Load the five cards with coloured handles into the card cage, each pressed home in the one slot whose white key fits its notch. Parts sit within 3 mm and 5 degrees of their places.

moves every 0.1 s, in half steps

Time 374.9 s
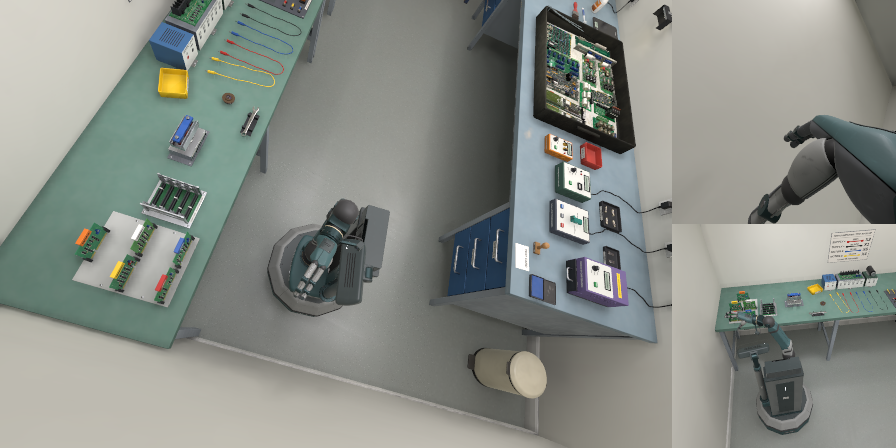C567 R531701275463554425466416457096t515488623i521606624m504606625e572781355

hold
R500498500
R500490500e500490500
R500480500e501480502
R500472500e502470503
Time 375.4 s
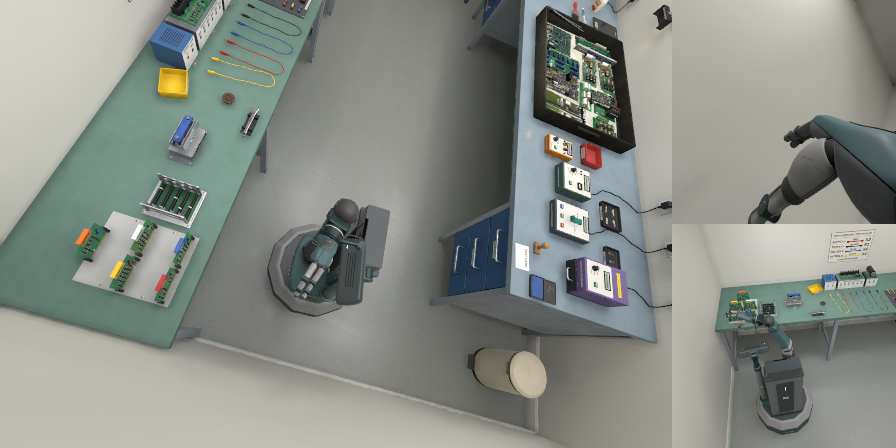C567 R531699275463554425466416457096t515488623i521606624m504606625e572779354

R500464500e501464502
R500454500e496458495
R500446500e492452486
R500446500e491452484
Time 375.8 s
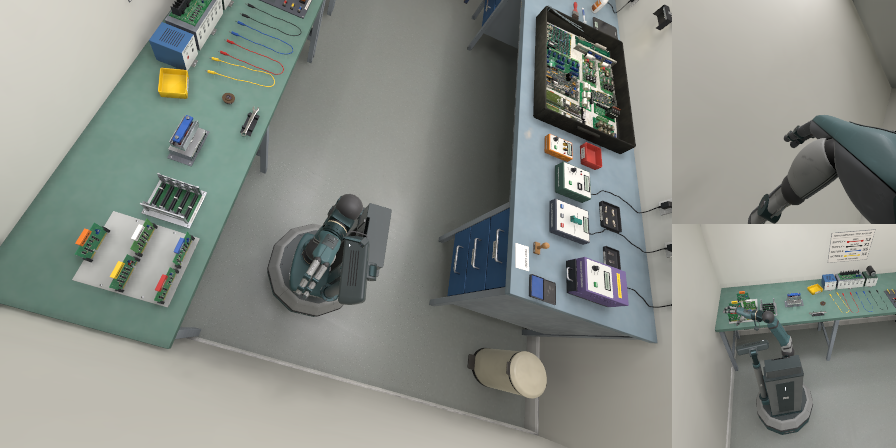C567 R531691276463554425466416457096t515488623i521606624m504606625e571770353

R500452500e496454495
R500454500e499456498
R500454500e499456498
R500454500e499456498
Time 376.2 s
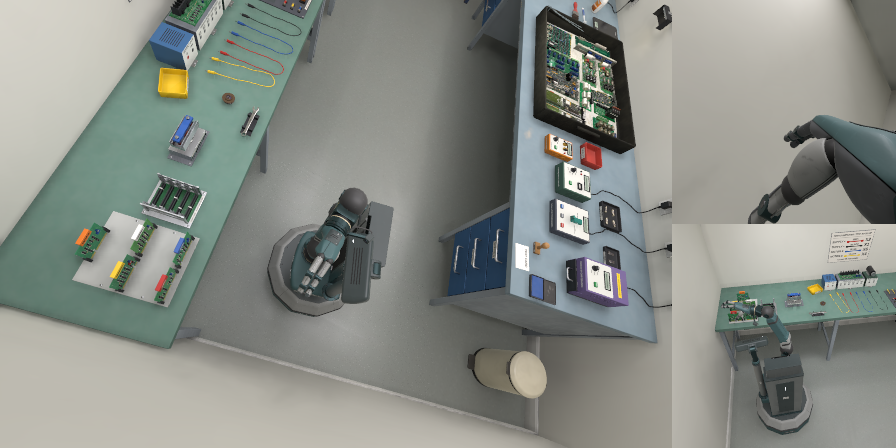C567 R531679275463554425466416457096t515488623i521606624m504606625e570761351

R500458500e504456505
R500458500e502456503
R500458500e502458503
R500456500e499456498
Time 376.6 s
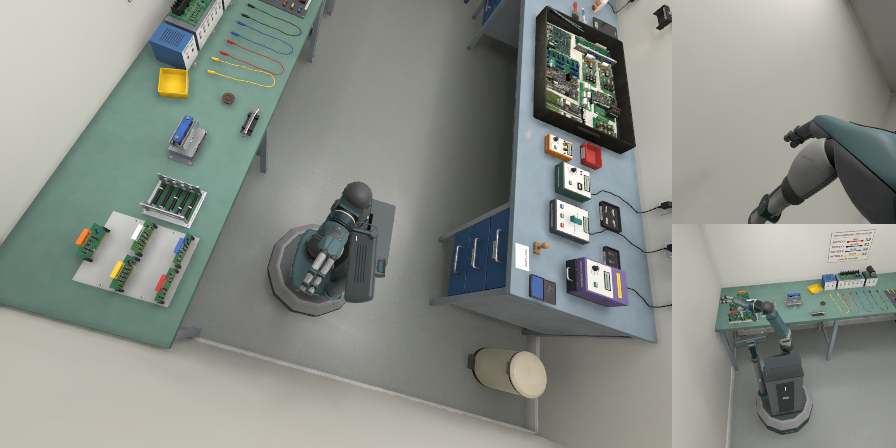C567 R531671275463554425466417457096t515488623i521606624m504606625e571752352

R500458500e501458502
R500456500e499456498
R500456500e501456502
R500456500e501456502
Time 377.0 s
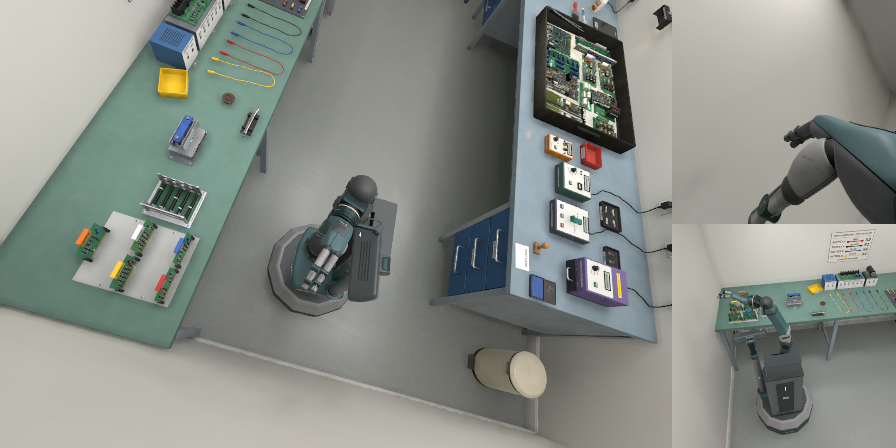C567 R531661275463554425466417457096t515488623i521606624m504606625e571743352

R501456502e501456502
R501456502e500456500
R500458500e501458502
R500458500e502458503
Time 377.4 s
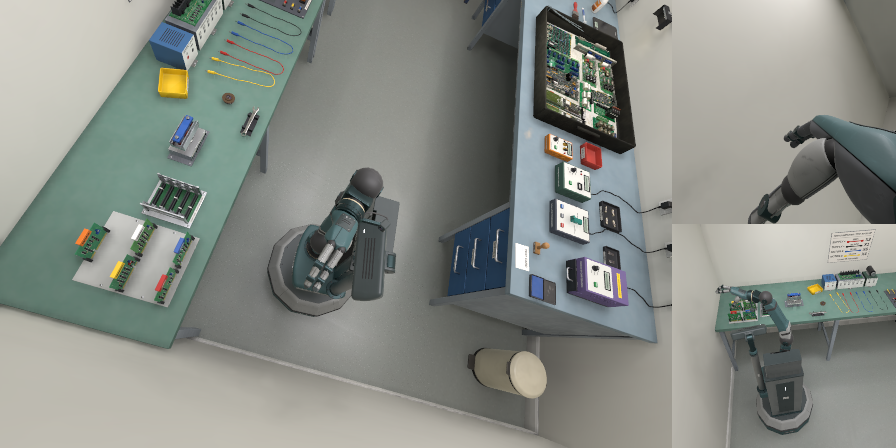C567 R531652275463554425466417457096t515488623i521606624m504606625e571734352

R500458500e502458503
R500456500e499456498
R500456500e499456498
R500456500e499456498
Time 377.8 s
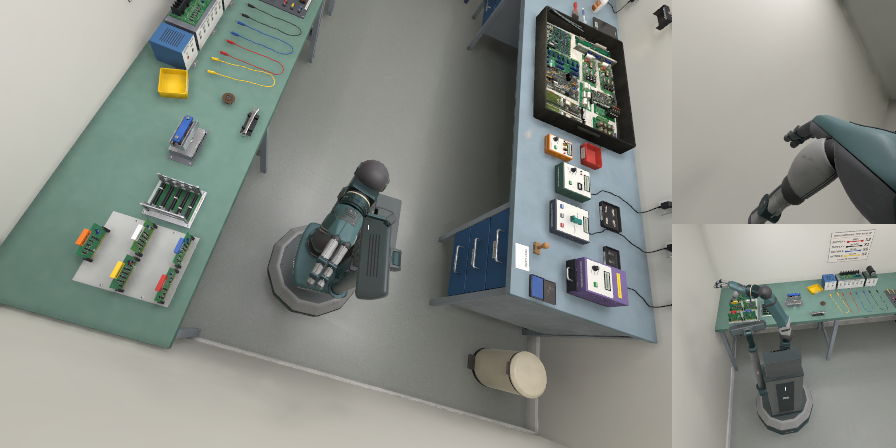C567 R531644275463554425466417457096t515488623i521606624m504606625e571725352

R500458500e504458505
R500466500e510460517
R500476500e512468521
R501486502e507482513
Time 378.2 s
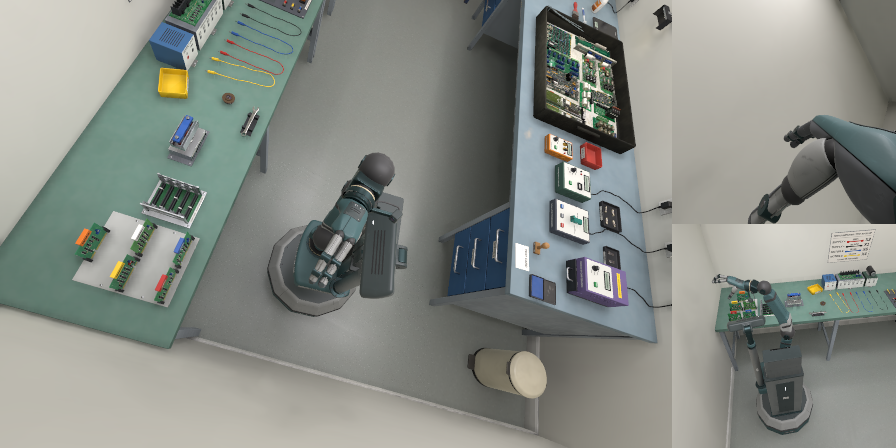C567 R531637275463554425466416457096t515488623i521606624m504606625e572716354

hold
hold
hold
hold
hold
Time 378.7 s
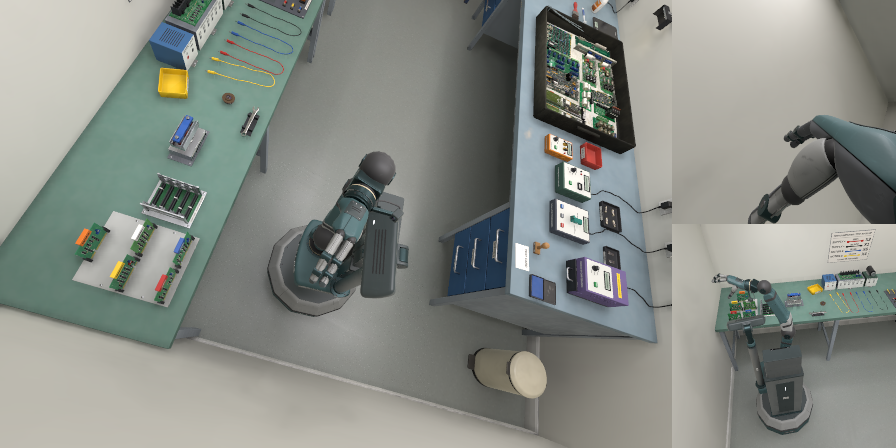C567 R531636275463554425466416457096t515488623i521606624m504606625e572716355

R500496500
R500488500e500488500
R500478500e501478502
R500468500e502468503
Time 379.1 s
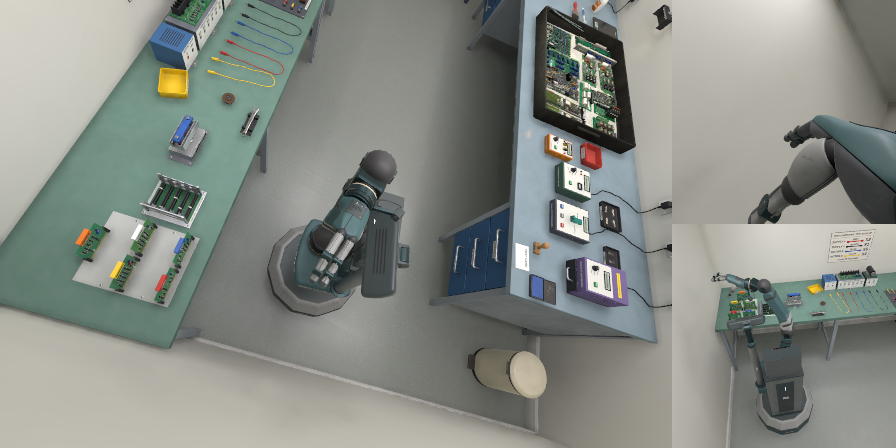C567 R531634275463554425466416457096t515488623i521606624m504606625e572714354

R500462500e500462500
R500454500e497456492
R500444500e489452481
R500446500e491452484
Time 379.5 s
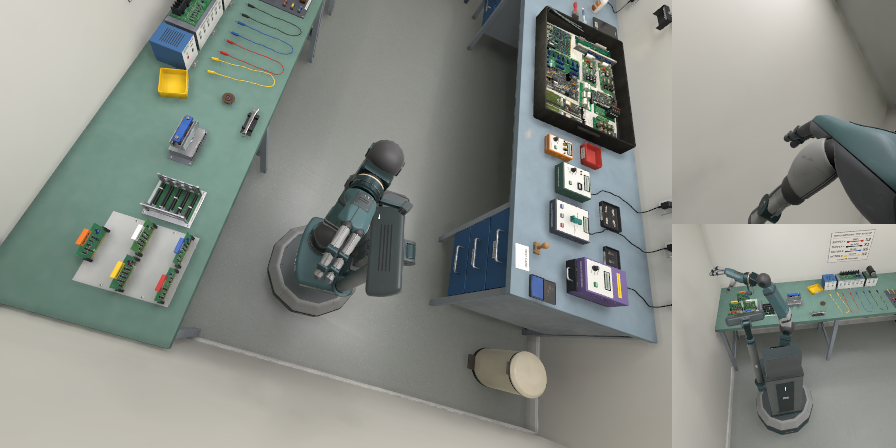C567 R531626276463554425466416457096t515488623i521606624m504606625e571705352

R499454498e498456497
R501458502e502458503
R501456502e500458500
R500454500e498456497
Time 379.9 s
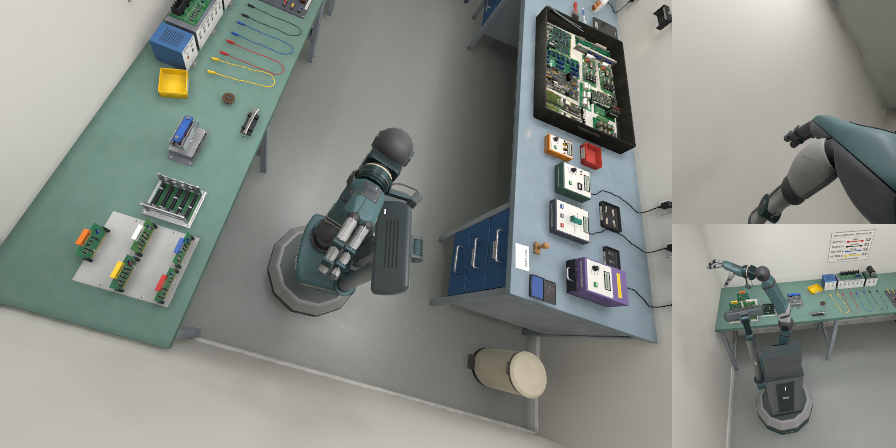C567 R531615275463554425466416457096t515488623i521606624m504606625e571696352

R500458500e501456502
R500458500e500458500
R500458500e500458500
R499458498e501458502
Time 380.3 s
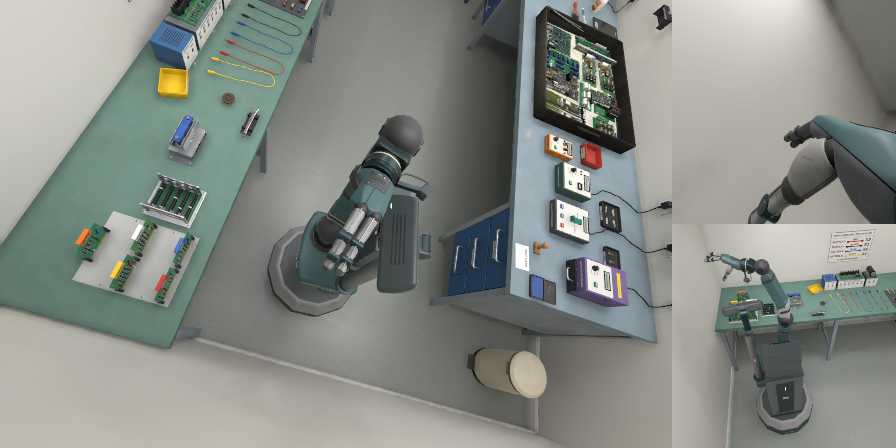C567 R531606275463554425466416457096t515488623i521606624m504606625e571687352

R500456500e501456502
R501454502e499454498
R500456500e500456500
R500456500e500458500
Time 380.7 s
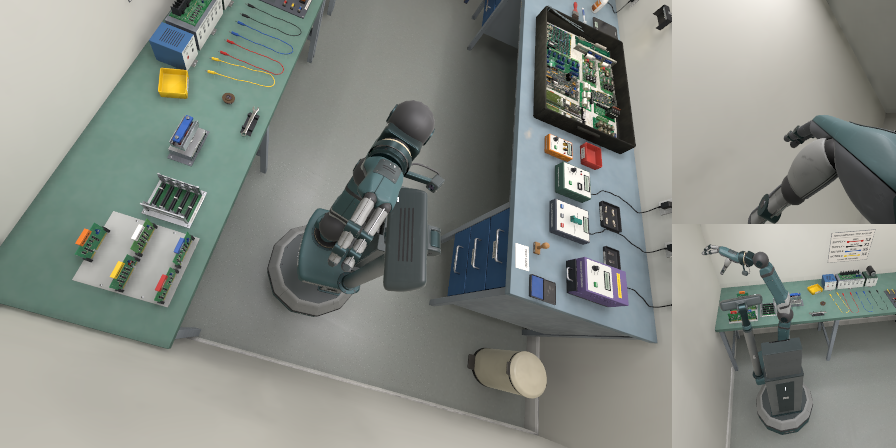C567 R531598275463554425466416457096t515488623i521606624m504606625e571678352

R500456500e500456500
R500458500e504458505
R500458500e501456502
R501456502e501458502
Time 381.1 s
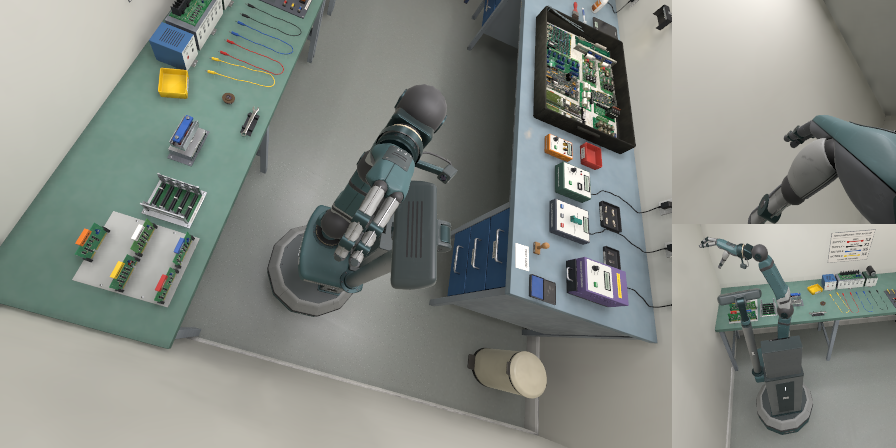C567 R531589275463554425466417457096t515488623i521606624m504606625e571669352

R500456500e500456500
R500456500e500456500
R500456500e500456500
R500456500e500456500
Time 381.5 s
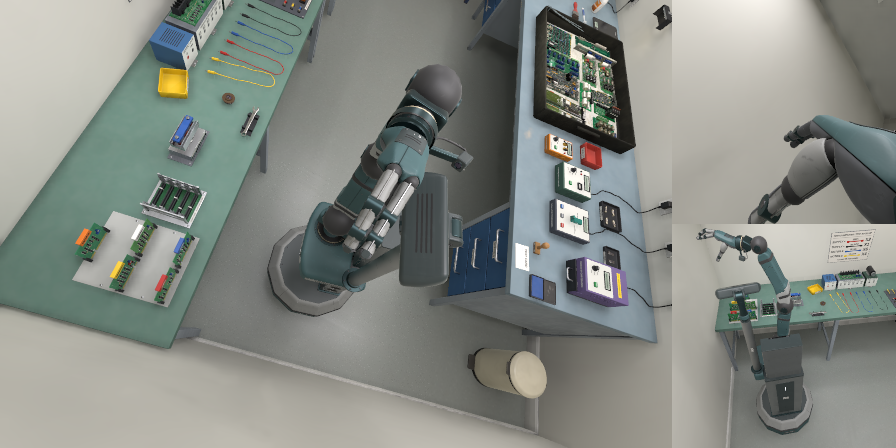C567 R531579275463554425466416457096t515488623i521606624m504606625e571660352

R500460500e504458505
R500466500e509460516
R501474502e512468521
R501484502e507482513
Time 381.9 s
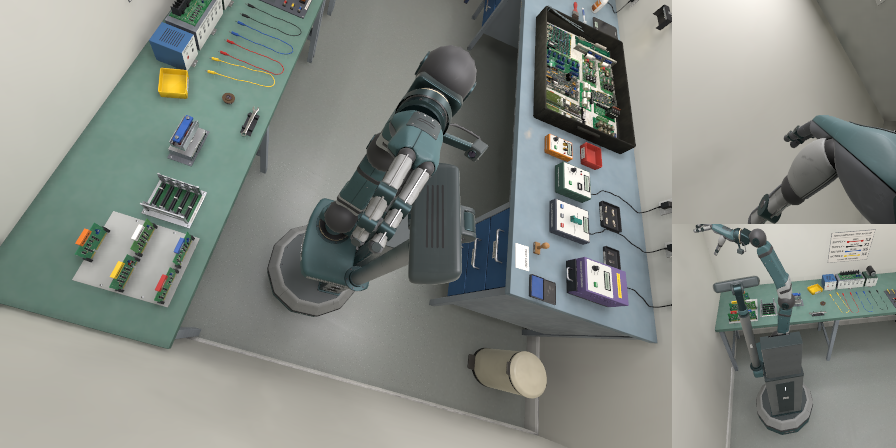C567 R531571275463554425466416457096t515488623i521606624m504606625e572651354

hold
hold
hold
hold
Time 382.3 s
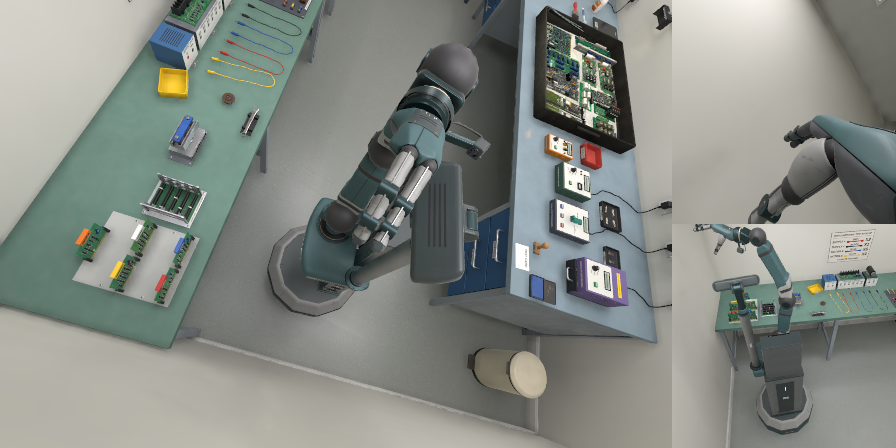C567 R531571275463554425466416457096t515488623i521606624m504606625e572651355

B500500501
B501500505
R500500500 B503500512
B505500521
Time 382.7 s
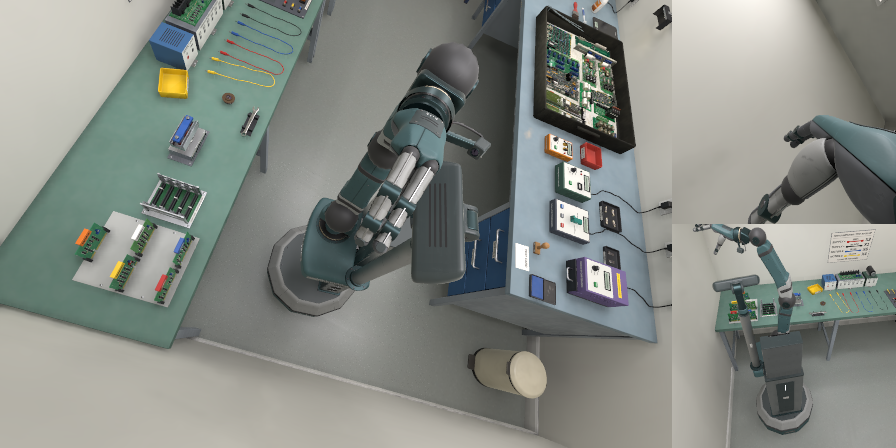C567 R532571275464554424466416457096t515488623i521606624m504606625e572651355

B507500529
B508500536
B510500543
B511501549
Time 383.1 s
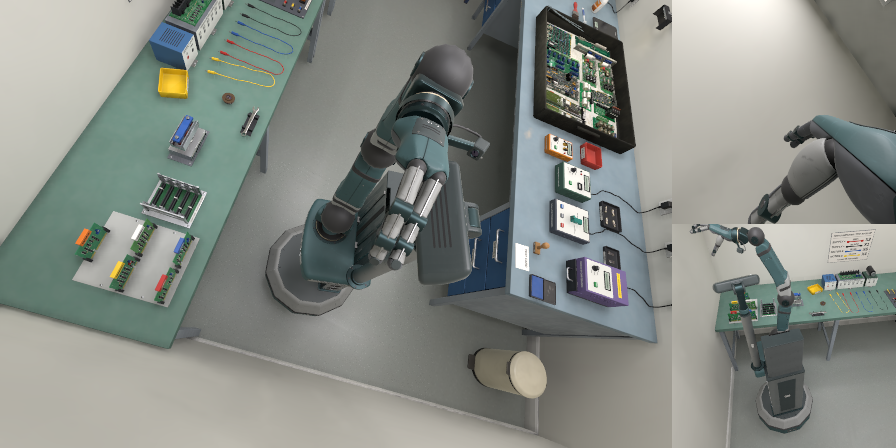C567 R535571271471554421471416454096t515488623i521606624m504606625e567651355

B513501556
B514501561
B515501566
B516501571
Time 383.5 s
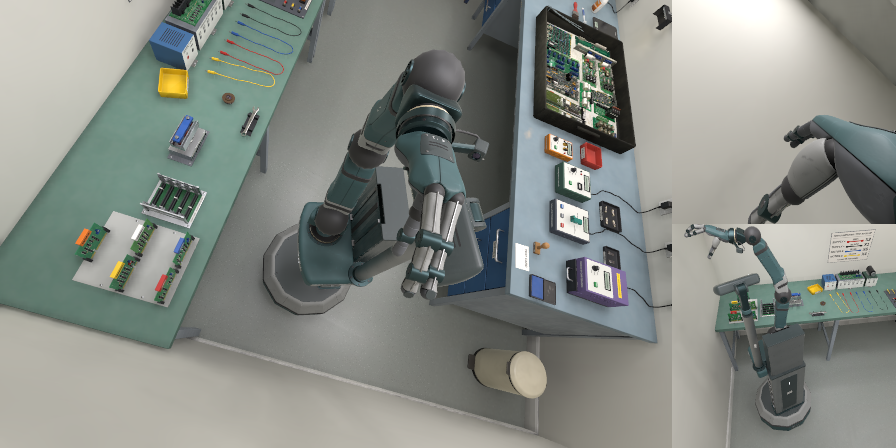C567 R541571265485554417479416449096t515488623i521606624m504606625e558651353

R502500499 B518501576
B519501580
B519502582
R501498502500500500500 B519502585
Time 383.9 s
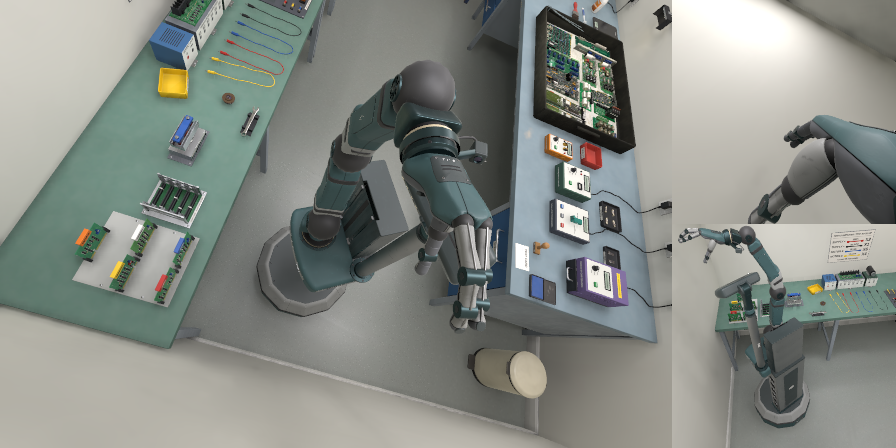C567 R551571259505554416491416446096t515488623i521606624m504606625e548651349

R503498500 B520502587
B520502586
B520502587
B520502588
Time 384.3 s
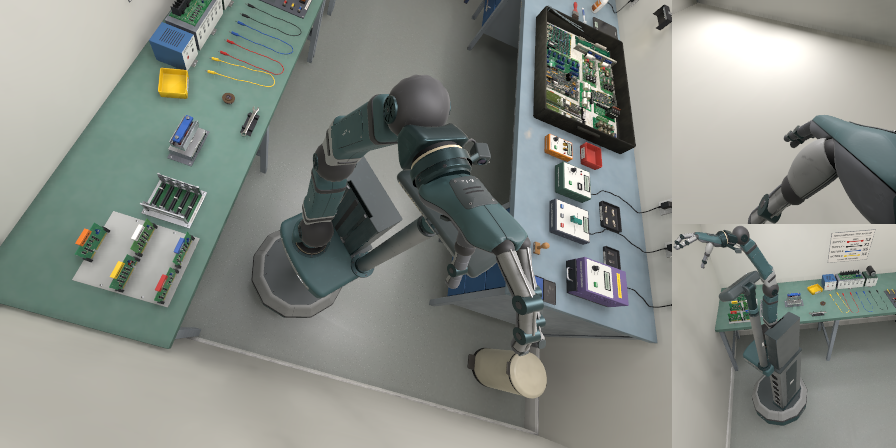C567 R563571256526554420505416445096t515488623i521606624m504606625e537651341

B520502587
B520502585
B519502582
B519502579
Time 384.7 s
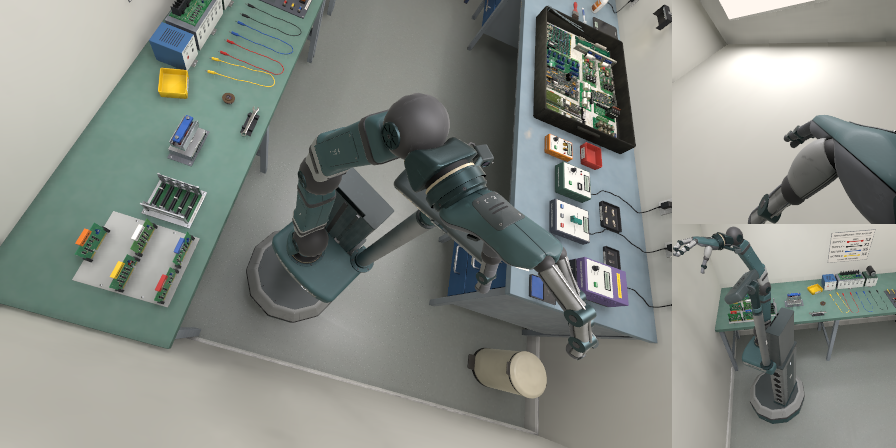C567 R575571255545554429518416448096t515488623i521606624m504606625e529651331

R501500502 B518502577
B517502572
B515501567
R501500502 B514501562
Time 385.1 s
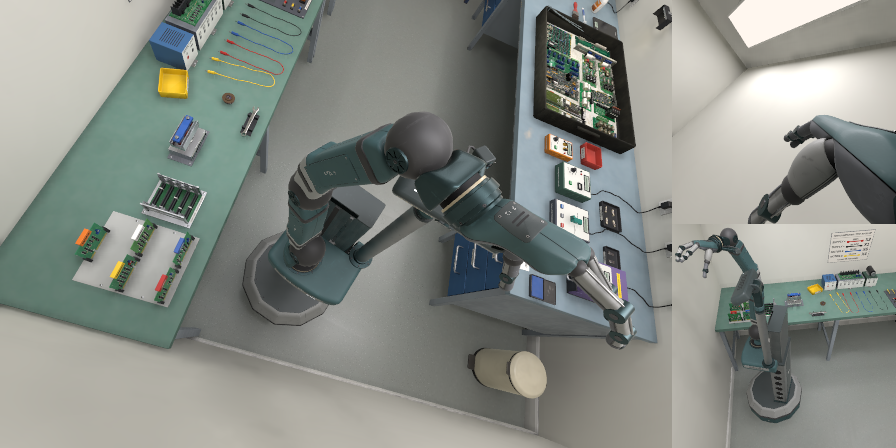C567 R585571257559554440529416453096t515488623i521606624m504606625e524651322

B513501557
B512501552
B510501545
B508501538
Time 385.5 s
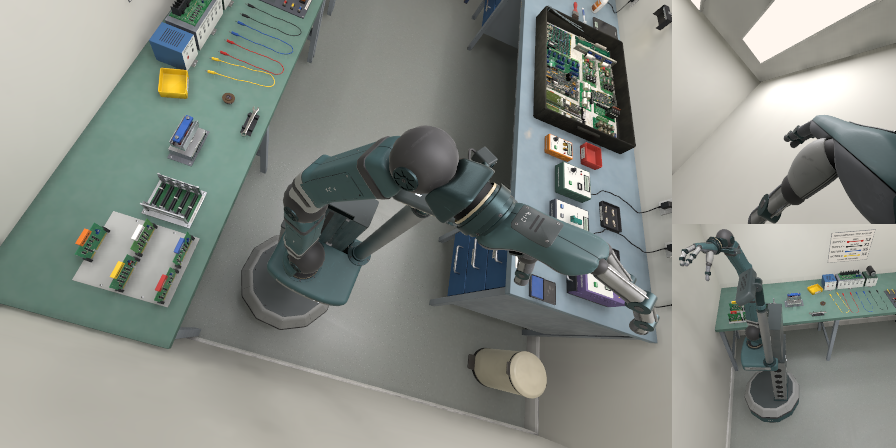C567 R592571259567554449536417458096t515488623i521606624m504606625e522651315

B507501530
B505501523
R499500498 B503501516
hold
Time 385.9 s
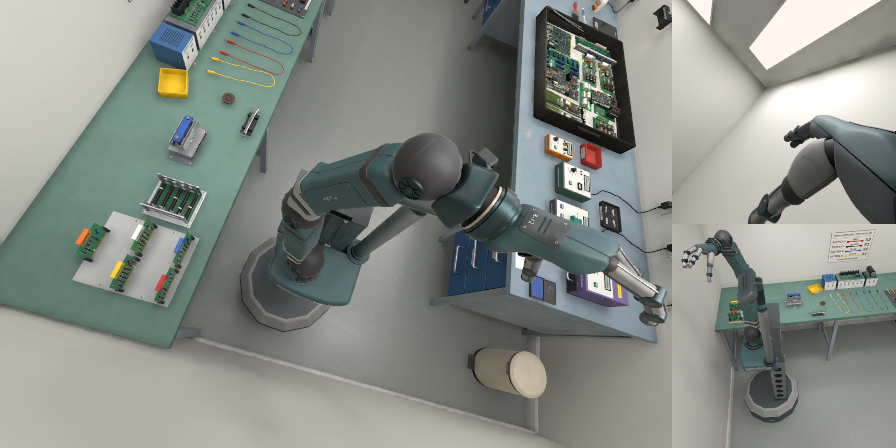C567 R595571261570554454538417461096t515488623i521606624m504606625e522651311

B497501504
B488501502
B477501504
B465500508
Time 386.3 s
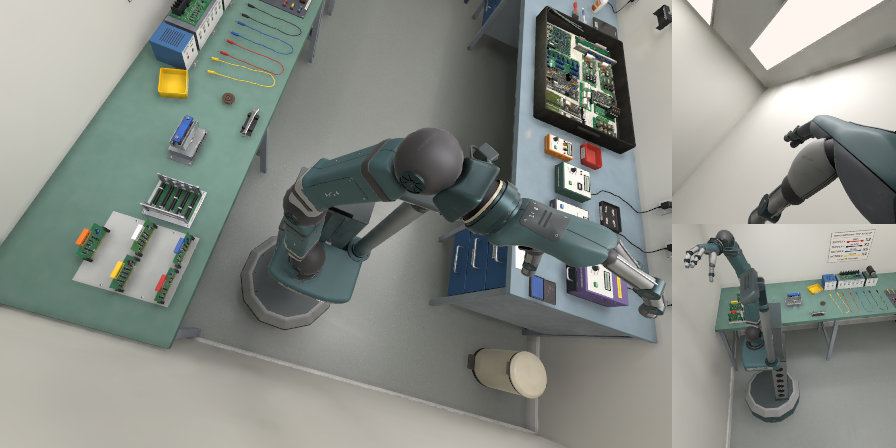C567 R596571263570554454538417460096t515488623i521606624m504606625e523651316

B455500513
B446500513
B440499512
B435499514
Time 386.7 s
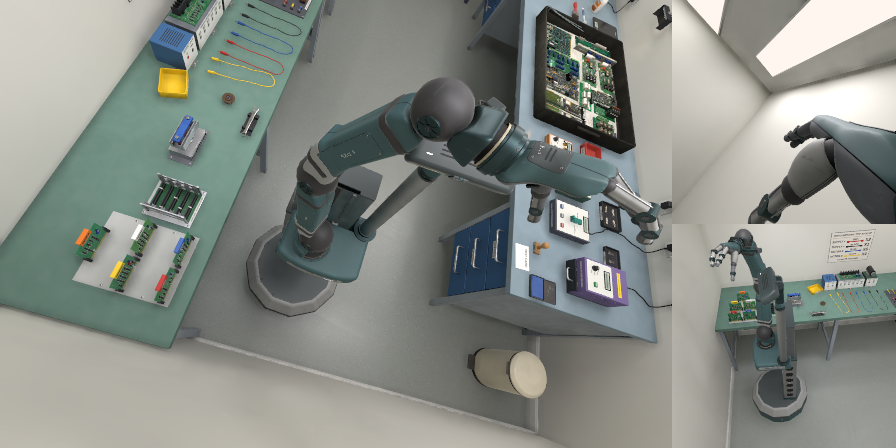C567 R604571286571554455539416461096t515488623i521606624m504606625e530651335

B431499513
B429498512
B430498512
R499500498 B432498510
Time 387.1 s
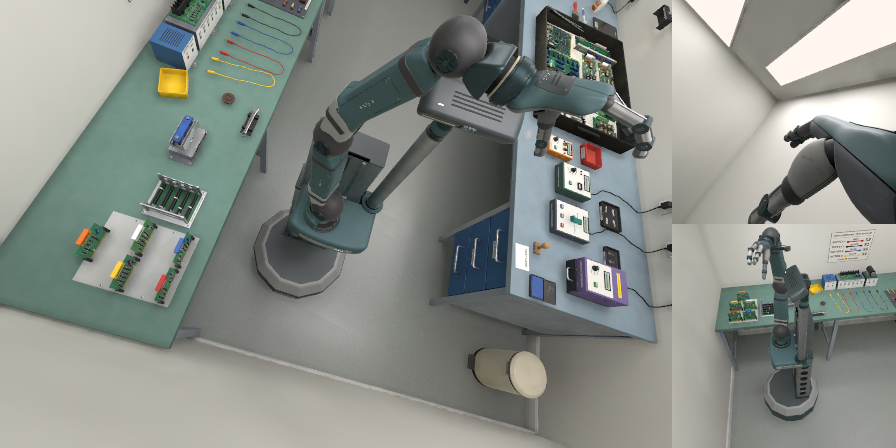C567 R615571316573554457540416463096t515488623i521606624m504606625e539651362

B436499507
B442499507
B451499506
B460499505
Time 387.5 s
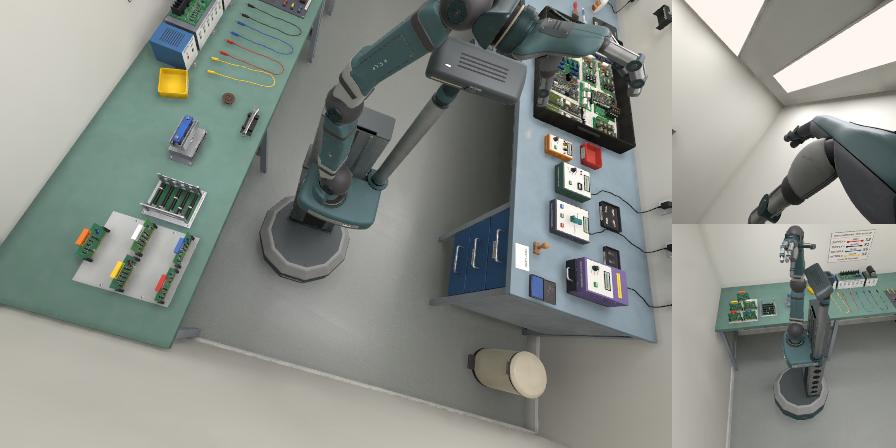C567 R622571340573554459541416463096t515488623i521606624m504606625e545651385

B471499502
B482499500
hold
hold
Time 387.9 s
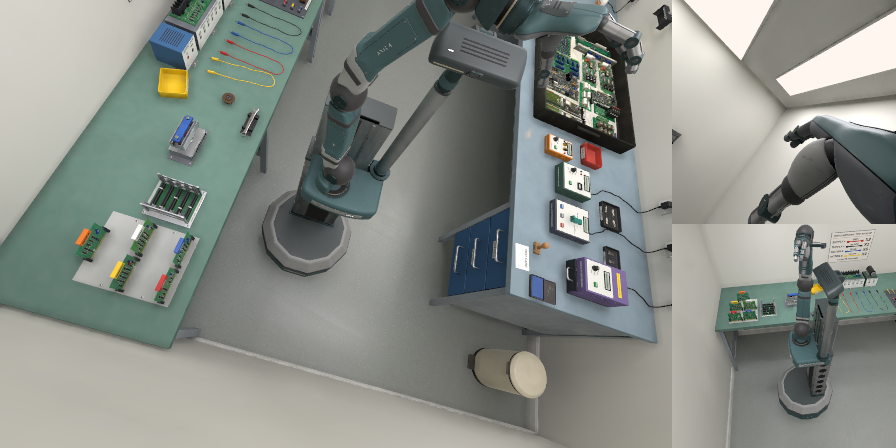C567 R625571349574554459541416464096t515488623i521606624m504606625e548651393

hold
hold
hold
hold
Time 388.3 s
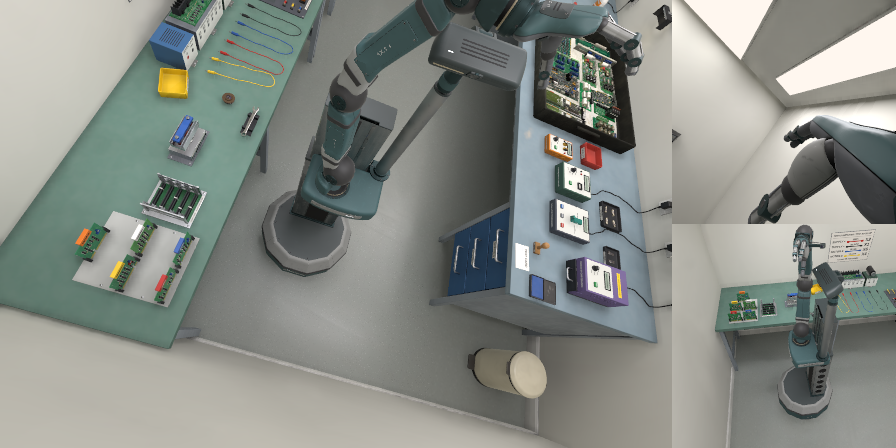C567 R625571348574554459541416464096t515488623i521606624m504606625e547651393

R499502496t500501500i500499500m500499500 B500500500
R506508481503506500500t500512501i500488501m500488500
R508516460505512504500t500512501i500486501
R506528429508522504500t500514501i500487500m500488500
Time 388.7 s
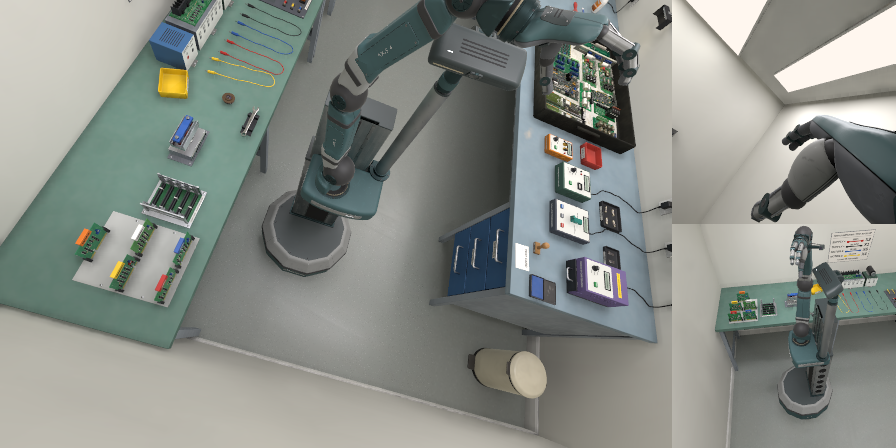C567 R625572344571555457540417460083t515498624i521595625m504597625e548651393

R496538409511528505500t500512500i500488500m500488500
R483544401514532505500t500512500i500488500m500488500
R472544399514534505500t500512500i500488500m500488500
R465544400514534502500t500511500i500488500m500488500
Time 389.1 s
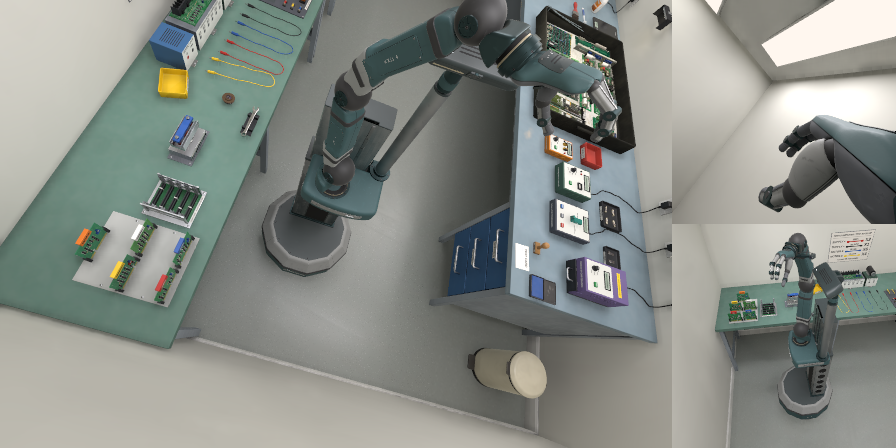C567 R623581325560562449533423446054t515512624i521580625m504583625e551650395

R455546404514534502500t500510500i500488500m500488500
R447546410514532502500t500509500i500495500m500488500
R441546415514532502500t500508500i500495500m500495500
R433546418516532501500t500503500m500496500
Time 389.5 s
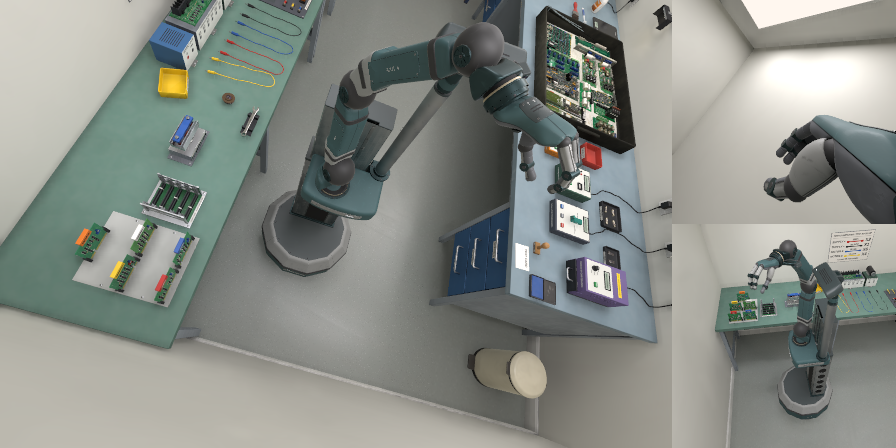C567 R613591307547568444520429432031t515523625i521570625m504569626e554650396

R427546422514532499500i500499500m500499500
R420546427513532498500t500503499i500497499m500497499
R416548432513532498500t500501500i500499500m500499500
R411548438513532498500t500504499i500497499m500499499
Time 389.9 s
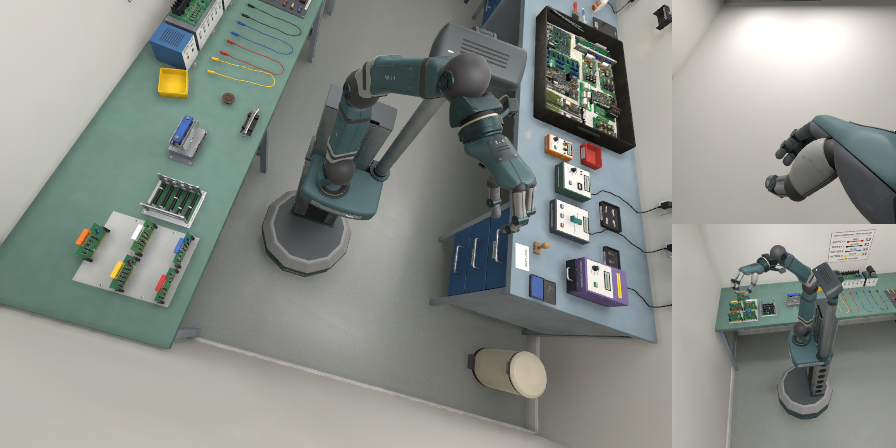C567 R598601292536573442503437423025t515526624i521566625m504567625e557650397

R407548444513532498500t501507498i500495499m500498499
R403548451515532497500t500501500i500501500m500501500
R402548457515532497500t500498501m500501501
R399548462514532495500
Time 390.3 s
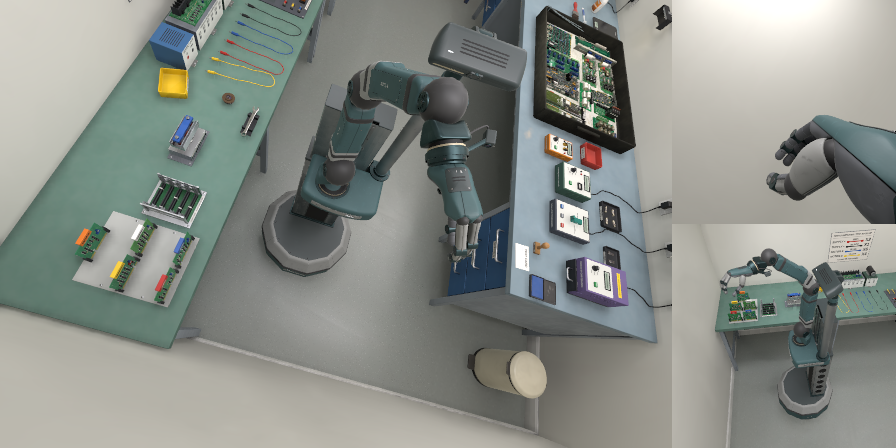C567 R579611282525578443484445418023t515528624i521566625m504567625e560650397

R396548469511532495500
R394548476511532495500
R394548483513532493500
R391546490513532493500
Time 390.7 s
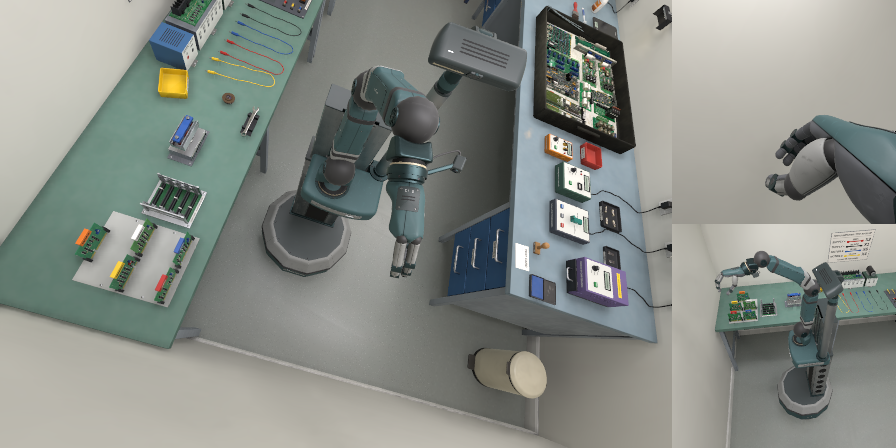C567 R559621277517582445464453419025t515527624i521567625m504567625e563650397

R390546495511532492500
R390546501510532490500
R390546508509532491500
R391548512509532491500
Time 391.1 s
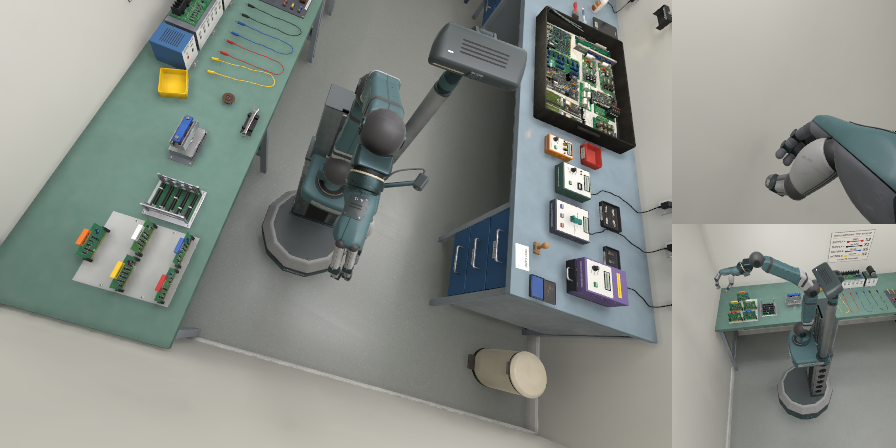C567 R537630276511585448444462427025t515527624i521567625m504567625e565650396

R391546517509532491500
R391548517509532491500
R391550517507530490500
R394550517506530491500
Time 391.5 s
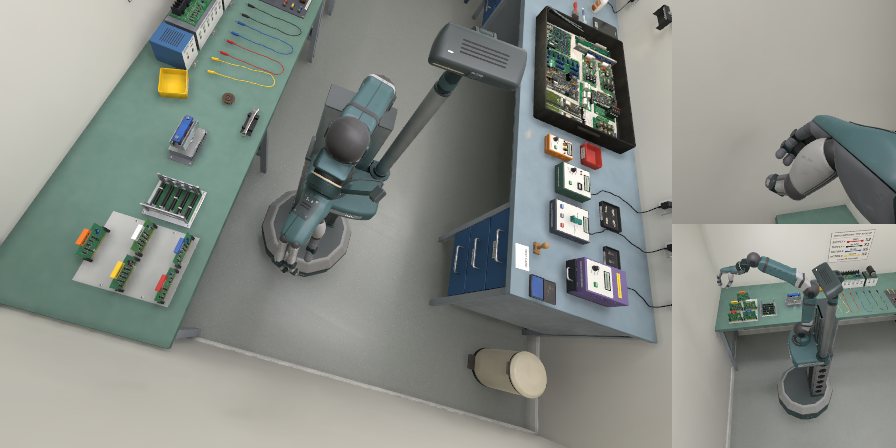C567 R517640279506587451427470439025t515527624i521567625m504567625e567650393

R392552518506528491500
R394554520504528492500
R396556521504528492500
R398556522503526493500
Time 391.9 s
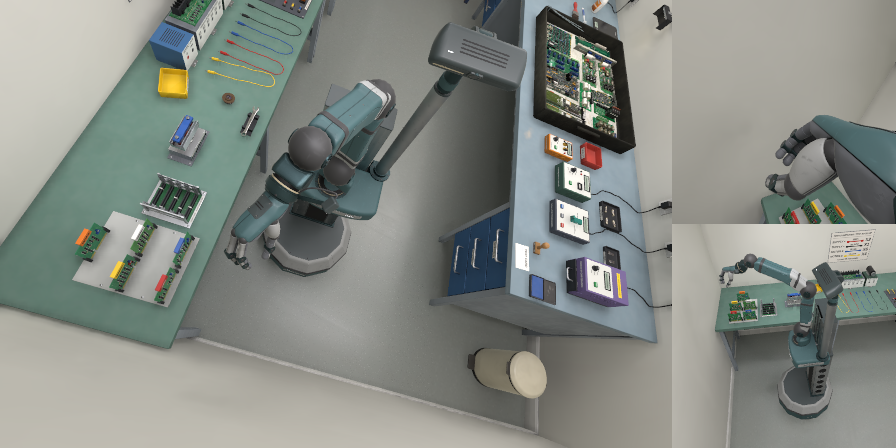C567 R496651283503588452414478453025t515527624i521567625m504567625e566649389

R397556525503526493500
R398558527503526493500
R401560530501524492500
R403562530503524493500
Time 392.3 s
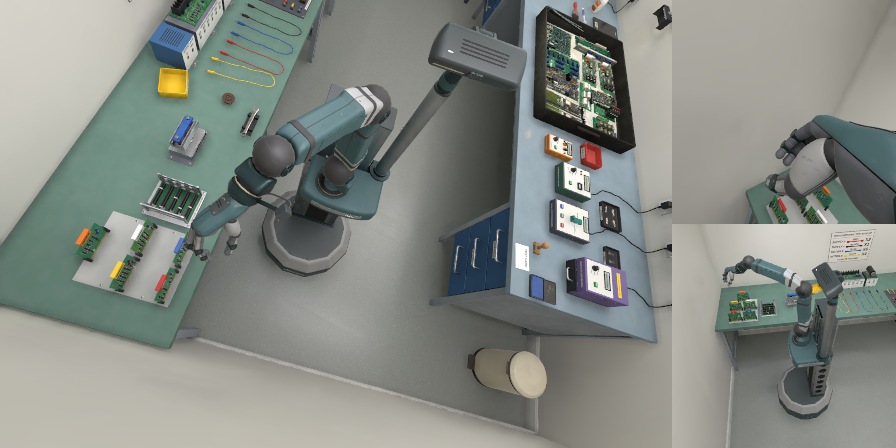C567 R476663287500588453407483469025t515527624i521567625m504567625e562649384

R404562535501522494500
R405562536501522494500
R409564538501522494500
R412566542501522494500
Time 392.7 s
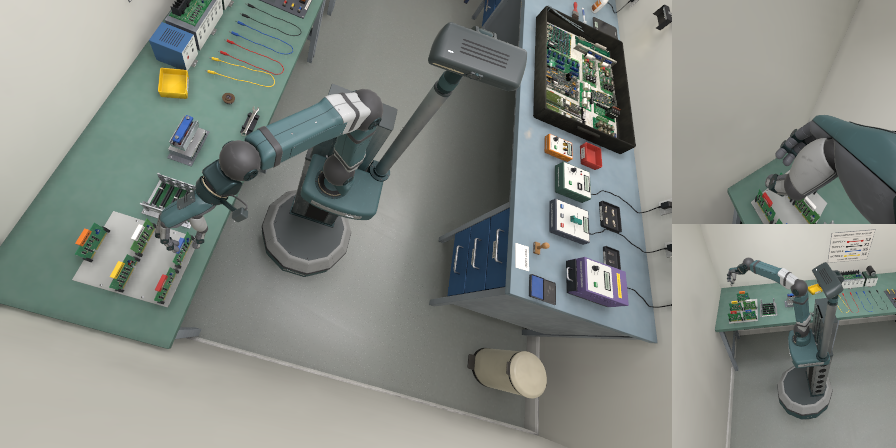C567 R458676294497589454402488483025t515527624i521567625m504567625e556649379

R413566543499520496500
R417568545499520496500
R418568547499520496500
R421570547499518496500
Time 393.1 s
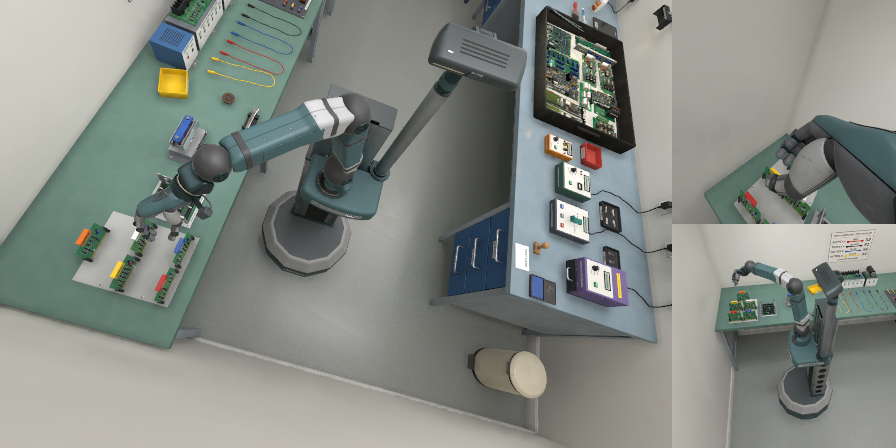C567 R441690302494589454400492497025t515527624i521567625m504567625e548650376

R425572549499518496500
R426574551499518496500
R429574552499516496500
R431574552499516498500
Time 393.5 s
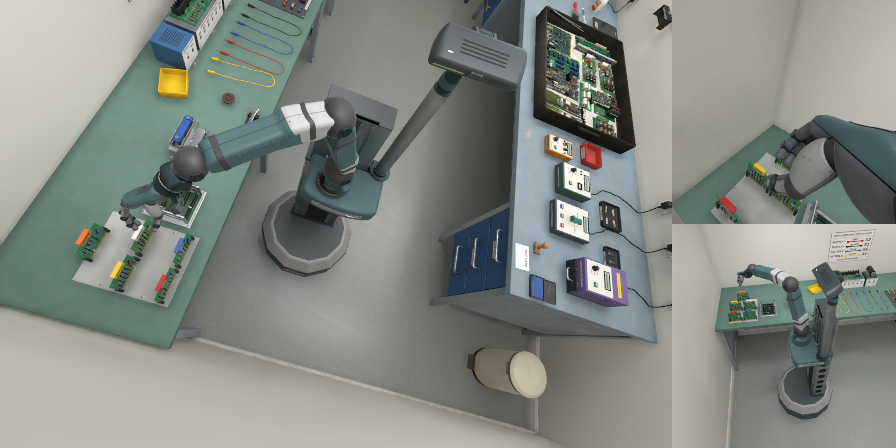C567 R427703311492589454400496508025t515527624i521567625m504567625e539653373

R433576554499516498500
R435580554499516498500
R439582552499514498500
R442586549499512498500
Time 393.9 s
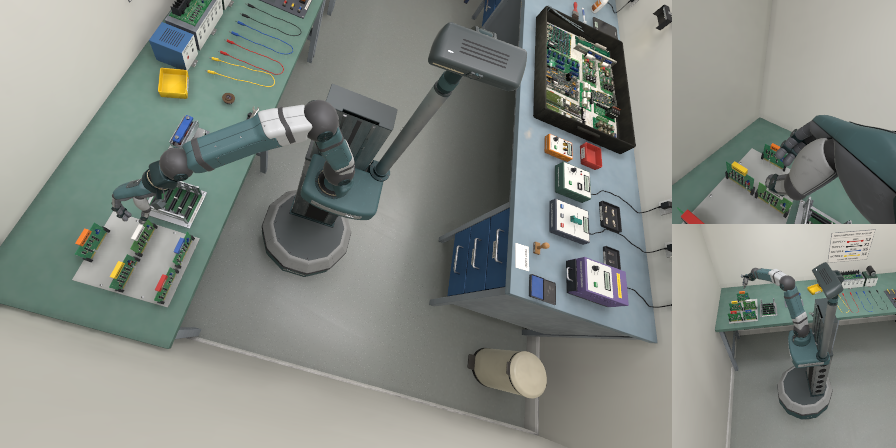C567 R412722322489588454402498520025t515527624i521567625m504567625e528657372

R447588546500510500500
R453594537500508500500
R458598528500506500500
R466596515500504500500
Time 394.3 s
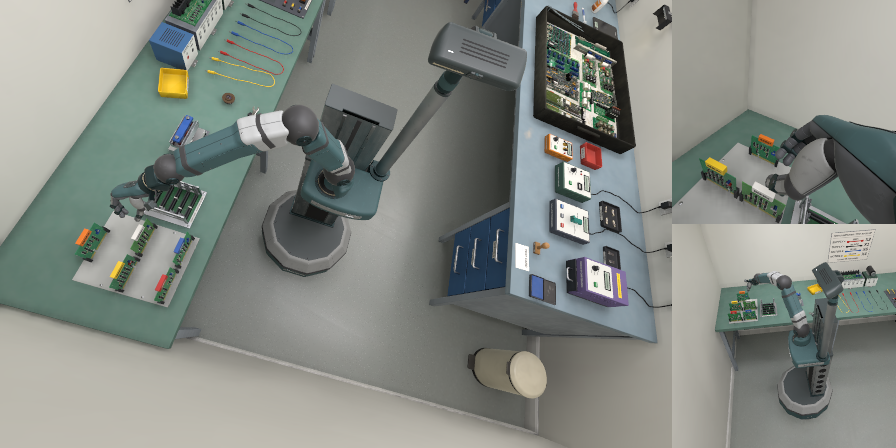C567 R402741329486588455404499526025t515527624i521567625m504567625e517663371

R476588505
R484572499
R490552500
R496526501
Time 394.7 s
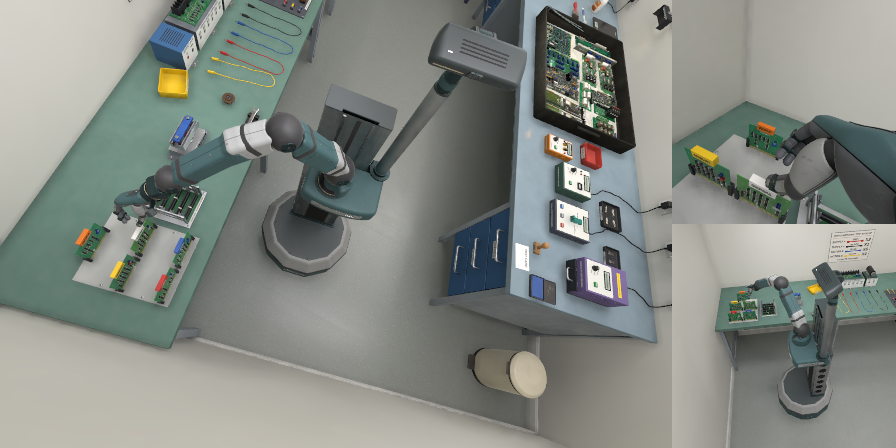C567 R399755330486588455404499527025t515527624i521567625m504567625e509669369

hold
hold
hold
R500500500
R499506496
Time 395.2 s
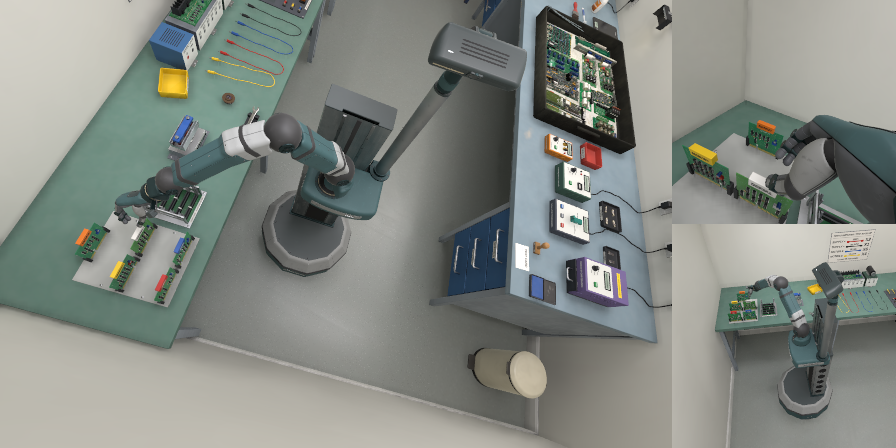C567 R398757330486588455404498527025t515527624i521567625m504567625e508669369

R496520491
R494536485498500501500
R493552483
R494554485498500501500
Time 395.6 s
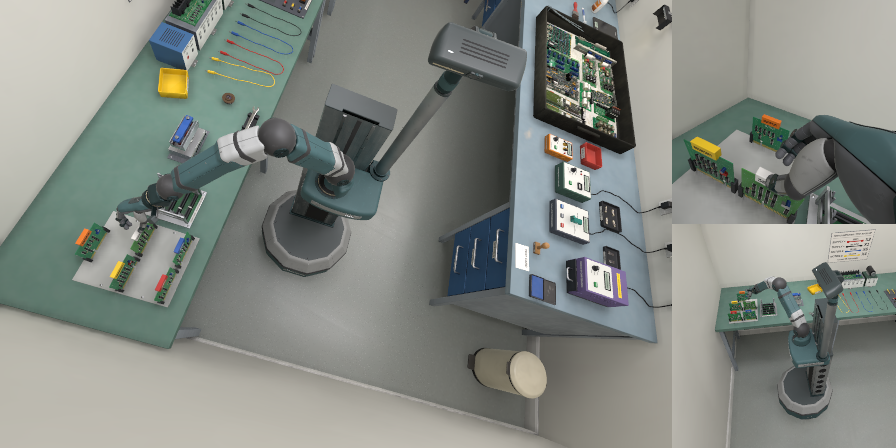C567 R397764327486588455404498527025t515527624i521567625m504567625e505673367

R497550492
R499536498
R500522500
R500512500
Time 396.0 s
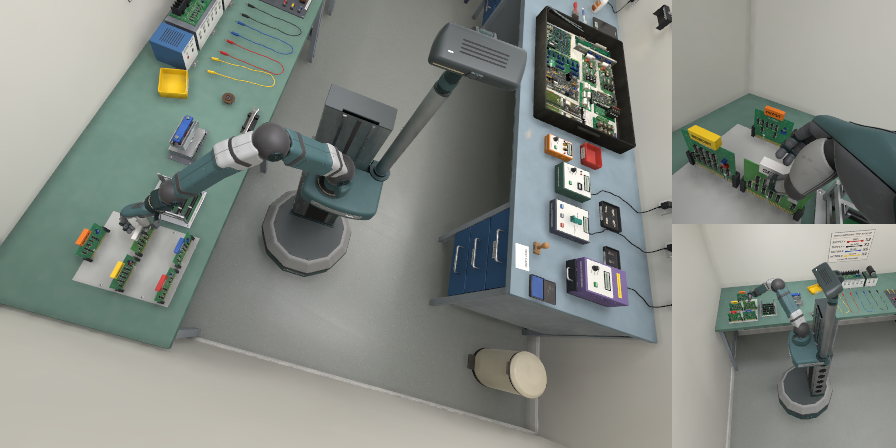C567 R397772326486588454404498527025t515527624i521567625m504567625e502677366

hold
hold
hold
Rt500506500i500496500m500495500
hold
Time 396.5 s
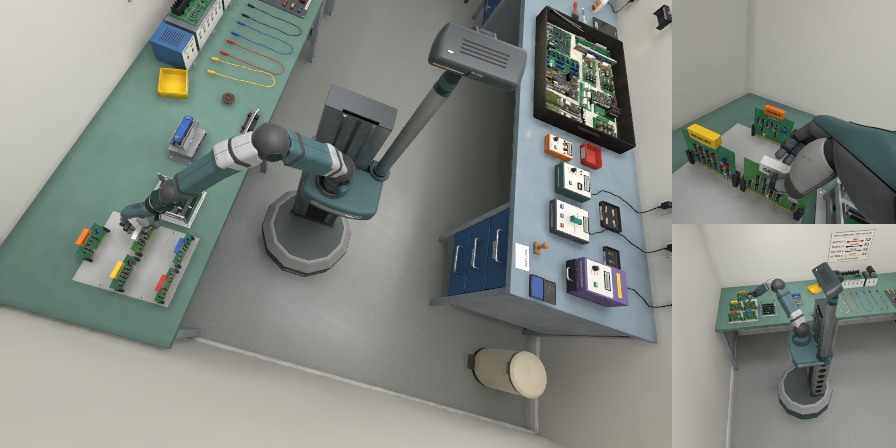C567 R397773326486588454404498527020t515530624i521565625m504565626e501677366

Rt500505500i500496500m500495500
Rt500505500i500496500m500495500
Rt500504500i500496500m500495500
Rt500505500i500496500m500494500
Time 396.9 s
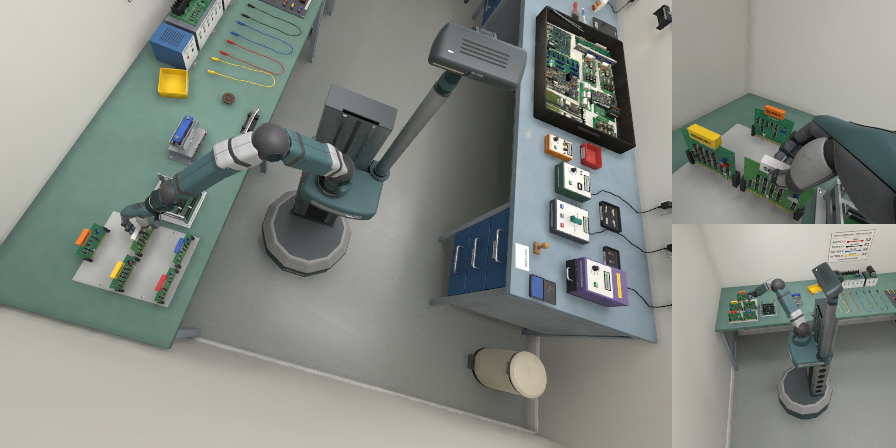C567 R397772326486588454404498527012t515534625i521561625m504560626e501677366

Rt500499499i500496500m500500499
Rt500505498i500499499m500498498
Rt500510497i500497499m500497498
Rt501512497m500496499
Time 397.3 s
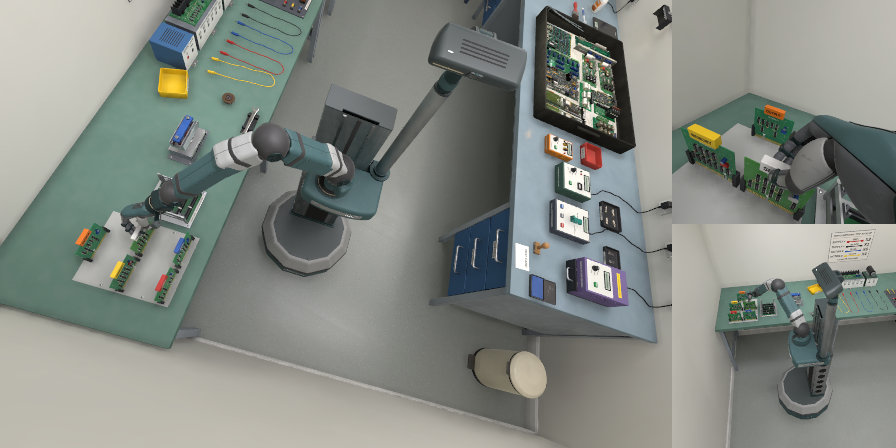C567 R397773326486588454404498527010t515535624i521560625m504560625e501677366

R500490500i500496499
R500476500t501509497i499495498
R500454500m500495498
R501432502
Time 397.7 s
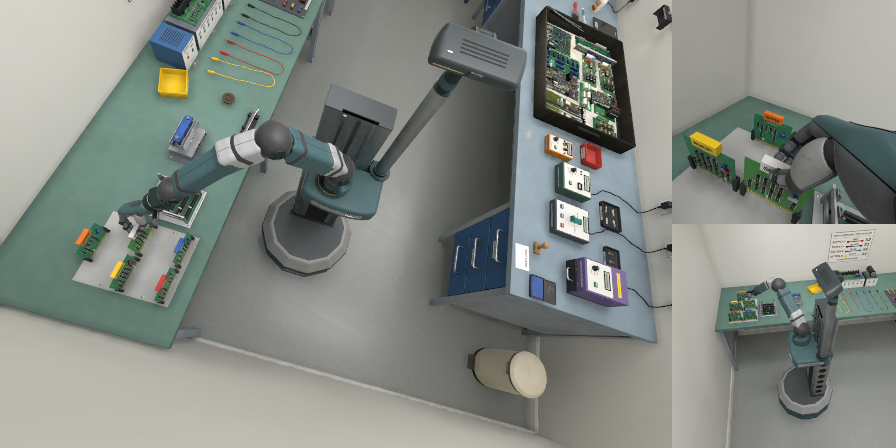C567 R397766326486588454404498527009t515535624i521560625m504559626e503675366

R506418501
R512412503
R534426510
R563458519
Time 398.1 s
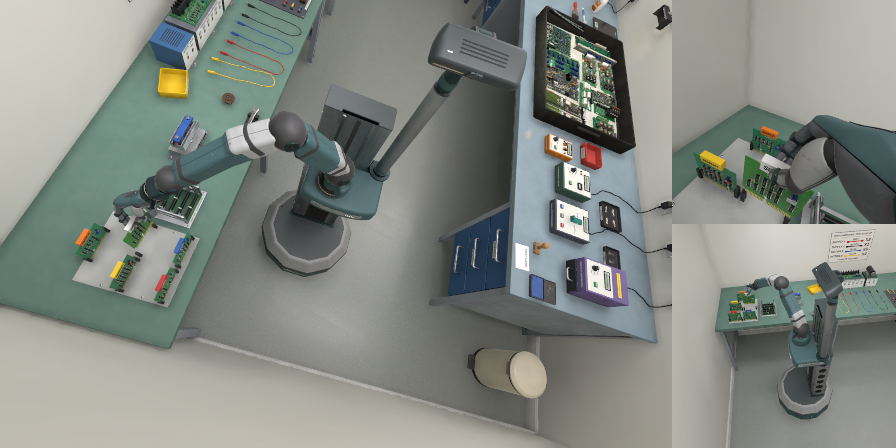C567 R401750328485588454404498527009t516535624i520560625m504559626e511667369

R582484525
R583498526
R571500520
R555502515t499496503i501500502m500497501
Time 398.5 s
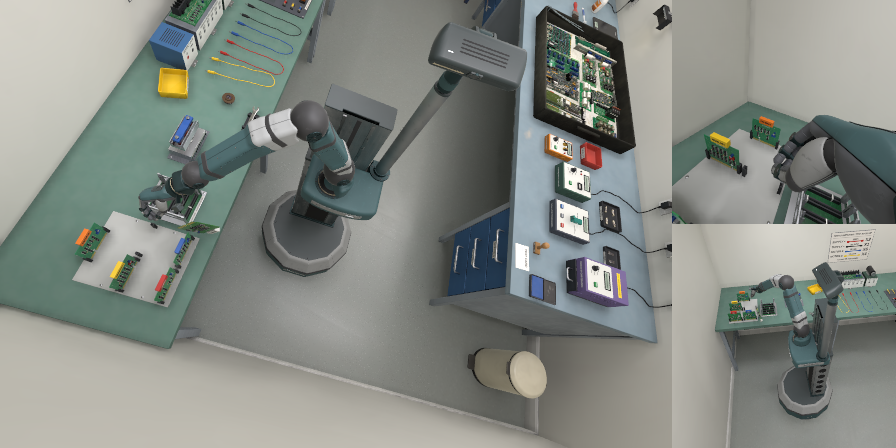C567 R417749333485587454404498527000t516543622i520556624m504555624e524659373

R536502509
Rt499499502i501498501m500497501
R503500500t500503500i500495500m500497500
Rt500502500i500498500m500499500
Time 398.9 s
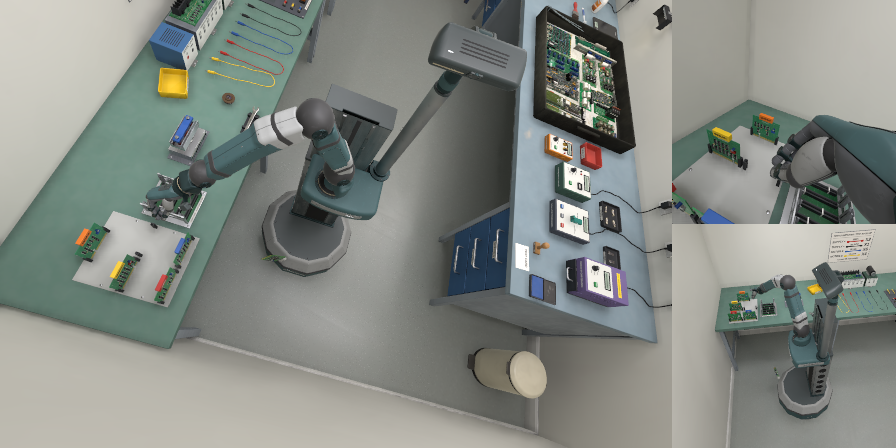C567 R420750333485588454404498527000t515541624i521554626m504551625e527657374

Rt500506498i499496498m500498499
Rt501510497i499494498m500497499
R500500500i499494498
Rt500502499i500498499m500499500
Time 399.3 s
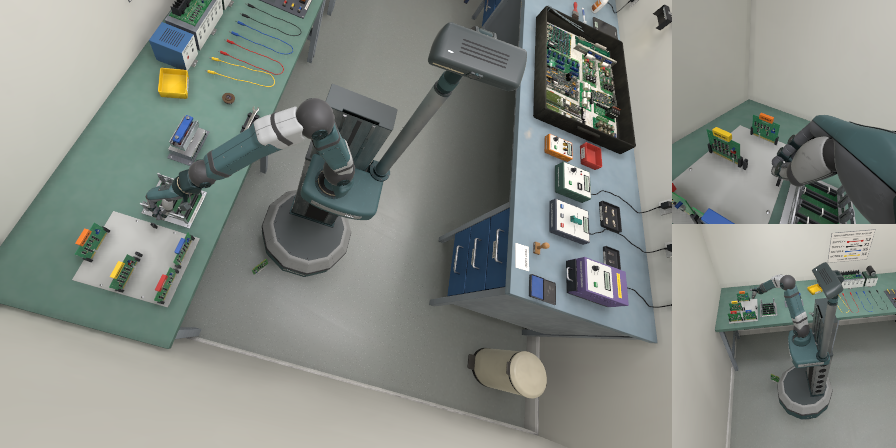C567 R420750333486588454404498527000t515543624i521553625m504550625e527657374

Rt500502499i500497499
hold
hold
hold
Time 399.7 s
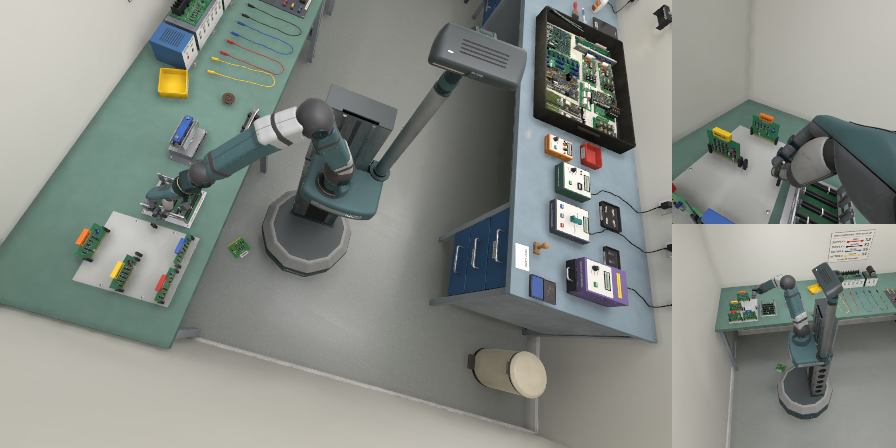C567 R420750333486588454404498527000t515542624i521553625m504550625e527657374

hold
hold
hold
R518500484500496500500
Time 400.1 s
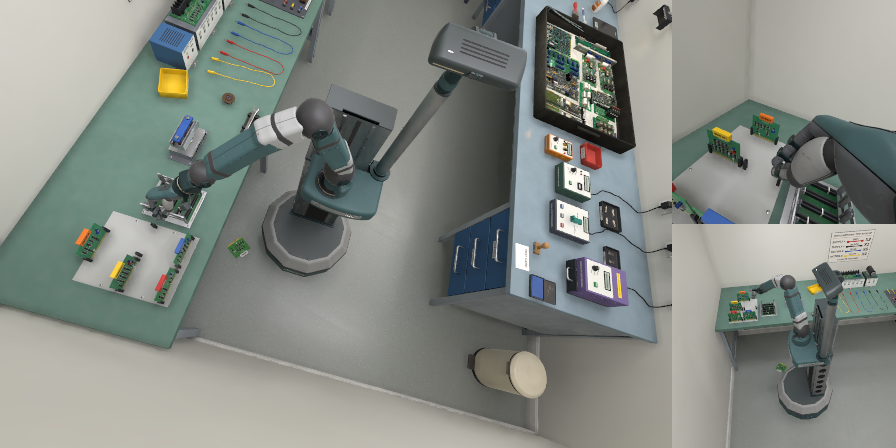C567 R421750333486588454404498527000t515542624i521553625m504550625e527657374

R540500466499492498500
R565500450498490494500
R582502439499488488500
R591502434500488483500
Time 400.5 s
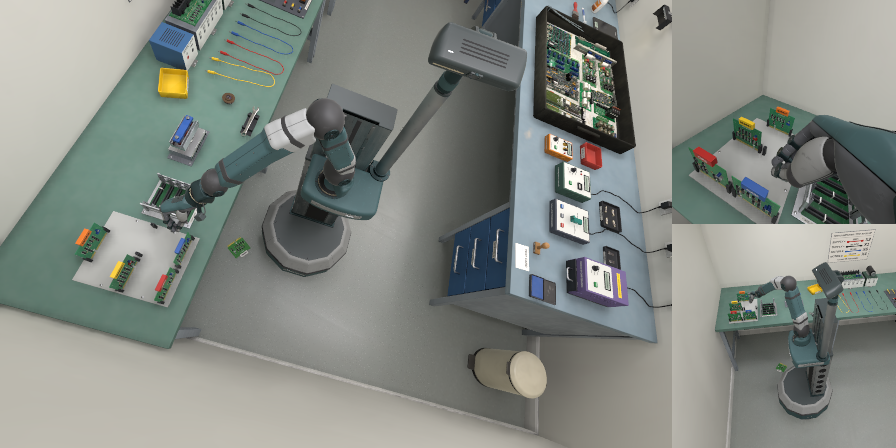C567 R435750323494588453402503519000t515542624i521553625m504550625e533655373

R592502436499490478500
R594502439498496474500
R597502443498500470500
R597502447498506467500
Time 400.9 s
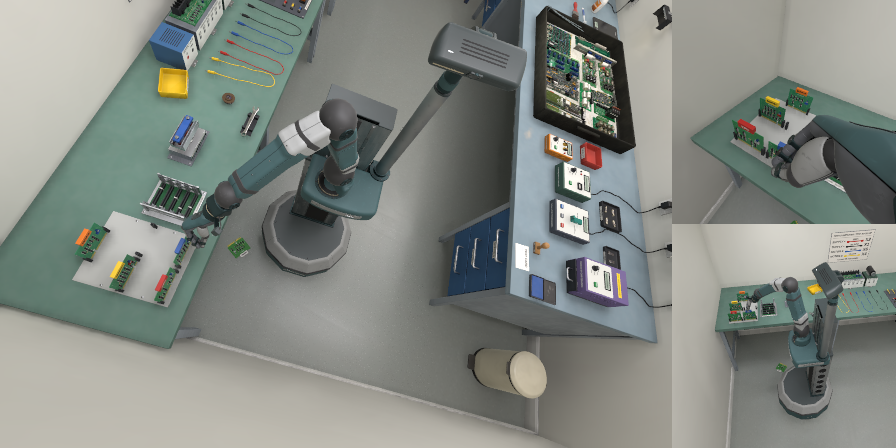C567 R454750311511587452404522517000t515542624i521553625m504550625e541652372

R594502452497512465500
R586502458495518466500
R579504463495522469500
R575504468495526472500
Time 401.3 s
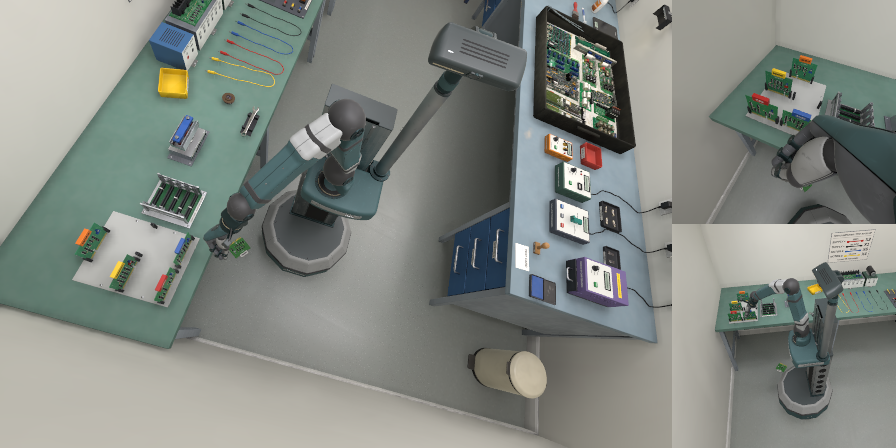C567 R472751304523581446414543529000t515542624i521553625m504550625e546651372

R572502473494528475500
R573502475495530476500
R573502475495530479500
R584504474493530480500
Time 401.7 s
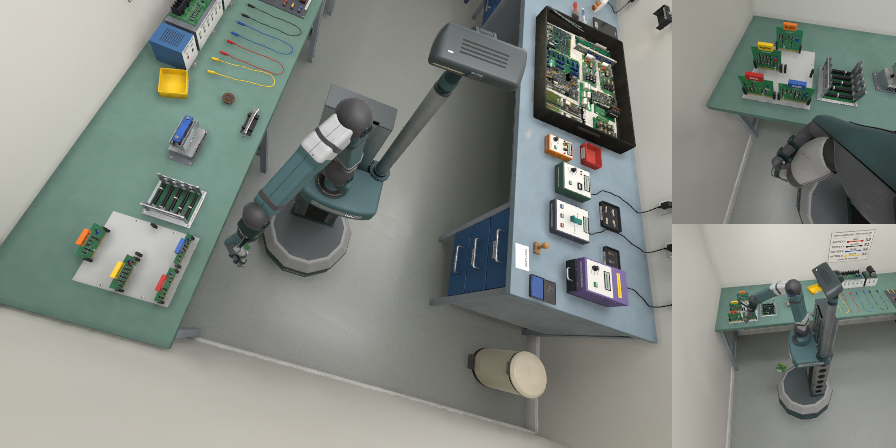C567 R486751298523575438430557543000t515542624i521553625m504550625e550650373

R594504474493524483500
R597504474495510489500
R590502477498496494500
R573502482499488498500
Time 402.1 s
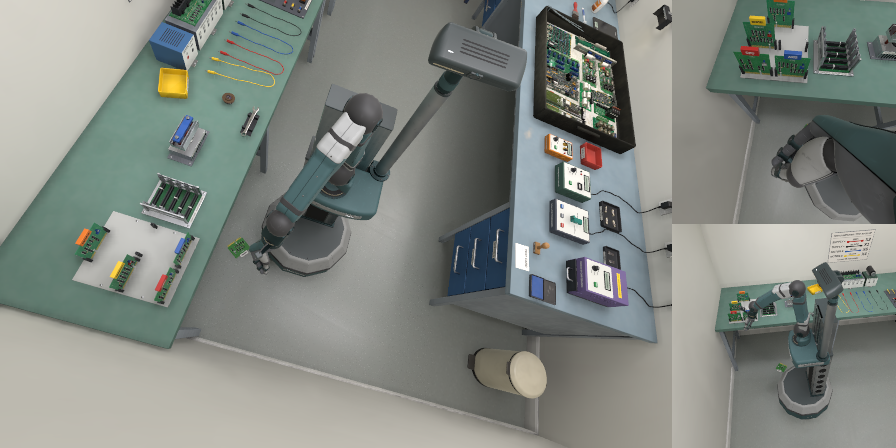C567 R505752294524571434437563545000t515542624i521553625m504550625e556649377

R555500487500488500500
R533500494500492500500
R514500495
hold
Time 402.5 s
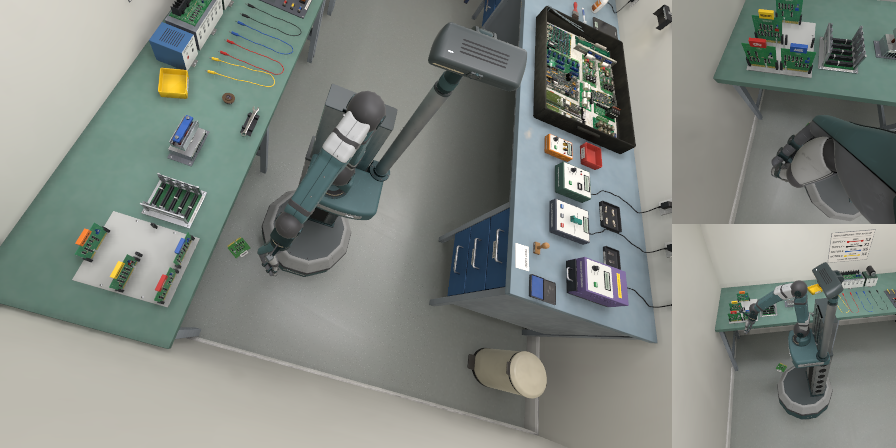C567 R510752293527571435435563542000t515542624i521553625m504550625e558649379

hold
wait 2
Rt501502500i500501500m501499499
Rt500490503i500514503m501494493
Rt500472504i500527504m502487475
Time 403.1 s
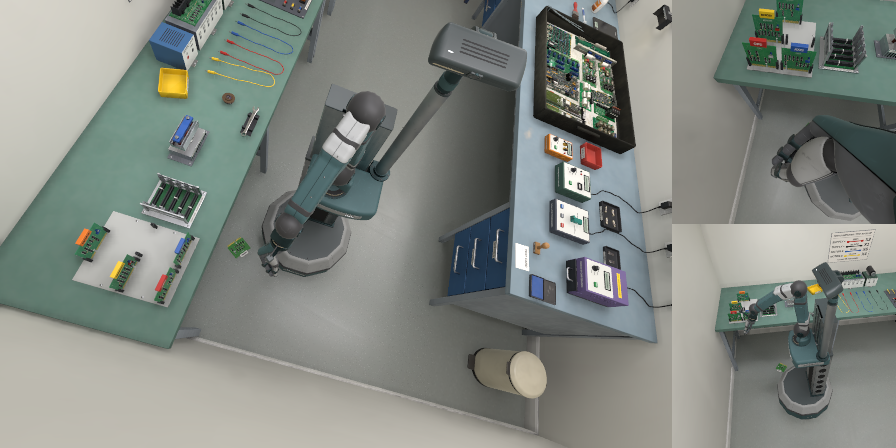C567 R510752292527571435435563542000t515540625i521557626m504548623e558649379

Rt499464502i498545499m502491459
Rt501462498i496534497m501500463
Rt501473496i495520496
Rt500481496i496511497
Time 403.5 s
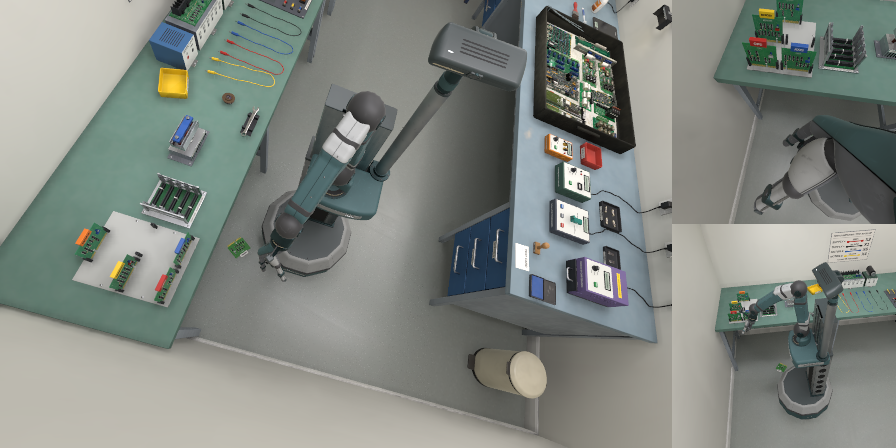C567 R510752292527571435435563542057t516498626i517599626m506541579e558649379

Rm500502497
Rm500502497
R495500504t500510501i499491501
R477500512504498502500t500512501i499487501
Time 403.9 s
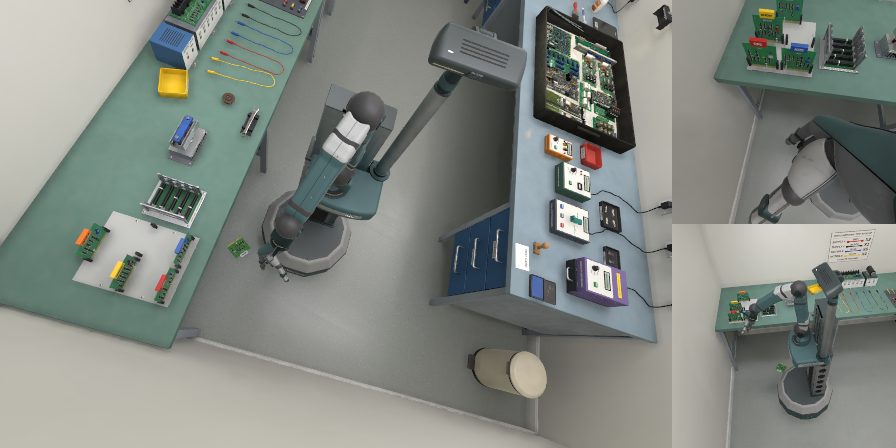C567 R510752293527571435435563542065t515491624i515600625m506544575e558649379

R460502519508492501500t500514500i500490500
R455502520512482503500t500509500i500496499
R461502518514472505500t500505500i500501499
R469500515512466506500i500498500
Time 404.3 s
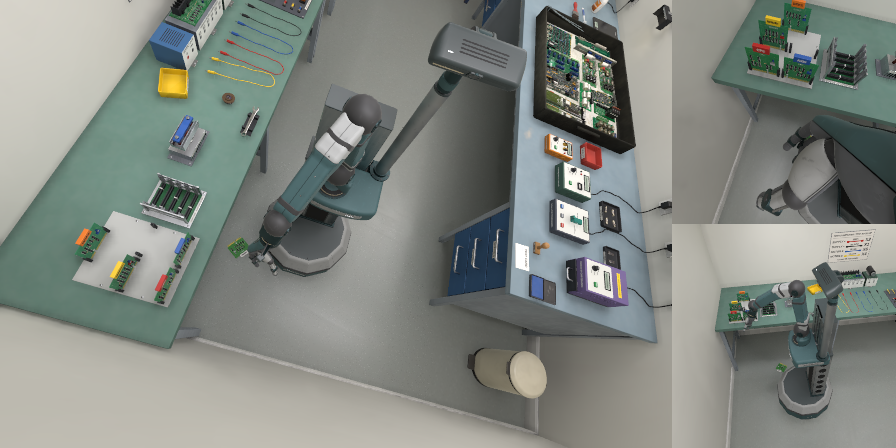C567 R503752297533577445428558538046t515506624i515590626m506544575e555650376

R474500512512464506500t500501500
R479500508510464507500t500502500i500499500m500500499
R483500507509464506500t500501500i500501500
R485498506507464507500t500501500i501500500
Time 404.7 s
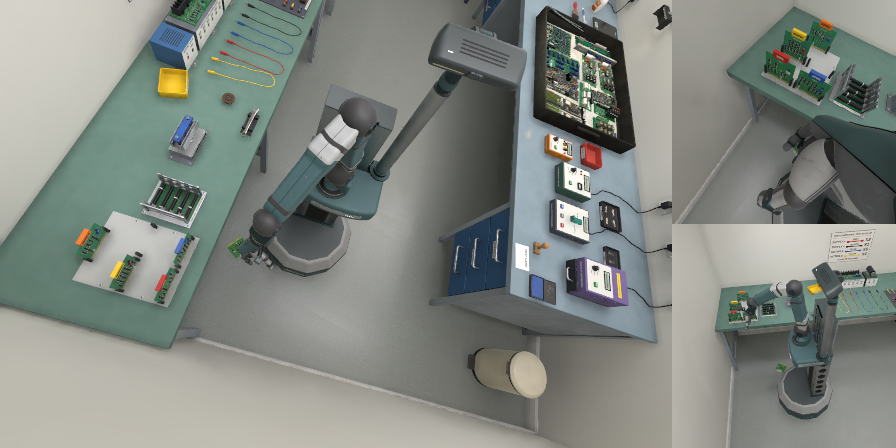C567 R499753299542582460418553522044t515507624i515589626m506544574e553650374

R485500506507464507500t500505500i500495500m500500498
R486500505507464507500t500509500i500491500m500500497
R488500504507466507500t500499500i500501500m500500501
R488500504506466508500t500495500i500503500
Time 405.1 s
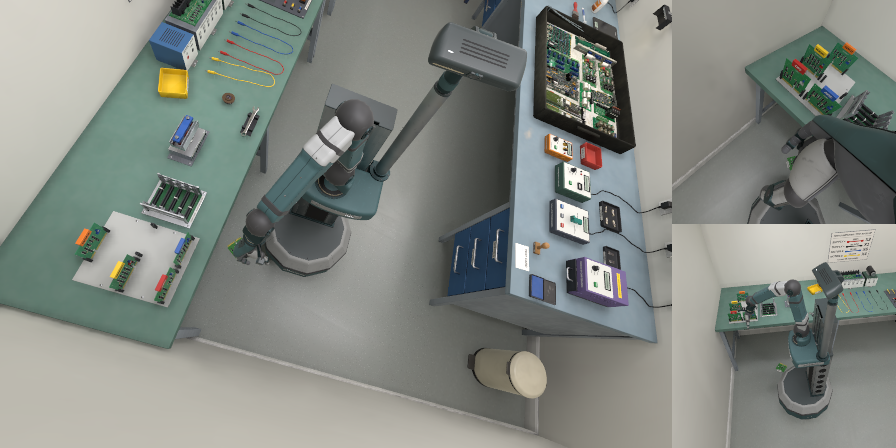C567 R496753301546586476412548503036t515512625i515583626m506544572e550651372

R489500505504464509500
R491500504504464509500
R491500504504464509500
R489500505504464509500
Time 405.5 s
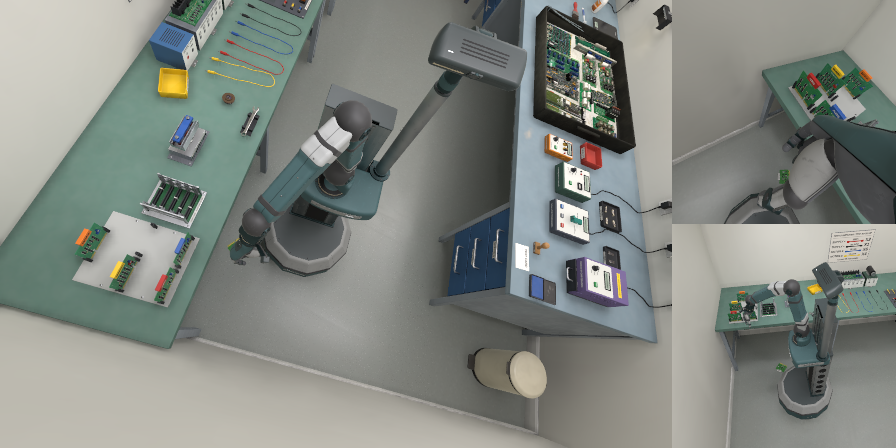C567 R494753302544589491411542482043t515507625i515587626m506544574e549651371

R490500507503464510500
R490500507502466513500
R489500508502466513500
R487500509502466513500
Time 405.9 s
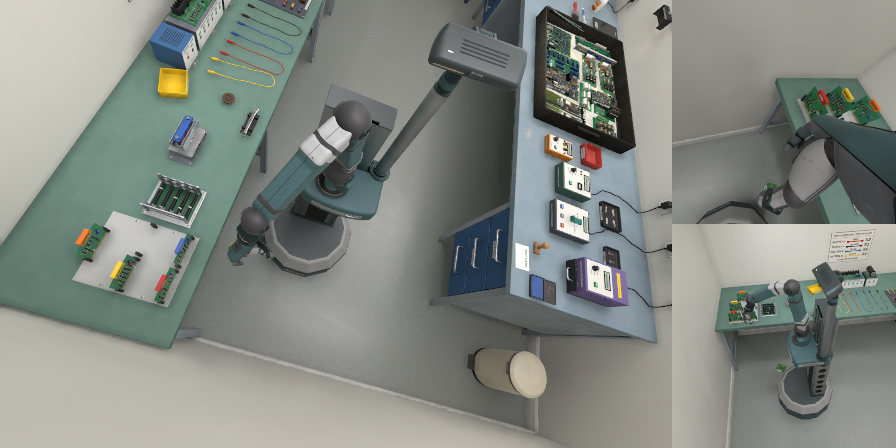C567 R491753304537593503415535460044t515507625i515587626m506544574e549651372

R485500511502468516500
R485500513498468518500
R485500516498470521500
R481500521498472524500
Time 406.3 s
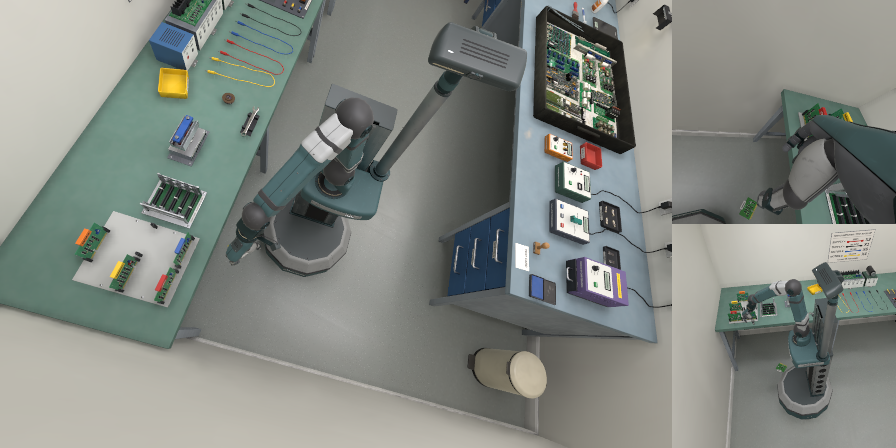C567 R488753307523597511423525442044t515507625i515587626m506544574e551650374

R475502528497476527500
R470502537495480531500
R461502545493488532500
R452504557494500526500
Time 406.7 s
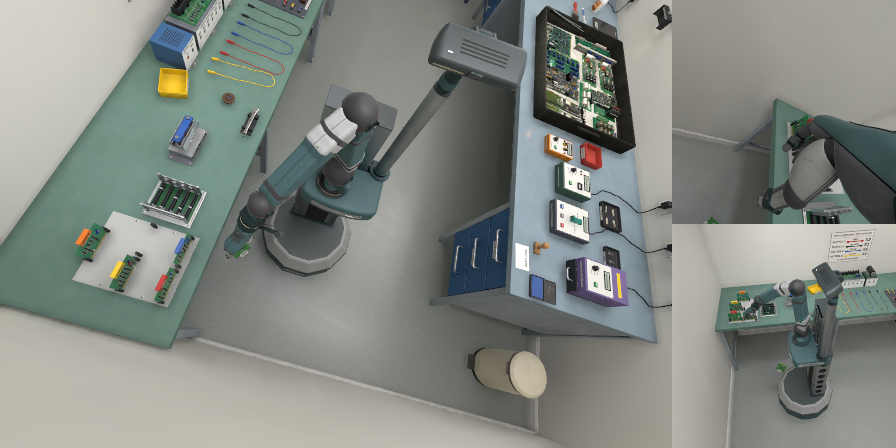C567 R481754314501600509429507430044t515507625i515587626m506544574e555649378

R450504561496508518500
R458504555499512508500
R470502541500512503500
R482502523
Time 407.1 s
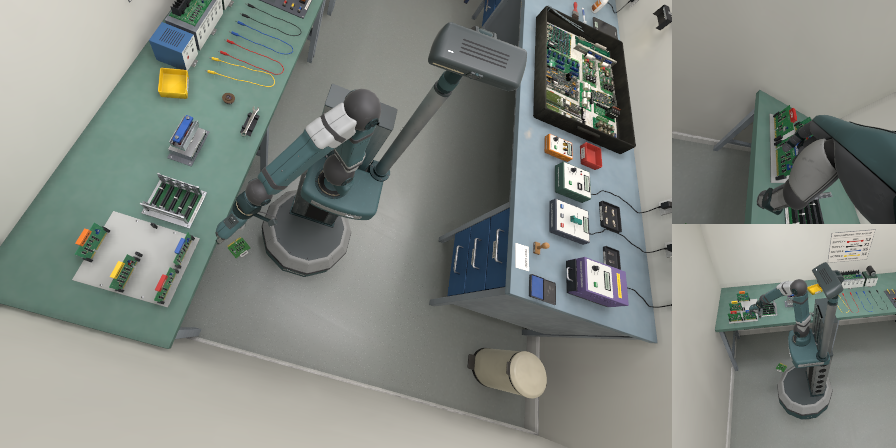C567 R473754324494599508424500435044t515507625i515587626m506544574e555649380

hold
hold
hold
B498500500
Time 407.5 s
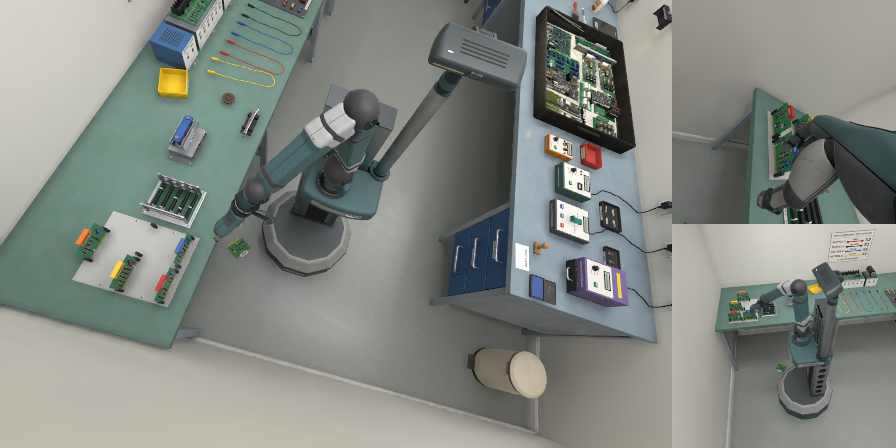C567 R472755325494599508423500436044t515507625i515587626m506544574e555649380

B490500500
B477500500
B462500500
B449500500
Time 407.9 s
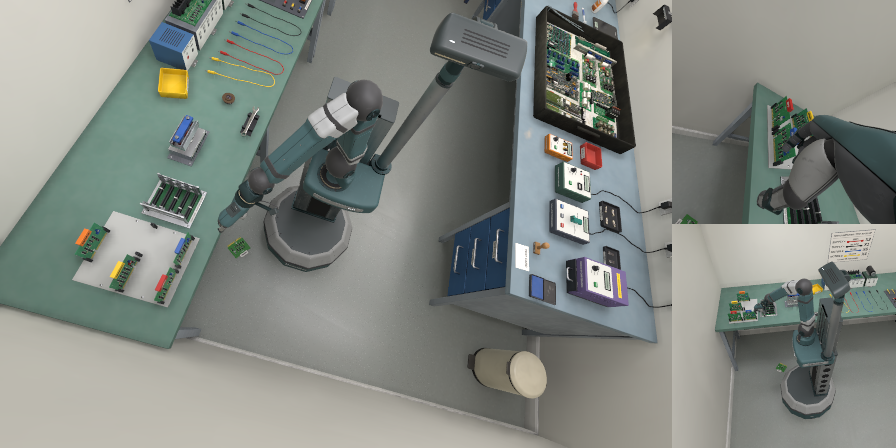C567 R474755333494599508423500436044t515507625i515587626m506544574e557649388

B441500500
B438500500
B438500500
B443500500
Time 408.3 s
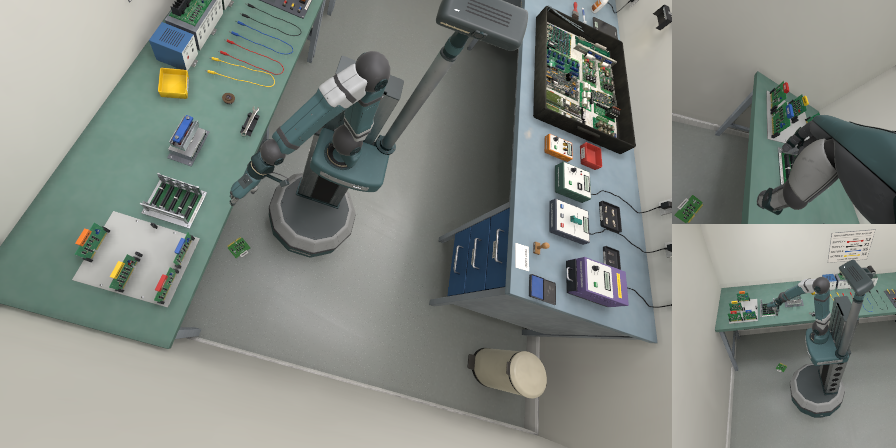C567 R481754360494599508423500436044t515507625i515587626m506544574e564649412

B450500500
B462500500
B477500500
B491500500
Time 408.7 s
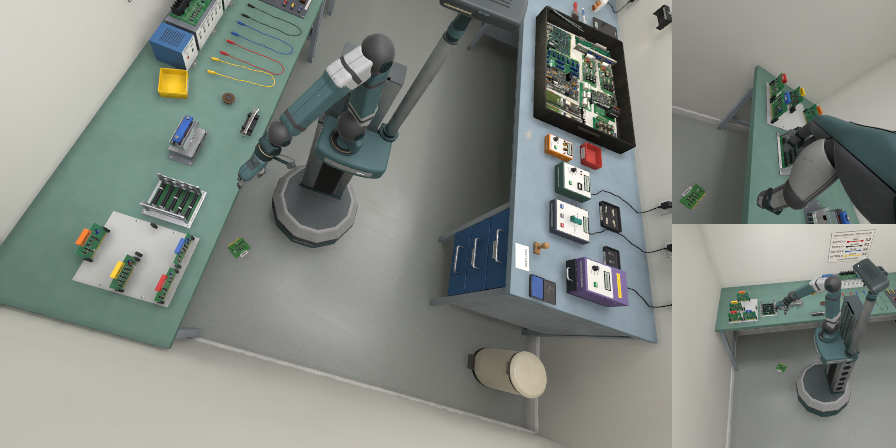C567 R485754374493599508423500436044t515507625i515587626m506544574e568649428

hold
hold
hold
hold
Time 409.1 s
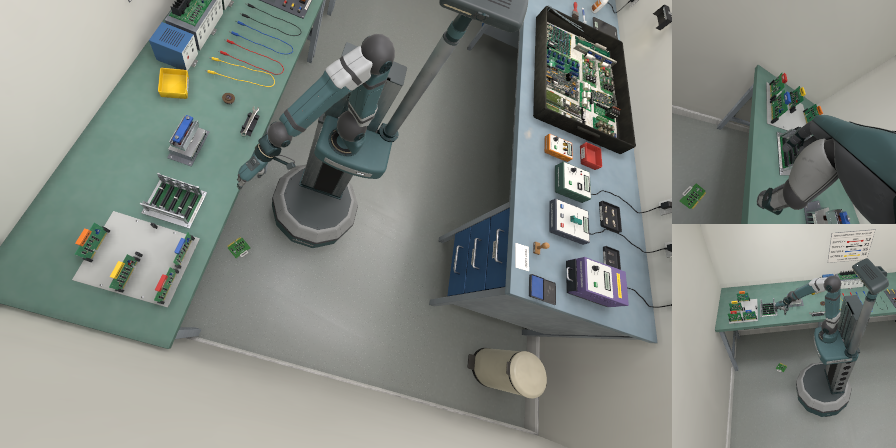C567 R484754374494599508423500436044t515507625i515587626m506544574e568649428

hold
hold
R500502500
R500508500e500508500
R500516500e500516500
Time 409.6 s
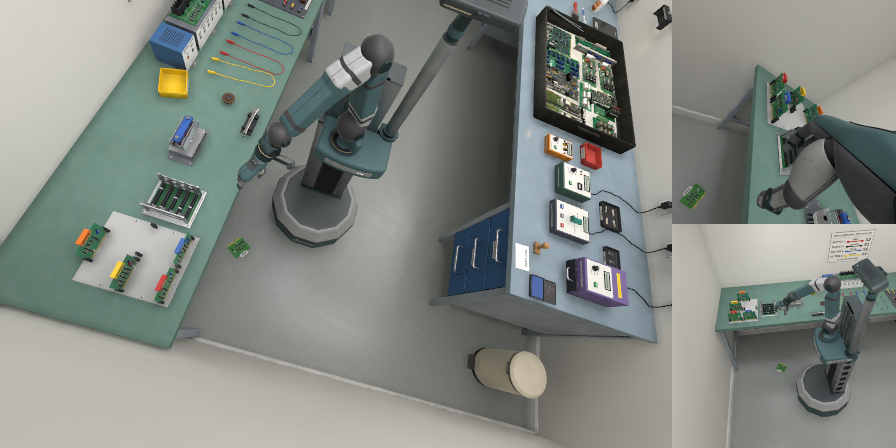C567 R484755374494599508423500436044t515507625i515587626m506544574e568650428

R500524500e501526502
R500530500e501532502
R500536500e501540502
R500542500e500542500
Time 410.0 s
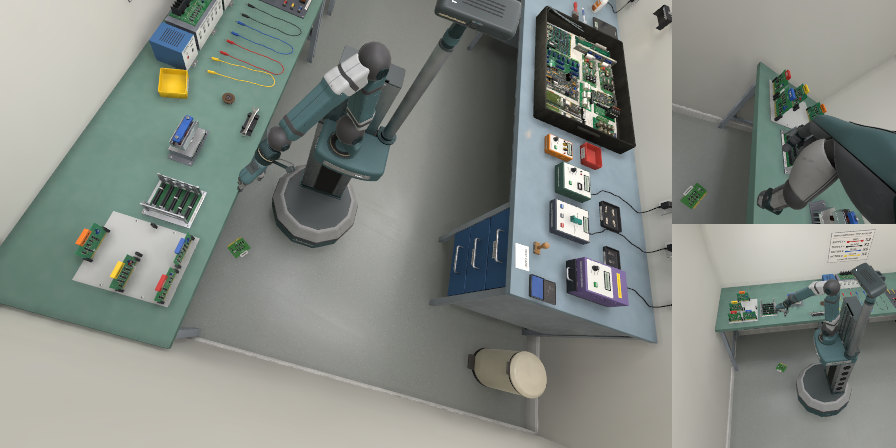C567 R484762374494599508423500436044t515507625i515587626m506544574e568656428

R500550500e496544498
R500556500e492544496
R500552500e495544496
R500544500e500542500
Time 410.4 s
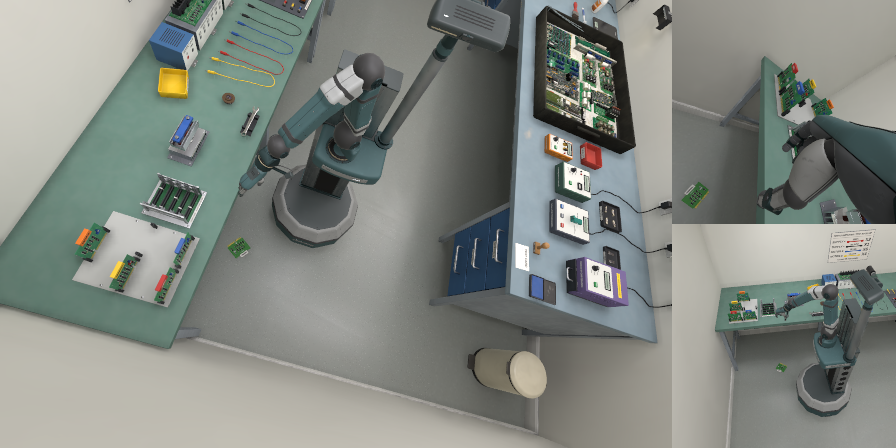C567 R484771374494599508423500436044t515507625i515587626m506544574e567665427

R500540500e501544502
R500540500e501544502
R500544500e500544500
R500544500e500544500
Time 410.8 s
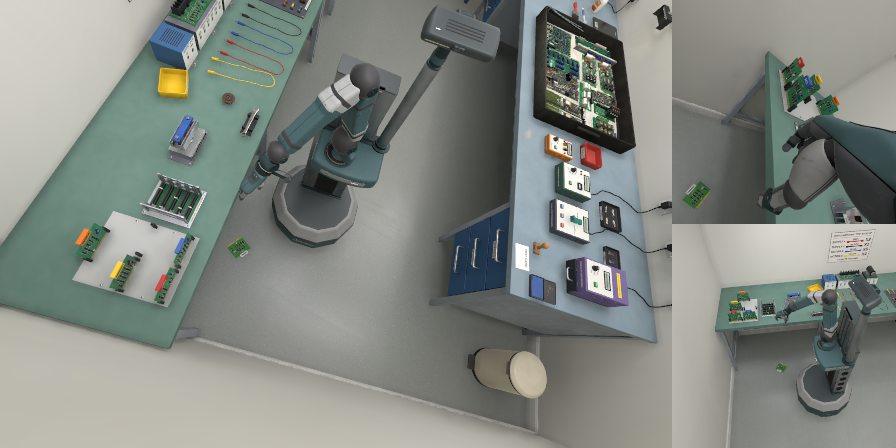C567 R485781374494599508423500436044t515507625i515587626m506544574e567674428

R500542500e500544500
R500544500e500544500
R500542500e500544500
R500542500e501544502
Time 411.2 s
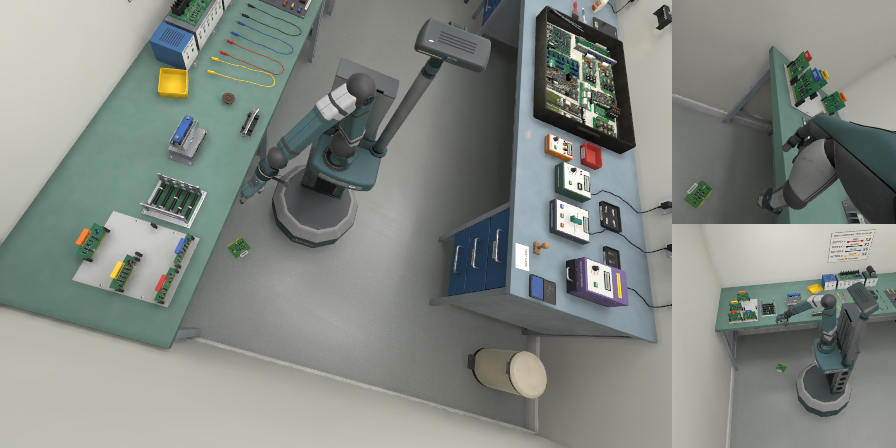C567 R485790374494599508423500436044t515507625i515587626m506544574e567683428

R500542500e500544500
R500544500e500544500
R500542500e500544500
R500544500e500544500
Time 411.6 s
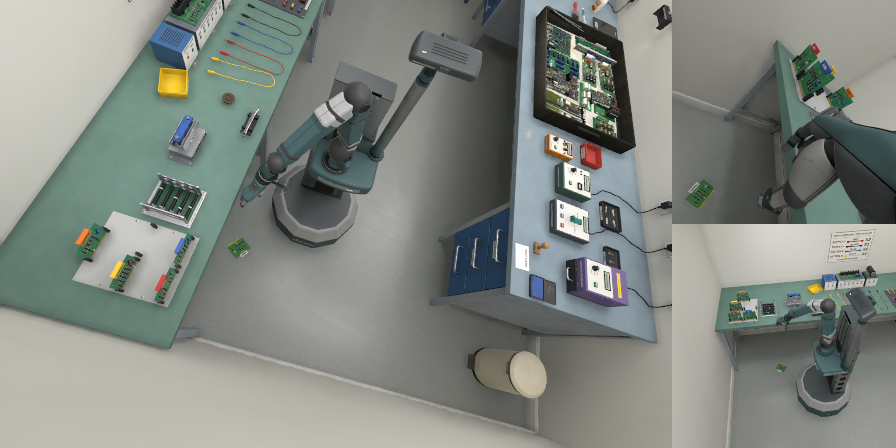C567 R485799374494599508423500436044t515507625i515587626m506544574e567693428

R500544500e500544500
R500546500e499544498
R500542500e500542500
R500542500e500542500
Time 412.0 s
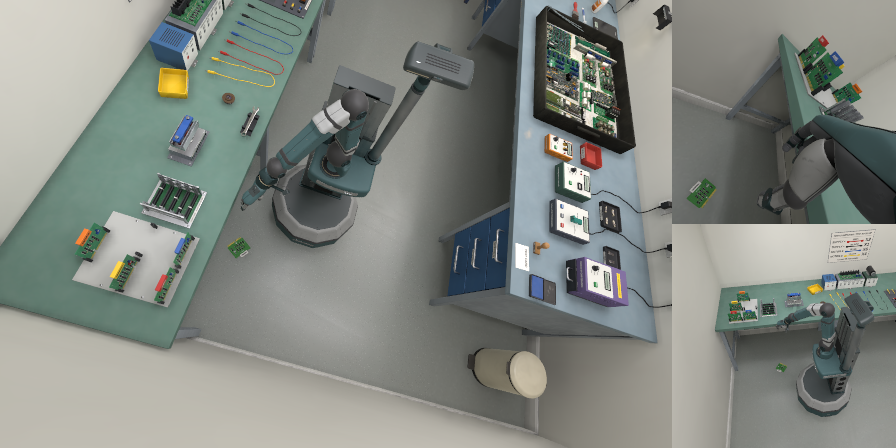C567 R485808374494599508423500436044t515507625i515587626m506544574e567702427

R498540501e501542502
R498542501e501544502
R500542500e501544502
R500544500e500544500
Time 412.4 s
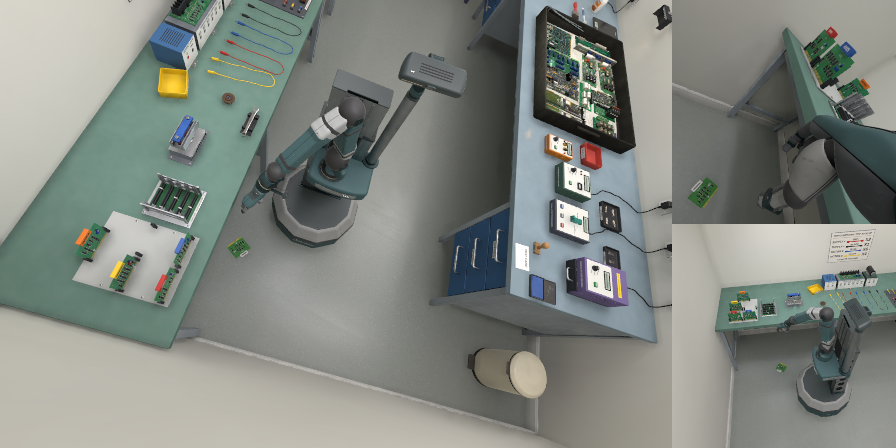C567 R484817374494599508423500436044t515507625i515587626m506544574e567711428

R500544500e500544500
R500546500e500544500
R500544500e500544500
R500544500e500544500
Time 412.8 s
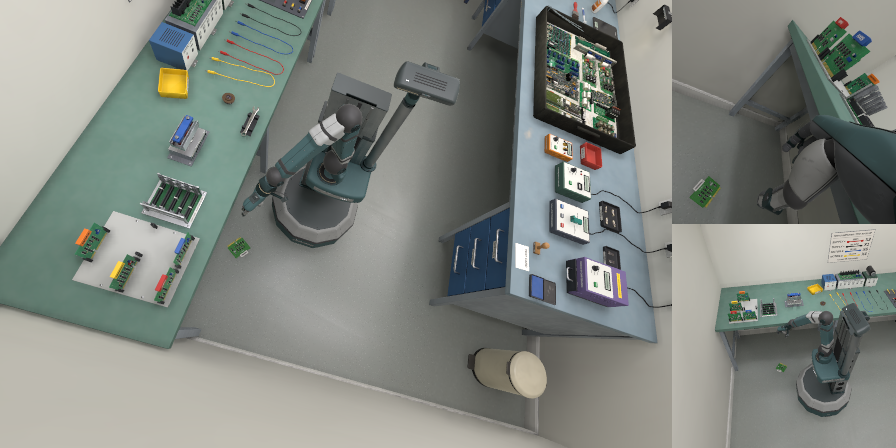C567 R484825374494599508423500436044t515507625i515587626m506544574e567720428

R500544500e500544500
R500542500e501544502
R500542500e501544502
R500540500e501544502
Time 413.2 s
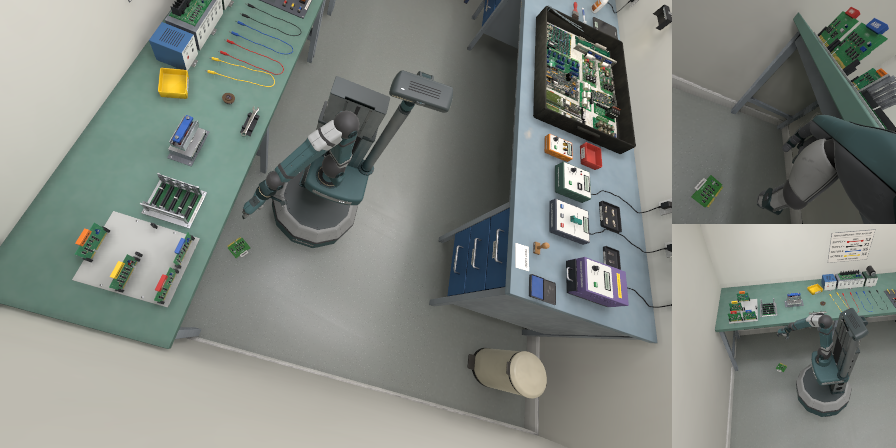C567 R484835374494599508423500436044t515507625i515587626m506544574e567729428

R500536500e504542502
R500530500e506540505
R500522500e505528504
R500514500e501516502
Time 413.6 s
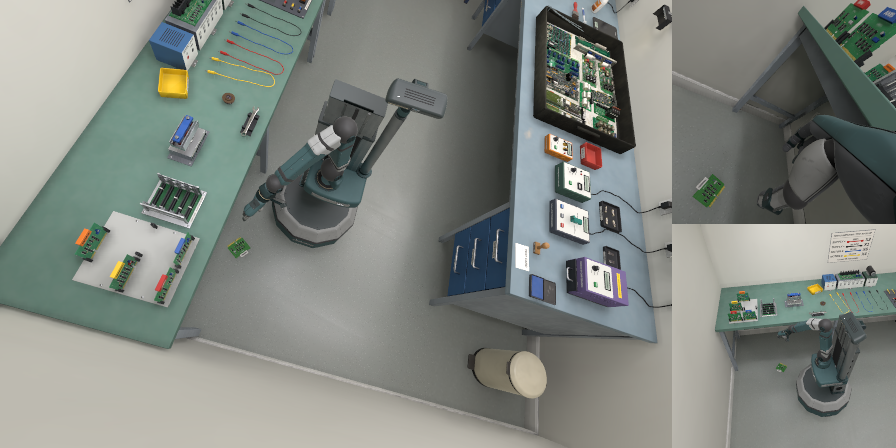C567 R484841374494599508423500436044t515507625i515587626m506544574e568737428

hold
hold
hold
R497528500
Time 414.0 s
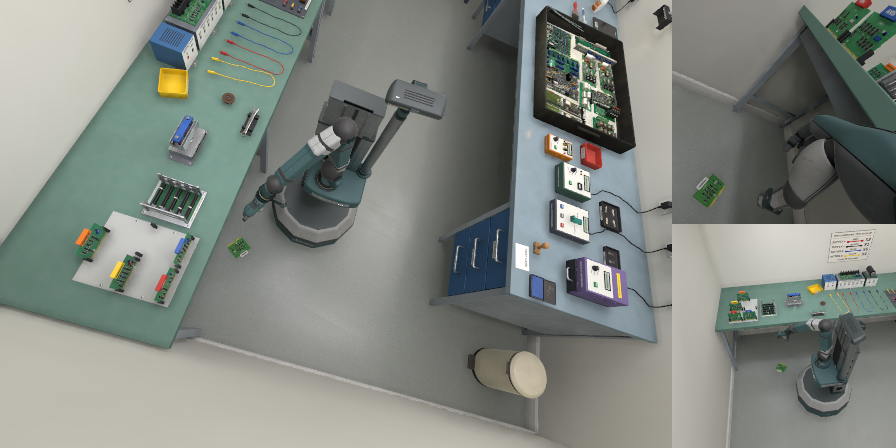C567 R484842374493599508423500436044t515507625i515587626m506544574e568737428

R495554496
R490584493
R487602489
R487614489
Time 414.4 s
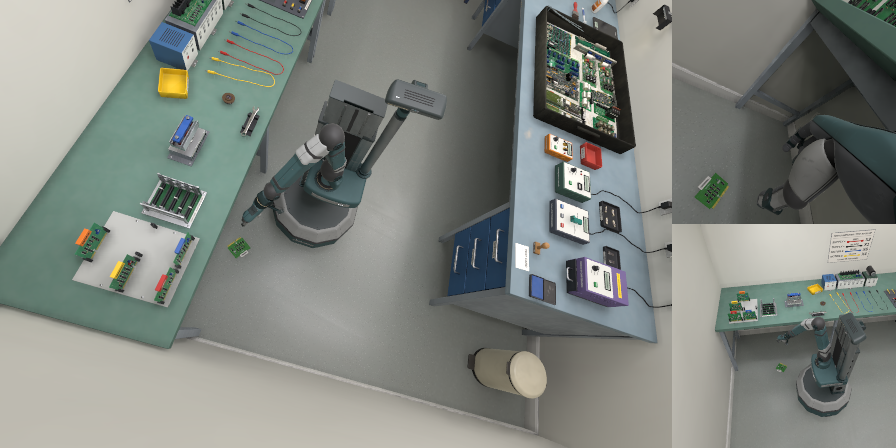C567 R482861372494599508423500436044t515506625i515587626m506544574e556740421

R487614489
R487612489
R487612489
R487612489
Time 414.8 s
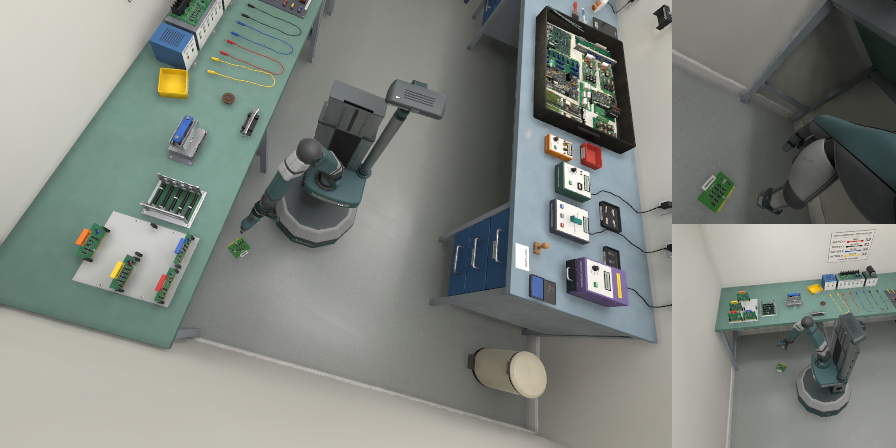C567 R480884370494600508423500436044t515506625i515587626m506544574e537750408

R487612489500498503500
R487612489
R489612491
R486612491
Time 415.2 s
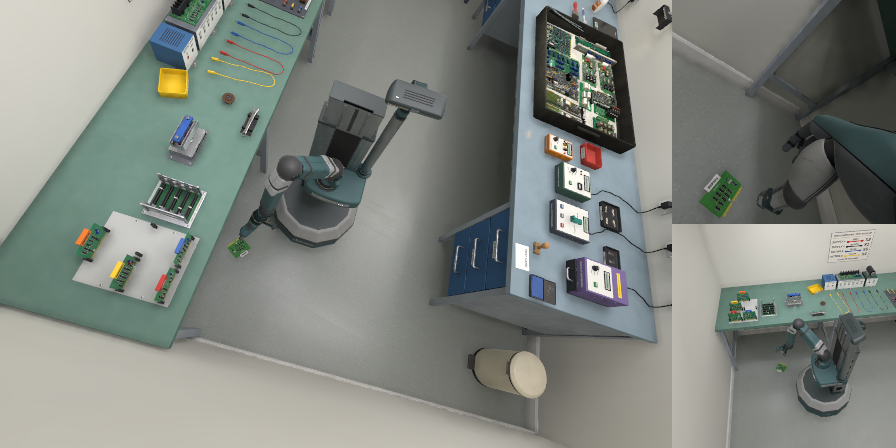C567 R477907368493599508424500435044t515506625i515587626m506544574e520767398

R486610491
R487612489498500501500
R487610489
R487612489
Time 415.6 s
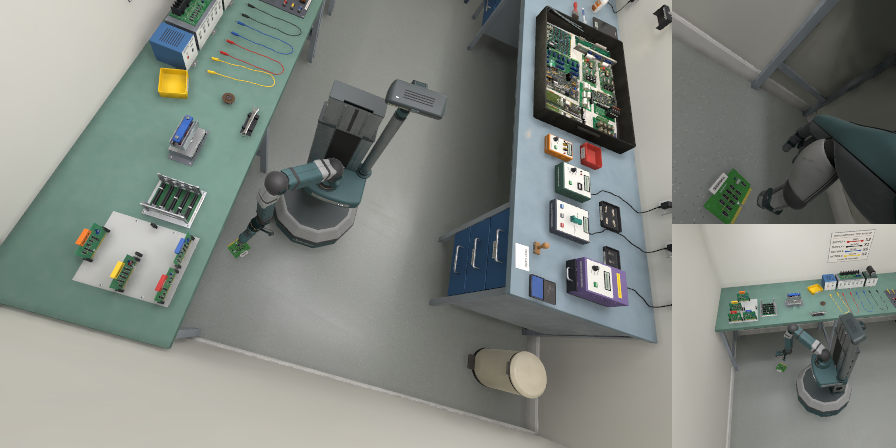C567 R474930366493599508424500435044t515506625i515587626m506544574e509788390

R487612489
R487612489
R487610489
R489602491
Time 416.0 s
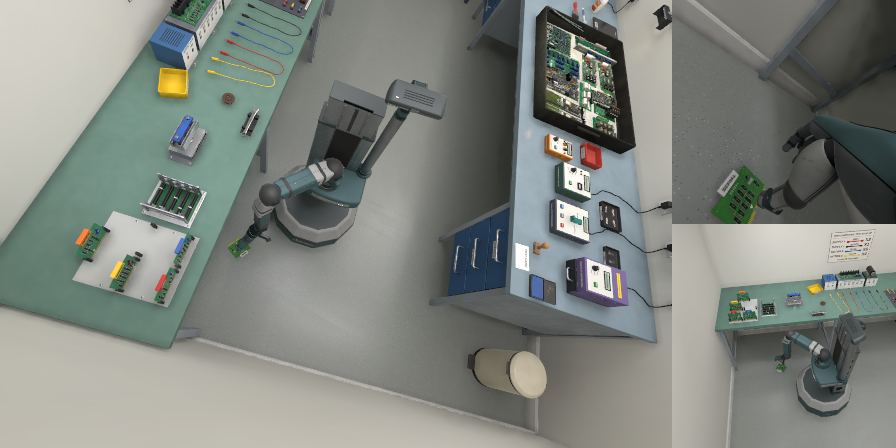C567 R471954364493599507424500435044t515506625i515587626m506544574e503811387

R490590493
R493570493
R494550495
R496526495
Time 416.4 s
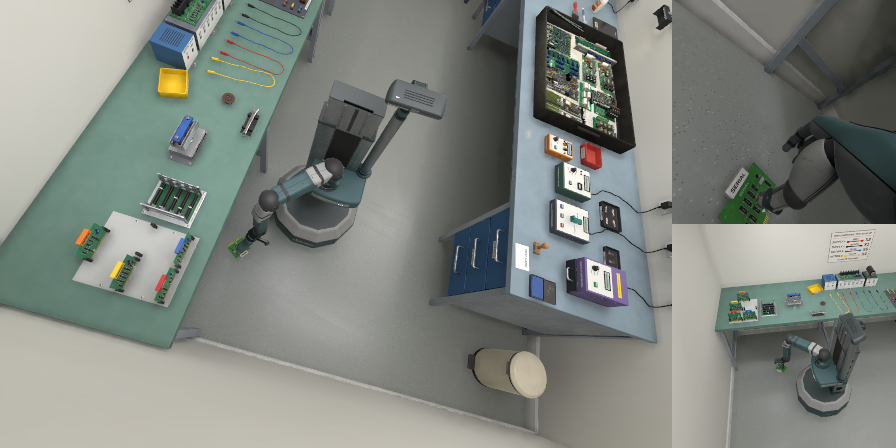C567 R470967362493599507424499435044t515506625i515587626m506544574e503826386

hold
R500500500
hold
R500504500
R500524500
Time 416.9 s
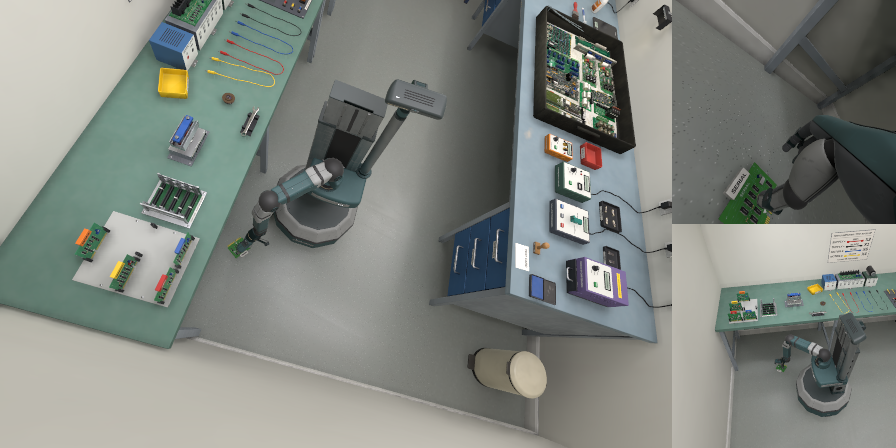C567 R470968362493599507424499435044t515506625i515587626m506544574e503828386

R500548500
R499574498503498500500
R497588500
R500594500
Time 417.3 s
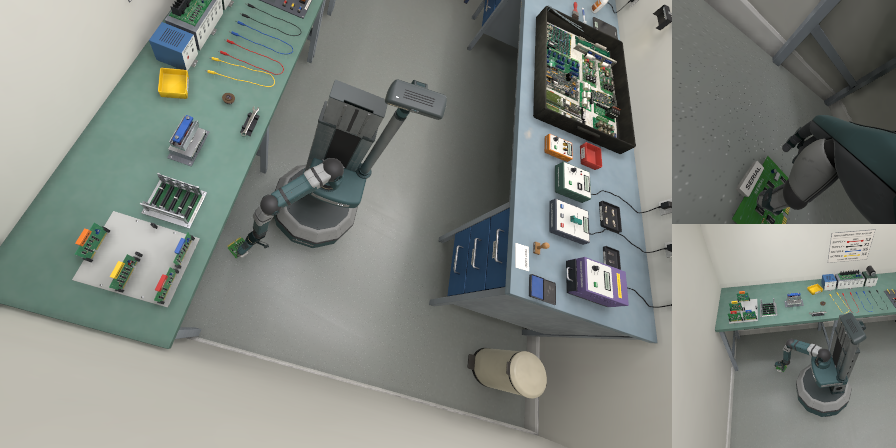C567 R469984362493599508424500435044t515506625i515587626m506544574e505842387

R500590500
R500576500
R500550500
R500524500
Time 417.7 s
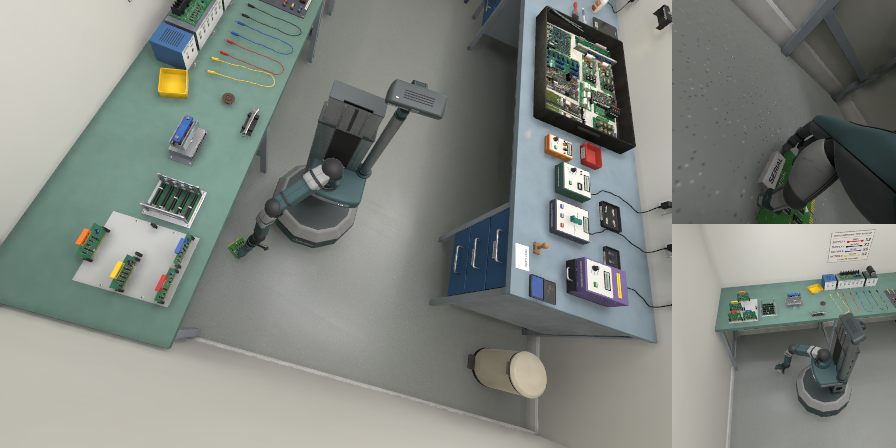C567 R469998362493599508424500435044t515506625i515587626m506544574e509858391

hold
hold
R499498498
R499498498500500500500
hold
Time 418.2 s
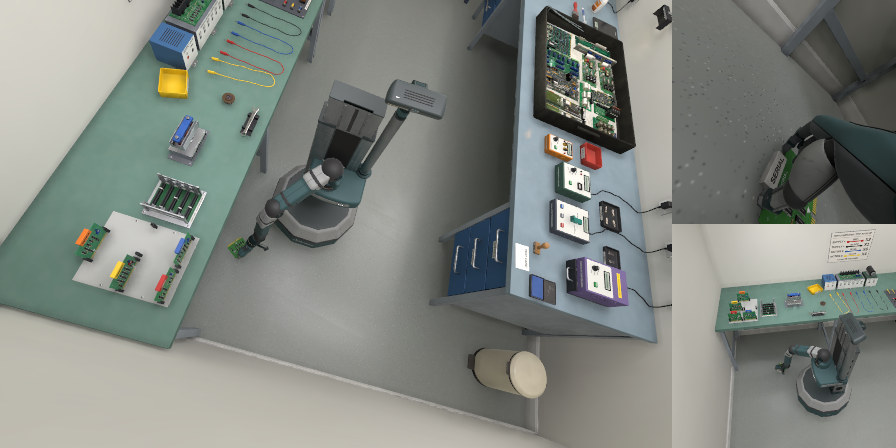C567 R469998362493599508424500435044t515506625i515587626m506544574e510860391

R500502500
R500510500e500510500
R500514500e500514497
R500510500
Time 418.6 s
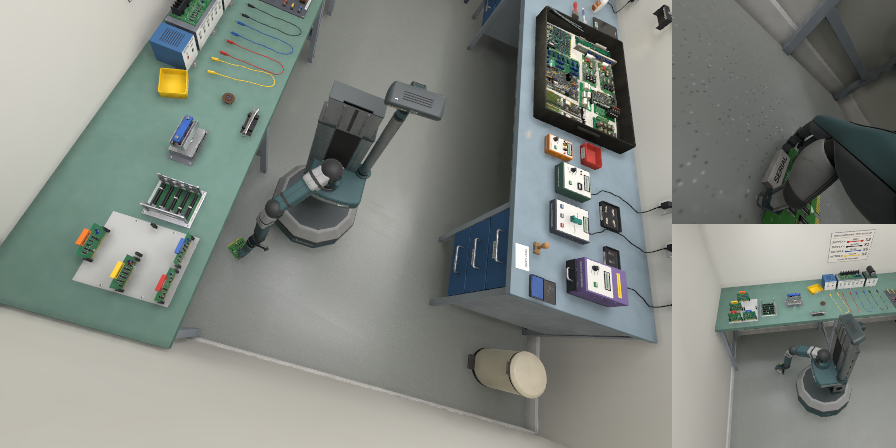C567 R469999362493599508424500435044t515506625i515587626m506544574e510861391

R500502500
hold
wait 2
R499500498t500505500i500497500
hold
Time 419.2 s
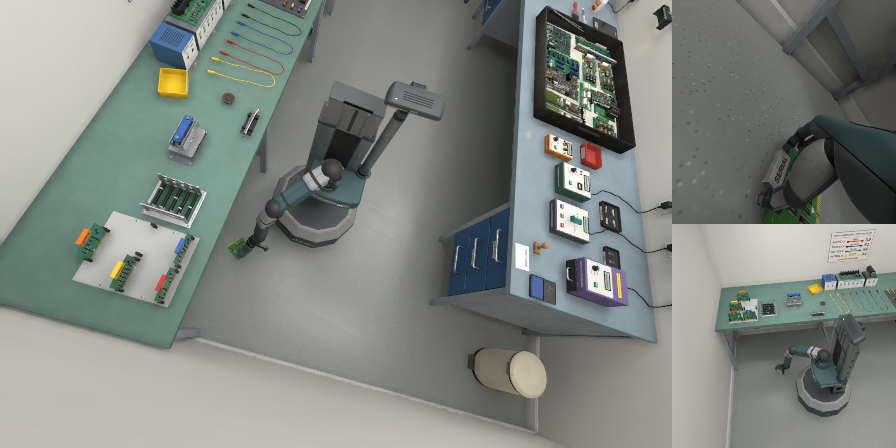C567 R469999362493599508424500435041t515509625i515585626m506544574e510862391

R499500498
R499494498t500504500i500497500
R497478502i500496500
R495462506500502500500t500503500
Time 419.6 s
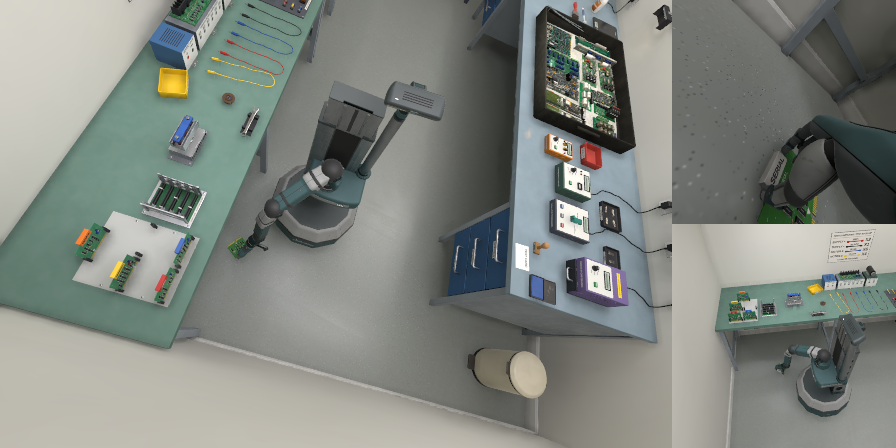C567 R469998362493599508424500435035t515513625i515582626m506544574e509860390

R493454510t500503500i500496500
R489450513502504499500t500503500i500495500
R485452516500506497500t500504500i500495500
R482454520500506500500t500504500i500494500
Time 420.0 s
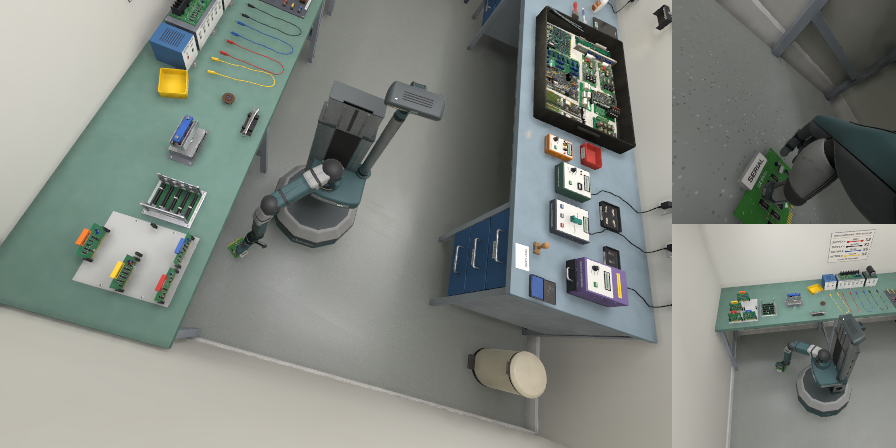C567 R467988364493599508423500437029t515516625i515577626m506544574e505849390

R480458524500506500500t500504500i500494500
R477460526500508500500t500504500i500493500
R474466529502508499500t500504500i500493500
R472468533500510500500t500504500i500493500
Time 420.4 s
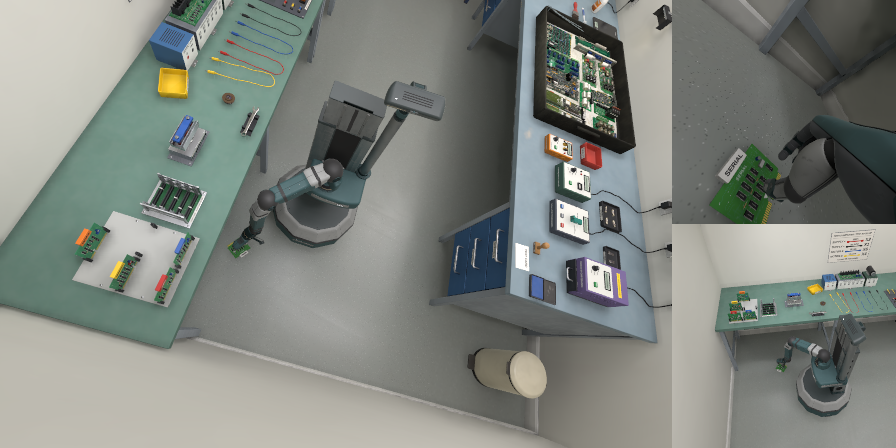C567 R461979370494599509419500441019t515521625i515568626m506544574e501841393

R469472535500510500500t500505500i500493500
R470474534500510500500t500505500i500493500
R479466522t500505500i500493500
R493458510t500505500i501492500
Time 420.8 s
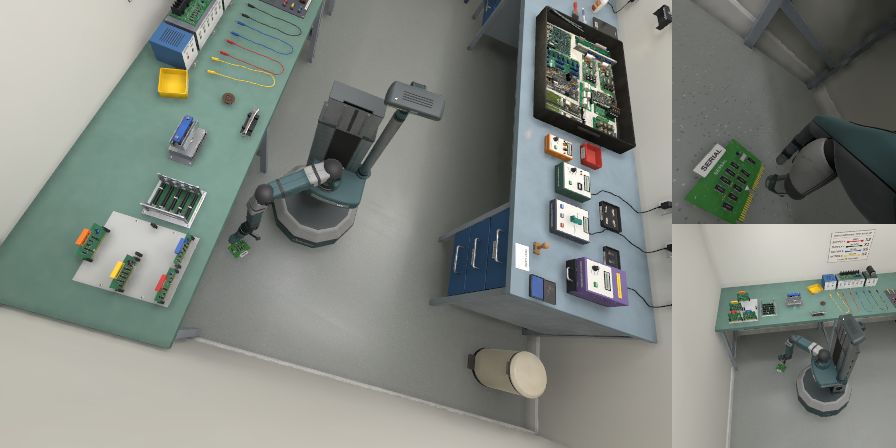C567 R457974376494599509416500446011t515526625i515561626m506544574e498835397

R500456503t500505500i501492500
R500458500t500505500i501492499
R498454501t500506500
R498450501t500506500
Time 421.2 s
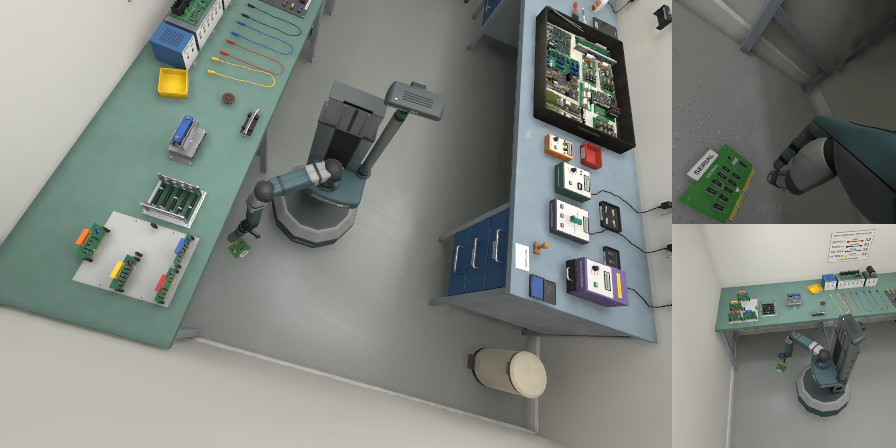C567 R457963376494599509416500446000t515533625i517551626m506544574e497825397

R500458500t500506500
R500470500t500506500
R500484500t500506500
Rt500503499i500498499
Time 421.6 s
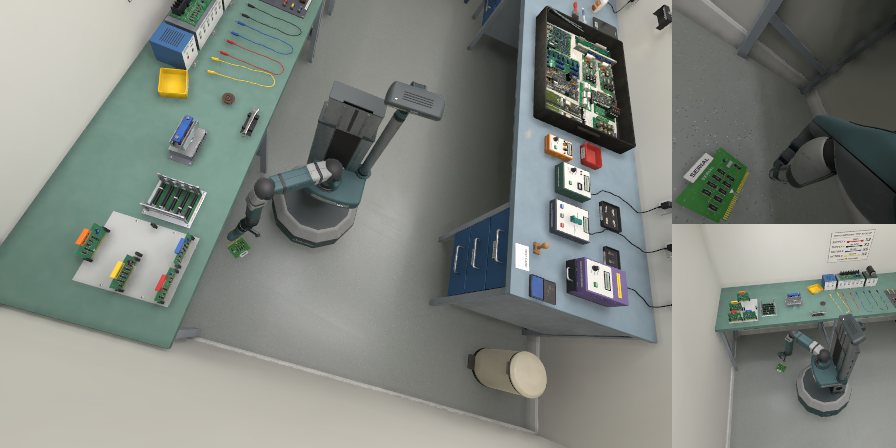C567 R457958376494599509416500446000t515539625i517551626m506544574e497818397

Rt500505498i501495498m500500498
Rt500505498m500500497
R503502498t500504499i501496499
R512514489500498500500t500496500i499506501
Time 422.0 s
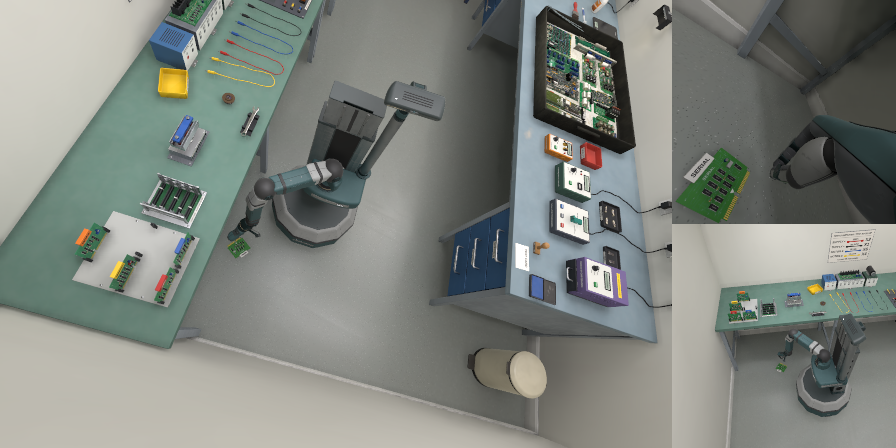C567 R457958376494599509416500446000t515539625i517551625m506544572e497819397

R521530478500494500500t500479501i498523502m500500502
R533546464500490500500t500469500i499529500m500500503
R539554455500488500500t500473499i499530498
R540556454498488501500
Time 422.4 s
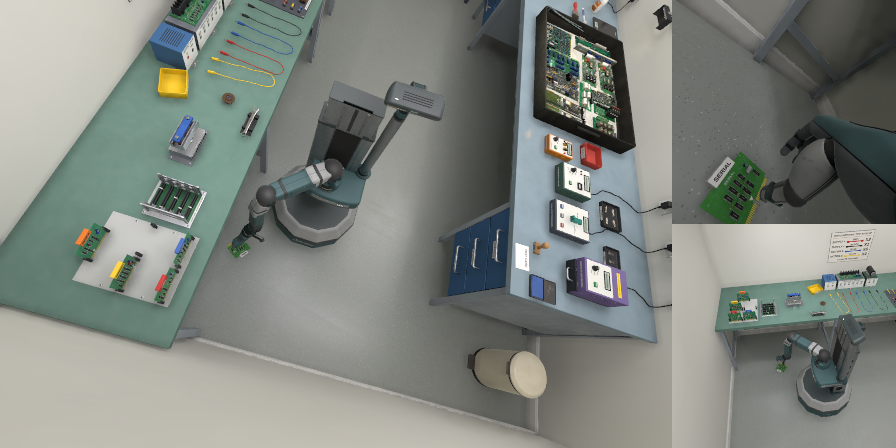C567 R464968368494599508420500440038t515510625i515582626m506544574e499826392

R538550457498488501500
R530538466500490500500
R520526476500494500500
R511512487
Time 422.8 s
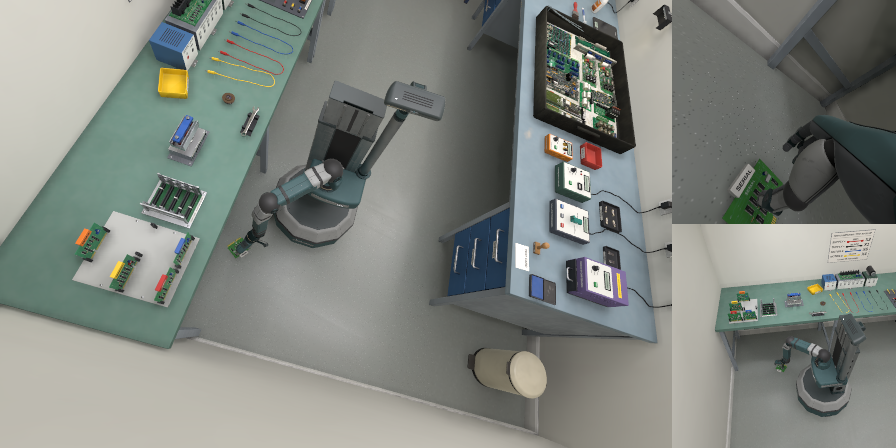C567 R469975362493599508424500435044t515506624i515587625m506544574e503835387

hold
hold
hold
R500506500e500506500
R500518500e500520500
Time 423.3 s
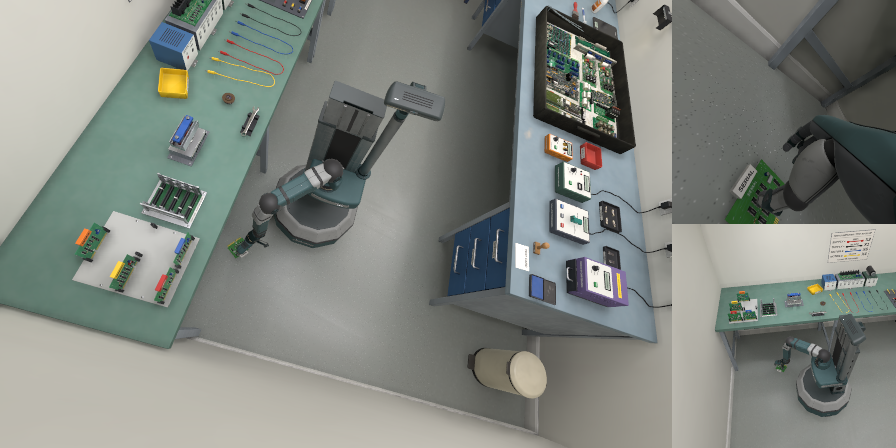C567 R469976362493599508424500435044t515506624i515587625m506544574e503836386

R500534500e500534500
R500542500e500544500
R500542500e500542500
R499528498e500528497
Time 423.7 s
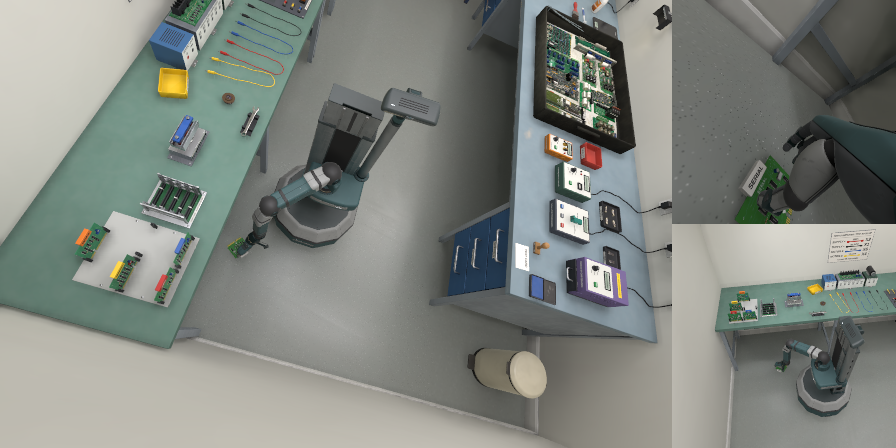C567 R469984362493599508424500435044t515506624i515587625m506544574e503844387

R499512498
R500502500
hold
hold
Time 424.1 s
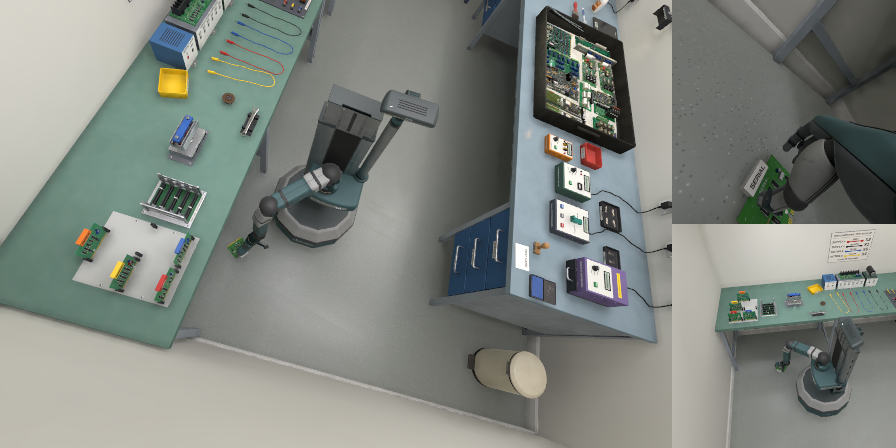C567 R469985362493599507424500435044t515506624i515587625m506544574e503845386

hold
R500528500
R499556498502498499500
R500568500
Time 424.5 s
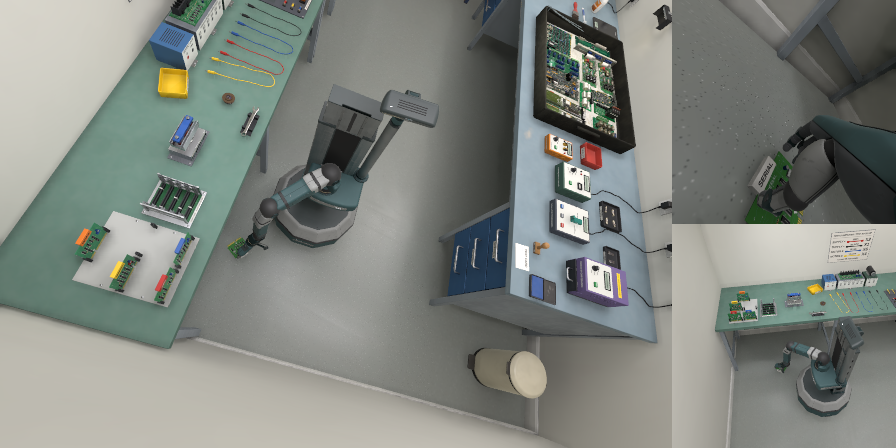C567 R469992362494599508424501435044t515506624i515587625m506544574e504851387

R500560500
R500542500
R500524500
hold
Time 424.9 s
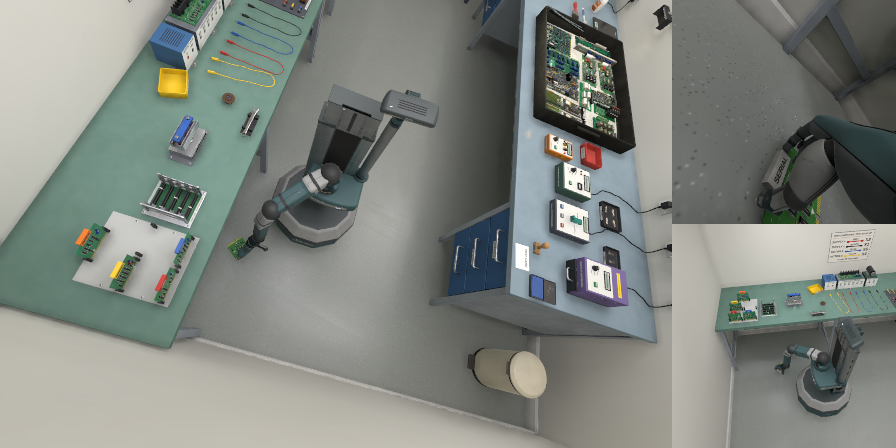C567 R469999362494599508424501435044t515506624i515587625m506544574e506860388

hold
hold
Rt500506500i500494500
hold
Rt500506500i500494500
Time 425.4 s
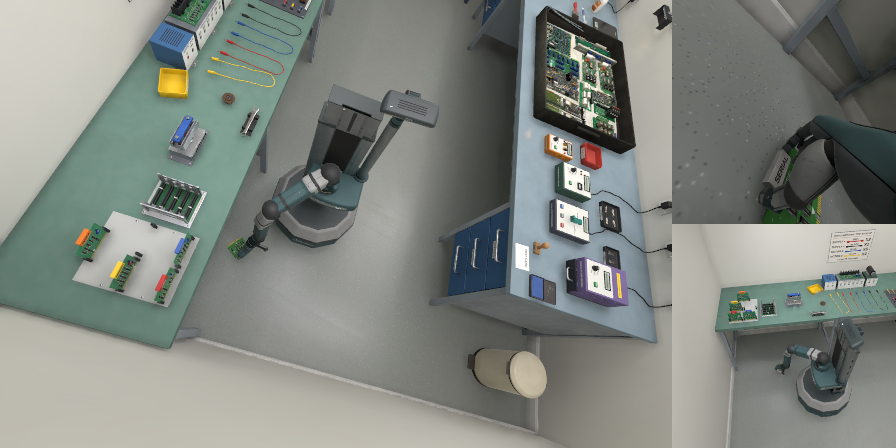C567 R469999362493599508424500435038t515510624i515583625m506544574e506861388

Rt500504500i500494500
Rt500504500i500495500
Rt500499500i500500501
Rt500503500i500497500m500500499
Rm500500497
Rt501504500i501495499
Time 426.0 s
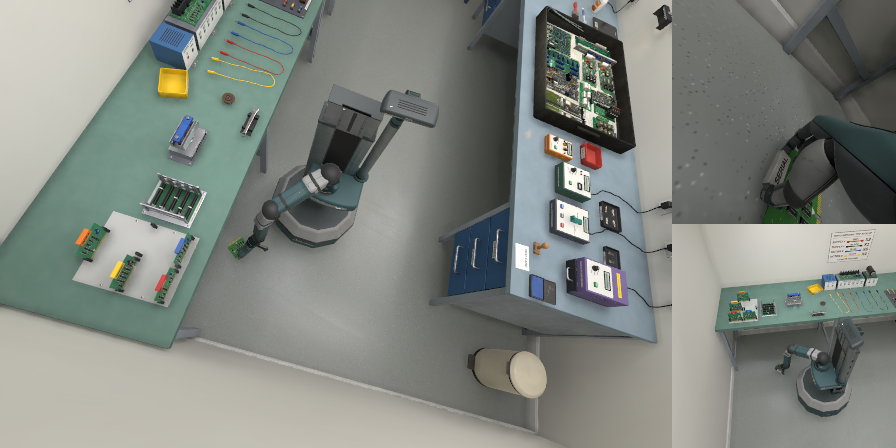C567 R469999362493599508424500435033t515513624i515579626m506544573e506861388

R500498500t501505500m500500497
R498486501m500500497
R495468504500502500500t500505500i500496500
R493456507t500504500m500500498
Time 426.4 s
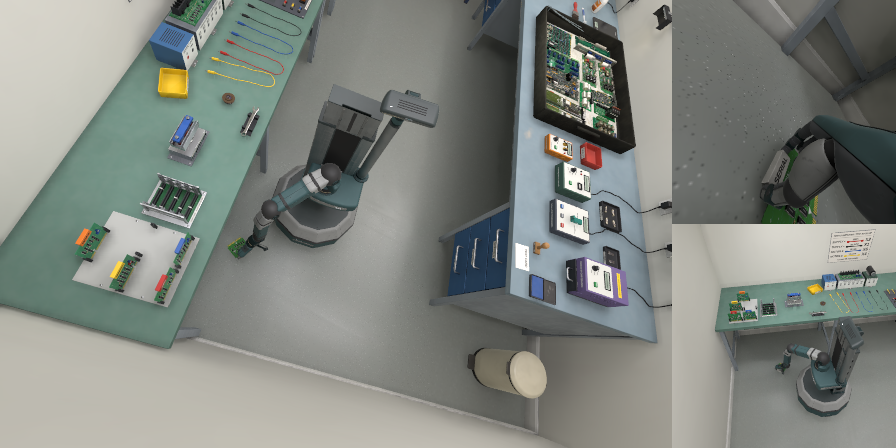C567 R469997362493599508424500435033t515513624i515579625m506544569e505858388

R491452511500504500500
R488452514500504500500
R483452517500506500500
R481454521500506500500
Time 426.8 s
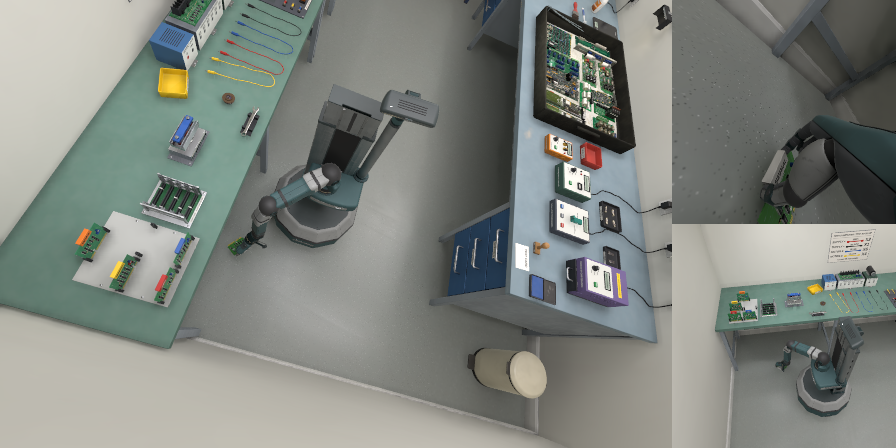C567 R466987365494599508422500437033t515513624i515579625m506544568e502848389

R477458526500508500500
R474462529500508500500
R473466532500508500500
R470468534500510500500
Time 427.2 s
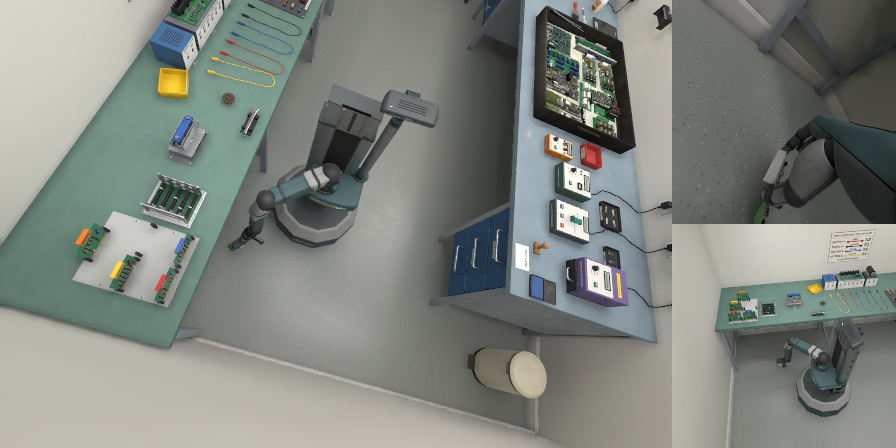C567 R461979370494599508419500442033t515513624i515579625m506544568e499840393

R469474535500510500500
R474470529500508500500
R487462517
R495454506
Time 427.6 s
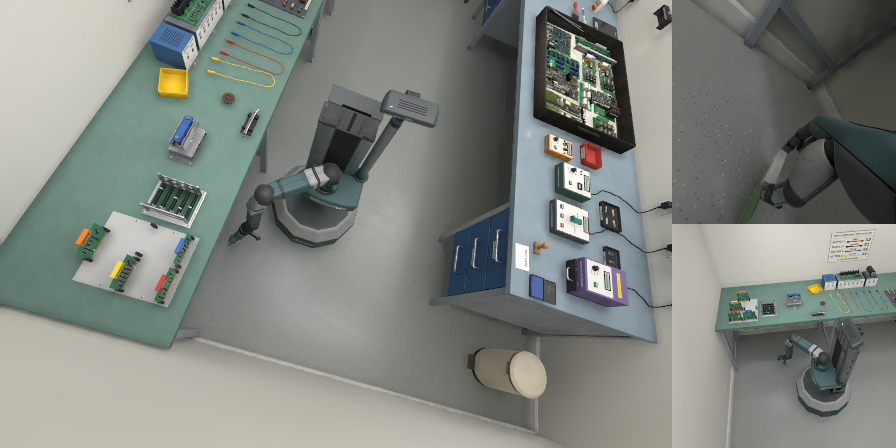C567 R457973376494599509416500446033t515513624i515579625m506544568e497833397

R500456503
R501456502
R500452500
R500452500
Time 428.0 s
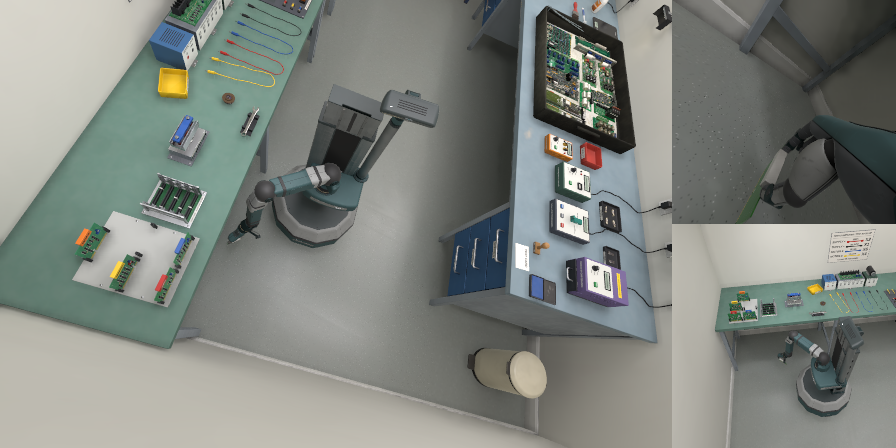C567 R457963376494599509416500446033t515513624i515579625m506544568e498824397

R500462500
R500476500
hold
hold
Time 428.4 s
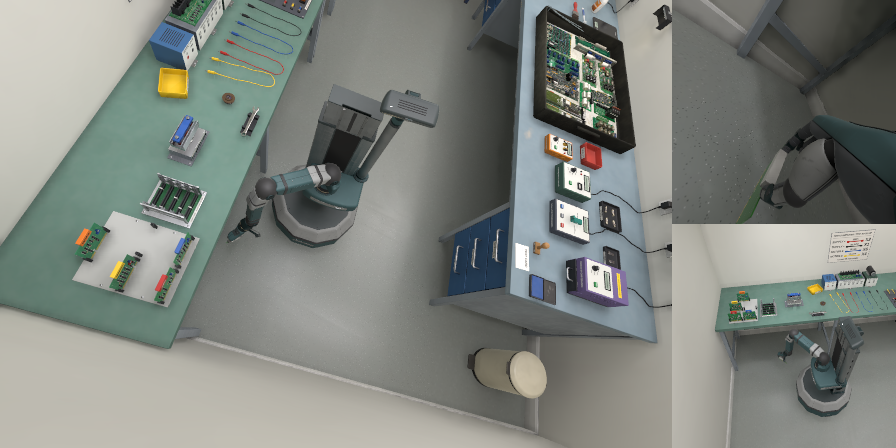C567 R457958376494599509416500446033t515513624i515579625m506544568e498819397

R500500500
hold
R503486498
R511464495500498500500
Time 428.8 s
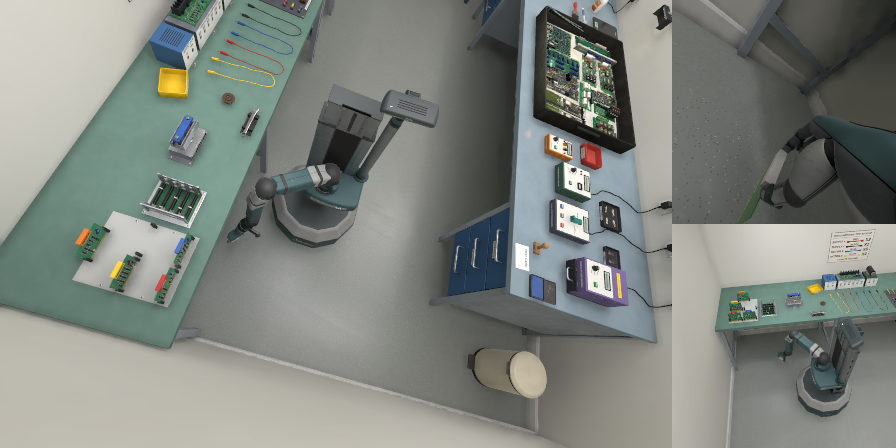C567 R457957376494599509416500446033t515513624i515579625m506544568e499818397

R519434489500496500500
R528410485500494500500
R534394483500492500500
R536390481502492499500
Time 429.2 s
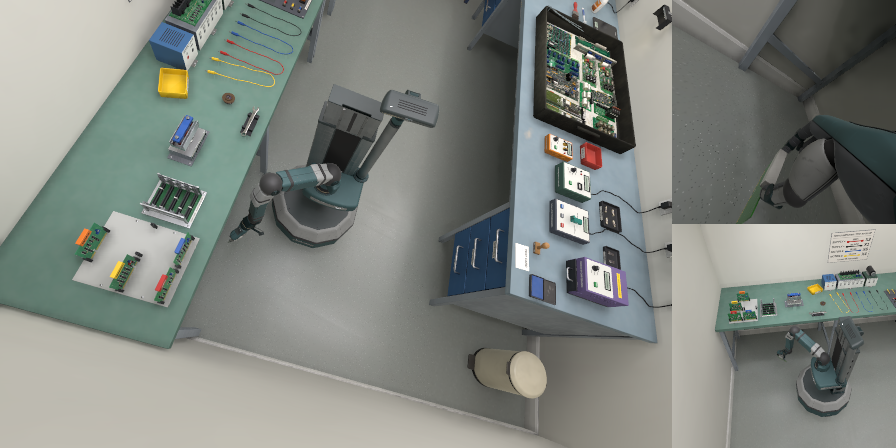C567 R462940373494599508418499443033t515513624i515579625m506544568e504802397

R534390483502492499500
R534392483500492500500
R534392483500494500500
R534390483500494497500
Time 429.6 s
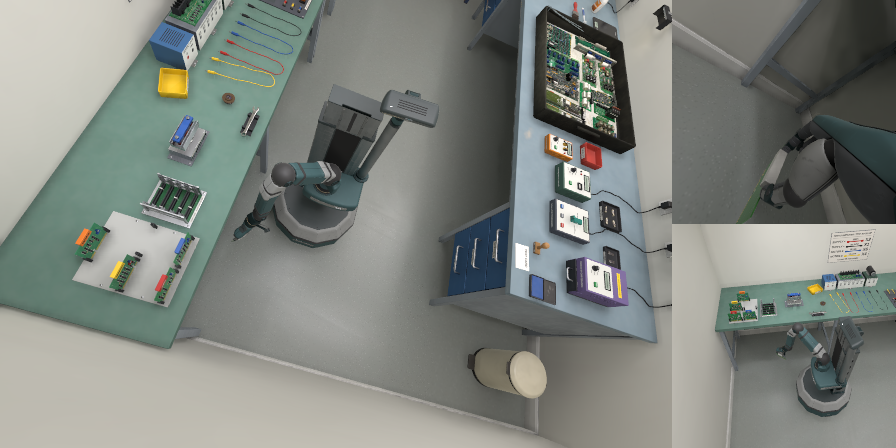C567 R469918369493599508421499439033t515513624i515579625m506544568e517781399

R534390483502492499500
R533390484500492500500
R533390484500494500500
R533390484500494497500
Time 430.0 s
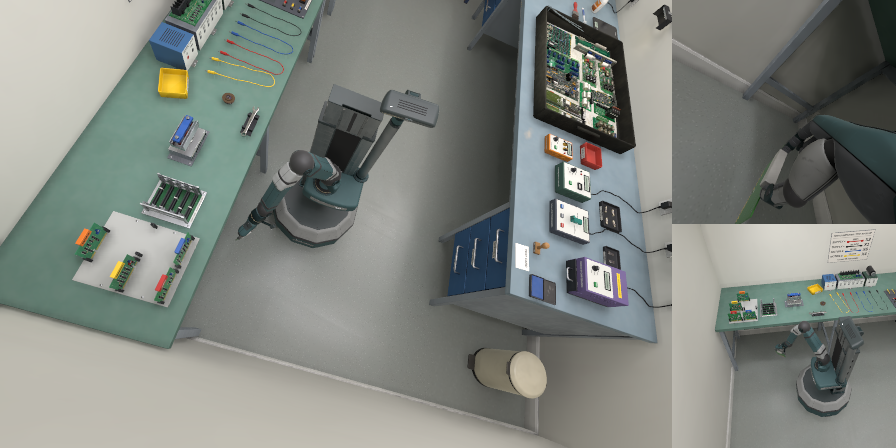C567 R476895366493599508424499435033t515513624i515579625m506544568e534764406

R533390484502492499500
R531388485500492500500
R531390485500492500500
R531390485500494500500
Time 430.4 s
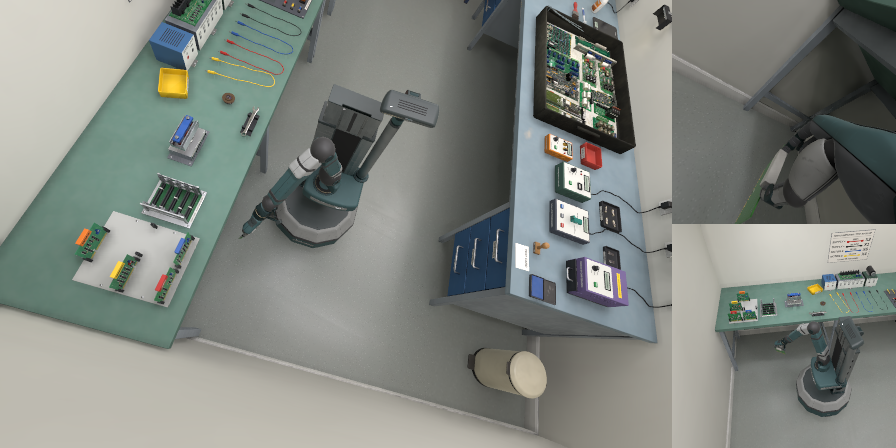C567 R483872363492599508428500431033t515513624i515579625m506544568e553754416

R530390483502494499500
R531388485502492499500
R529394486502492499500
R526402488500494500500
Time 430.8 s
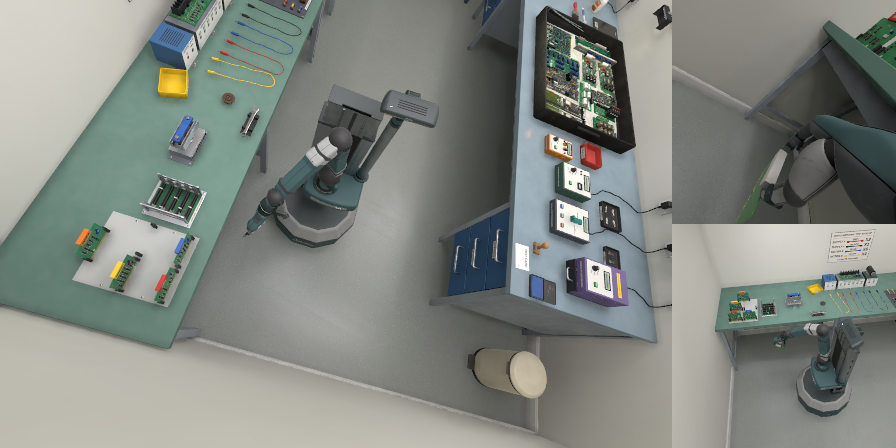C567 R489849361492599508432500427033t515513624i515579625m506544568e568750427

R522418489499496498500
R517438490500496500500
R511462495
R505482496
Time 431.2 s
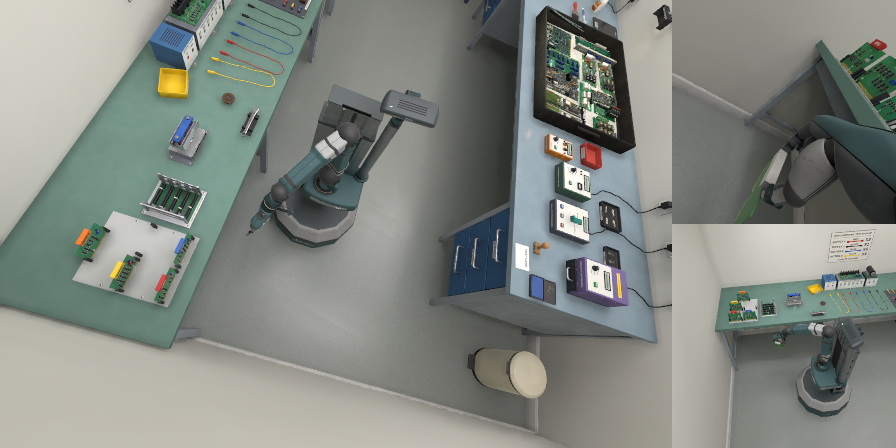C567 R493836359492599507434500425033t515513624i515579625m506544568e575749433

R502496499
hold
hold
R500498500
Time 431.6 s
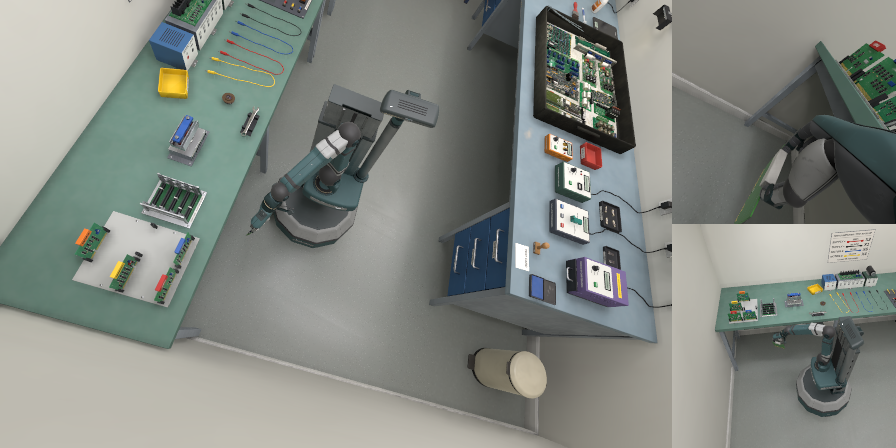C567 R493836359492599507434500425033t515513624i515579625m506544568e575749433

R500494500e500494500
R500486500500500500500e500486500
R499478498e499478498
R500474500e499472498
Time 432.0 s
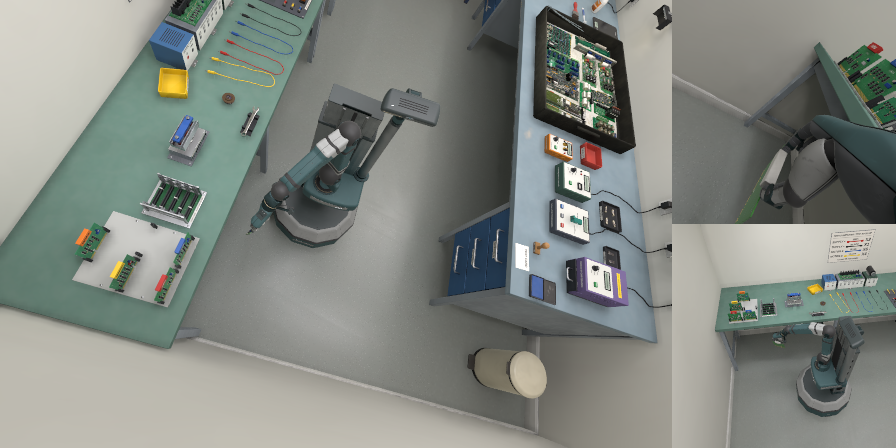C567 R493834359492599507434500425033t515513624i515579625m506544568e575747433

R500468500e500466500
R500460500e500460500
R500454500e500456500
R500448500e501454502
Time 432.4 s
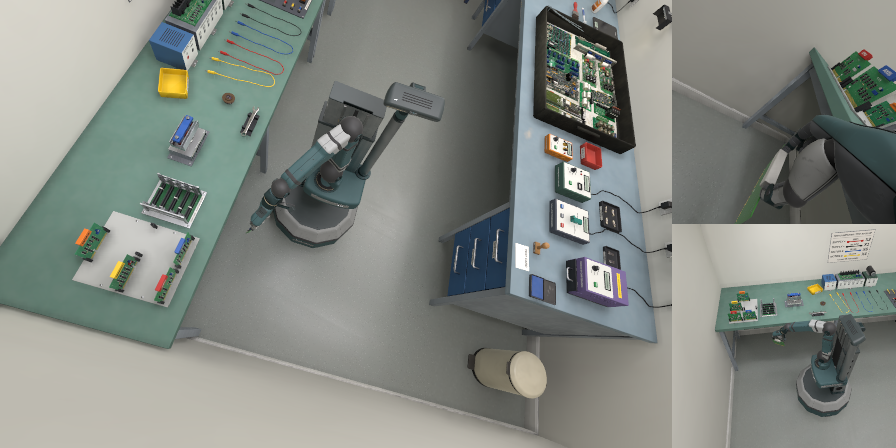C567 R493825359492599507434500425033t515513624i515579625m506544568e575739433

R500444500e502456503
R500446500e502456503
R500454500e500456500
R500458500e499456498
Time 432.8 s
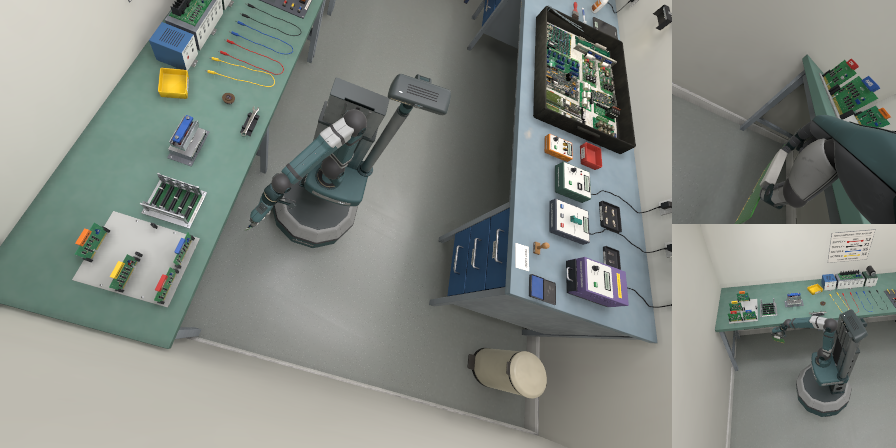C567 R493814359492599507434500425033t515513624i515579625m506544568e576730433

R500456500e500456500
R500456500e500456500
R500456500e500456500
R500456500e500456500
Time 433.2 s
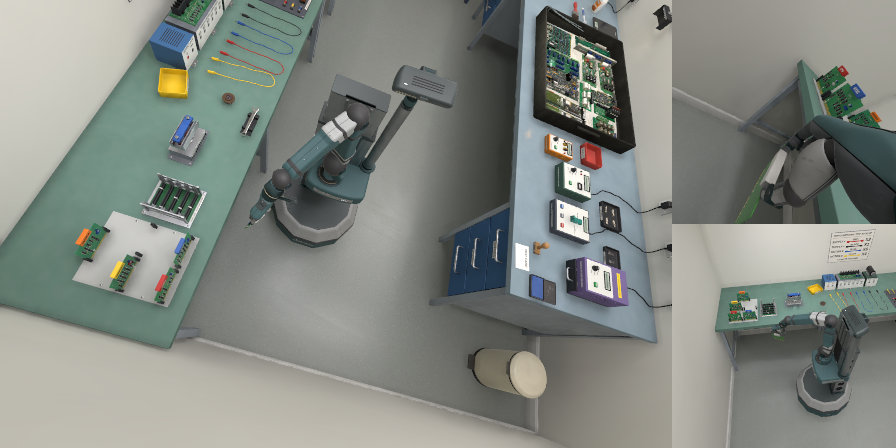C567 R493805359492599507434500425033t515513624i515579625m506544568e575720433

R500456503e500456500
R498454501e500456500
R500456500e500456500
R500454500e500456500
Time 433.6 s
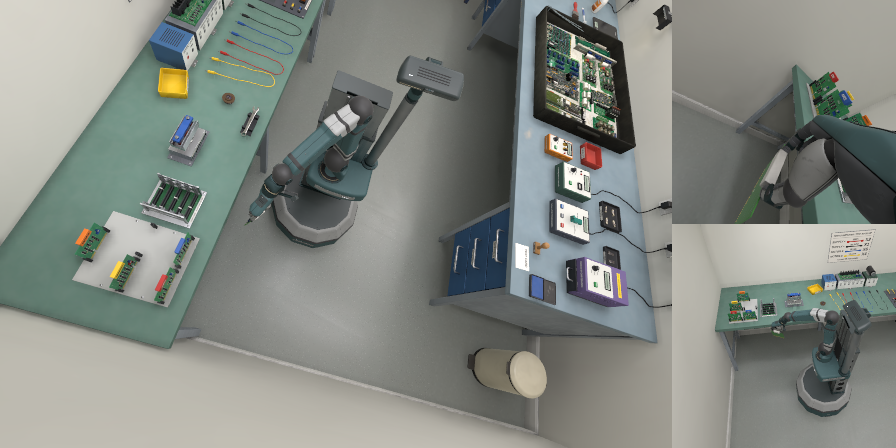C567 R493796359492599507434500425033t515513624i515579625m506544568e575711433

R500456500e500456500
R500456500e500456500
R500456500e500456500
R500456500e500456500
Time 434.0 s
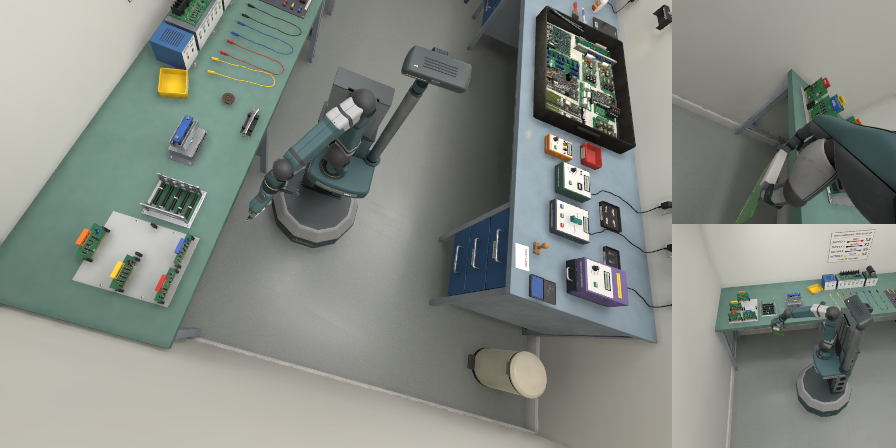C567 R493787359492599507434500425033t515513624i515579625m506544568e575702433

R500456500e500456500
R500458500e500456500
R500454500e500456500
R500456500e500456500
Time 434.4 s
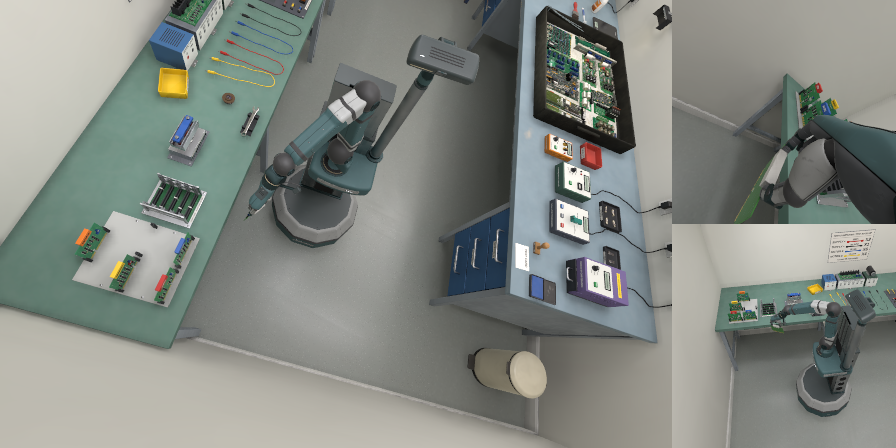C567 R493778359492599507434500425033t515513624i515579625m506544568e575693433

R500458500e500456500
R500456500e500456500
R500452500e501456502
R500454500e500456500
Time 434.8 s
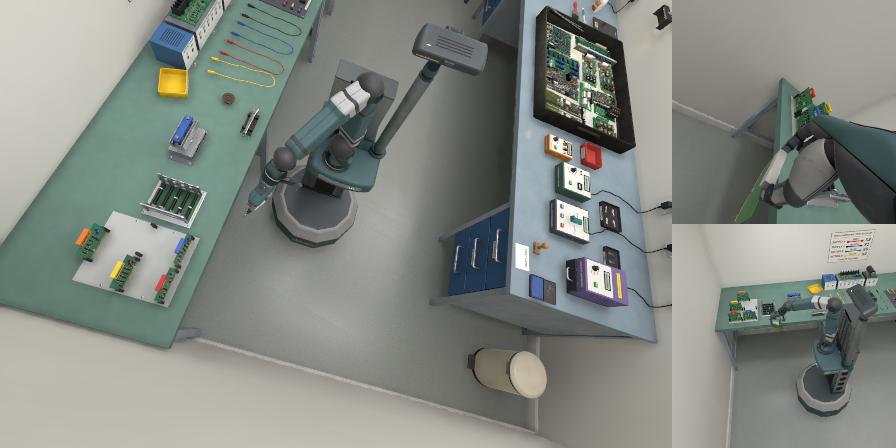C567 R493768359492599507434500425033t515513624i515579625m506544568e575684433

R500456500e500456500
R500458500e500456500
R498456501e500456500
R500458503e500456500
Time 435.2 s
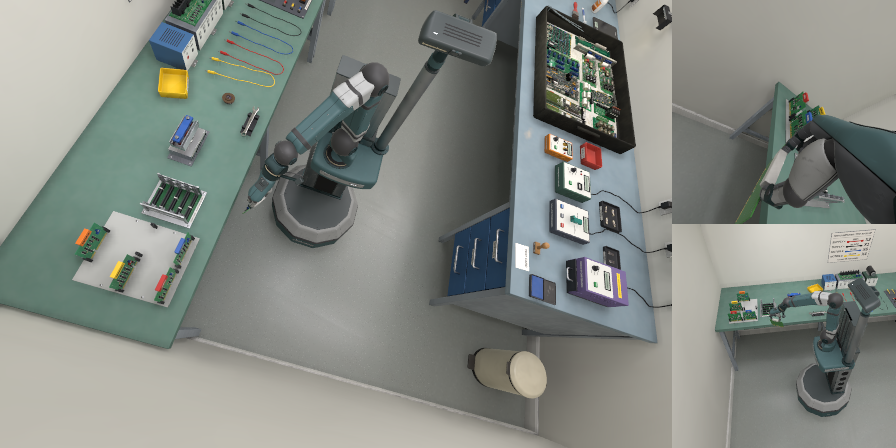C567 R493760359492599507434500425033t515513624i515579625m506544568e575675433

R500456500e500456500
R500454500e500456500
R500454500e500456500
R500456500e500456500
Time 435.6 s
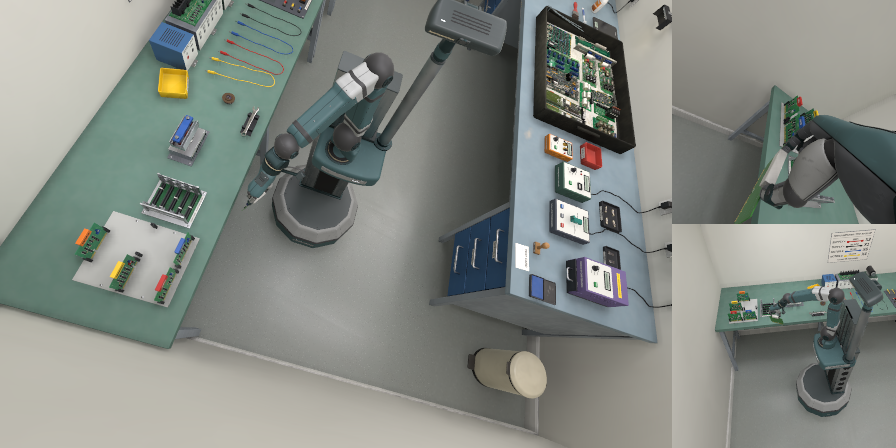C567 R493750359492599507434500425033t515513624i515579625m506544568e575666433

R500454500e500456500
R500456500e500456500
R500458500e500456500
R500462500e499456498
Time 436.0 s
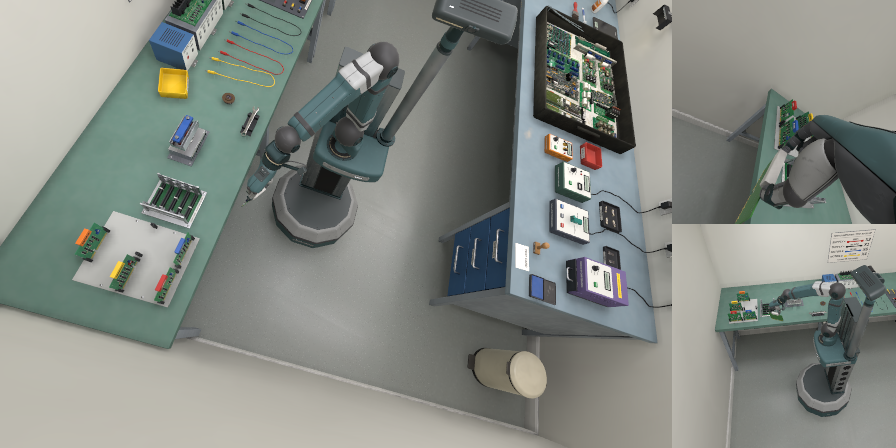C567 R493742359492599507434500425033t515513624i515579625m506544568e575657433

R500466500e498456497
R500474500e498466497
R500482500e499478498
R500490500e500490500
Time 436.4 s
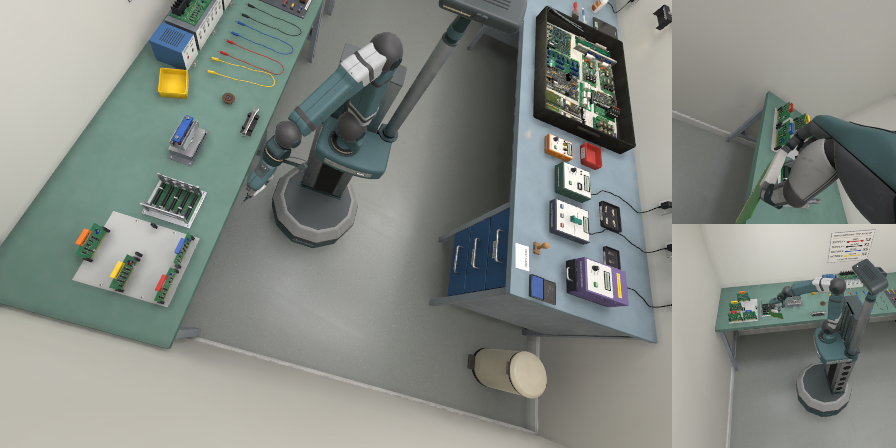C567 R493737359492599507434500425033t515513624i515579625m506544568e575650433

hold
hold
R476498505502500503500
R451496508506498508500
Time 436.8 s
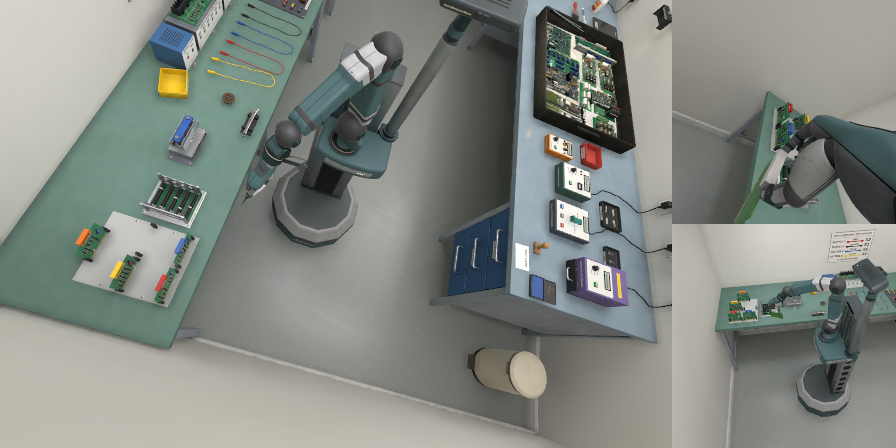C567 R493736359492599507434500425033t515513624i515579625m506544568e574649432

R437498511512488513500
R438500513516480518500
R446500514516476523500
R455500516516474525500
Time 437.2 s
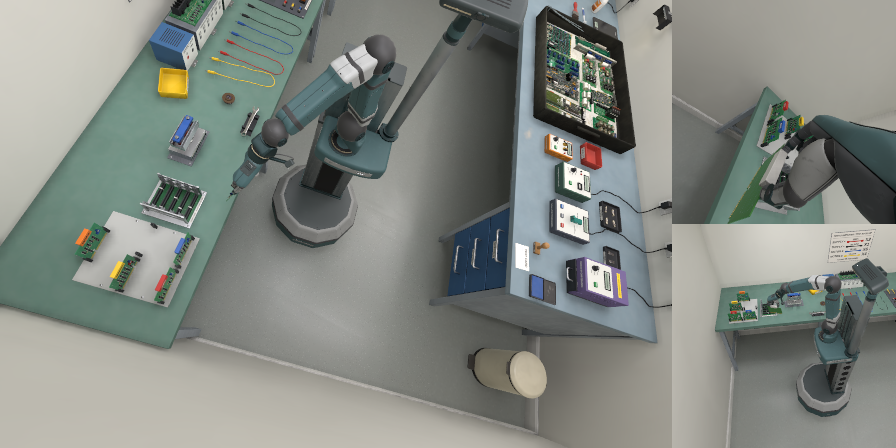C567 R479736361479597515444500417033t515513624i515579625m506544568e569649428

R460500516514474527500
R462500515514476527500
R462500515513478528500
R460502516512480531500
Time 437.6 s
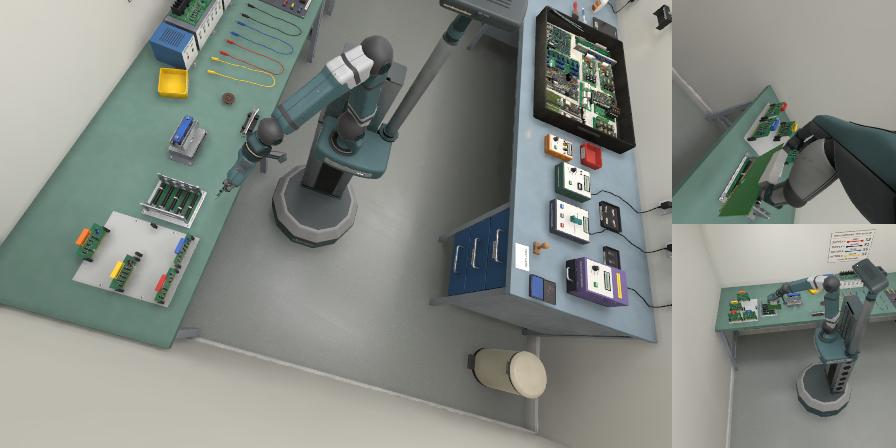C567 R470736364458589519459500409033t515513624i515579625m506544568e567650427

R456502522511482532500
R453502524512484533500
R443504531512488533500
R433504536512494533500
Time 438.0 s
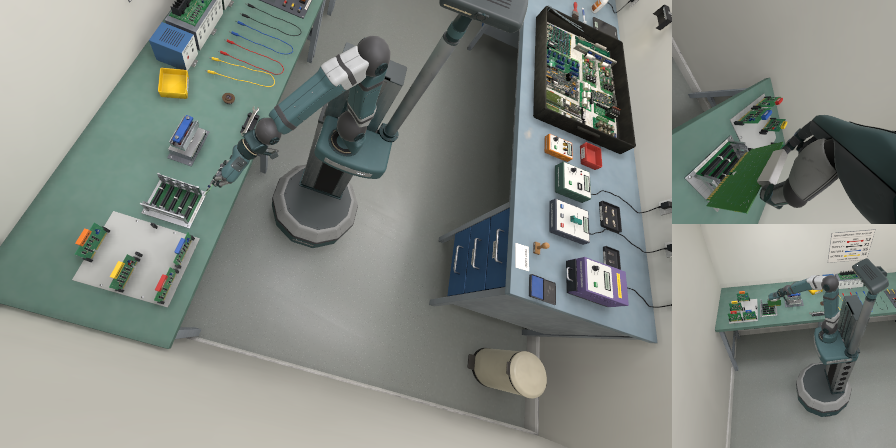C567 R459736369437575520470500405033t515513624i515579625m506544568e564650426

R426502544509502526500
R426502544505508516500
R438500540501510509500
R453498531501508504500
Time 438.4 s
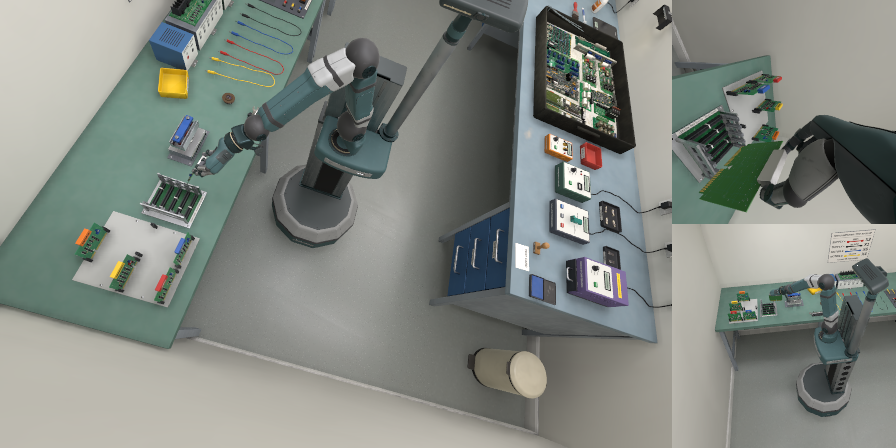C567 R446736377428565525467500406033t515513624i515579625m506544568e557651424

R477498519
R493498507
hold
R498500501500500500500
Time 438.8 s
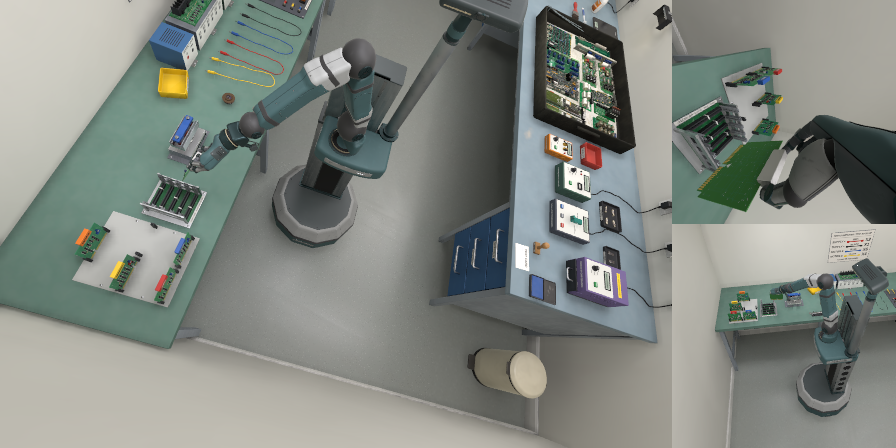C567 R442736380428564527465500406033t515513624i515579625m506544568e555652424

R498500501 B499500500
B491500500
B475500500
B459500500
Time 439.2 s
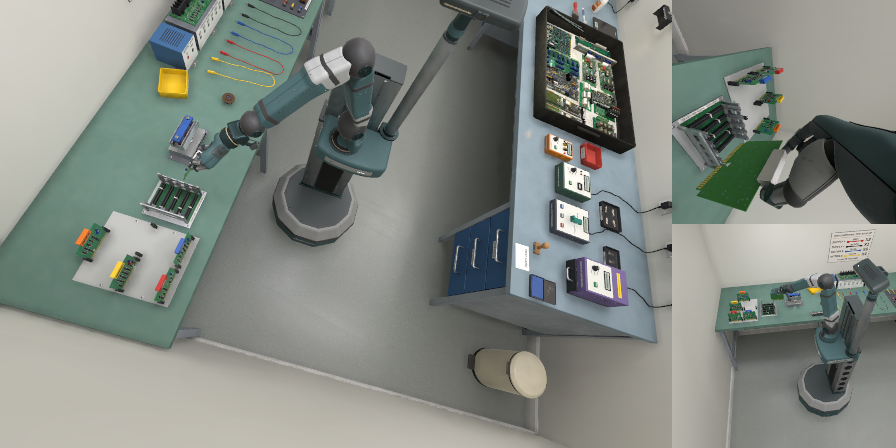C567 R442736383428564527465500406033t515513624i515579625m506544568e556652428

R503496508 B450500500
B449500501
B456500501
B471500500
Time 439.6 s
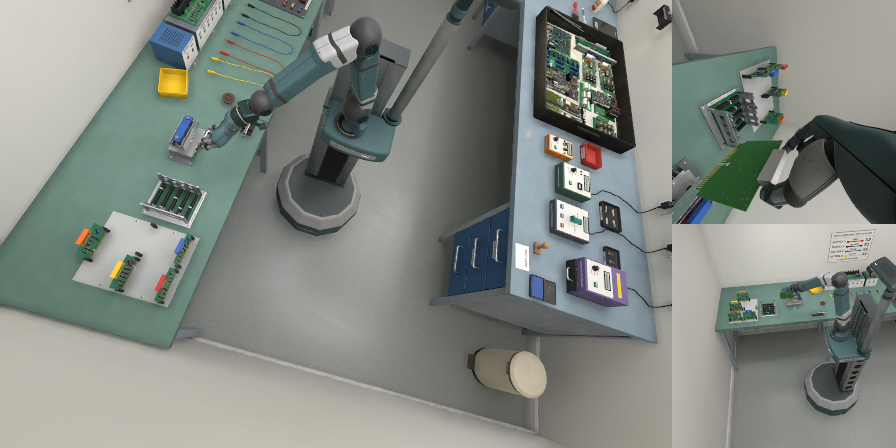C567 R448736403428564527465500406033t515513624i515579625m506544568e561652447

hold
hold
hold
hold
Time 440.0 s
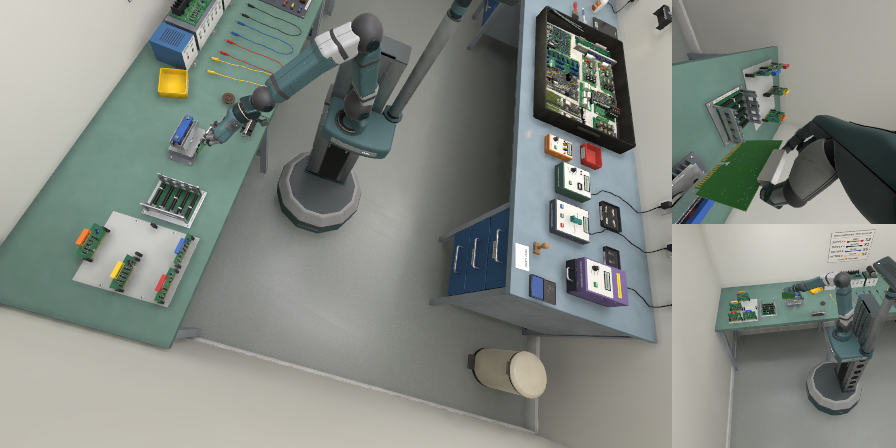C567 R448736405428564527465500406033t515513624i515579625m506544568e562652450

hold
hold
R499526498
R500554500
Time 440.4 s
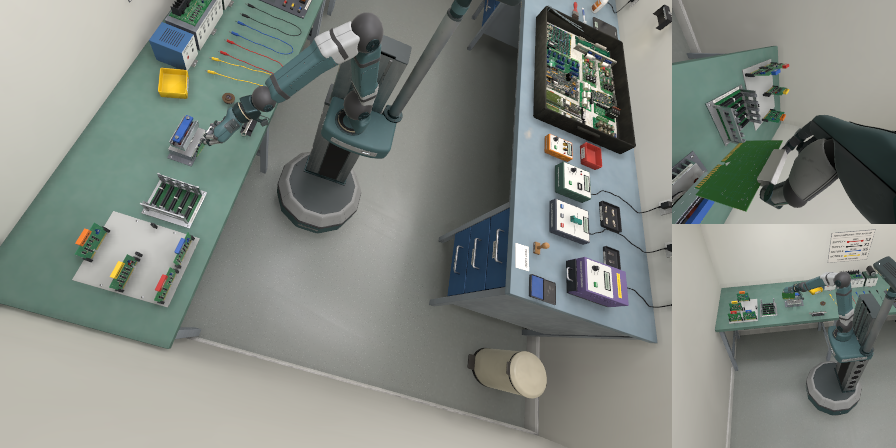C567 R448738406428564527465500406033t515513624i515579625m506544568e561652449

R500582500
R500598500
R500606500
R500602500
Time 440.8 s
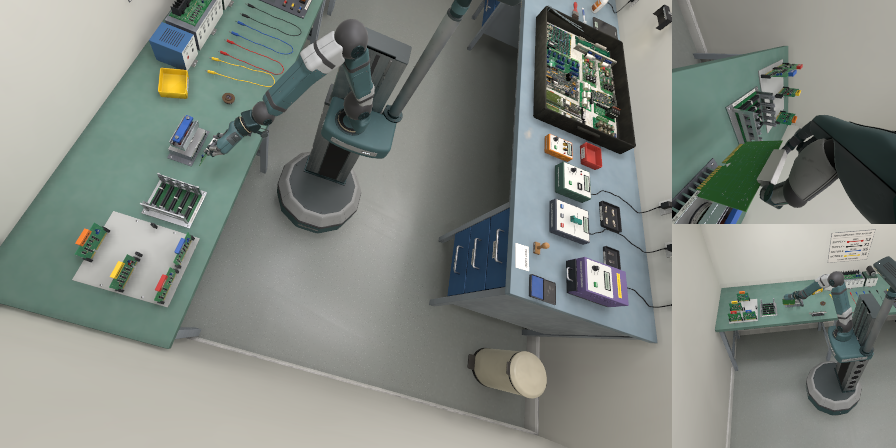C567 R448757406428564527465500406033t515513624i515579625m506544568e550656444

R502590499
R502576499
R500552500
R503536498
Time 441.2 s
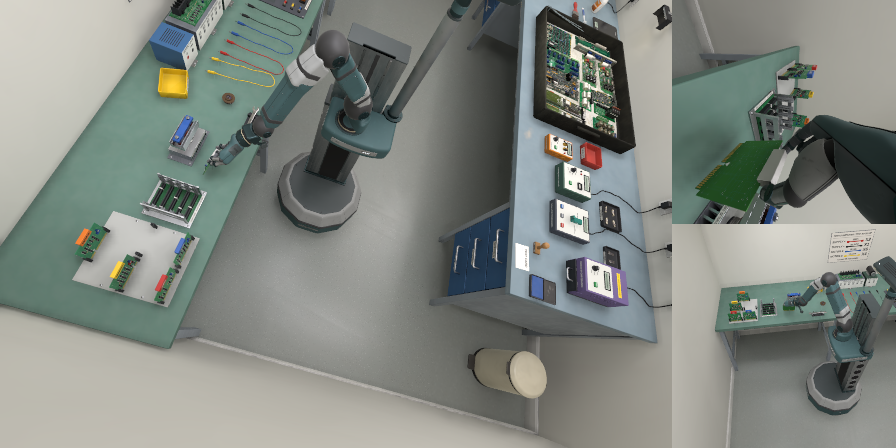C567 R448772406428564527465500406033t516513624i515579625m506544568e539663440

R519528496500498500500
R537530490500494500500
R543530488500494500500
R543534488500494500500
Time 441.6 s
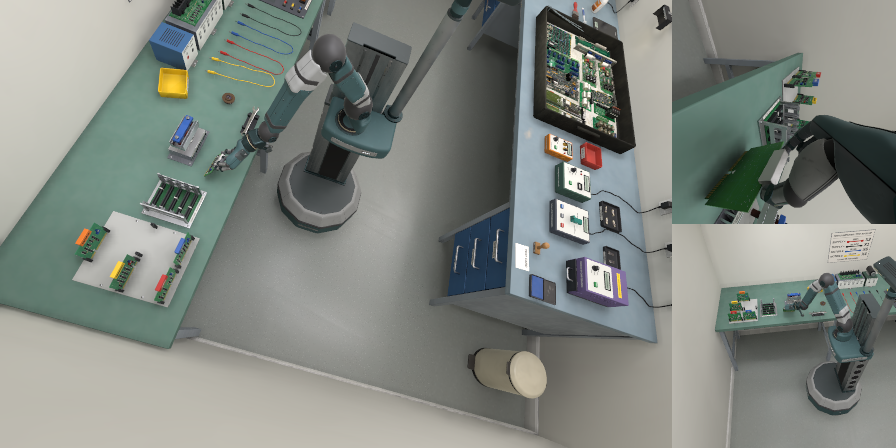C567 R453778404427564525467500406033t515513624i515579625m506544568e537664437

R539538492502494499500
R536542491502494499500
R533542491
R529544492500496500500
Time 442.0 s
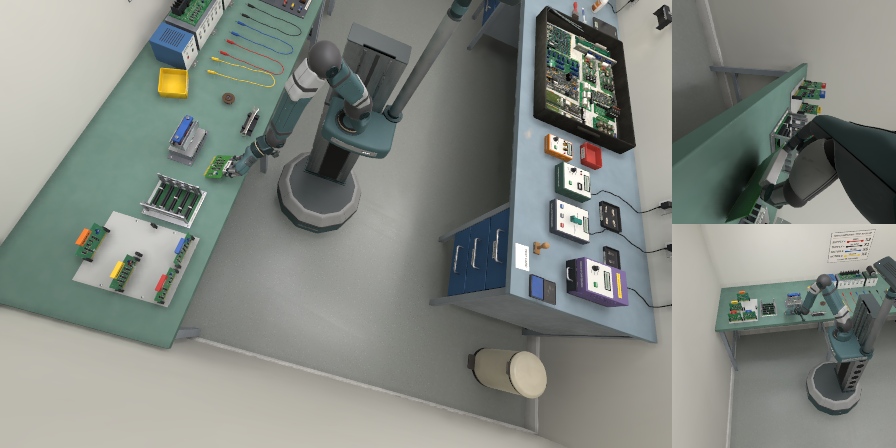C567 R461786403427564523471500404033t515513624i515579625m506544568e534668434

R523548494500496500500
R520550493
R515544494499498498500
R510536497
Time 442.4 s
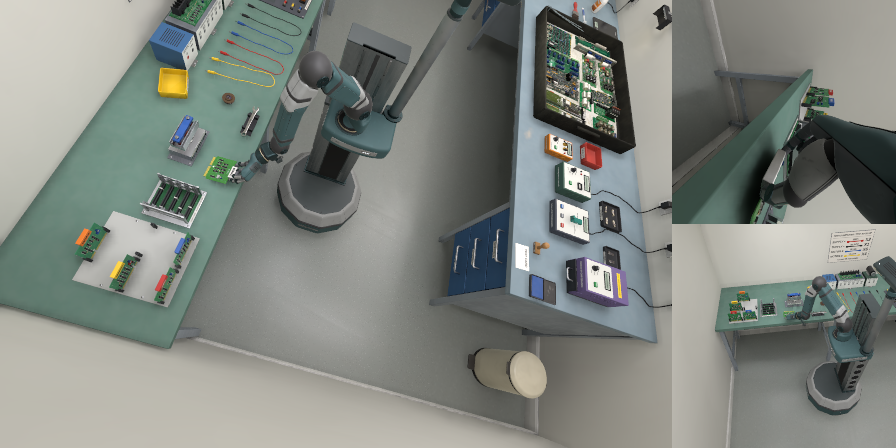C567 R465795401426564521473500404033t515513624i515579625m506544568e529674429

R506526498
R502518499
hold
hold
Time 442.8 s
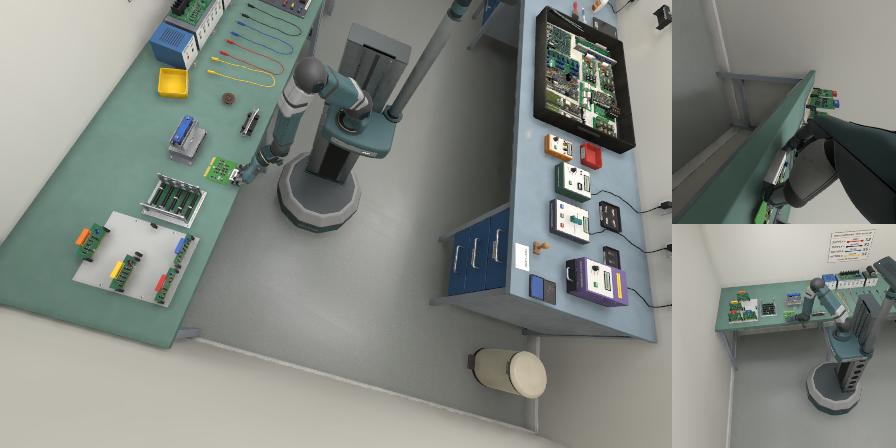C567 R466800401426564520473500404033t515513624i515579625m506544568e526677428

R500502500
hold
Rt500503500i501497500
Rt500501500i500499500
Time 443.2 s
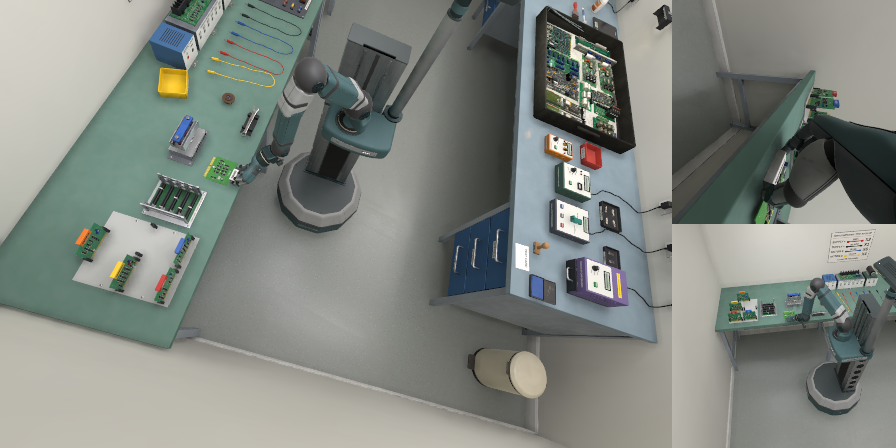C567 R466800401426564520473500404033t515513624i515579625m506544568e526677428

Rt500499500i500501500
Rt501497500i500503500
Rt500495500i500505500
Rt501492500i500507500m500500503
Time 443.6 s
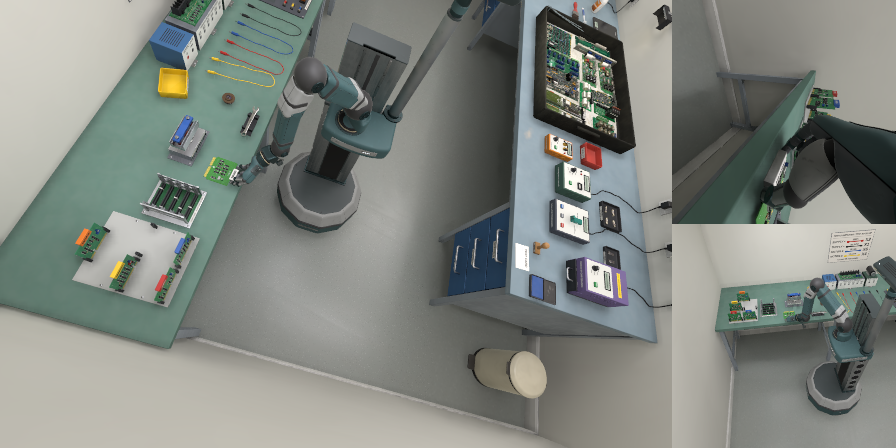C567 R466801401426565520473500404037t514511624i515582625m506544568e526677427

Rm500500504
Rt501494500m500500504
R500498500t500499500m500500503
R500488500t500501500
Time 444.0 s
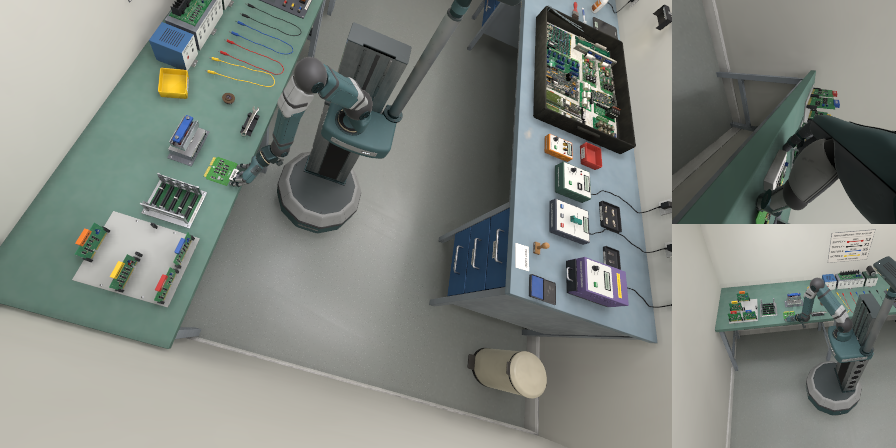C567 R466801401426565520473500404047t515504625i515587625m506544573e526677428

R500474500t500503500
R500456500m500500501
R500440500
R500424500
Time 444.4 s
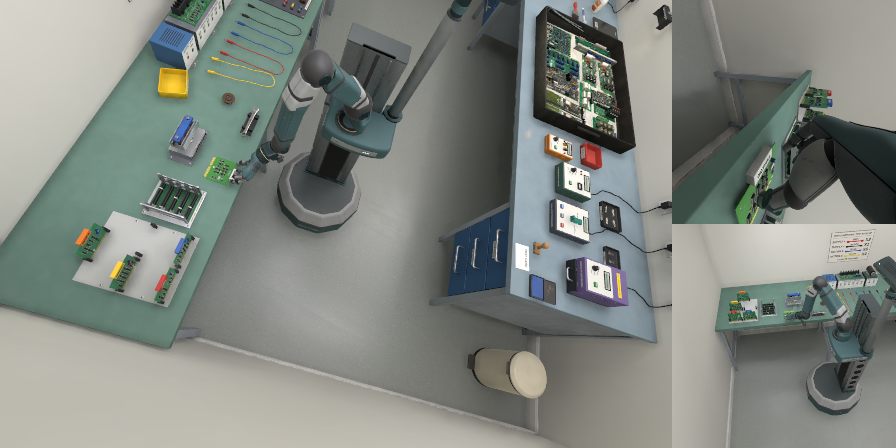C567 R466792401426564520473500404044t515506624i515587625m506544574e532671431

R500414500
R500410500
R500410500
R500414500
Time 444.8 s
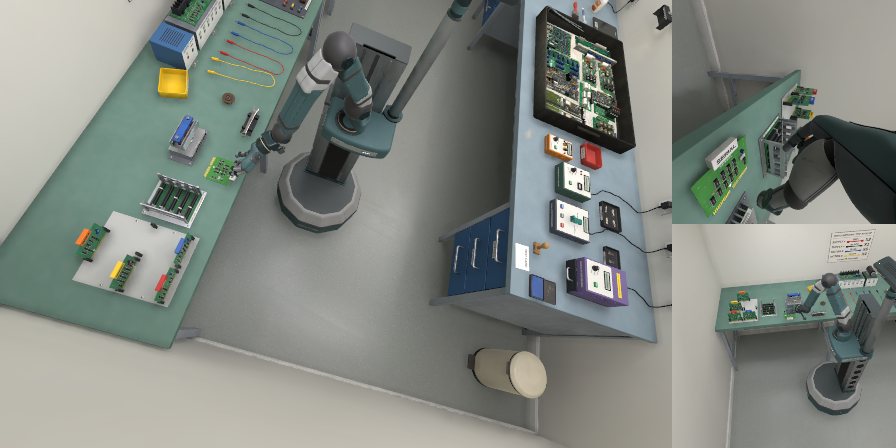C567 R466774401426565520473500404044t515506624i515587625m506544574e546659439

R500422500
R498440501
R498456501
R498476501
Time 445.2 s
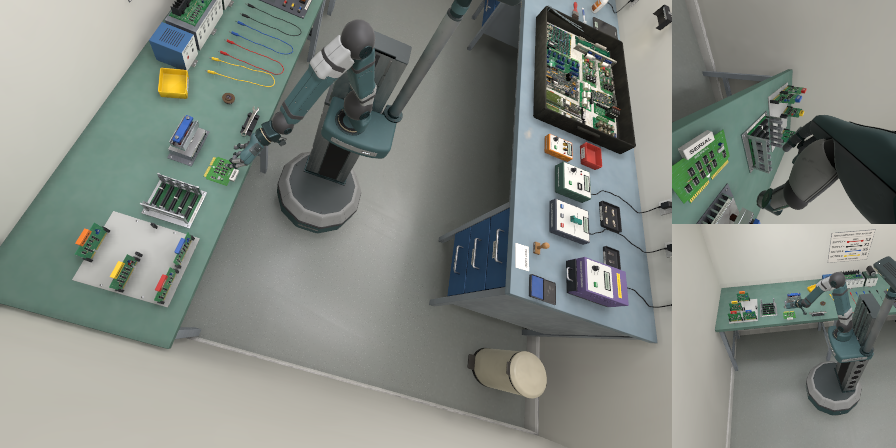C567 R466761401426565520473500404044t515506624i515587625m506544574e557654445

hold
hold
hold
R491500521500506500500
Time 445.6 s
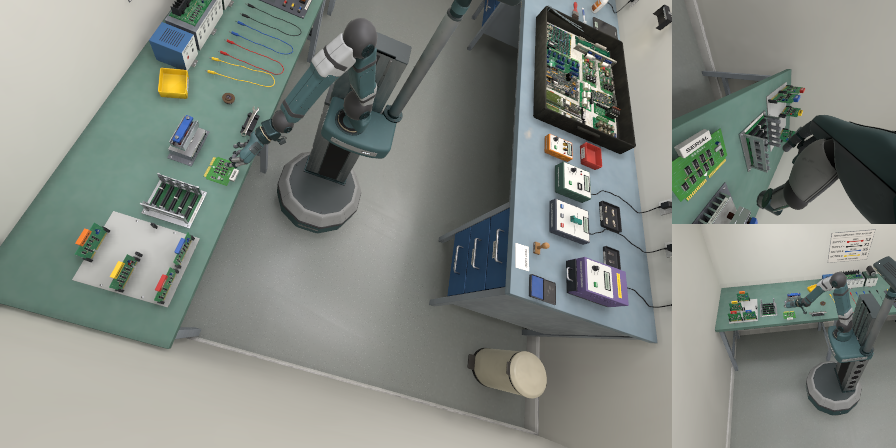C567 R466760401426565521473500404044t515506624i515587625m506544574e558654445

R481500546500512497500
R470498568497522490500
R467496578494528485500
R471498575492530481500
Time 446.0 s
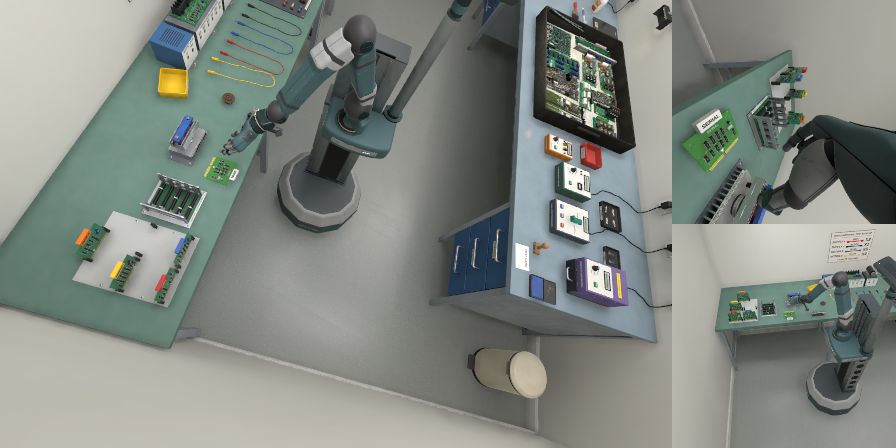C567 R461760415436571529458500409044t515506624i515587625m506544574e558653448

R476498569490530480500
R481496558488530479500
R483496552488528479500
R484498546486528481500
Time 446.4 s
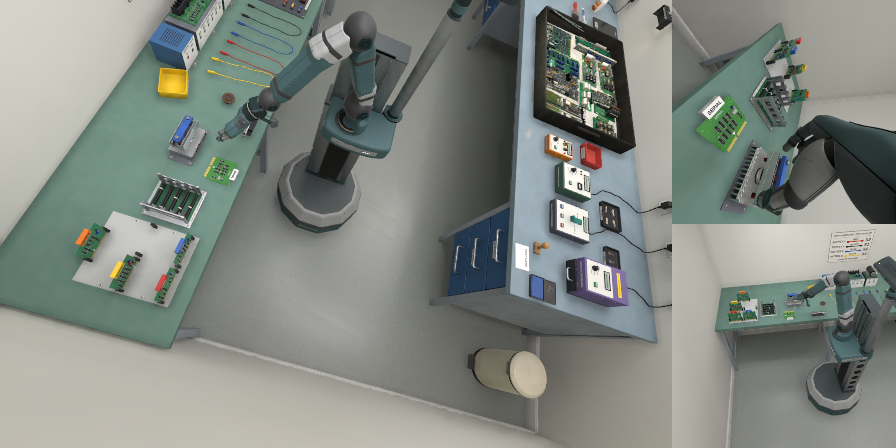C567 R458760426454582534441500420044t515506624i515587625m506544574e558653451

R486498542486528481500
R488498538484528482500
R491496536484530485500
R492498533482530486500
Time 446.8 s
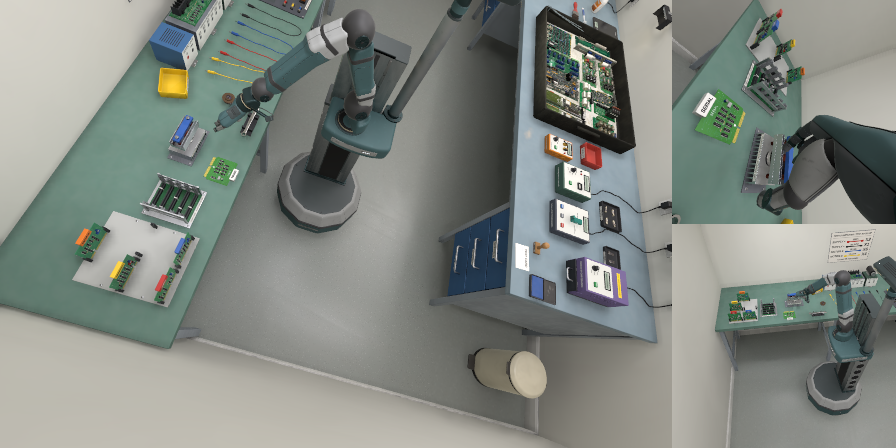C567 R457760434471590532425499434044t515506624i515587625m506544574e556653453

R492498530482530486500
R491498529482530486500
R494498529483530487500
R494500526483530490500
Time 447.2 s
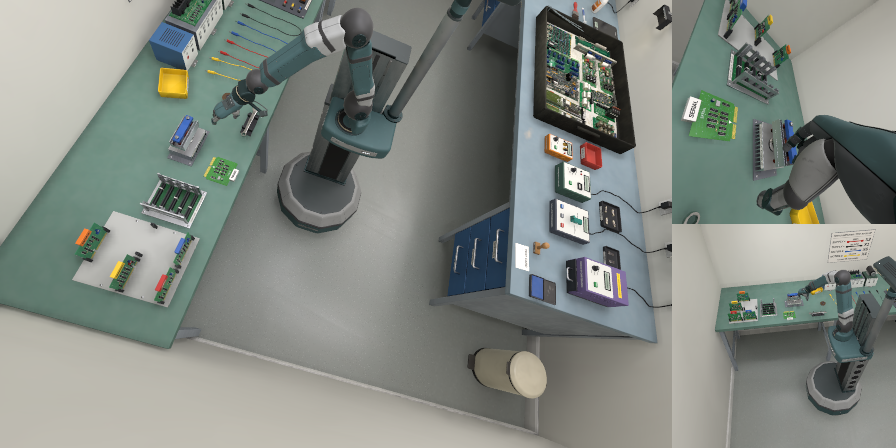C567 R456759439486596524412500452044t515506624i515587625m506544574e555653454

R494500526481530491500
R496500525483530493500
R496498525483532493500
R496498525481532494500
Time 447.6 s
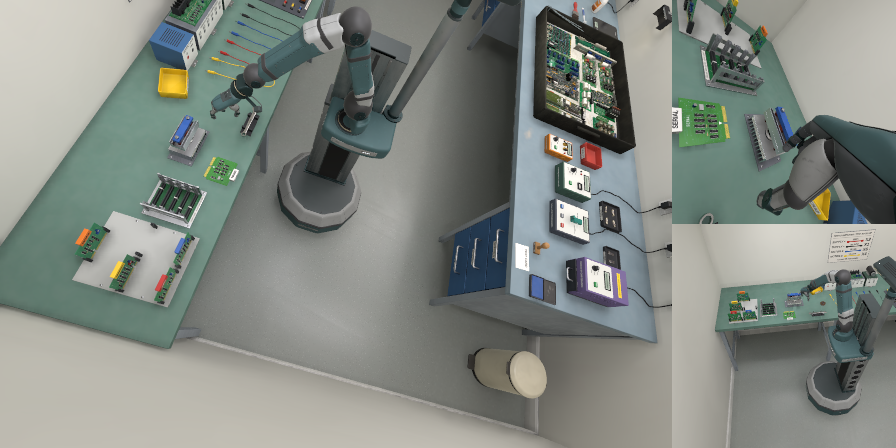C567 R455760443496599513404500473044t515506624i515587625m506544574e554654455

R498498524482532496500
R498500524480532497500
R499500523482532498500
R500500524482532498500
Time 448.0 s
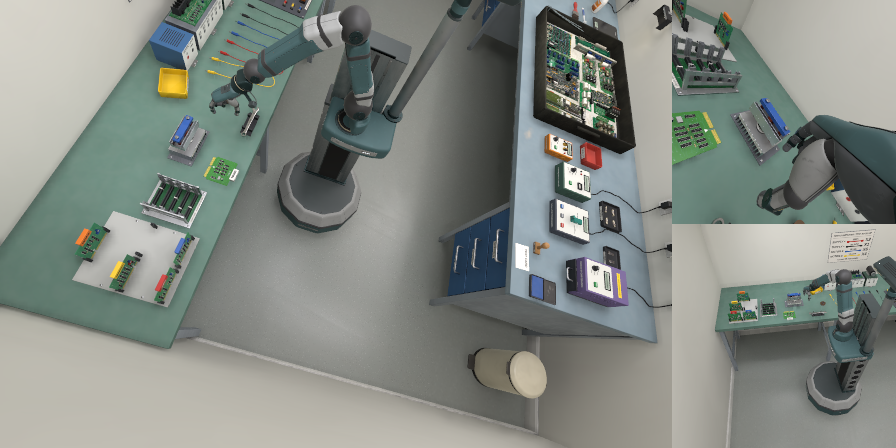C567 R455760447499600499400499495044t515506624i515587625m506544574e554654457

R500500524482532498500
R500500524481532501500
R499500526482532503500
R500500527481530504500
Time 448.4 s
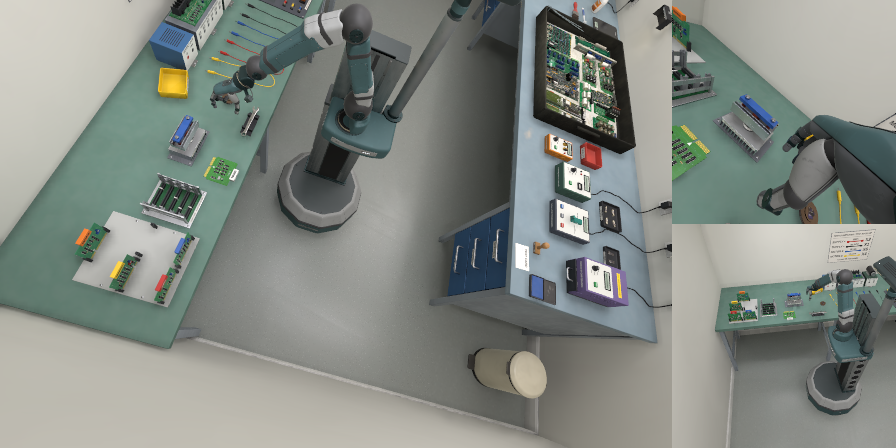C567 R455759452497599486402499518044t515506624i515587625m506544574e555653458

R502502526481530504500
R503502528481530504500
R503500528480530507500
R504500529481530508500
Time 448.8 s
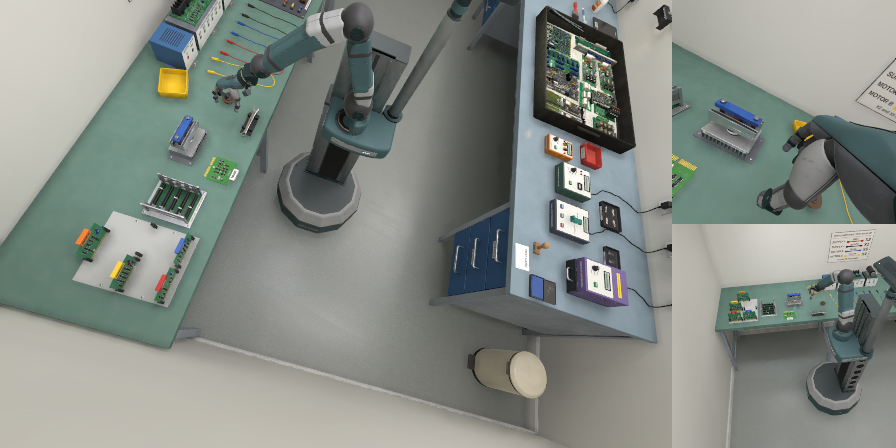C567 R455760457488596474408499539044t515506624i515587625m506544574e556653459

R504500529480530510500
R503502532481530511500
R506502535481530511500
R507502537482530513500
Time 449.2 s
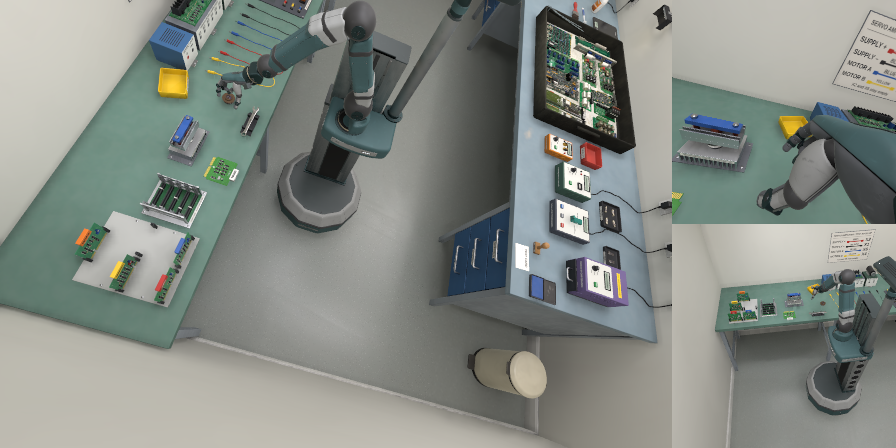C567 R456760463474590465419500558044t515506624i515587625m506544574e557653461

R506502540482530513500
R507502544482528516500
R511502549485528516500
R514502557486528518500
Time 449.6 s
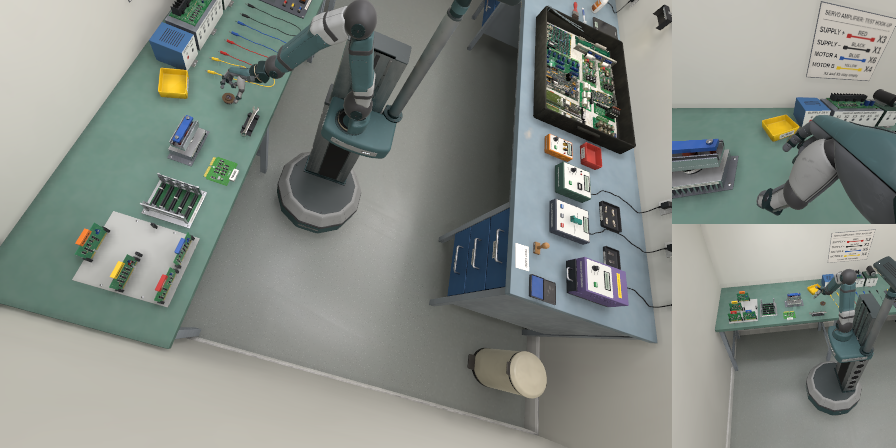C567 R457760471457581461432499574044t515506624i515587625m506544574e558652462

R515502565486530518500
R519504578487532517500
R524502588491532514500
R528500591494528509500
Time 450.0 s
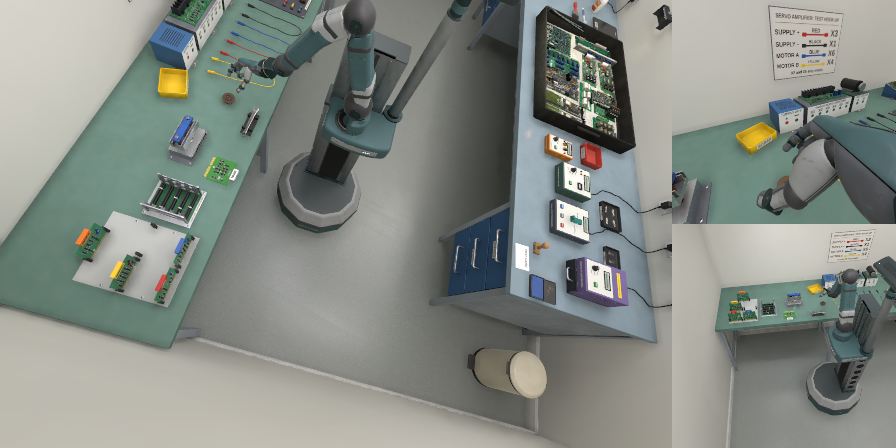C567 R460760487440572466450500587044t515506624i515587625m506544574e558653465

R530500587498524504500
R526500570500518500500
R520500552502512499500
R511500529502506499500
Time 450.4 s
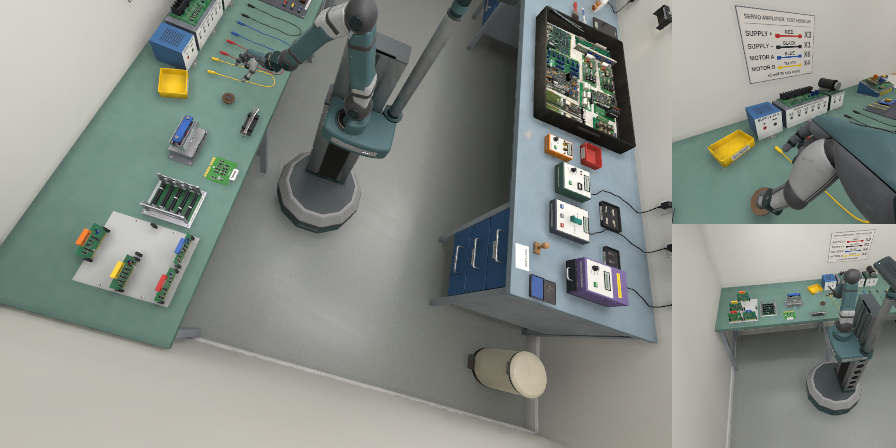C567 R465760500436572473460500592044t515506624i515587625m506544574e559653468

hold
R501502504
hold
hold
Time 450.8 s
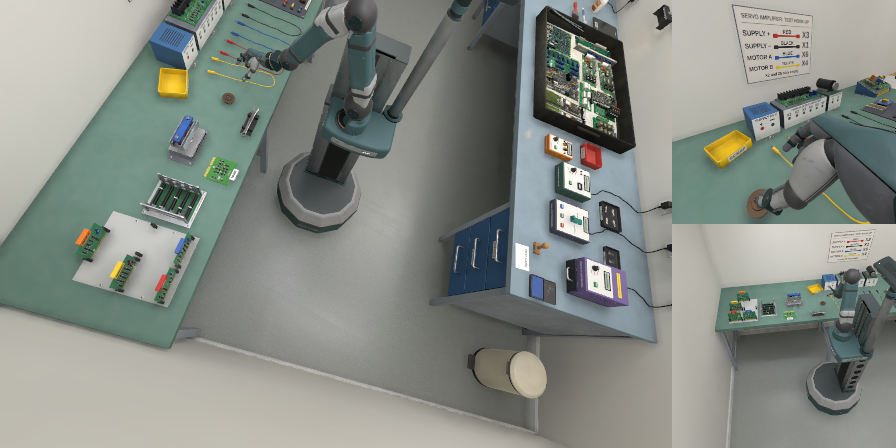C567 R465760501436572473461499592044t515506624i515587625m506544574e559653468

B503500500
B509500500
B517500500
B524500500
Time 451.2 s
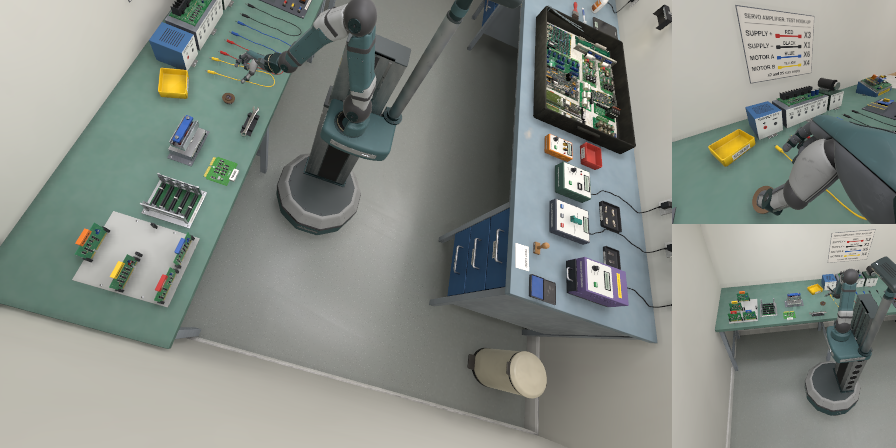C567 R464760496436572473460499592044t515506624i515587625m506544574e558653465

B530500500
B536500500
B542500500
B548500500
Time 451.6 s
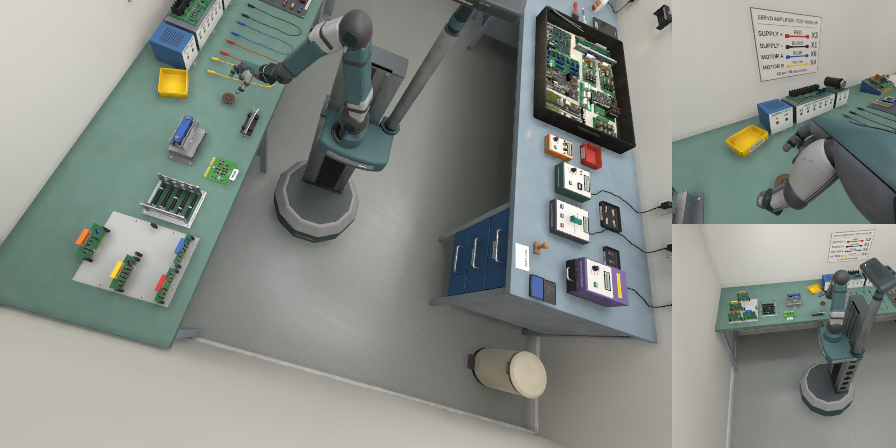C567 R461760484436572473460499592044t515506624i515587625m506544574e554653451

B553500500
B558500500
B563500500
B566500500
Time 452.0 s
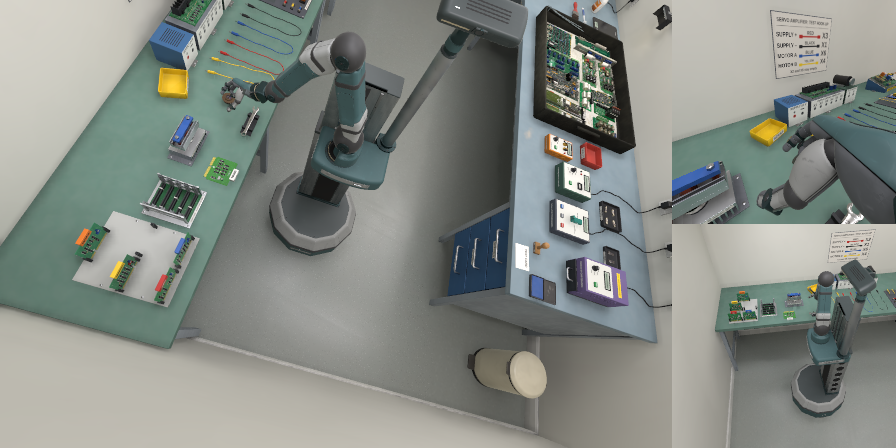C567 R454760458436572473460499592044t515506624i515587625m506544574e549653429

B569500500
B572500501
B575500501
B576500501
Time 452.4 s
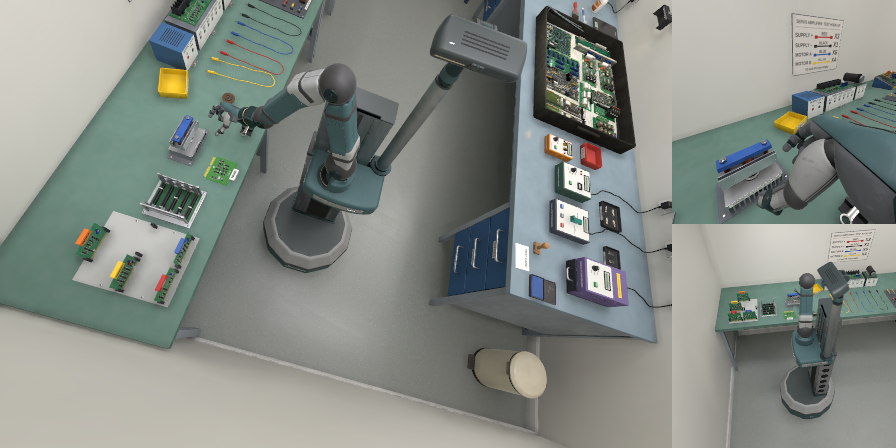C567 R446760428436572473460499592044t515506624i515587625m506544574e541653400

B577500500
B577500500
B577500500
B575500501
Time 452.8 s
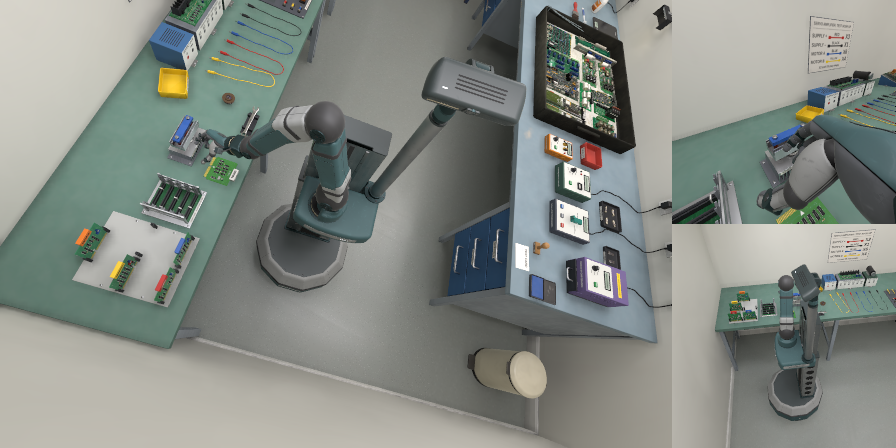C567 R438760397436572473460499592044t515506624i515587625m506544574e533653369

B573500501
B571500500
B569500500
B565500500
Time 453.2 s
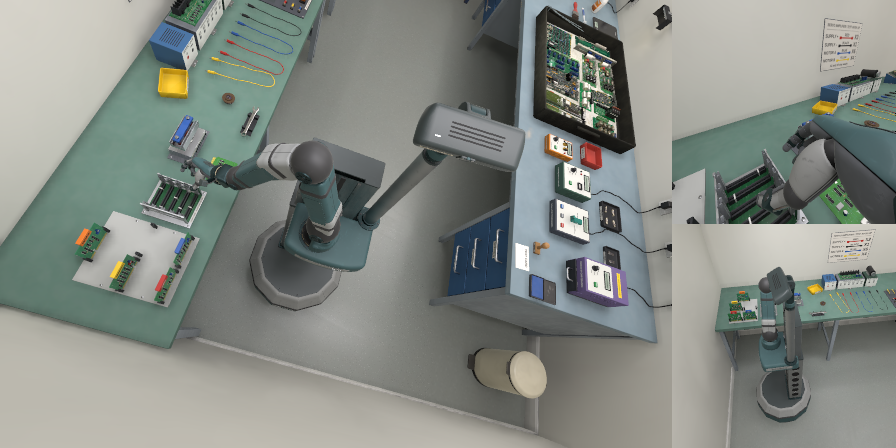C567 R431760369436572473460499592044t515506624i515587625m506544574e525653340

B562500501
B557500500
B552500500
B546500500
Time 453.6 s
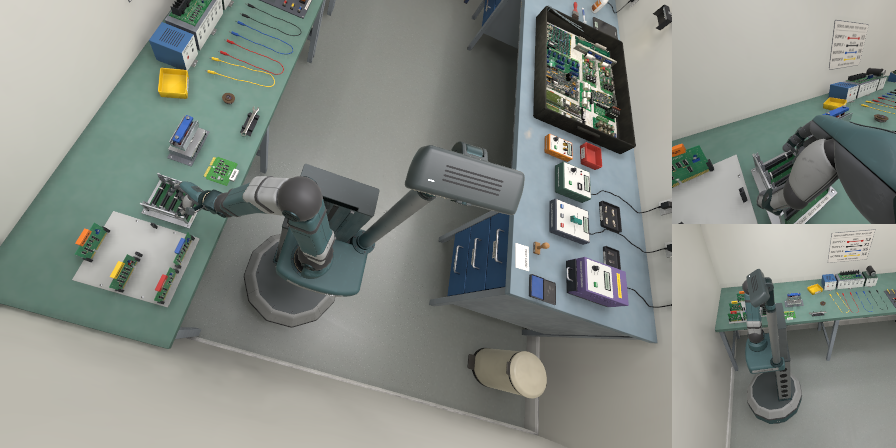C567 R425760347436572473460499592044t515506624i515587625m506544574e519653317

B540500501
B534500501
B528500500
B522500500
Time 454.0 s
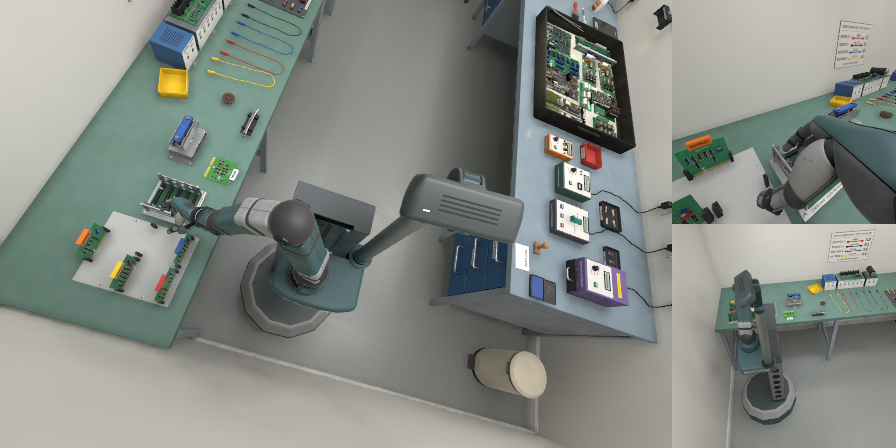C567 R421760333436572473460499592044t515506624i515587625m506544574e516653303

B515500500
B507500500
B502500497
B500500488
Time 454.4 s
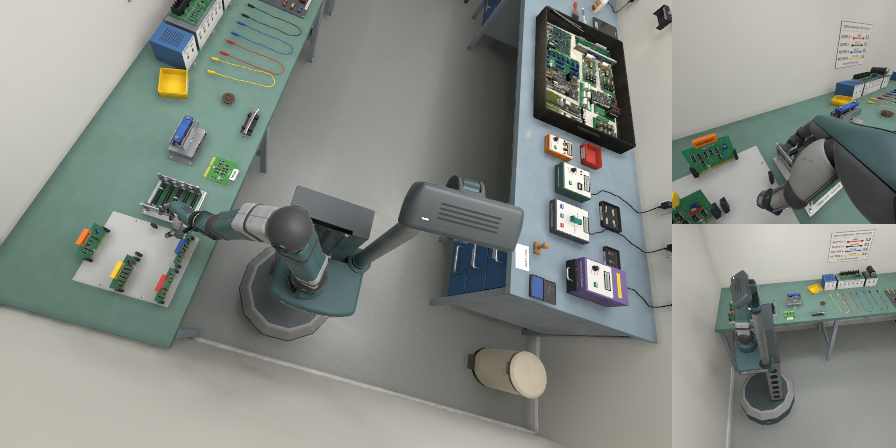C567 R421760331436572473460499592044t515506624i515587625m506544574e515653299

B500500475
B500500461
R501498502 B500500450
B500500440
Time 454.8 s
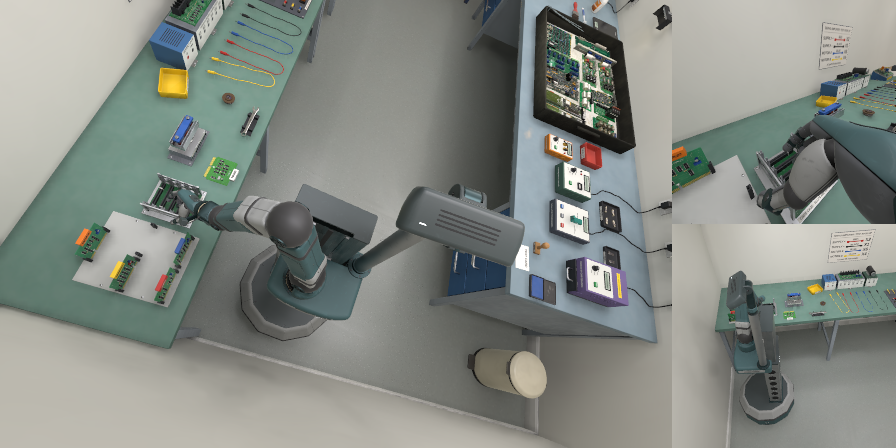C567 R425760345434572481471499596044t515506624i515587625m506544574e515653302

R501500502 B500500432
B500500426
R501500502498502501500 B500500421
B500500419
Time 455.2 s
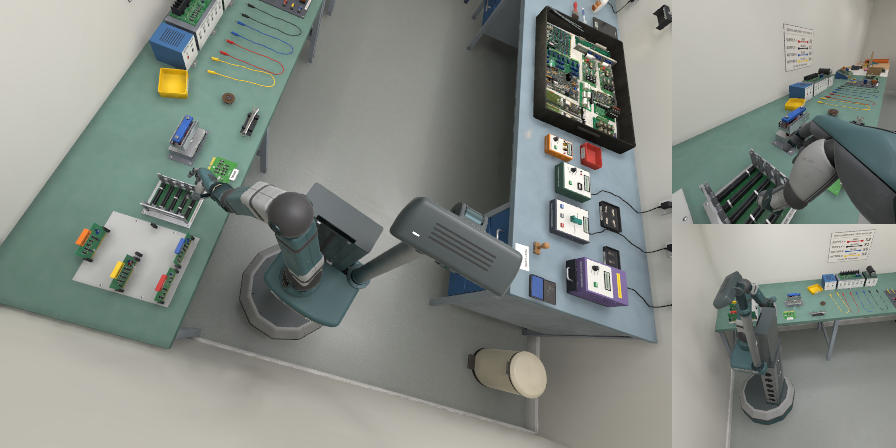C567 R437760370430572496494500600044t515506624i515587625m506544574e515653307

R500500500500500500500 B500500419
B500500422
B500500425
B500500432
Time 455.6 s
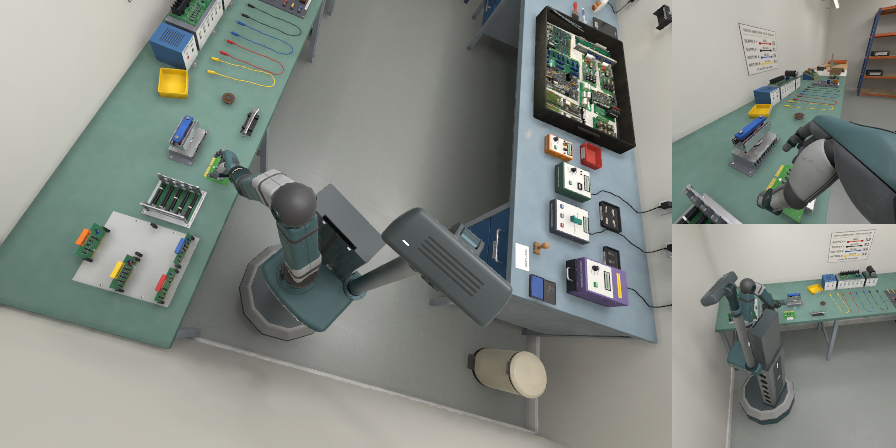C567 R452760389431572509513500599044t515506624i515587625m506544574e516653313

B500500440
B500500451
R500500500 B500500462
B500500475
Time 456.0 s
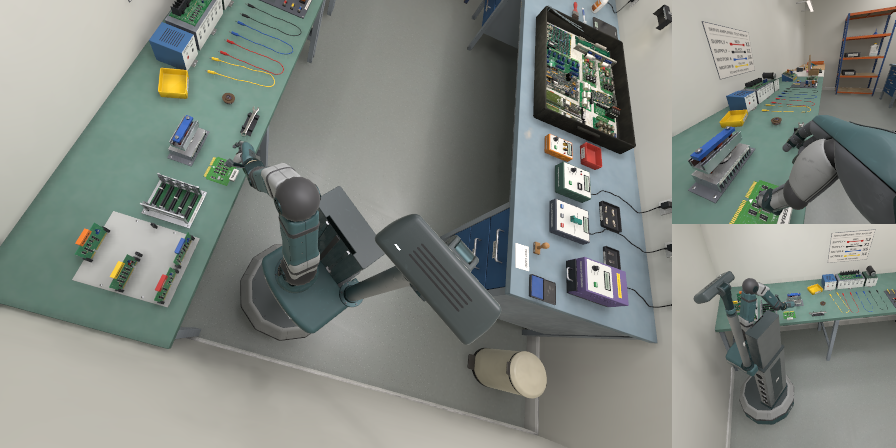C567 R465760401433572519528500596044t515506624i515587625m506544574e518653317

R499500498 B500500487
hold
hold
hold
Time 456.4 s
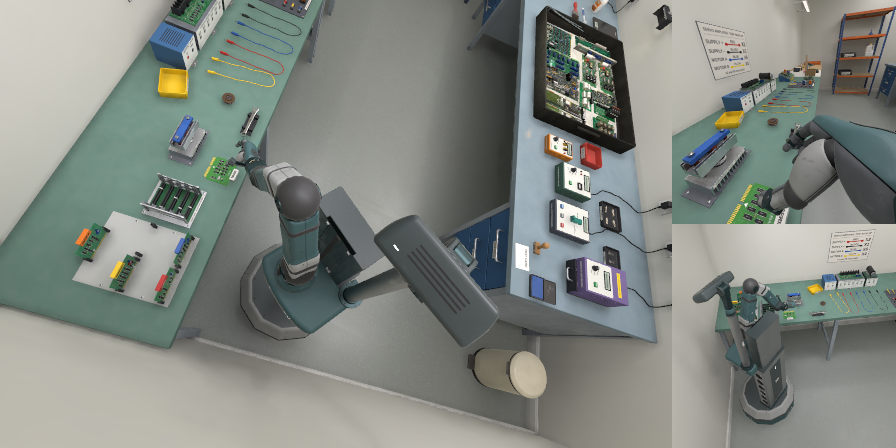C567 R468760402434572521530500595044t515506624i515587625m506544574e518653317

R499524498 B500500500
R498550497501500502500
R496574498
R495586496500500503500
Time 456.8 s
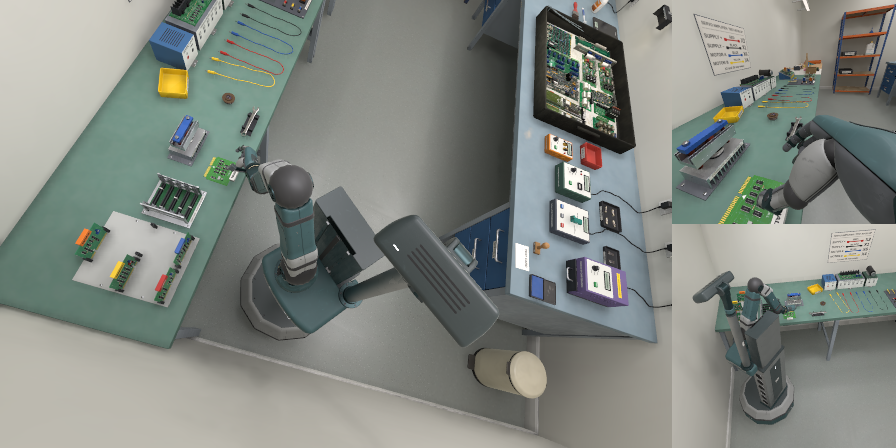C567 R467771402433571521530500596044t515506624i515587625m506544574e514656325

R496592495
R496592495
R496592495
R498588497
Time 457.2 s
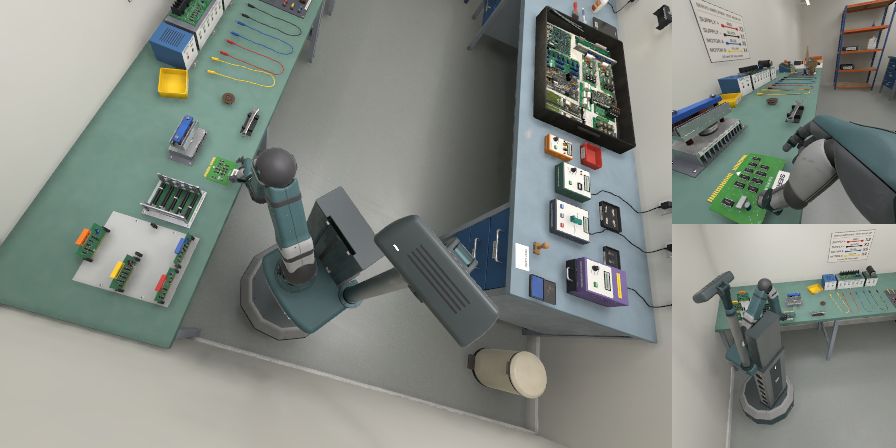C567 R466790401432571520529500596044t515506624i515587625m506544574e505667342

R499574498
R500556500500500500500
R500534500
R500518500
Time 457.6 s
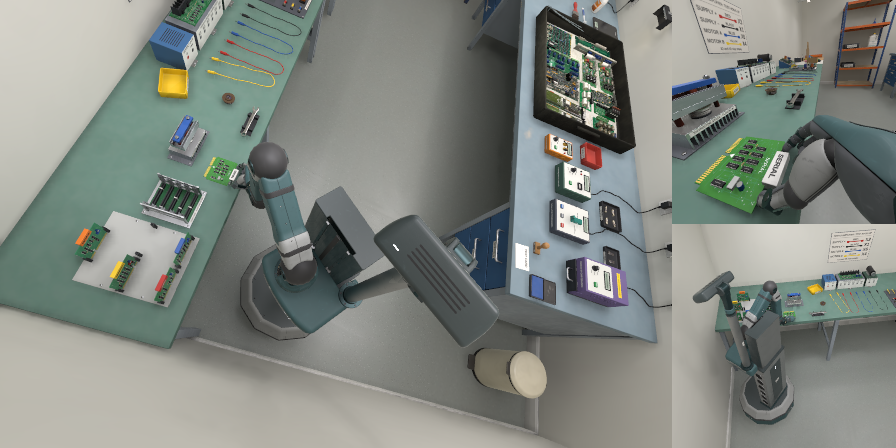C567 R466800401432571520529500596044t515506624i515587625m506544574e500678352

R501506502
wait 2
R500500500
Rt500504500i500495500
hold
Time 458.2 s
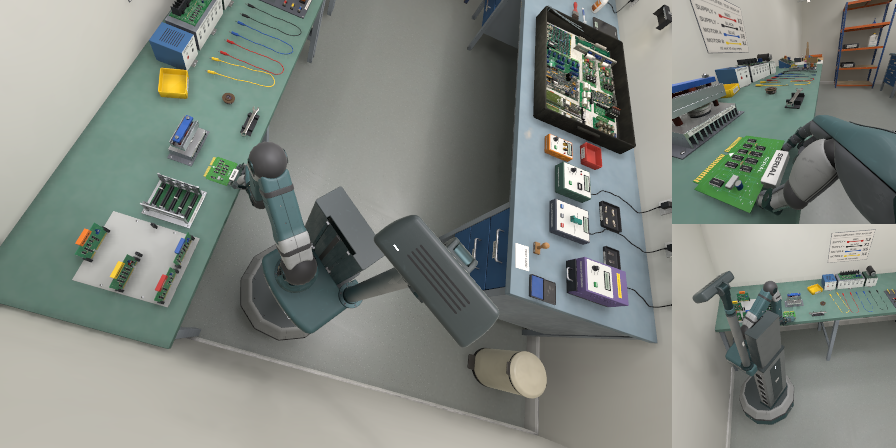C567 R466801401432571521529500596043t515507625i515586625m506544574e500678353

Rt500504500
Rt500504500i500495500
Ri500495500
Rt500504500i500495500
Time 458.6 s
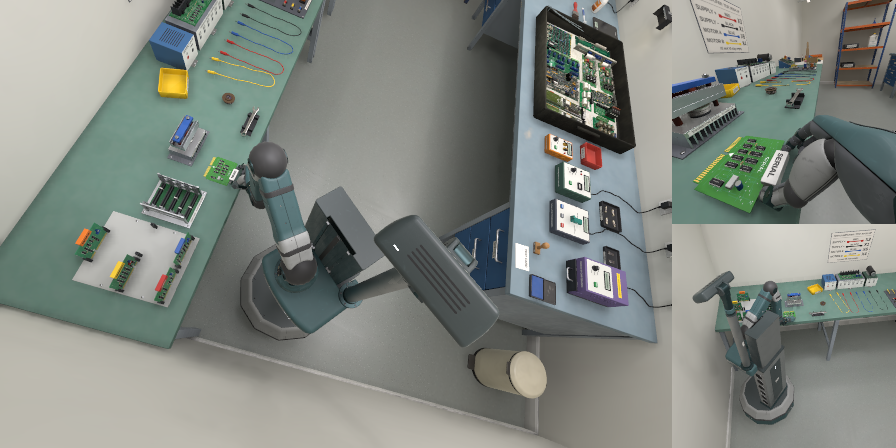C567 R466801401432571521529500596035t516512625i515581626m506544574e500678352

Ri500499500
Rt500499500i500501500
Rt500502500i501496500m500500499
Ri500495500m500500497
Rt500504500
Rm500500497
R500494500t500505499i500496499m500500497
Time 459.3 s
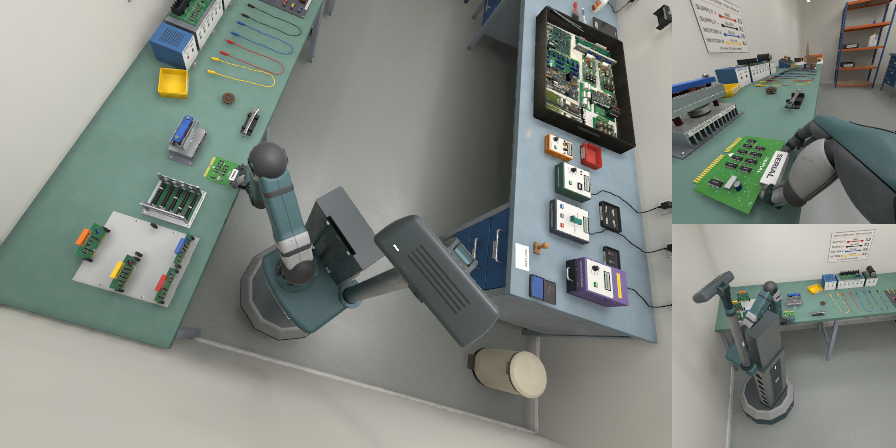C567 R466801401432571521529500596033t516513625i515579626m506544571e500678352

R497478500i500495499
R494462502500498500500m500500498
R488452504
R484450505500496500500
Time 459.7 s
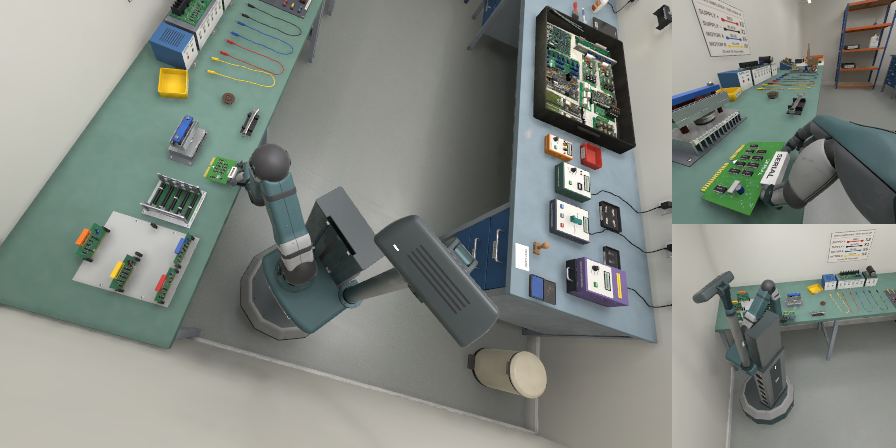C567 R465794402432571520528500596033t515513624i515578625m506544568e502673348

R479450505
R475452506500496500500
R470456509500494500500
R465458510500494500500
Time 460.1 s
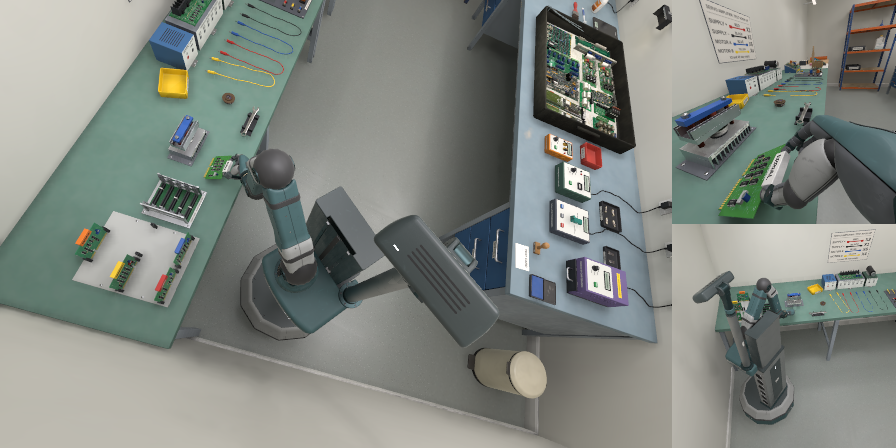C567 R460785403432571518526500597033t515513624i515578625m506544568e504666340

R462462513501494502500
R459466512501494502500
R457472512500492500500
R457472512500494500500
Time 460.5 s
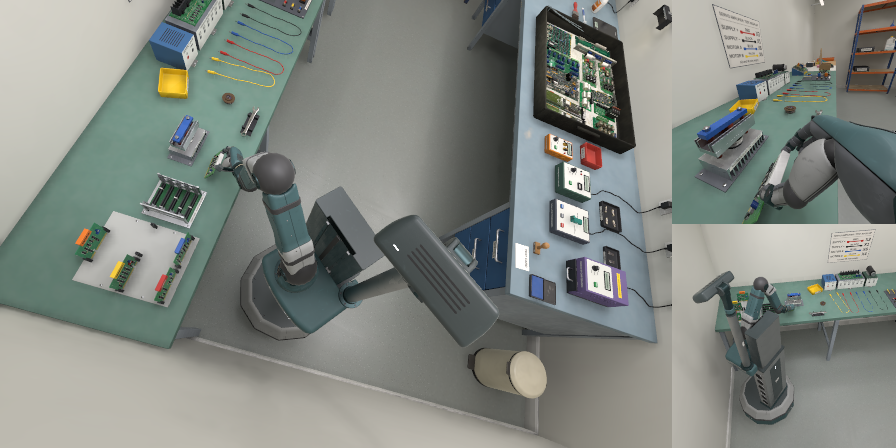C567 R452778406431571515521500598033t515513624i515578625m506544568e504664336

R471466508
R490456503
R500448500
R502444499500500500500
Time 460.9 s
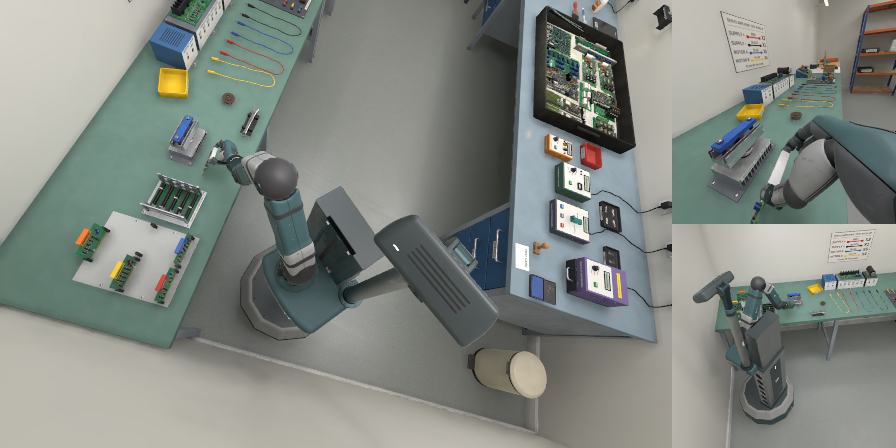C567 R448769407430571514520500598033t515513624i515578625m506544568e506660330

R500432500
R500420500
R499412498
R499414498
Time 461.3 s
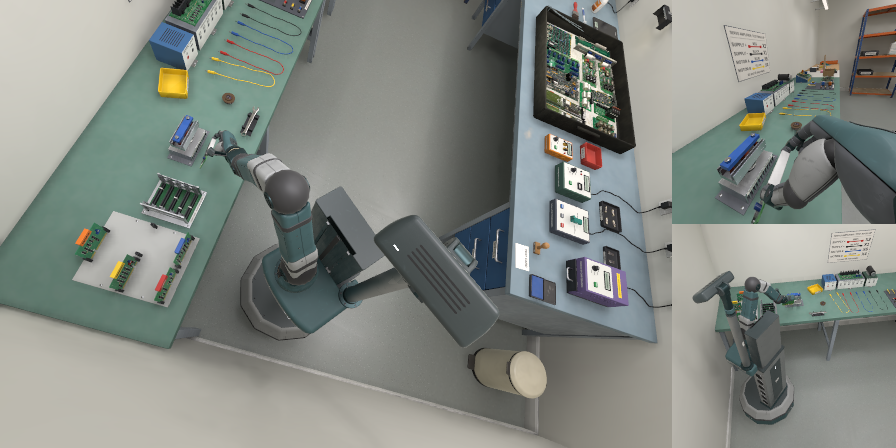C567 R448754407431571514520500598033t515513624i515578625m506544568e513654320

R500418500
R500426500
R500440500
R497458500
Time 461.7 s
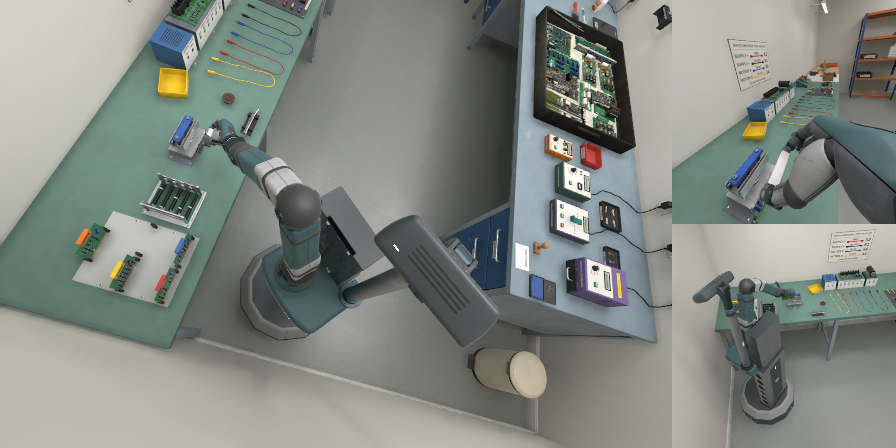C567 R449739406431571514520500598033t515513624i515578625m506544568e519651311

R498478501
R500492500
R500498500
hold
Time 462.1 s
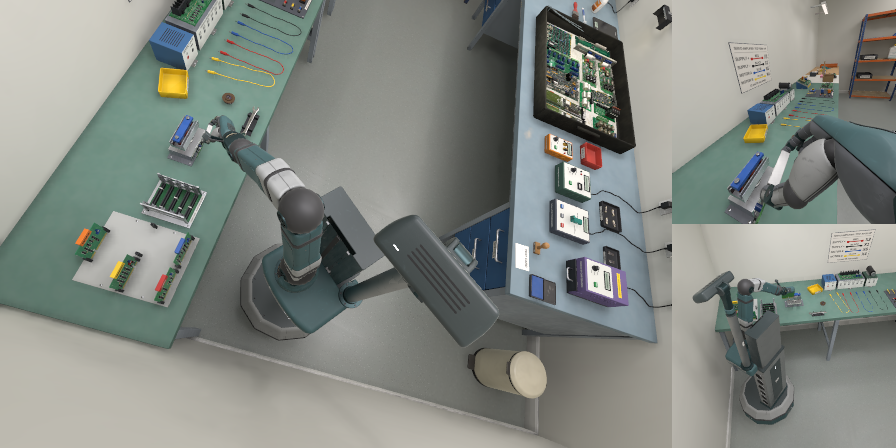C567 R448736407431571514520500598033t515513624i515578625m506544568e520651309

hold
B500500506
B500500517
B500500532
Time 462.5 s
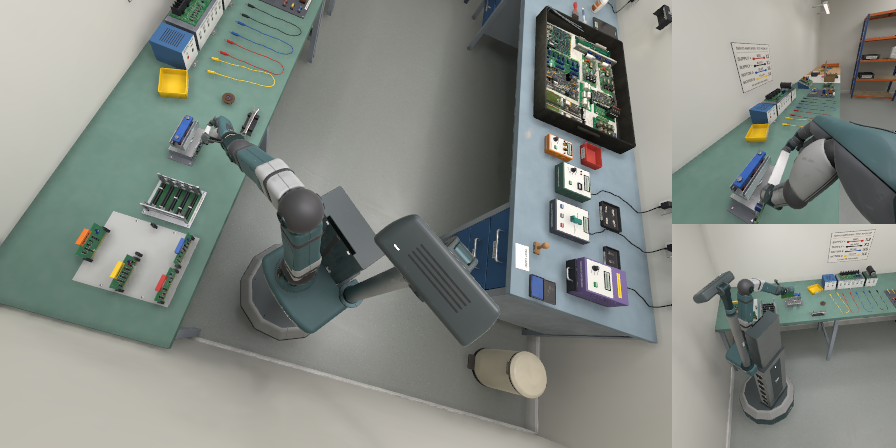C567 R446736405430571513518500598033t515513624i515578625m506544568e520651309

R499500498 B500500544
B500500555
R499500498 B500500564
B500500571
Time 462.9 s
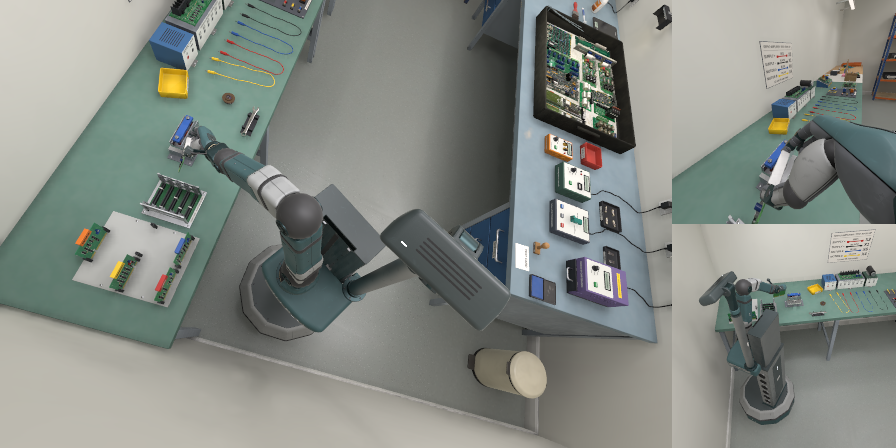C567 R432736390429571502503500600033t515513624i515578625m506544568e519651305

B500500577
R499498498 B500500580
B500500581
B500500580
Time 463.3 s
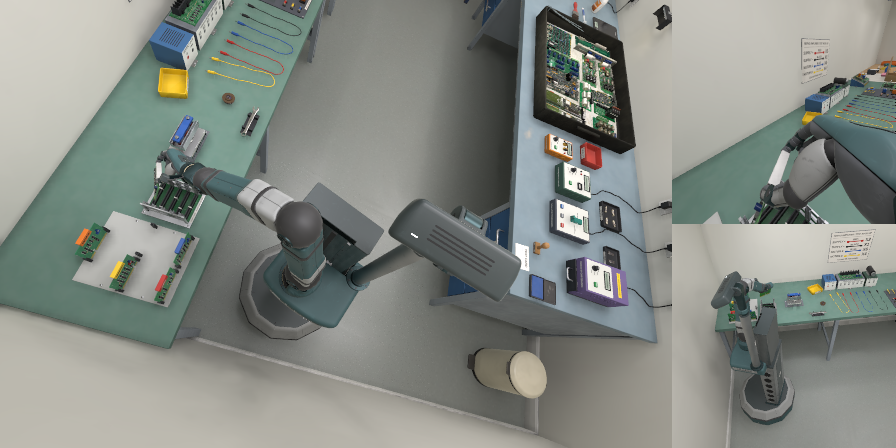C567 R416736363431571486480500598033t515513624i515578625m506544568e519651300

B500500576
B500500571
B500500563
R500500500 B500500553
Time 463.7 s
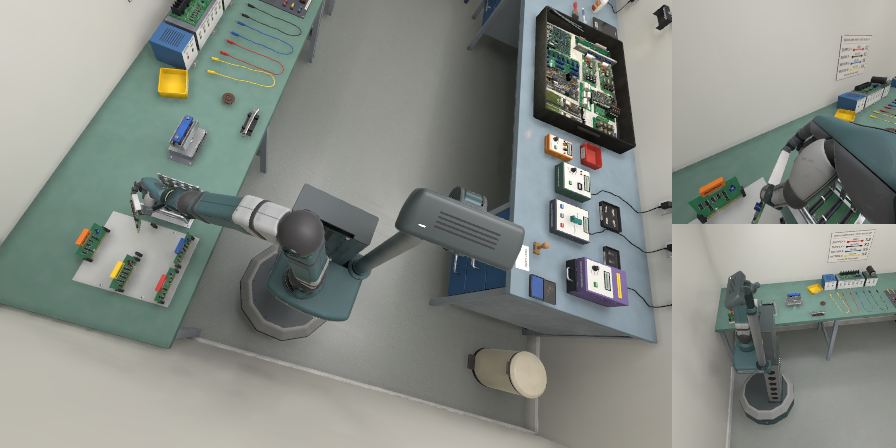C567 R406736336435571472461500592033t515513624i515578625m506544568e520651296

B500500542
B500500530
R500500500 B500500517
R501500502t499504500i501496500 B499500505
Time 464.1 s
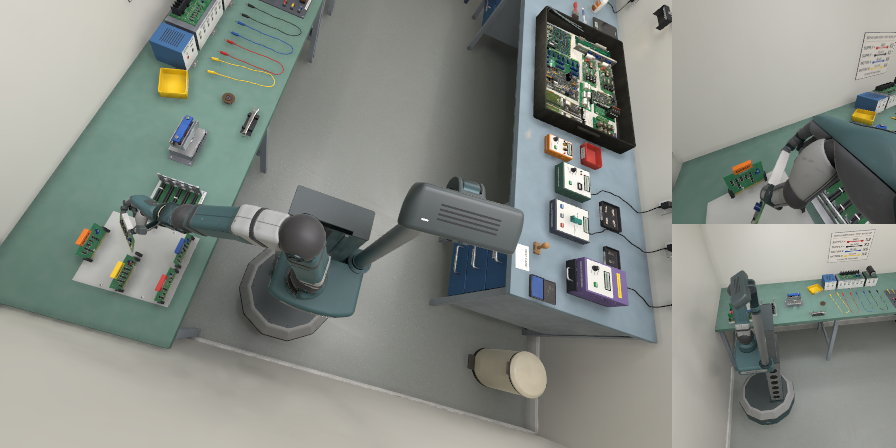C567 R404736323438571466452500588033t515513624i515578625m506544568e521651294

B494500500
B486500499
B477500499
B470500500
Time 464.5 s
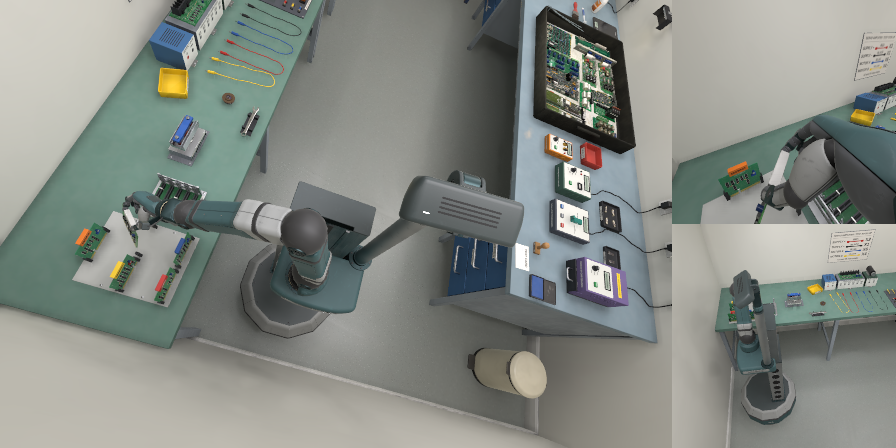C567 R405736328438571466452500588033t514513624i515578625m506544568e522651299

Rt501505500 B462500500
B455500500
B449500500
B444500500
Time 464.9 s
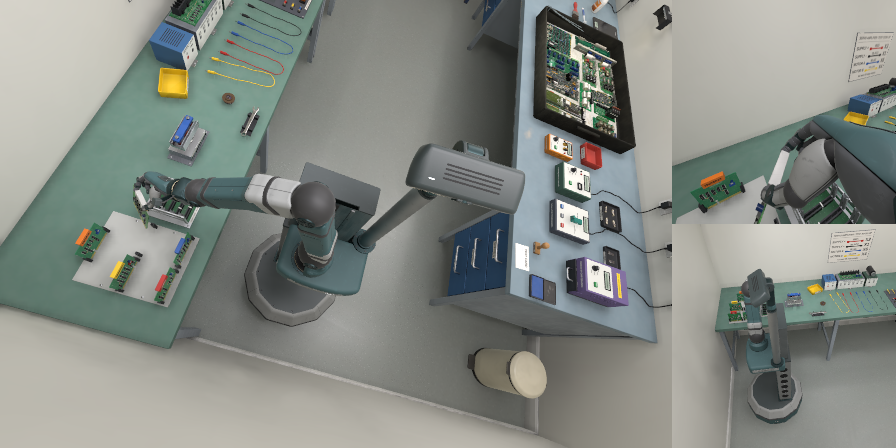C567 R410736345438571466452500588033t514513624i515578625m506544568e527651316

B439500500
Rt502504500 B434500500
B430500500
B427500500
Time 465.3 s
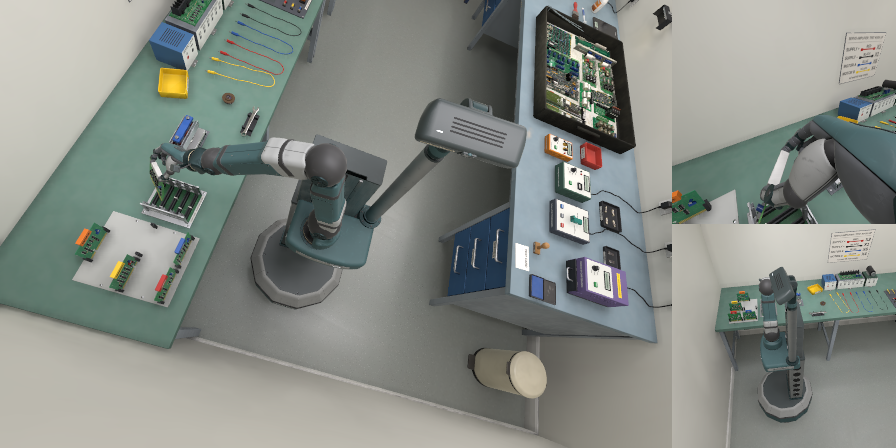C567 R417736371438571466452500588033t515513624i515578625m506544568e534651342

B426500500
B425500500
B425500500
B426500500
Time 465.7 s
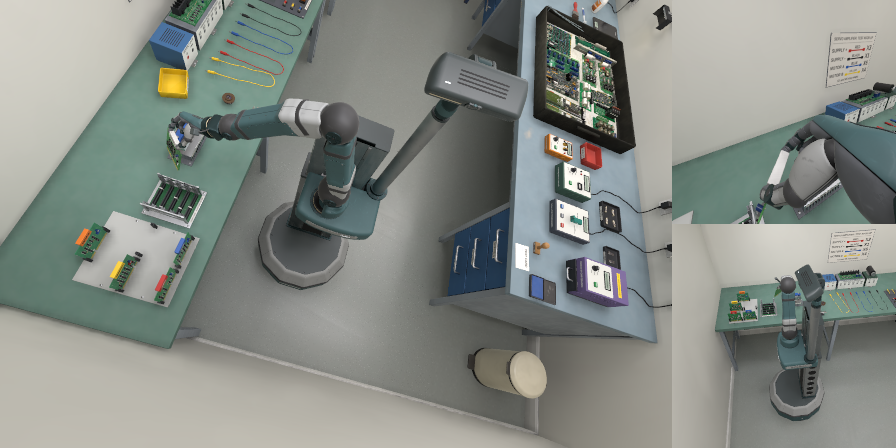C567 R425736401438571466452500588033t515513624i515578625m506544568e542651372

B427500500
B429500500
B433500500
B437500500
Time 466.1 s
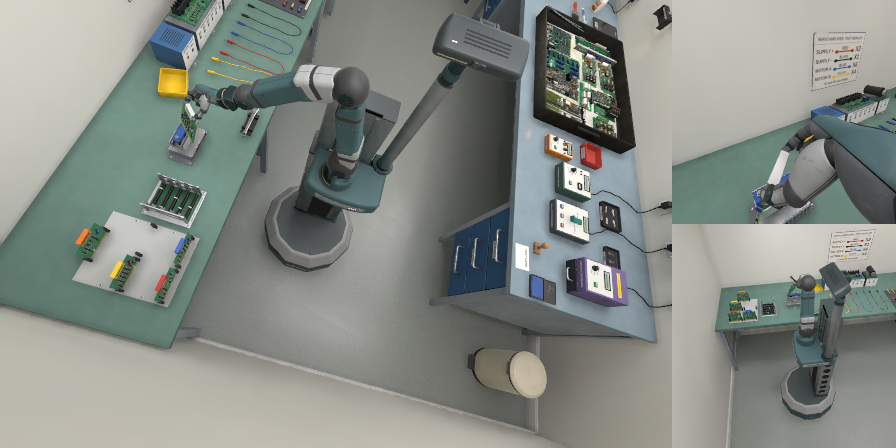C567 R433736429438571466452500588033t515513624i515578625m506544568e550651400

B442500500
B448500500
B455500500
B461500500
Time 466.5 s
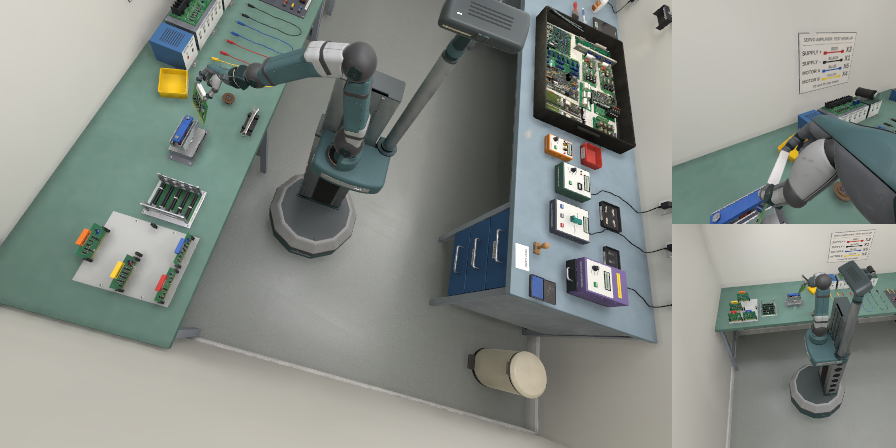C567 R438736449438570466452500588033t515513624i515578625m506544568e556651421

B468500500
B476500500
B484500500
B492500500
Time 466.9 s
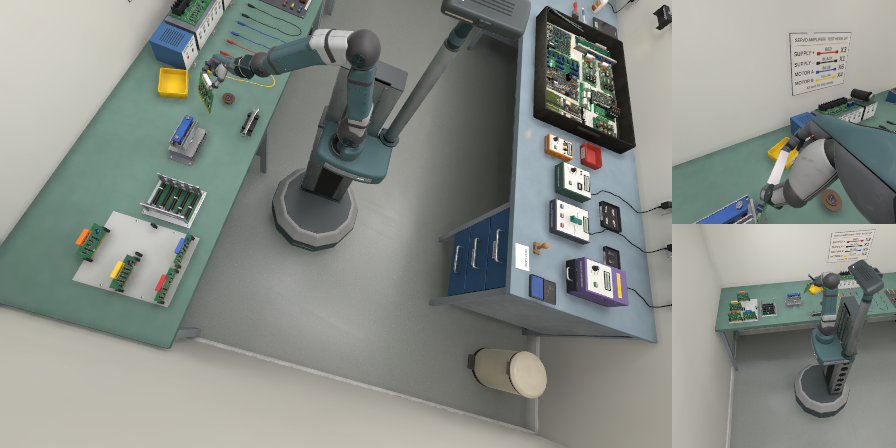C567 R441736461438571466452500588033t515513624i515578625m506544568e559651432

hold
hold
hold
hold
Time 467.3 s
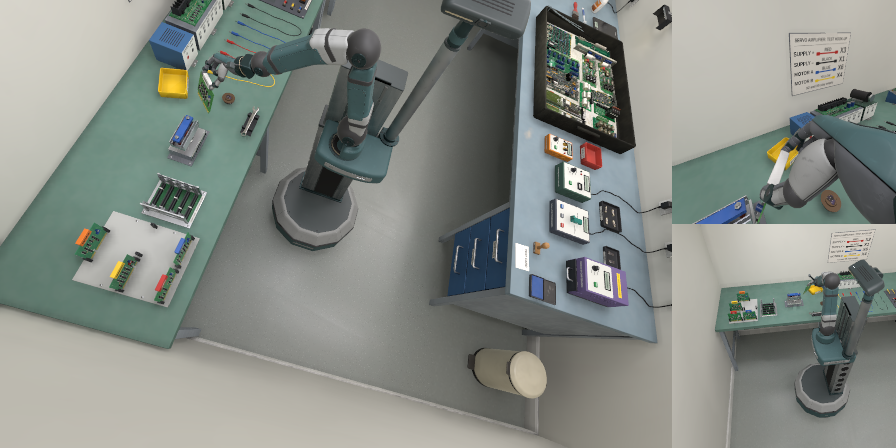C567 R442736461438571466452500588033t515513624i515578625m506544568e559651432

R489500478502494499500
R476498453502488496500
R465498431506478491500
R463496421509472486500
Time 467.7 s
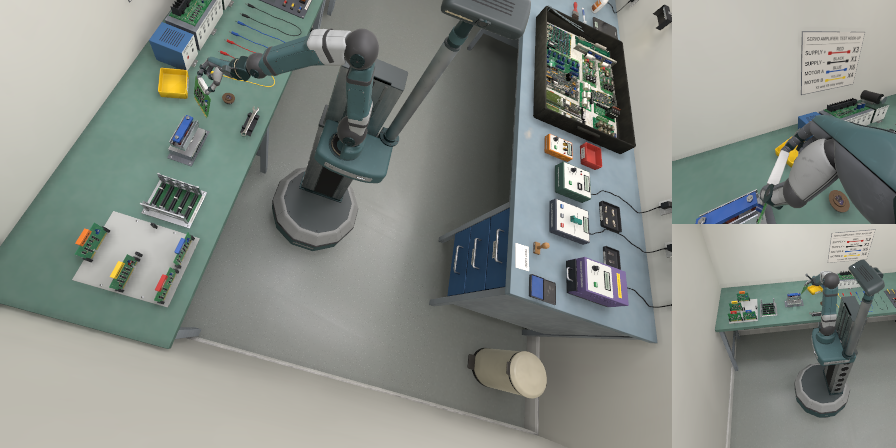C567 R438736454443573463445500584033t515513624i515578625m506544568e557651432

R467496423513470483500
R474496433514470482500
R480496445517472483500
R483496453517472483500
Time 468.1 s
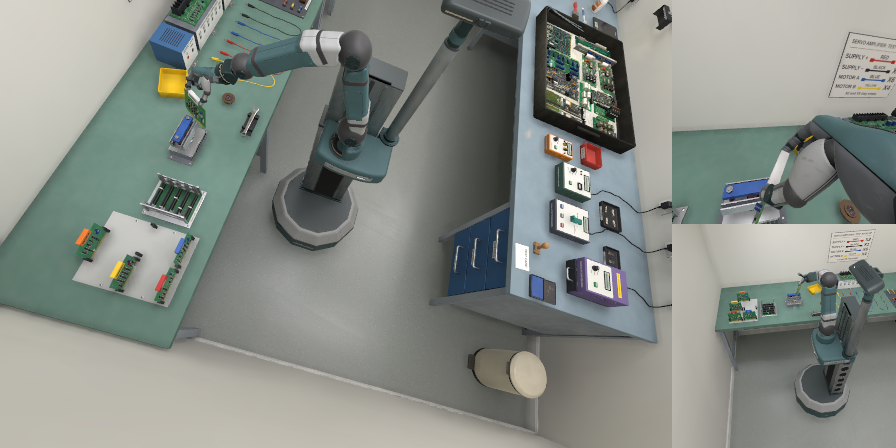C567 R433736440461583461429500570033t515513624i515578625m506544568e552652431

R485496459518472484500
R487498465521470485500
R488498469519470486500
R490498473521470488500
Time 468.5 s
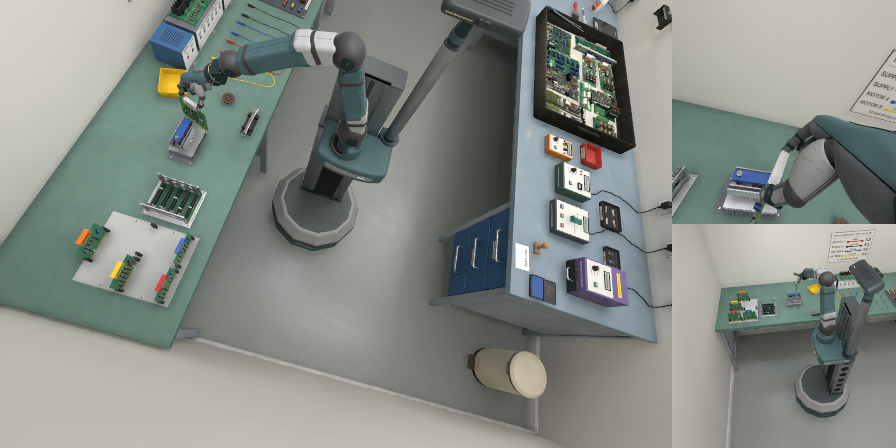C567 R430736433479592467416500554033t516513624i515578625m506544568e548653430

R491498474519470489500
R492498476520470490500
R494498477520470493500
R495498479520470493500
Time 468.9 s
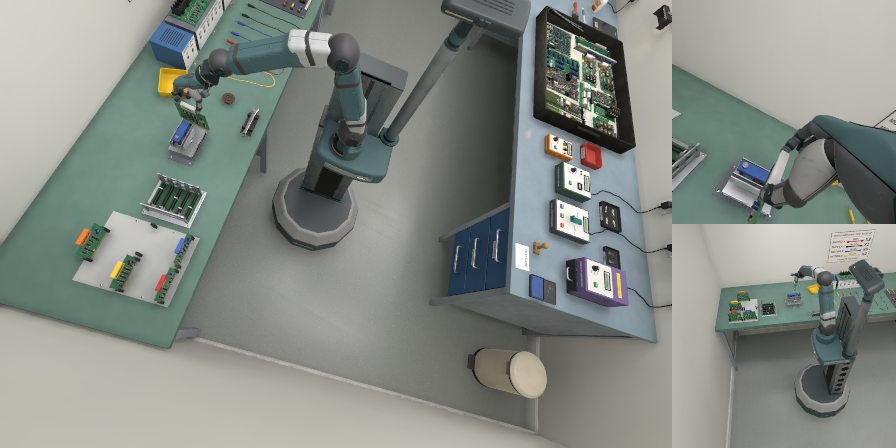C567 R429736429491597478406500535033t516513624i515578625m506544568e545655429

R496498481520468493500
R496498481521468495500
R494498482520468498500
R497498482520468498500
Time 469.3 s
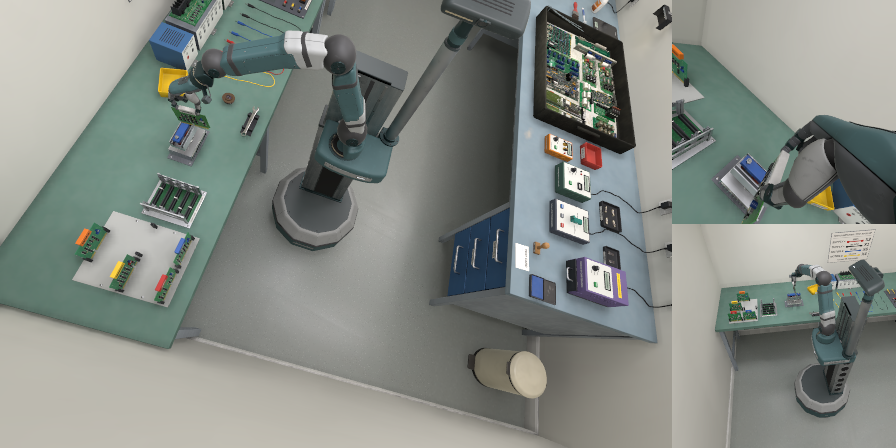C567 R428736426499600492401500513033t516513624i515578625m506544568e542656428

R497498482520468500500
R498500484520468500500
R498500484520468500500
R498500484521468502500
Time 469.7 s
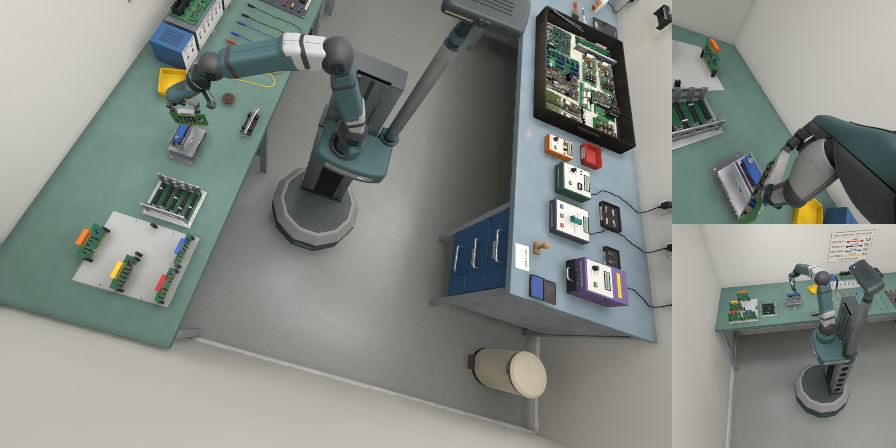C567 R428736423499600507401500490033t516513624i515578625m506544568e541656427

R500500483521468505500
R501500484521470505500
R501500484519470506500
R501500484520470508500
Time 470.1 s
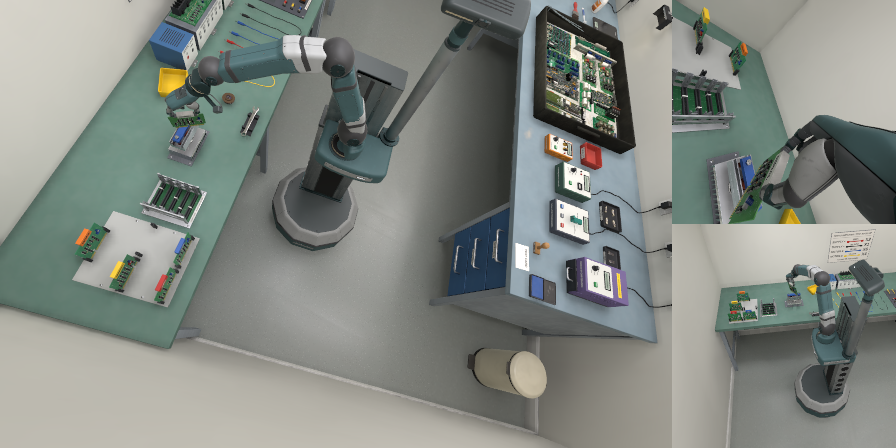C567 R428736421493597521405500468033t516513624i515578625m506544568e541656426

R501500484521470509500
R501500484520470510500
R501500484521470512500
R501500484522472514500
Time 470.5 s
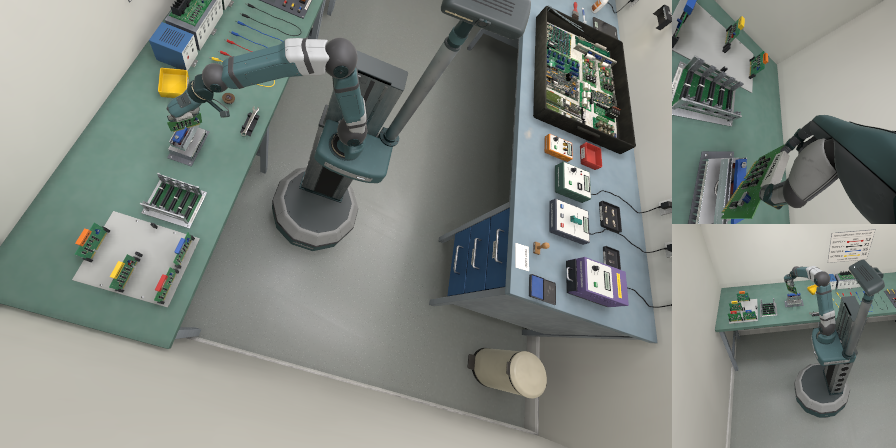C567 R427736418480592533414500448033t516513624i515578625m506544568e543655425

R503502483521472515500
R503502483522474516500
R503502483521474519500
R503502480520474520500
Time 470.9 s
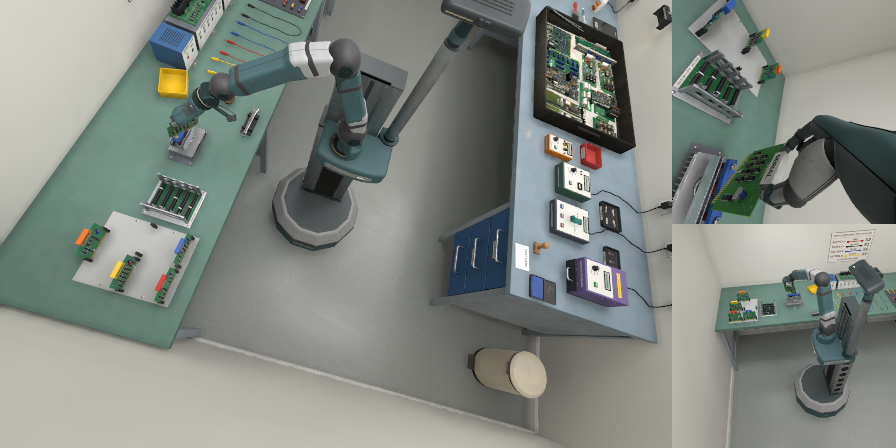C567 R427736415462583541426500432033t516513624i515578625m506544568e546654424

R503502480520476520500
R502502479521478522500
R502502479519478523500
R502502476519480526500
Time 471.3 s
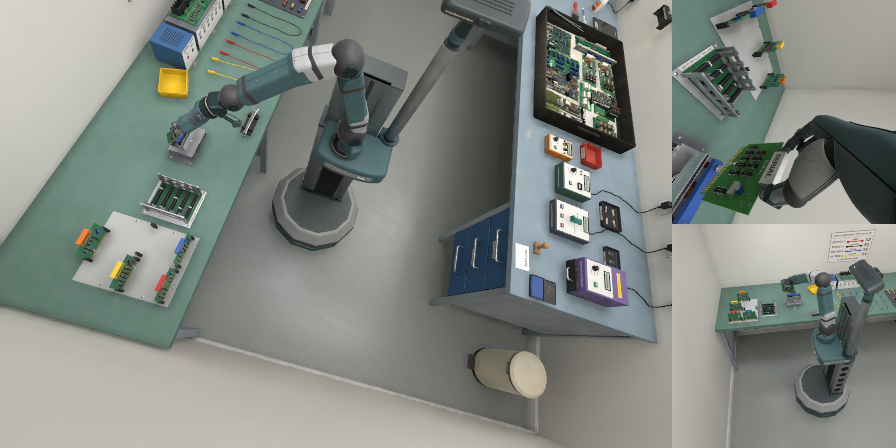C567 R426736411443569544438500421033t516513624i515578625m506544568e548653423

R503504473517480527500
R502506472518482529500
R501506467518482529500
R502504462517482530500
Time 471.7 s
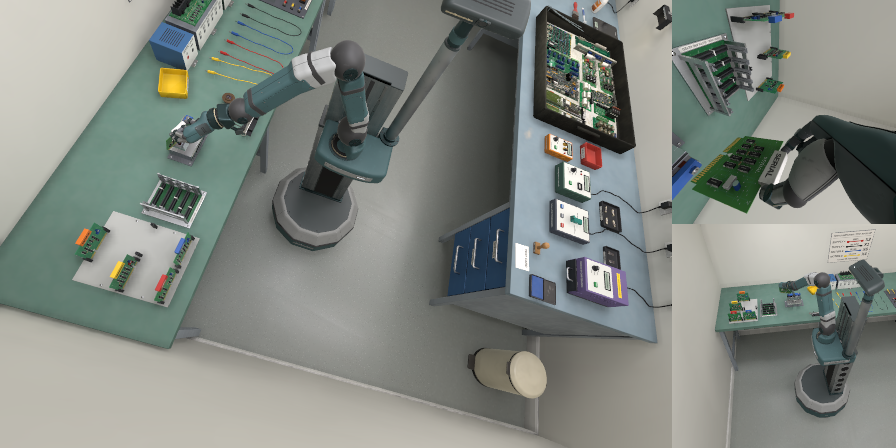C567 R426736405425550543450500414033t516513624i515578625m506544568e548654422

R502504454517482530500
R503504446515482531500
R504506433512482531500
R505506418511480529500
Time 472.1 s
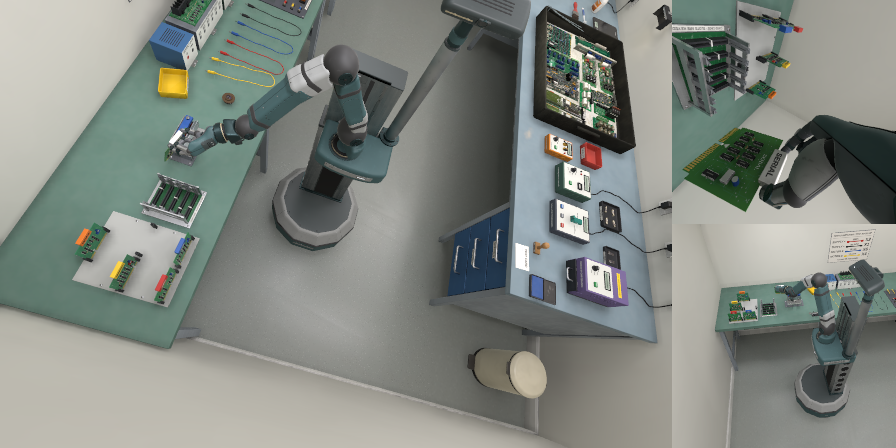C567 R426736394411528537461500408033t516513624i515578625m506544568e543656419

R509504403509478523500
R512502393506478518500
R515500395503480510500
R516500407501482504500
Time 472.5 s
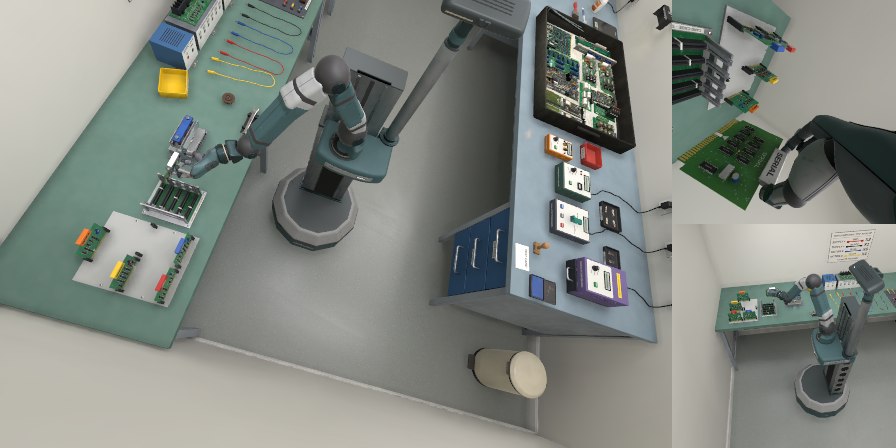C567 R427736374404514525475500403033t516513624i515578625m506544568e538659412

R516500427500486500500
R513498446500490500500
R508498470
R503500488
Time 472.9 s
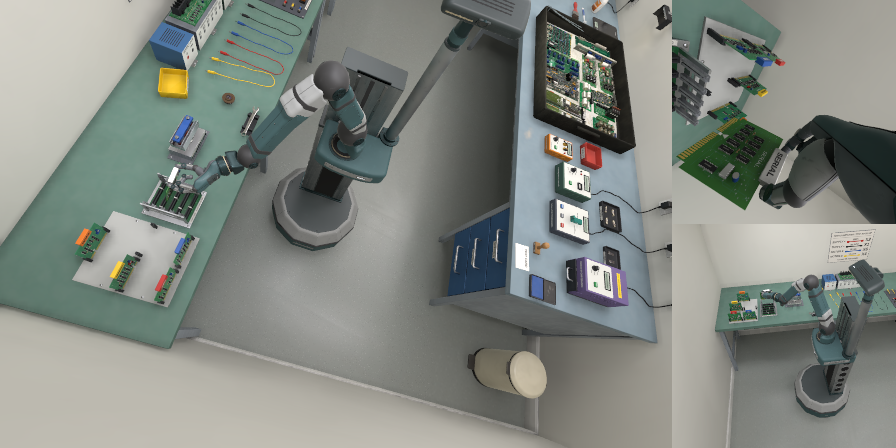C567 R429736362403514518482500402033t516513624i515578625m506544568e538660409

hold
hold
R502498499499500491500t499508499i500492499m500500499
R502496499496502481500t499510499i500490499m500500497
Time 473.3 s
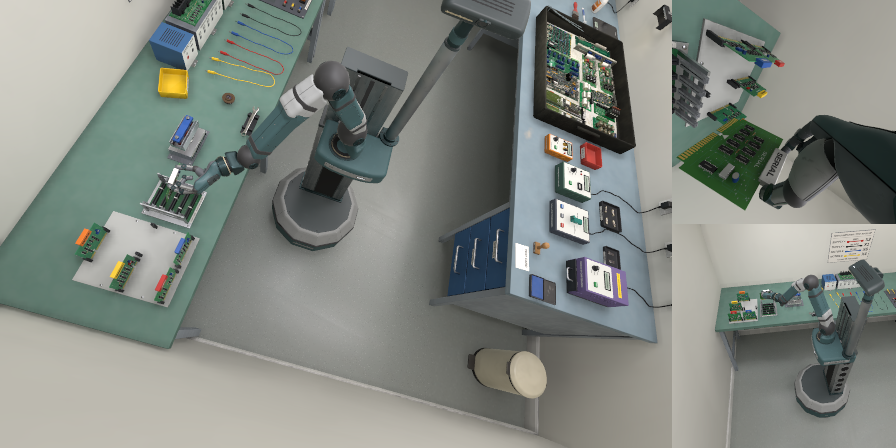C567 R430736362403516517482500402033t516513624i515578625m506544568e539659409

R499494498495504472500
R497494500492504469500t500510499i501490499m500500497
R497494500494506467500m500501498
R500494500495506472500m500501498
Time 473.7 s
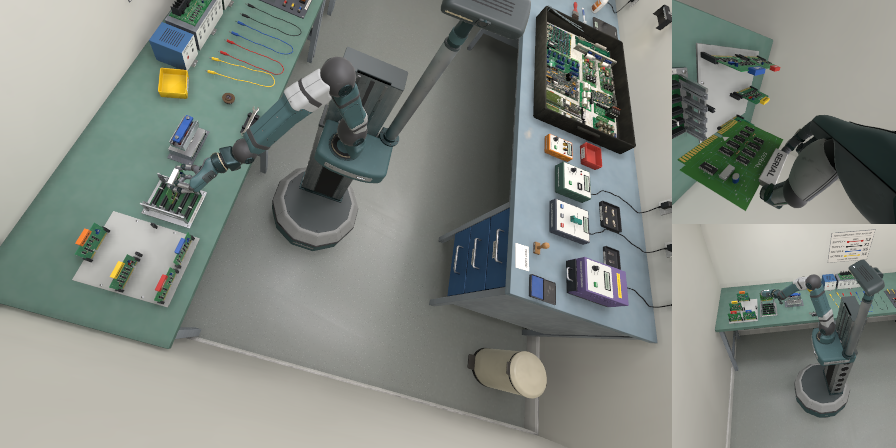C567 R429736362409537519479500402032t516514624i515578625m506544564e543657411

R502496499497504482500
hold
hold
hold
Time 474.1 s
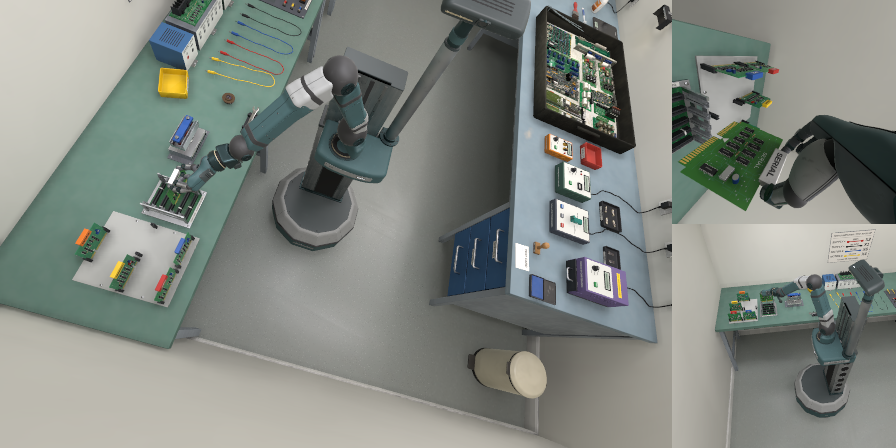C567 R430736362413544520477500403033t516514624i515578625m506545563e544657411

R500516500499500498500
R500538500498502497500
R500560503499502496500
R500570503499502496500
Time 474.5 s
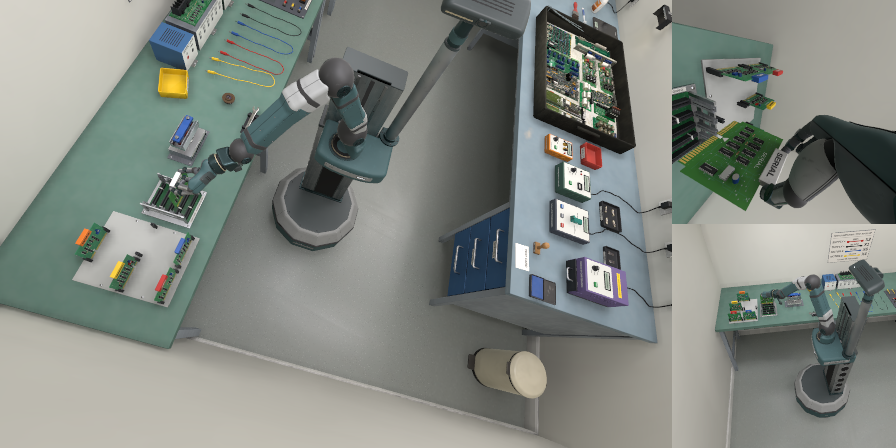C567 R430743362414546521477500403033t516514624i515578625m506545563e540658410

R501566502
R502552499
R502534499
R502518499
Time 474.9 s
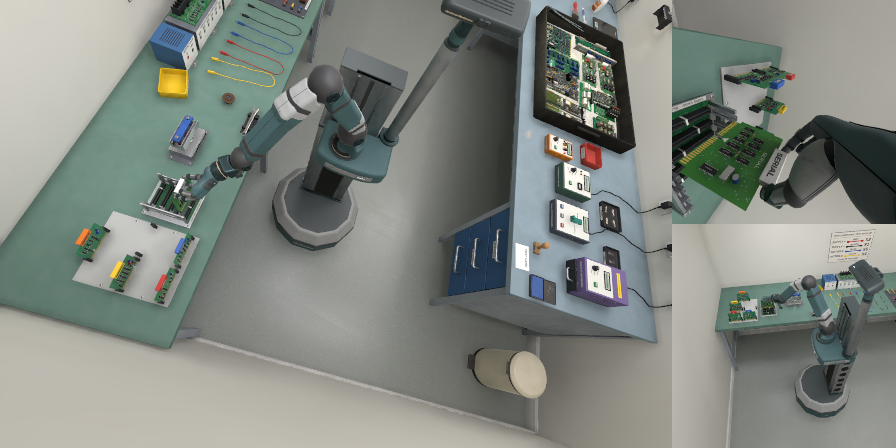C567 R430754362414547521476500403033t516514624i515578625m506545563e534662407

R500508500
hold
hold
hold
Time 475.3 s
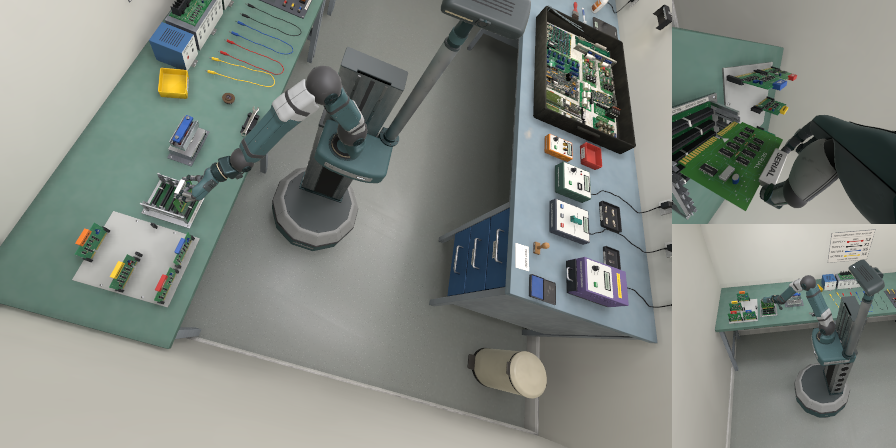C567 R430755362414547521476500403033t516514624i515578625m506545563e534663406

R500502500
R502508499
R503514500
R501516502
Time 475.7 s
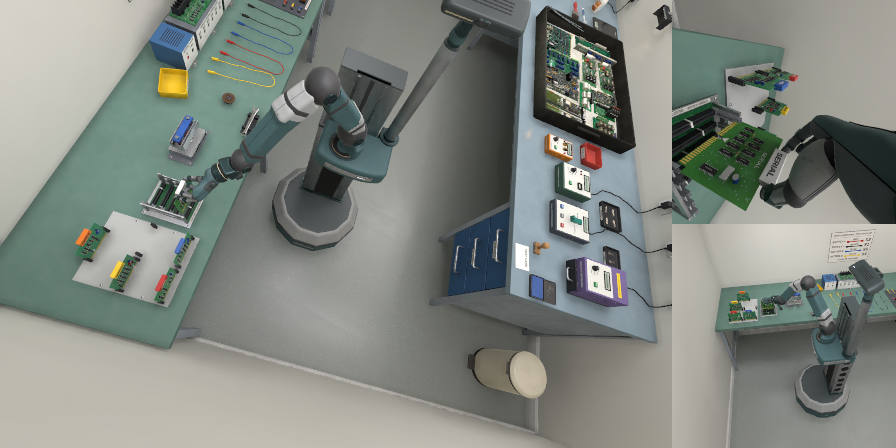C567 R430757362414547521476500403033t516514624i515578625m506545563e533663406

R500518500
R500522500
R502528499
R502532499500500500500
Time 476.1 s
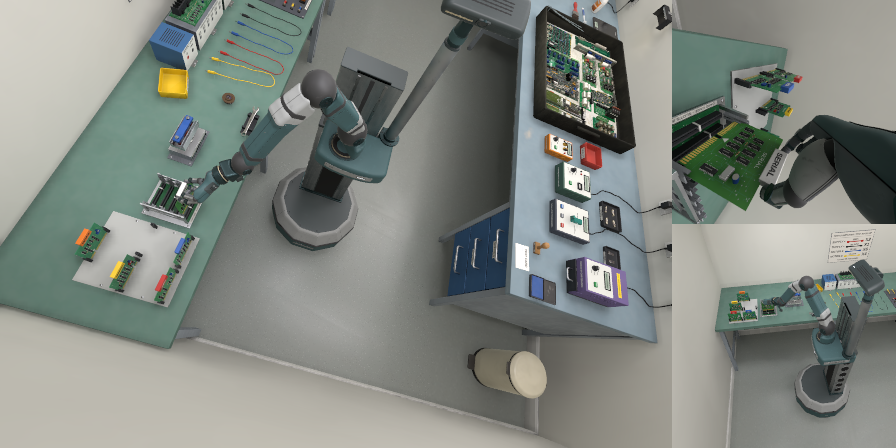C567 R430761362414547521476499403032t516514624i515578625m506545563e530665405

R500534497
R500530497
R502524499
R502516499
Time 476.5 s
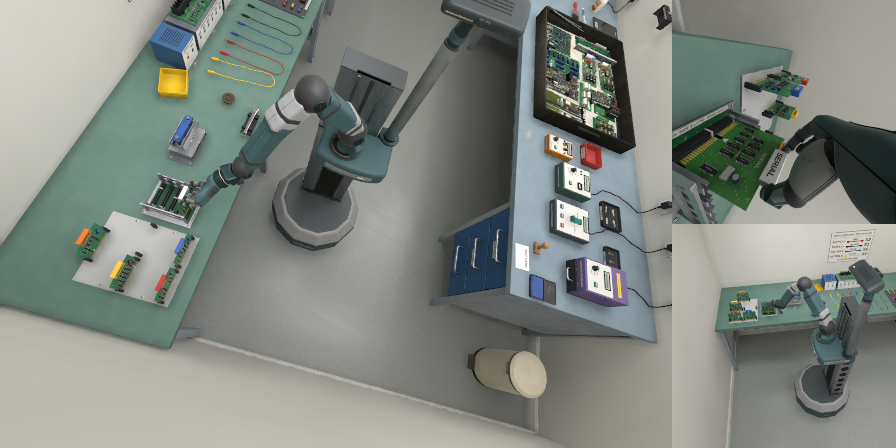C567 R430767362414547521476500403032t516514624i515578625m506545563e527668403

R502510499
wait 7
R500500497t500505500i501495500
Rt499500500i500499500
Rt500498500i500502500
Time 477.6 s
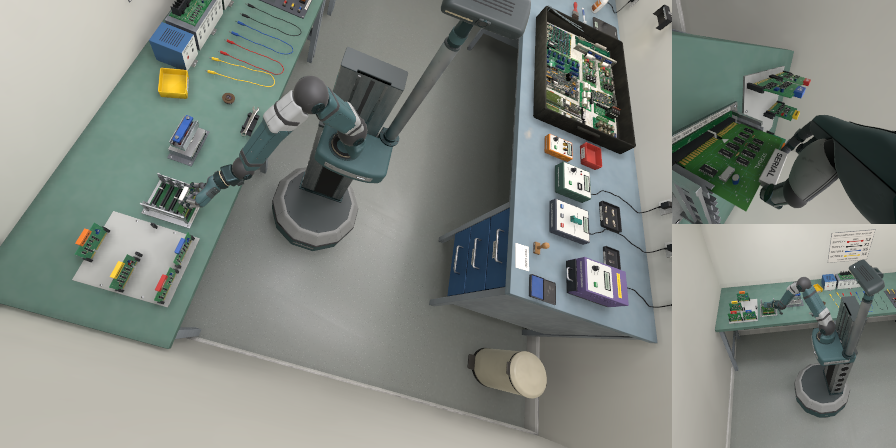C567 R430769362414547521476499403034t515513624i515578626m506545563e526669402

Rt500496500i500504500
Rt500493500i500509500m500499503
Rm500499506
Rt500497500i500504500m500500506
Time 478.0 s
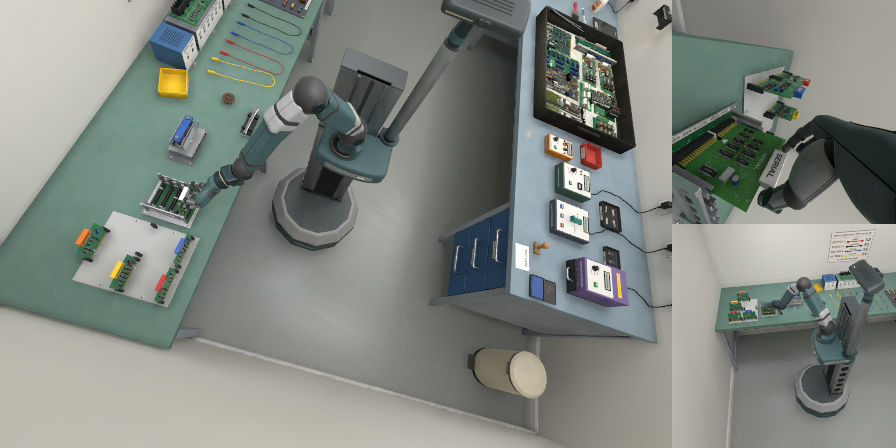C567 R430769361414547521476499403043t515507624i515586626m506544566e526669402

Rm500500506
R502492499500500500500m500500505
R502482499t500501500
R500466500m500500502
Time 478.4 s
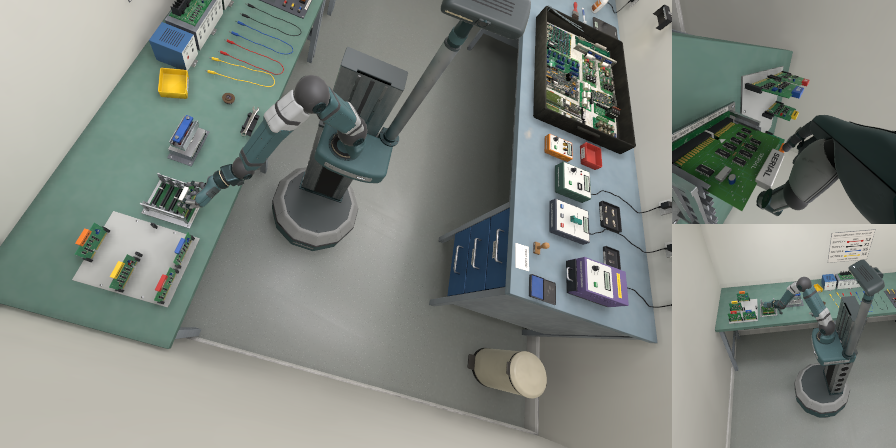C567 R430767361414547520477499403044t515506624i515587626m506544573e527668403

R500448500
R500440500
R501448502
R500466500
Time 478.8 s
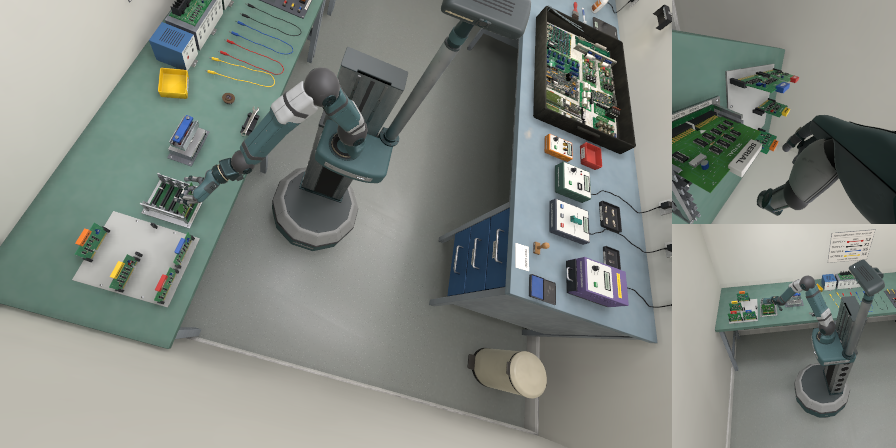C567 R430758361414547520477499403044t515506624i515587626m506544574e533663406

hold
hold
hold
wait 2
R500500503
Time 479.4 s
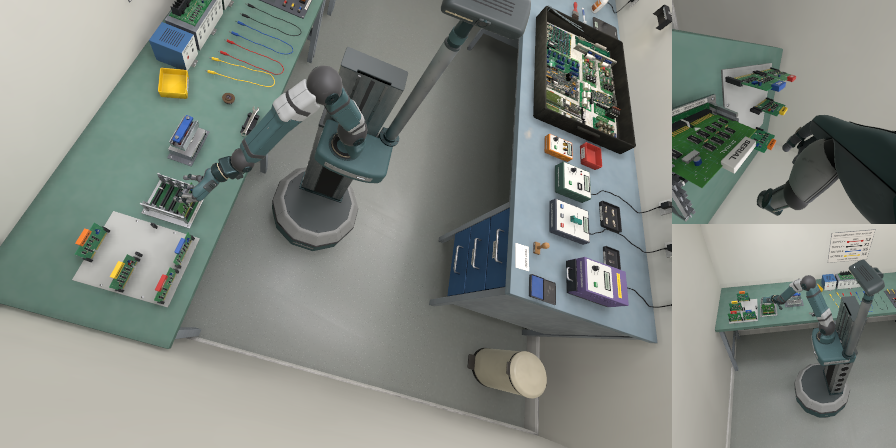C567 R430755361414547520477499403044t515506624i515587626m506544574e534662406

hold
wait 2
Rt500499500i500501500m500500501
Rt500496500i501506500m500501512
Rt500489500i504512500m498513534
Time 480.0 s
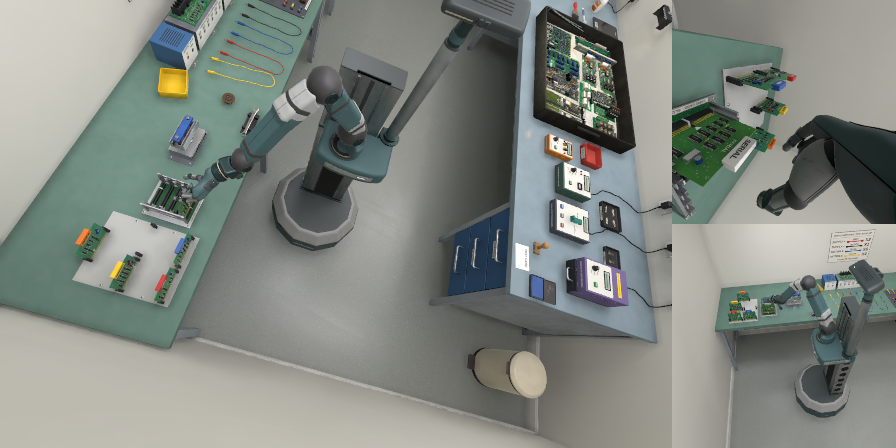C567 R430755362414547521476499403046t515505624i515589626m506543577e534662406

Rt500484499i505515499m498543547
Rt500486498i505512498m498557536
Rm500543515
Rm500525501
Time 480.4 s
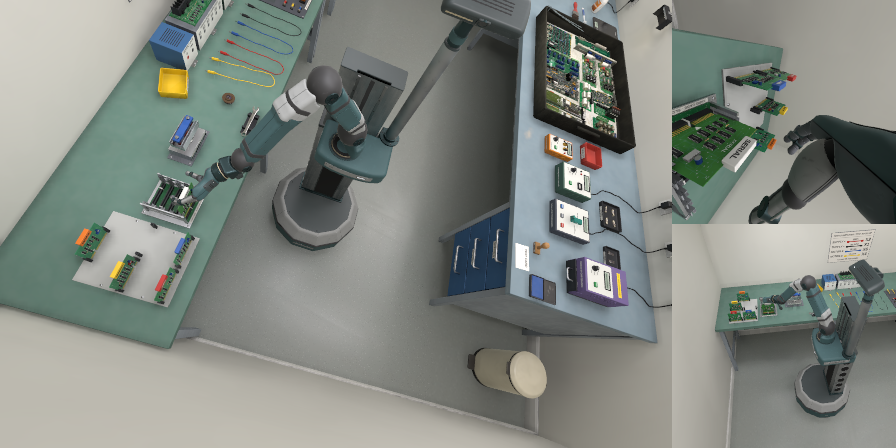C567 R430755362414547521476499403092t515490623i521604625m504590626e534662406

hold
Rm500506500
R498500501t500513502i500490502m500491501
R500502510497504492500t500518501i500483501m500487500
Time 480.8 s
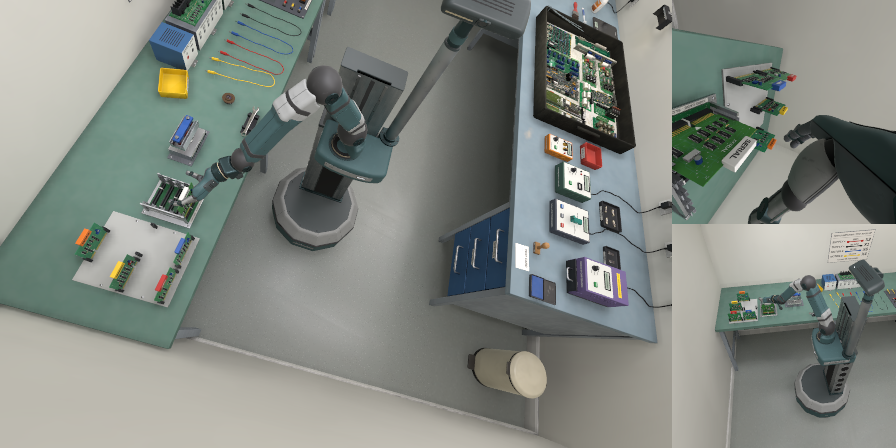C567 R430755362414547521476499403096t515491623i521603625m504604625e534662406

R502504516495508484500t500516501
R500500517492512476500t500513500i500489500m500489500
R498500514491514470500t500514500i500488500m500488500
R498498511489516468500t500513500i500487500m500488500
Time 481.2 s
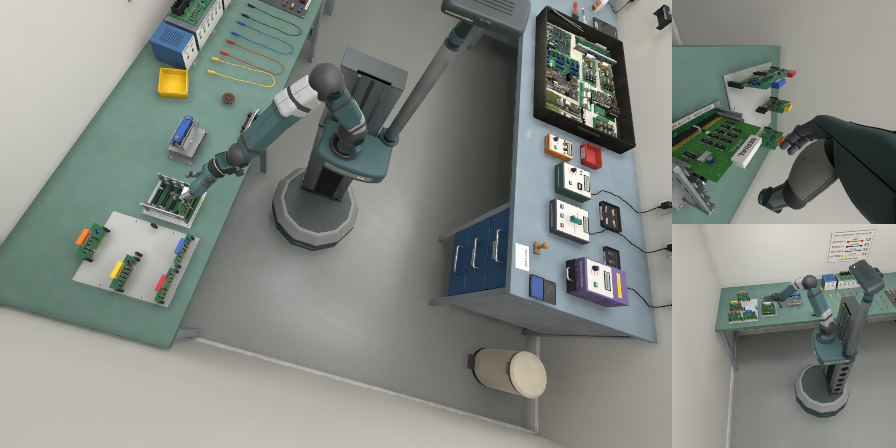C567 R431756365424561524469499405059t515511624i521584625m504587625e535661408

R497498510488518469500t500511500i500488500m500488500
R497498510488520469500t500509500i500488500m500488500
R497500507486520471500t500509500i500490500m500488500
R497498507487522472500t500503500i500495500m500495500
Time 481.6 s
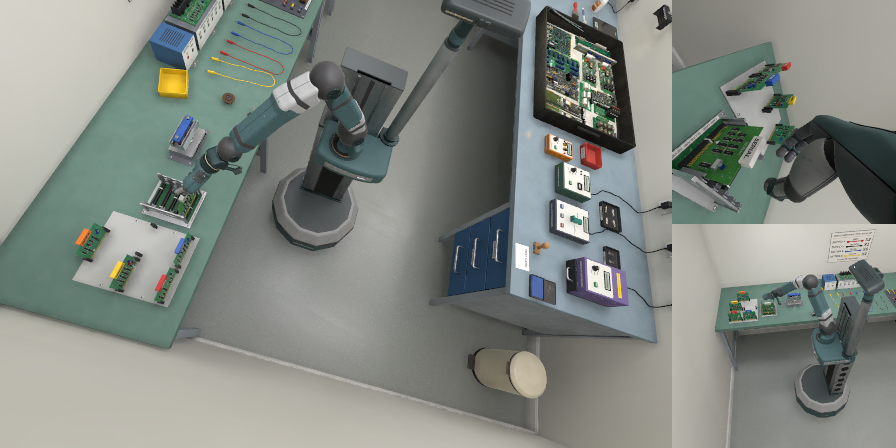C567 R431756367443578527456499410031t515524624i521568625m504572625e535661409

R496498505486522473500t500502500i500497500m500495500
R496498505485524476500t500499500m500499500
R496500505484526477500t500504499i500496499m500498499
R496500505484526477500t500499500i500499500m500499500
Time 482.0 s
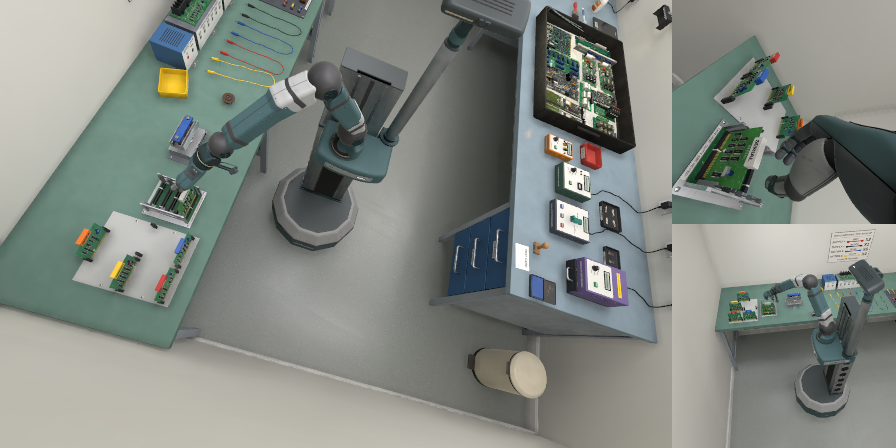C567 R431757368462589526441498419025t515526624i521565625m504568625e534662409

R496500505483526480500t500503500i500498500m500498500
R497500507483528483500t500506499i500496499m500497500
R497500507483528483500t500499500i500501500m501500500
R497498507483530483500t500499500m500500501
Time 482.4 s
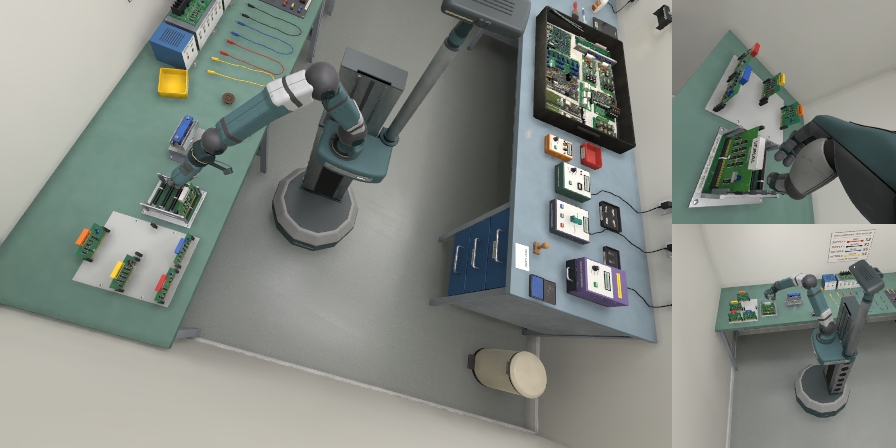C567 R431757369480596520426498433019t515530624i521562625m504565625e532663410

R496500505482530486500t500498501m500501500
R497500507482530488500
R499500508482530488500i500501500
R499500508480530490500
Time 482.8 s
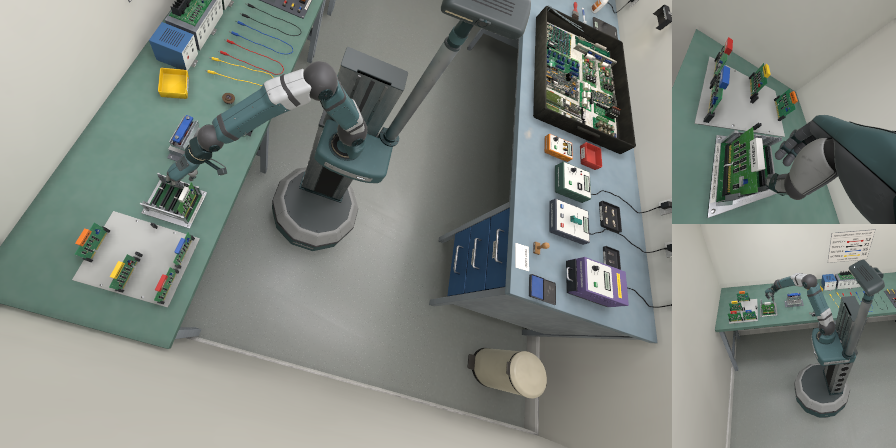C567 R431757370491599511415498448023t515527624i521565625m504566625e531663410

R497502507480530490500m500499500
R499502506480530492500
R500502507480530492500
R501500509478530494500
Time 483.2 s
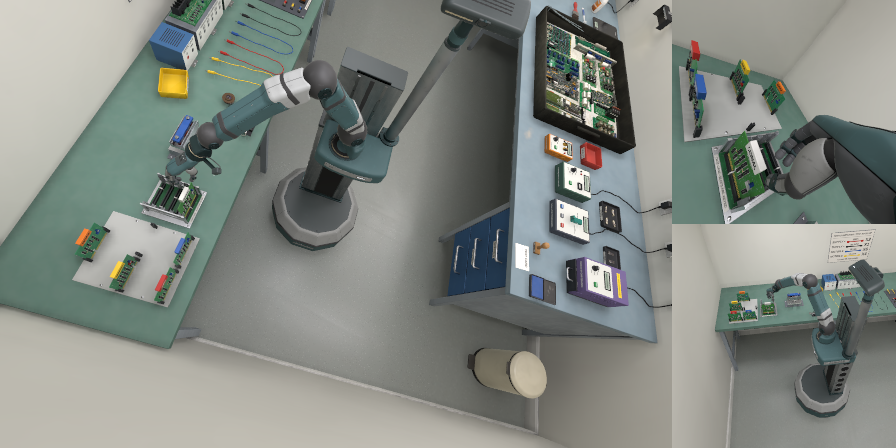C567 R431758370499600496404498471023t515528625i521566625m504566625e531663411

R500500510479530495500
R500502510478530496500
R500504510478530496500
R501502509476530498500
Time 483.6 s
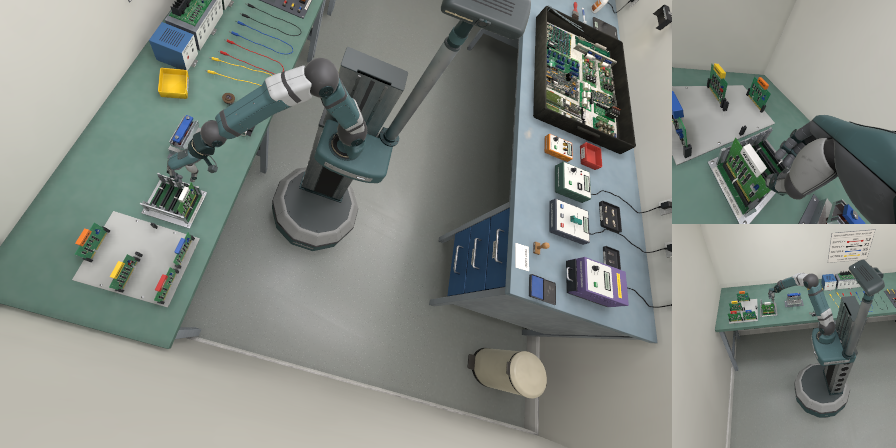C567 R431758372500598480400498492023t515528625i521566625m504565625e532662412

R503502510476530500500
R504504512476528500500
R503504515477526502500
R503506515478524504500
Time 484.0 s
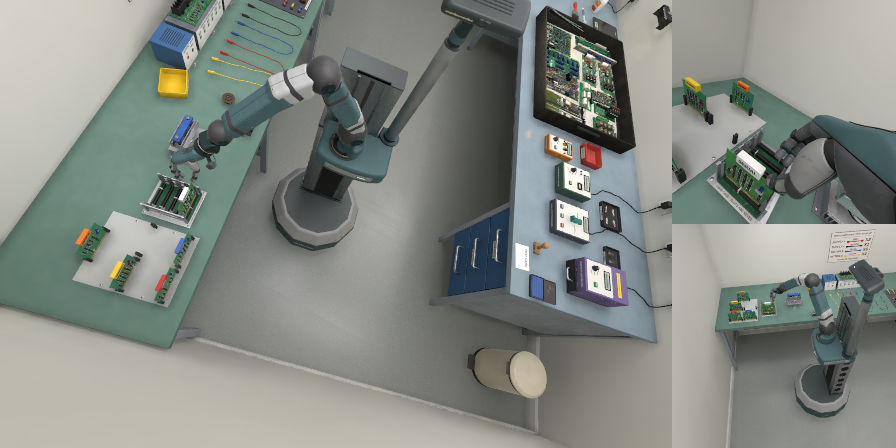C567 R432758373494593464401498513023t515528625i521566625m504565625e533661414

R503506518480522502500
R505508521485518503500
R505506524491512501500
R505504516
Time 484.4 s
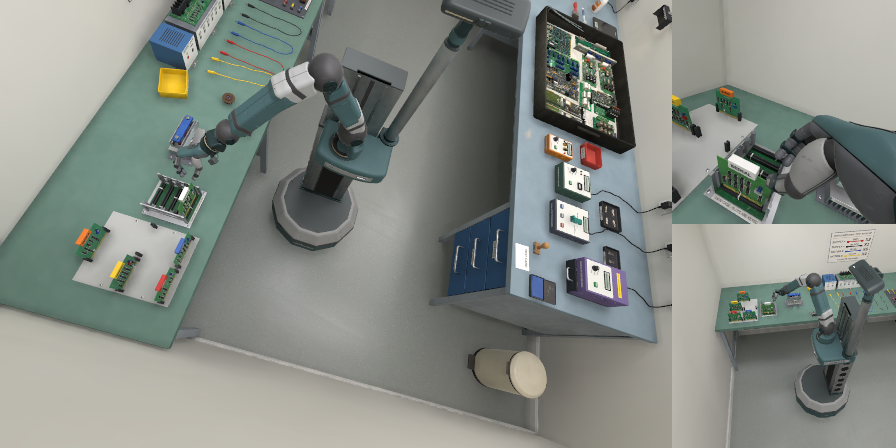C567 R432759377486588455404498526023t515528625i521566625m504565625e534660415

hold
hold
hold
B505500500
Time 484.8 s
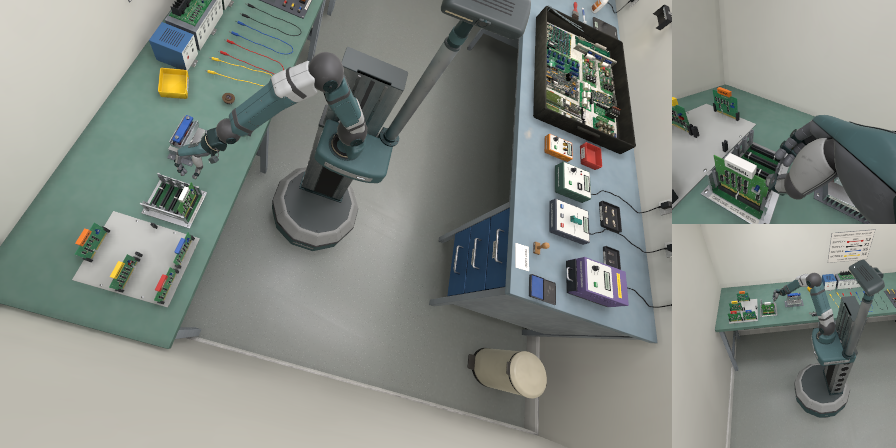C567 R432760378486588455404499527023t515528625i521566625m504565625e535660416

B518500500
B532500500
B540500500
B535500500
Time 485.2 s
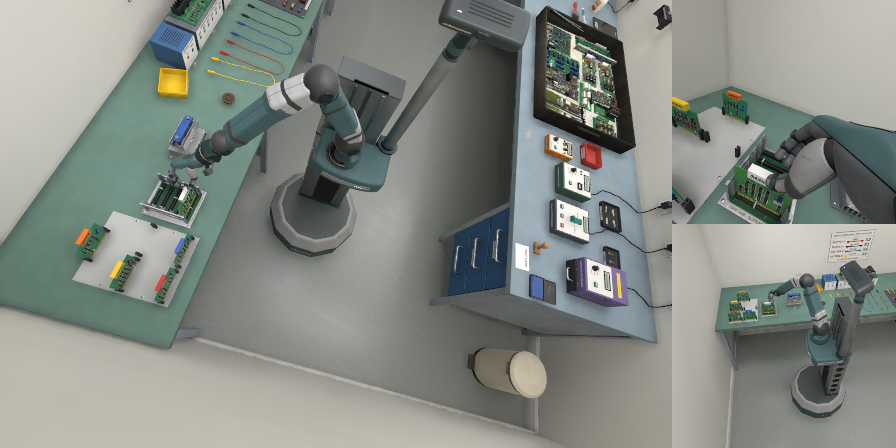C567 R429760365486588455404499527023t515528625i521566625m504565625e532660405

B521500500
hold
hold
hold
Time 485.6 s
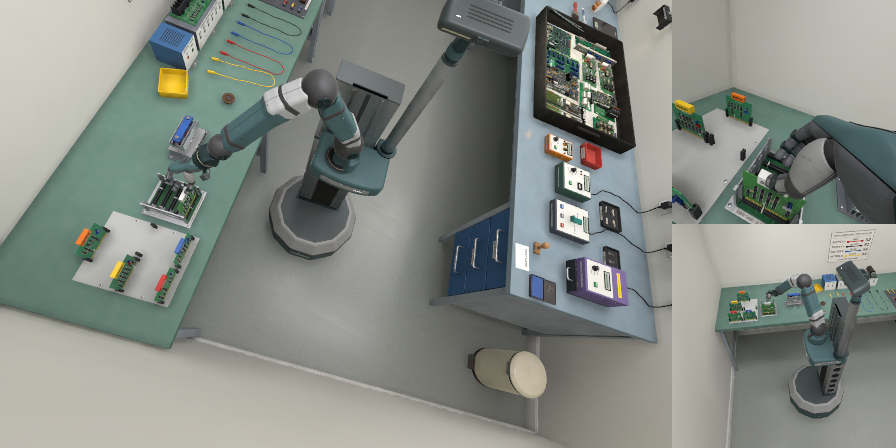C567 R428759363486588455404499527023t515528625i521566625m504565625e530660400

hold
hold
hold
R498514501
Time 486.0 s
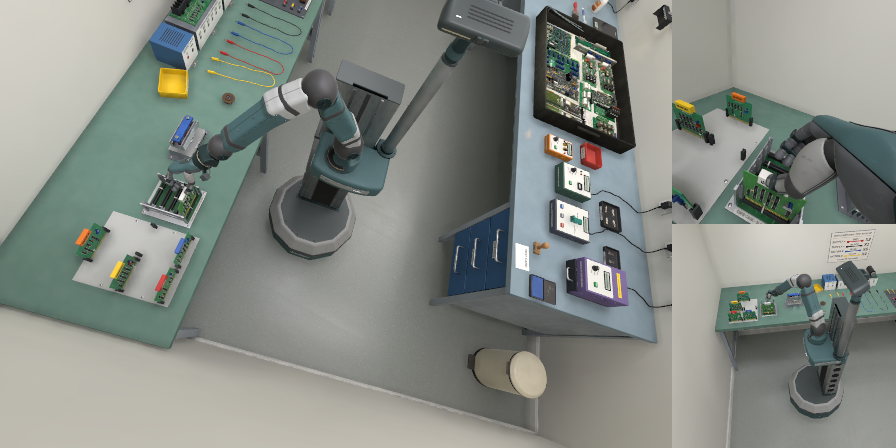C567 R428760362486588455404499527023t515528625i521566625m504565625e530660400

R498528501
R498538501502498499500
R500538503
R500528500
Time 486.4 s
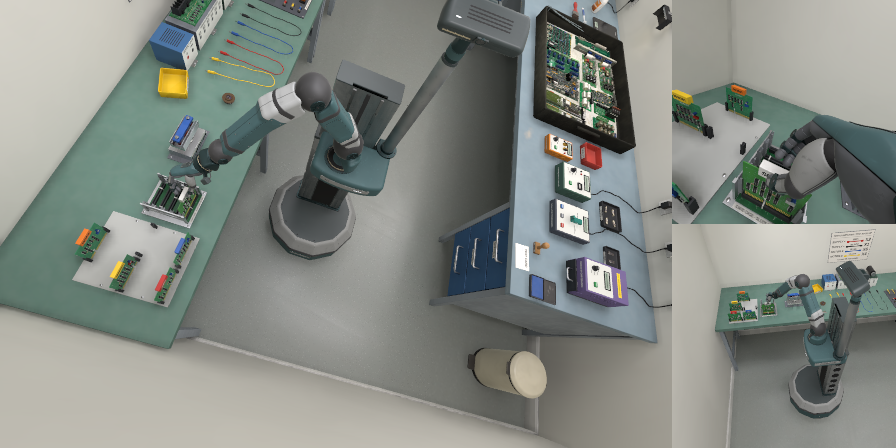C567 R428767363487589456403499526023t515528625i521566625m504565625e526662399

R500518500
R500508500
hold
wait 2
Rt500506500i500496500m500495500
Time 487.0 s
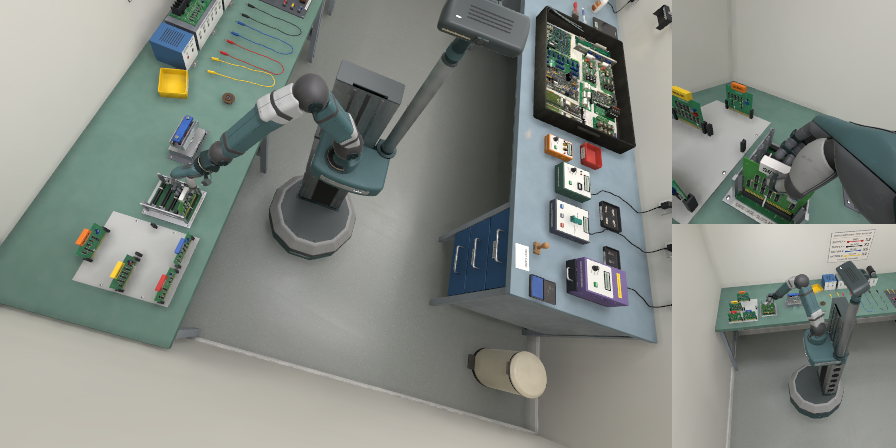C567 R428769363487589456403499526023t515528625i521566625m504565625e525663399

R502500499
Rt500506500i500495500m500495500
Rt500505500i500495500m500495500
Rt500505500i500495500m500495500
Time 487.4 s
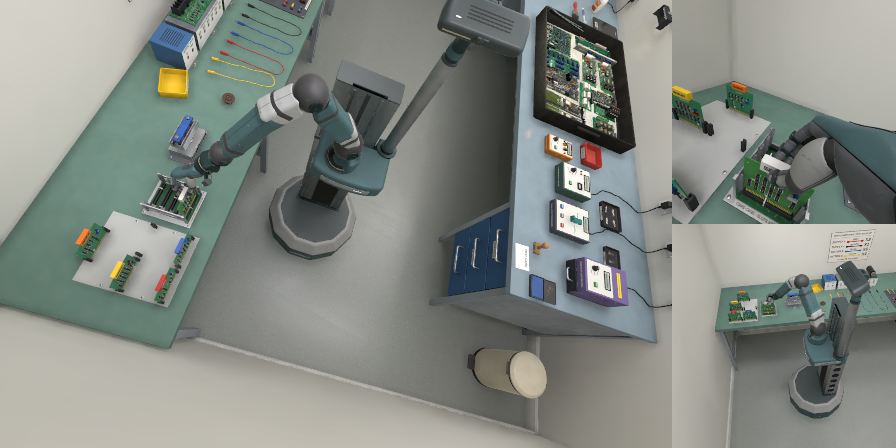C567 R428769362487589456403499526012t515533625i521561625m504560625e525663399

Rt500502499i500499500m500499500
Rt501509497i499496499m500498499
R500502500t502524490i499487494m500493496
R502504499t505537481i499477489m501487493
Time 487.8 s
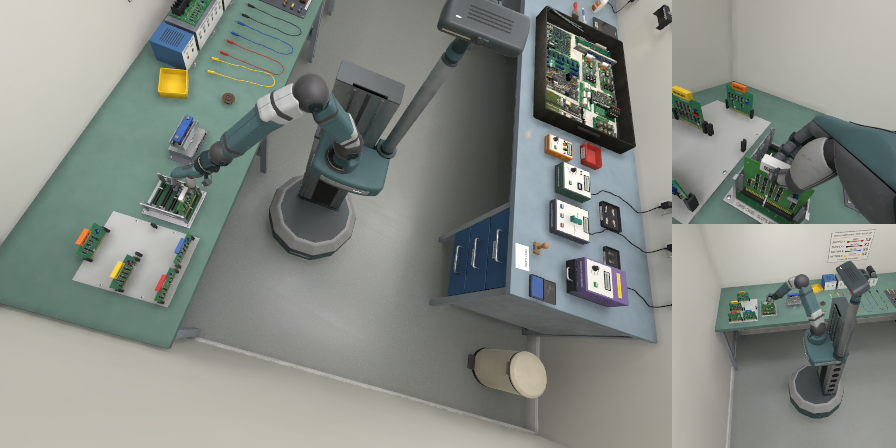C567 R428769362487589456403499526008t515535624i521559625m504559625e525663399

R502510499t506544473i498471484m501484491
R502516499t507543474
R500522500500500500500
R500528500
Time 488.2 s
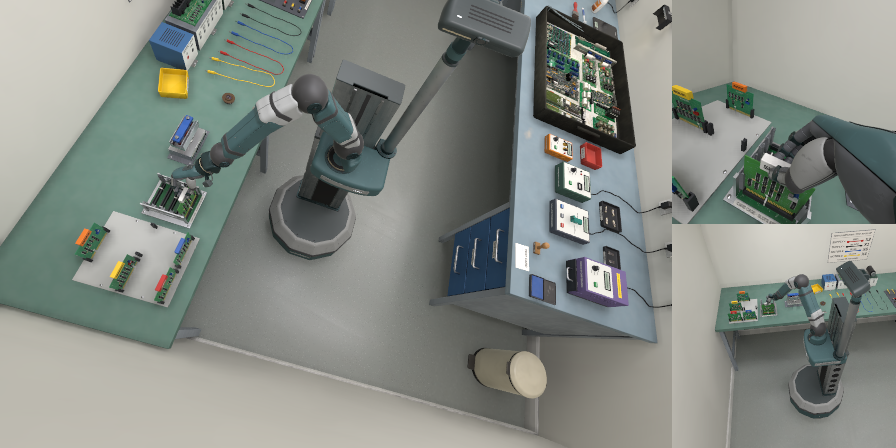C567 R428770362486588455403498526007t517537624i522558625m505559625e524664398

R500532500t505542474
R500538500
R500538500
R502528499
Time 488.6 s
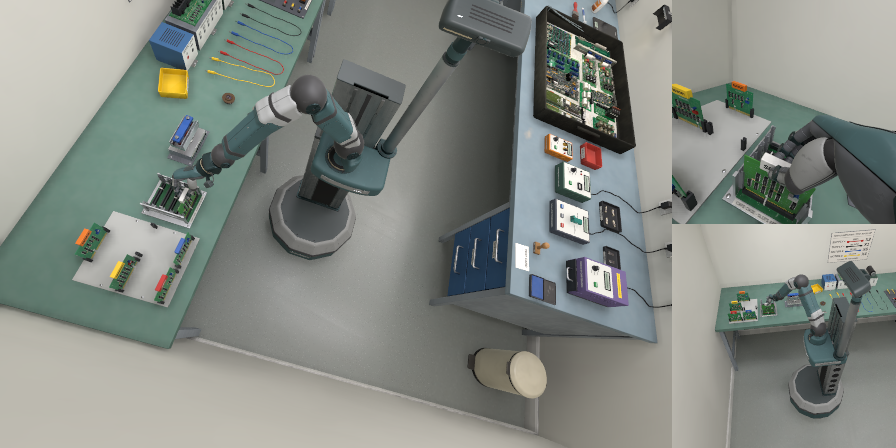C567 R428772362485588455404497526007t517536624i522558625m505558624e523665398

R500518497
R499508498
R499500498
R500494500
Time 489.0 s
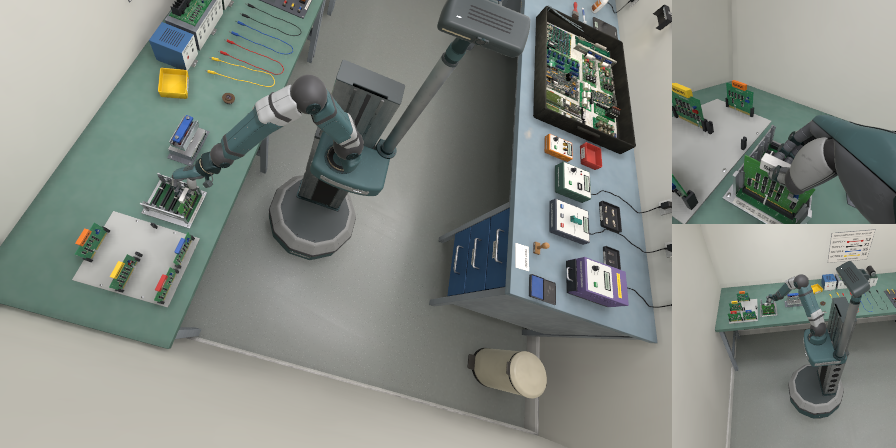C567 R428771362487589456403498526007t516536624i522558625m505559625e524664398

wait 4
R500494497
R500492497
hold
hold
R500492500t503526489i498484493m500491496
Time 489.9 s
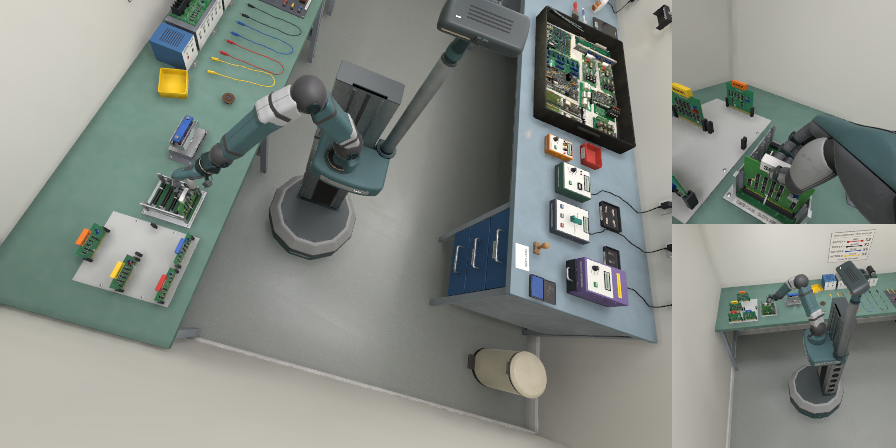C567 R428771362487589456403499526007t516536624i522558625m505559625e524664398

Rt500503500i500498500m500499500
R497492500t500498500i501502500m500502500
R497490500t501497500i501504500m500504500
R500484500t501493499i500508500m500509500
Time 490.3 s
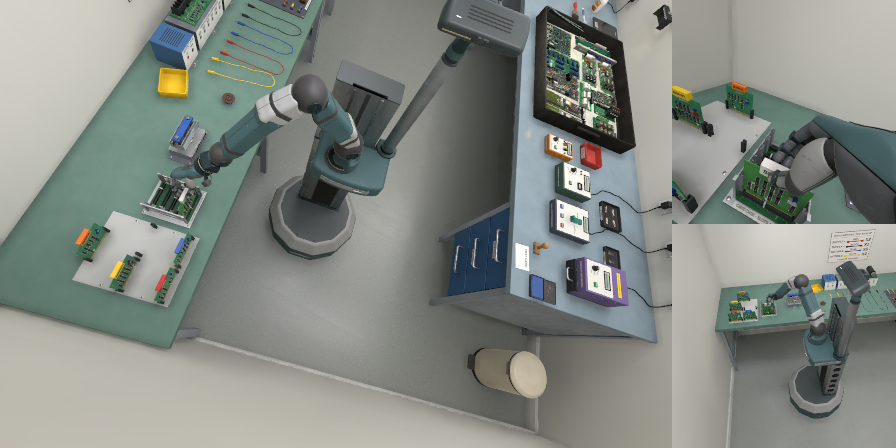C567 R428769362486589456403498526015t515531625i522561625m505562625e524664398

R500474503t501493499m500506500
R493460507500502500500i500503500
R481452514500504500500t499499500i500501500m499500500
R455464530500508500500
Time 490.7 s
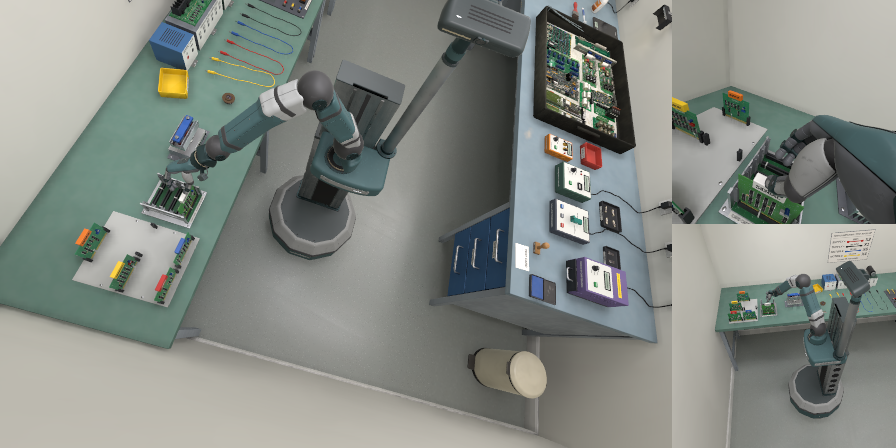C567 R426762364486589456404498527026t516525624i521566625m505567625e528662400

R430478546502510499500
R415492554506508498500
R414498555509504496500
R413500558512500496500
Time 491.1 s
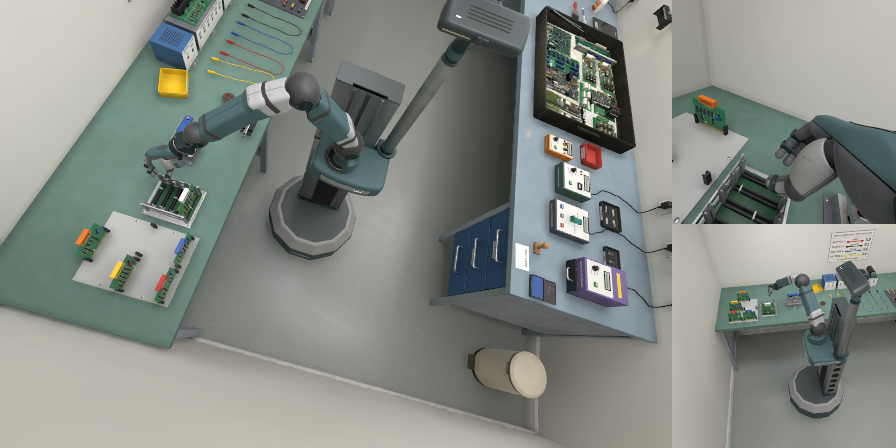C567 R408759375486591461405499532025t515527624i521567625m504566625e520667402

R413500558513498498500
R413498558515496497500
R413498558515496497500
R418500554513496498500
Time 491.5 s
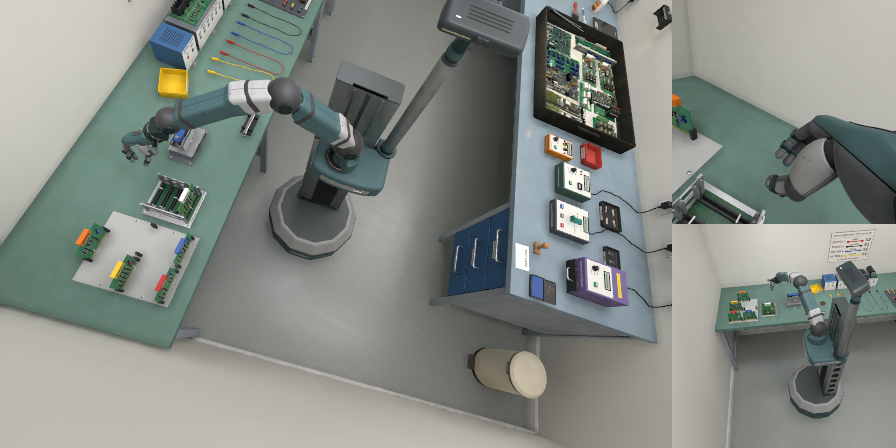C567 R392759385489594469405499530025t515527624i521567625m504566625e508677405

R427500550510496497500
R442498539509496499500
R458498528507496500500
R479500515
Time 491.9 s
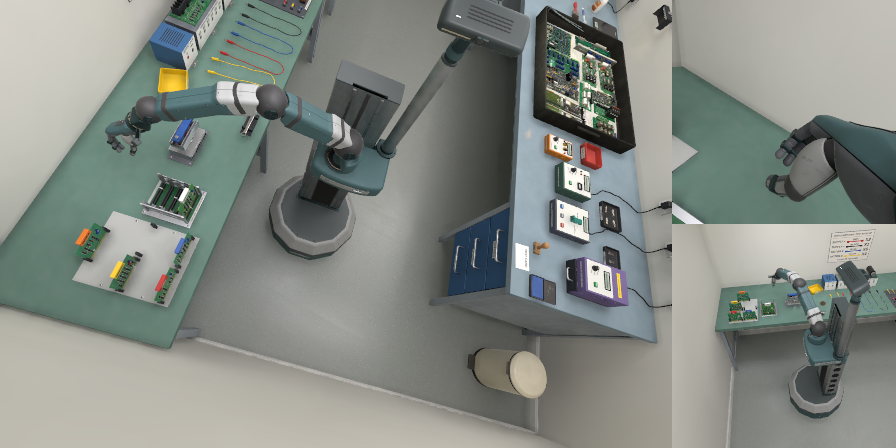C567 R380759394492597475404499527025t515527624i521567625m504566625e499688407

R493500507
hold
R500498500
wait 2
B506500500
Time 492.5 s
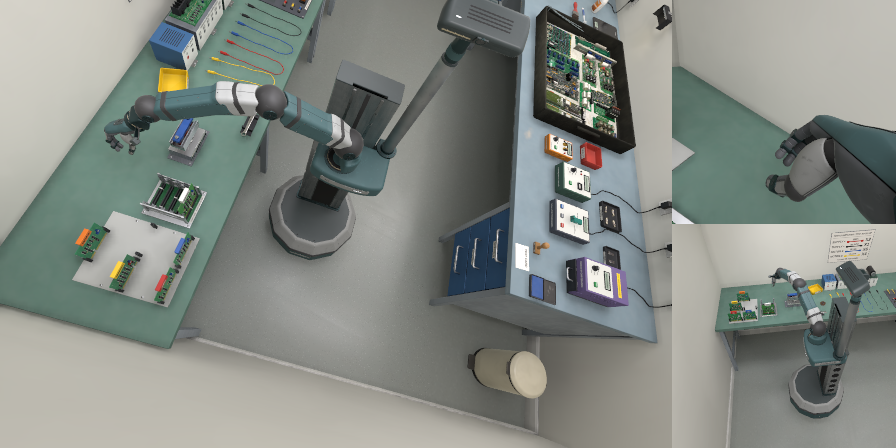C567 R379759395492597476404498527025t515527624i521567625m504566625e498689408

B516500500
B528500500
B539500500
B549500500
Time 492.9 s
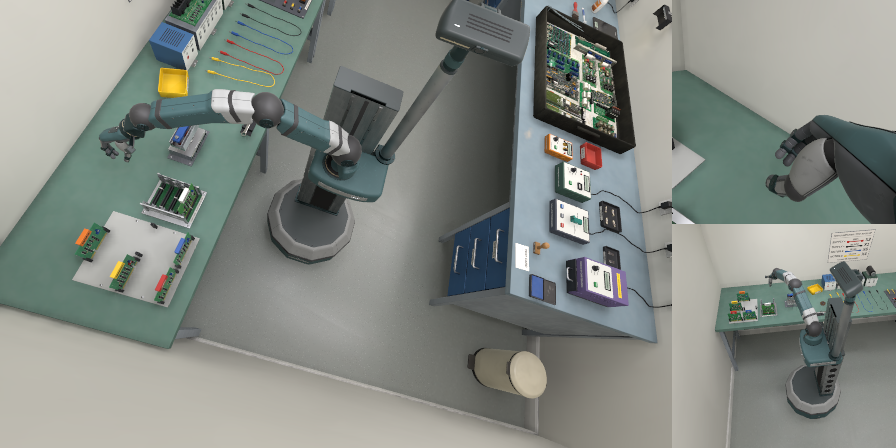C567 R377759385492597475404498527025t515527624i521567625m504566625e496689398

B558500500
B564500500
B567500500
B569500500
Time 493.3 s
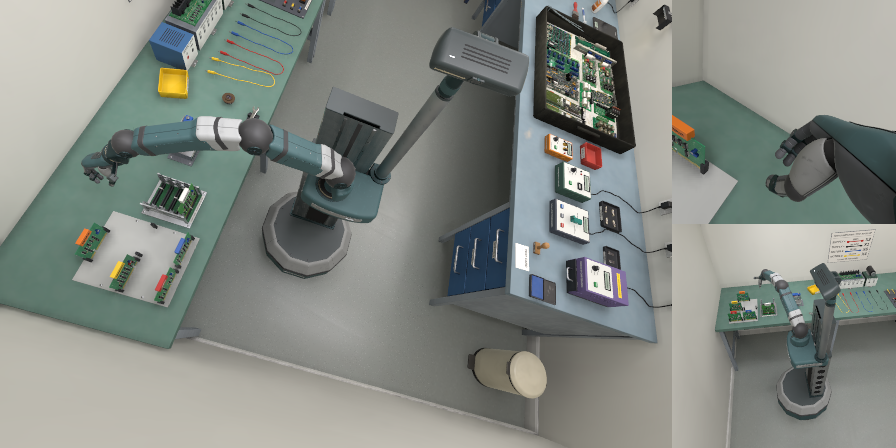C567 R371759363492597475404498527025t515527624i521567625m504566625e489689373

B569500500
B567500500
B562500500
B555500500
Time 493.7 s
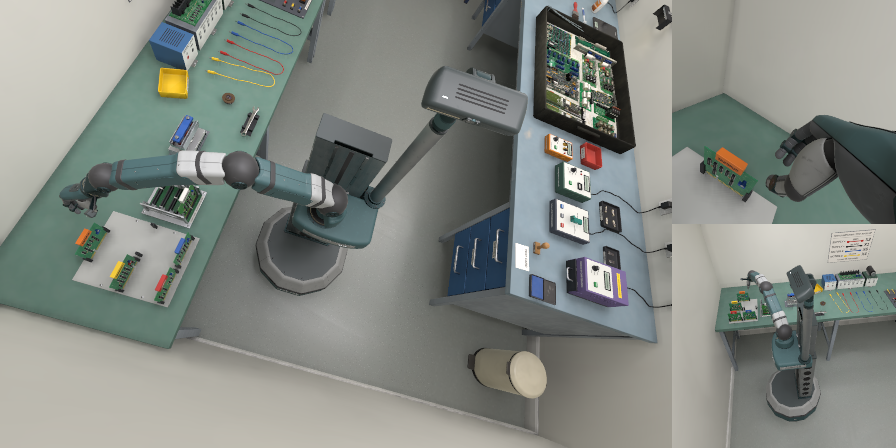C567 R362759333492597476404498527025t515527624i521567625m504566625e482689347

B546500500
B536500500
B525500500
B513500500
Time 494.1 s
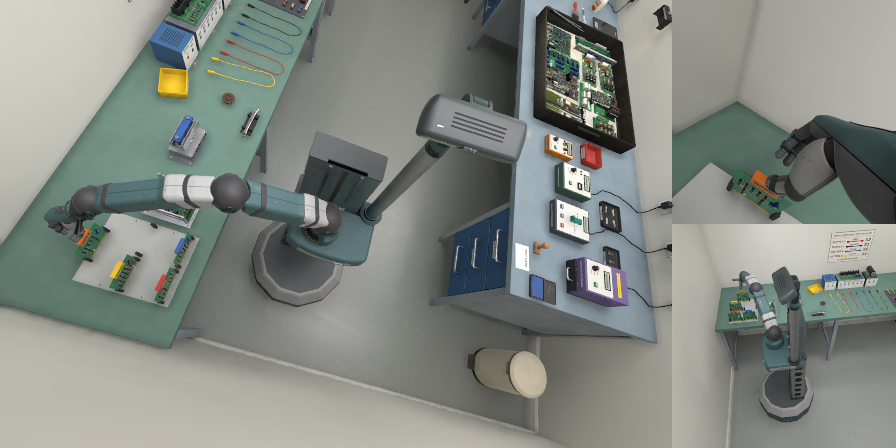C567 R358759318492597476404498527025t515527624i521567625m504566625e477689331

hold
hold
hold
hold
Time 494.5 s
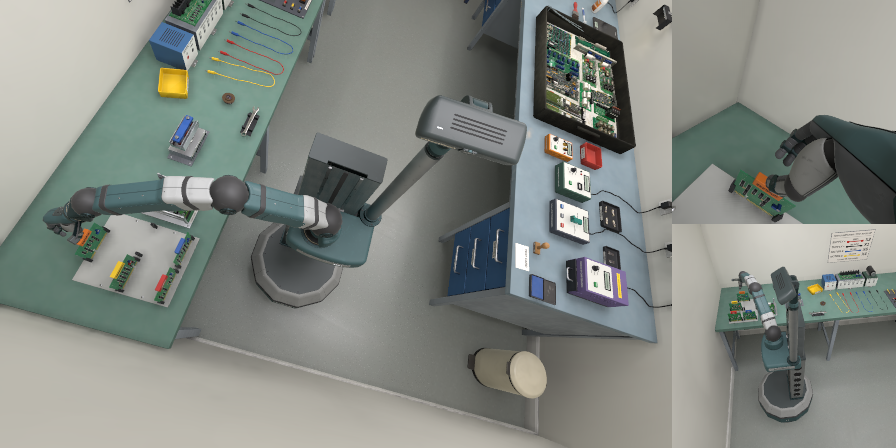C567 R358759318492597475404498527025t515527624i521567625m504566625e477689331

hold
hold
R502520506
R503540510
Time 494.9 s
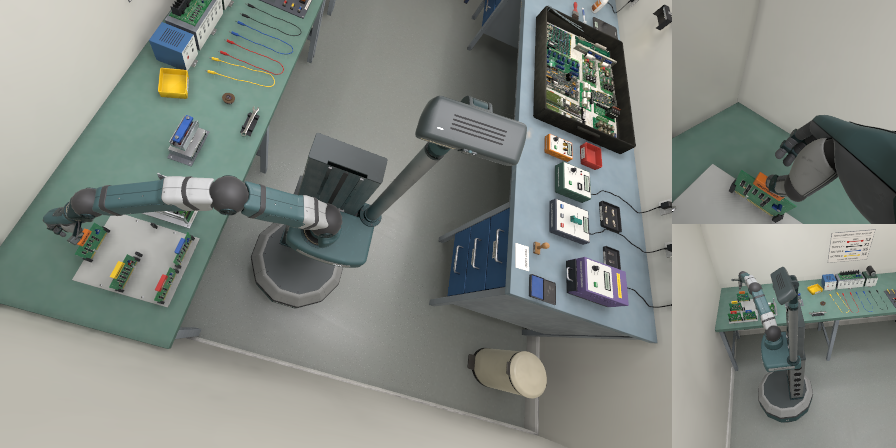C567 R358760318492597476404498527025t515527624i521567625m504566625e477689331

R503554510502500499500
R502552506
R501542502500500500500
R500526500
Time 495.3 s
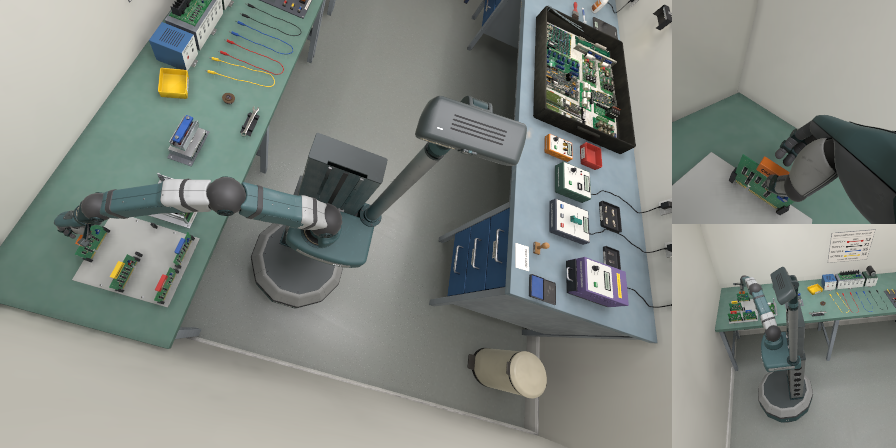C567 R359771319492597476404499527025t515527624i521567625m504566625e475693331

hold
hold
R500500500
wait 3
R500502500
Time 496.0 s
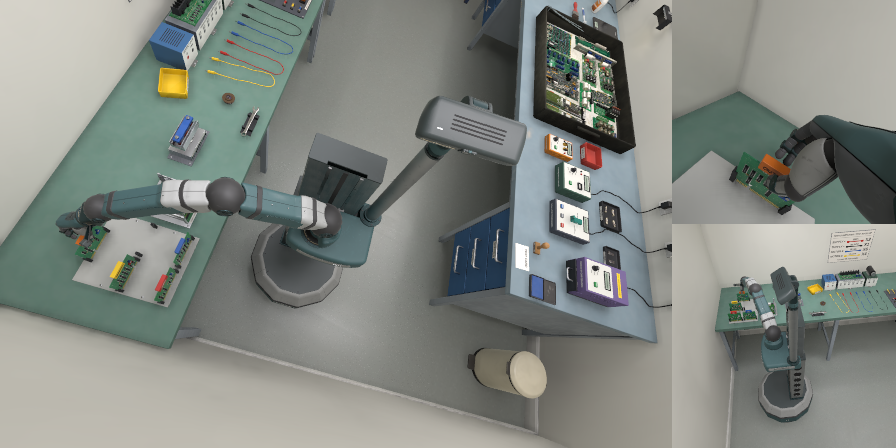C567 R359772319492597476404498527025t515527624i521567625m504566625e475693331

hold
R501502502
hold
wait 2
Rt500504500i500496500m500496500
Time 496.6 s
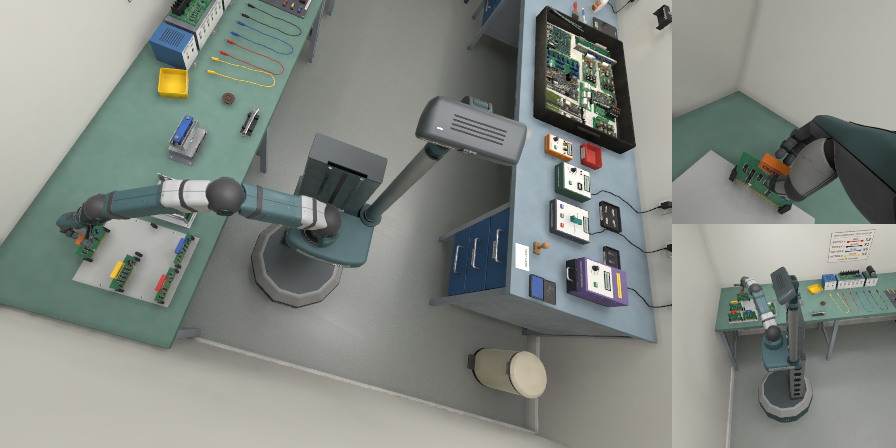C567 R359772319492597476404498527025t515527624i521567625m504566625e475693331

hold
Ri500496500m500495500
Rt500503500i500496500m500495500
Rt500503500i500496500m500495500
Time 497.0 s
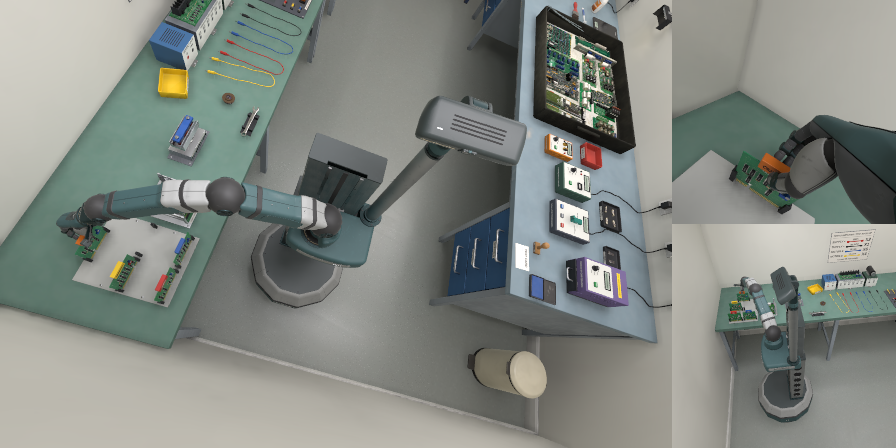C567 R359772319492597476404498527015t515531624i521562625m504561625e475693331

Rt500503500i500495500m500495500
Rt500501500i500495500m501500500
Rt500498500i500495500m500501500
Rt500502499i499499499m500498499
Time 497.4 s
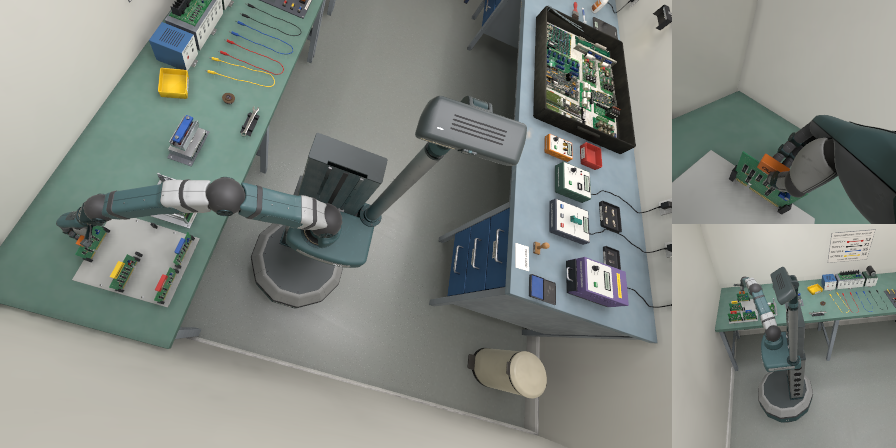C567 R359772319492597476404498527012t515531624i522557626m504559625e475693331

Rt501508498i499498498m500496499
Rt501512497i499496498m500496499
Rt501510498
R500490500
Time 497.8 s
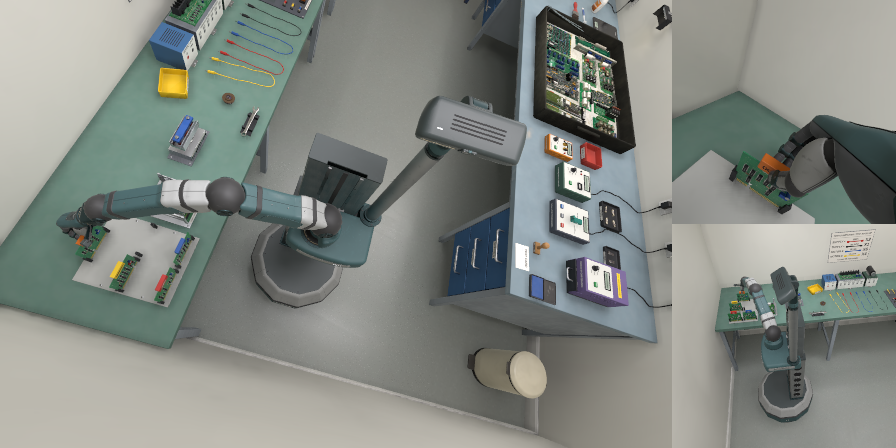C567 R359772319492597476404498527010t515533624i521558625m504558625e475693331

R500474500m500496498
R500448500
R500426500
R500406500
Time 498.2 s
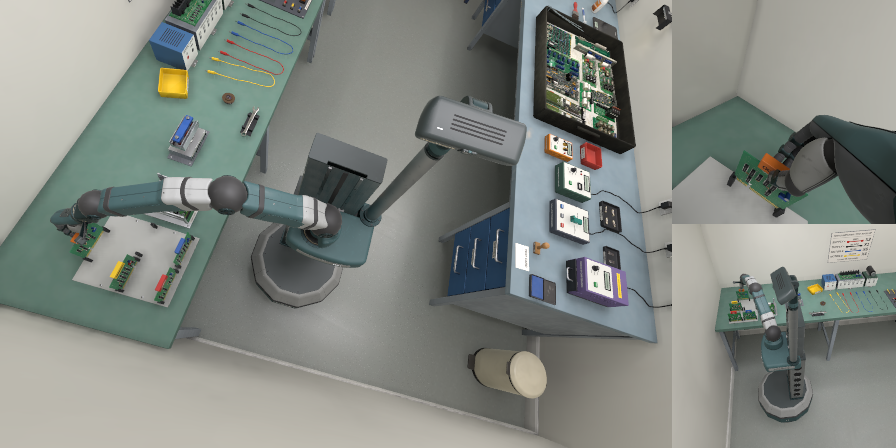C567 R359763319492597476404498527010t515533624i521558625m504557625e477690331

R500398500
R506394501
R517400500
R543422501
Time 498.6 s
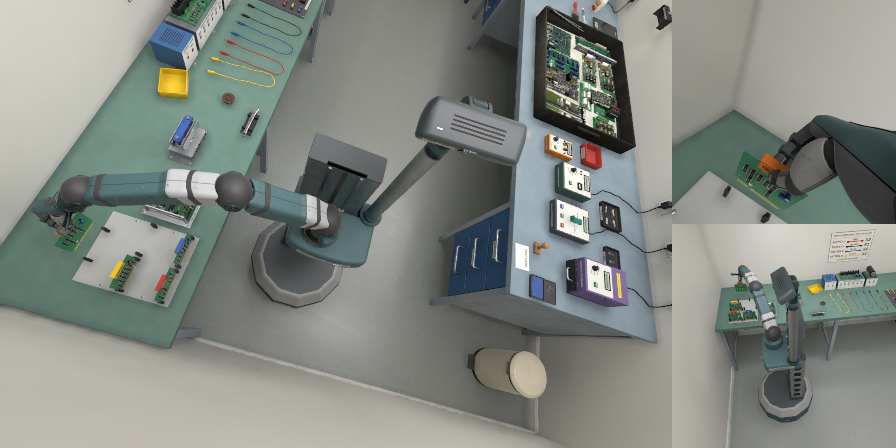C567 R360743319492597476404498527010t515533624i521558625m504557625e481683332

R577458504
R602486505
R610498505t500508498
R608500506
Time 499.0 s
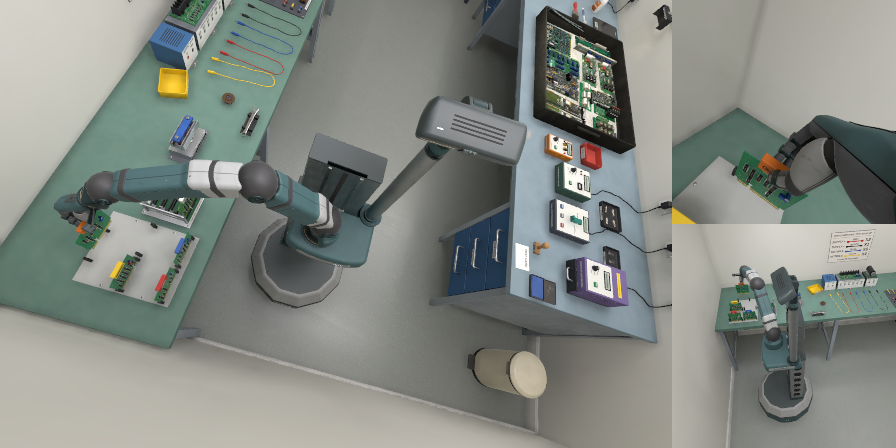C567 R378737320491597476404498527010t515533624i521558625m504557625e498667332

R605500505
R602500505
R597500504
R581500503
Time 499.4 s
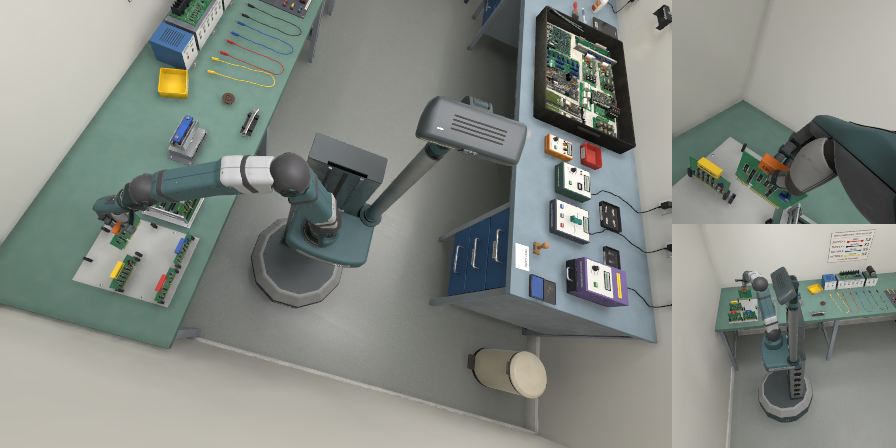C567 R399737321491597476404498527010t515533624i521558625m504557625e515656333

R563500502
R540500501
hold
hold
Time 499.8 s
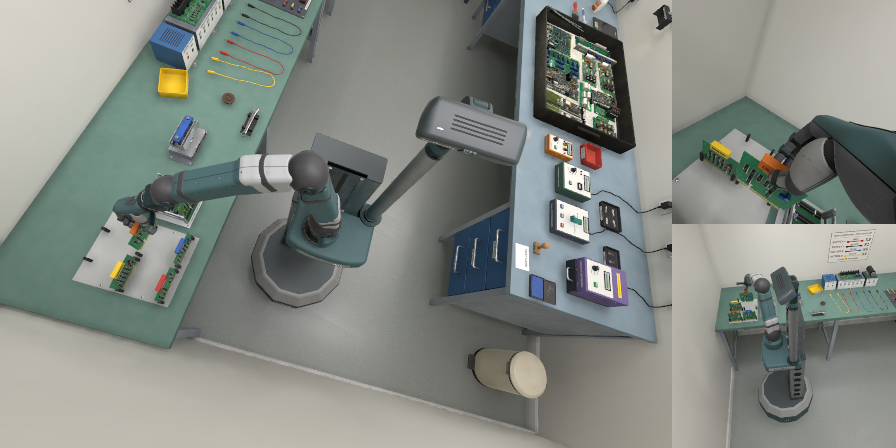C567 R409737321491597476404498527010t515533624i521558625m504557625e523653333

Rt499508498
hold
B497500500
B487500500
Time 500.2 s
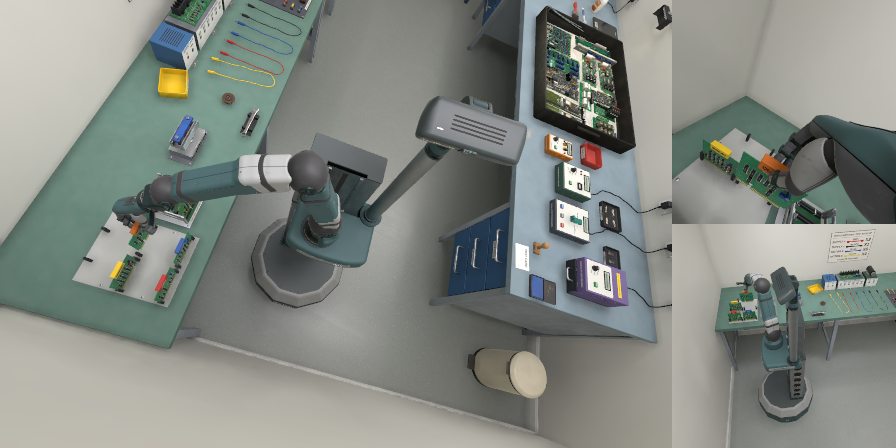C567 R409737322492597476404498527010t515533624i521557625m504557625e523653334

B472500500
R502498506 B457500500
B447500500
B440500501
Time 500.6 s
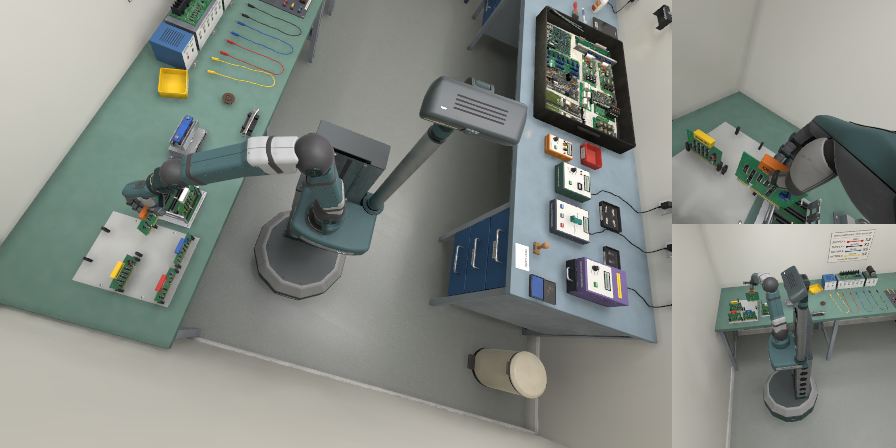C567 R412737334492597476404499527010t515532624i521557625m504557625e527653349

B437500501
B437500501
B442500500
B451500500
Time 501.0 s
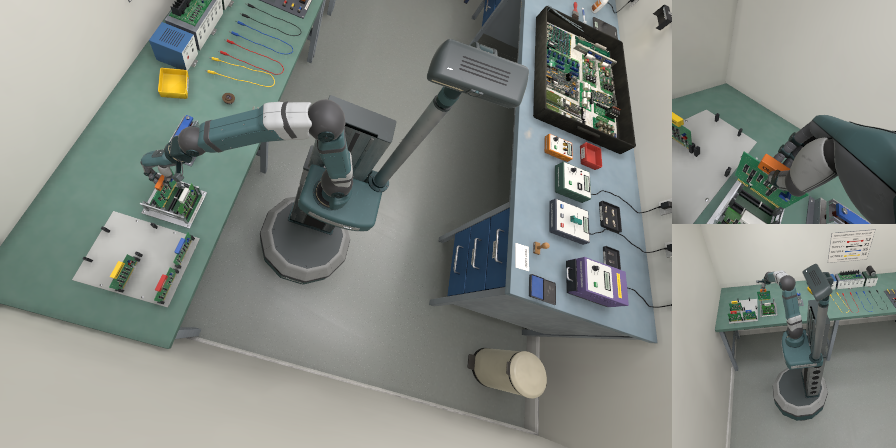C567 R420737361492597476404498527010t515533624i521557625m504557625e534653373

B463500500
B477500500
hold
hold
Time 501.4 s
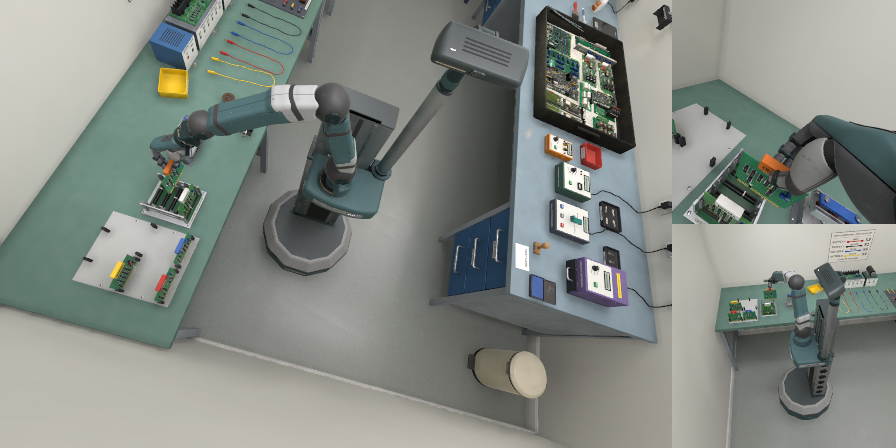C567 R423737372492597476404498527010t515532624i521557625m504557625e537653384

hold
hold
hold
hold
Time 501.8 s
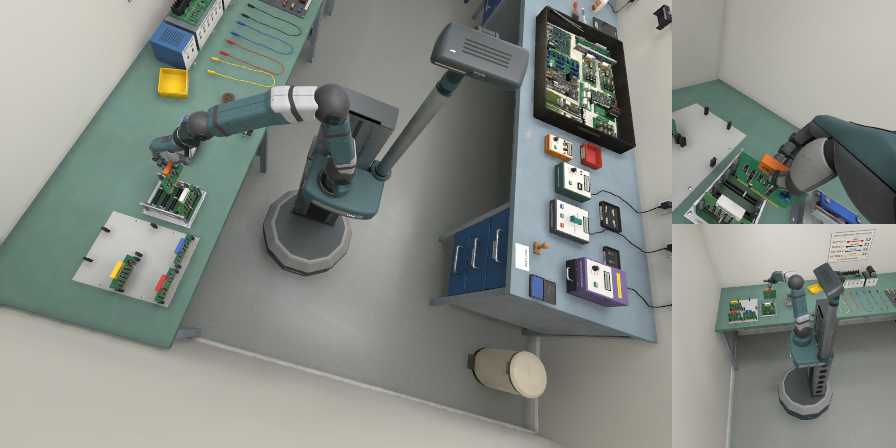C567 R422737371492597476404498527010t515532624i521557625m504557625e537653383

R495510484499498498500
R492524471498498497500
R488548467496498495500
R491564470496498495500
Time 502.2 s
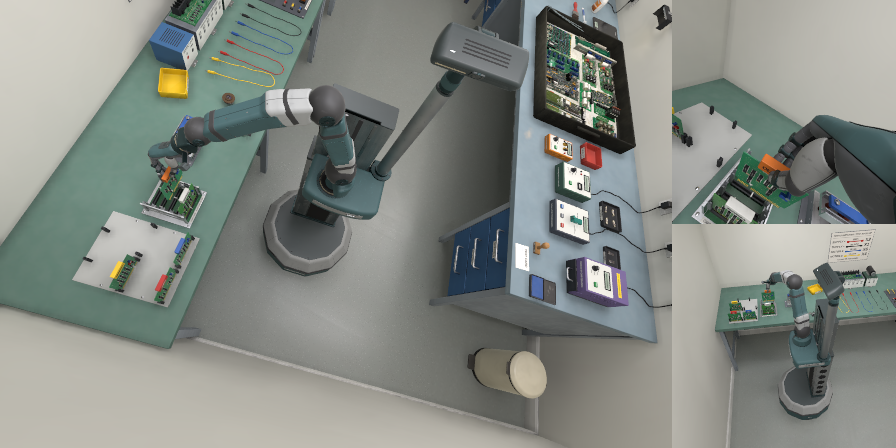C567 R421742367494597475403501526010t515532624i521557625m504557625e532655382

R496566481
R498554494
R500536500
R500520500500500500500
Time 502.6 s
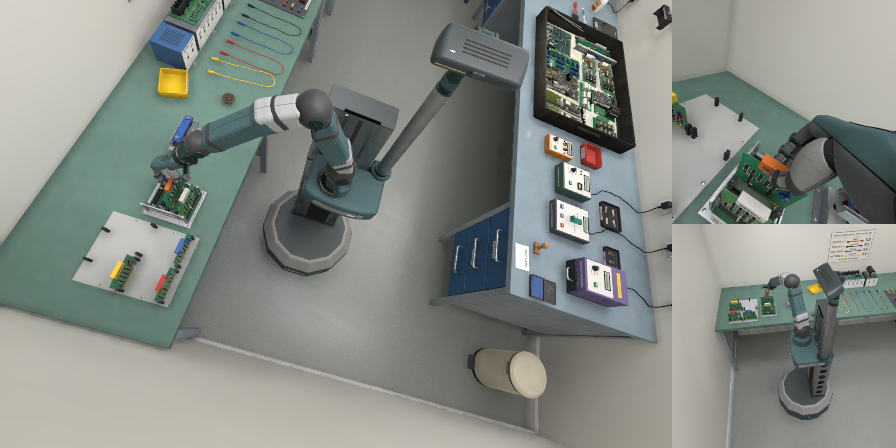C567 R420754364495596474403502525010t515532624i521557625m504557625e526657381

hold
hold
R501500502
hold
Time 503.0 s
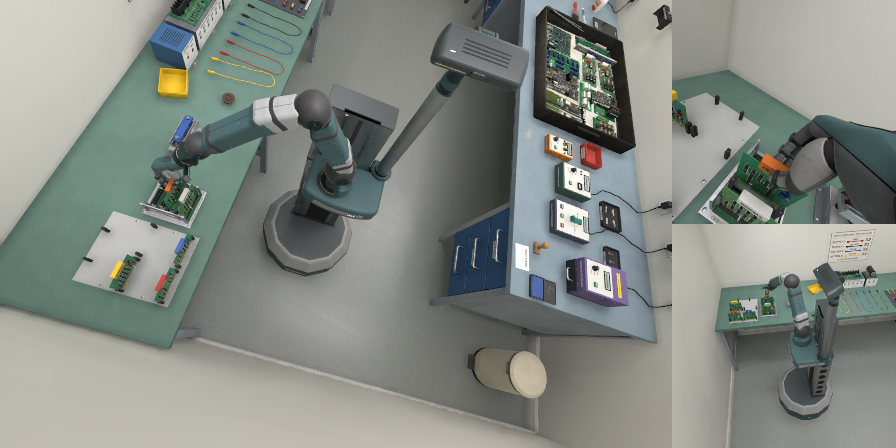C567 R420755364496596474403502525010t515532624i521557625m504557625e526658381

hold
R500502500
R500508500
R500512500
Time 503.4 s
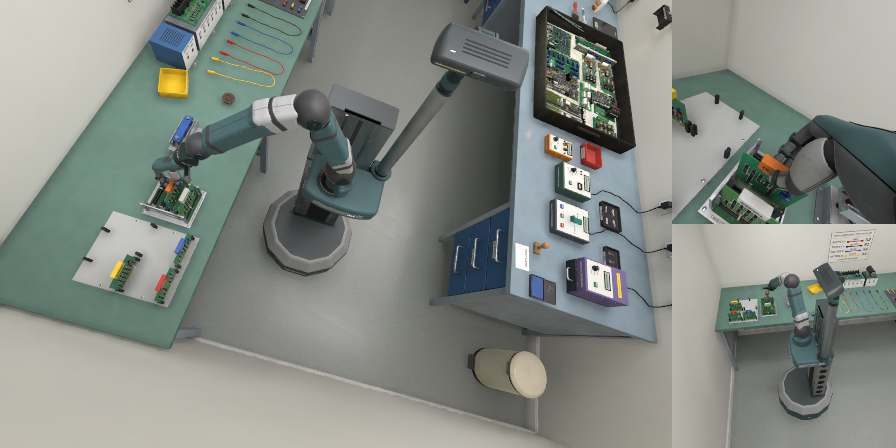C567 R420756364496596474403502525010t515532624i521557625m504557625e525658381

R500516500
R500518500
R500522500
R500526500
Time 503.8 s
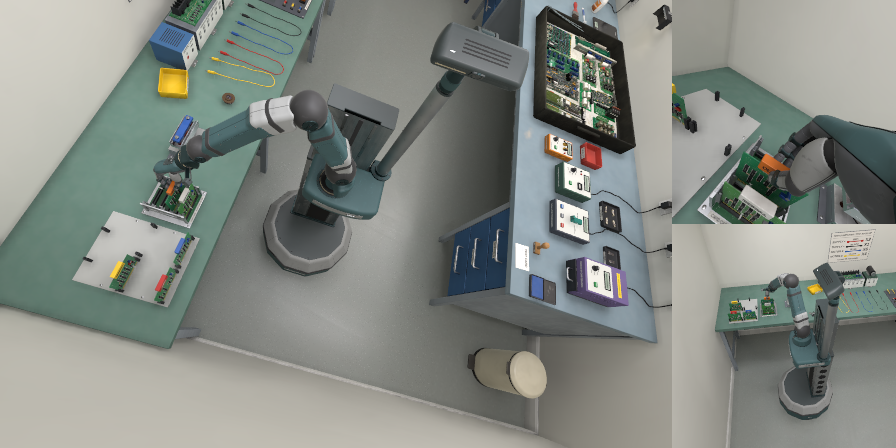C567 R420760364496596474403502525010t515532624i521557625m504557625e523659381

R500532500
R500532500
R503532500
R501524502
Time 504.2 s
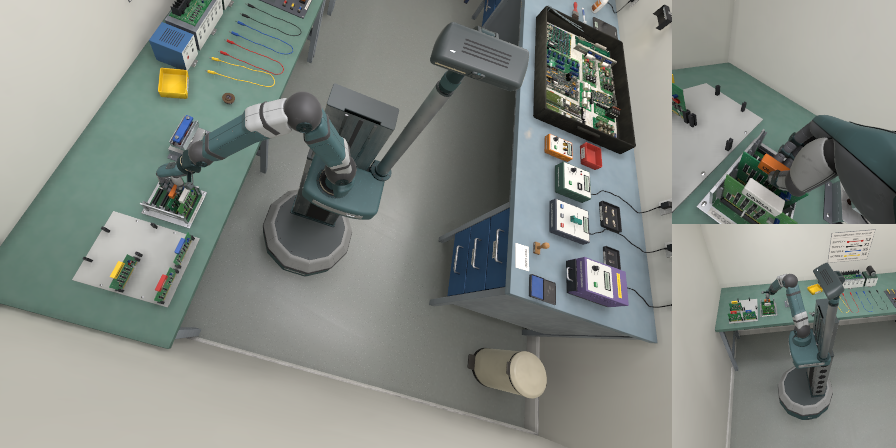C567 R420767364496596474403502525010t515532624i521557625m504557625e520661381

R500518500
hold
hold
hold
R500502500t501520493i500489496m501493497
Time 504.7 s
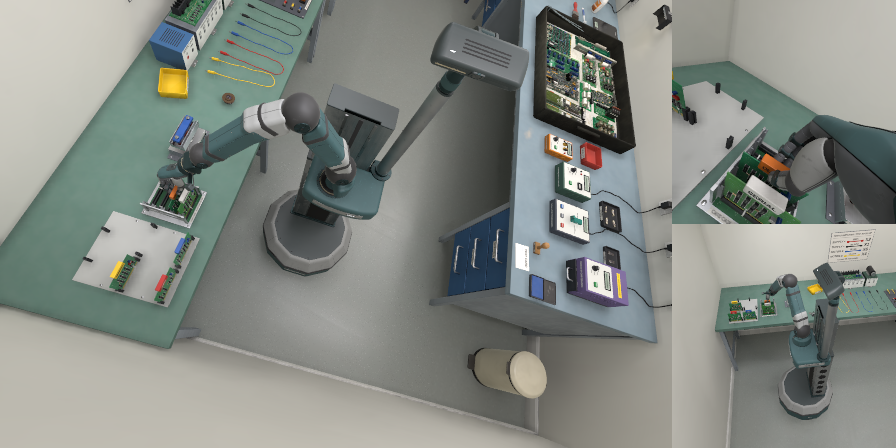C567 R420769364496596474403502525010t515532624i521557625m504557625e519662380

R500504500t503534483i499479490m501488494
R500510500t506543475i498473485m501484492
R500516500m501484491
R500522500t505542475i497472485m501483491
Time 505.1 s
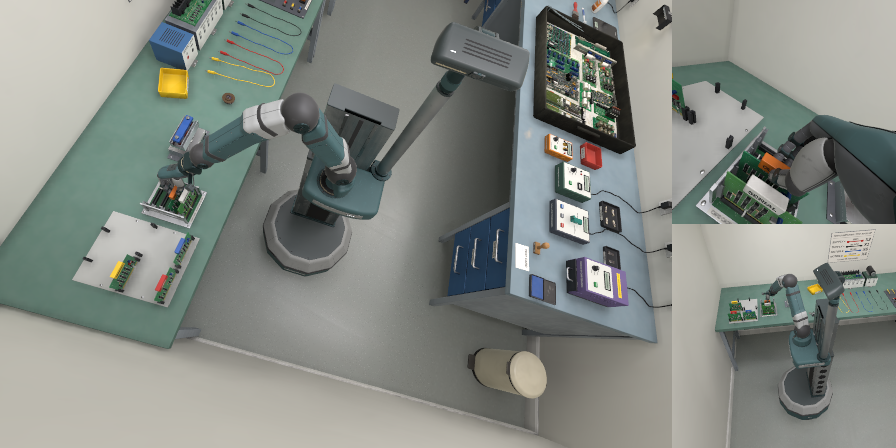C567 R420770364495596474403502525007t515535624i522557625m504557625e518662380

R500526500
R500532500500500497500
R500534500
Rt506543475i497471484m498484492
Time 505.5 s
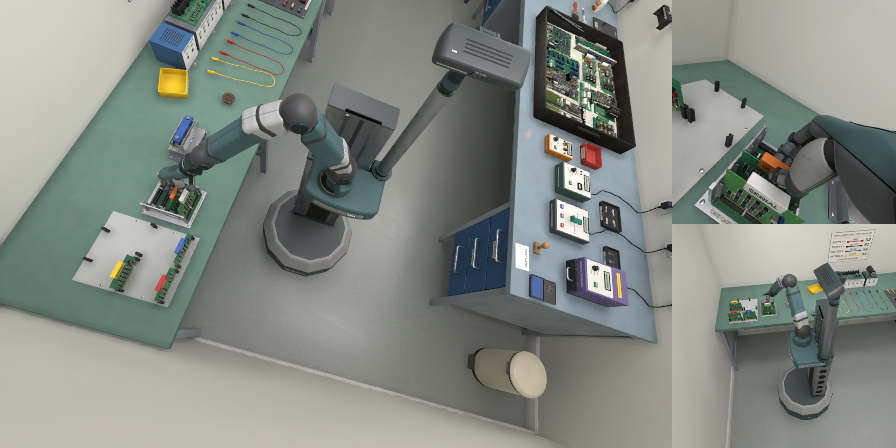C567 R420771365495596474403501525007t516534623i522556625m507557624e517663380

hold
R502520499
R503510500
R501504502
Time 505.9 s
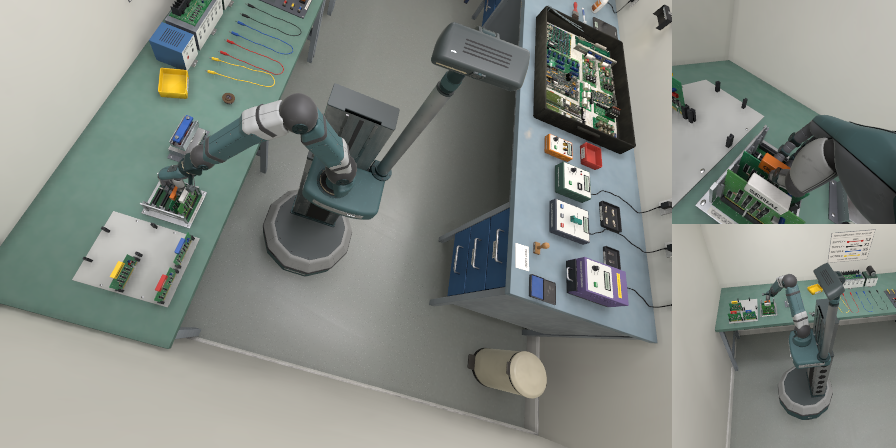C567 R420771364495596474403502525007t515534623i521556625m501556624e517663380

R501498502
R501496502
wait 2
R500498503t503524490i499485493m503492496
Rt501500500i500499500m500499500
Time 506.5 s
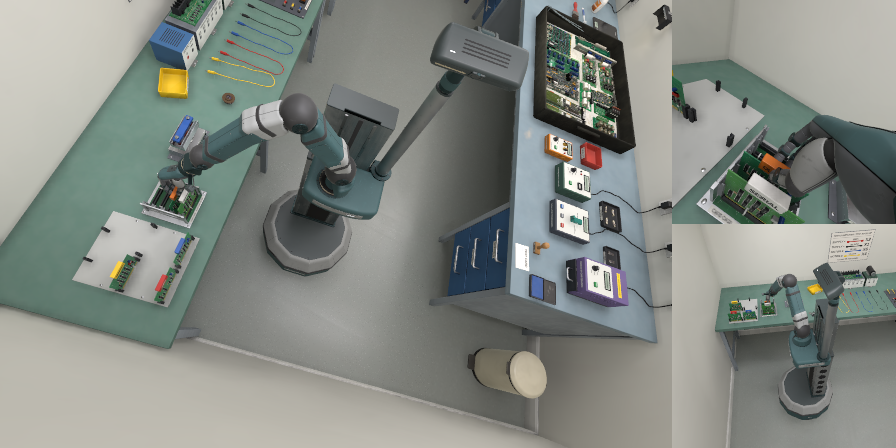C567 R420771364496596474403503525007t515534624i521556625m501557625e518662380

R497498502t500498500i500502500m499502500
R497496502t500497500i500504500m498504500
R498484501t500494500i500509500m499510500
R502470499t500494500m501509500
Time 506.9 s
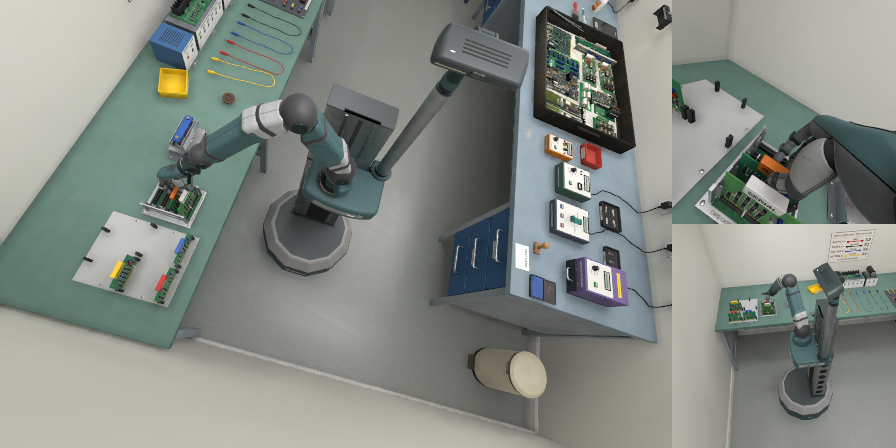C567 R420769365496597474403503525017t515529624i521561625m500562625e518662380

R507456490500498500500m503505500
R517450473498496501500t501500500m504501500
R537462446491498504500
R555480423483502507500
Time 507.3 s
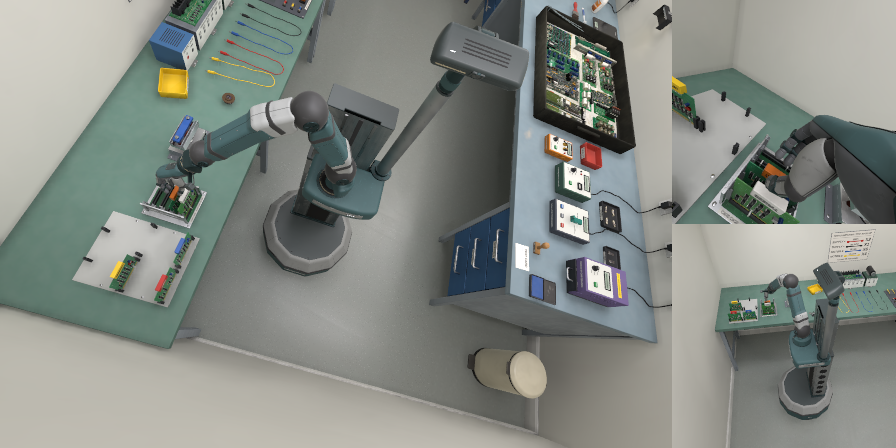C567 R423761359495596472403502524025t515526624i521566625m503567625e525658380

R562494416477504509500
R559500421477504509500
R546502437481502508500
R532502452485502506500
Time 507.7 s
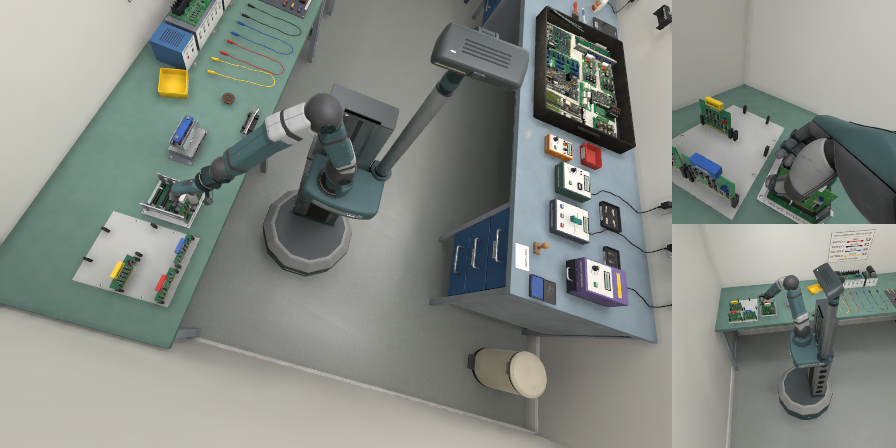C567 R434760344487590459404499526025t515527624i521566625m504567625e533655377

R519502472
hold
hold
hold
hold
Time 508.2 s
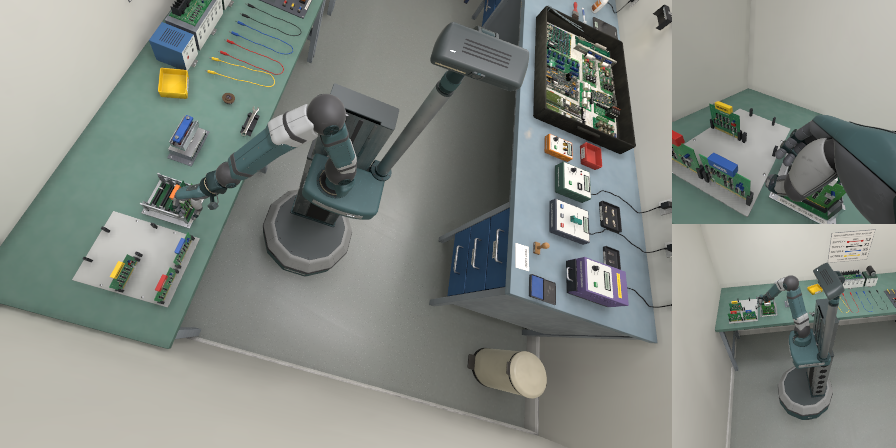C567 R437760340486588455404499527025t515527624i521566625m504567625e534655376

hold
B503500500
B513500500
B527500500
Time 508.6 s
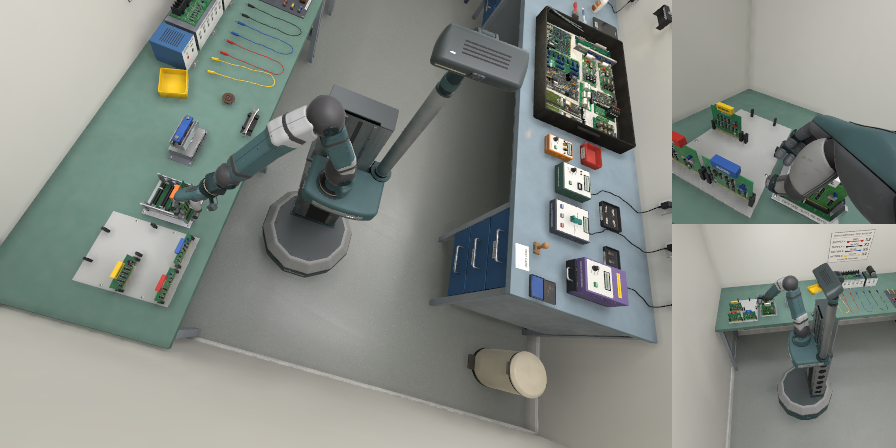C567 R436759337486588455404499527025t515527624i521566625m504567625e533655374

B540500500
B551500500
B559500500
B564500500
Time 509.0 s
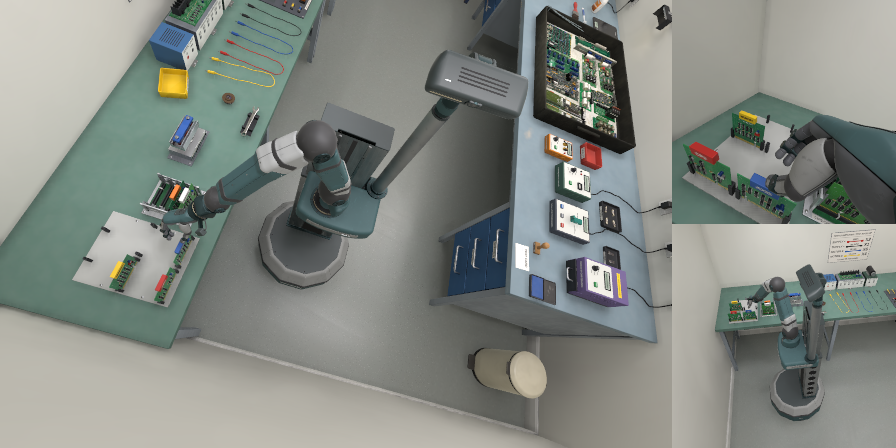C567 R430760316486588455404499527025t515527624i521566625m504567625e528655355

B564500500
B562500500
B555500500
B547500500
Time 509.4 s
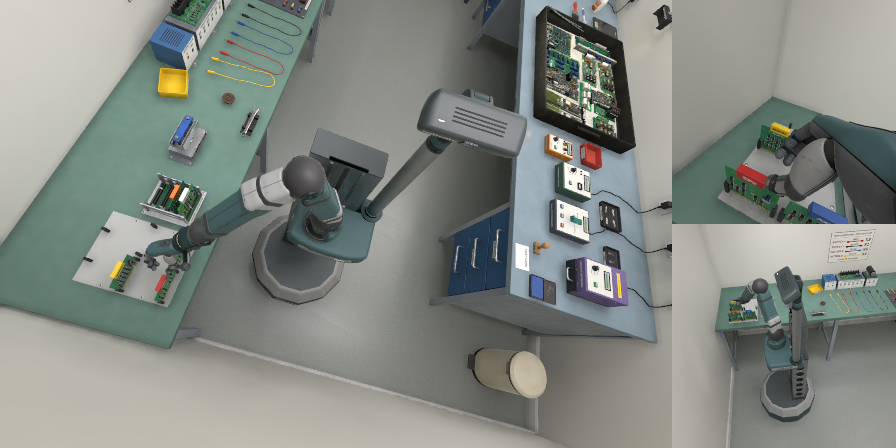C567 R424760292486588455404499527025t515527624i521566625m504567625e522655331

B534500500
B520500500
hold
hold
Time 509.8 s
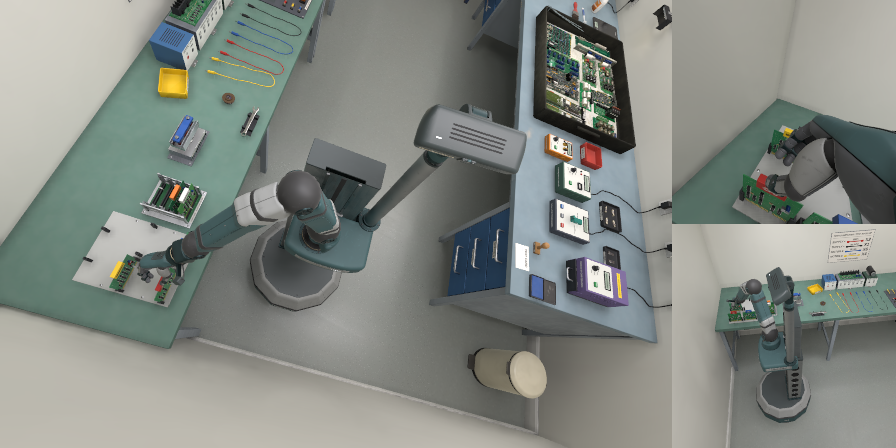C567 R422760285486588455404499527025t515527624i521566625m504567625e519655321

hold
hold
hold
hold
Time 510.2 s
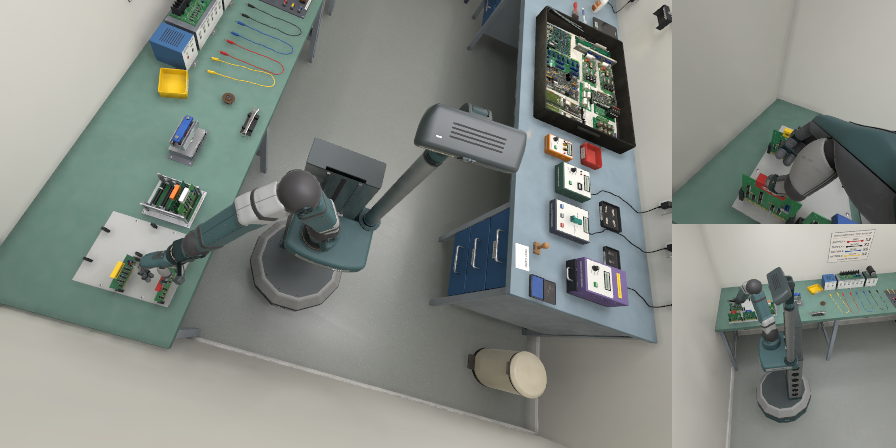C567 R422760285486588455404499527025t515527624i521566625m504567625e519655322

R500520500
R499542498
R499556498500500500500
R499552498
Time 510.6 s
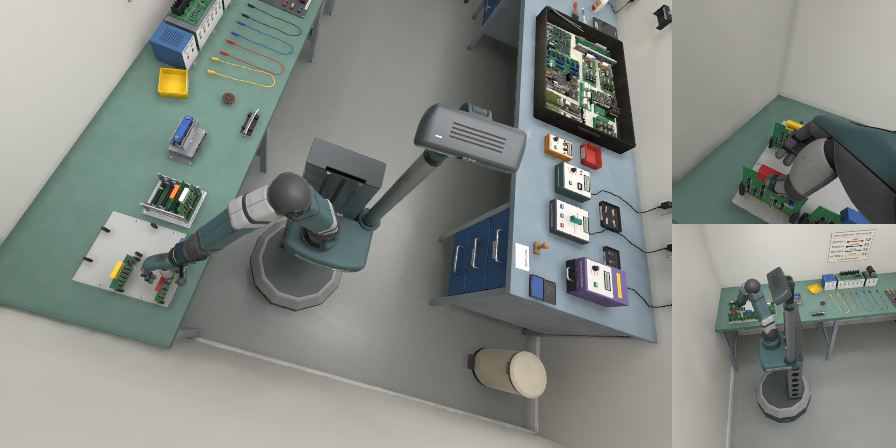C567 R422768285486588455404499527025t515527624i521567625m504567625e514657320

R502540499
R502526499
hold
hold
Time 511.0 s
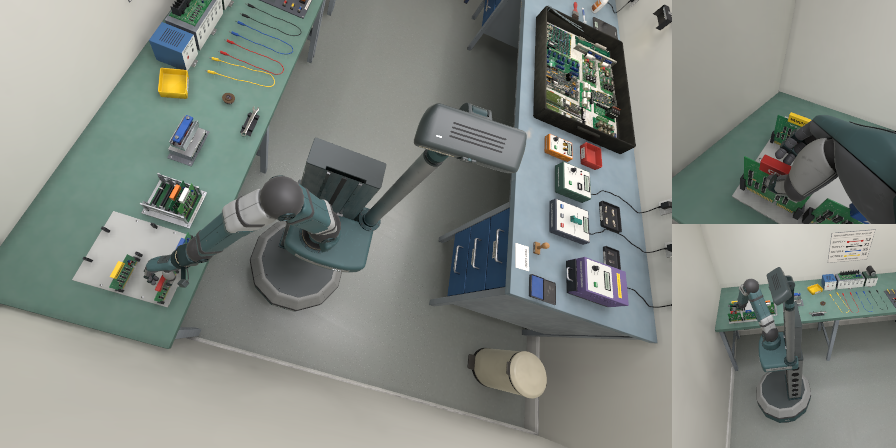C567 R422773285486588455404499527025t515527624i521567625m504567625e510659319

hold
Rt500504500i500495500m500495500
hold
Rt500504500i500495500m500495500
Rt500503500i500495500m500495500
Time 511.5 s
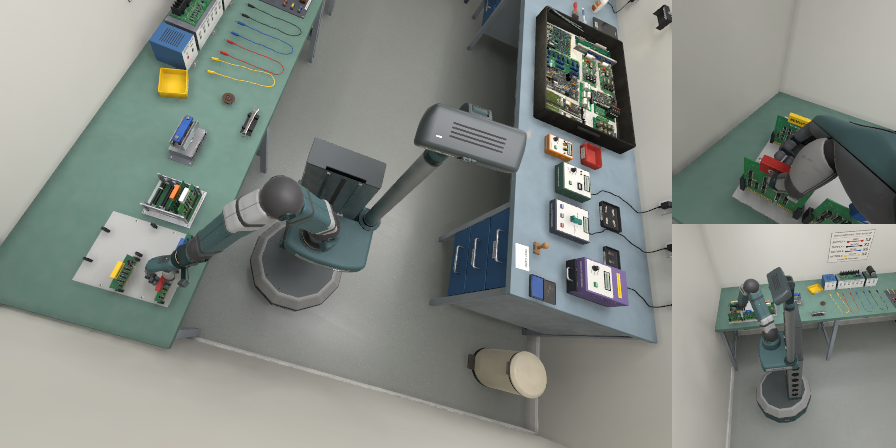C567 R422773285486588455404499527016t516530624i521562625m504562625e510659319

Rt500503500i500495500m500495500
Rt500503500i500495500m500495500
Rt500499500m500499500
Rt500503499i500498499
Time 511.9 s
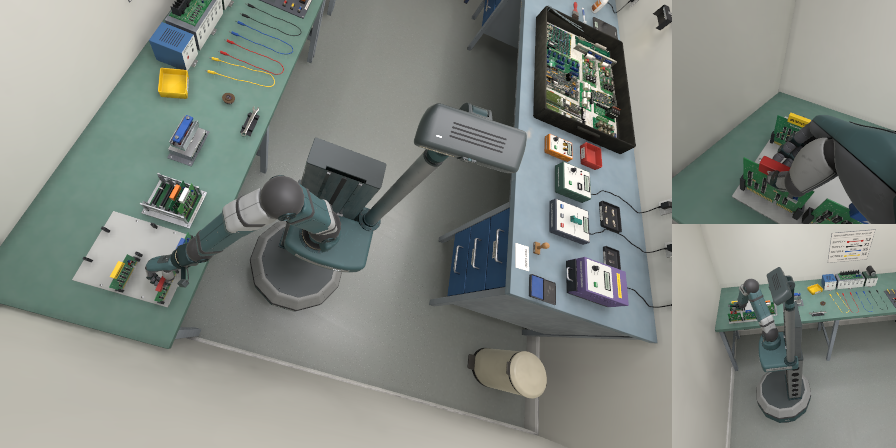C567 R422772285486588455404499527012t515531625i521557626m504558626e510659319

Rt500508498i499496498m500499499
Rt501511497m500497498
R500492500i499495498
R500476500
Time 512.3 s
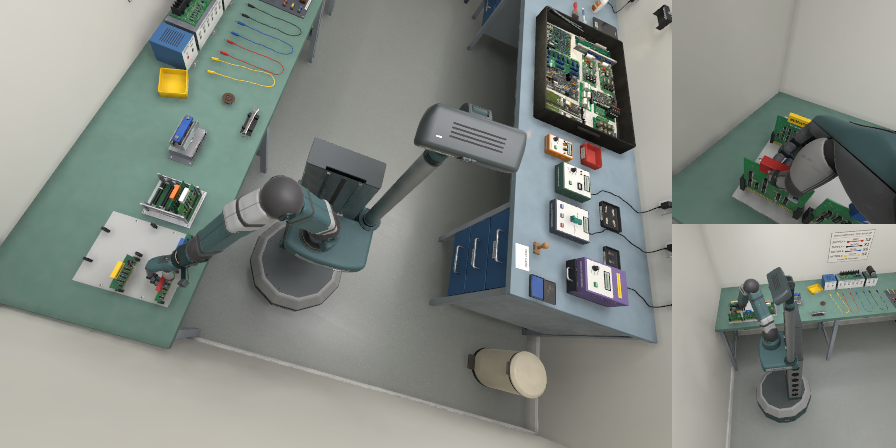C567 R422772285486588455404499527010t515533624i521557625m504558625e510659319

R500452500t501508498i500494498
R501430502
R501414502
R500404500
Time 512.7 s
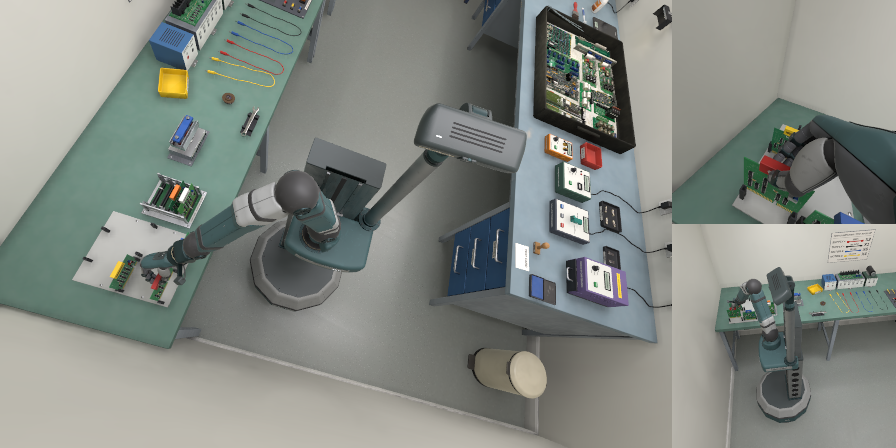C567 R422759285486588455404499527010t515533624i521557625m504558625e519655322

R496400498
R492400496
R471420491
R438452483
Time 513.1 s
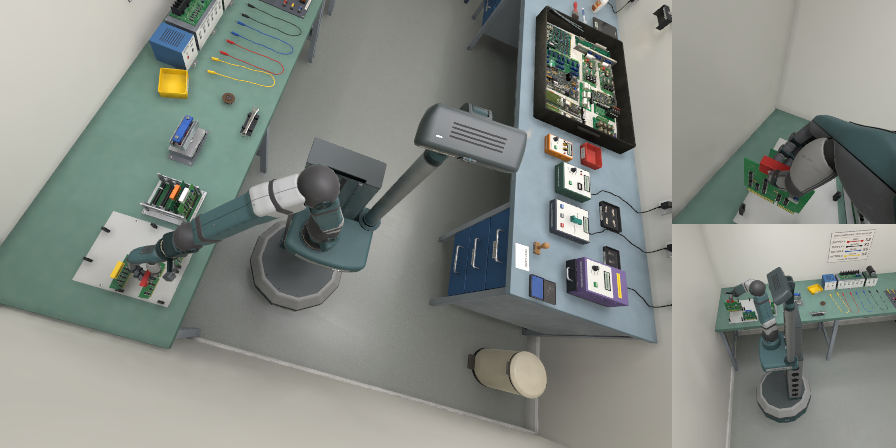C567 R420740284486588455404499527010t515533624i521557625m504558625e529652324

R411482476
R400496471
R406500472
R414500476
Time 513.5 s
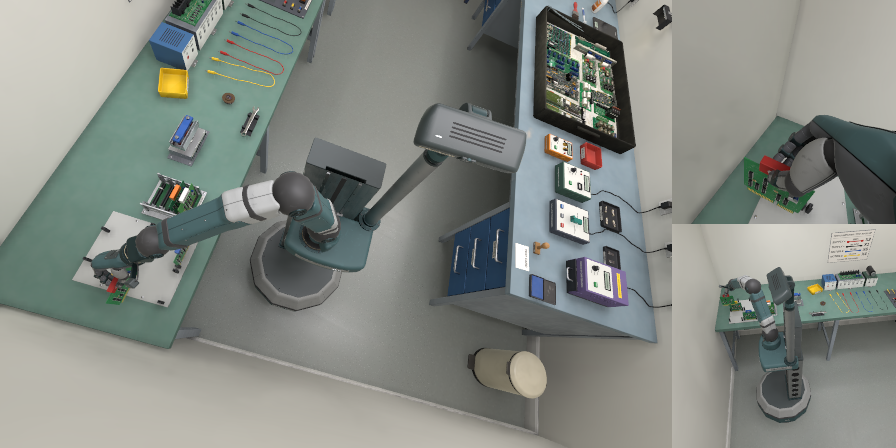C567 R403737280487589455404499527010t515533624i521557625m504558625e514657320

R426500479
R442500485
R466500490
R485500496
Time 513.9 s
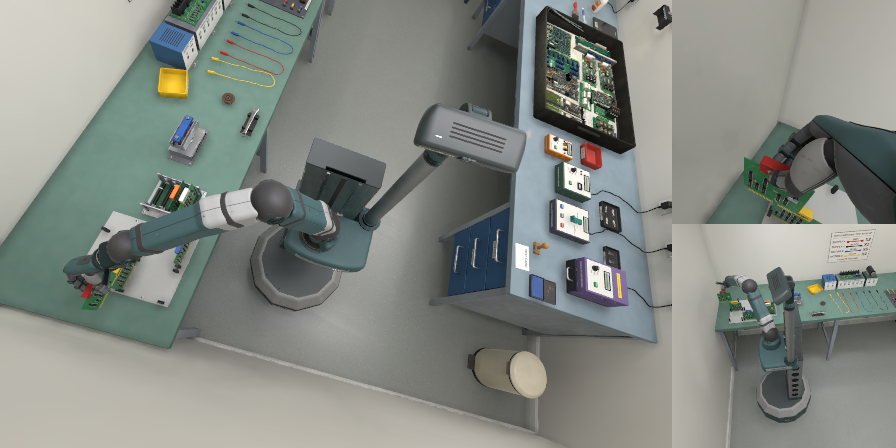C567 R388738276487588455404499527010t515533624i521557625m504558625e504663317

hold
hold
R501498502
hold
hold
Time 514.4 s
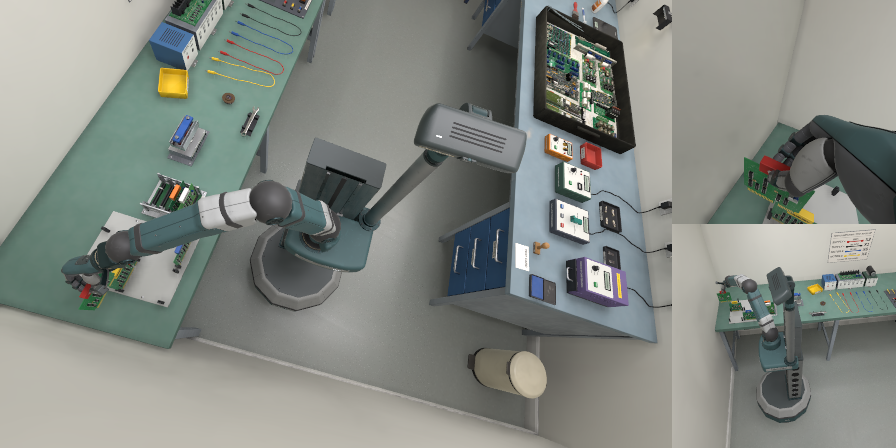C567 R388737276486588455404499527010t515533624i521557625m504558625e504663317

B495500500
B486500500
B474500500
B464500500
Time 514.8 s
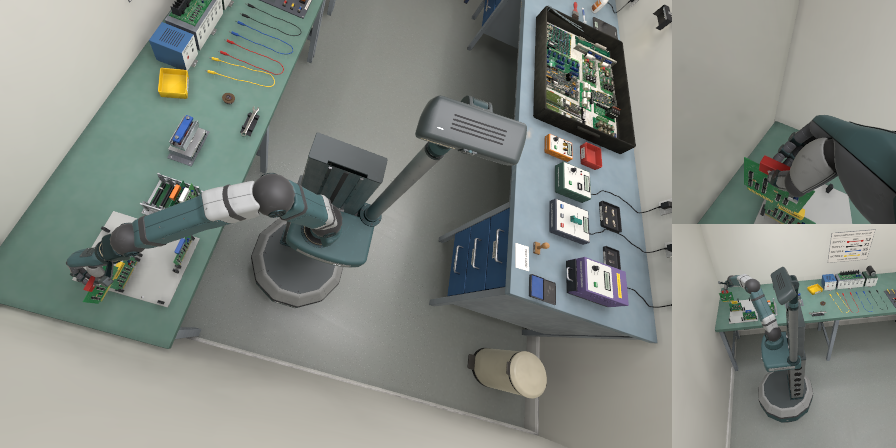C567 R390738282486588455404499527010t515533624i521557625m504558625e505663322

B455500500
B448500501
B441500501
B435500501
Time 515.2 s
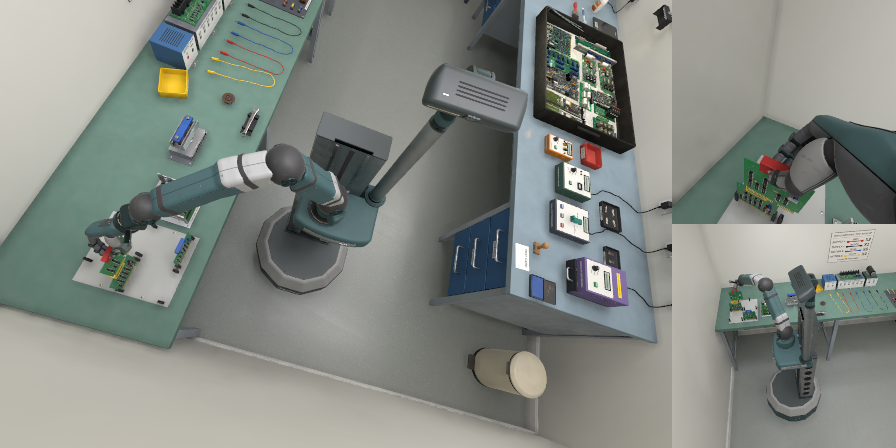C567 R396738304486588455404499527010t515533624i521557625m504558625e510663342

B431500500
B429500501
B428500501
B429500501
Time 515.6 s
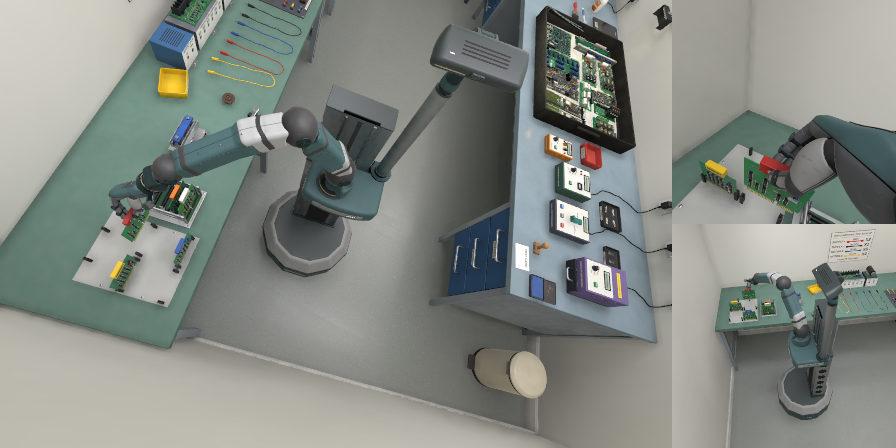C567 R404738332486588455404499526010t515533624i521557625m504558625e518663370

B432500500
B437500500
B442500500
B449500501
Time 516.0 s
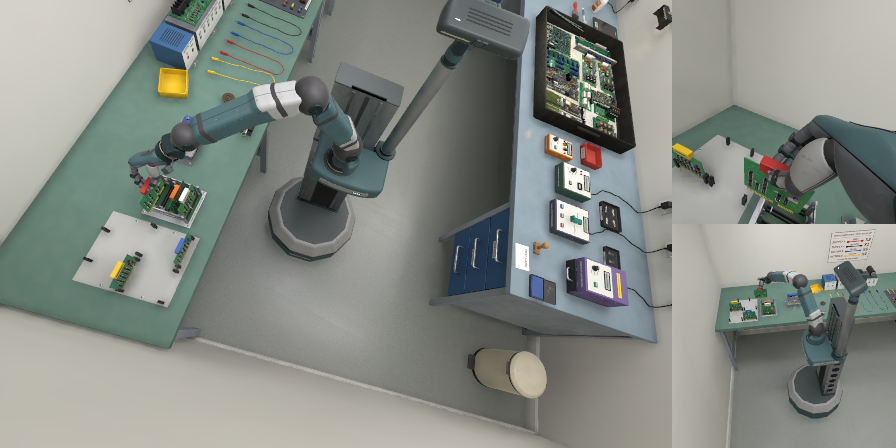C567 R410737357486588455404499526010t515533624i521557625m504558625e525663396

B458500501
B468500501
B478500500
B488500500
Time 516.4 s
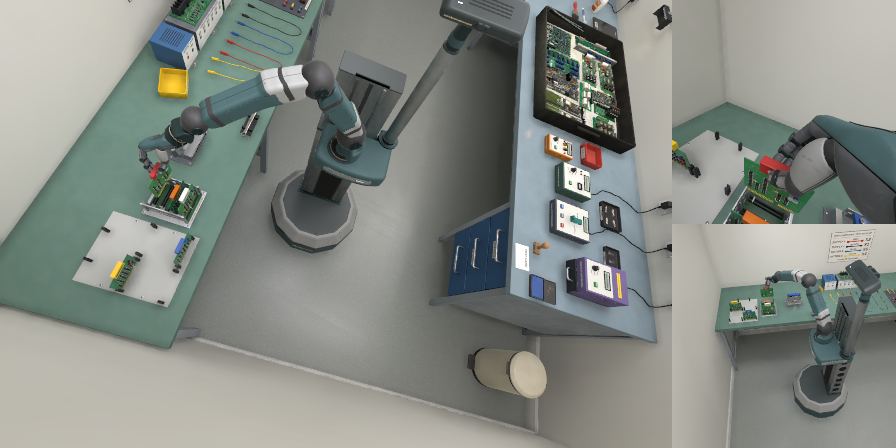C567 R414737368486588455404499526010t515533624i521557625m504558625e529663410

hold
hold
hold
hold
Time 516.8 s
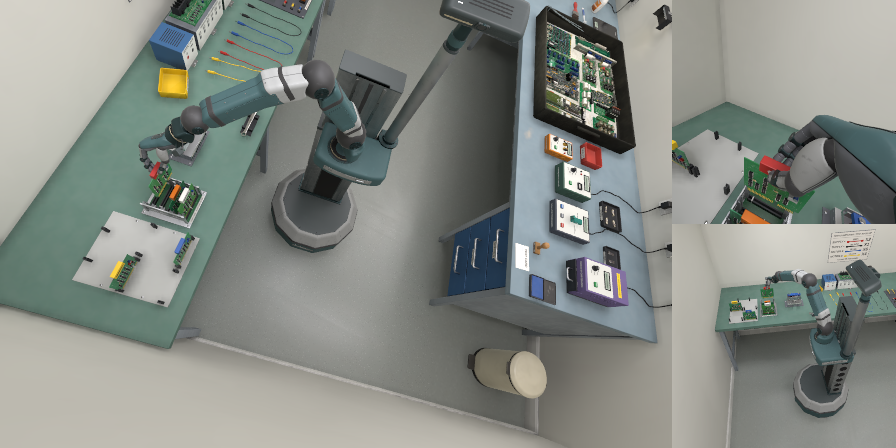C567 R414738368487588455404499526010t515533624i521557625m504558625e529663411

Rt500509498m501498500
hold
hold
hold
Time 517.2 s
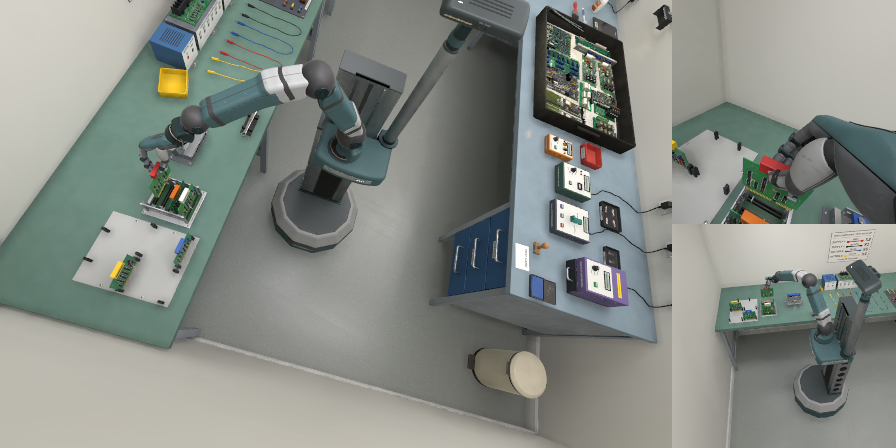C567 R414738369487588455404499526010t515533624i521557625m504559626e529663411

R499516498500500497500
R498534497499502496500
R495554496500504493500
R495564496499504491500
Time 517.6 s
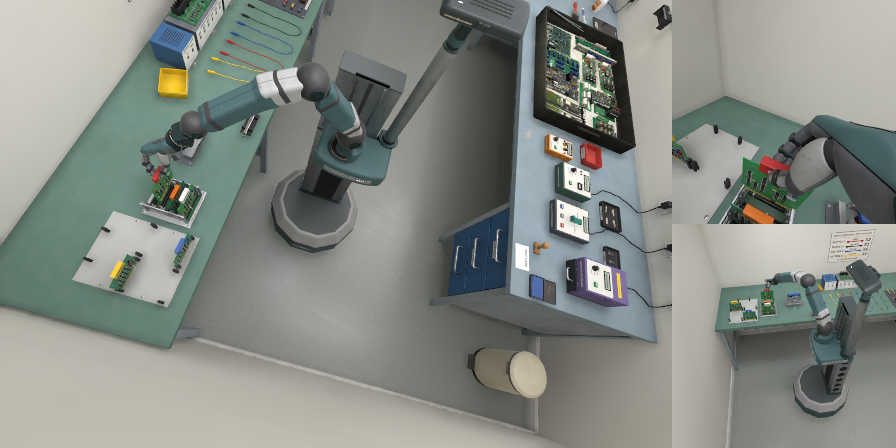C567 R413746368489589455404503528010t515533624i521557625m504559626e526665410

R495558496
R498546497
R500530500
R501516502t502509497m500496498
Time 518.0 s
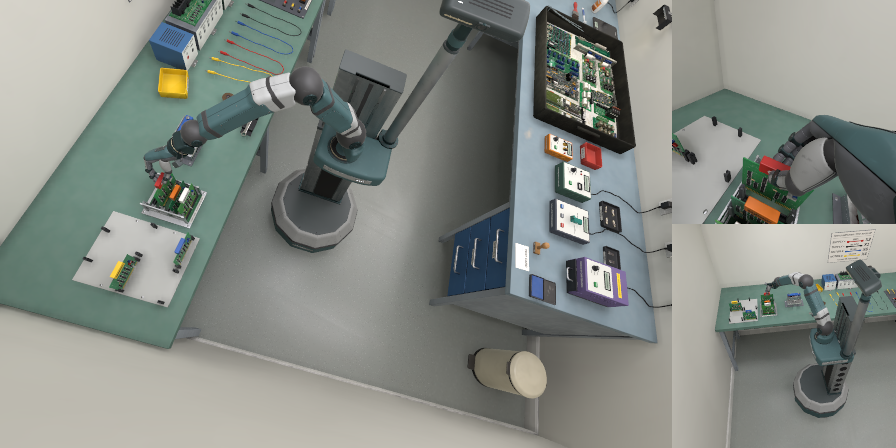C567 R412754367490589455404504528010t515533624i521557625m504559626e522668409

R501508502
hold
hold
hold
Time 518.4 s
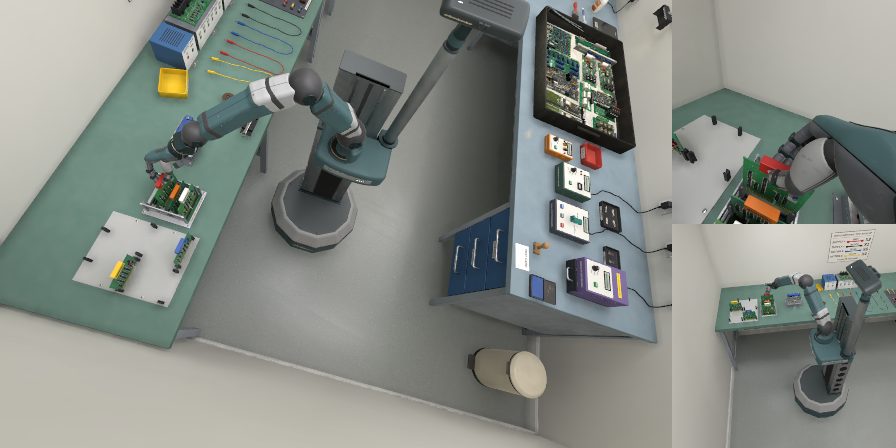C567 R413755368490589455404504528010t516533624i521557625m504558625e522669409

R500500497501498502500
R500500497501498504500
R500500497501498504500
hold
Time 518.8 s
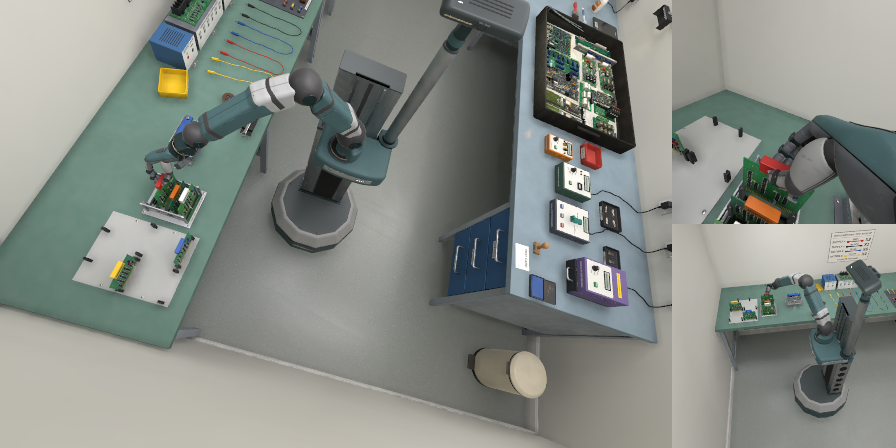C567 R413755367489589455404502527010t516533624i521557625m504558625e522668408

hold
R500504500
R500508500
R500514500
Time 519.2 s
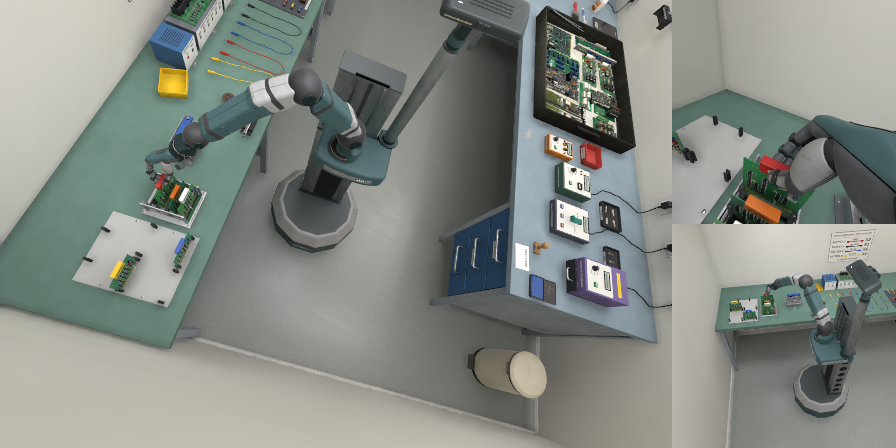C567 R412756367489589455404502527010t516533624i521557625m504558625e521669408

R500516500
R502518499
R502520499
R502526499
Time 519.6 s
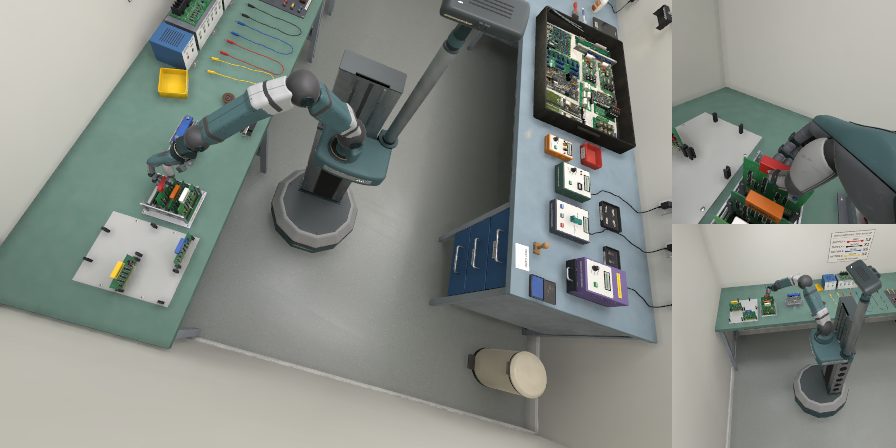C567 R413760367489589455404502527010t516533624i521557625m504558625e520670408

R500532500
R502534499
R502530499498500501500
R502524499
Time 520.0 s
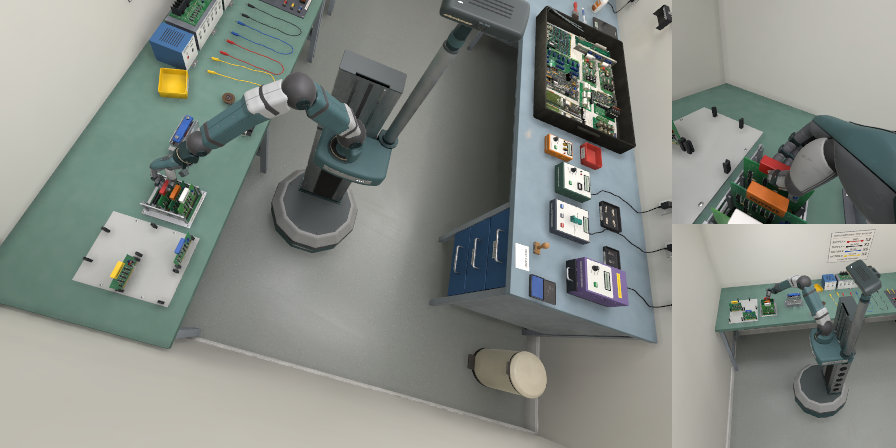C567 R413767367489588454404502527010t516533624i521557625m504558625e518672407

R500516500
R500508500
hold
hold
R498502501t502519493i499488495m500493497
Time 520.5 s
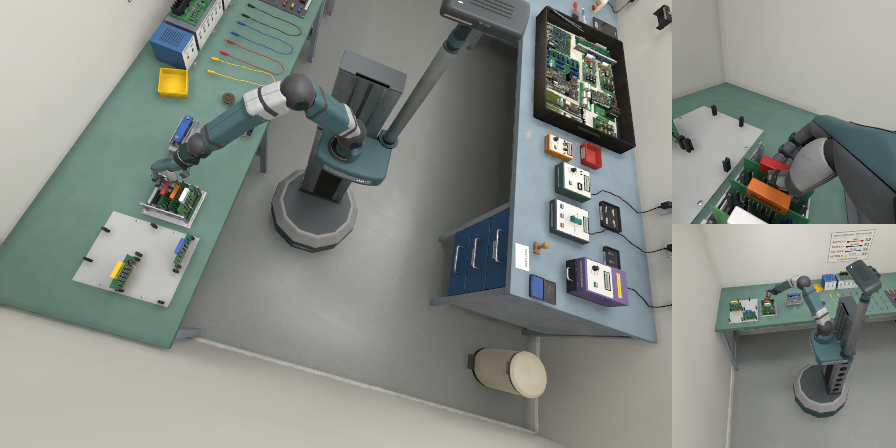C567 R413769367489588454404501527010t516533624i521557625m504558625e517673407

Rt504534484i499478490m500488495
R500508503t506543475i498471484m501484492
R501516502
R500522500i500470484
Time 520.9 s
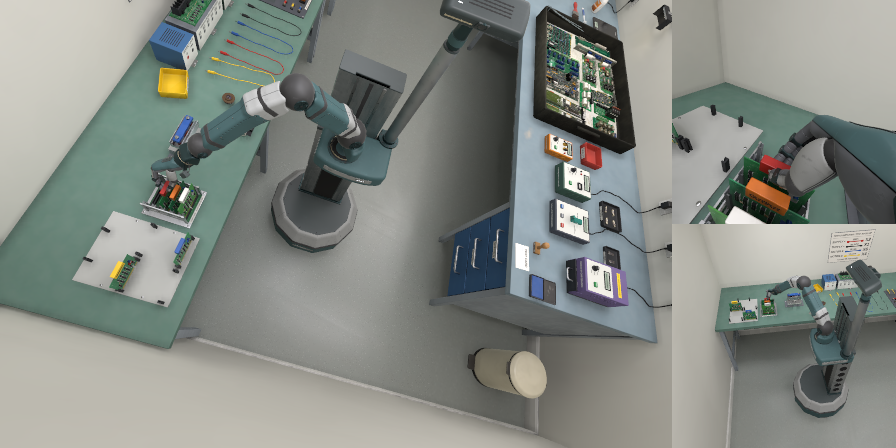C567 R413769367488588454404501527007t516535623i521557625m506557625e516674407

R502528499i498471484m499484491
R502534499t505542475
R500538500
R501538502
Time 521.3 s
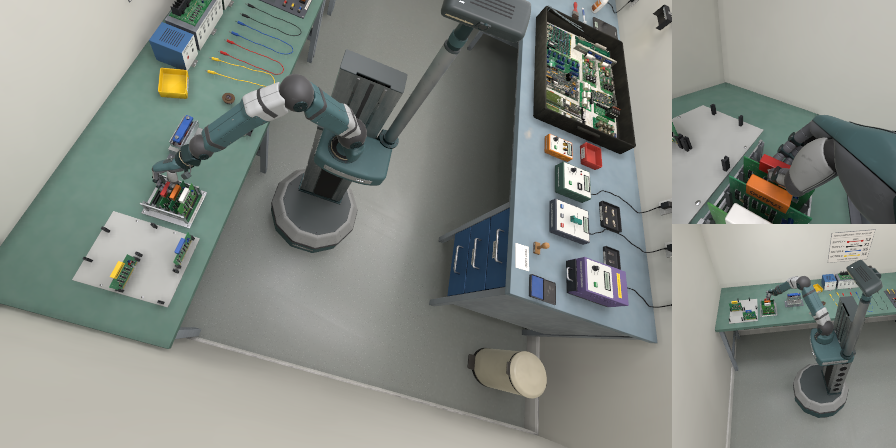C567 R412771367487588454404500527007t517535623i522556625m505557624e515675406

R502528499
R500520500502500496500
R500510500
R500502500
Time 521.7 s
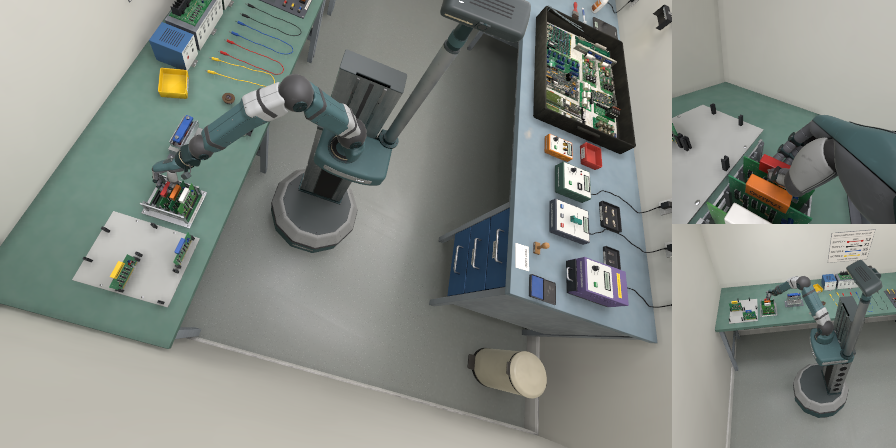C567 R413771367488588454404501527007t517535623i522556625m505557625e516674406

R500496500
R500494500
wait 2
R500496500t502523490i499484493m500492496
Rt501500500i500499500m500499500
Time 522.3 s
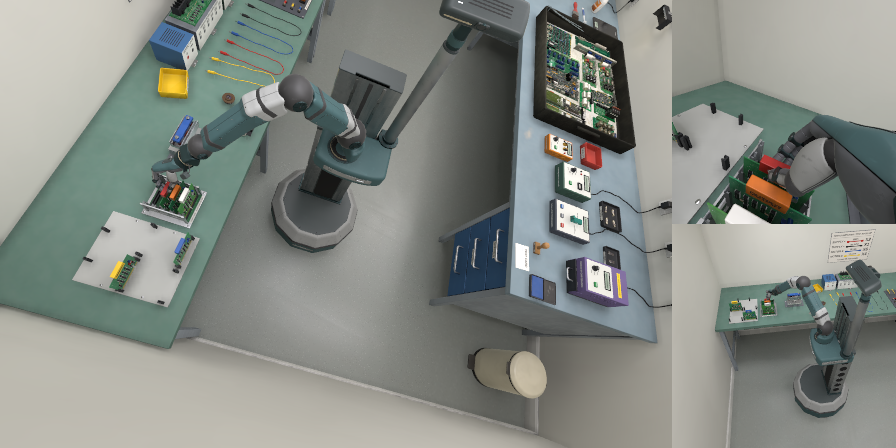C567 R412771367489588455404501527007t516534623i522557625m505557625e516674407

R498496501t500498500i500502500m500502500
R497494500t500497500i499504500m500504500
R498484501t500494500i500509500m500509500
R501472502t499495500i499508500
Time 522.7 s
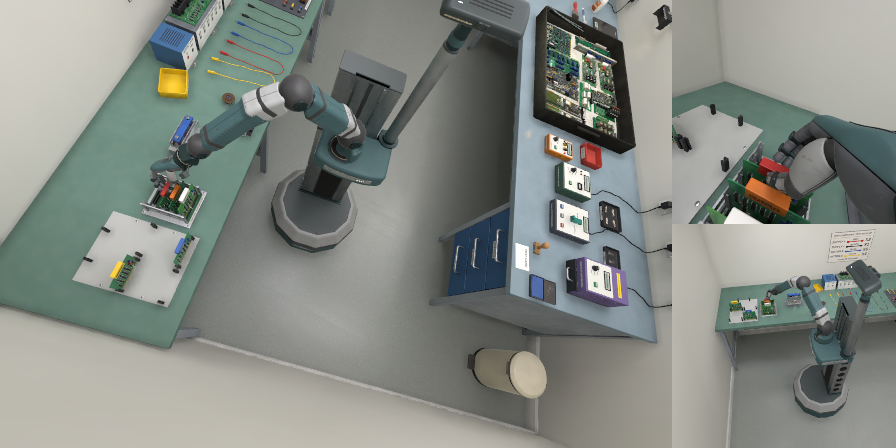C567 R412769367488588455404501527017t516529624i522561625m505562625e516674407

R511458505
R526452508t499499500
R556462519t500501500
R583478529
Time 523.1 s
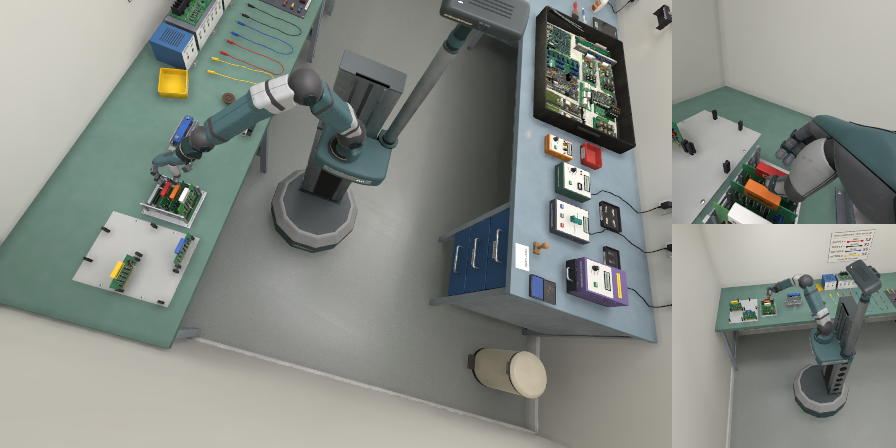C567 R418761369488588455404501527025t515526624i521566625m505567625e523667409

R596490534501500502500
R598496533
R594500531501500502500
R584502528501500502500
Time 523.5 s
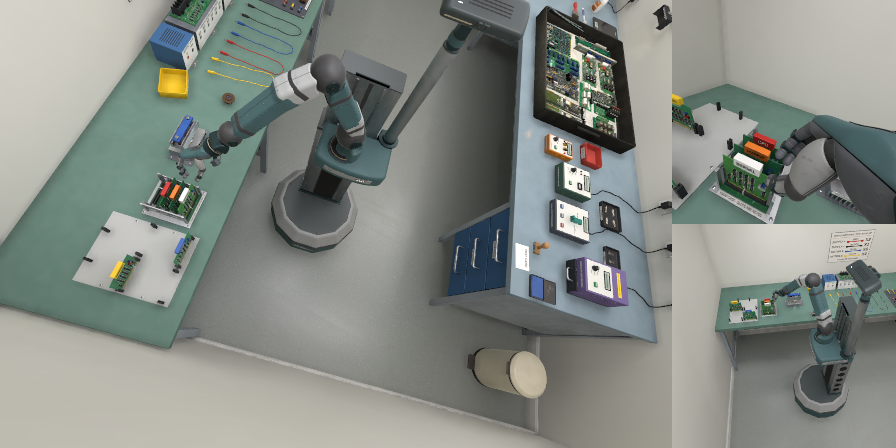C567 R437759376487588455404499527025t515527624i521566625m505567625e537658413

R568502522
R548502515
R525500507500500500500
R510502503
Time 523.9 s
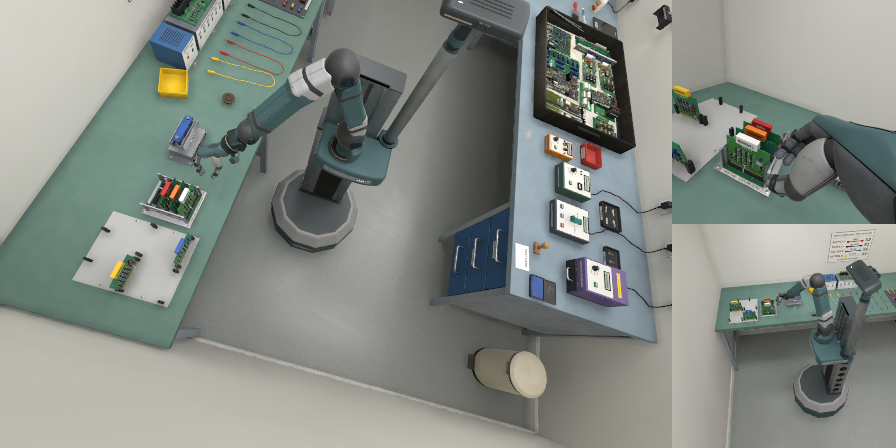C567 R447760380486588455404499527025t515527624i521566625m505567625e545654416

R502500499
hold
hold
hold
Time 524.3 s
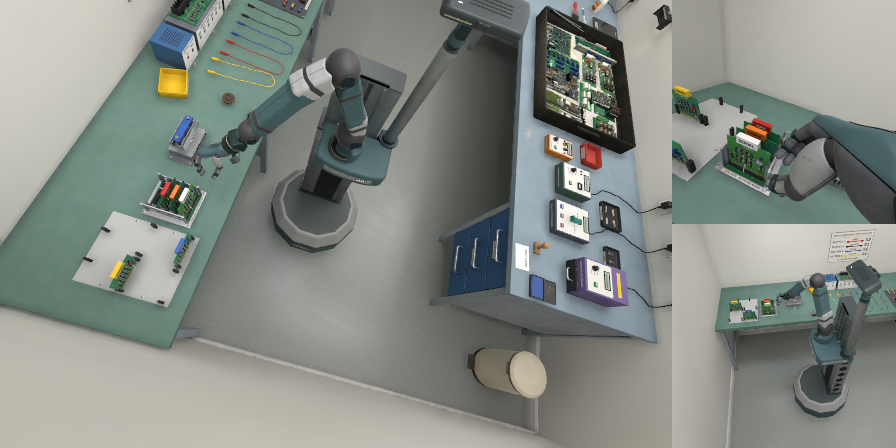C567 R448760380486588455404499527025t515527624i521566625m505567625e545654416

B503500500
B512500500
B525500500
B538500500
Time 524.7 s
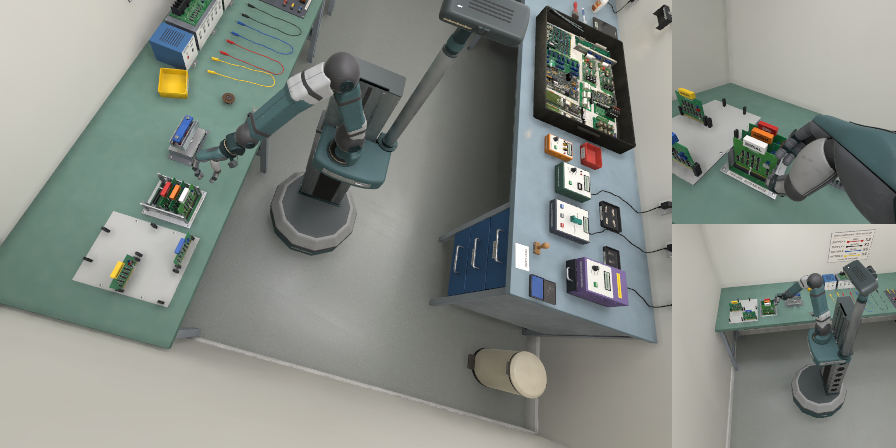C567 R446759373486588455404499527025t515527624i521566625m505567625e544654411

B549500501
B557500501
B563500501
B566500500
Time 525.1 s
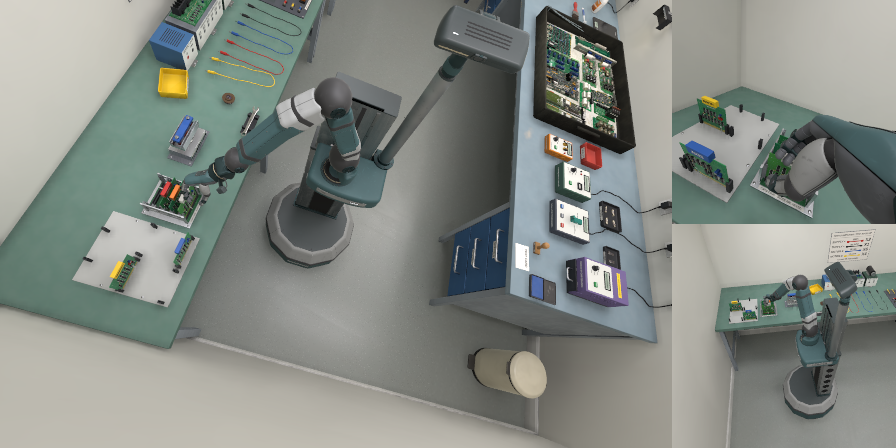C567 R440760350486588455404499527025t515527624i521566625m505567625e538654389

B566500500
B564500500
B558500501
B549500501
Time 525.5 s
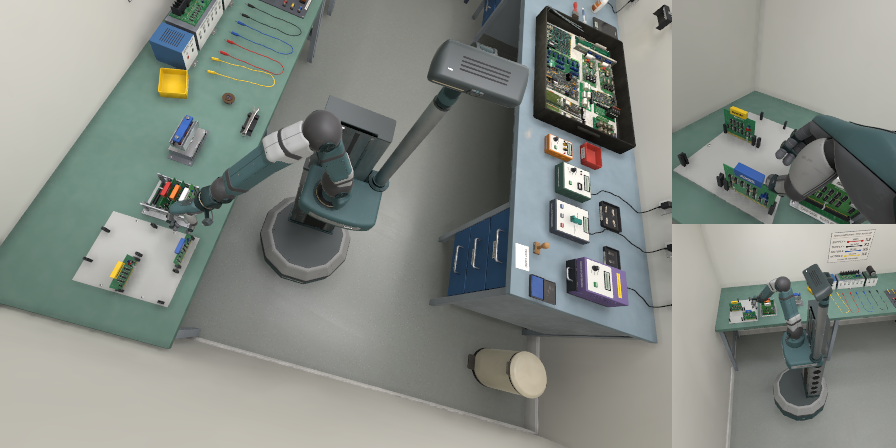C567 R434760325486588455404499527025t515527624i521566625m505567625e532654364

B538500500
B525500500
B512500500
hold
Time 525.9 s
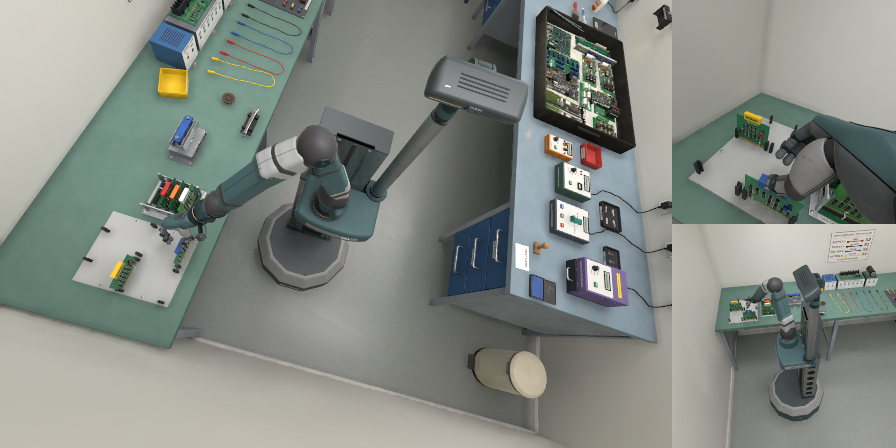C567 R431760316486588455404499527025t515527624i521566625m505567625e529654353

hold
hold
hold
hold
hold
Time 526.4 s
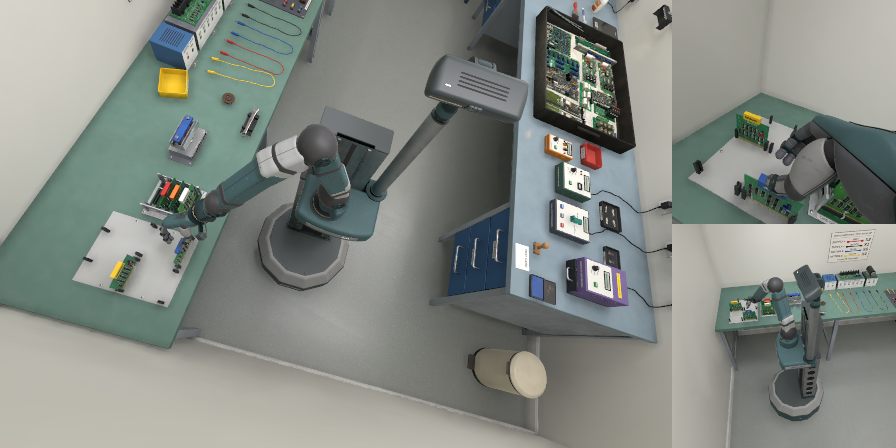C567 R432760316486588455404499527025t515527624i521566625m505567625e529654353

R498520501
R498542501
R498556501
R498554501
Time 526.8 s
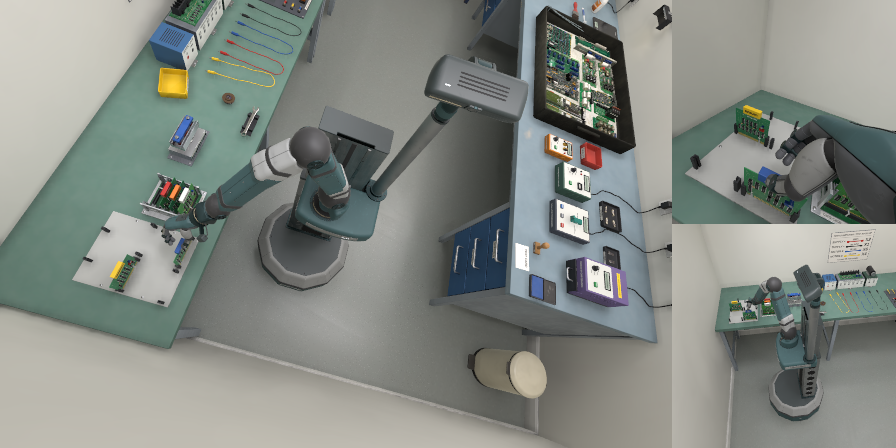C567 R431765316486588455404499527025t515527624i521566625m505567625e524656351

R501540502
R500524500
R500510500
hold
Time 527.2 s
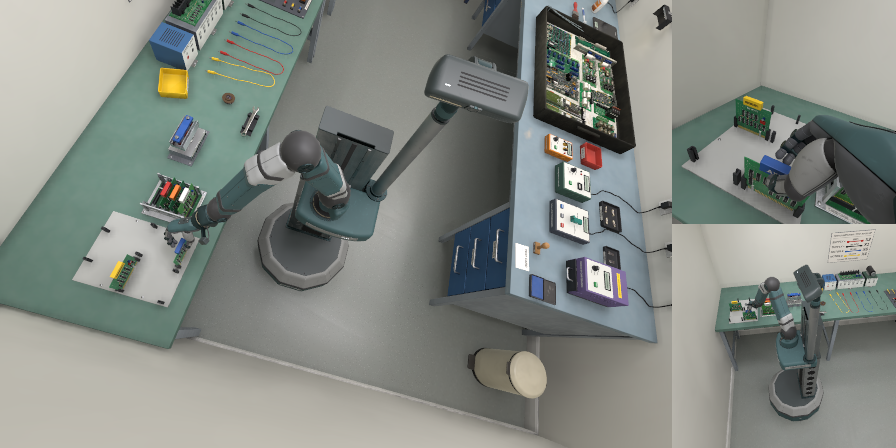C567 R431772316486588455404499527025t515527624i521566625m505567625e519659350

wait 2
Rt500504500i500496500m499495500
hold
Ri500496500m500495500
Rt500503500i500496500m500495500
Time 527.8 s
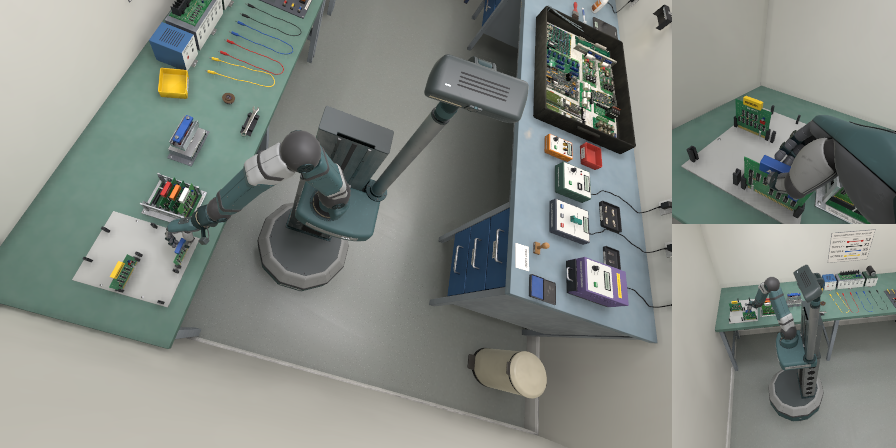C567 R431772316486588455404499527017t516530624i521563625m504562625e519659350

Ri500496500m500495500
Rt499503500i500496500m500495500
Rt499503500i500496500m500499499
Rt500499500i500499500m500498499
Rt500503499i500498499m500497499
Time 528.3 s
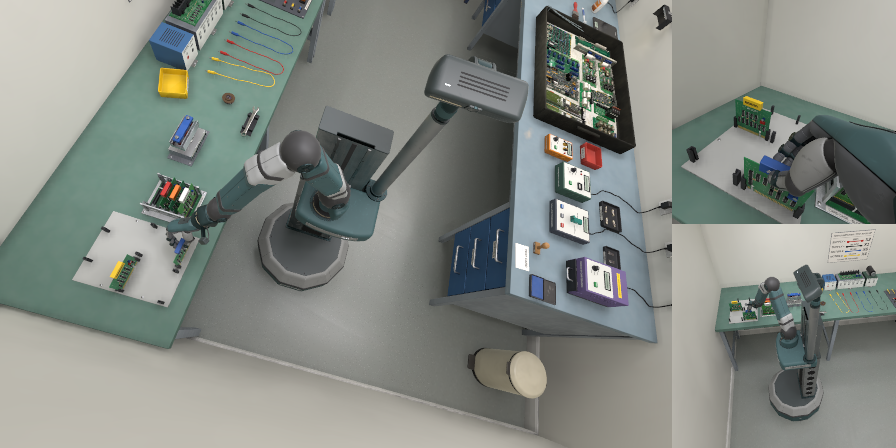C567 R431772316486588455404498527012t515532624i521559626m504559626e519659350

Rt501507498i500496498m500495499
R500490500t501509498i500495498
R501472502m501495498
R500446500
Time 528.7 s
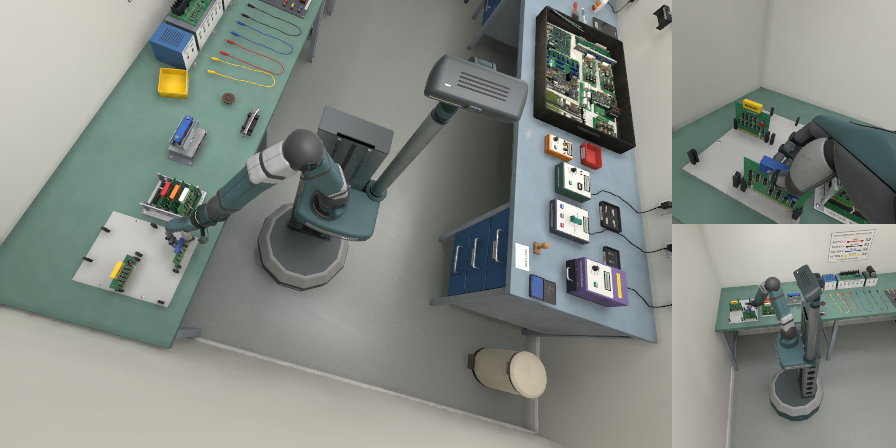C567 R431769317486588455404499527010t515533624i521558625m504558626e521658351

R500422500
R500402500
R500390500
R488392497
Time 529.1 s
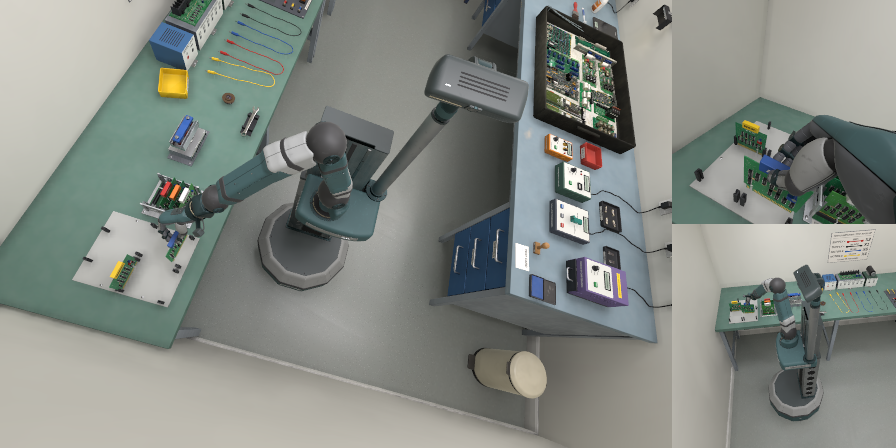C567 R431749317486588455404498527010t516533624i521558625m504558626e534653354

R469406491
R440434482
R411468473
R393492468
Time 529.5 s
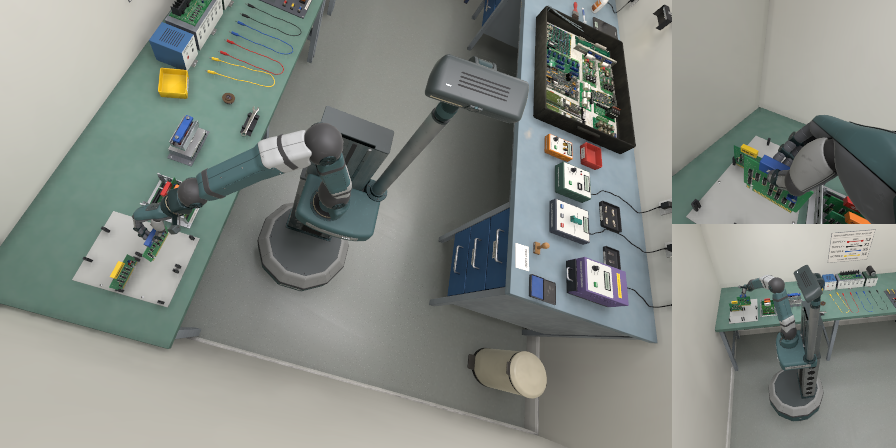C567 R417737312487588455404499527010t516533624i521558625m504558626e531653354

R388502468
R392502470
R398500472
R415500478
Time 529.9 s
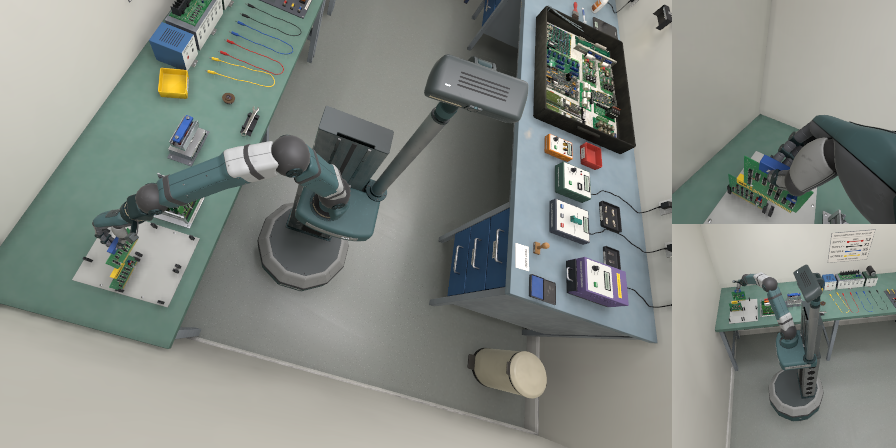C567 R395737306487589455404499527010t516533624i521558625m504558626e513662348

R434500484
R459500490
R482500496
hold
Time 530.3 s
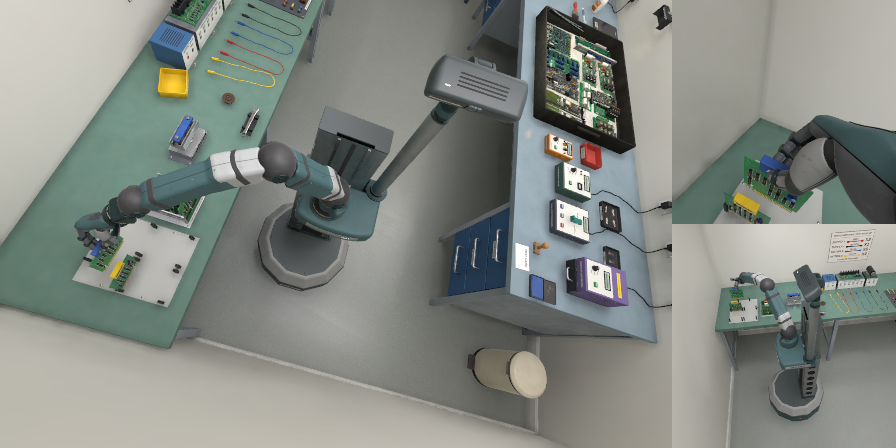C567 R388737304486588455404499527010t516533624i521558625m504558626e506668346

hold
hold
B497500500
B489500500
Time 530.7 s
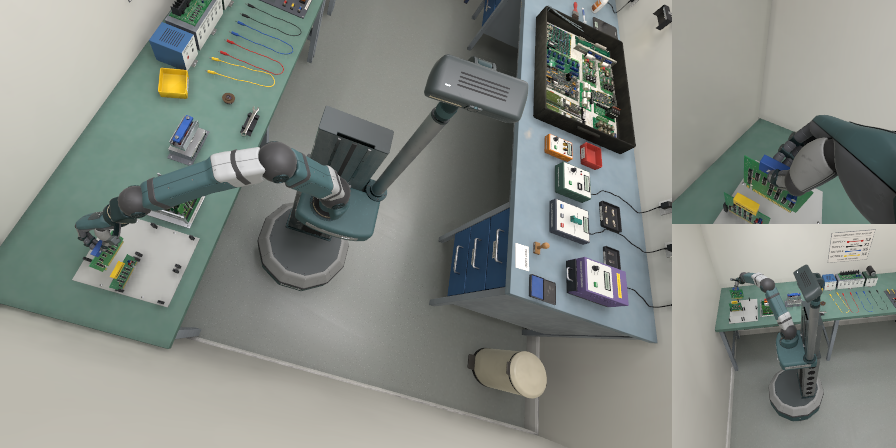C567 R388738305486588455404499527010t516533624i521558625m504558626e506668347

B477500500
B464500500
B453500500
B444500499
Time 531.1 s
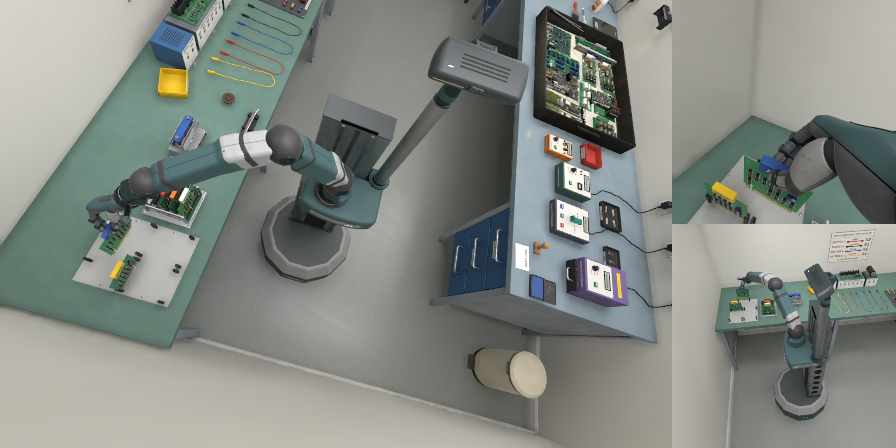C567 R392738320486588455404498527010t516533624i521558625m504558626e509668359

B438500499
B434500499
B432500500
B433500499
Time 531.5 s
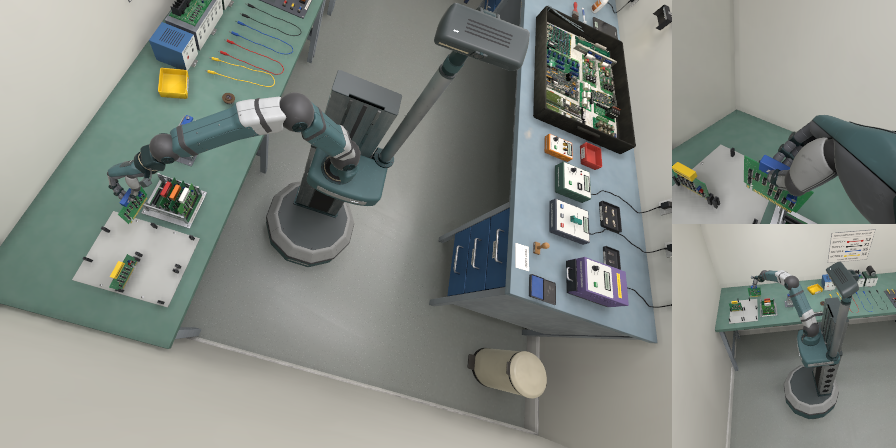C567 R399737347486588455404498527010t516533624i521558625m504558626e516668385

B436500499
B442500499
B449500500
B460500500
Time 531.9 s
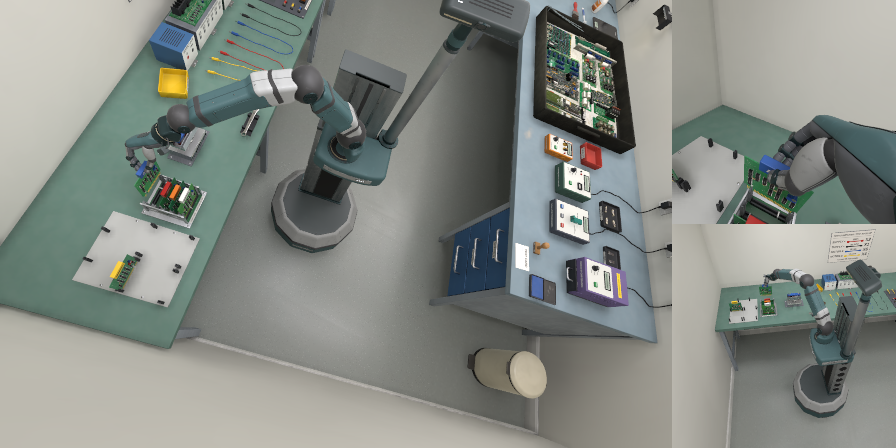C567 R405737370486588455404498527010t516533624i521558625m504558626e522668409

B471500500
B484500500
hold
hold
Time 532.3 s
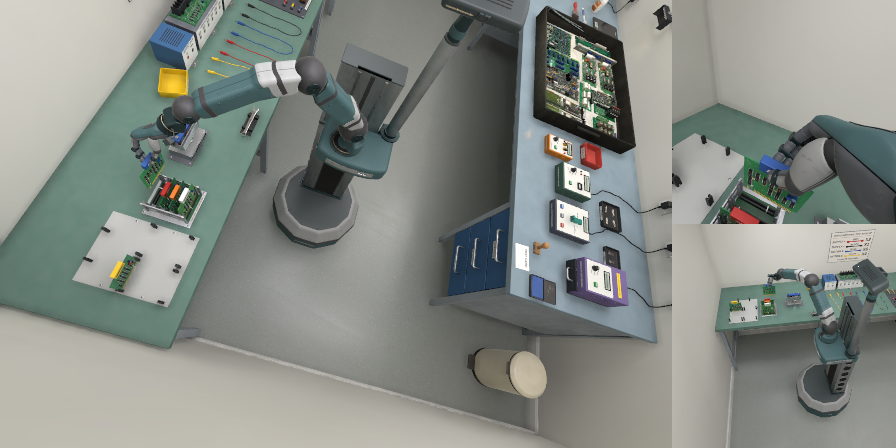C567 R407737376486588455404498527010t516533624i521558625m504558626e524668417

R499500498
hold
R500498503500500500500
R500500500
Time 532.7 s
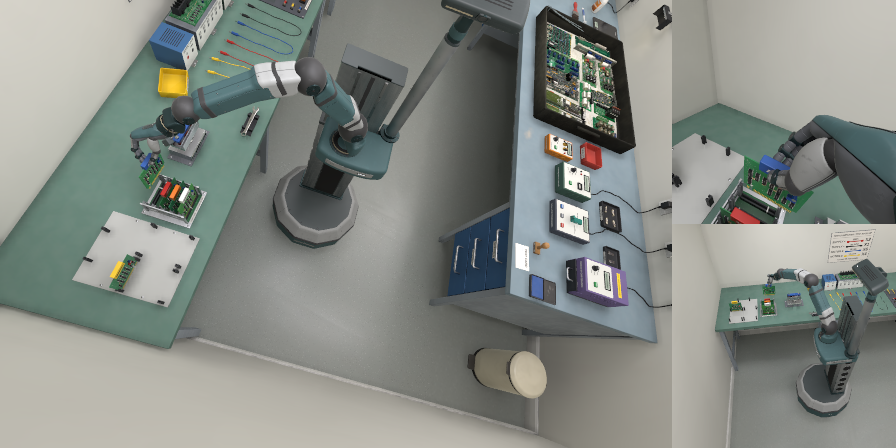C567 R406737375486588455404498527010t516533624i521558625m504558626e524668417

hold
hold
hold
R497510485500498497500
R493524470502496496500
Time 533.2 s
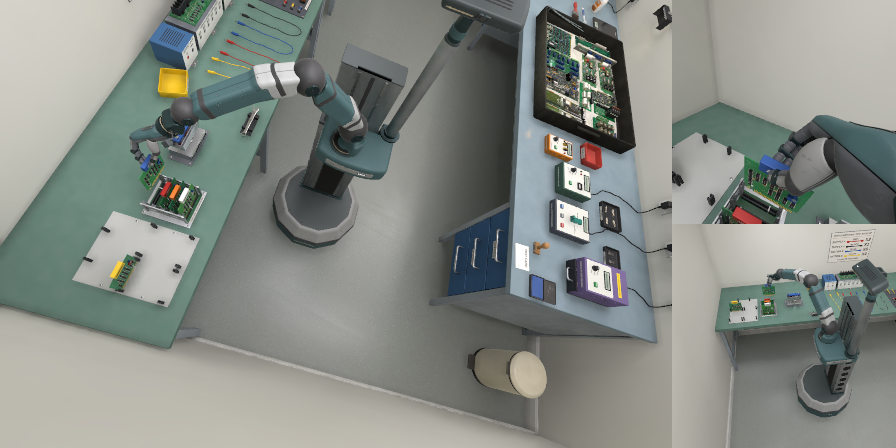C567 R406739374487589455404500526010t516533624i521558625m504558626e523669416

R493548466502494496500
R493562470502496496500
R497564482
R500556493500500497500
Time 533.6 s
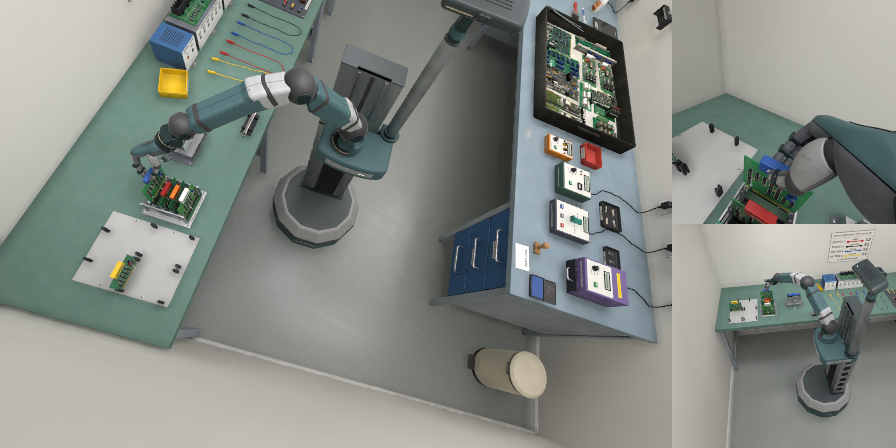C567 R405751369491589456403502524010t516533624i521558625m504558626e518674413

R502536499
R501520502500500500500
hold
R500502500
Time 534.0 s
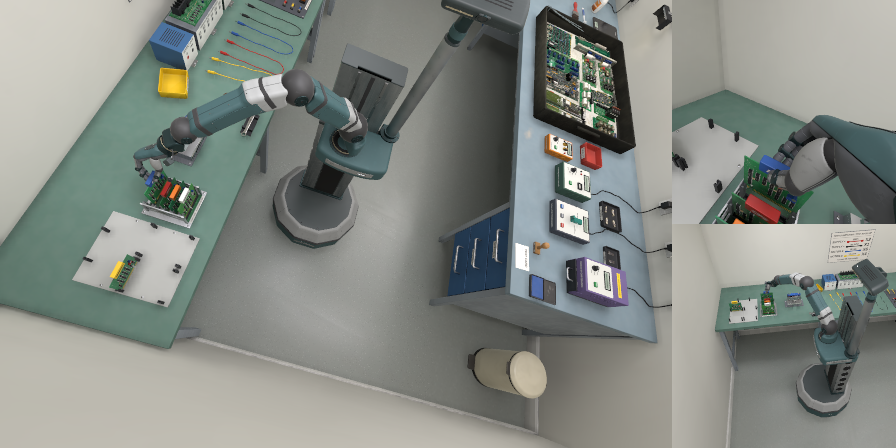C567 R405755369491589456403502524010t516533624i521558625m504558626e517676413

hold
hold
R501504502t501509497
R501508502
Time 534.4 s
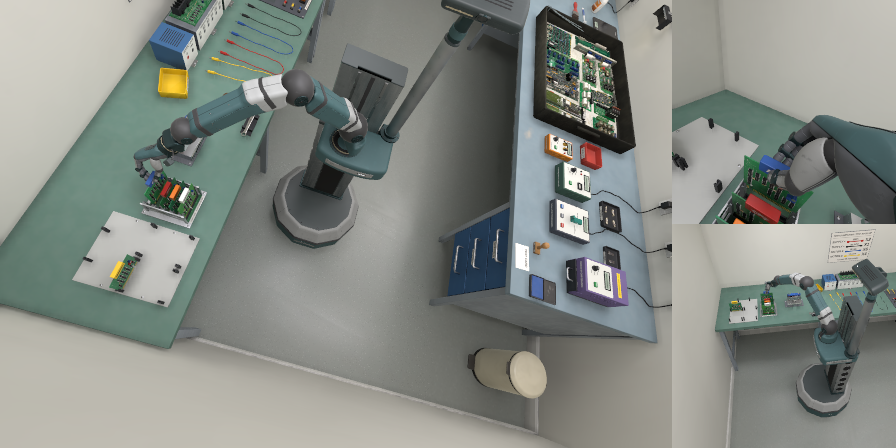C567 R405756369491589456403502524010t516533624i521558625m504558626e517676413

R500512500
R500516500
R500518500
R500520500
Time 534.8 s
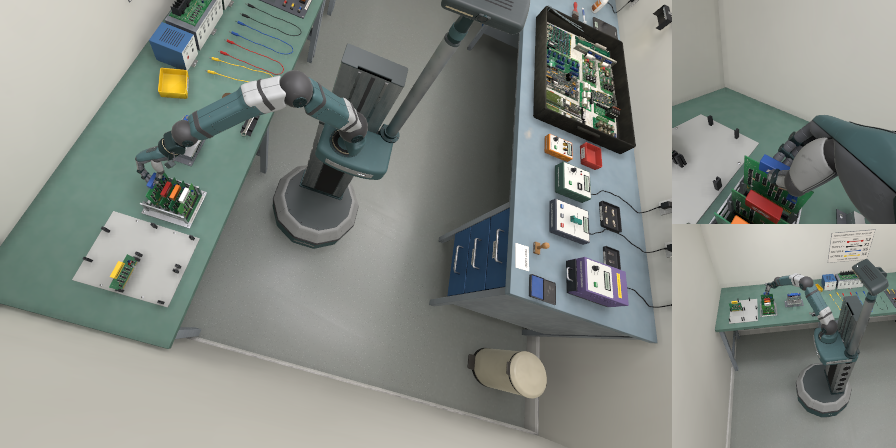C567 R405759369491589456403502524010t516533624i521558625m504558626e516677412

R500526500
R501532502502500499500
R501534502
R500532500
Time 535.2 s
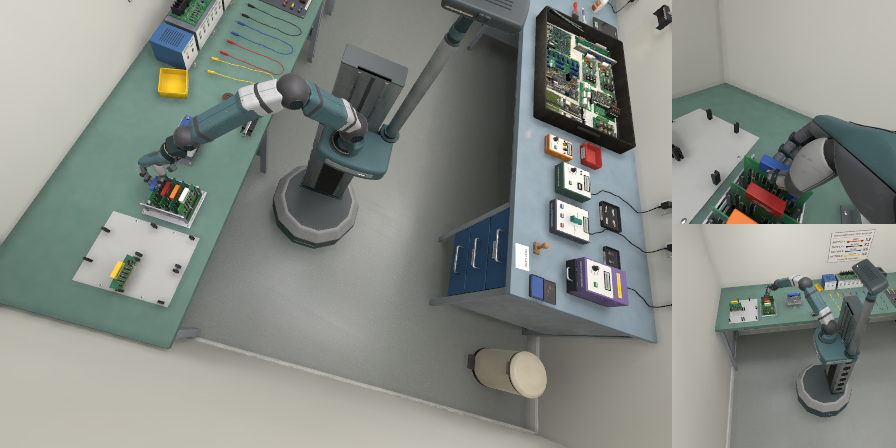C567 R405766369492590456403503524010t516533624i521558625m505558626e514679412

R500524500
R500516500
R501508502
hold
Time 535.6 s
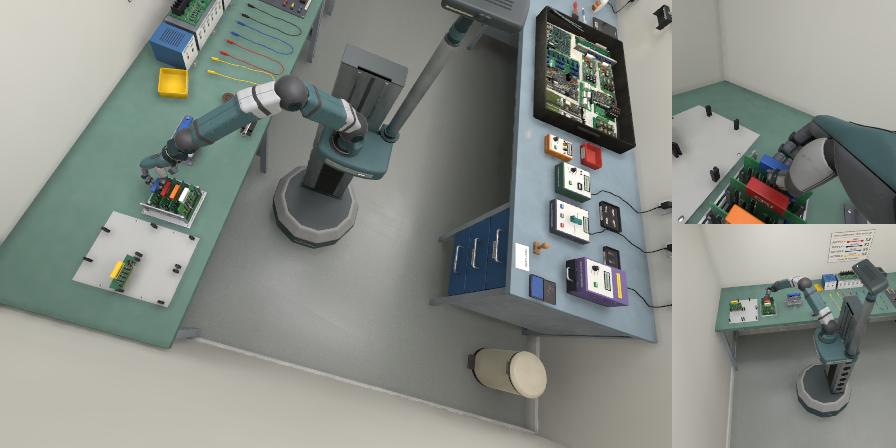C567 R405769369492590456403502524010t516533624i521558625m505558626e512681411

hold
R500500500
Rt500513496i499493498m500495498
R500502500t502526489i499484494m500490495
R500504500t505540478i498474487m500484492
R500510500t505542475i498472485m501483491
R500516500t505543475m502483491
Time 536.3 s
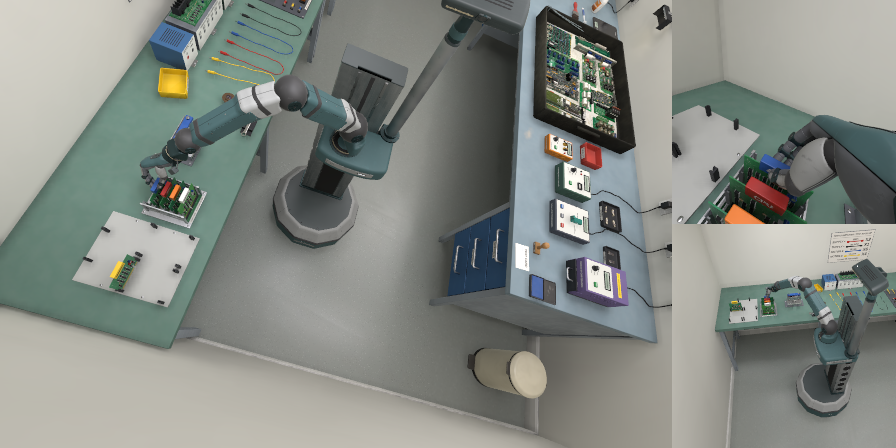C567 R405769369491590456403502524007t516535623i522557625m504557625e512681411

R500522500t505542475
R502528499m496482491
R502536499
R502540499i497472484m496483491
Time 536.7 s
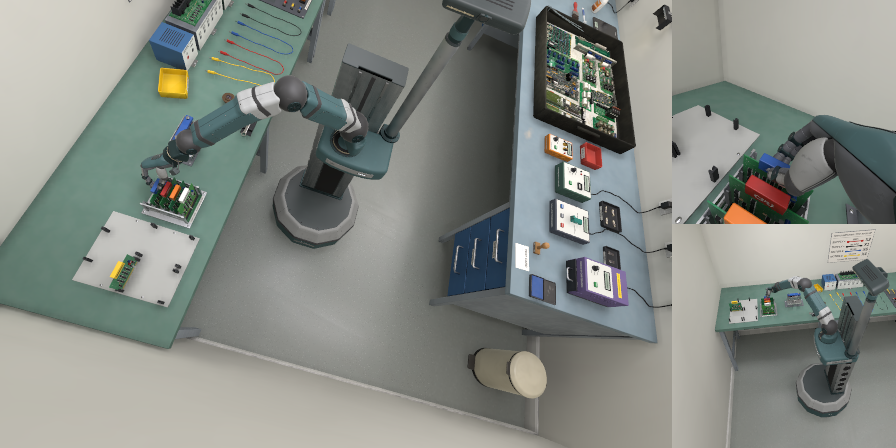C567 R405770369490589456403501524007t518535623i522557625m509557625e512682411

R502540499
R499532498
R500522500
R500512500
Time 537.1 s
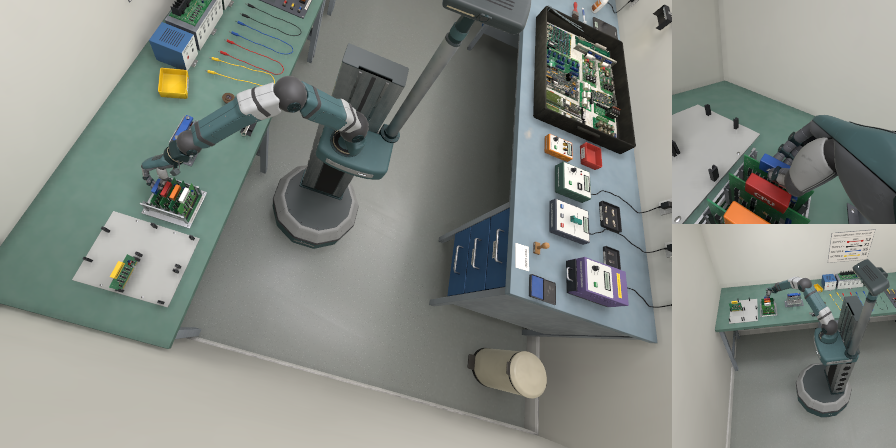C567 R405771369490589456403501524007t517535623i522557625m505557625e511682411

R500504500
R500498500
R500496500
hold
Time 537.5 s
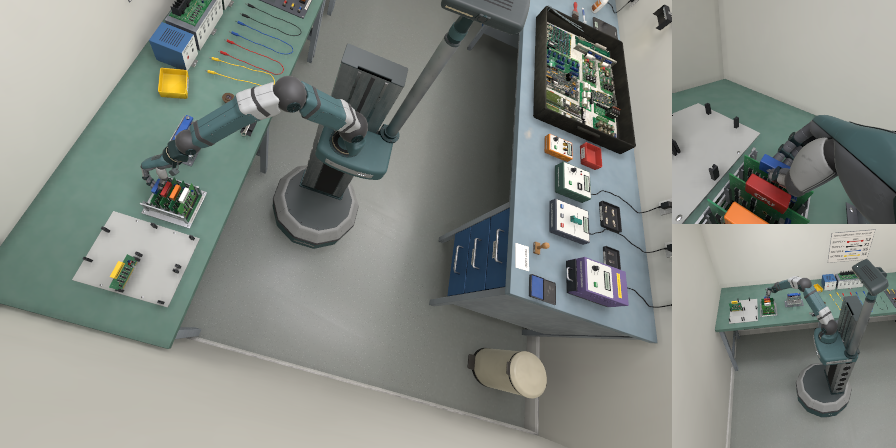C567 R405771369492590457403502524007t516535623i521557625m505557625e512682411

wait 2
R500498500t504533484i498478490m500487494
Rt501512496i499492497m500495498
R498498501t500499500i500501500m500501500
R497496500t500497500i500503500m501503500
R498484501t500496500i500505500m500505500
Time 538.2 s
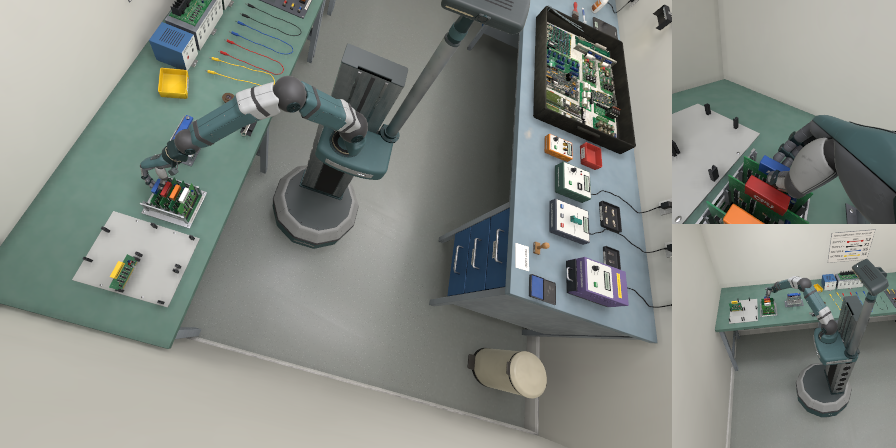C567 R404770369492590457403502524013t516531624i521559625m505559626e512682411

R500470503t500494500i500509500m500509500
R508456511500502503500i500506500
R517450520498502504500t500497500m500504499
R525460528497504507500t499500500
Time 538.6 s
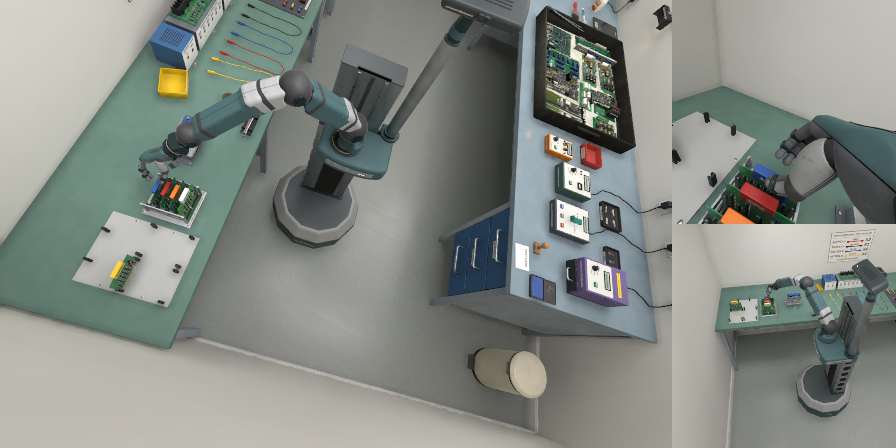C567 R406761372489589456403500525025t516526624i521566625m505567625e515677413

R528480532497504507500
R518494522
hold
hold
hold
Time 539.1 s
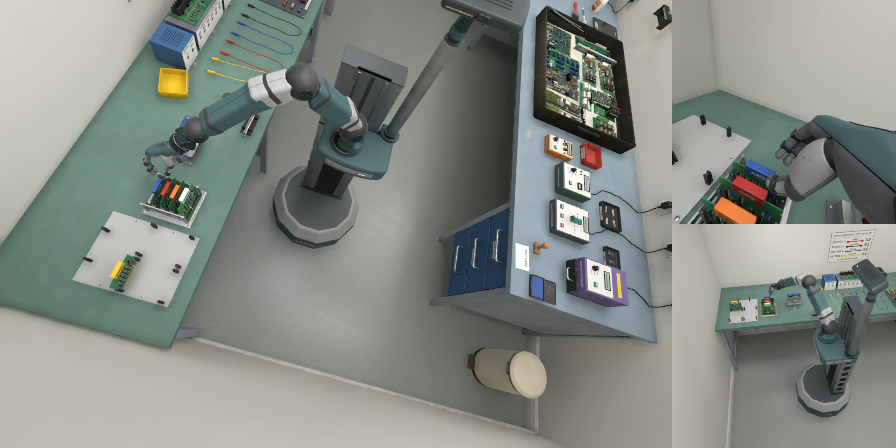C567 R409760375486588455404498527025t515527624i521566625m505567625e520672415

hold
B506500500
B516500500
R500502497 B528500500
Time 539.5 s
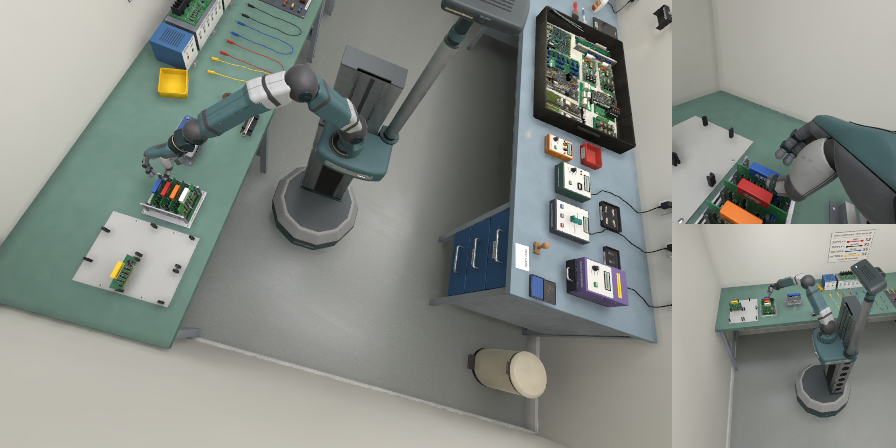C567 R408759372486588455404498527025t515527624i521566625m505567625e519672413

B539500500
B548500499
B557500499
B563500499
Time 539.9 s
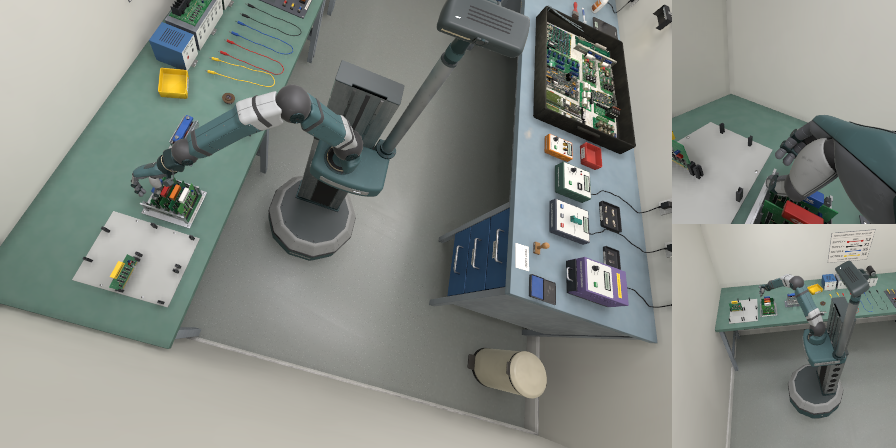C567 R403760352486588455404498527025t515527624i521566625m505567625e514672395

B568500500
B570500500
B570500499
B568500499
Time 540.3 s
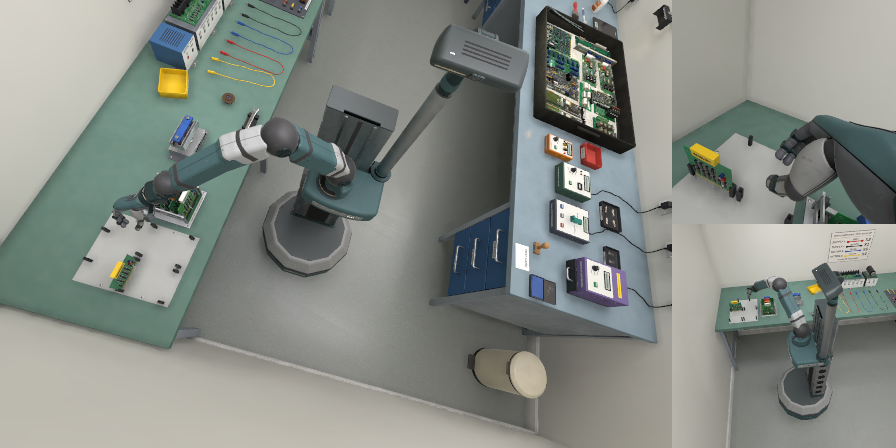C567 R396760324486588455404498527025t515527624i521566625m505567625e507672367

B564500499
B558500500
B550500500
B540500500
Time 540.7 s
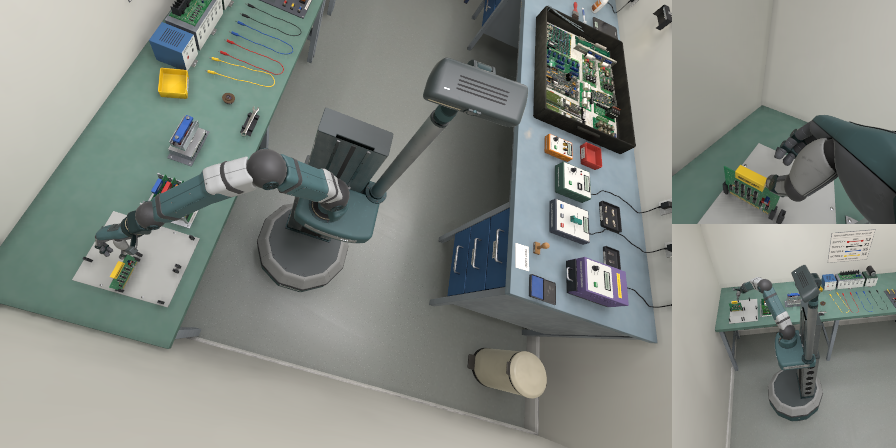C567 R390760304486589456404498527025t515527624i521566625m505567625e500672344

B530500500
B519500500
hold
hold
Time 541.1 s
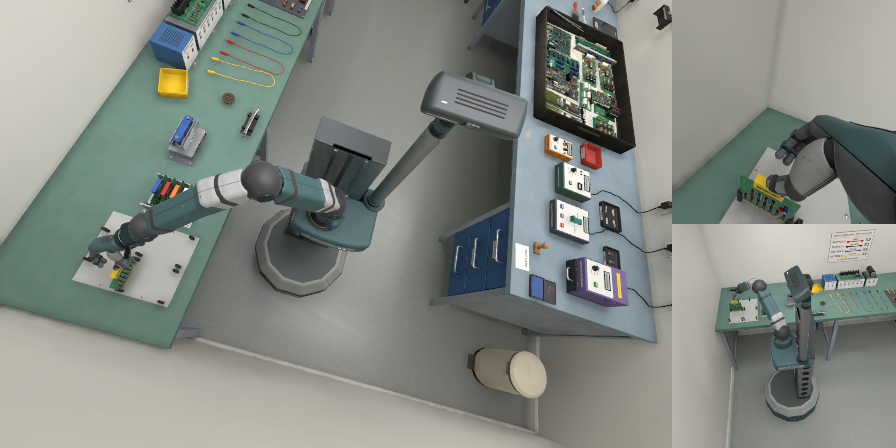C567 R388760296486588456404498527025t515527624i521566625m505567625e498672335

hold
hold
hold
hold
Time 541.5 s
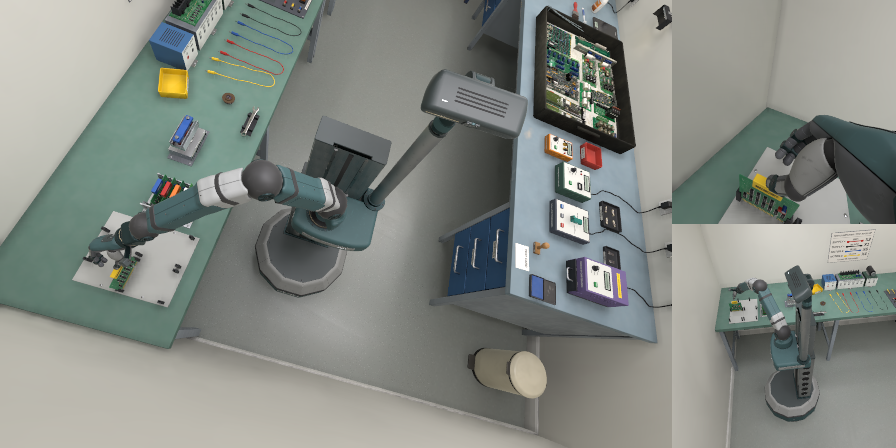C567 R388760296486588455404498527025t515527624i521566625m505567625e498672335

R500502500
R501520494
R501540492
R501552492
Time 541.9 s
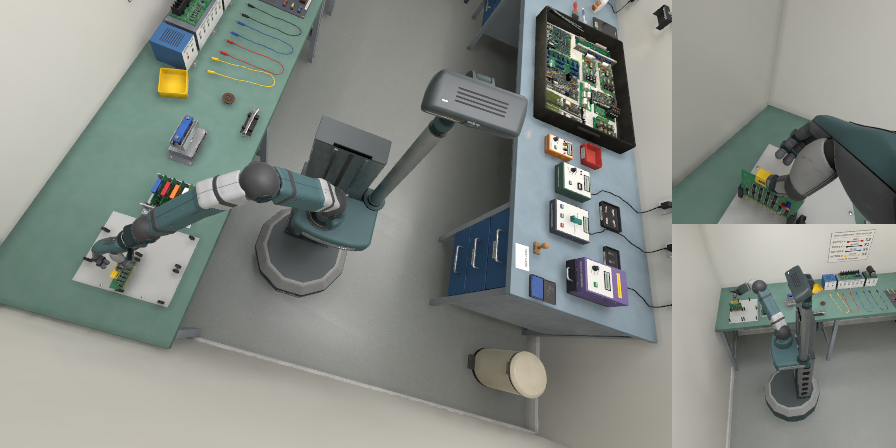C567 R388765295486588455404498527025t515527624i521566625m505567625e496674335

R501552494
R500542497
R500526500
R500510500500500500500
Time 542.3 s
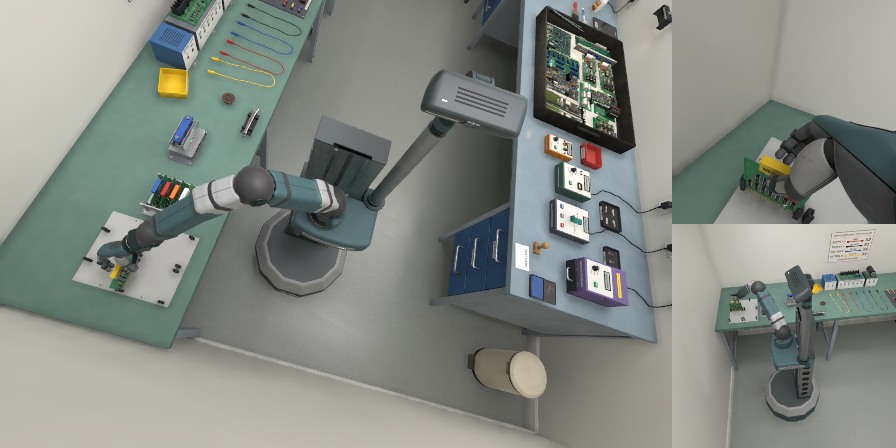C567 R388773294486588455404498526025t515527624i521566625m505567625e493677333

hold
hold
Rt500504500i500497500m500496500
hold
Rt500504500i500496500m500496500
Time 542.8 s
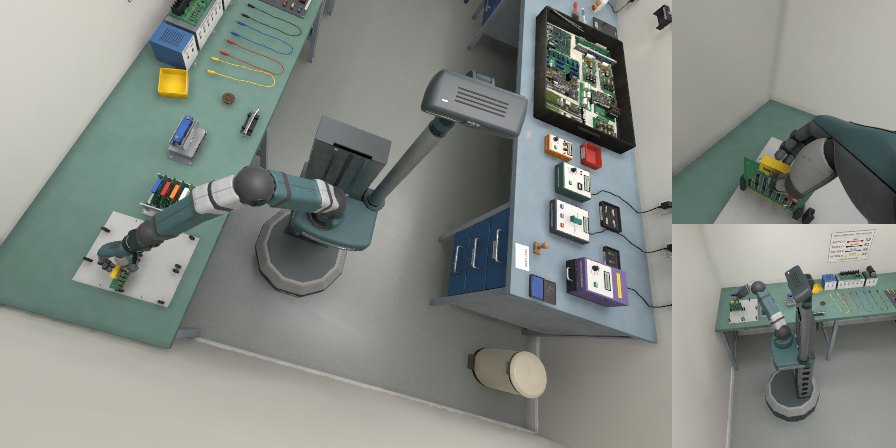C567 R388773294486588455404498526018t515530624i521564625m505564625e493677333

Rt500503500i500496500m500496500
Rt500503500i500496500m500496500
Rt500503500i500496500m500496500
Rt500503500i500496500m499496500
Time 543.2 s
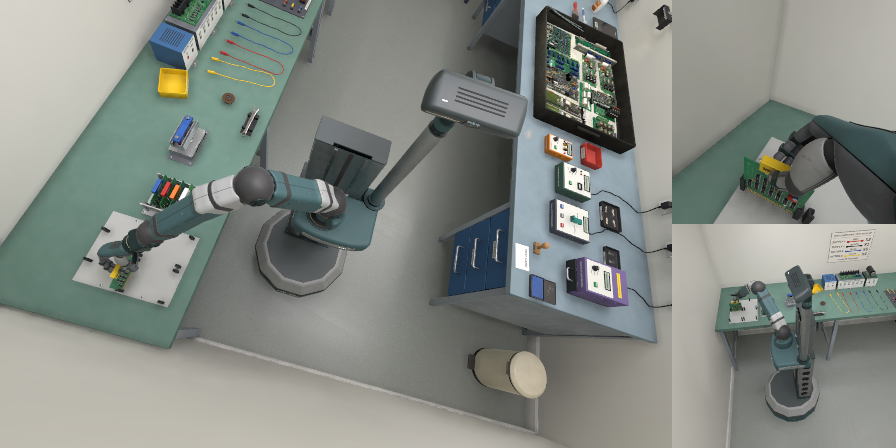C567 R388772294486588455404498526012t515532624i521560625m505560625e493677333

Rt500499500i500499500m500501500
Rt500504499i499499499m500500499
Rt501508498i499497499m500499499
R500492500t501509497i500496498m500498499
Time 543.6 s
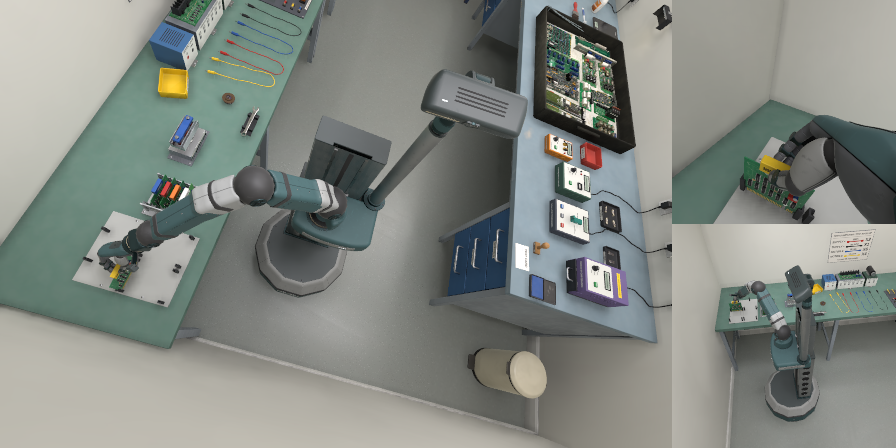C567 R388772294486588455404499526011t515534624i521559625m504560625e493677333

R500478500i500495498m500497499
R500456500t501507498i500494498
R501436502
R498422501
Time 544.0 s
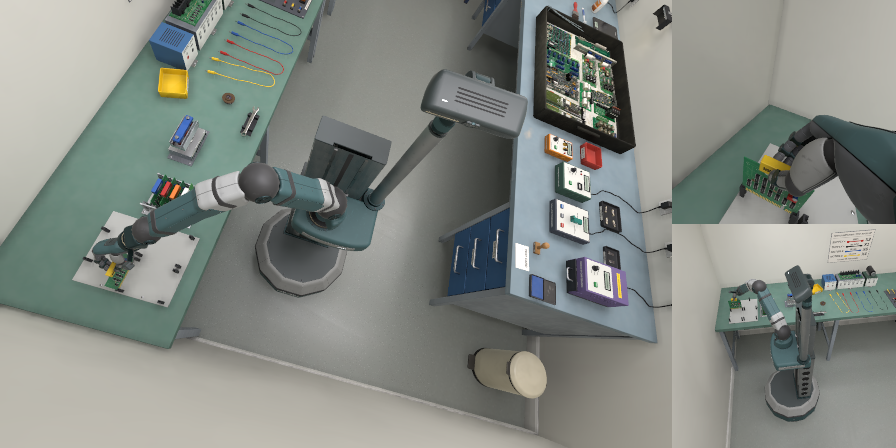C567 R388763294486588455404498526010t515534624i521558625m504559625e496674334

R494412499
R478426494
R453454487
R443482482
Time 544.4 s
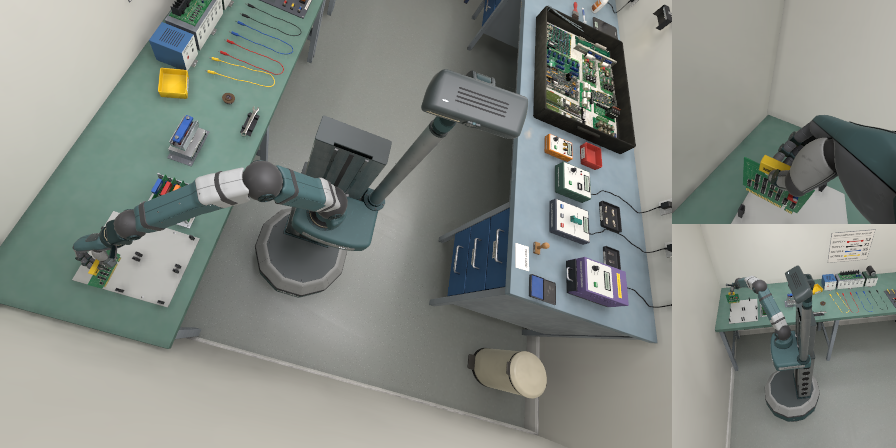C567 R382750293486588455404499526010t515534624i521558625m504559625e498673335

R449494485
R469496491
R486498498
hold
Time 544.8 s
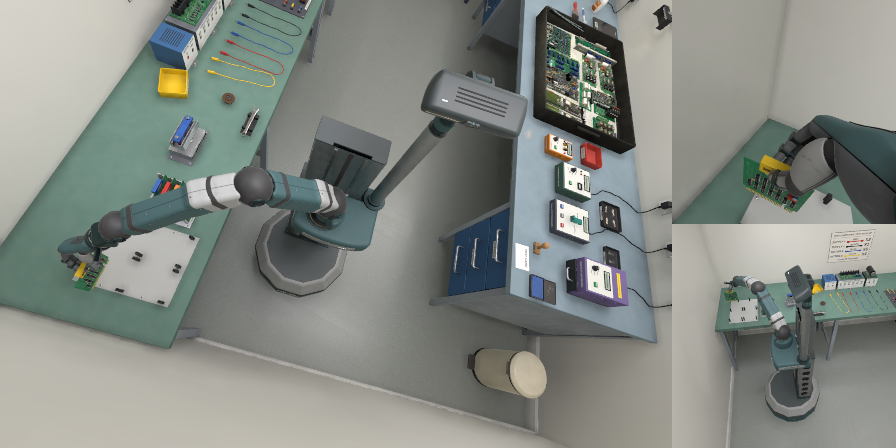C567 R376750291486588455404499526010t515534624i521558625m504559625e493678333

hold
hold
B497500500
B490500500
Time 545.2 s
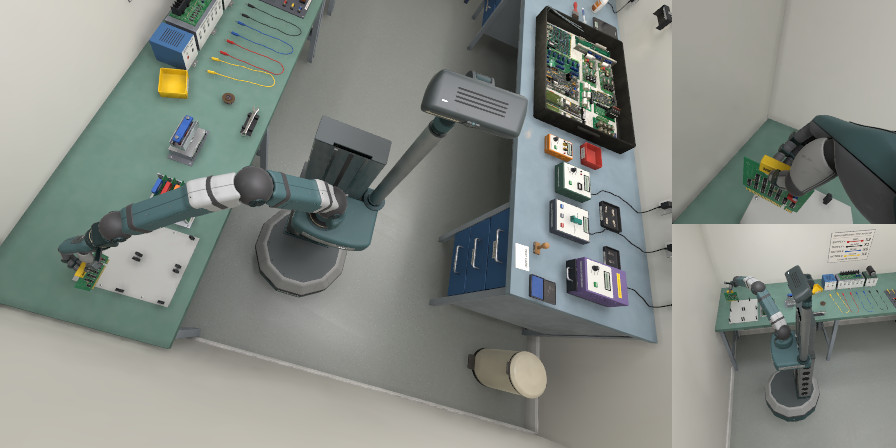C567 R376750292486588455404498527010t515534624i521558625m504559625e493678334

B479500500
B467500500
B456500501
B447500501
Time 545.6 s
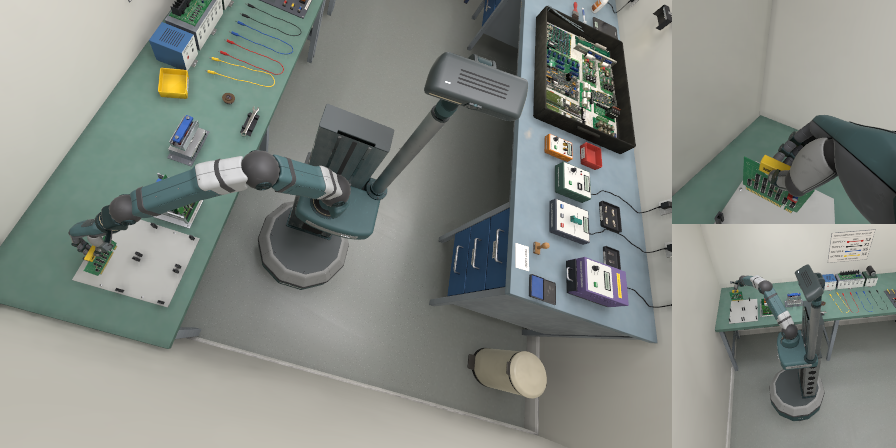C567 R380750306486588455404498526010t515534624i521558625m504559625e496678346

B440500501
B434500500
B431500500
B430500501
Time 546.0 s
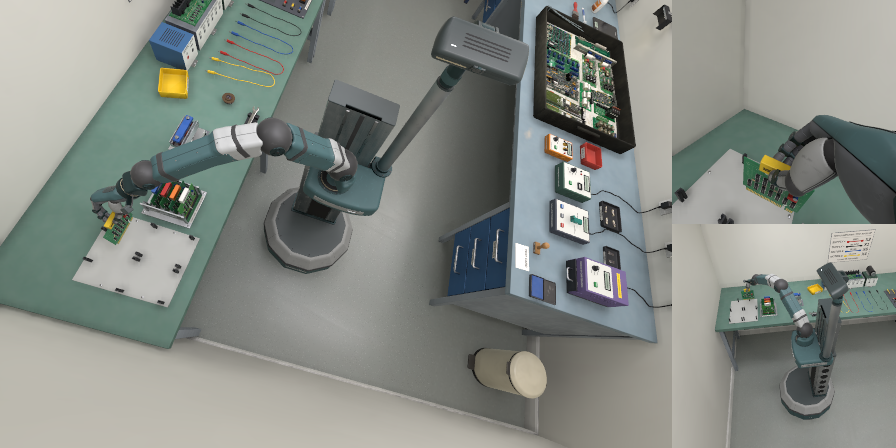C567 R387750332486588455404498526010t515534624i521558625m504559625e503678371

B431500501
B434500501
B440500500
B446500501
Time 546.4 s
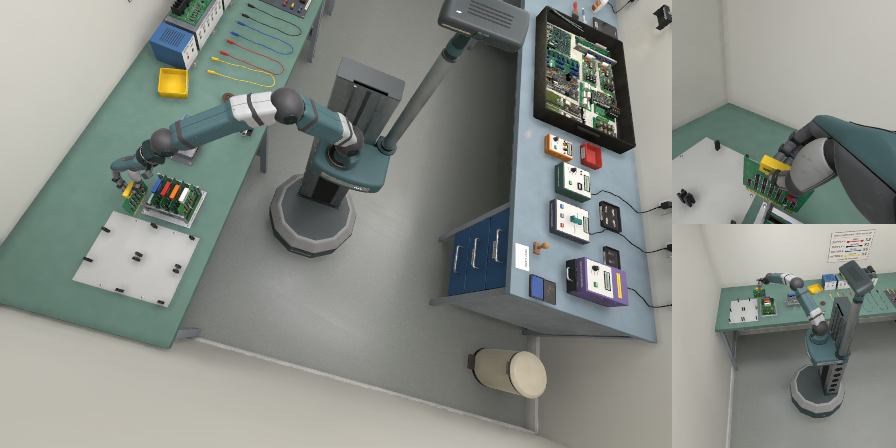C567 R394750357486588455404498526010t515534624i521558625m504559625e510678397

B454500500
B464500500
B475500500
B487500500
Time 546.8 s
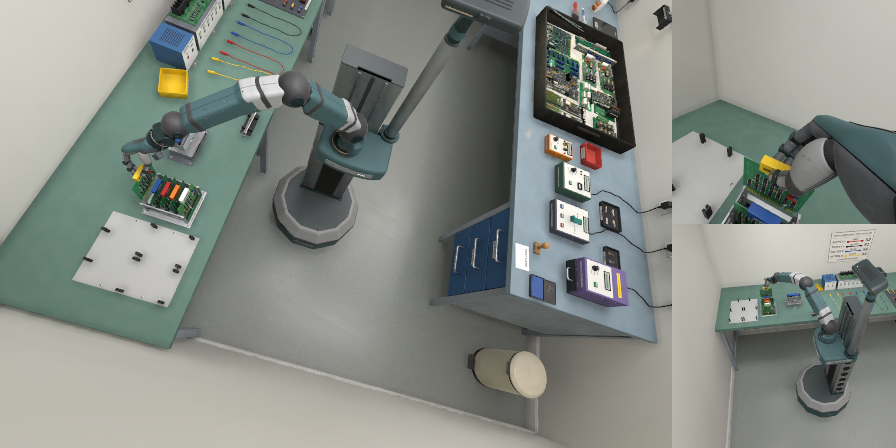C567 R398749371486588455403498526010t515534624i521558625m504559625e514678412

hold
hold
hold
hold
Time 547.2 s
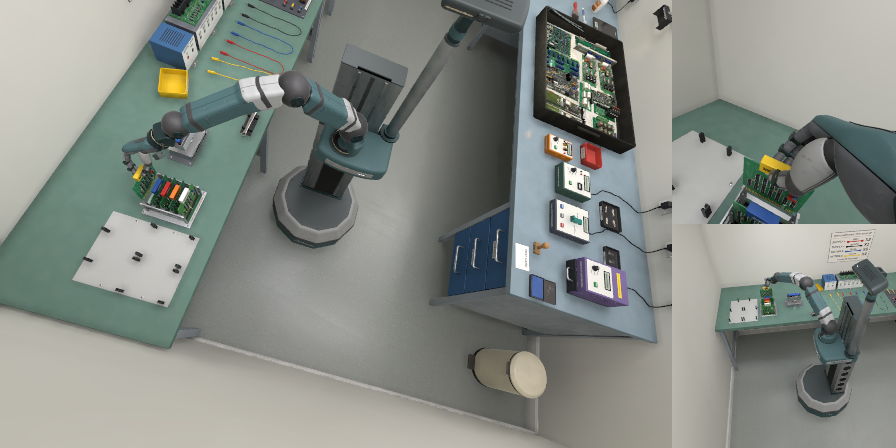C567 R398750371486588455403498526010t515534624i521558625m504559625e514678413

hold
hold
R498516501500502497500
R498530504499502496500
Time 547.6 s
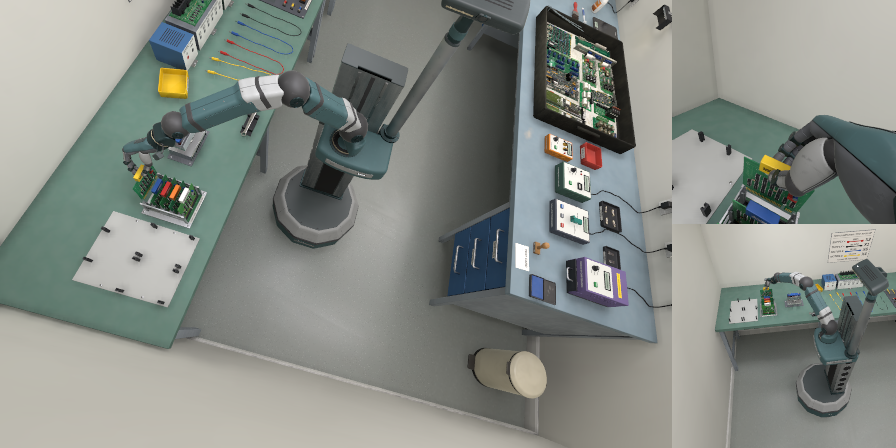C567 R398752371487588455404500527010t515534624i521558625m504559625e514679413

R498530504
R501516502
hold
hold
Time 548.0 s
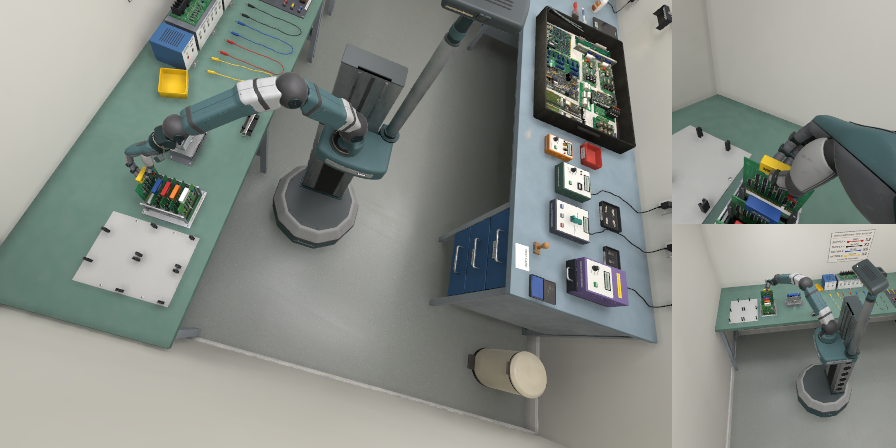C567 R398755371488588455404500527010t515534624i521558625m504559625e513680413

hold
R497504500
R497510500
R500514500
R500516500
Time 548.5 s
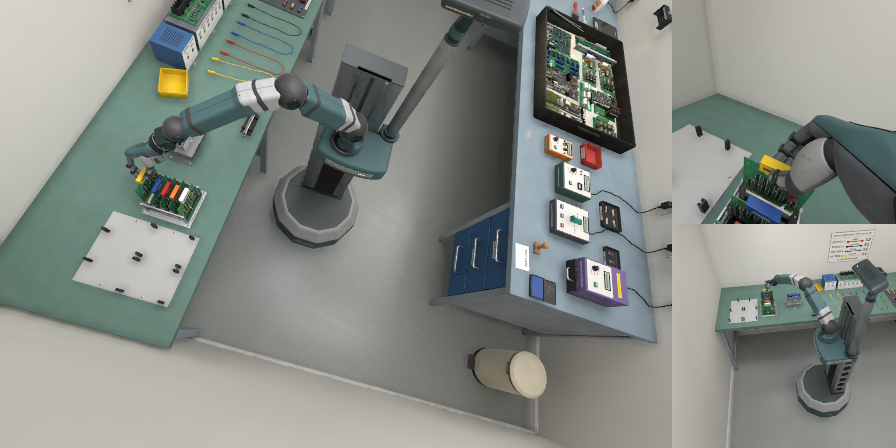C567 R397757371488588455404500527010t515534624i521558625m504559625e512681413

R500516500
R500520500
R502526499
R502532499
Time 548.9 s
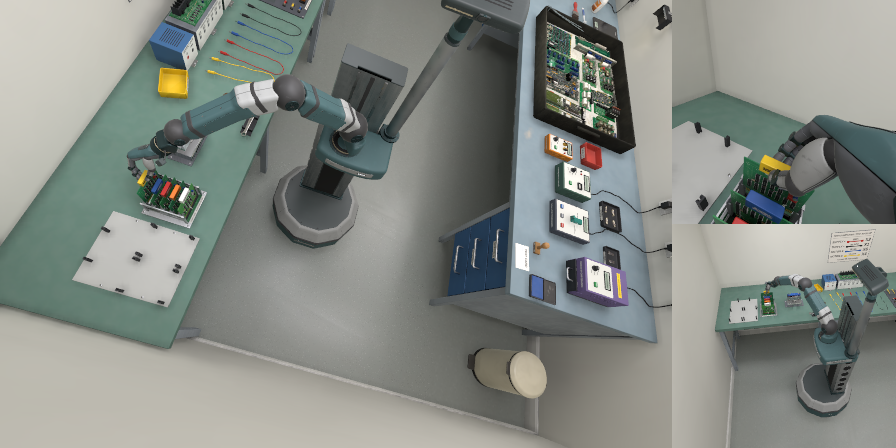C567 R397761371488588455404500527010t515534624i521558625m504559625e511682413

R502534499
R500532500
R500524500
R501516502
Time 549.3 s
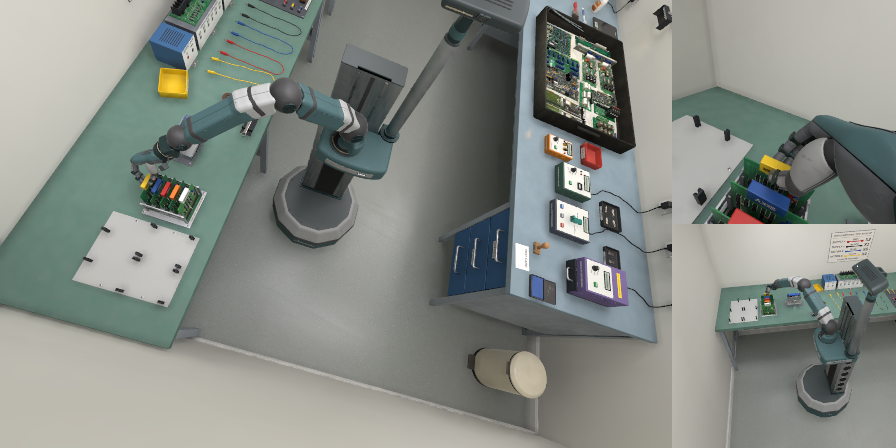C567 R397768371488588455404500527010t515534624i521558625m504559625e509685412

R500508500
hold
R500500500
hold
Rt500512497i499493498m500496499
R501502502t502526490i499484494m500491496
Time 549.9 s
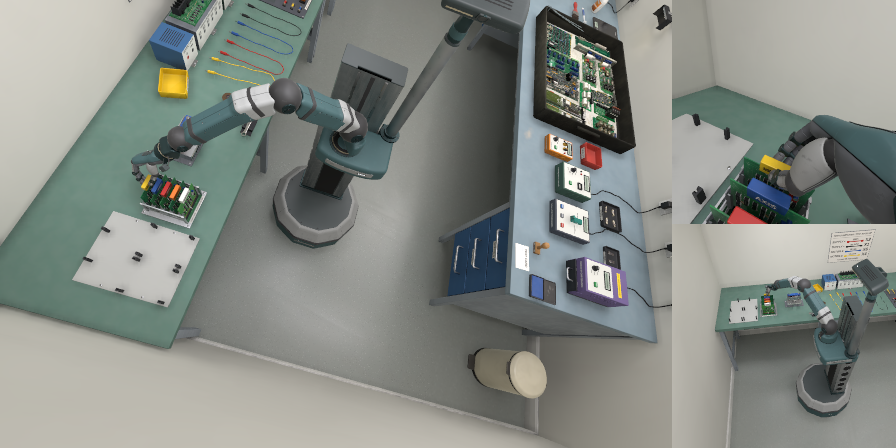C567 R397769371488588455404500527009t515534624i521558625m504559625e509685412

R501504502t505539479i498474487m501486493
R500510500t506542476i498472485m501484492
R500516500t506542475i498472485m501484492
R500520500
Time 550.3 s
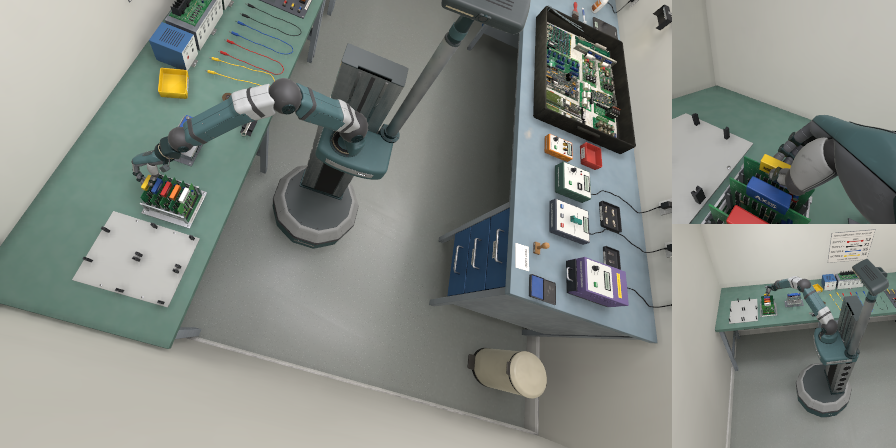C567 R397770371487588455404500527007t515536623i521558625m506558624e508686412

R500526500500500497500i498471485
R500534500
R502538499
R502532499
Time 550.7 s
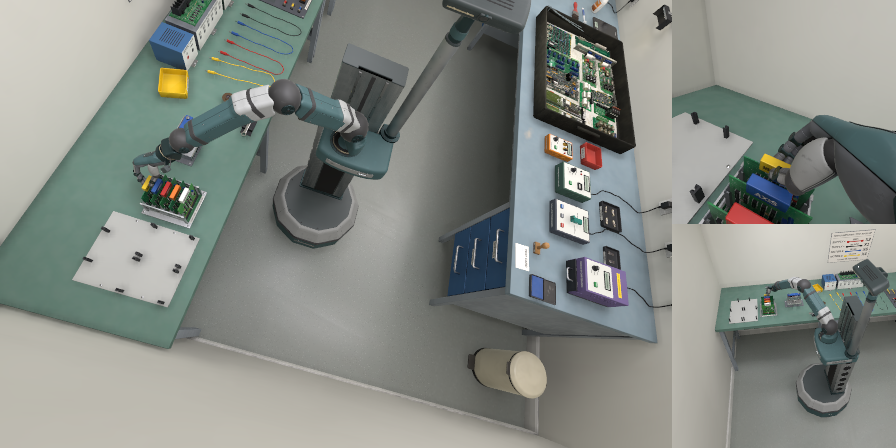C567 R397771371487588455404499527007t516536623i521558625m506558624e508686412

R502530499
R500520500
R500510500
R500502500
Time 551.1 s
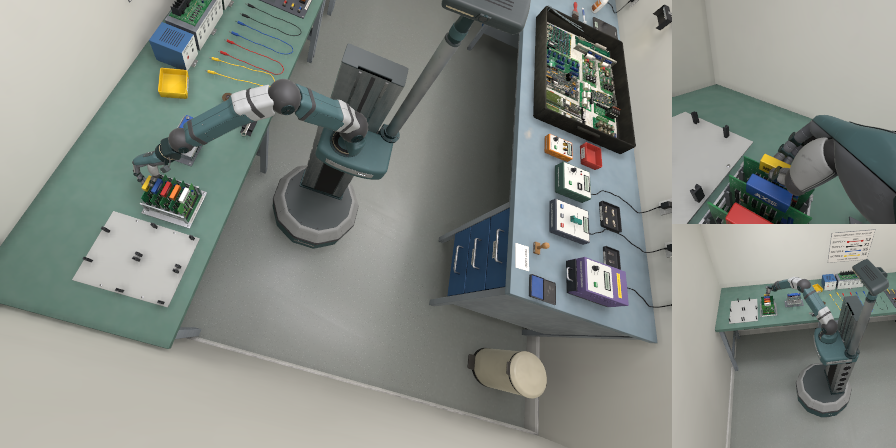C567 R397771371488588455404500527007t516536623i521558625m506558624e508686412

R502496499
R502496499
hold
R500496500
hold
Rt505533483i499478489m499488494
R500498500t501512496i499492497m499496498
Rt500499500i501501500m500501500
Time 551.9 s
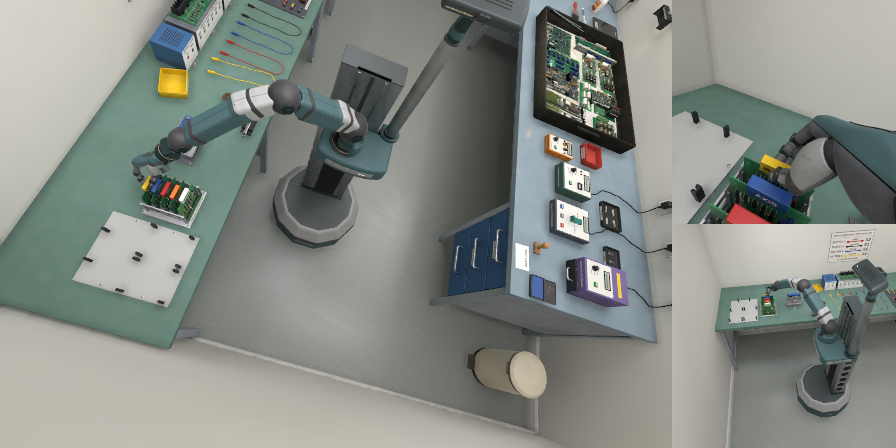C567 R397771371488589455404501527008t515535624i519558625m506558625e508686412

R498498501t500497500i501503500m501503500
R498496501t501496500i501505500m501505500
R498484501t501493500i500508500m500508500
R500468500t500493500i500506500m499505500
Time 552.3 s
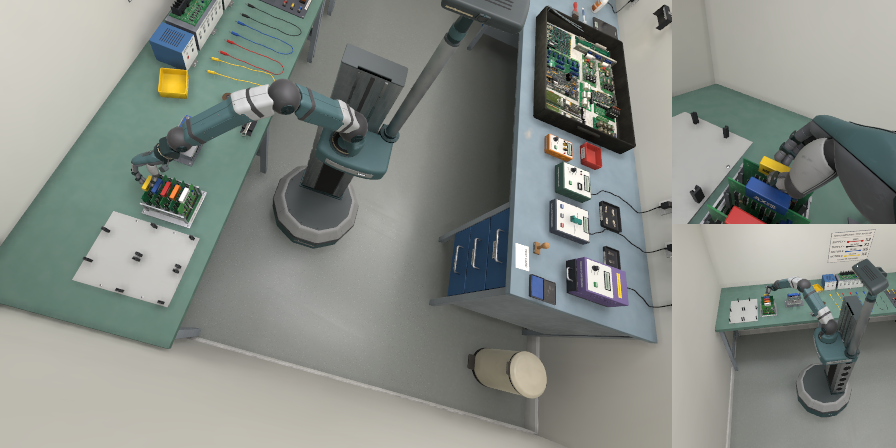C567 R397769371488589455404501527019t515530624i521564625m506564625e508686412

R499452498t500496500i500503500m498502500
R499444498t500499500
R500460500t500501500m499500500
hold
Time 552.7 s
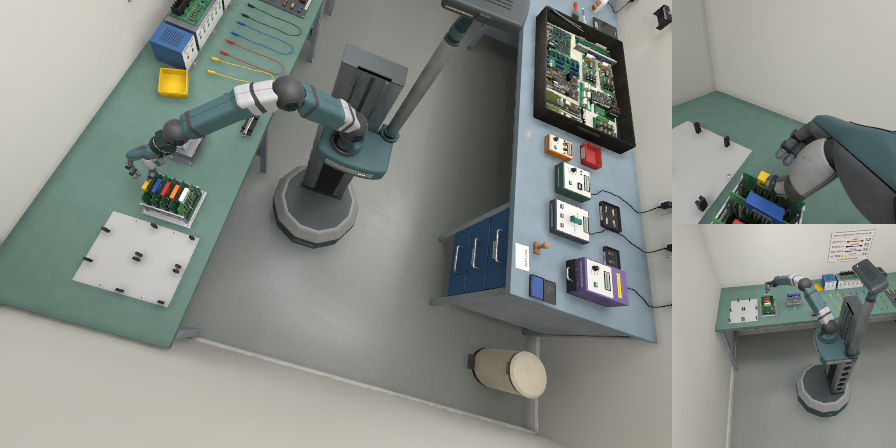C567 R397760371488589455404501527025t515526624i521567625m504566625e511682413

hold
hold
hold
R521488505t500493500i500507500m500508500
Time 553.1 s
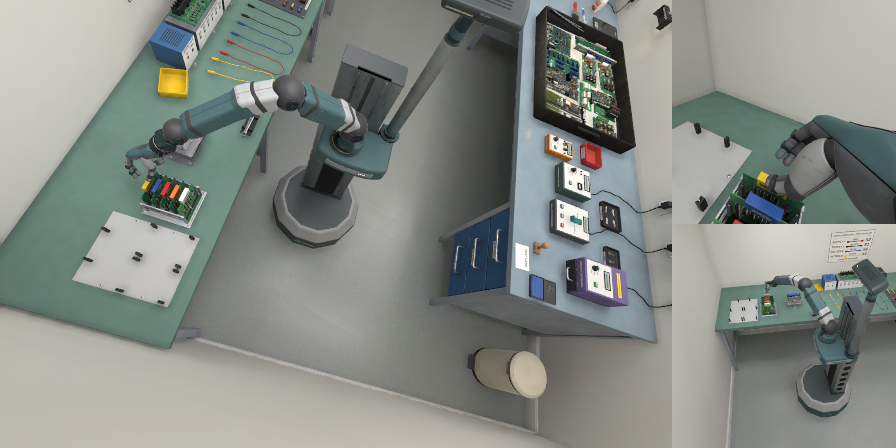C567 R397760371488589455404501527025t515527624i521567625m504566625e511682413

R544474513t500484500i500516500m500517500
R564458520
R574452523
R574452521
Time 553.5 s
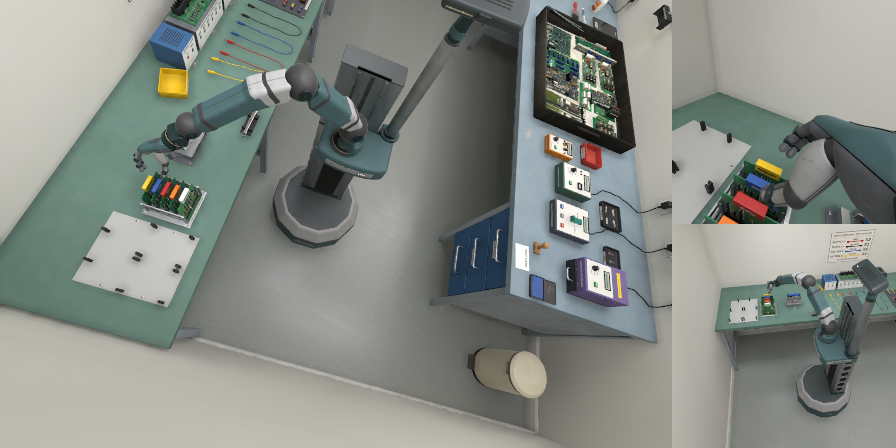C567 R408753375488588455404501527055t515512624i521582625m504583625e521671416

R568456520
R555466515
R540476511
R521488505
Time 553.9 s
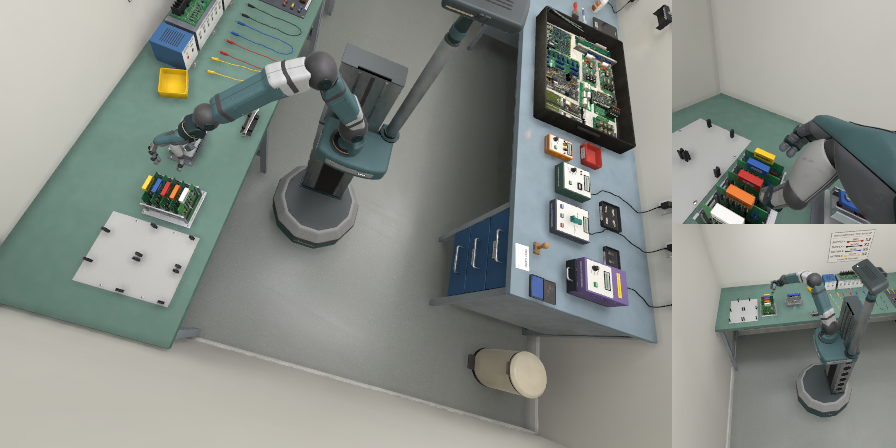C567 R420745378488588455404501527057t515511624i521582625m504583625e532662419

hold
hold
hold
hold
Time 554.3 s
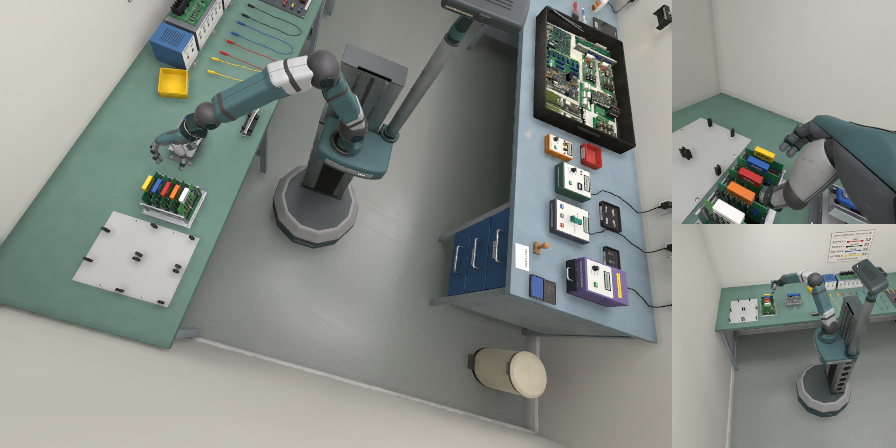C567 R421745378488589455404501527057t515511624i521582625m504583625e533662419

hold
hold
hold
hold
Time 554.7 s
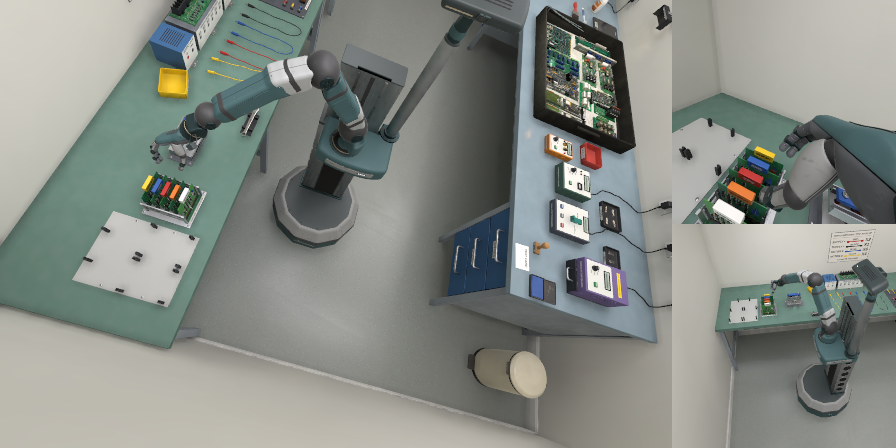C567 R421745378488589455404501527057t515511624i521582625m504583625e532662419

hold
hold
hold
hold
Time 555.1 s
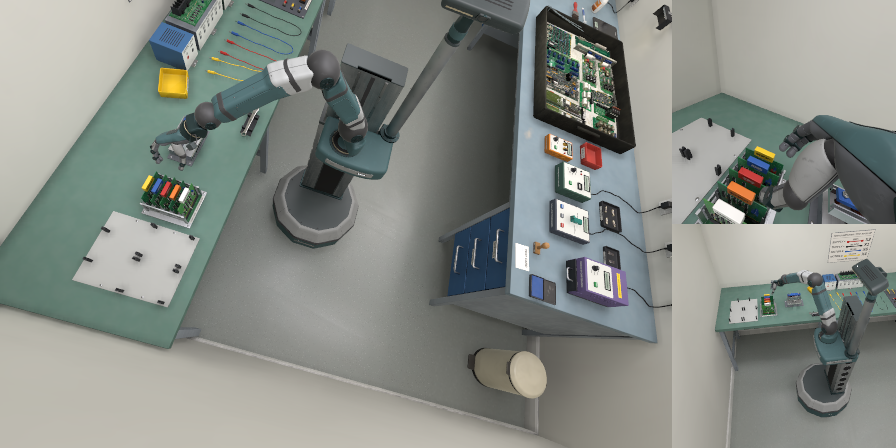C567 R421745378488589455404501527057t515511624i521582625m504583625e532662419

done
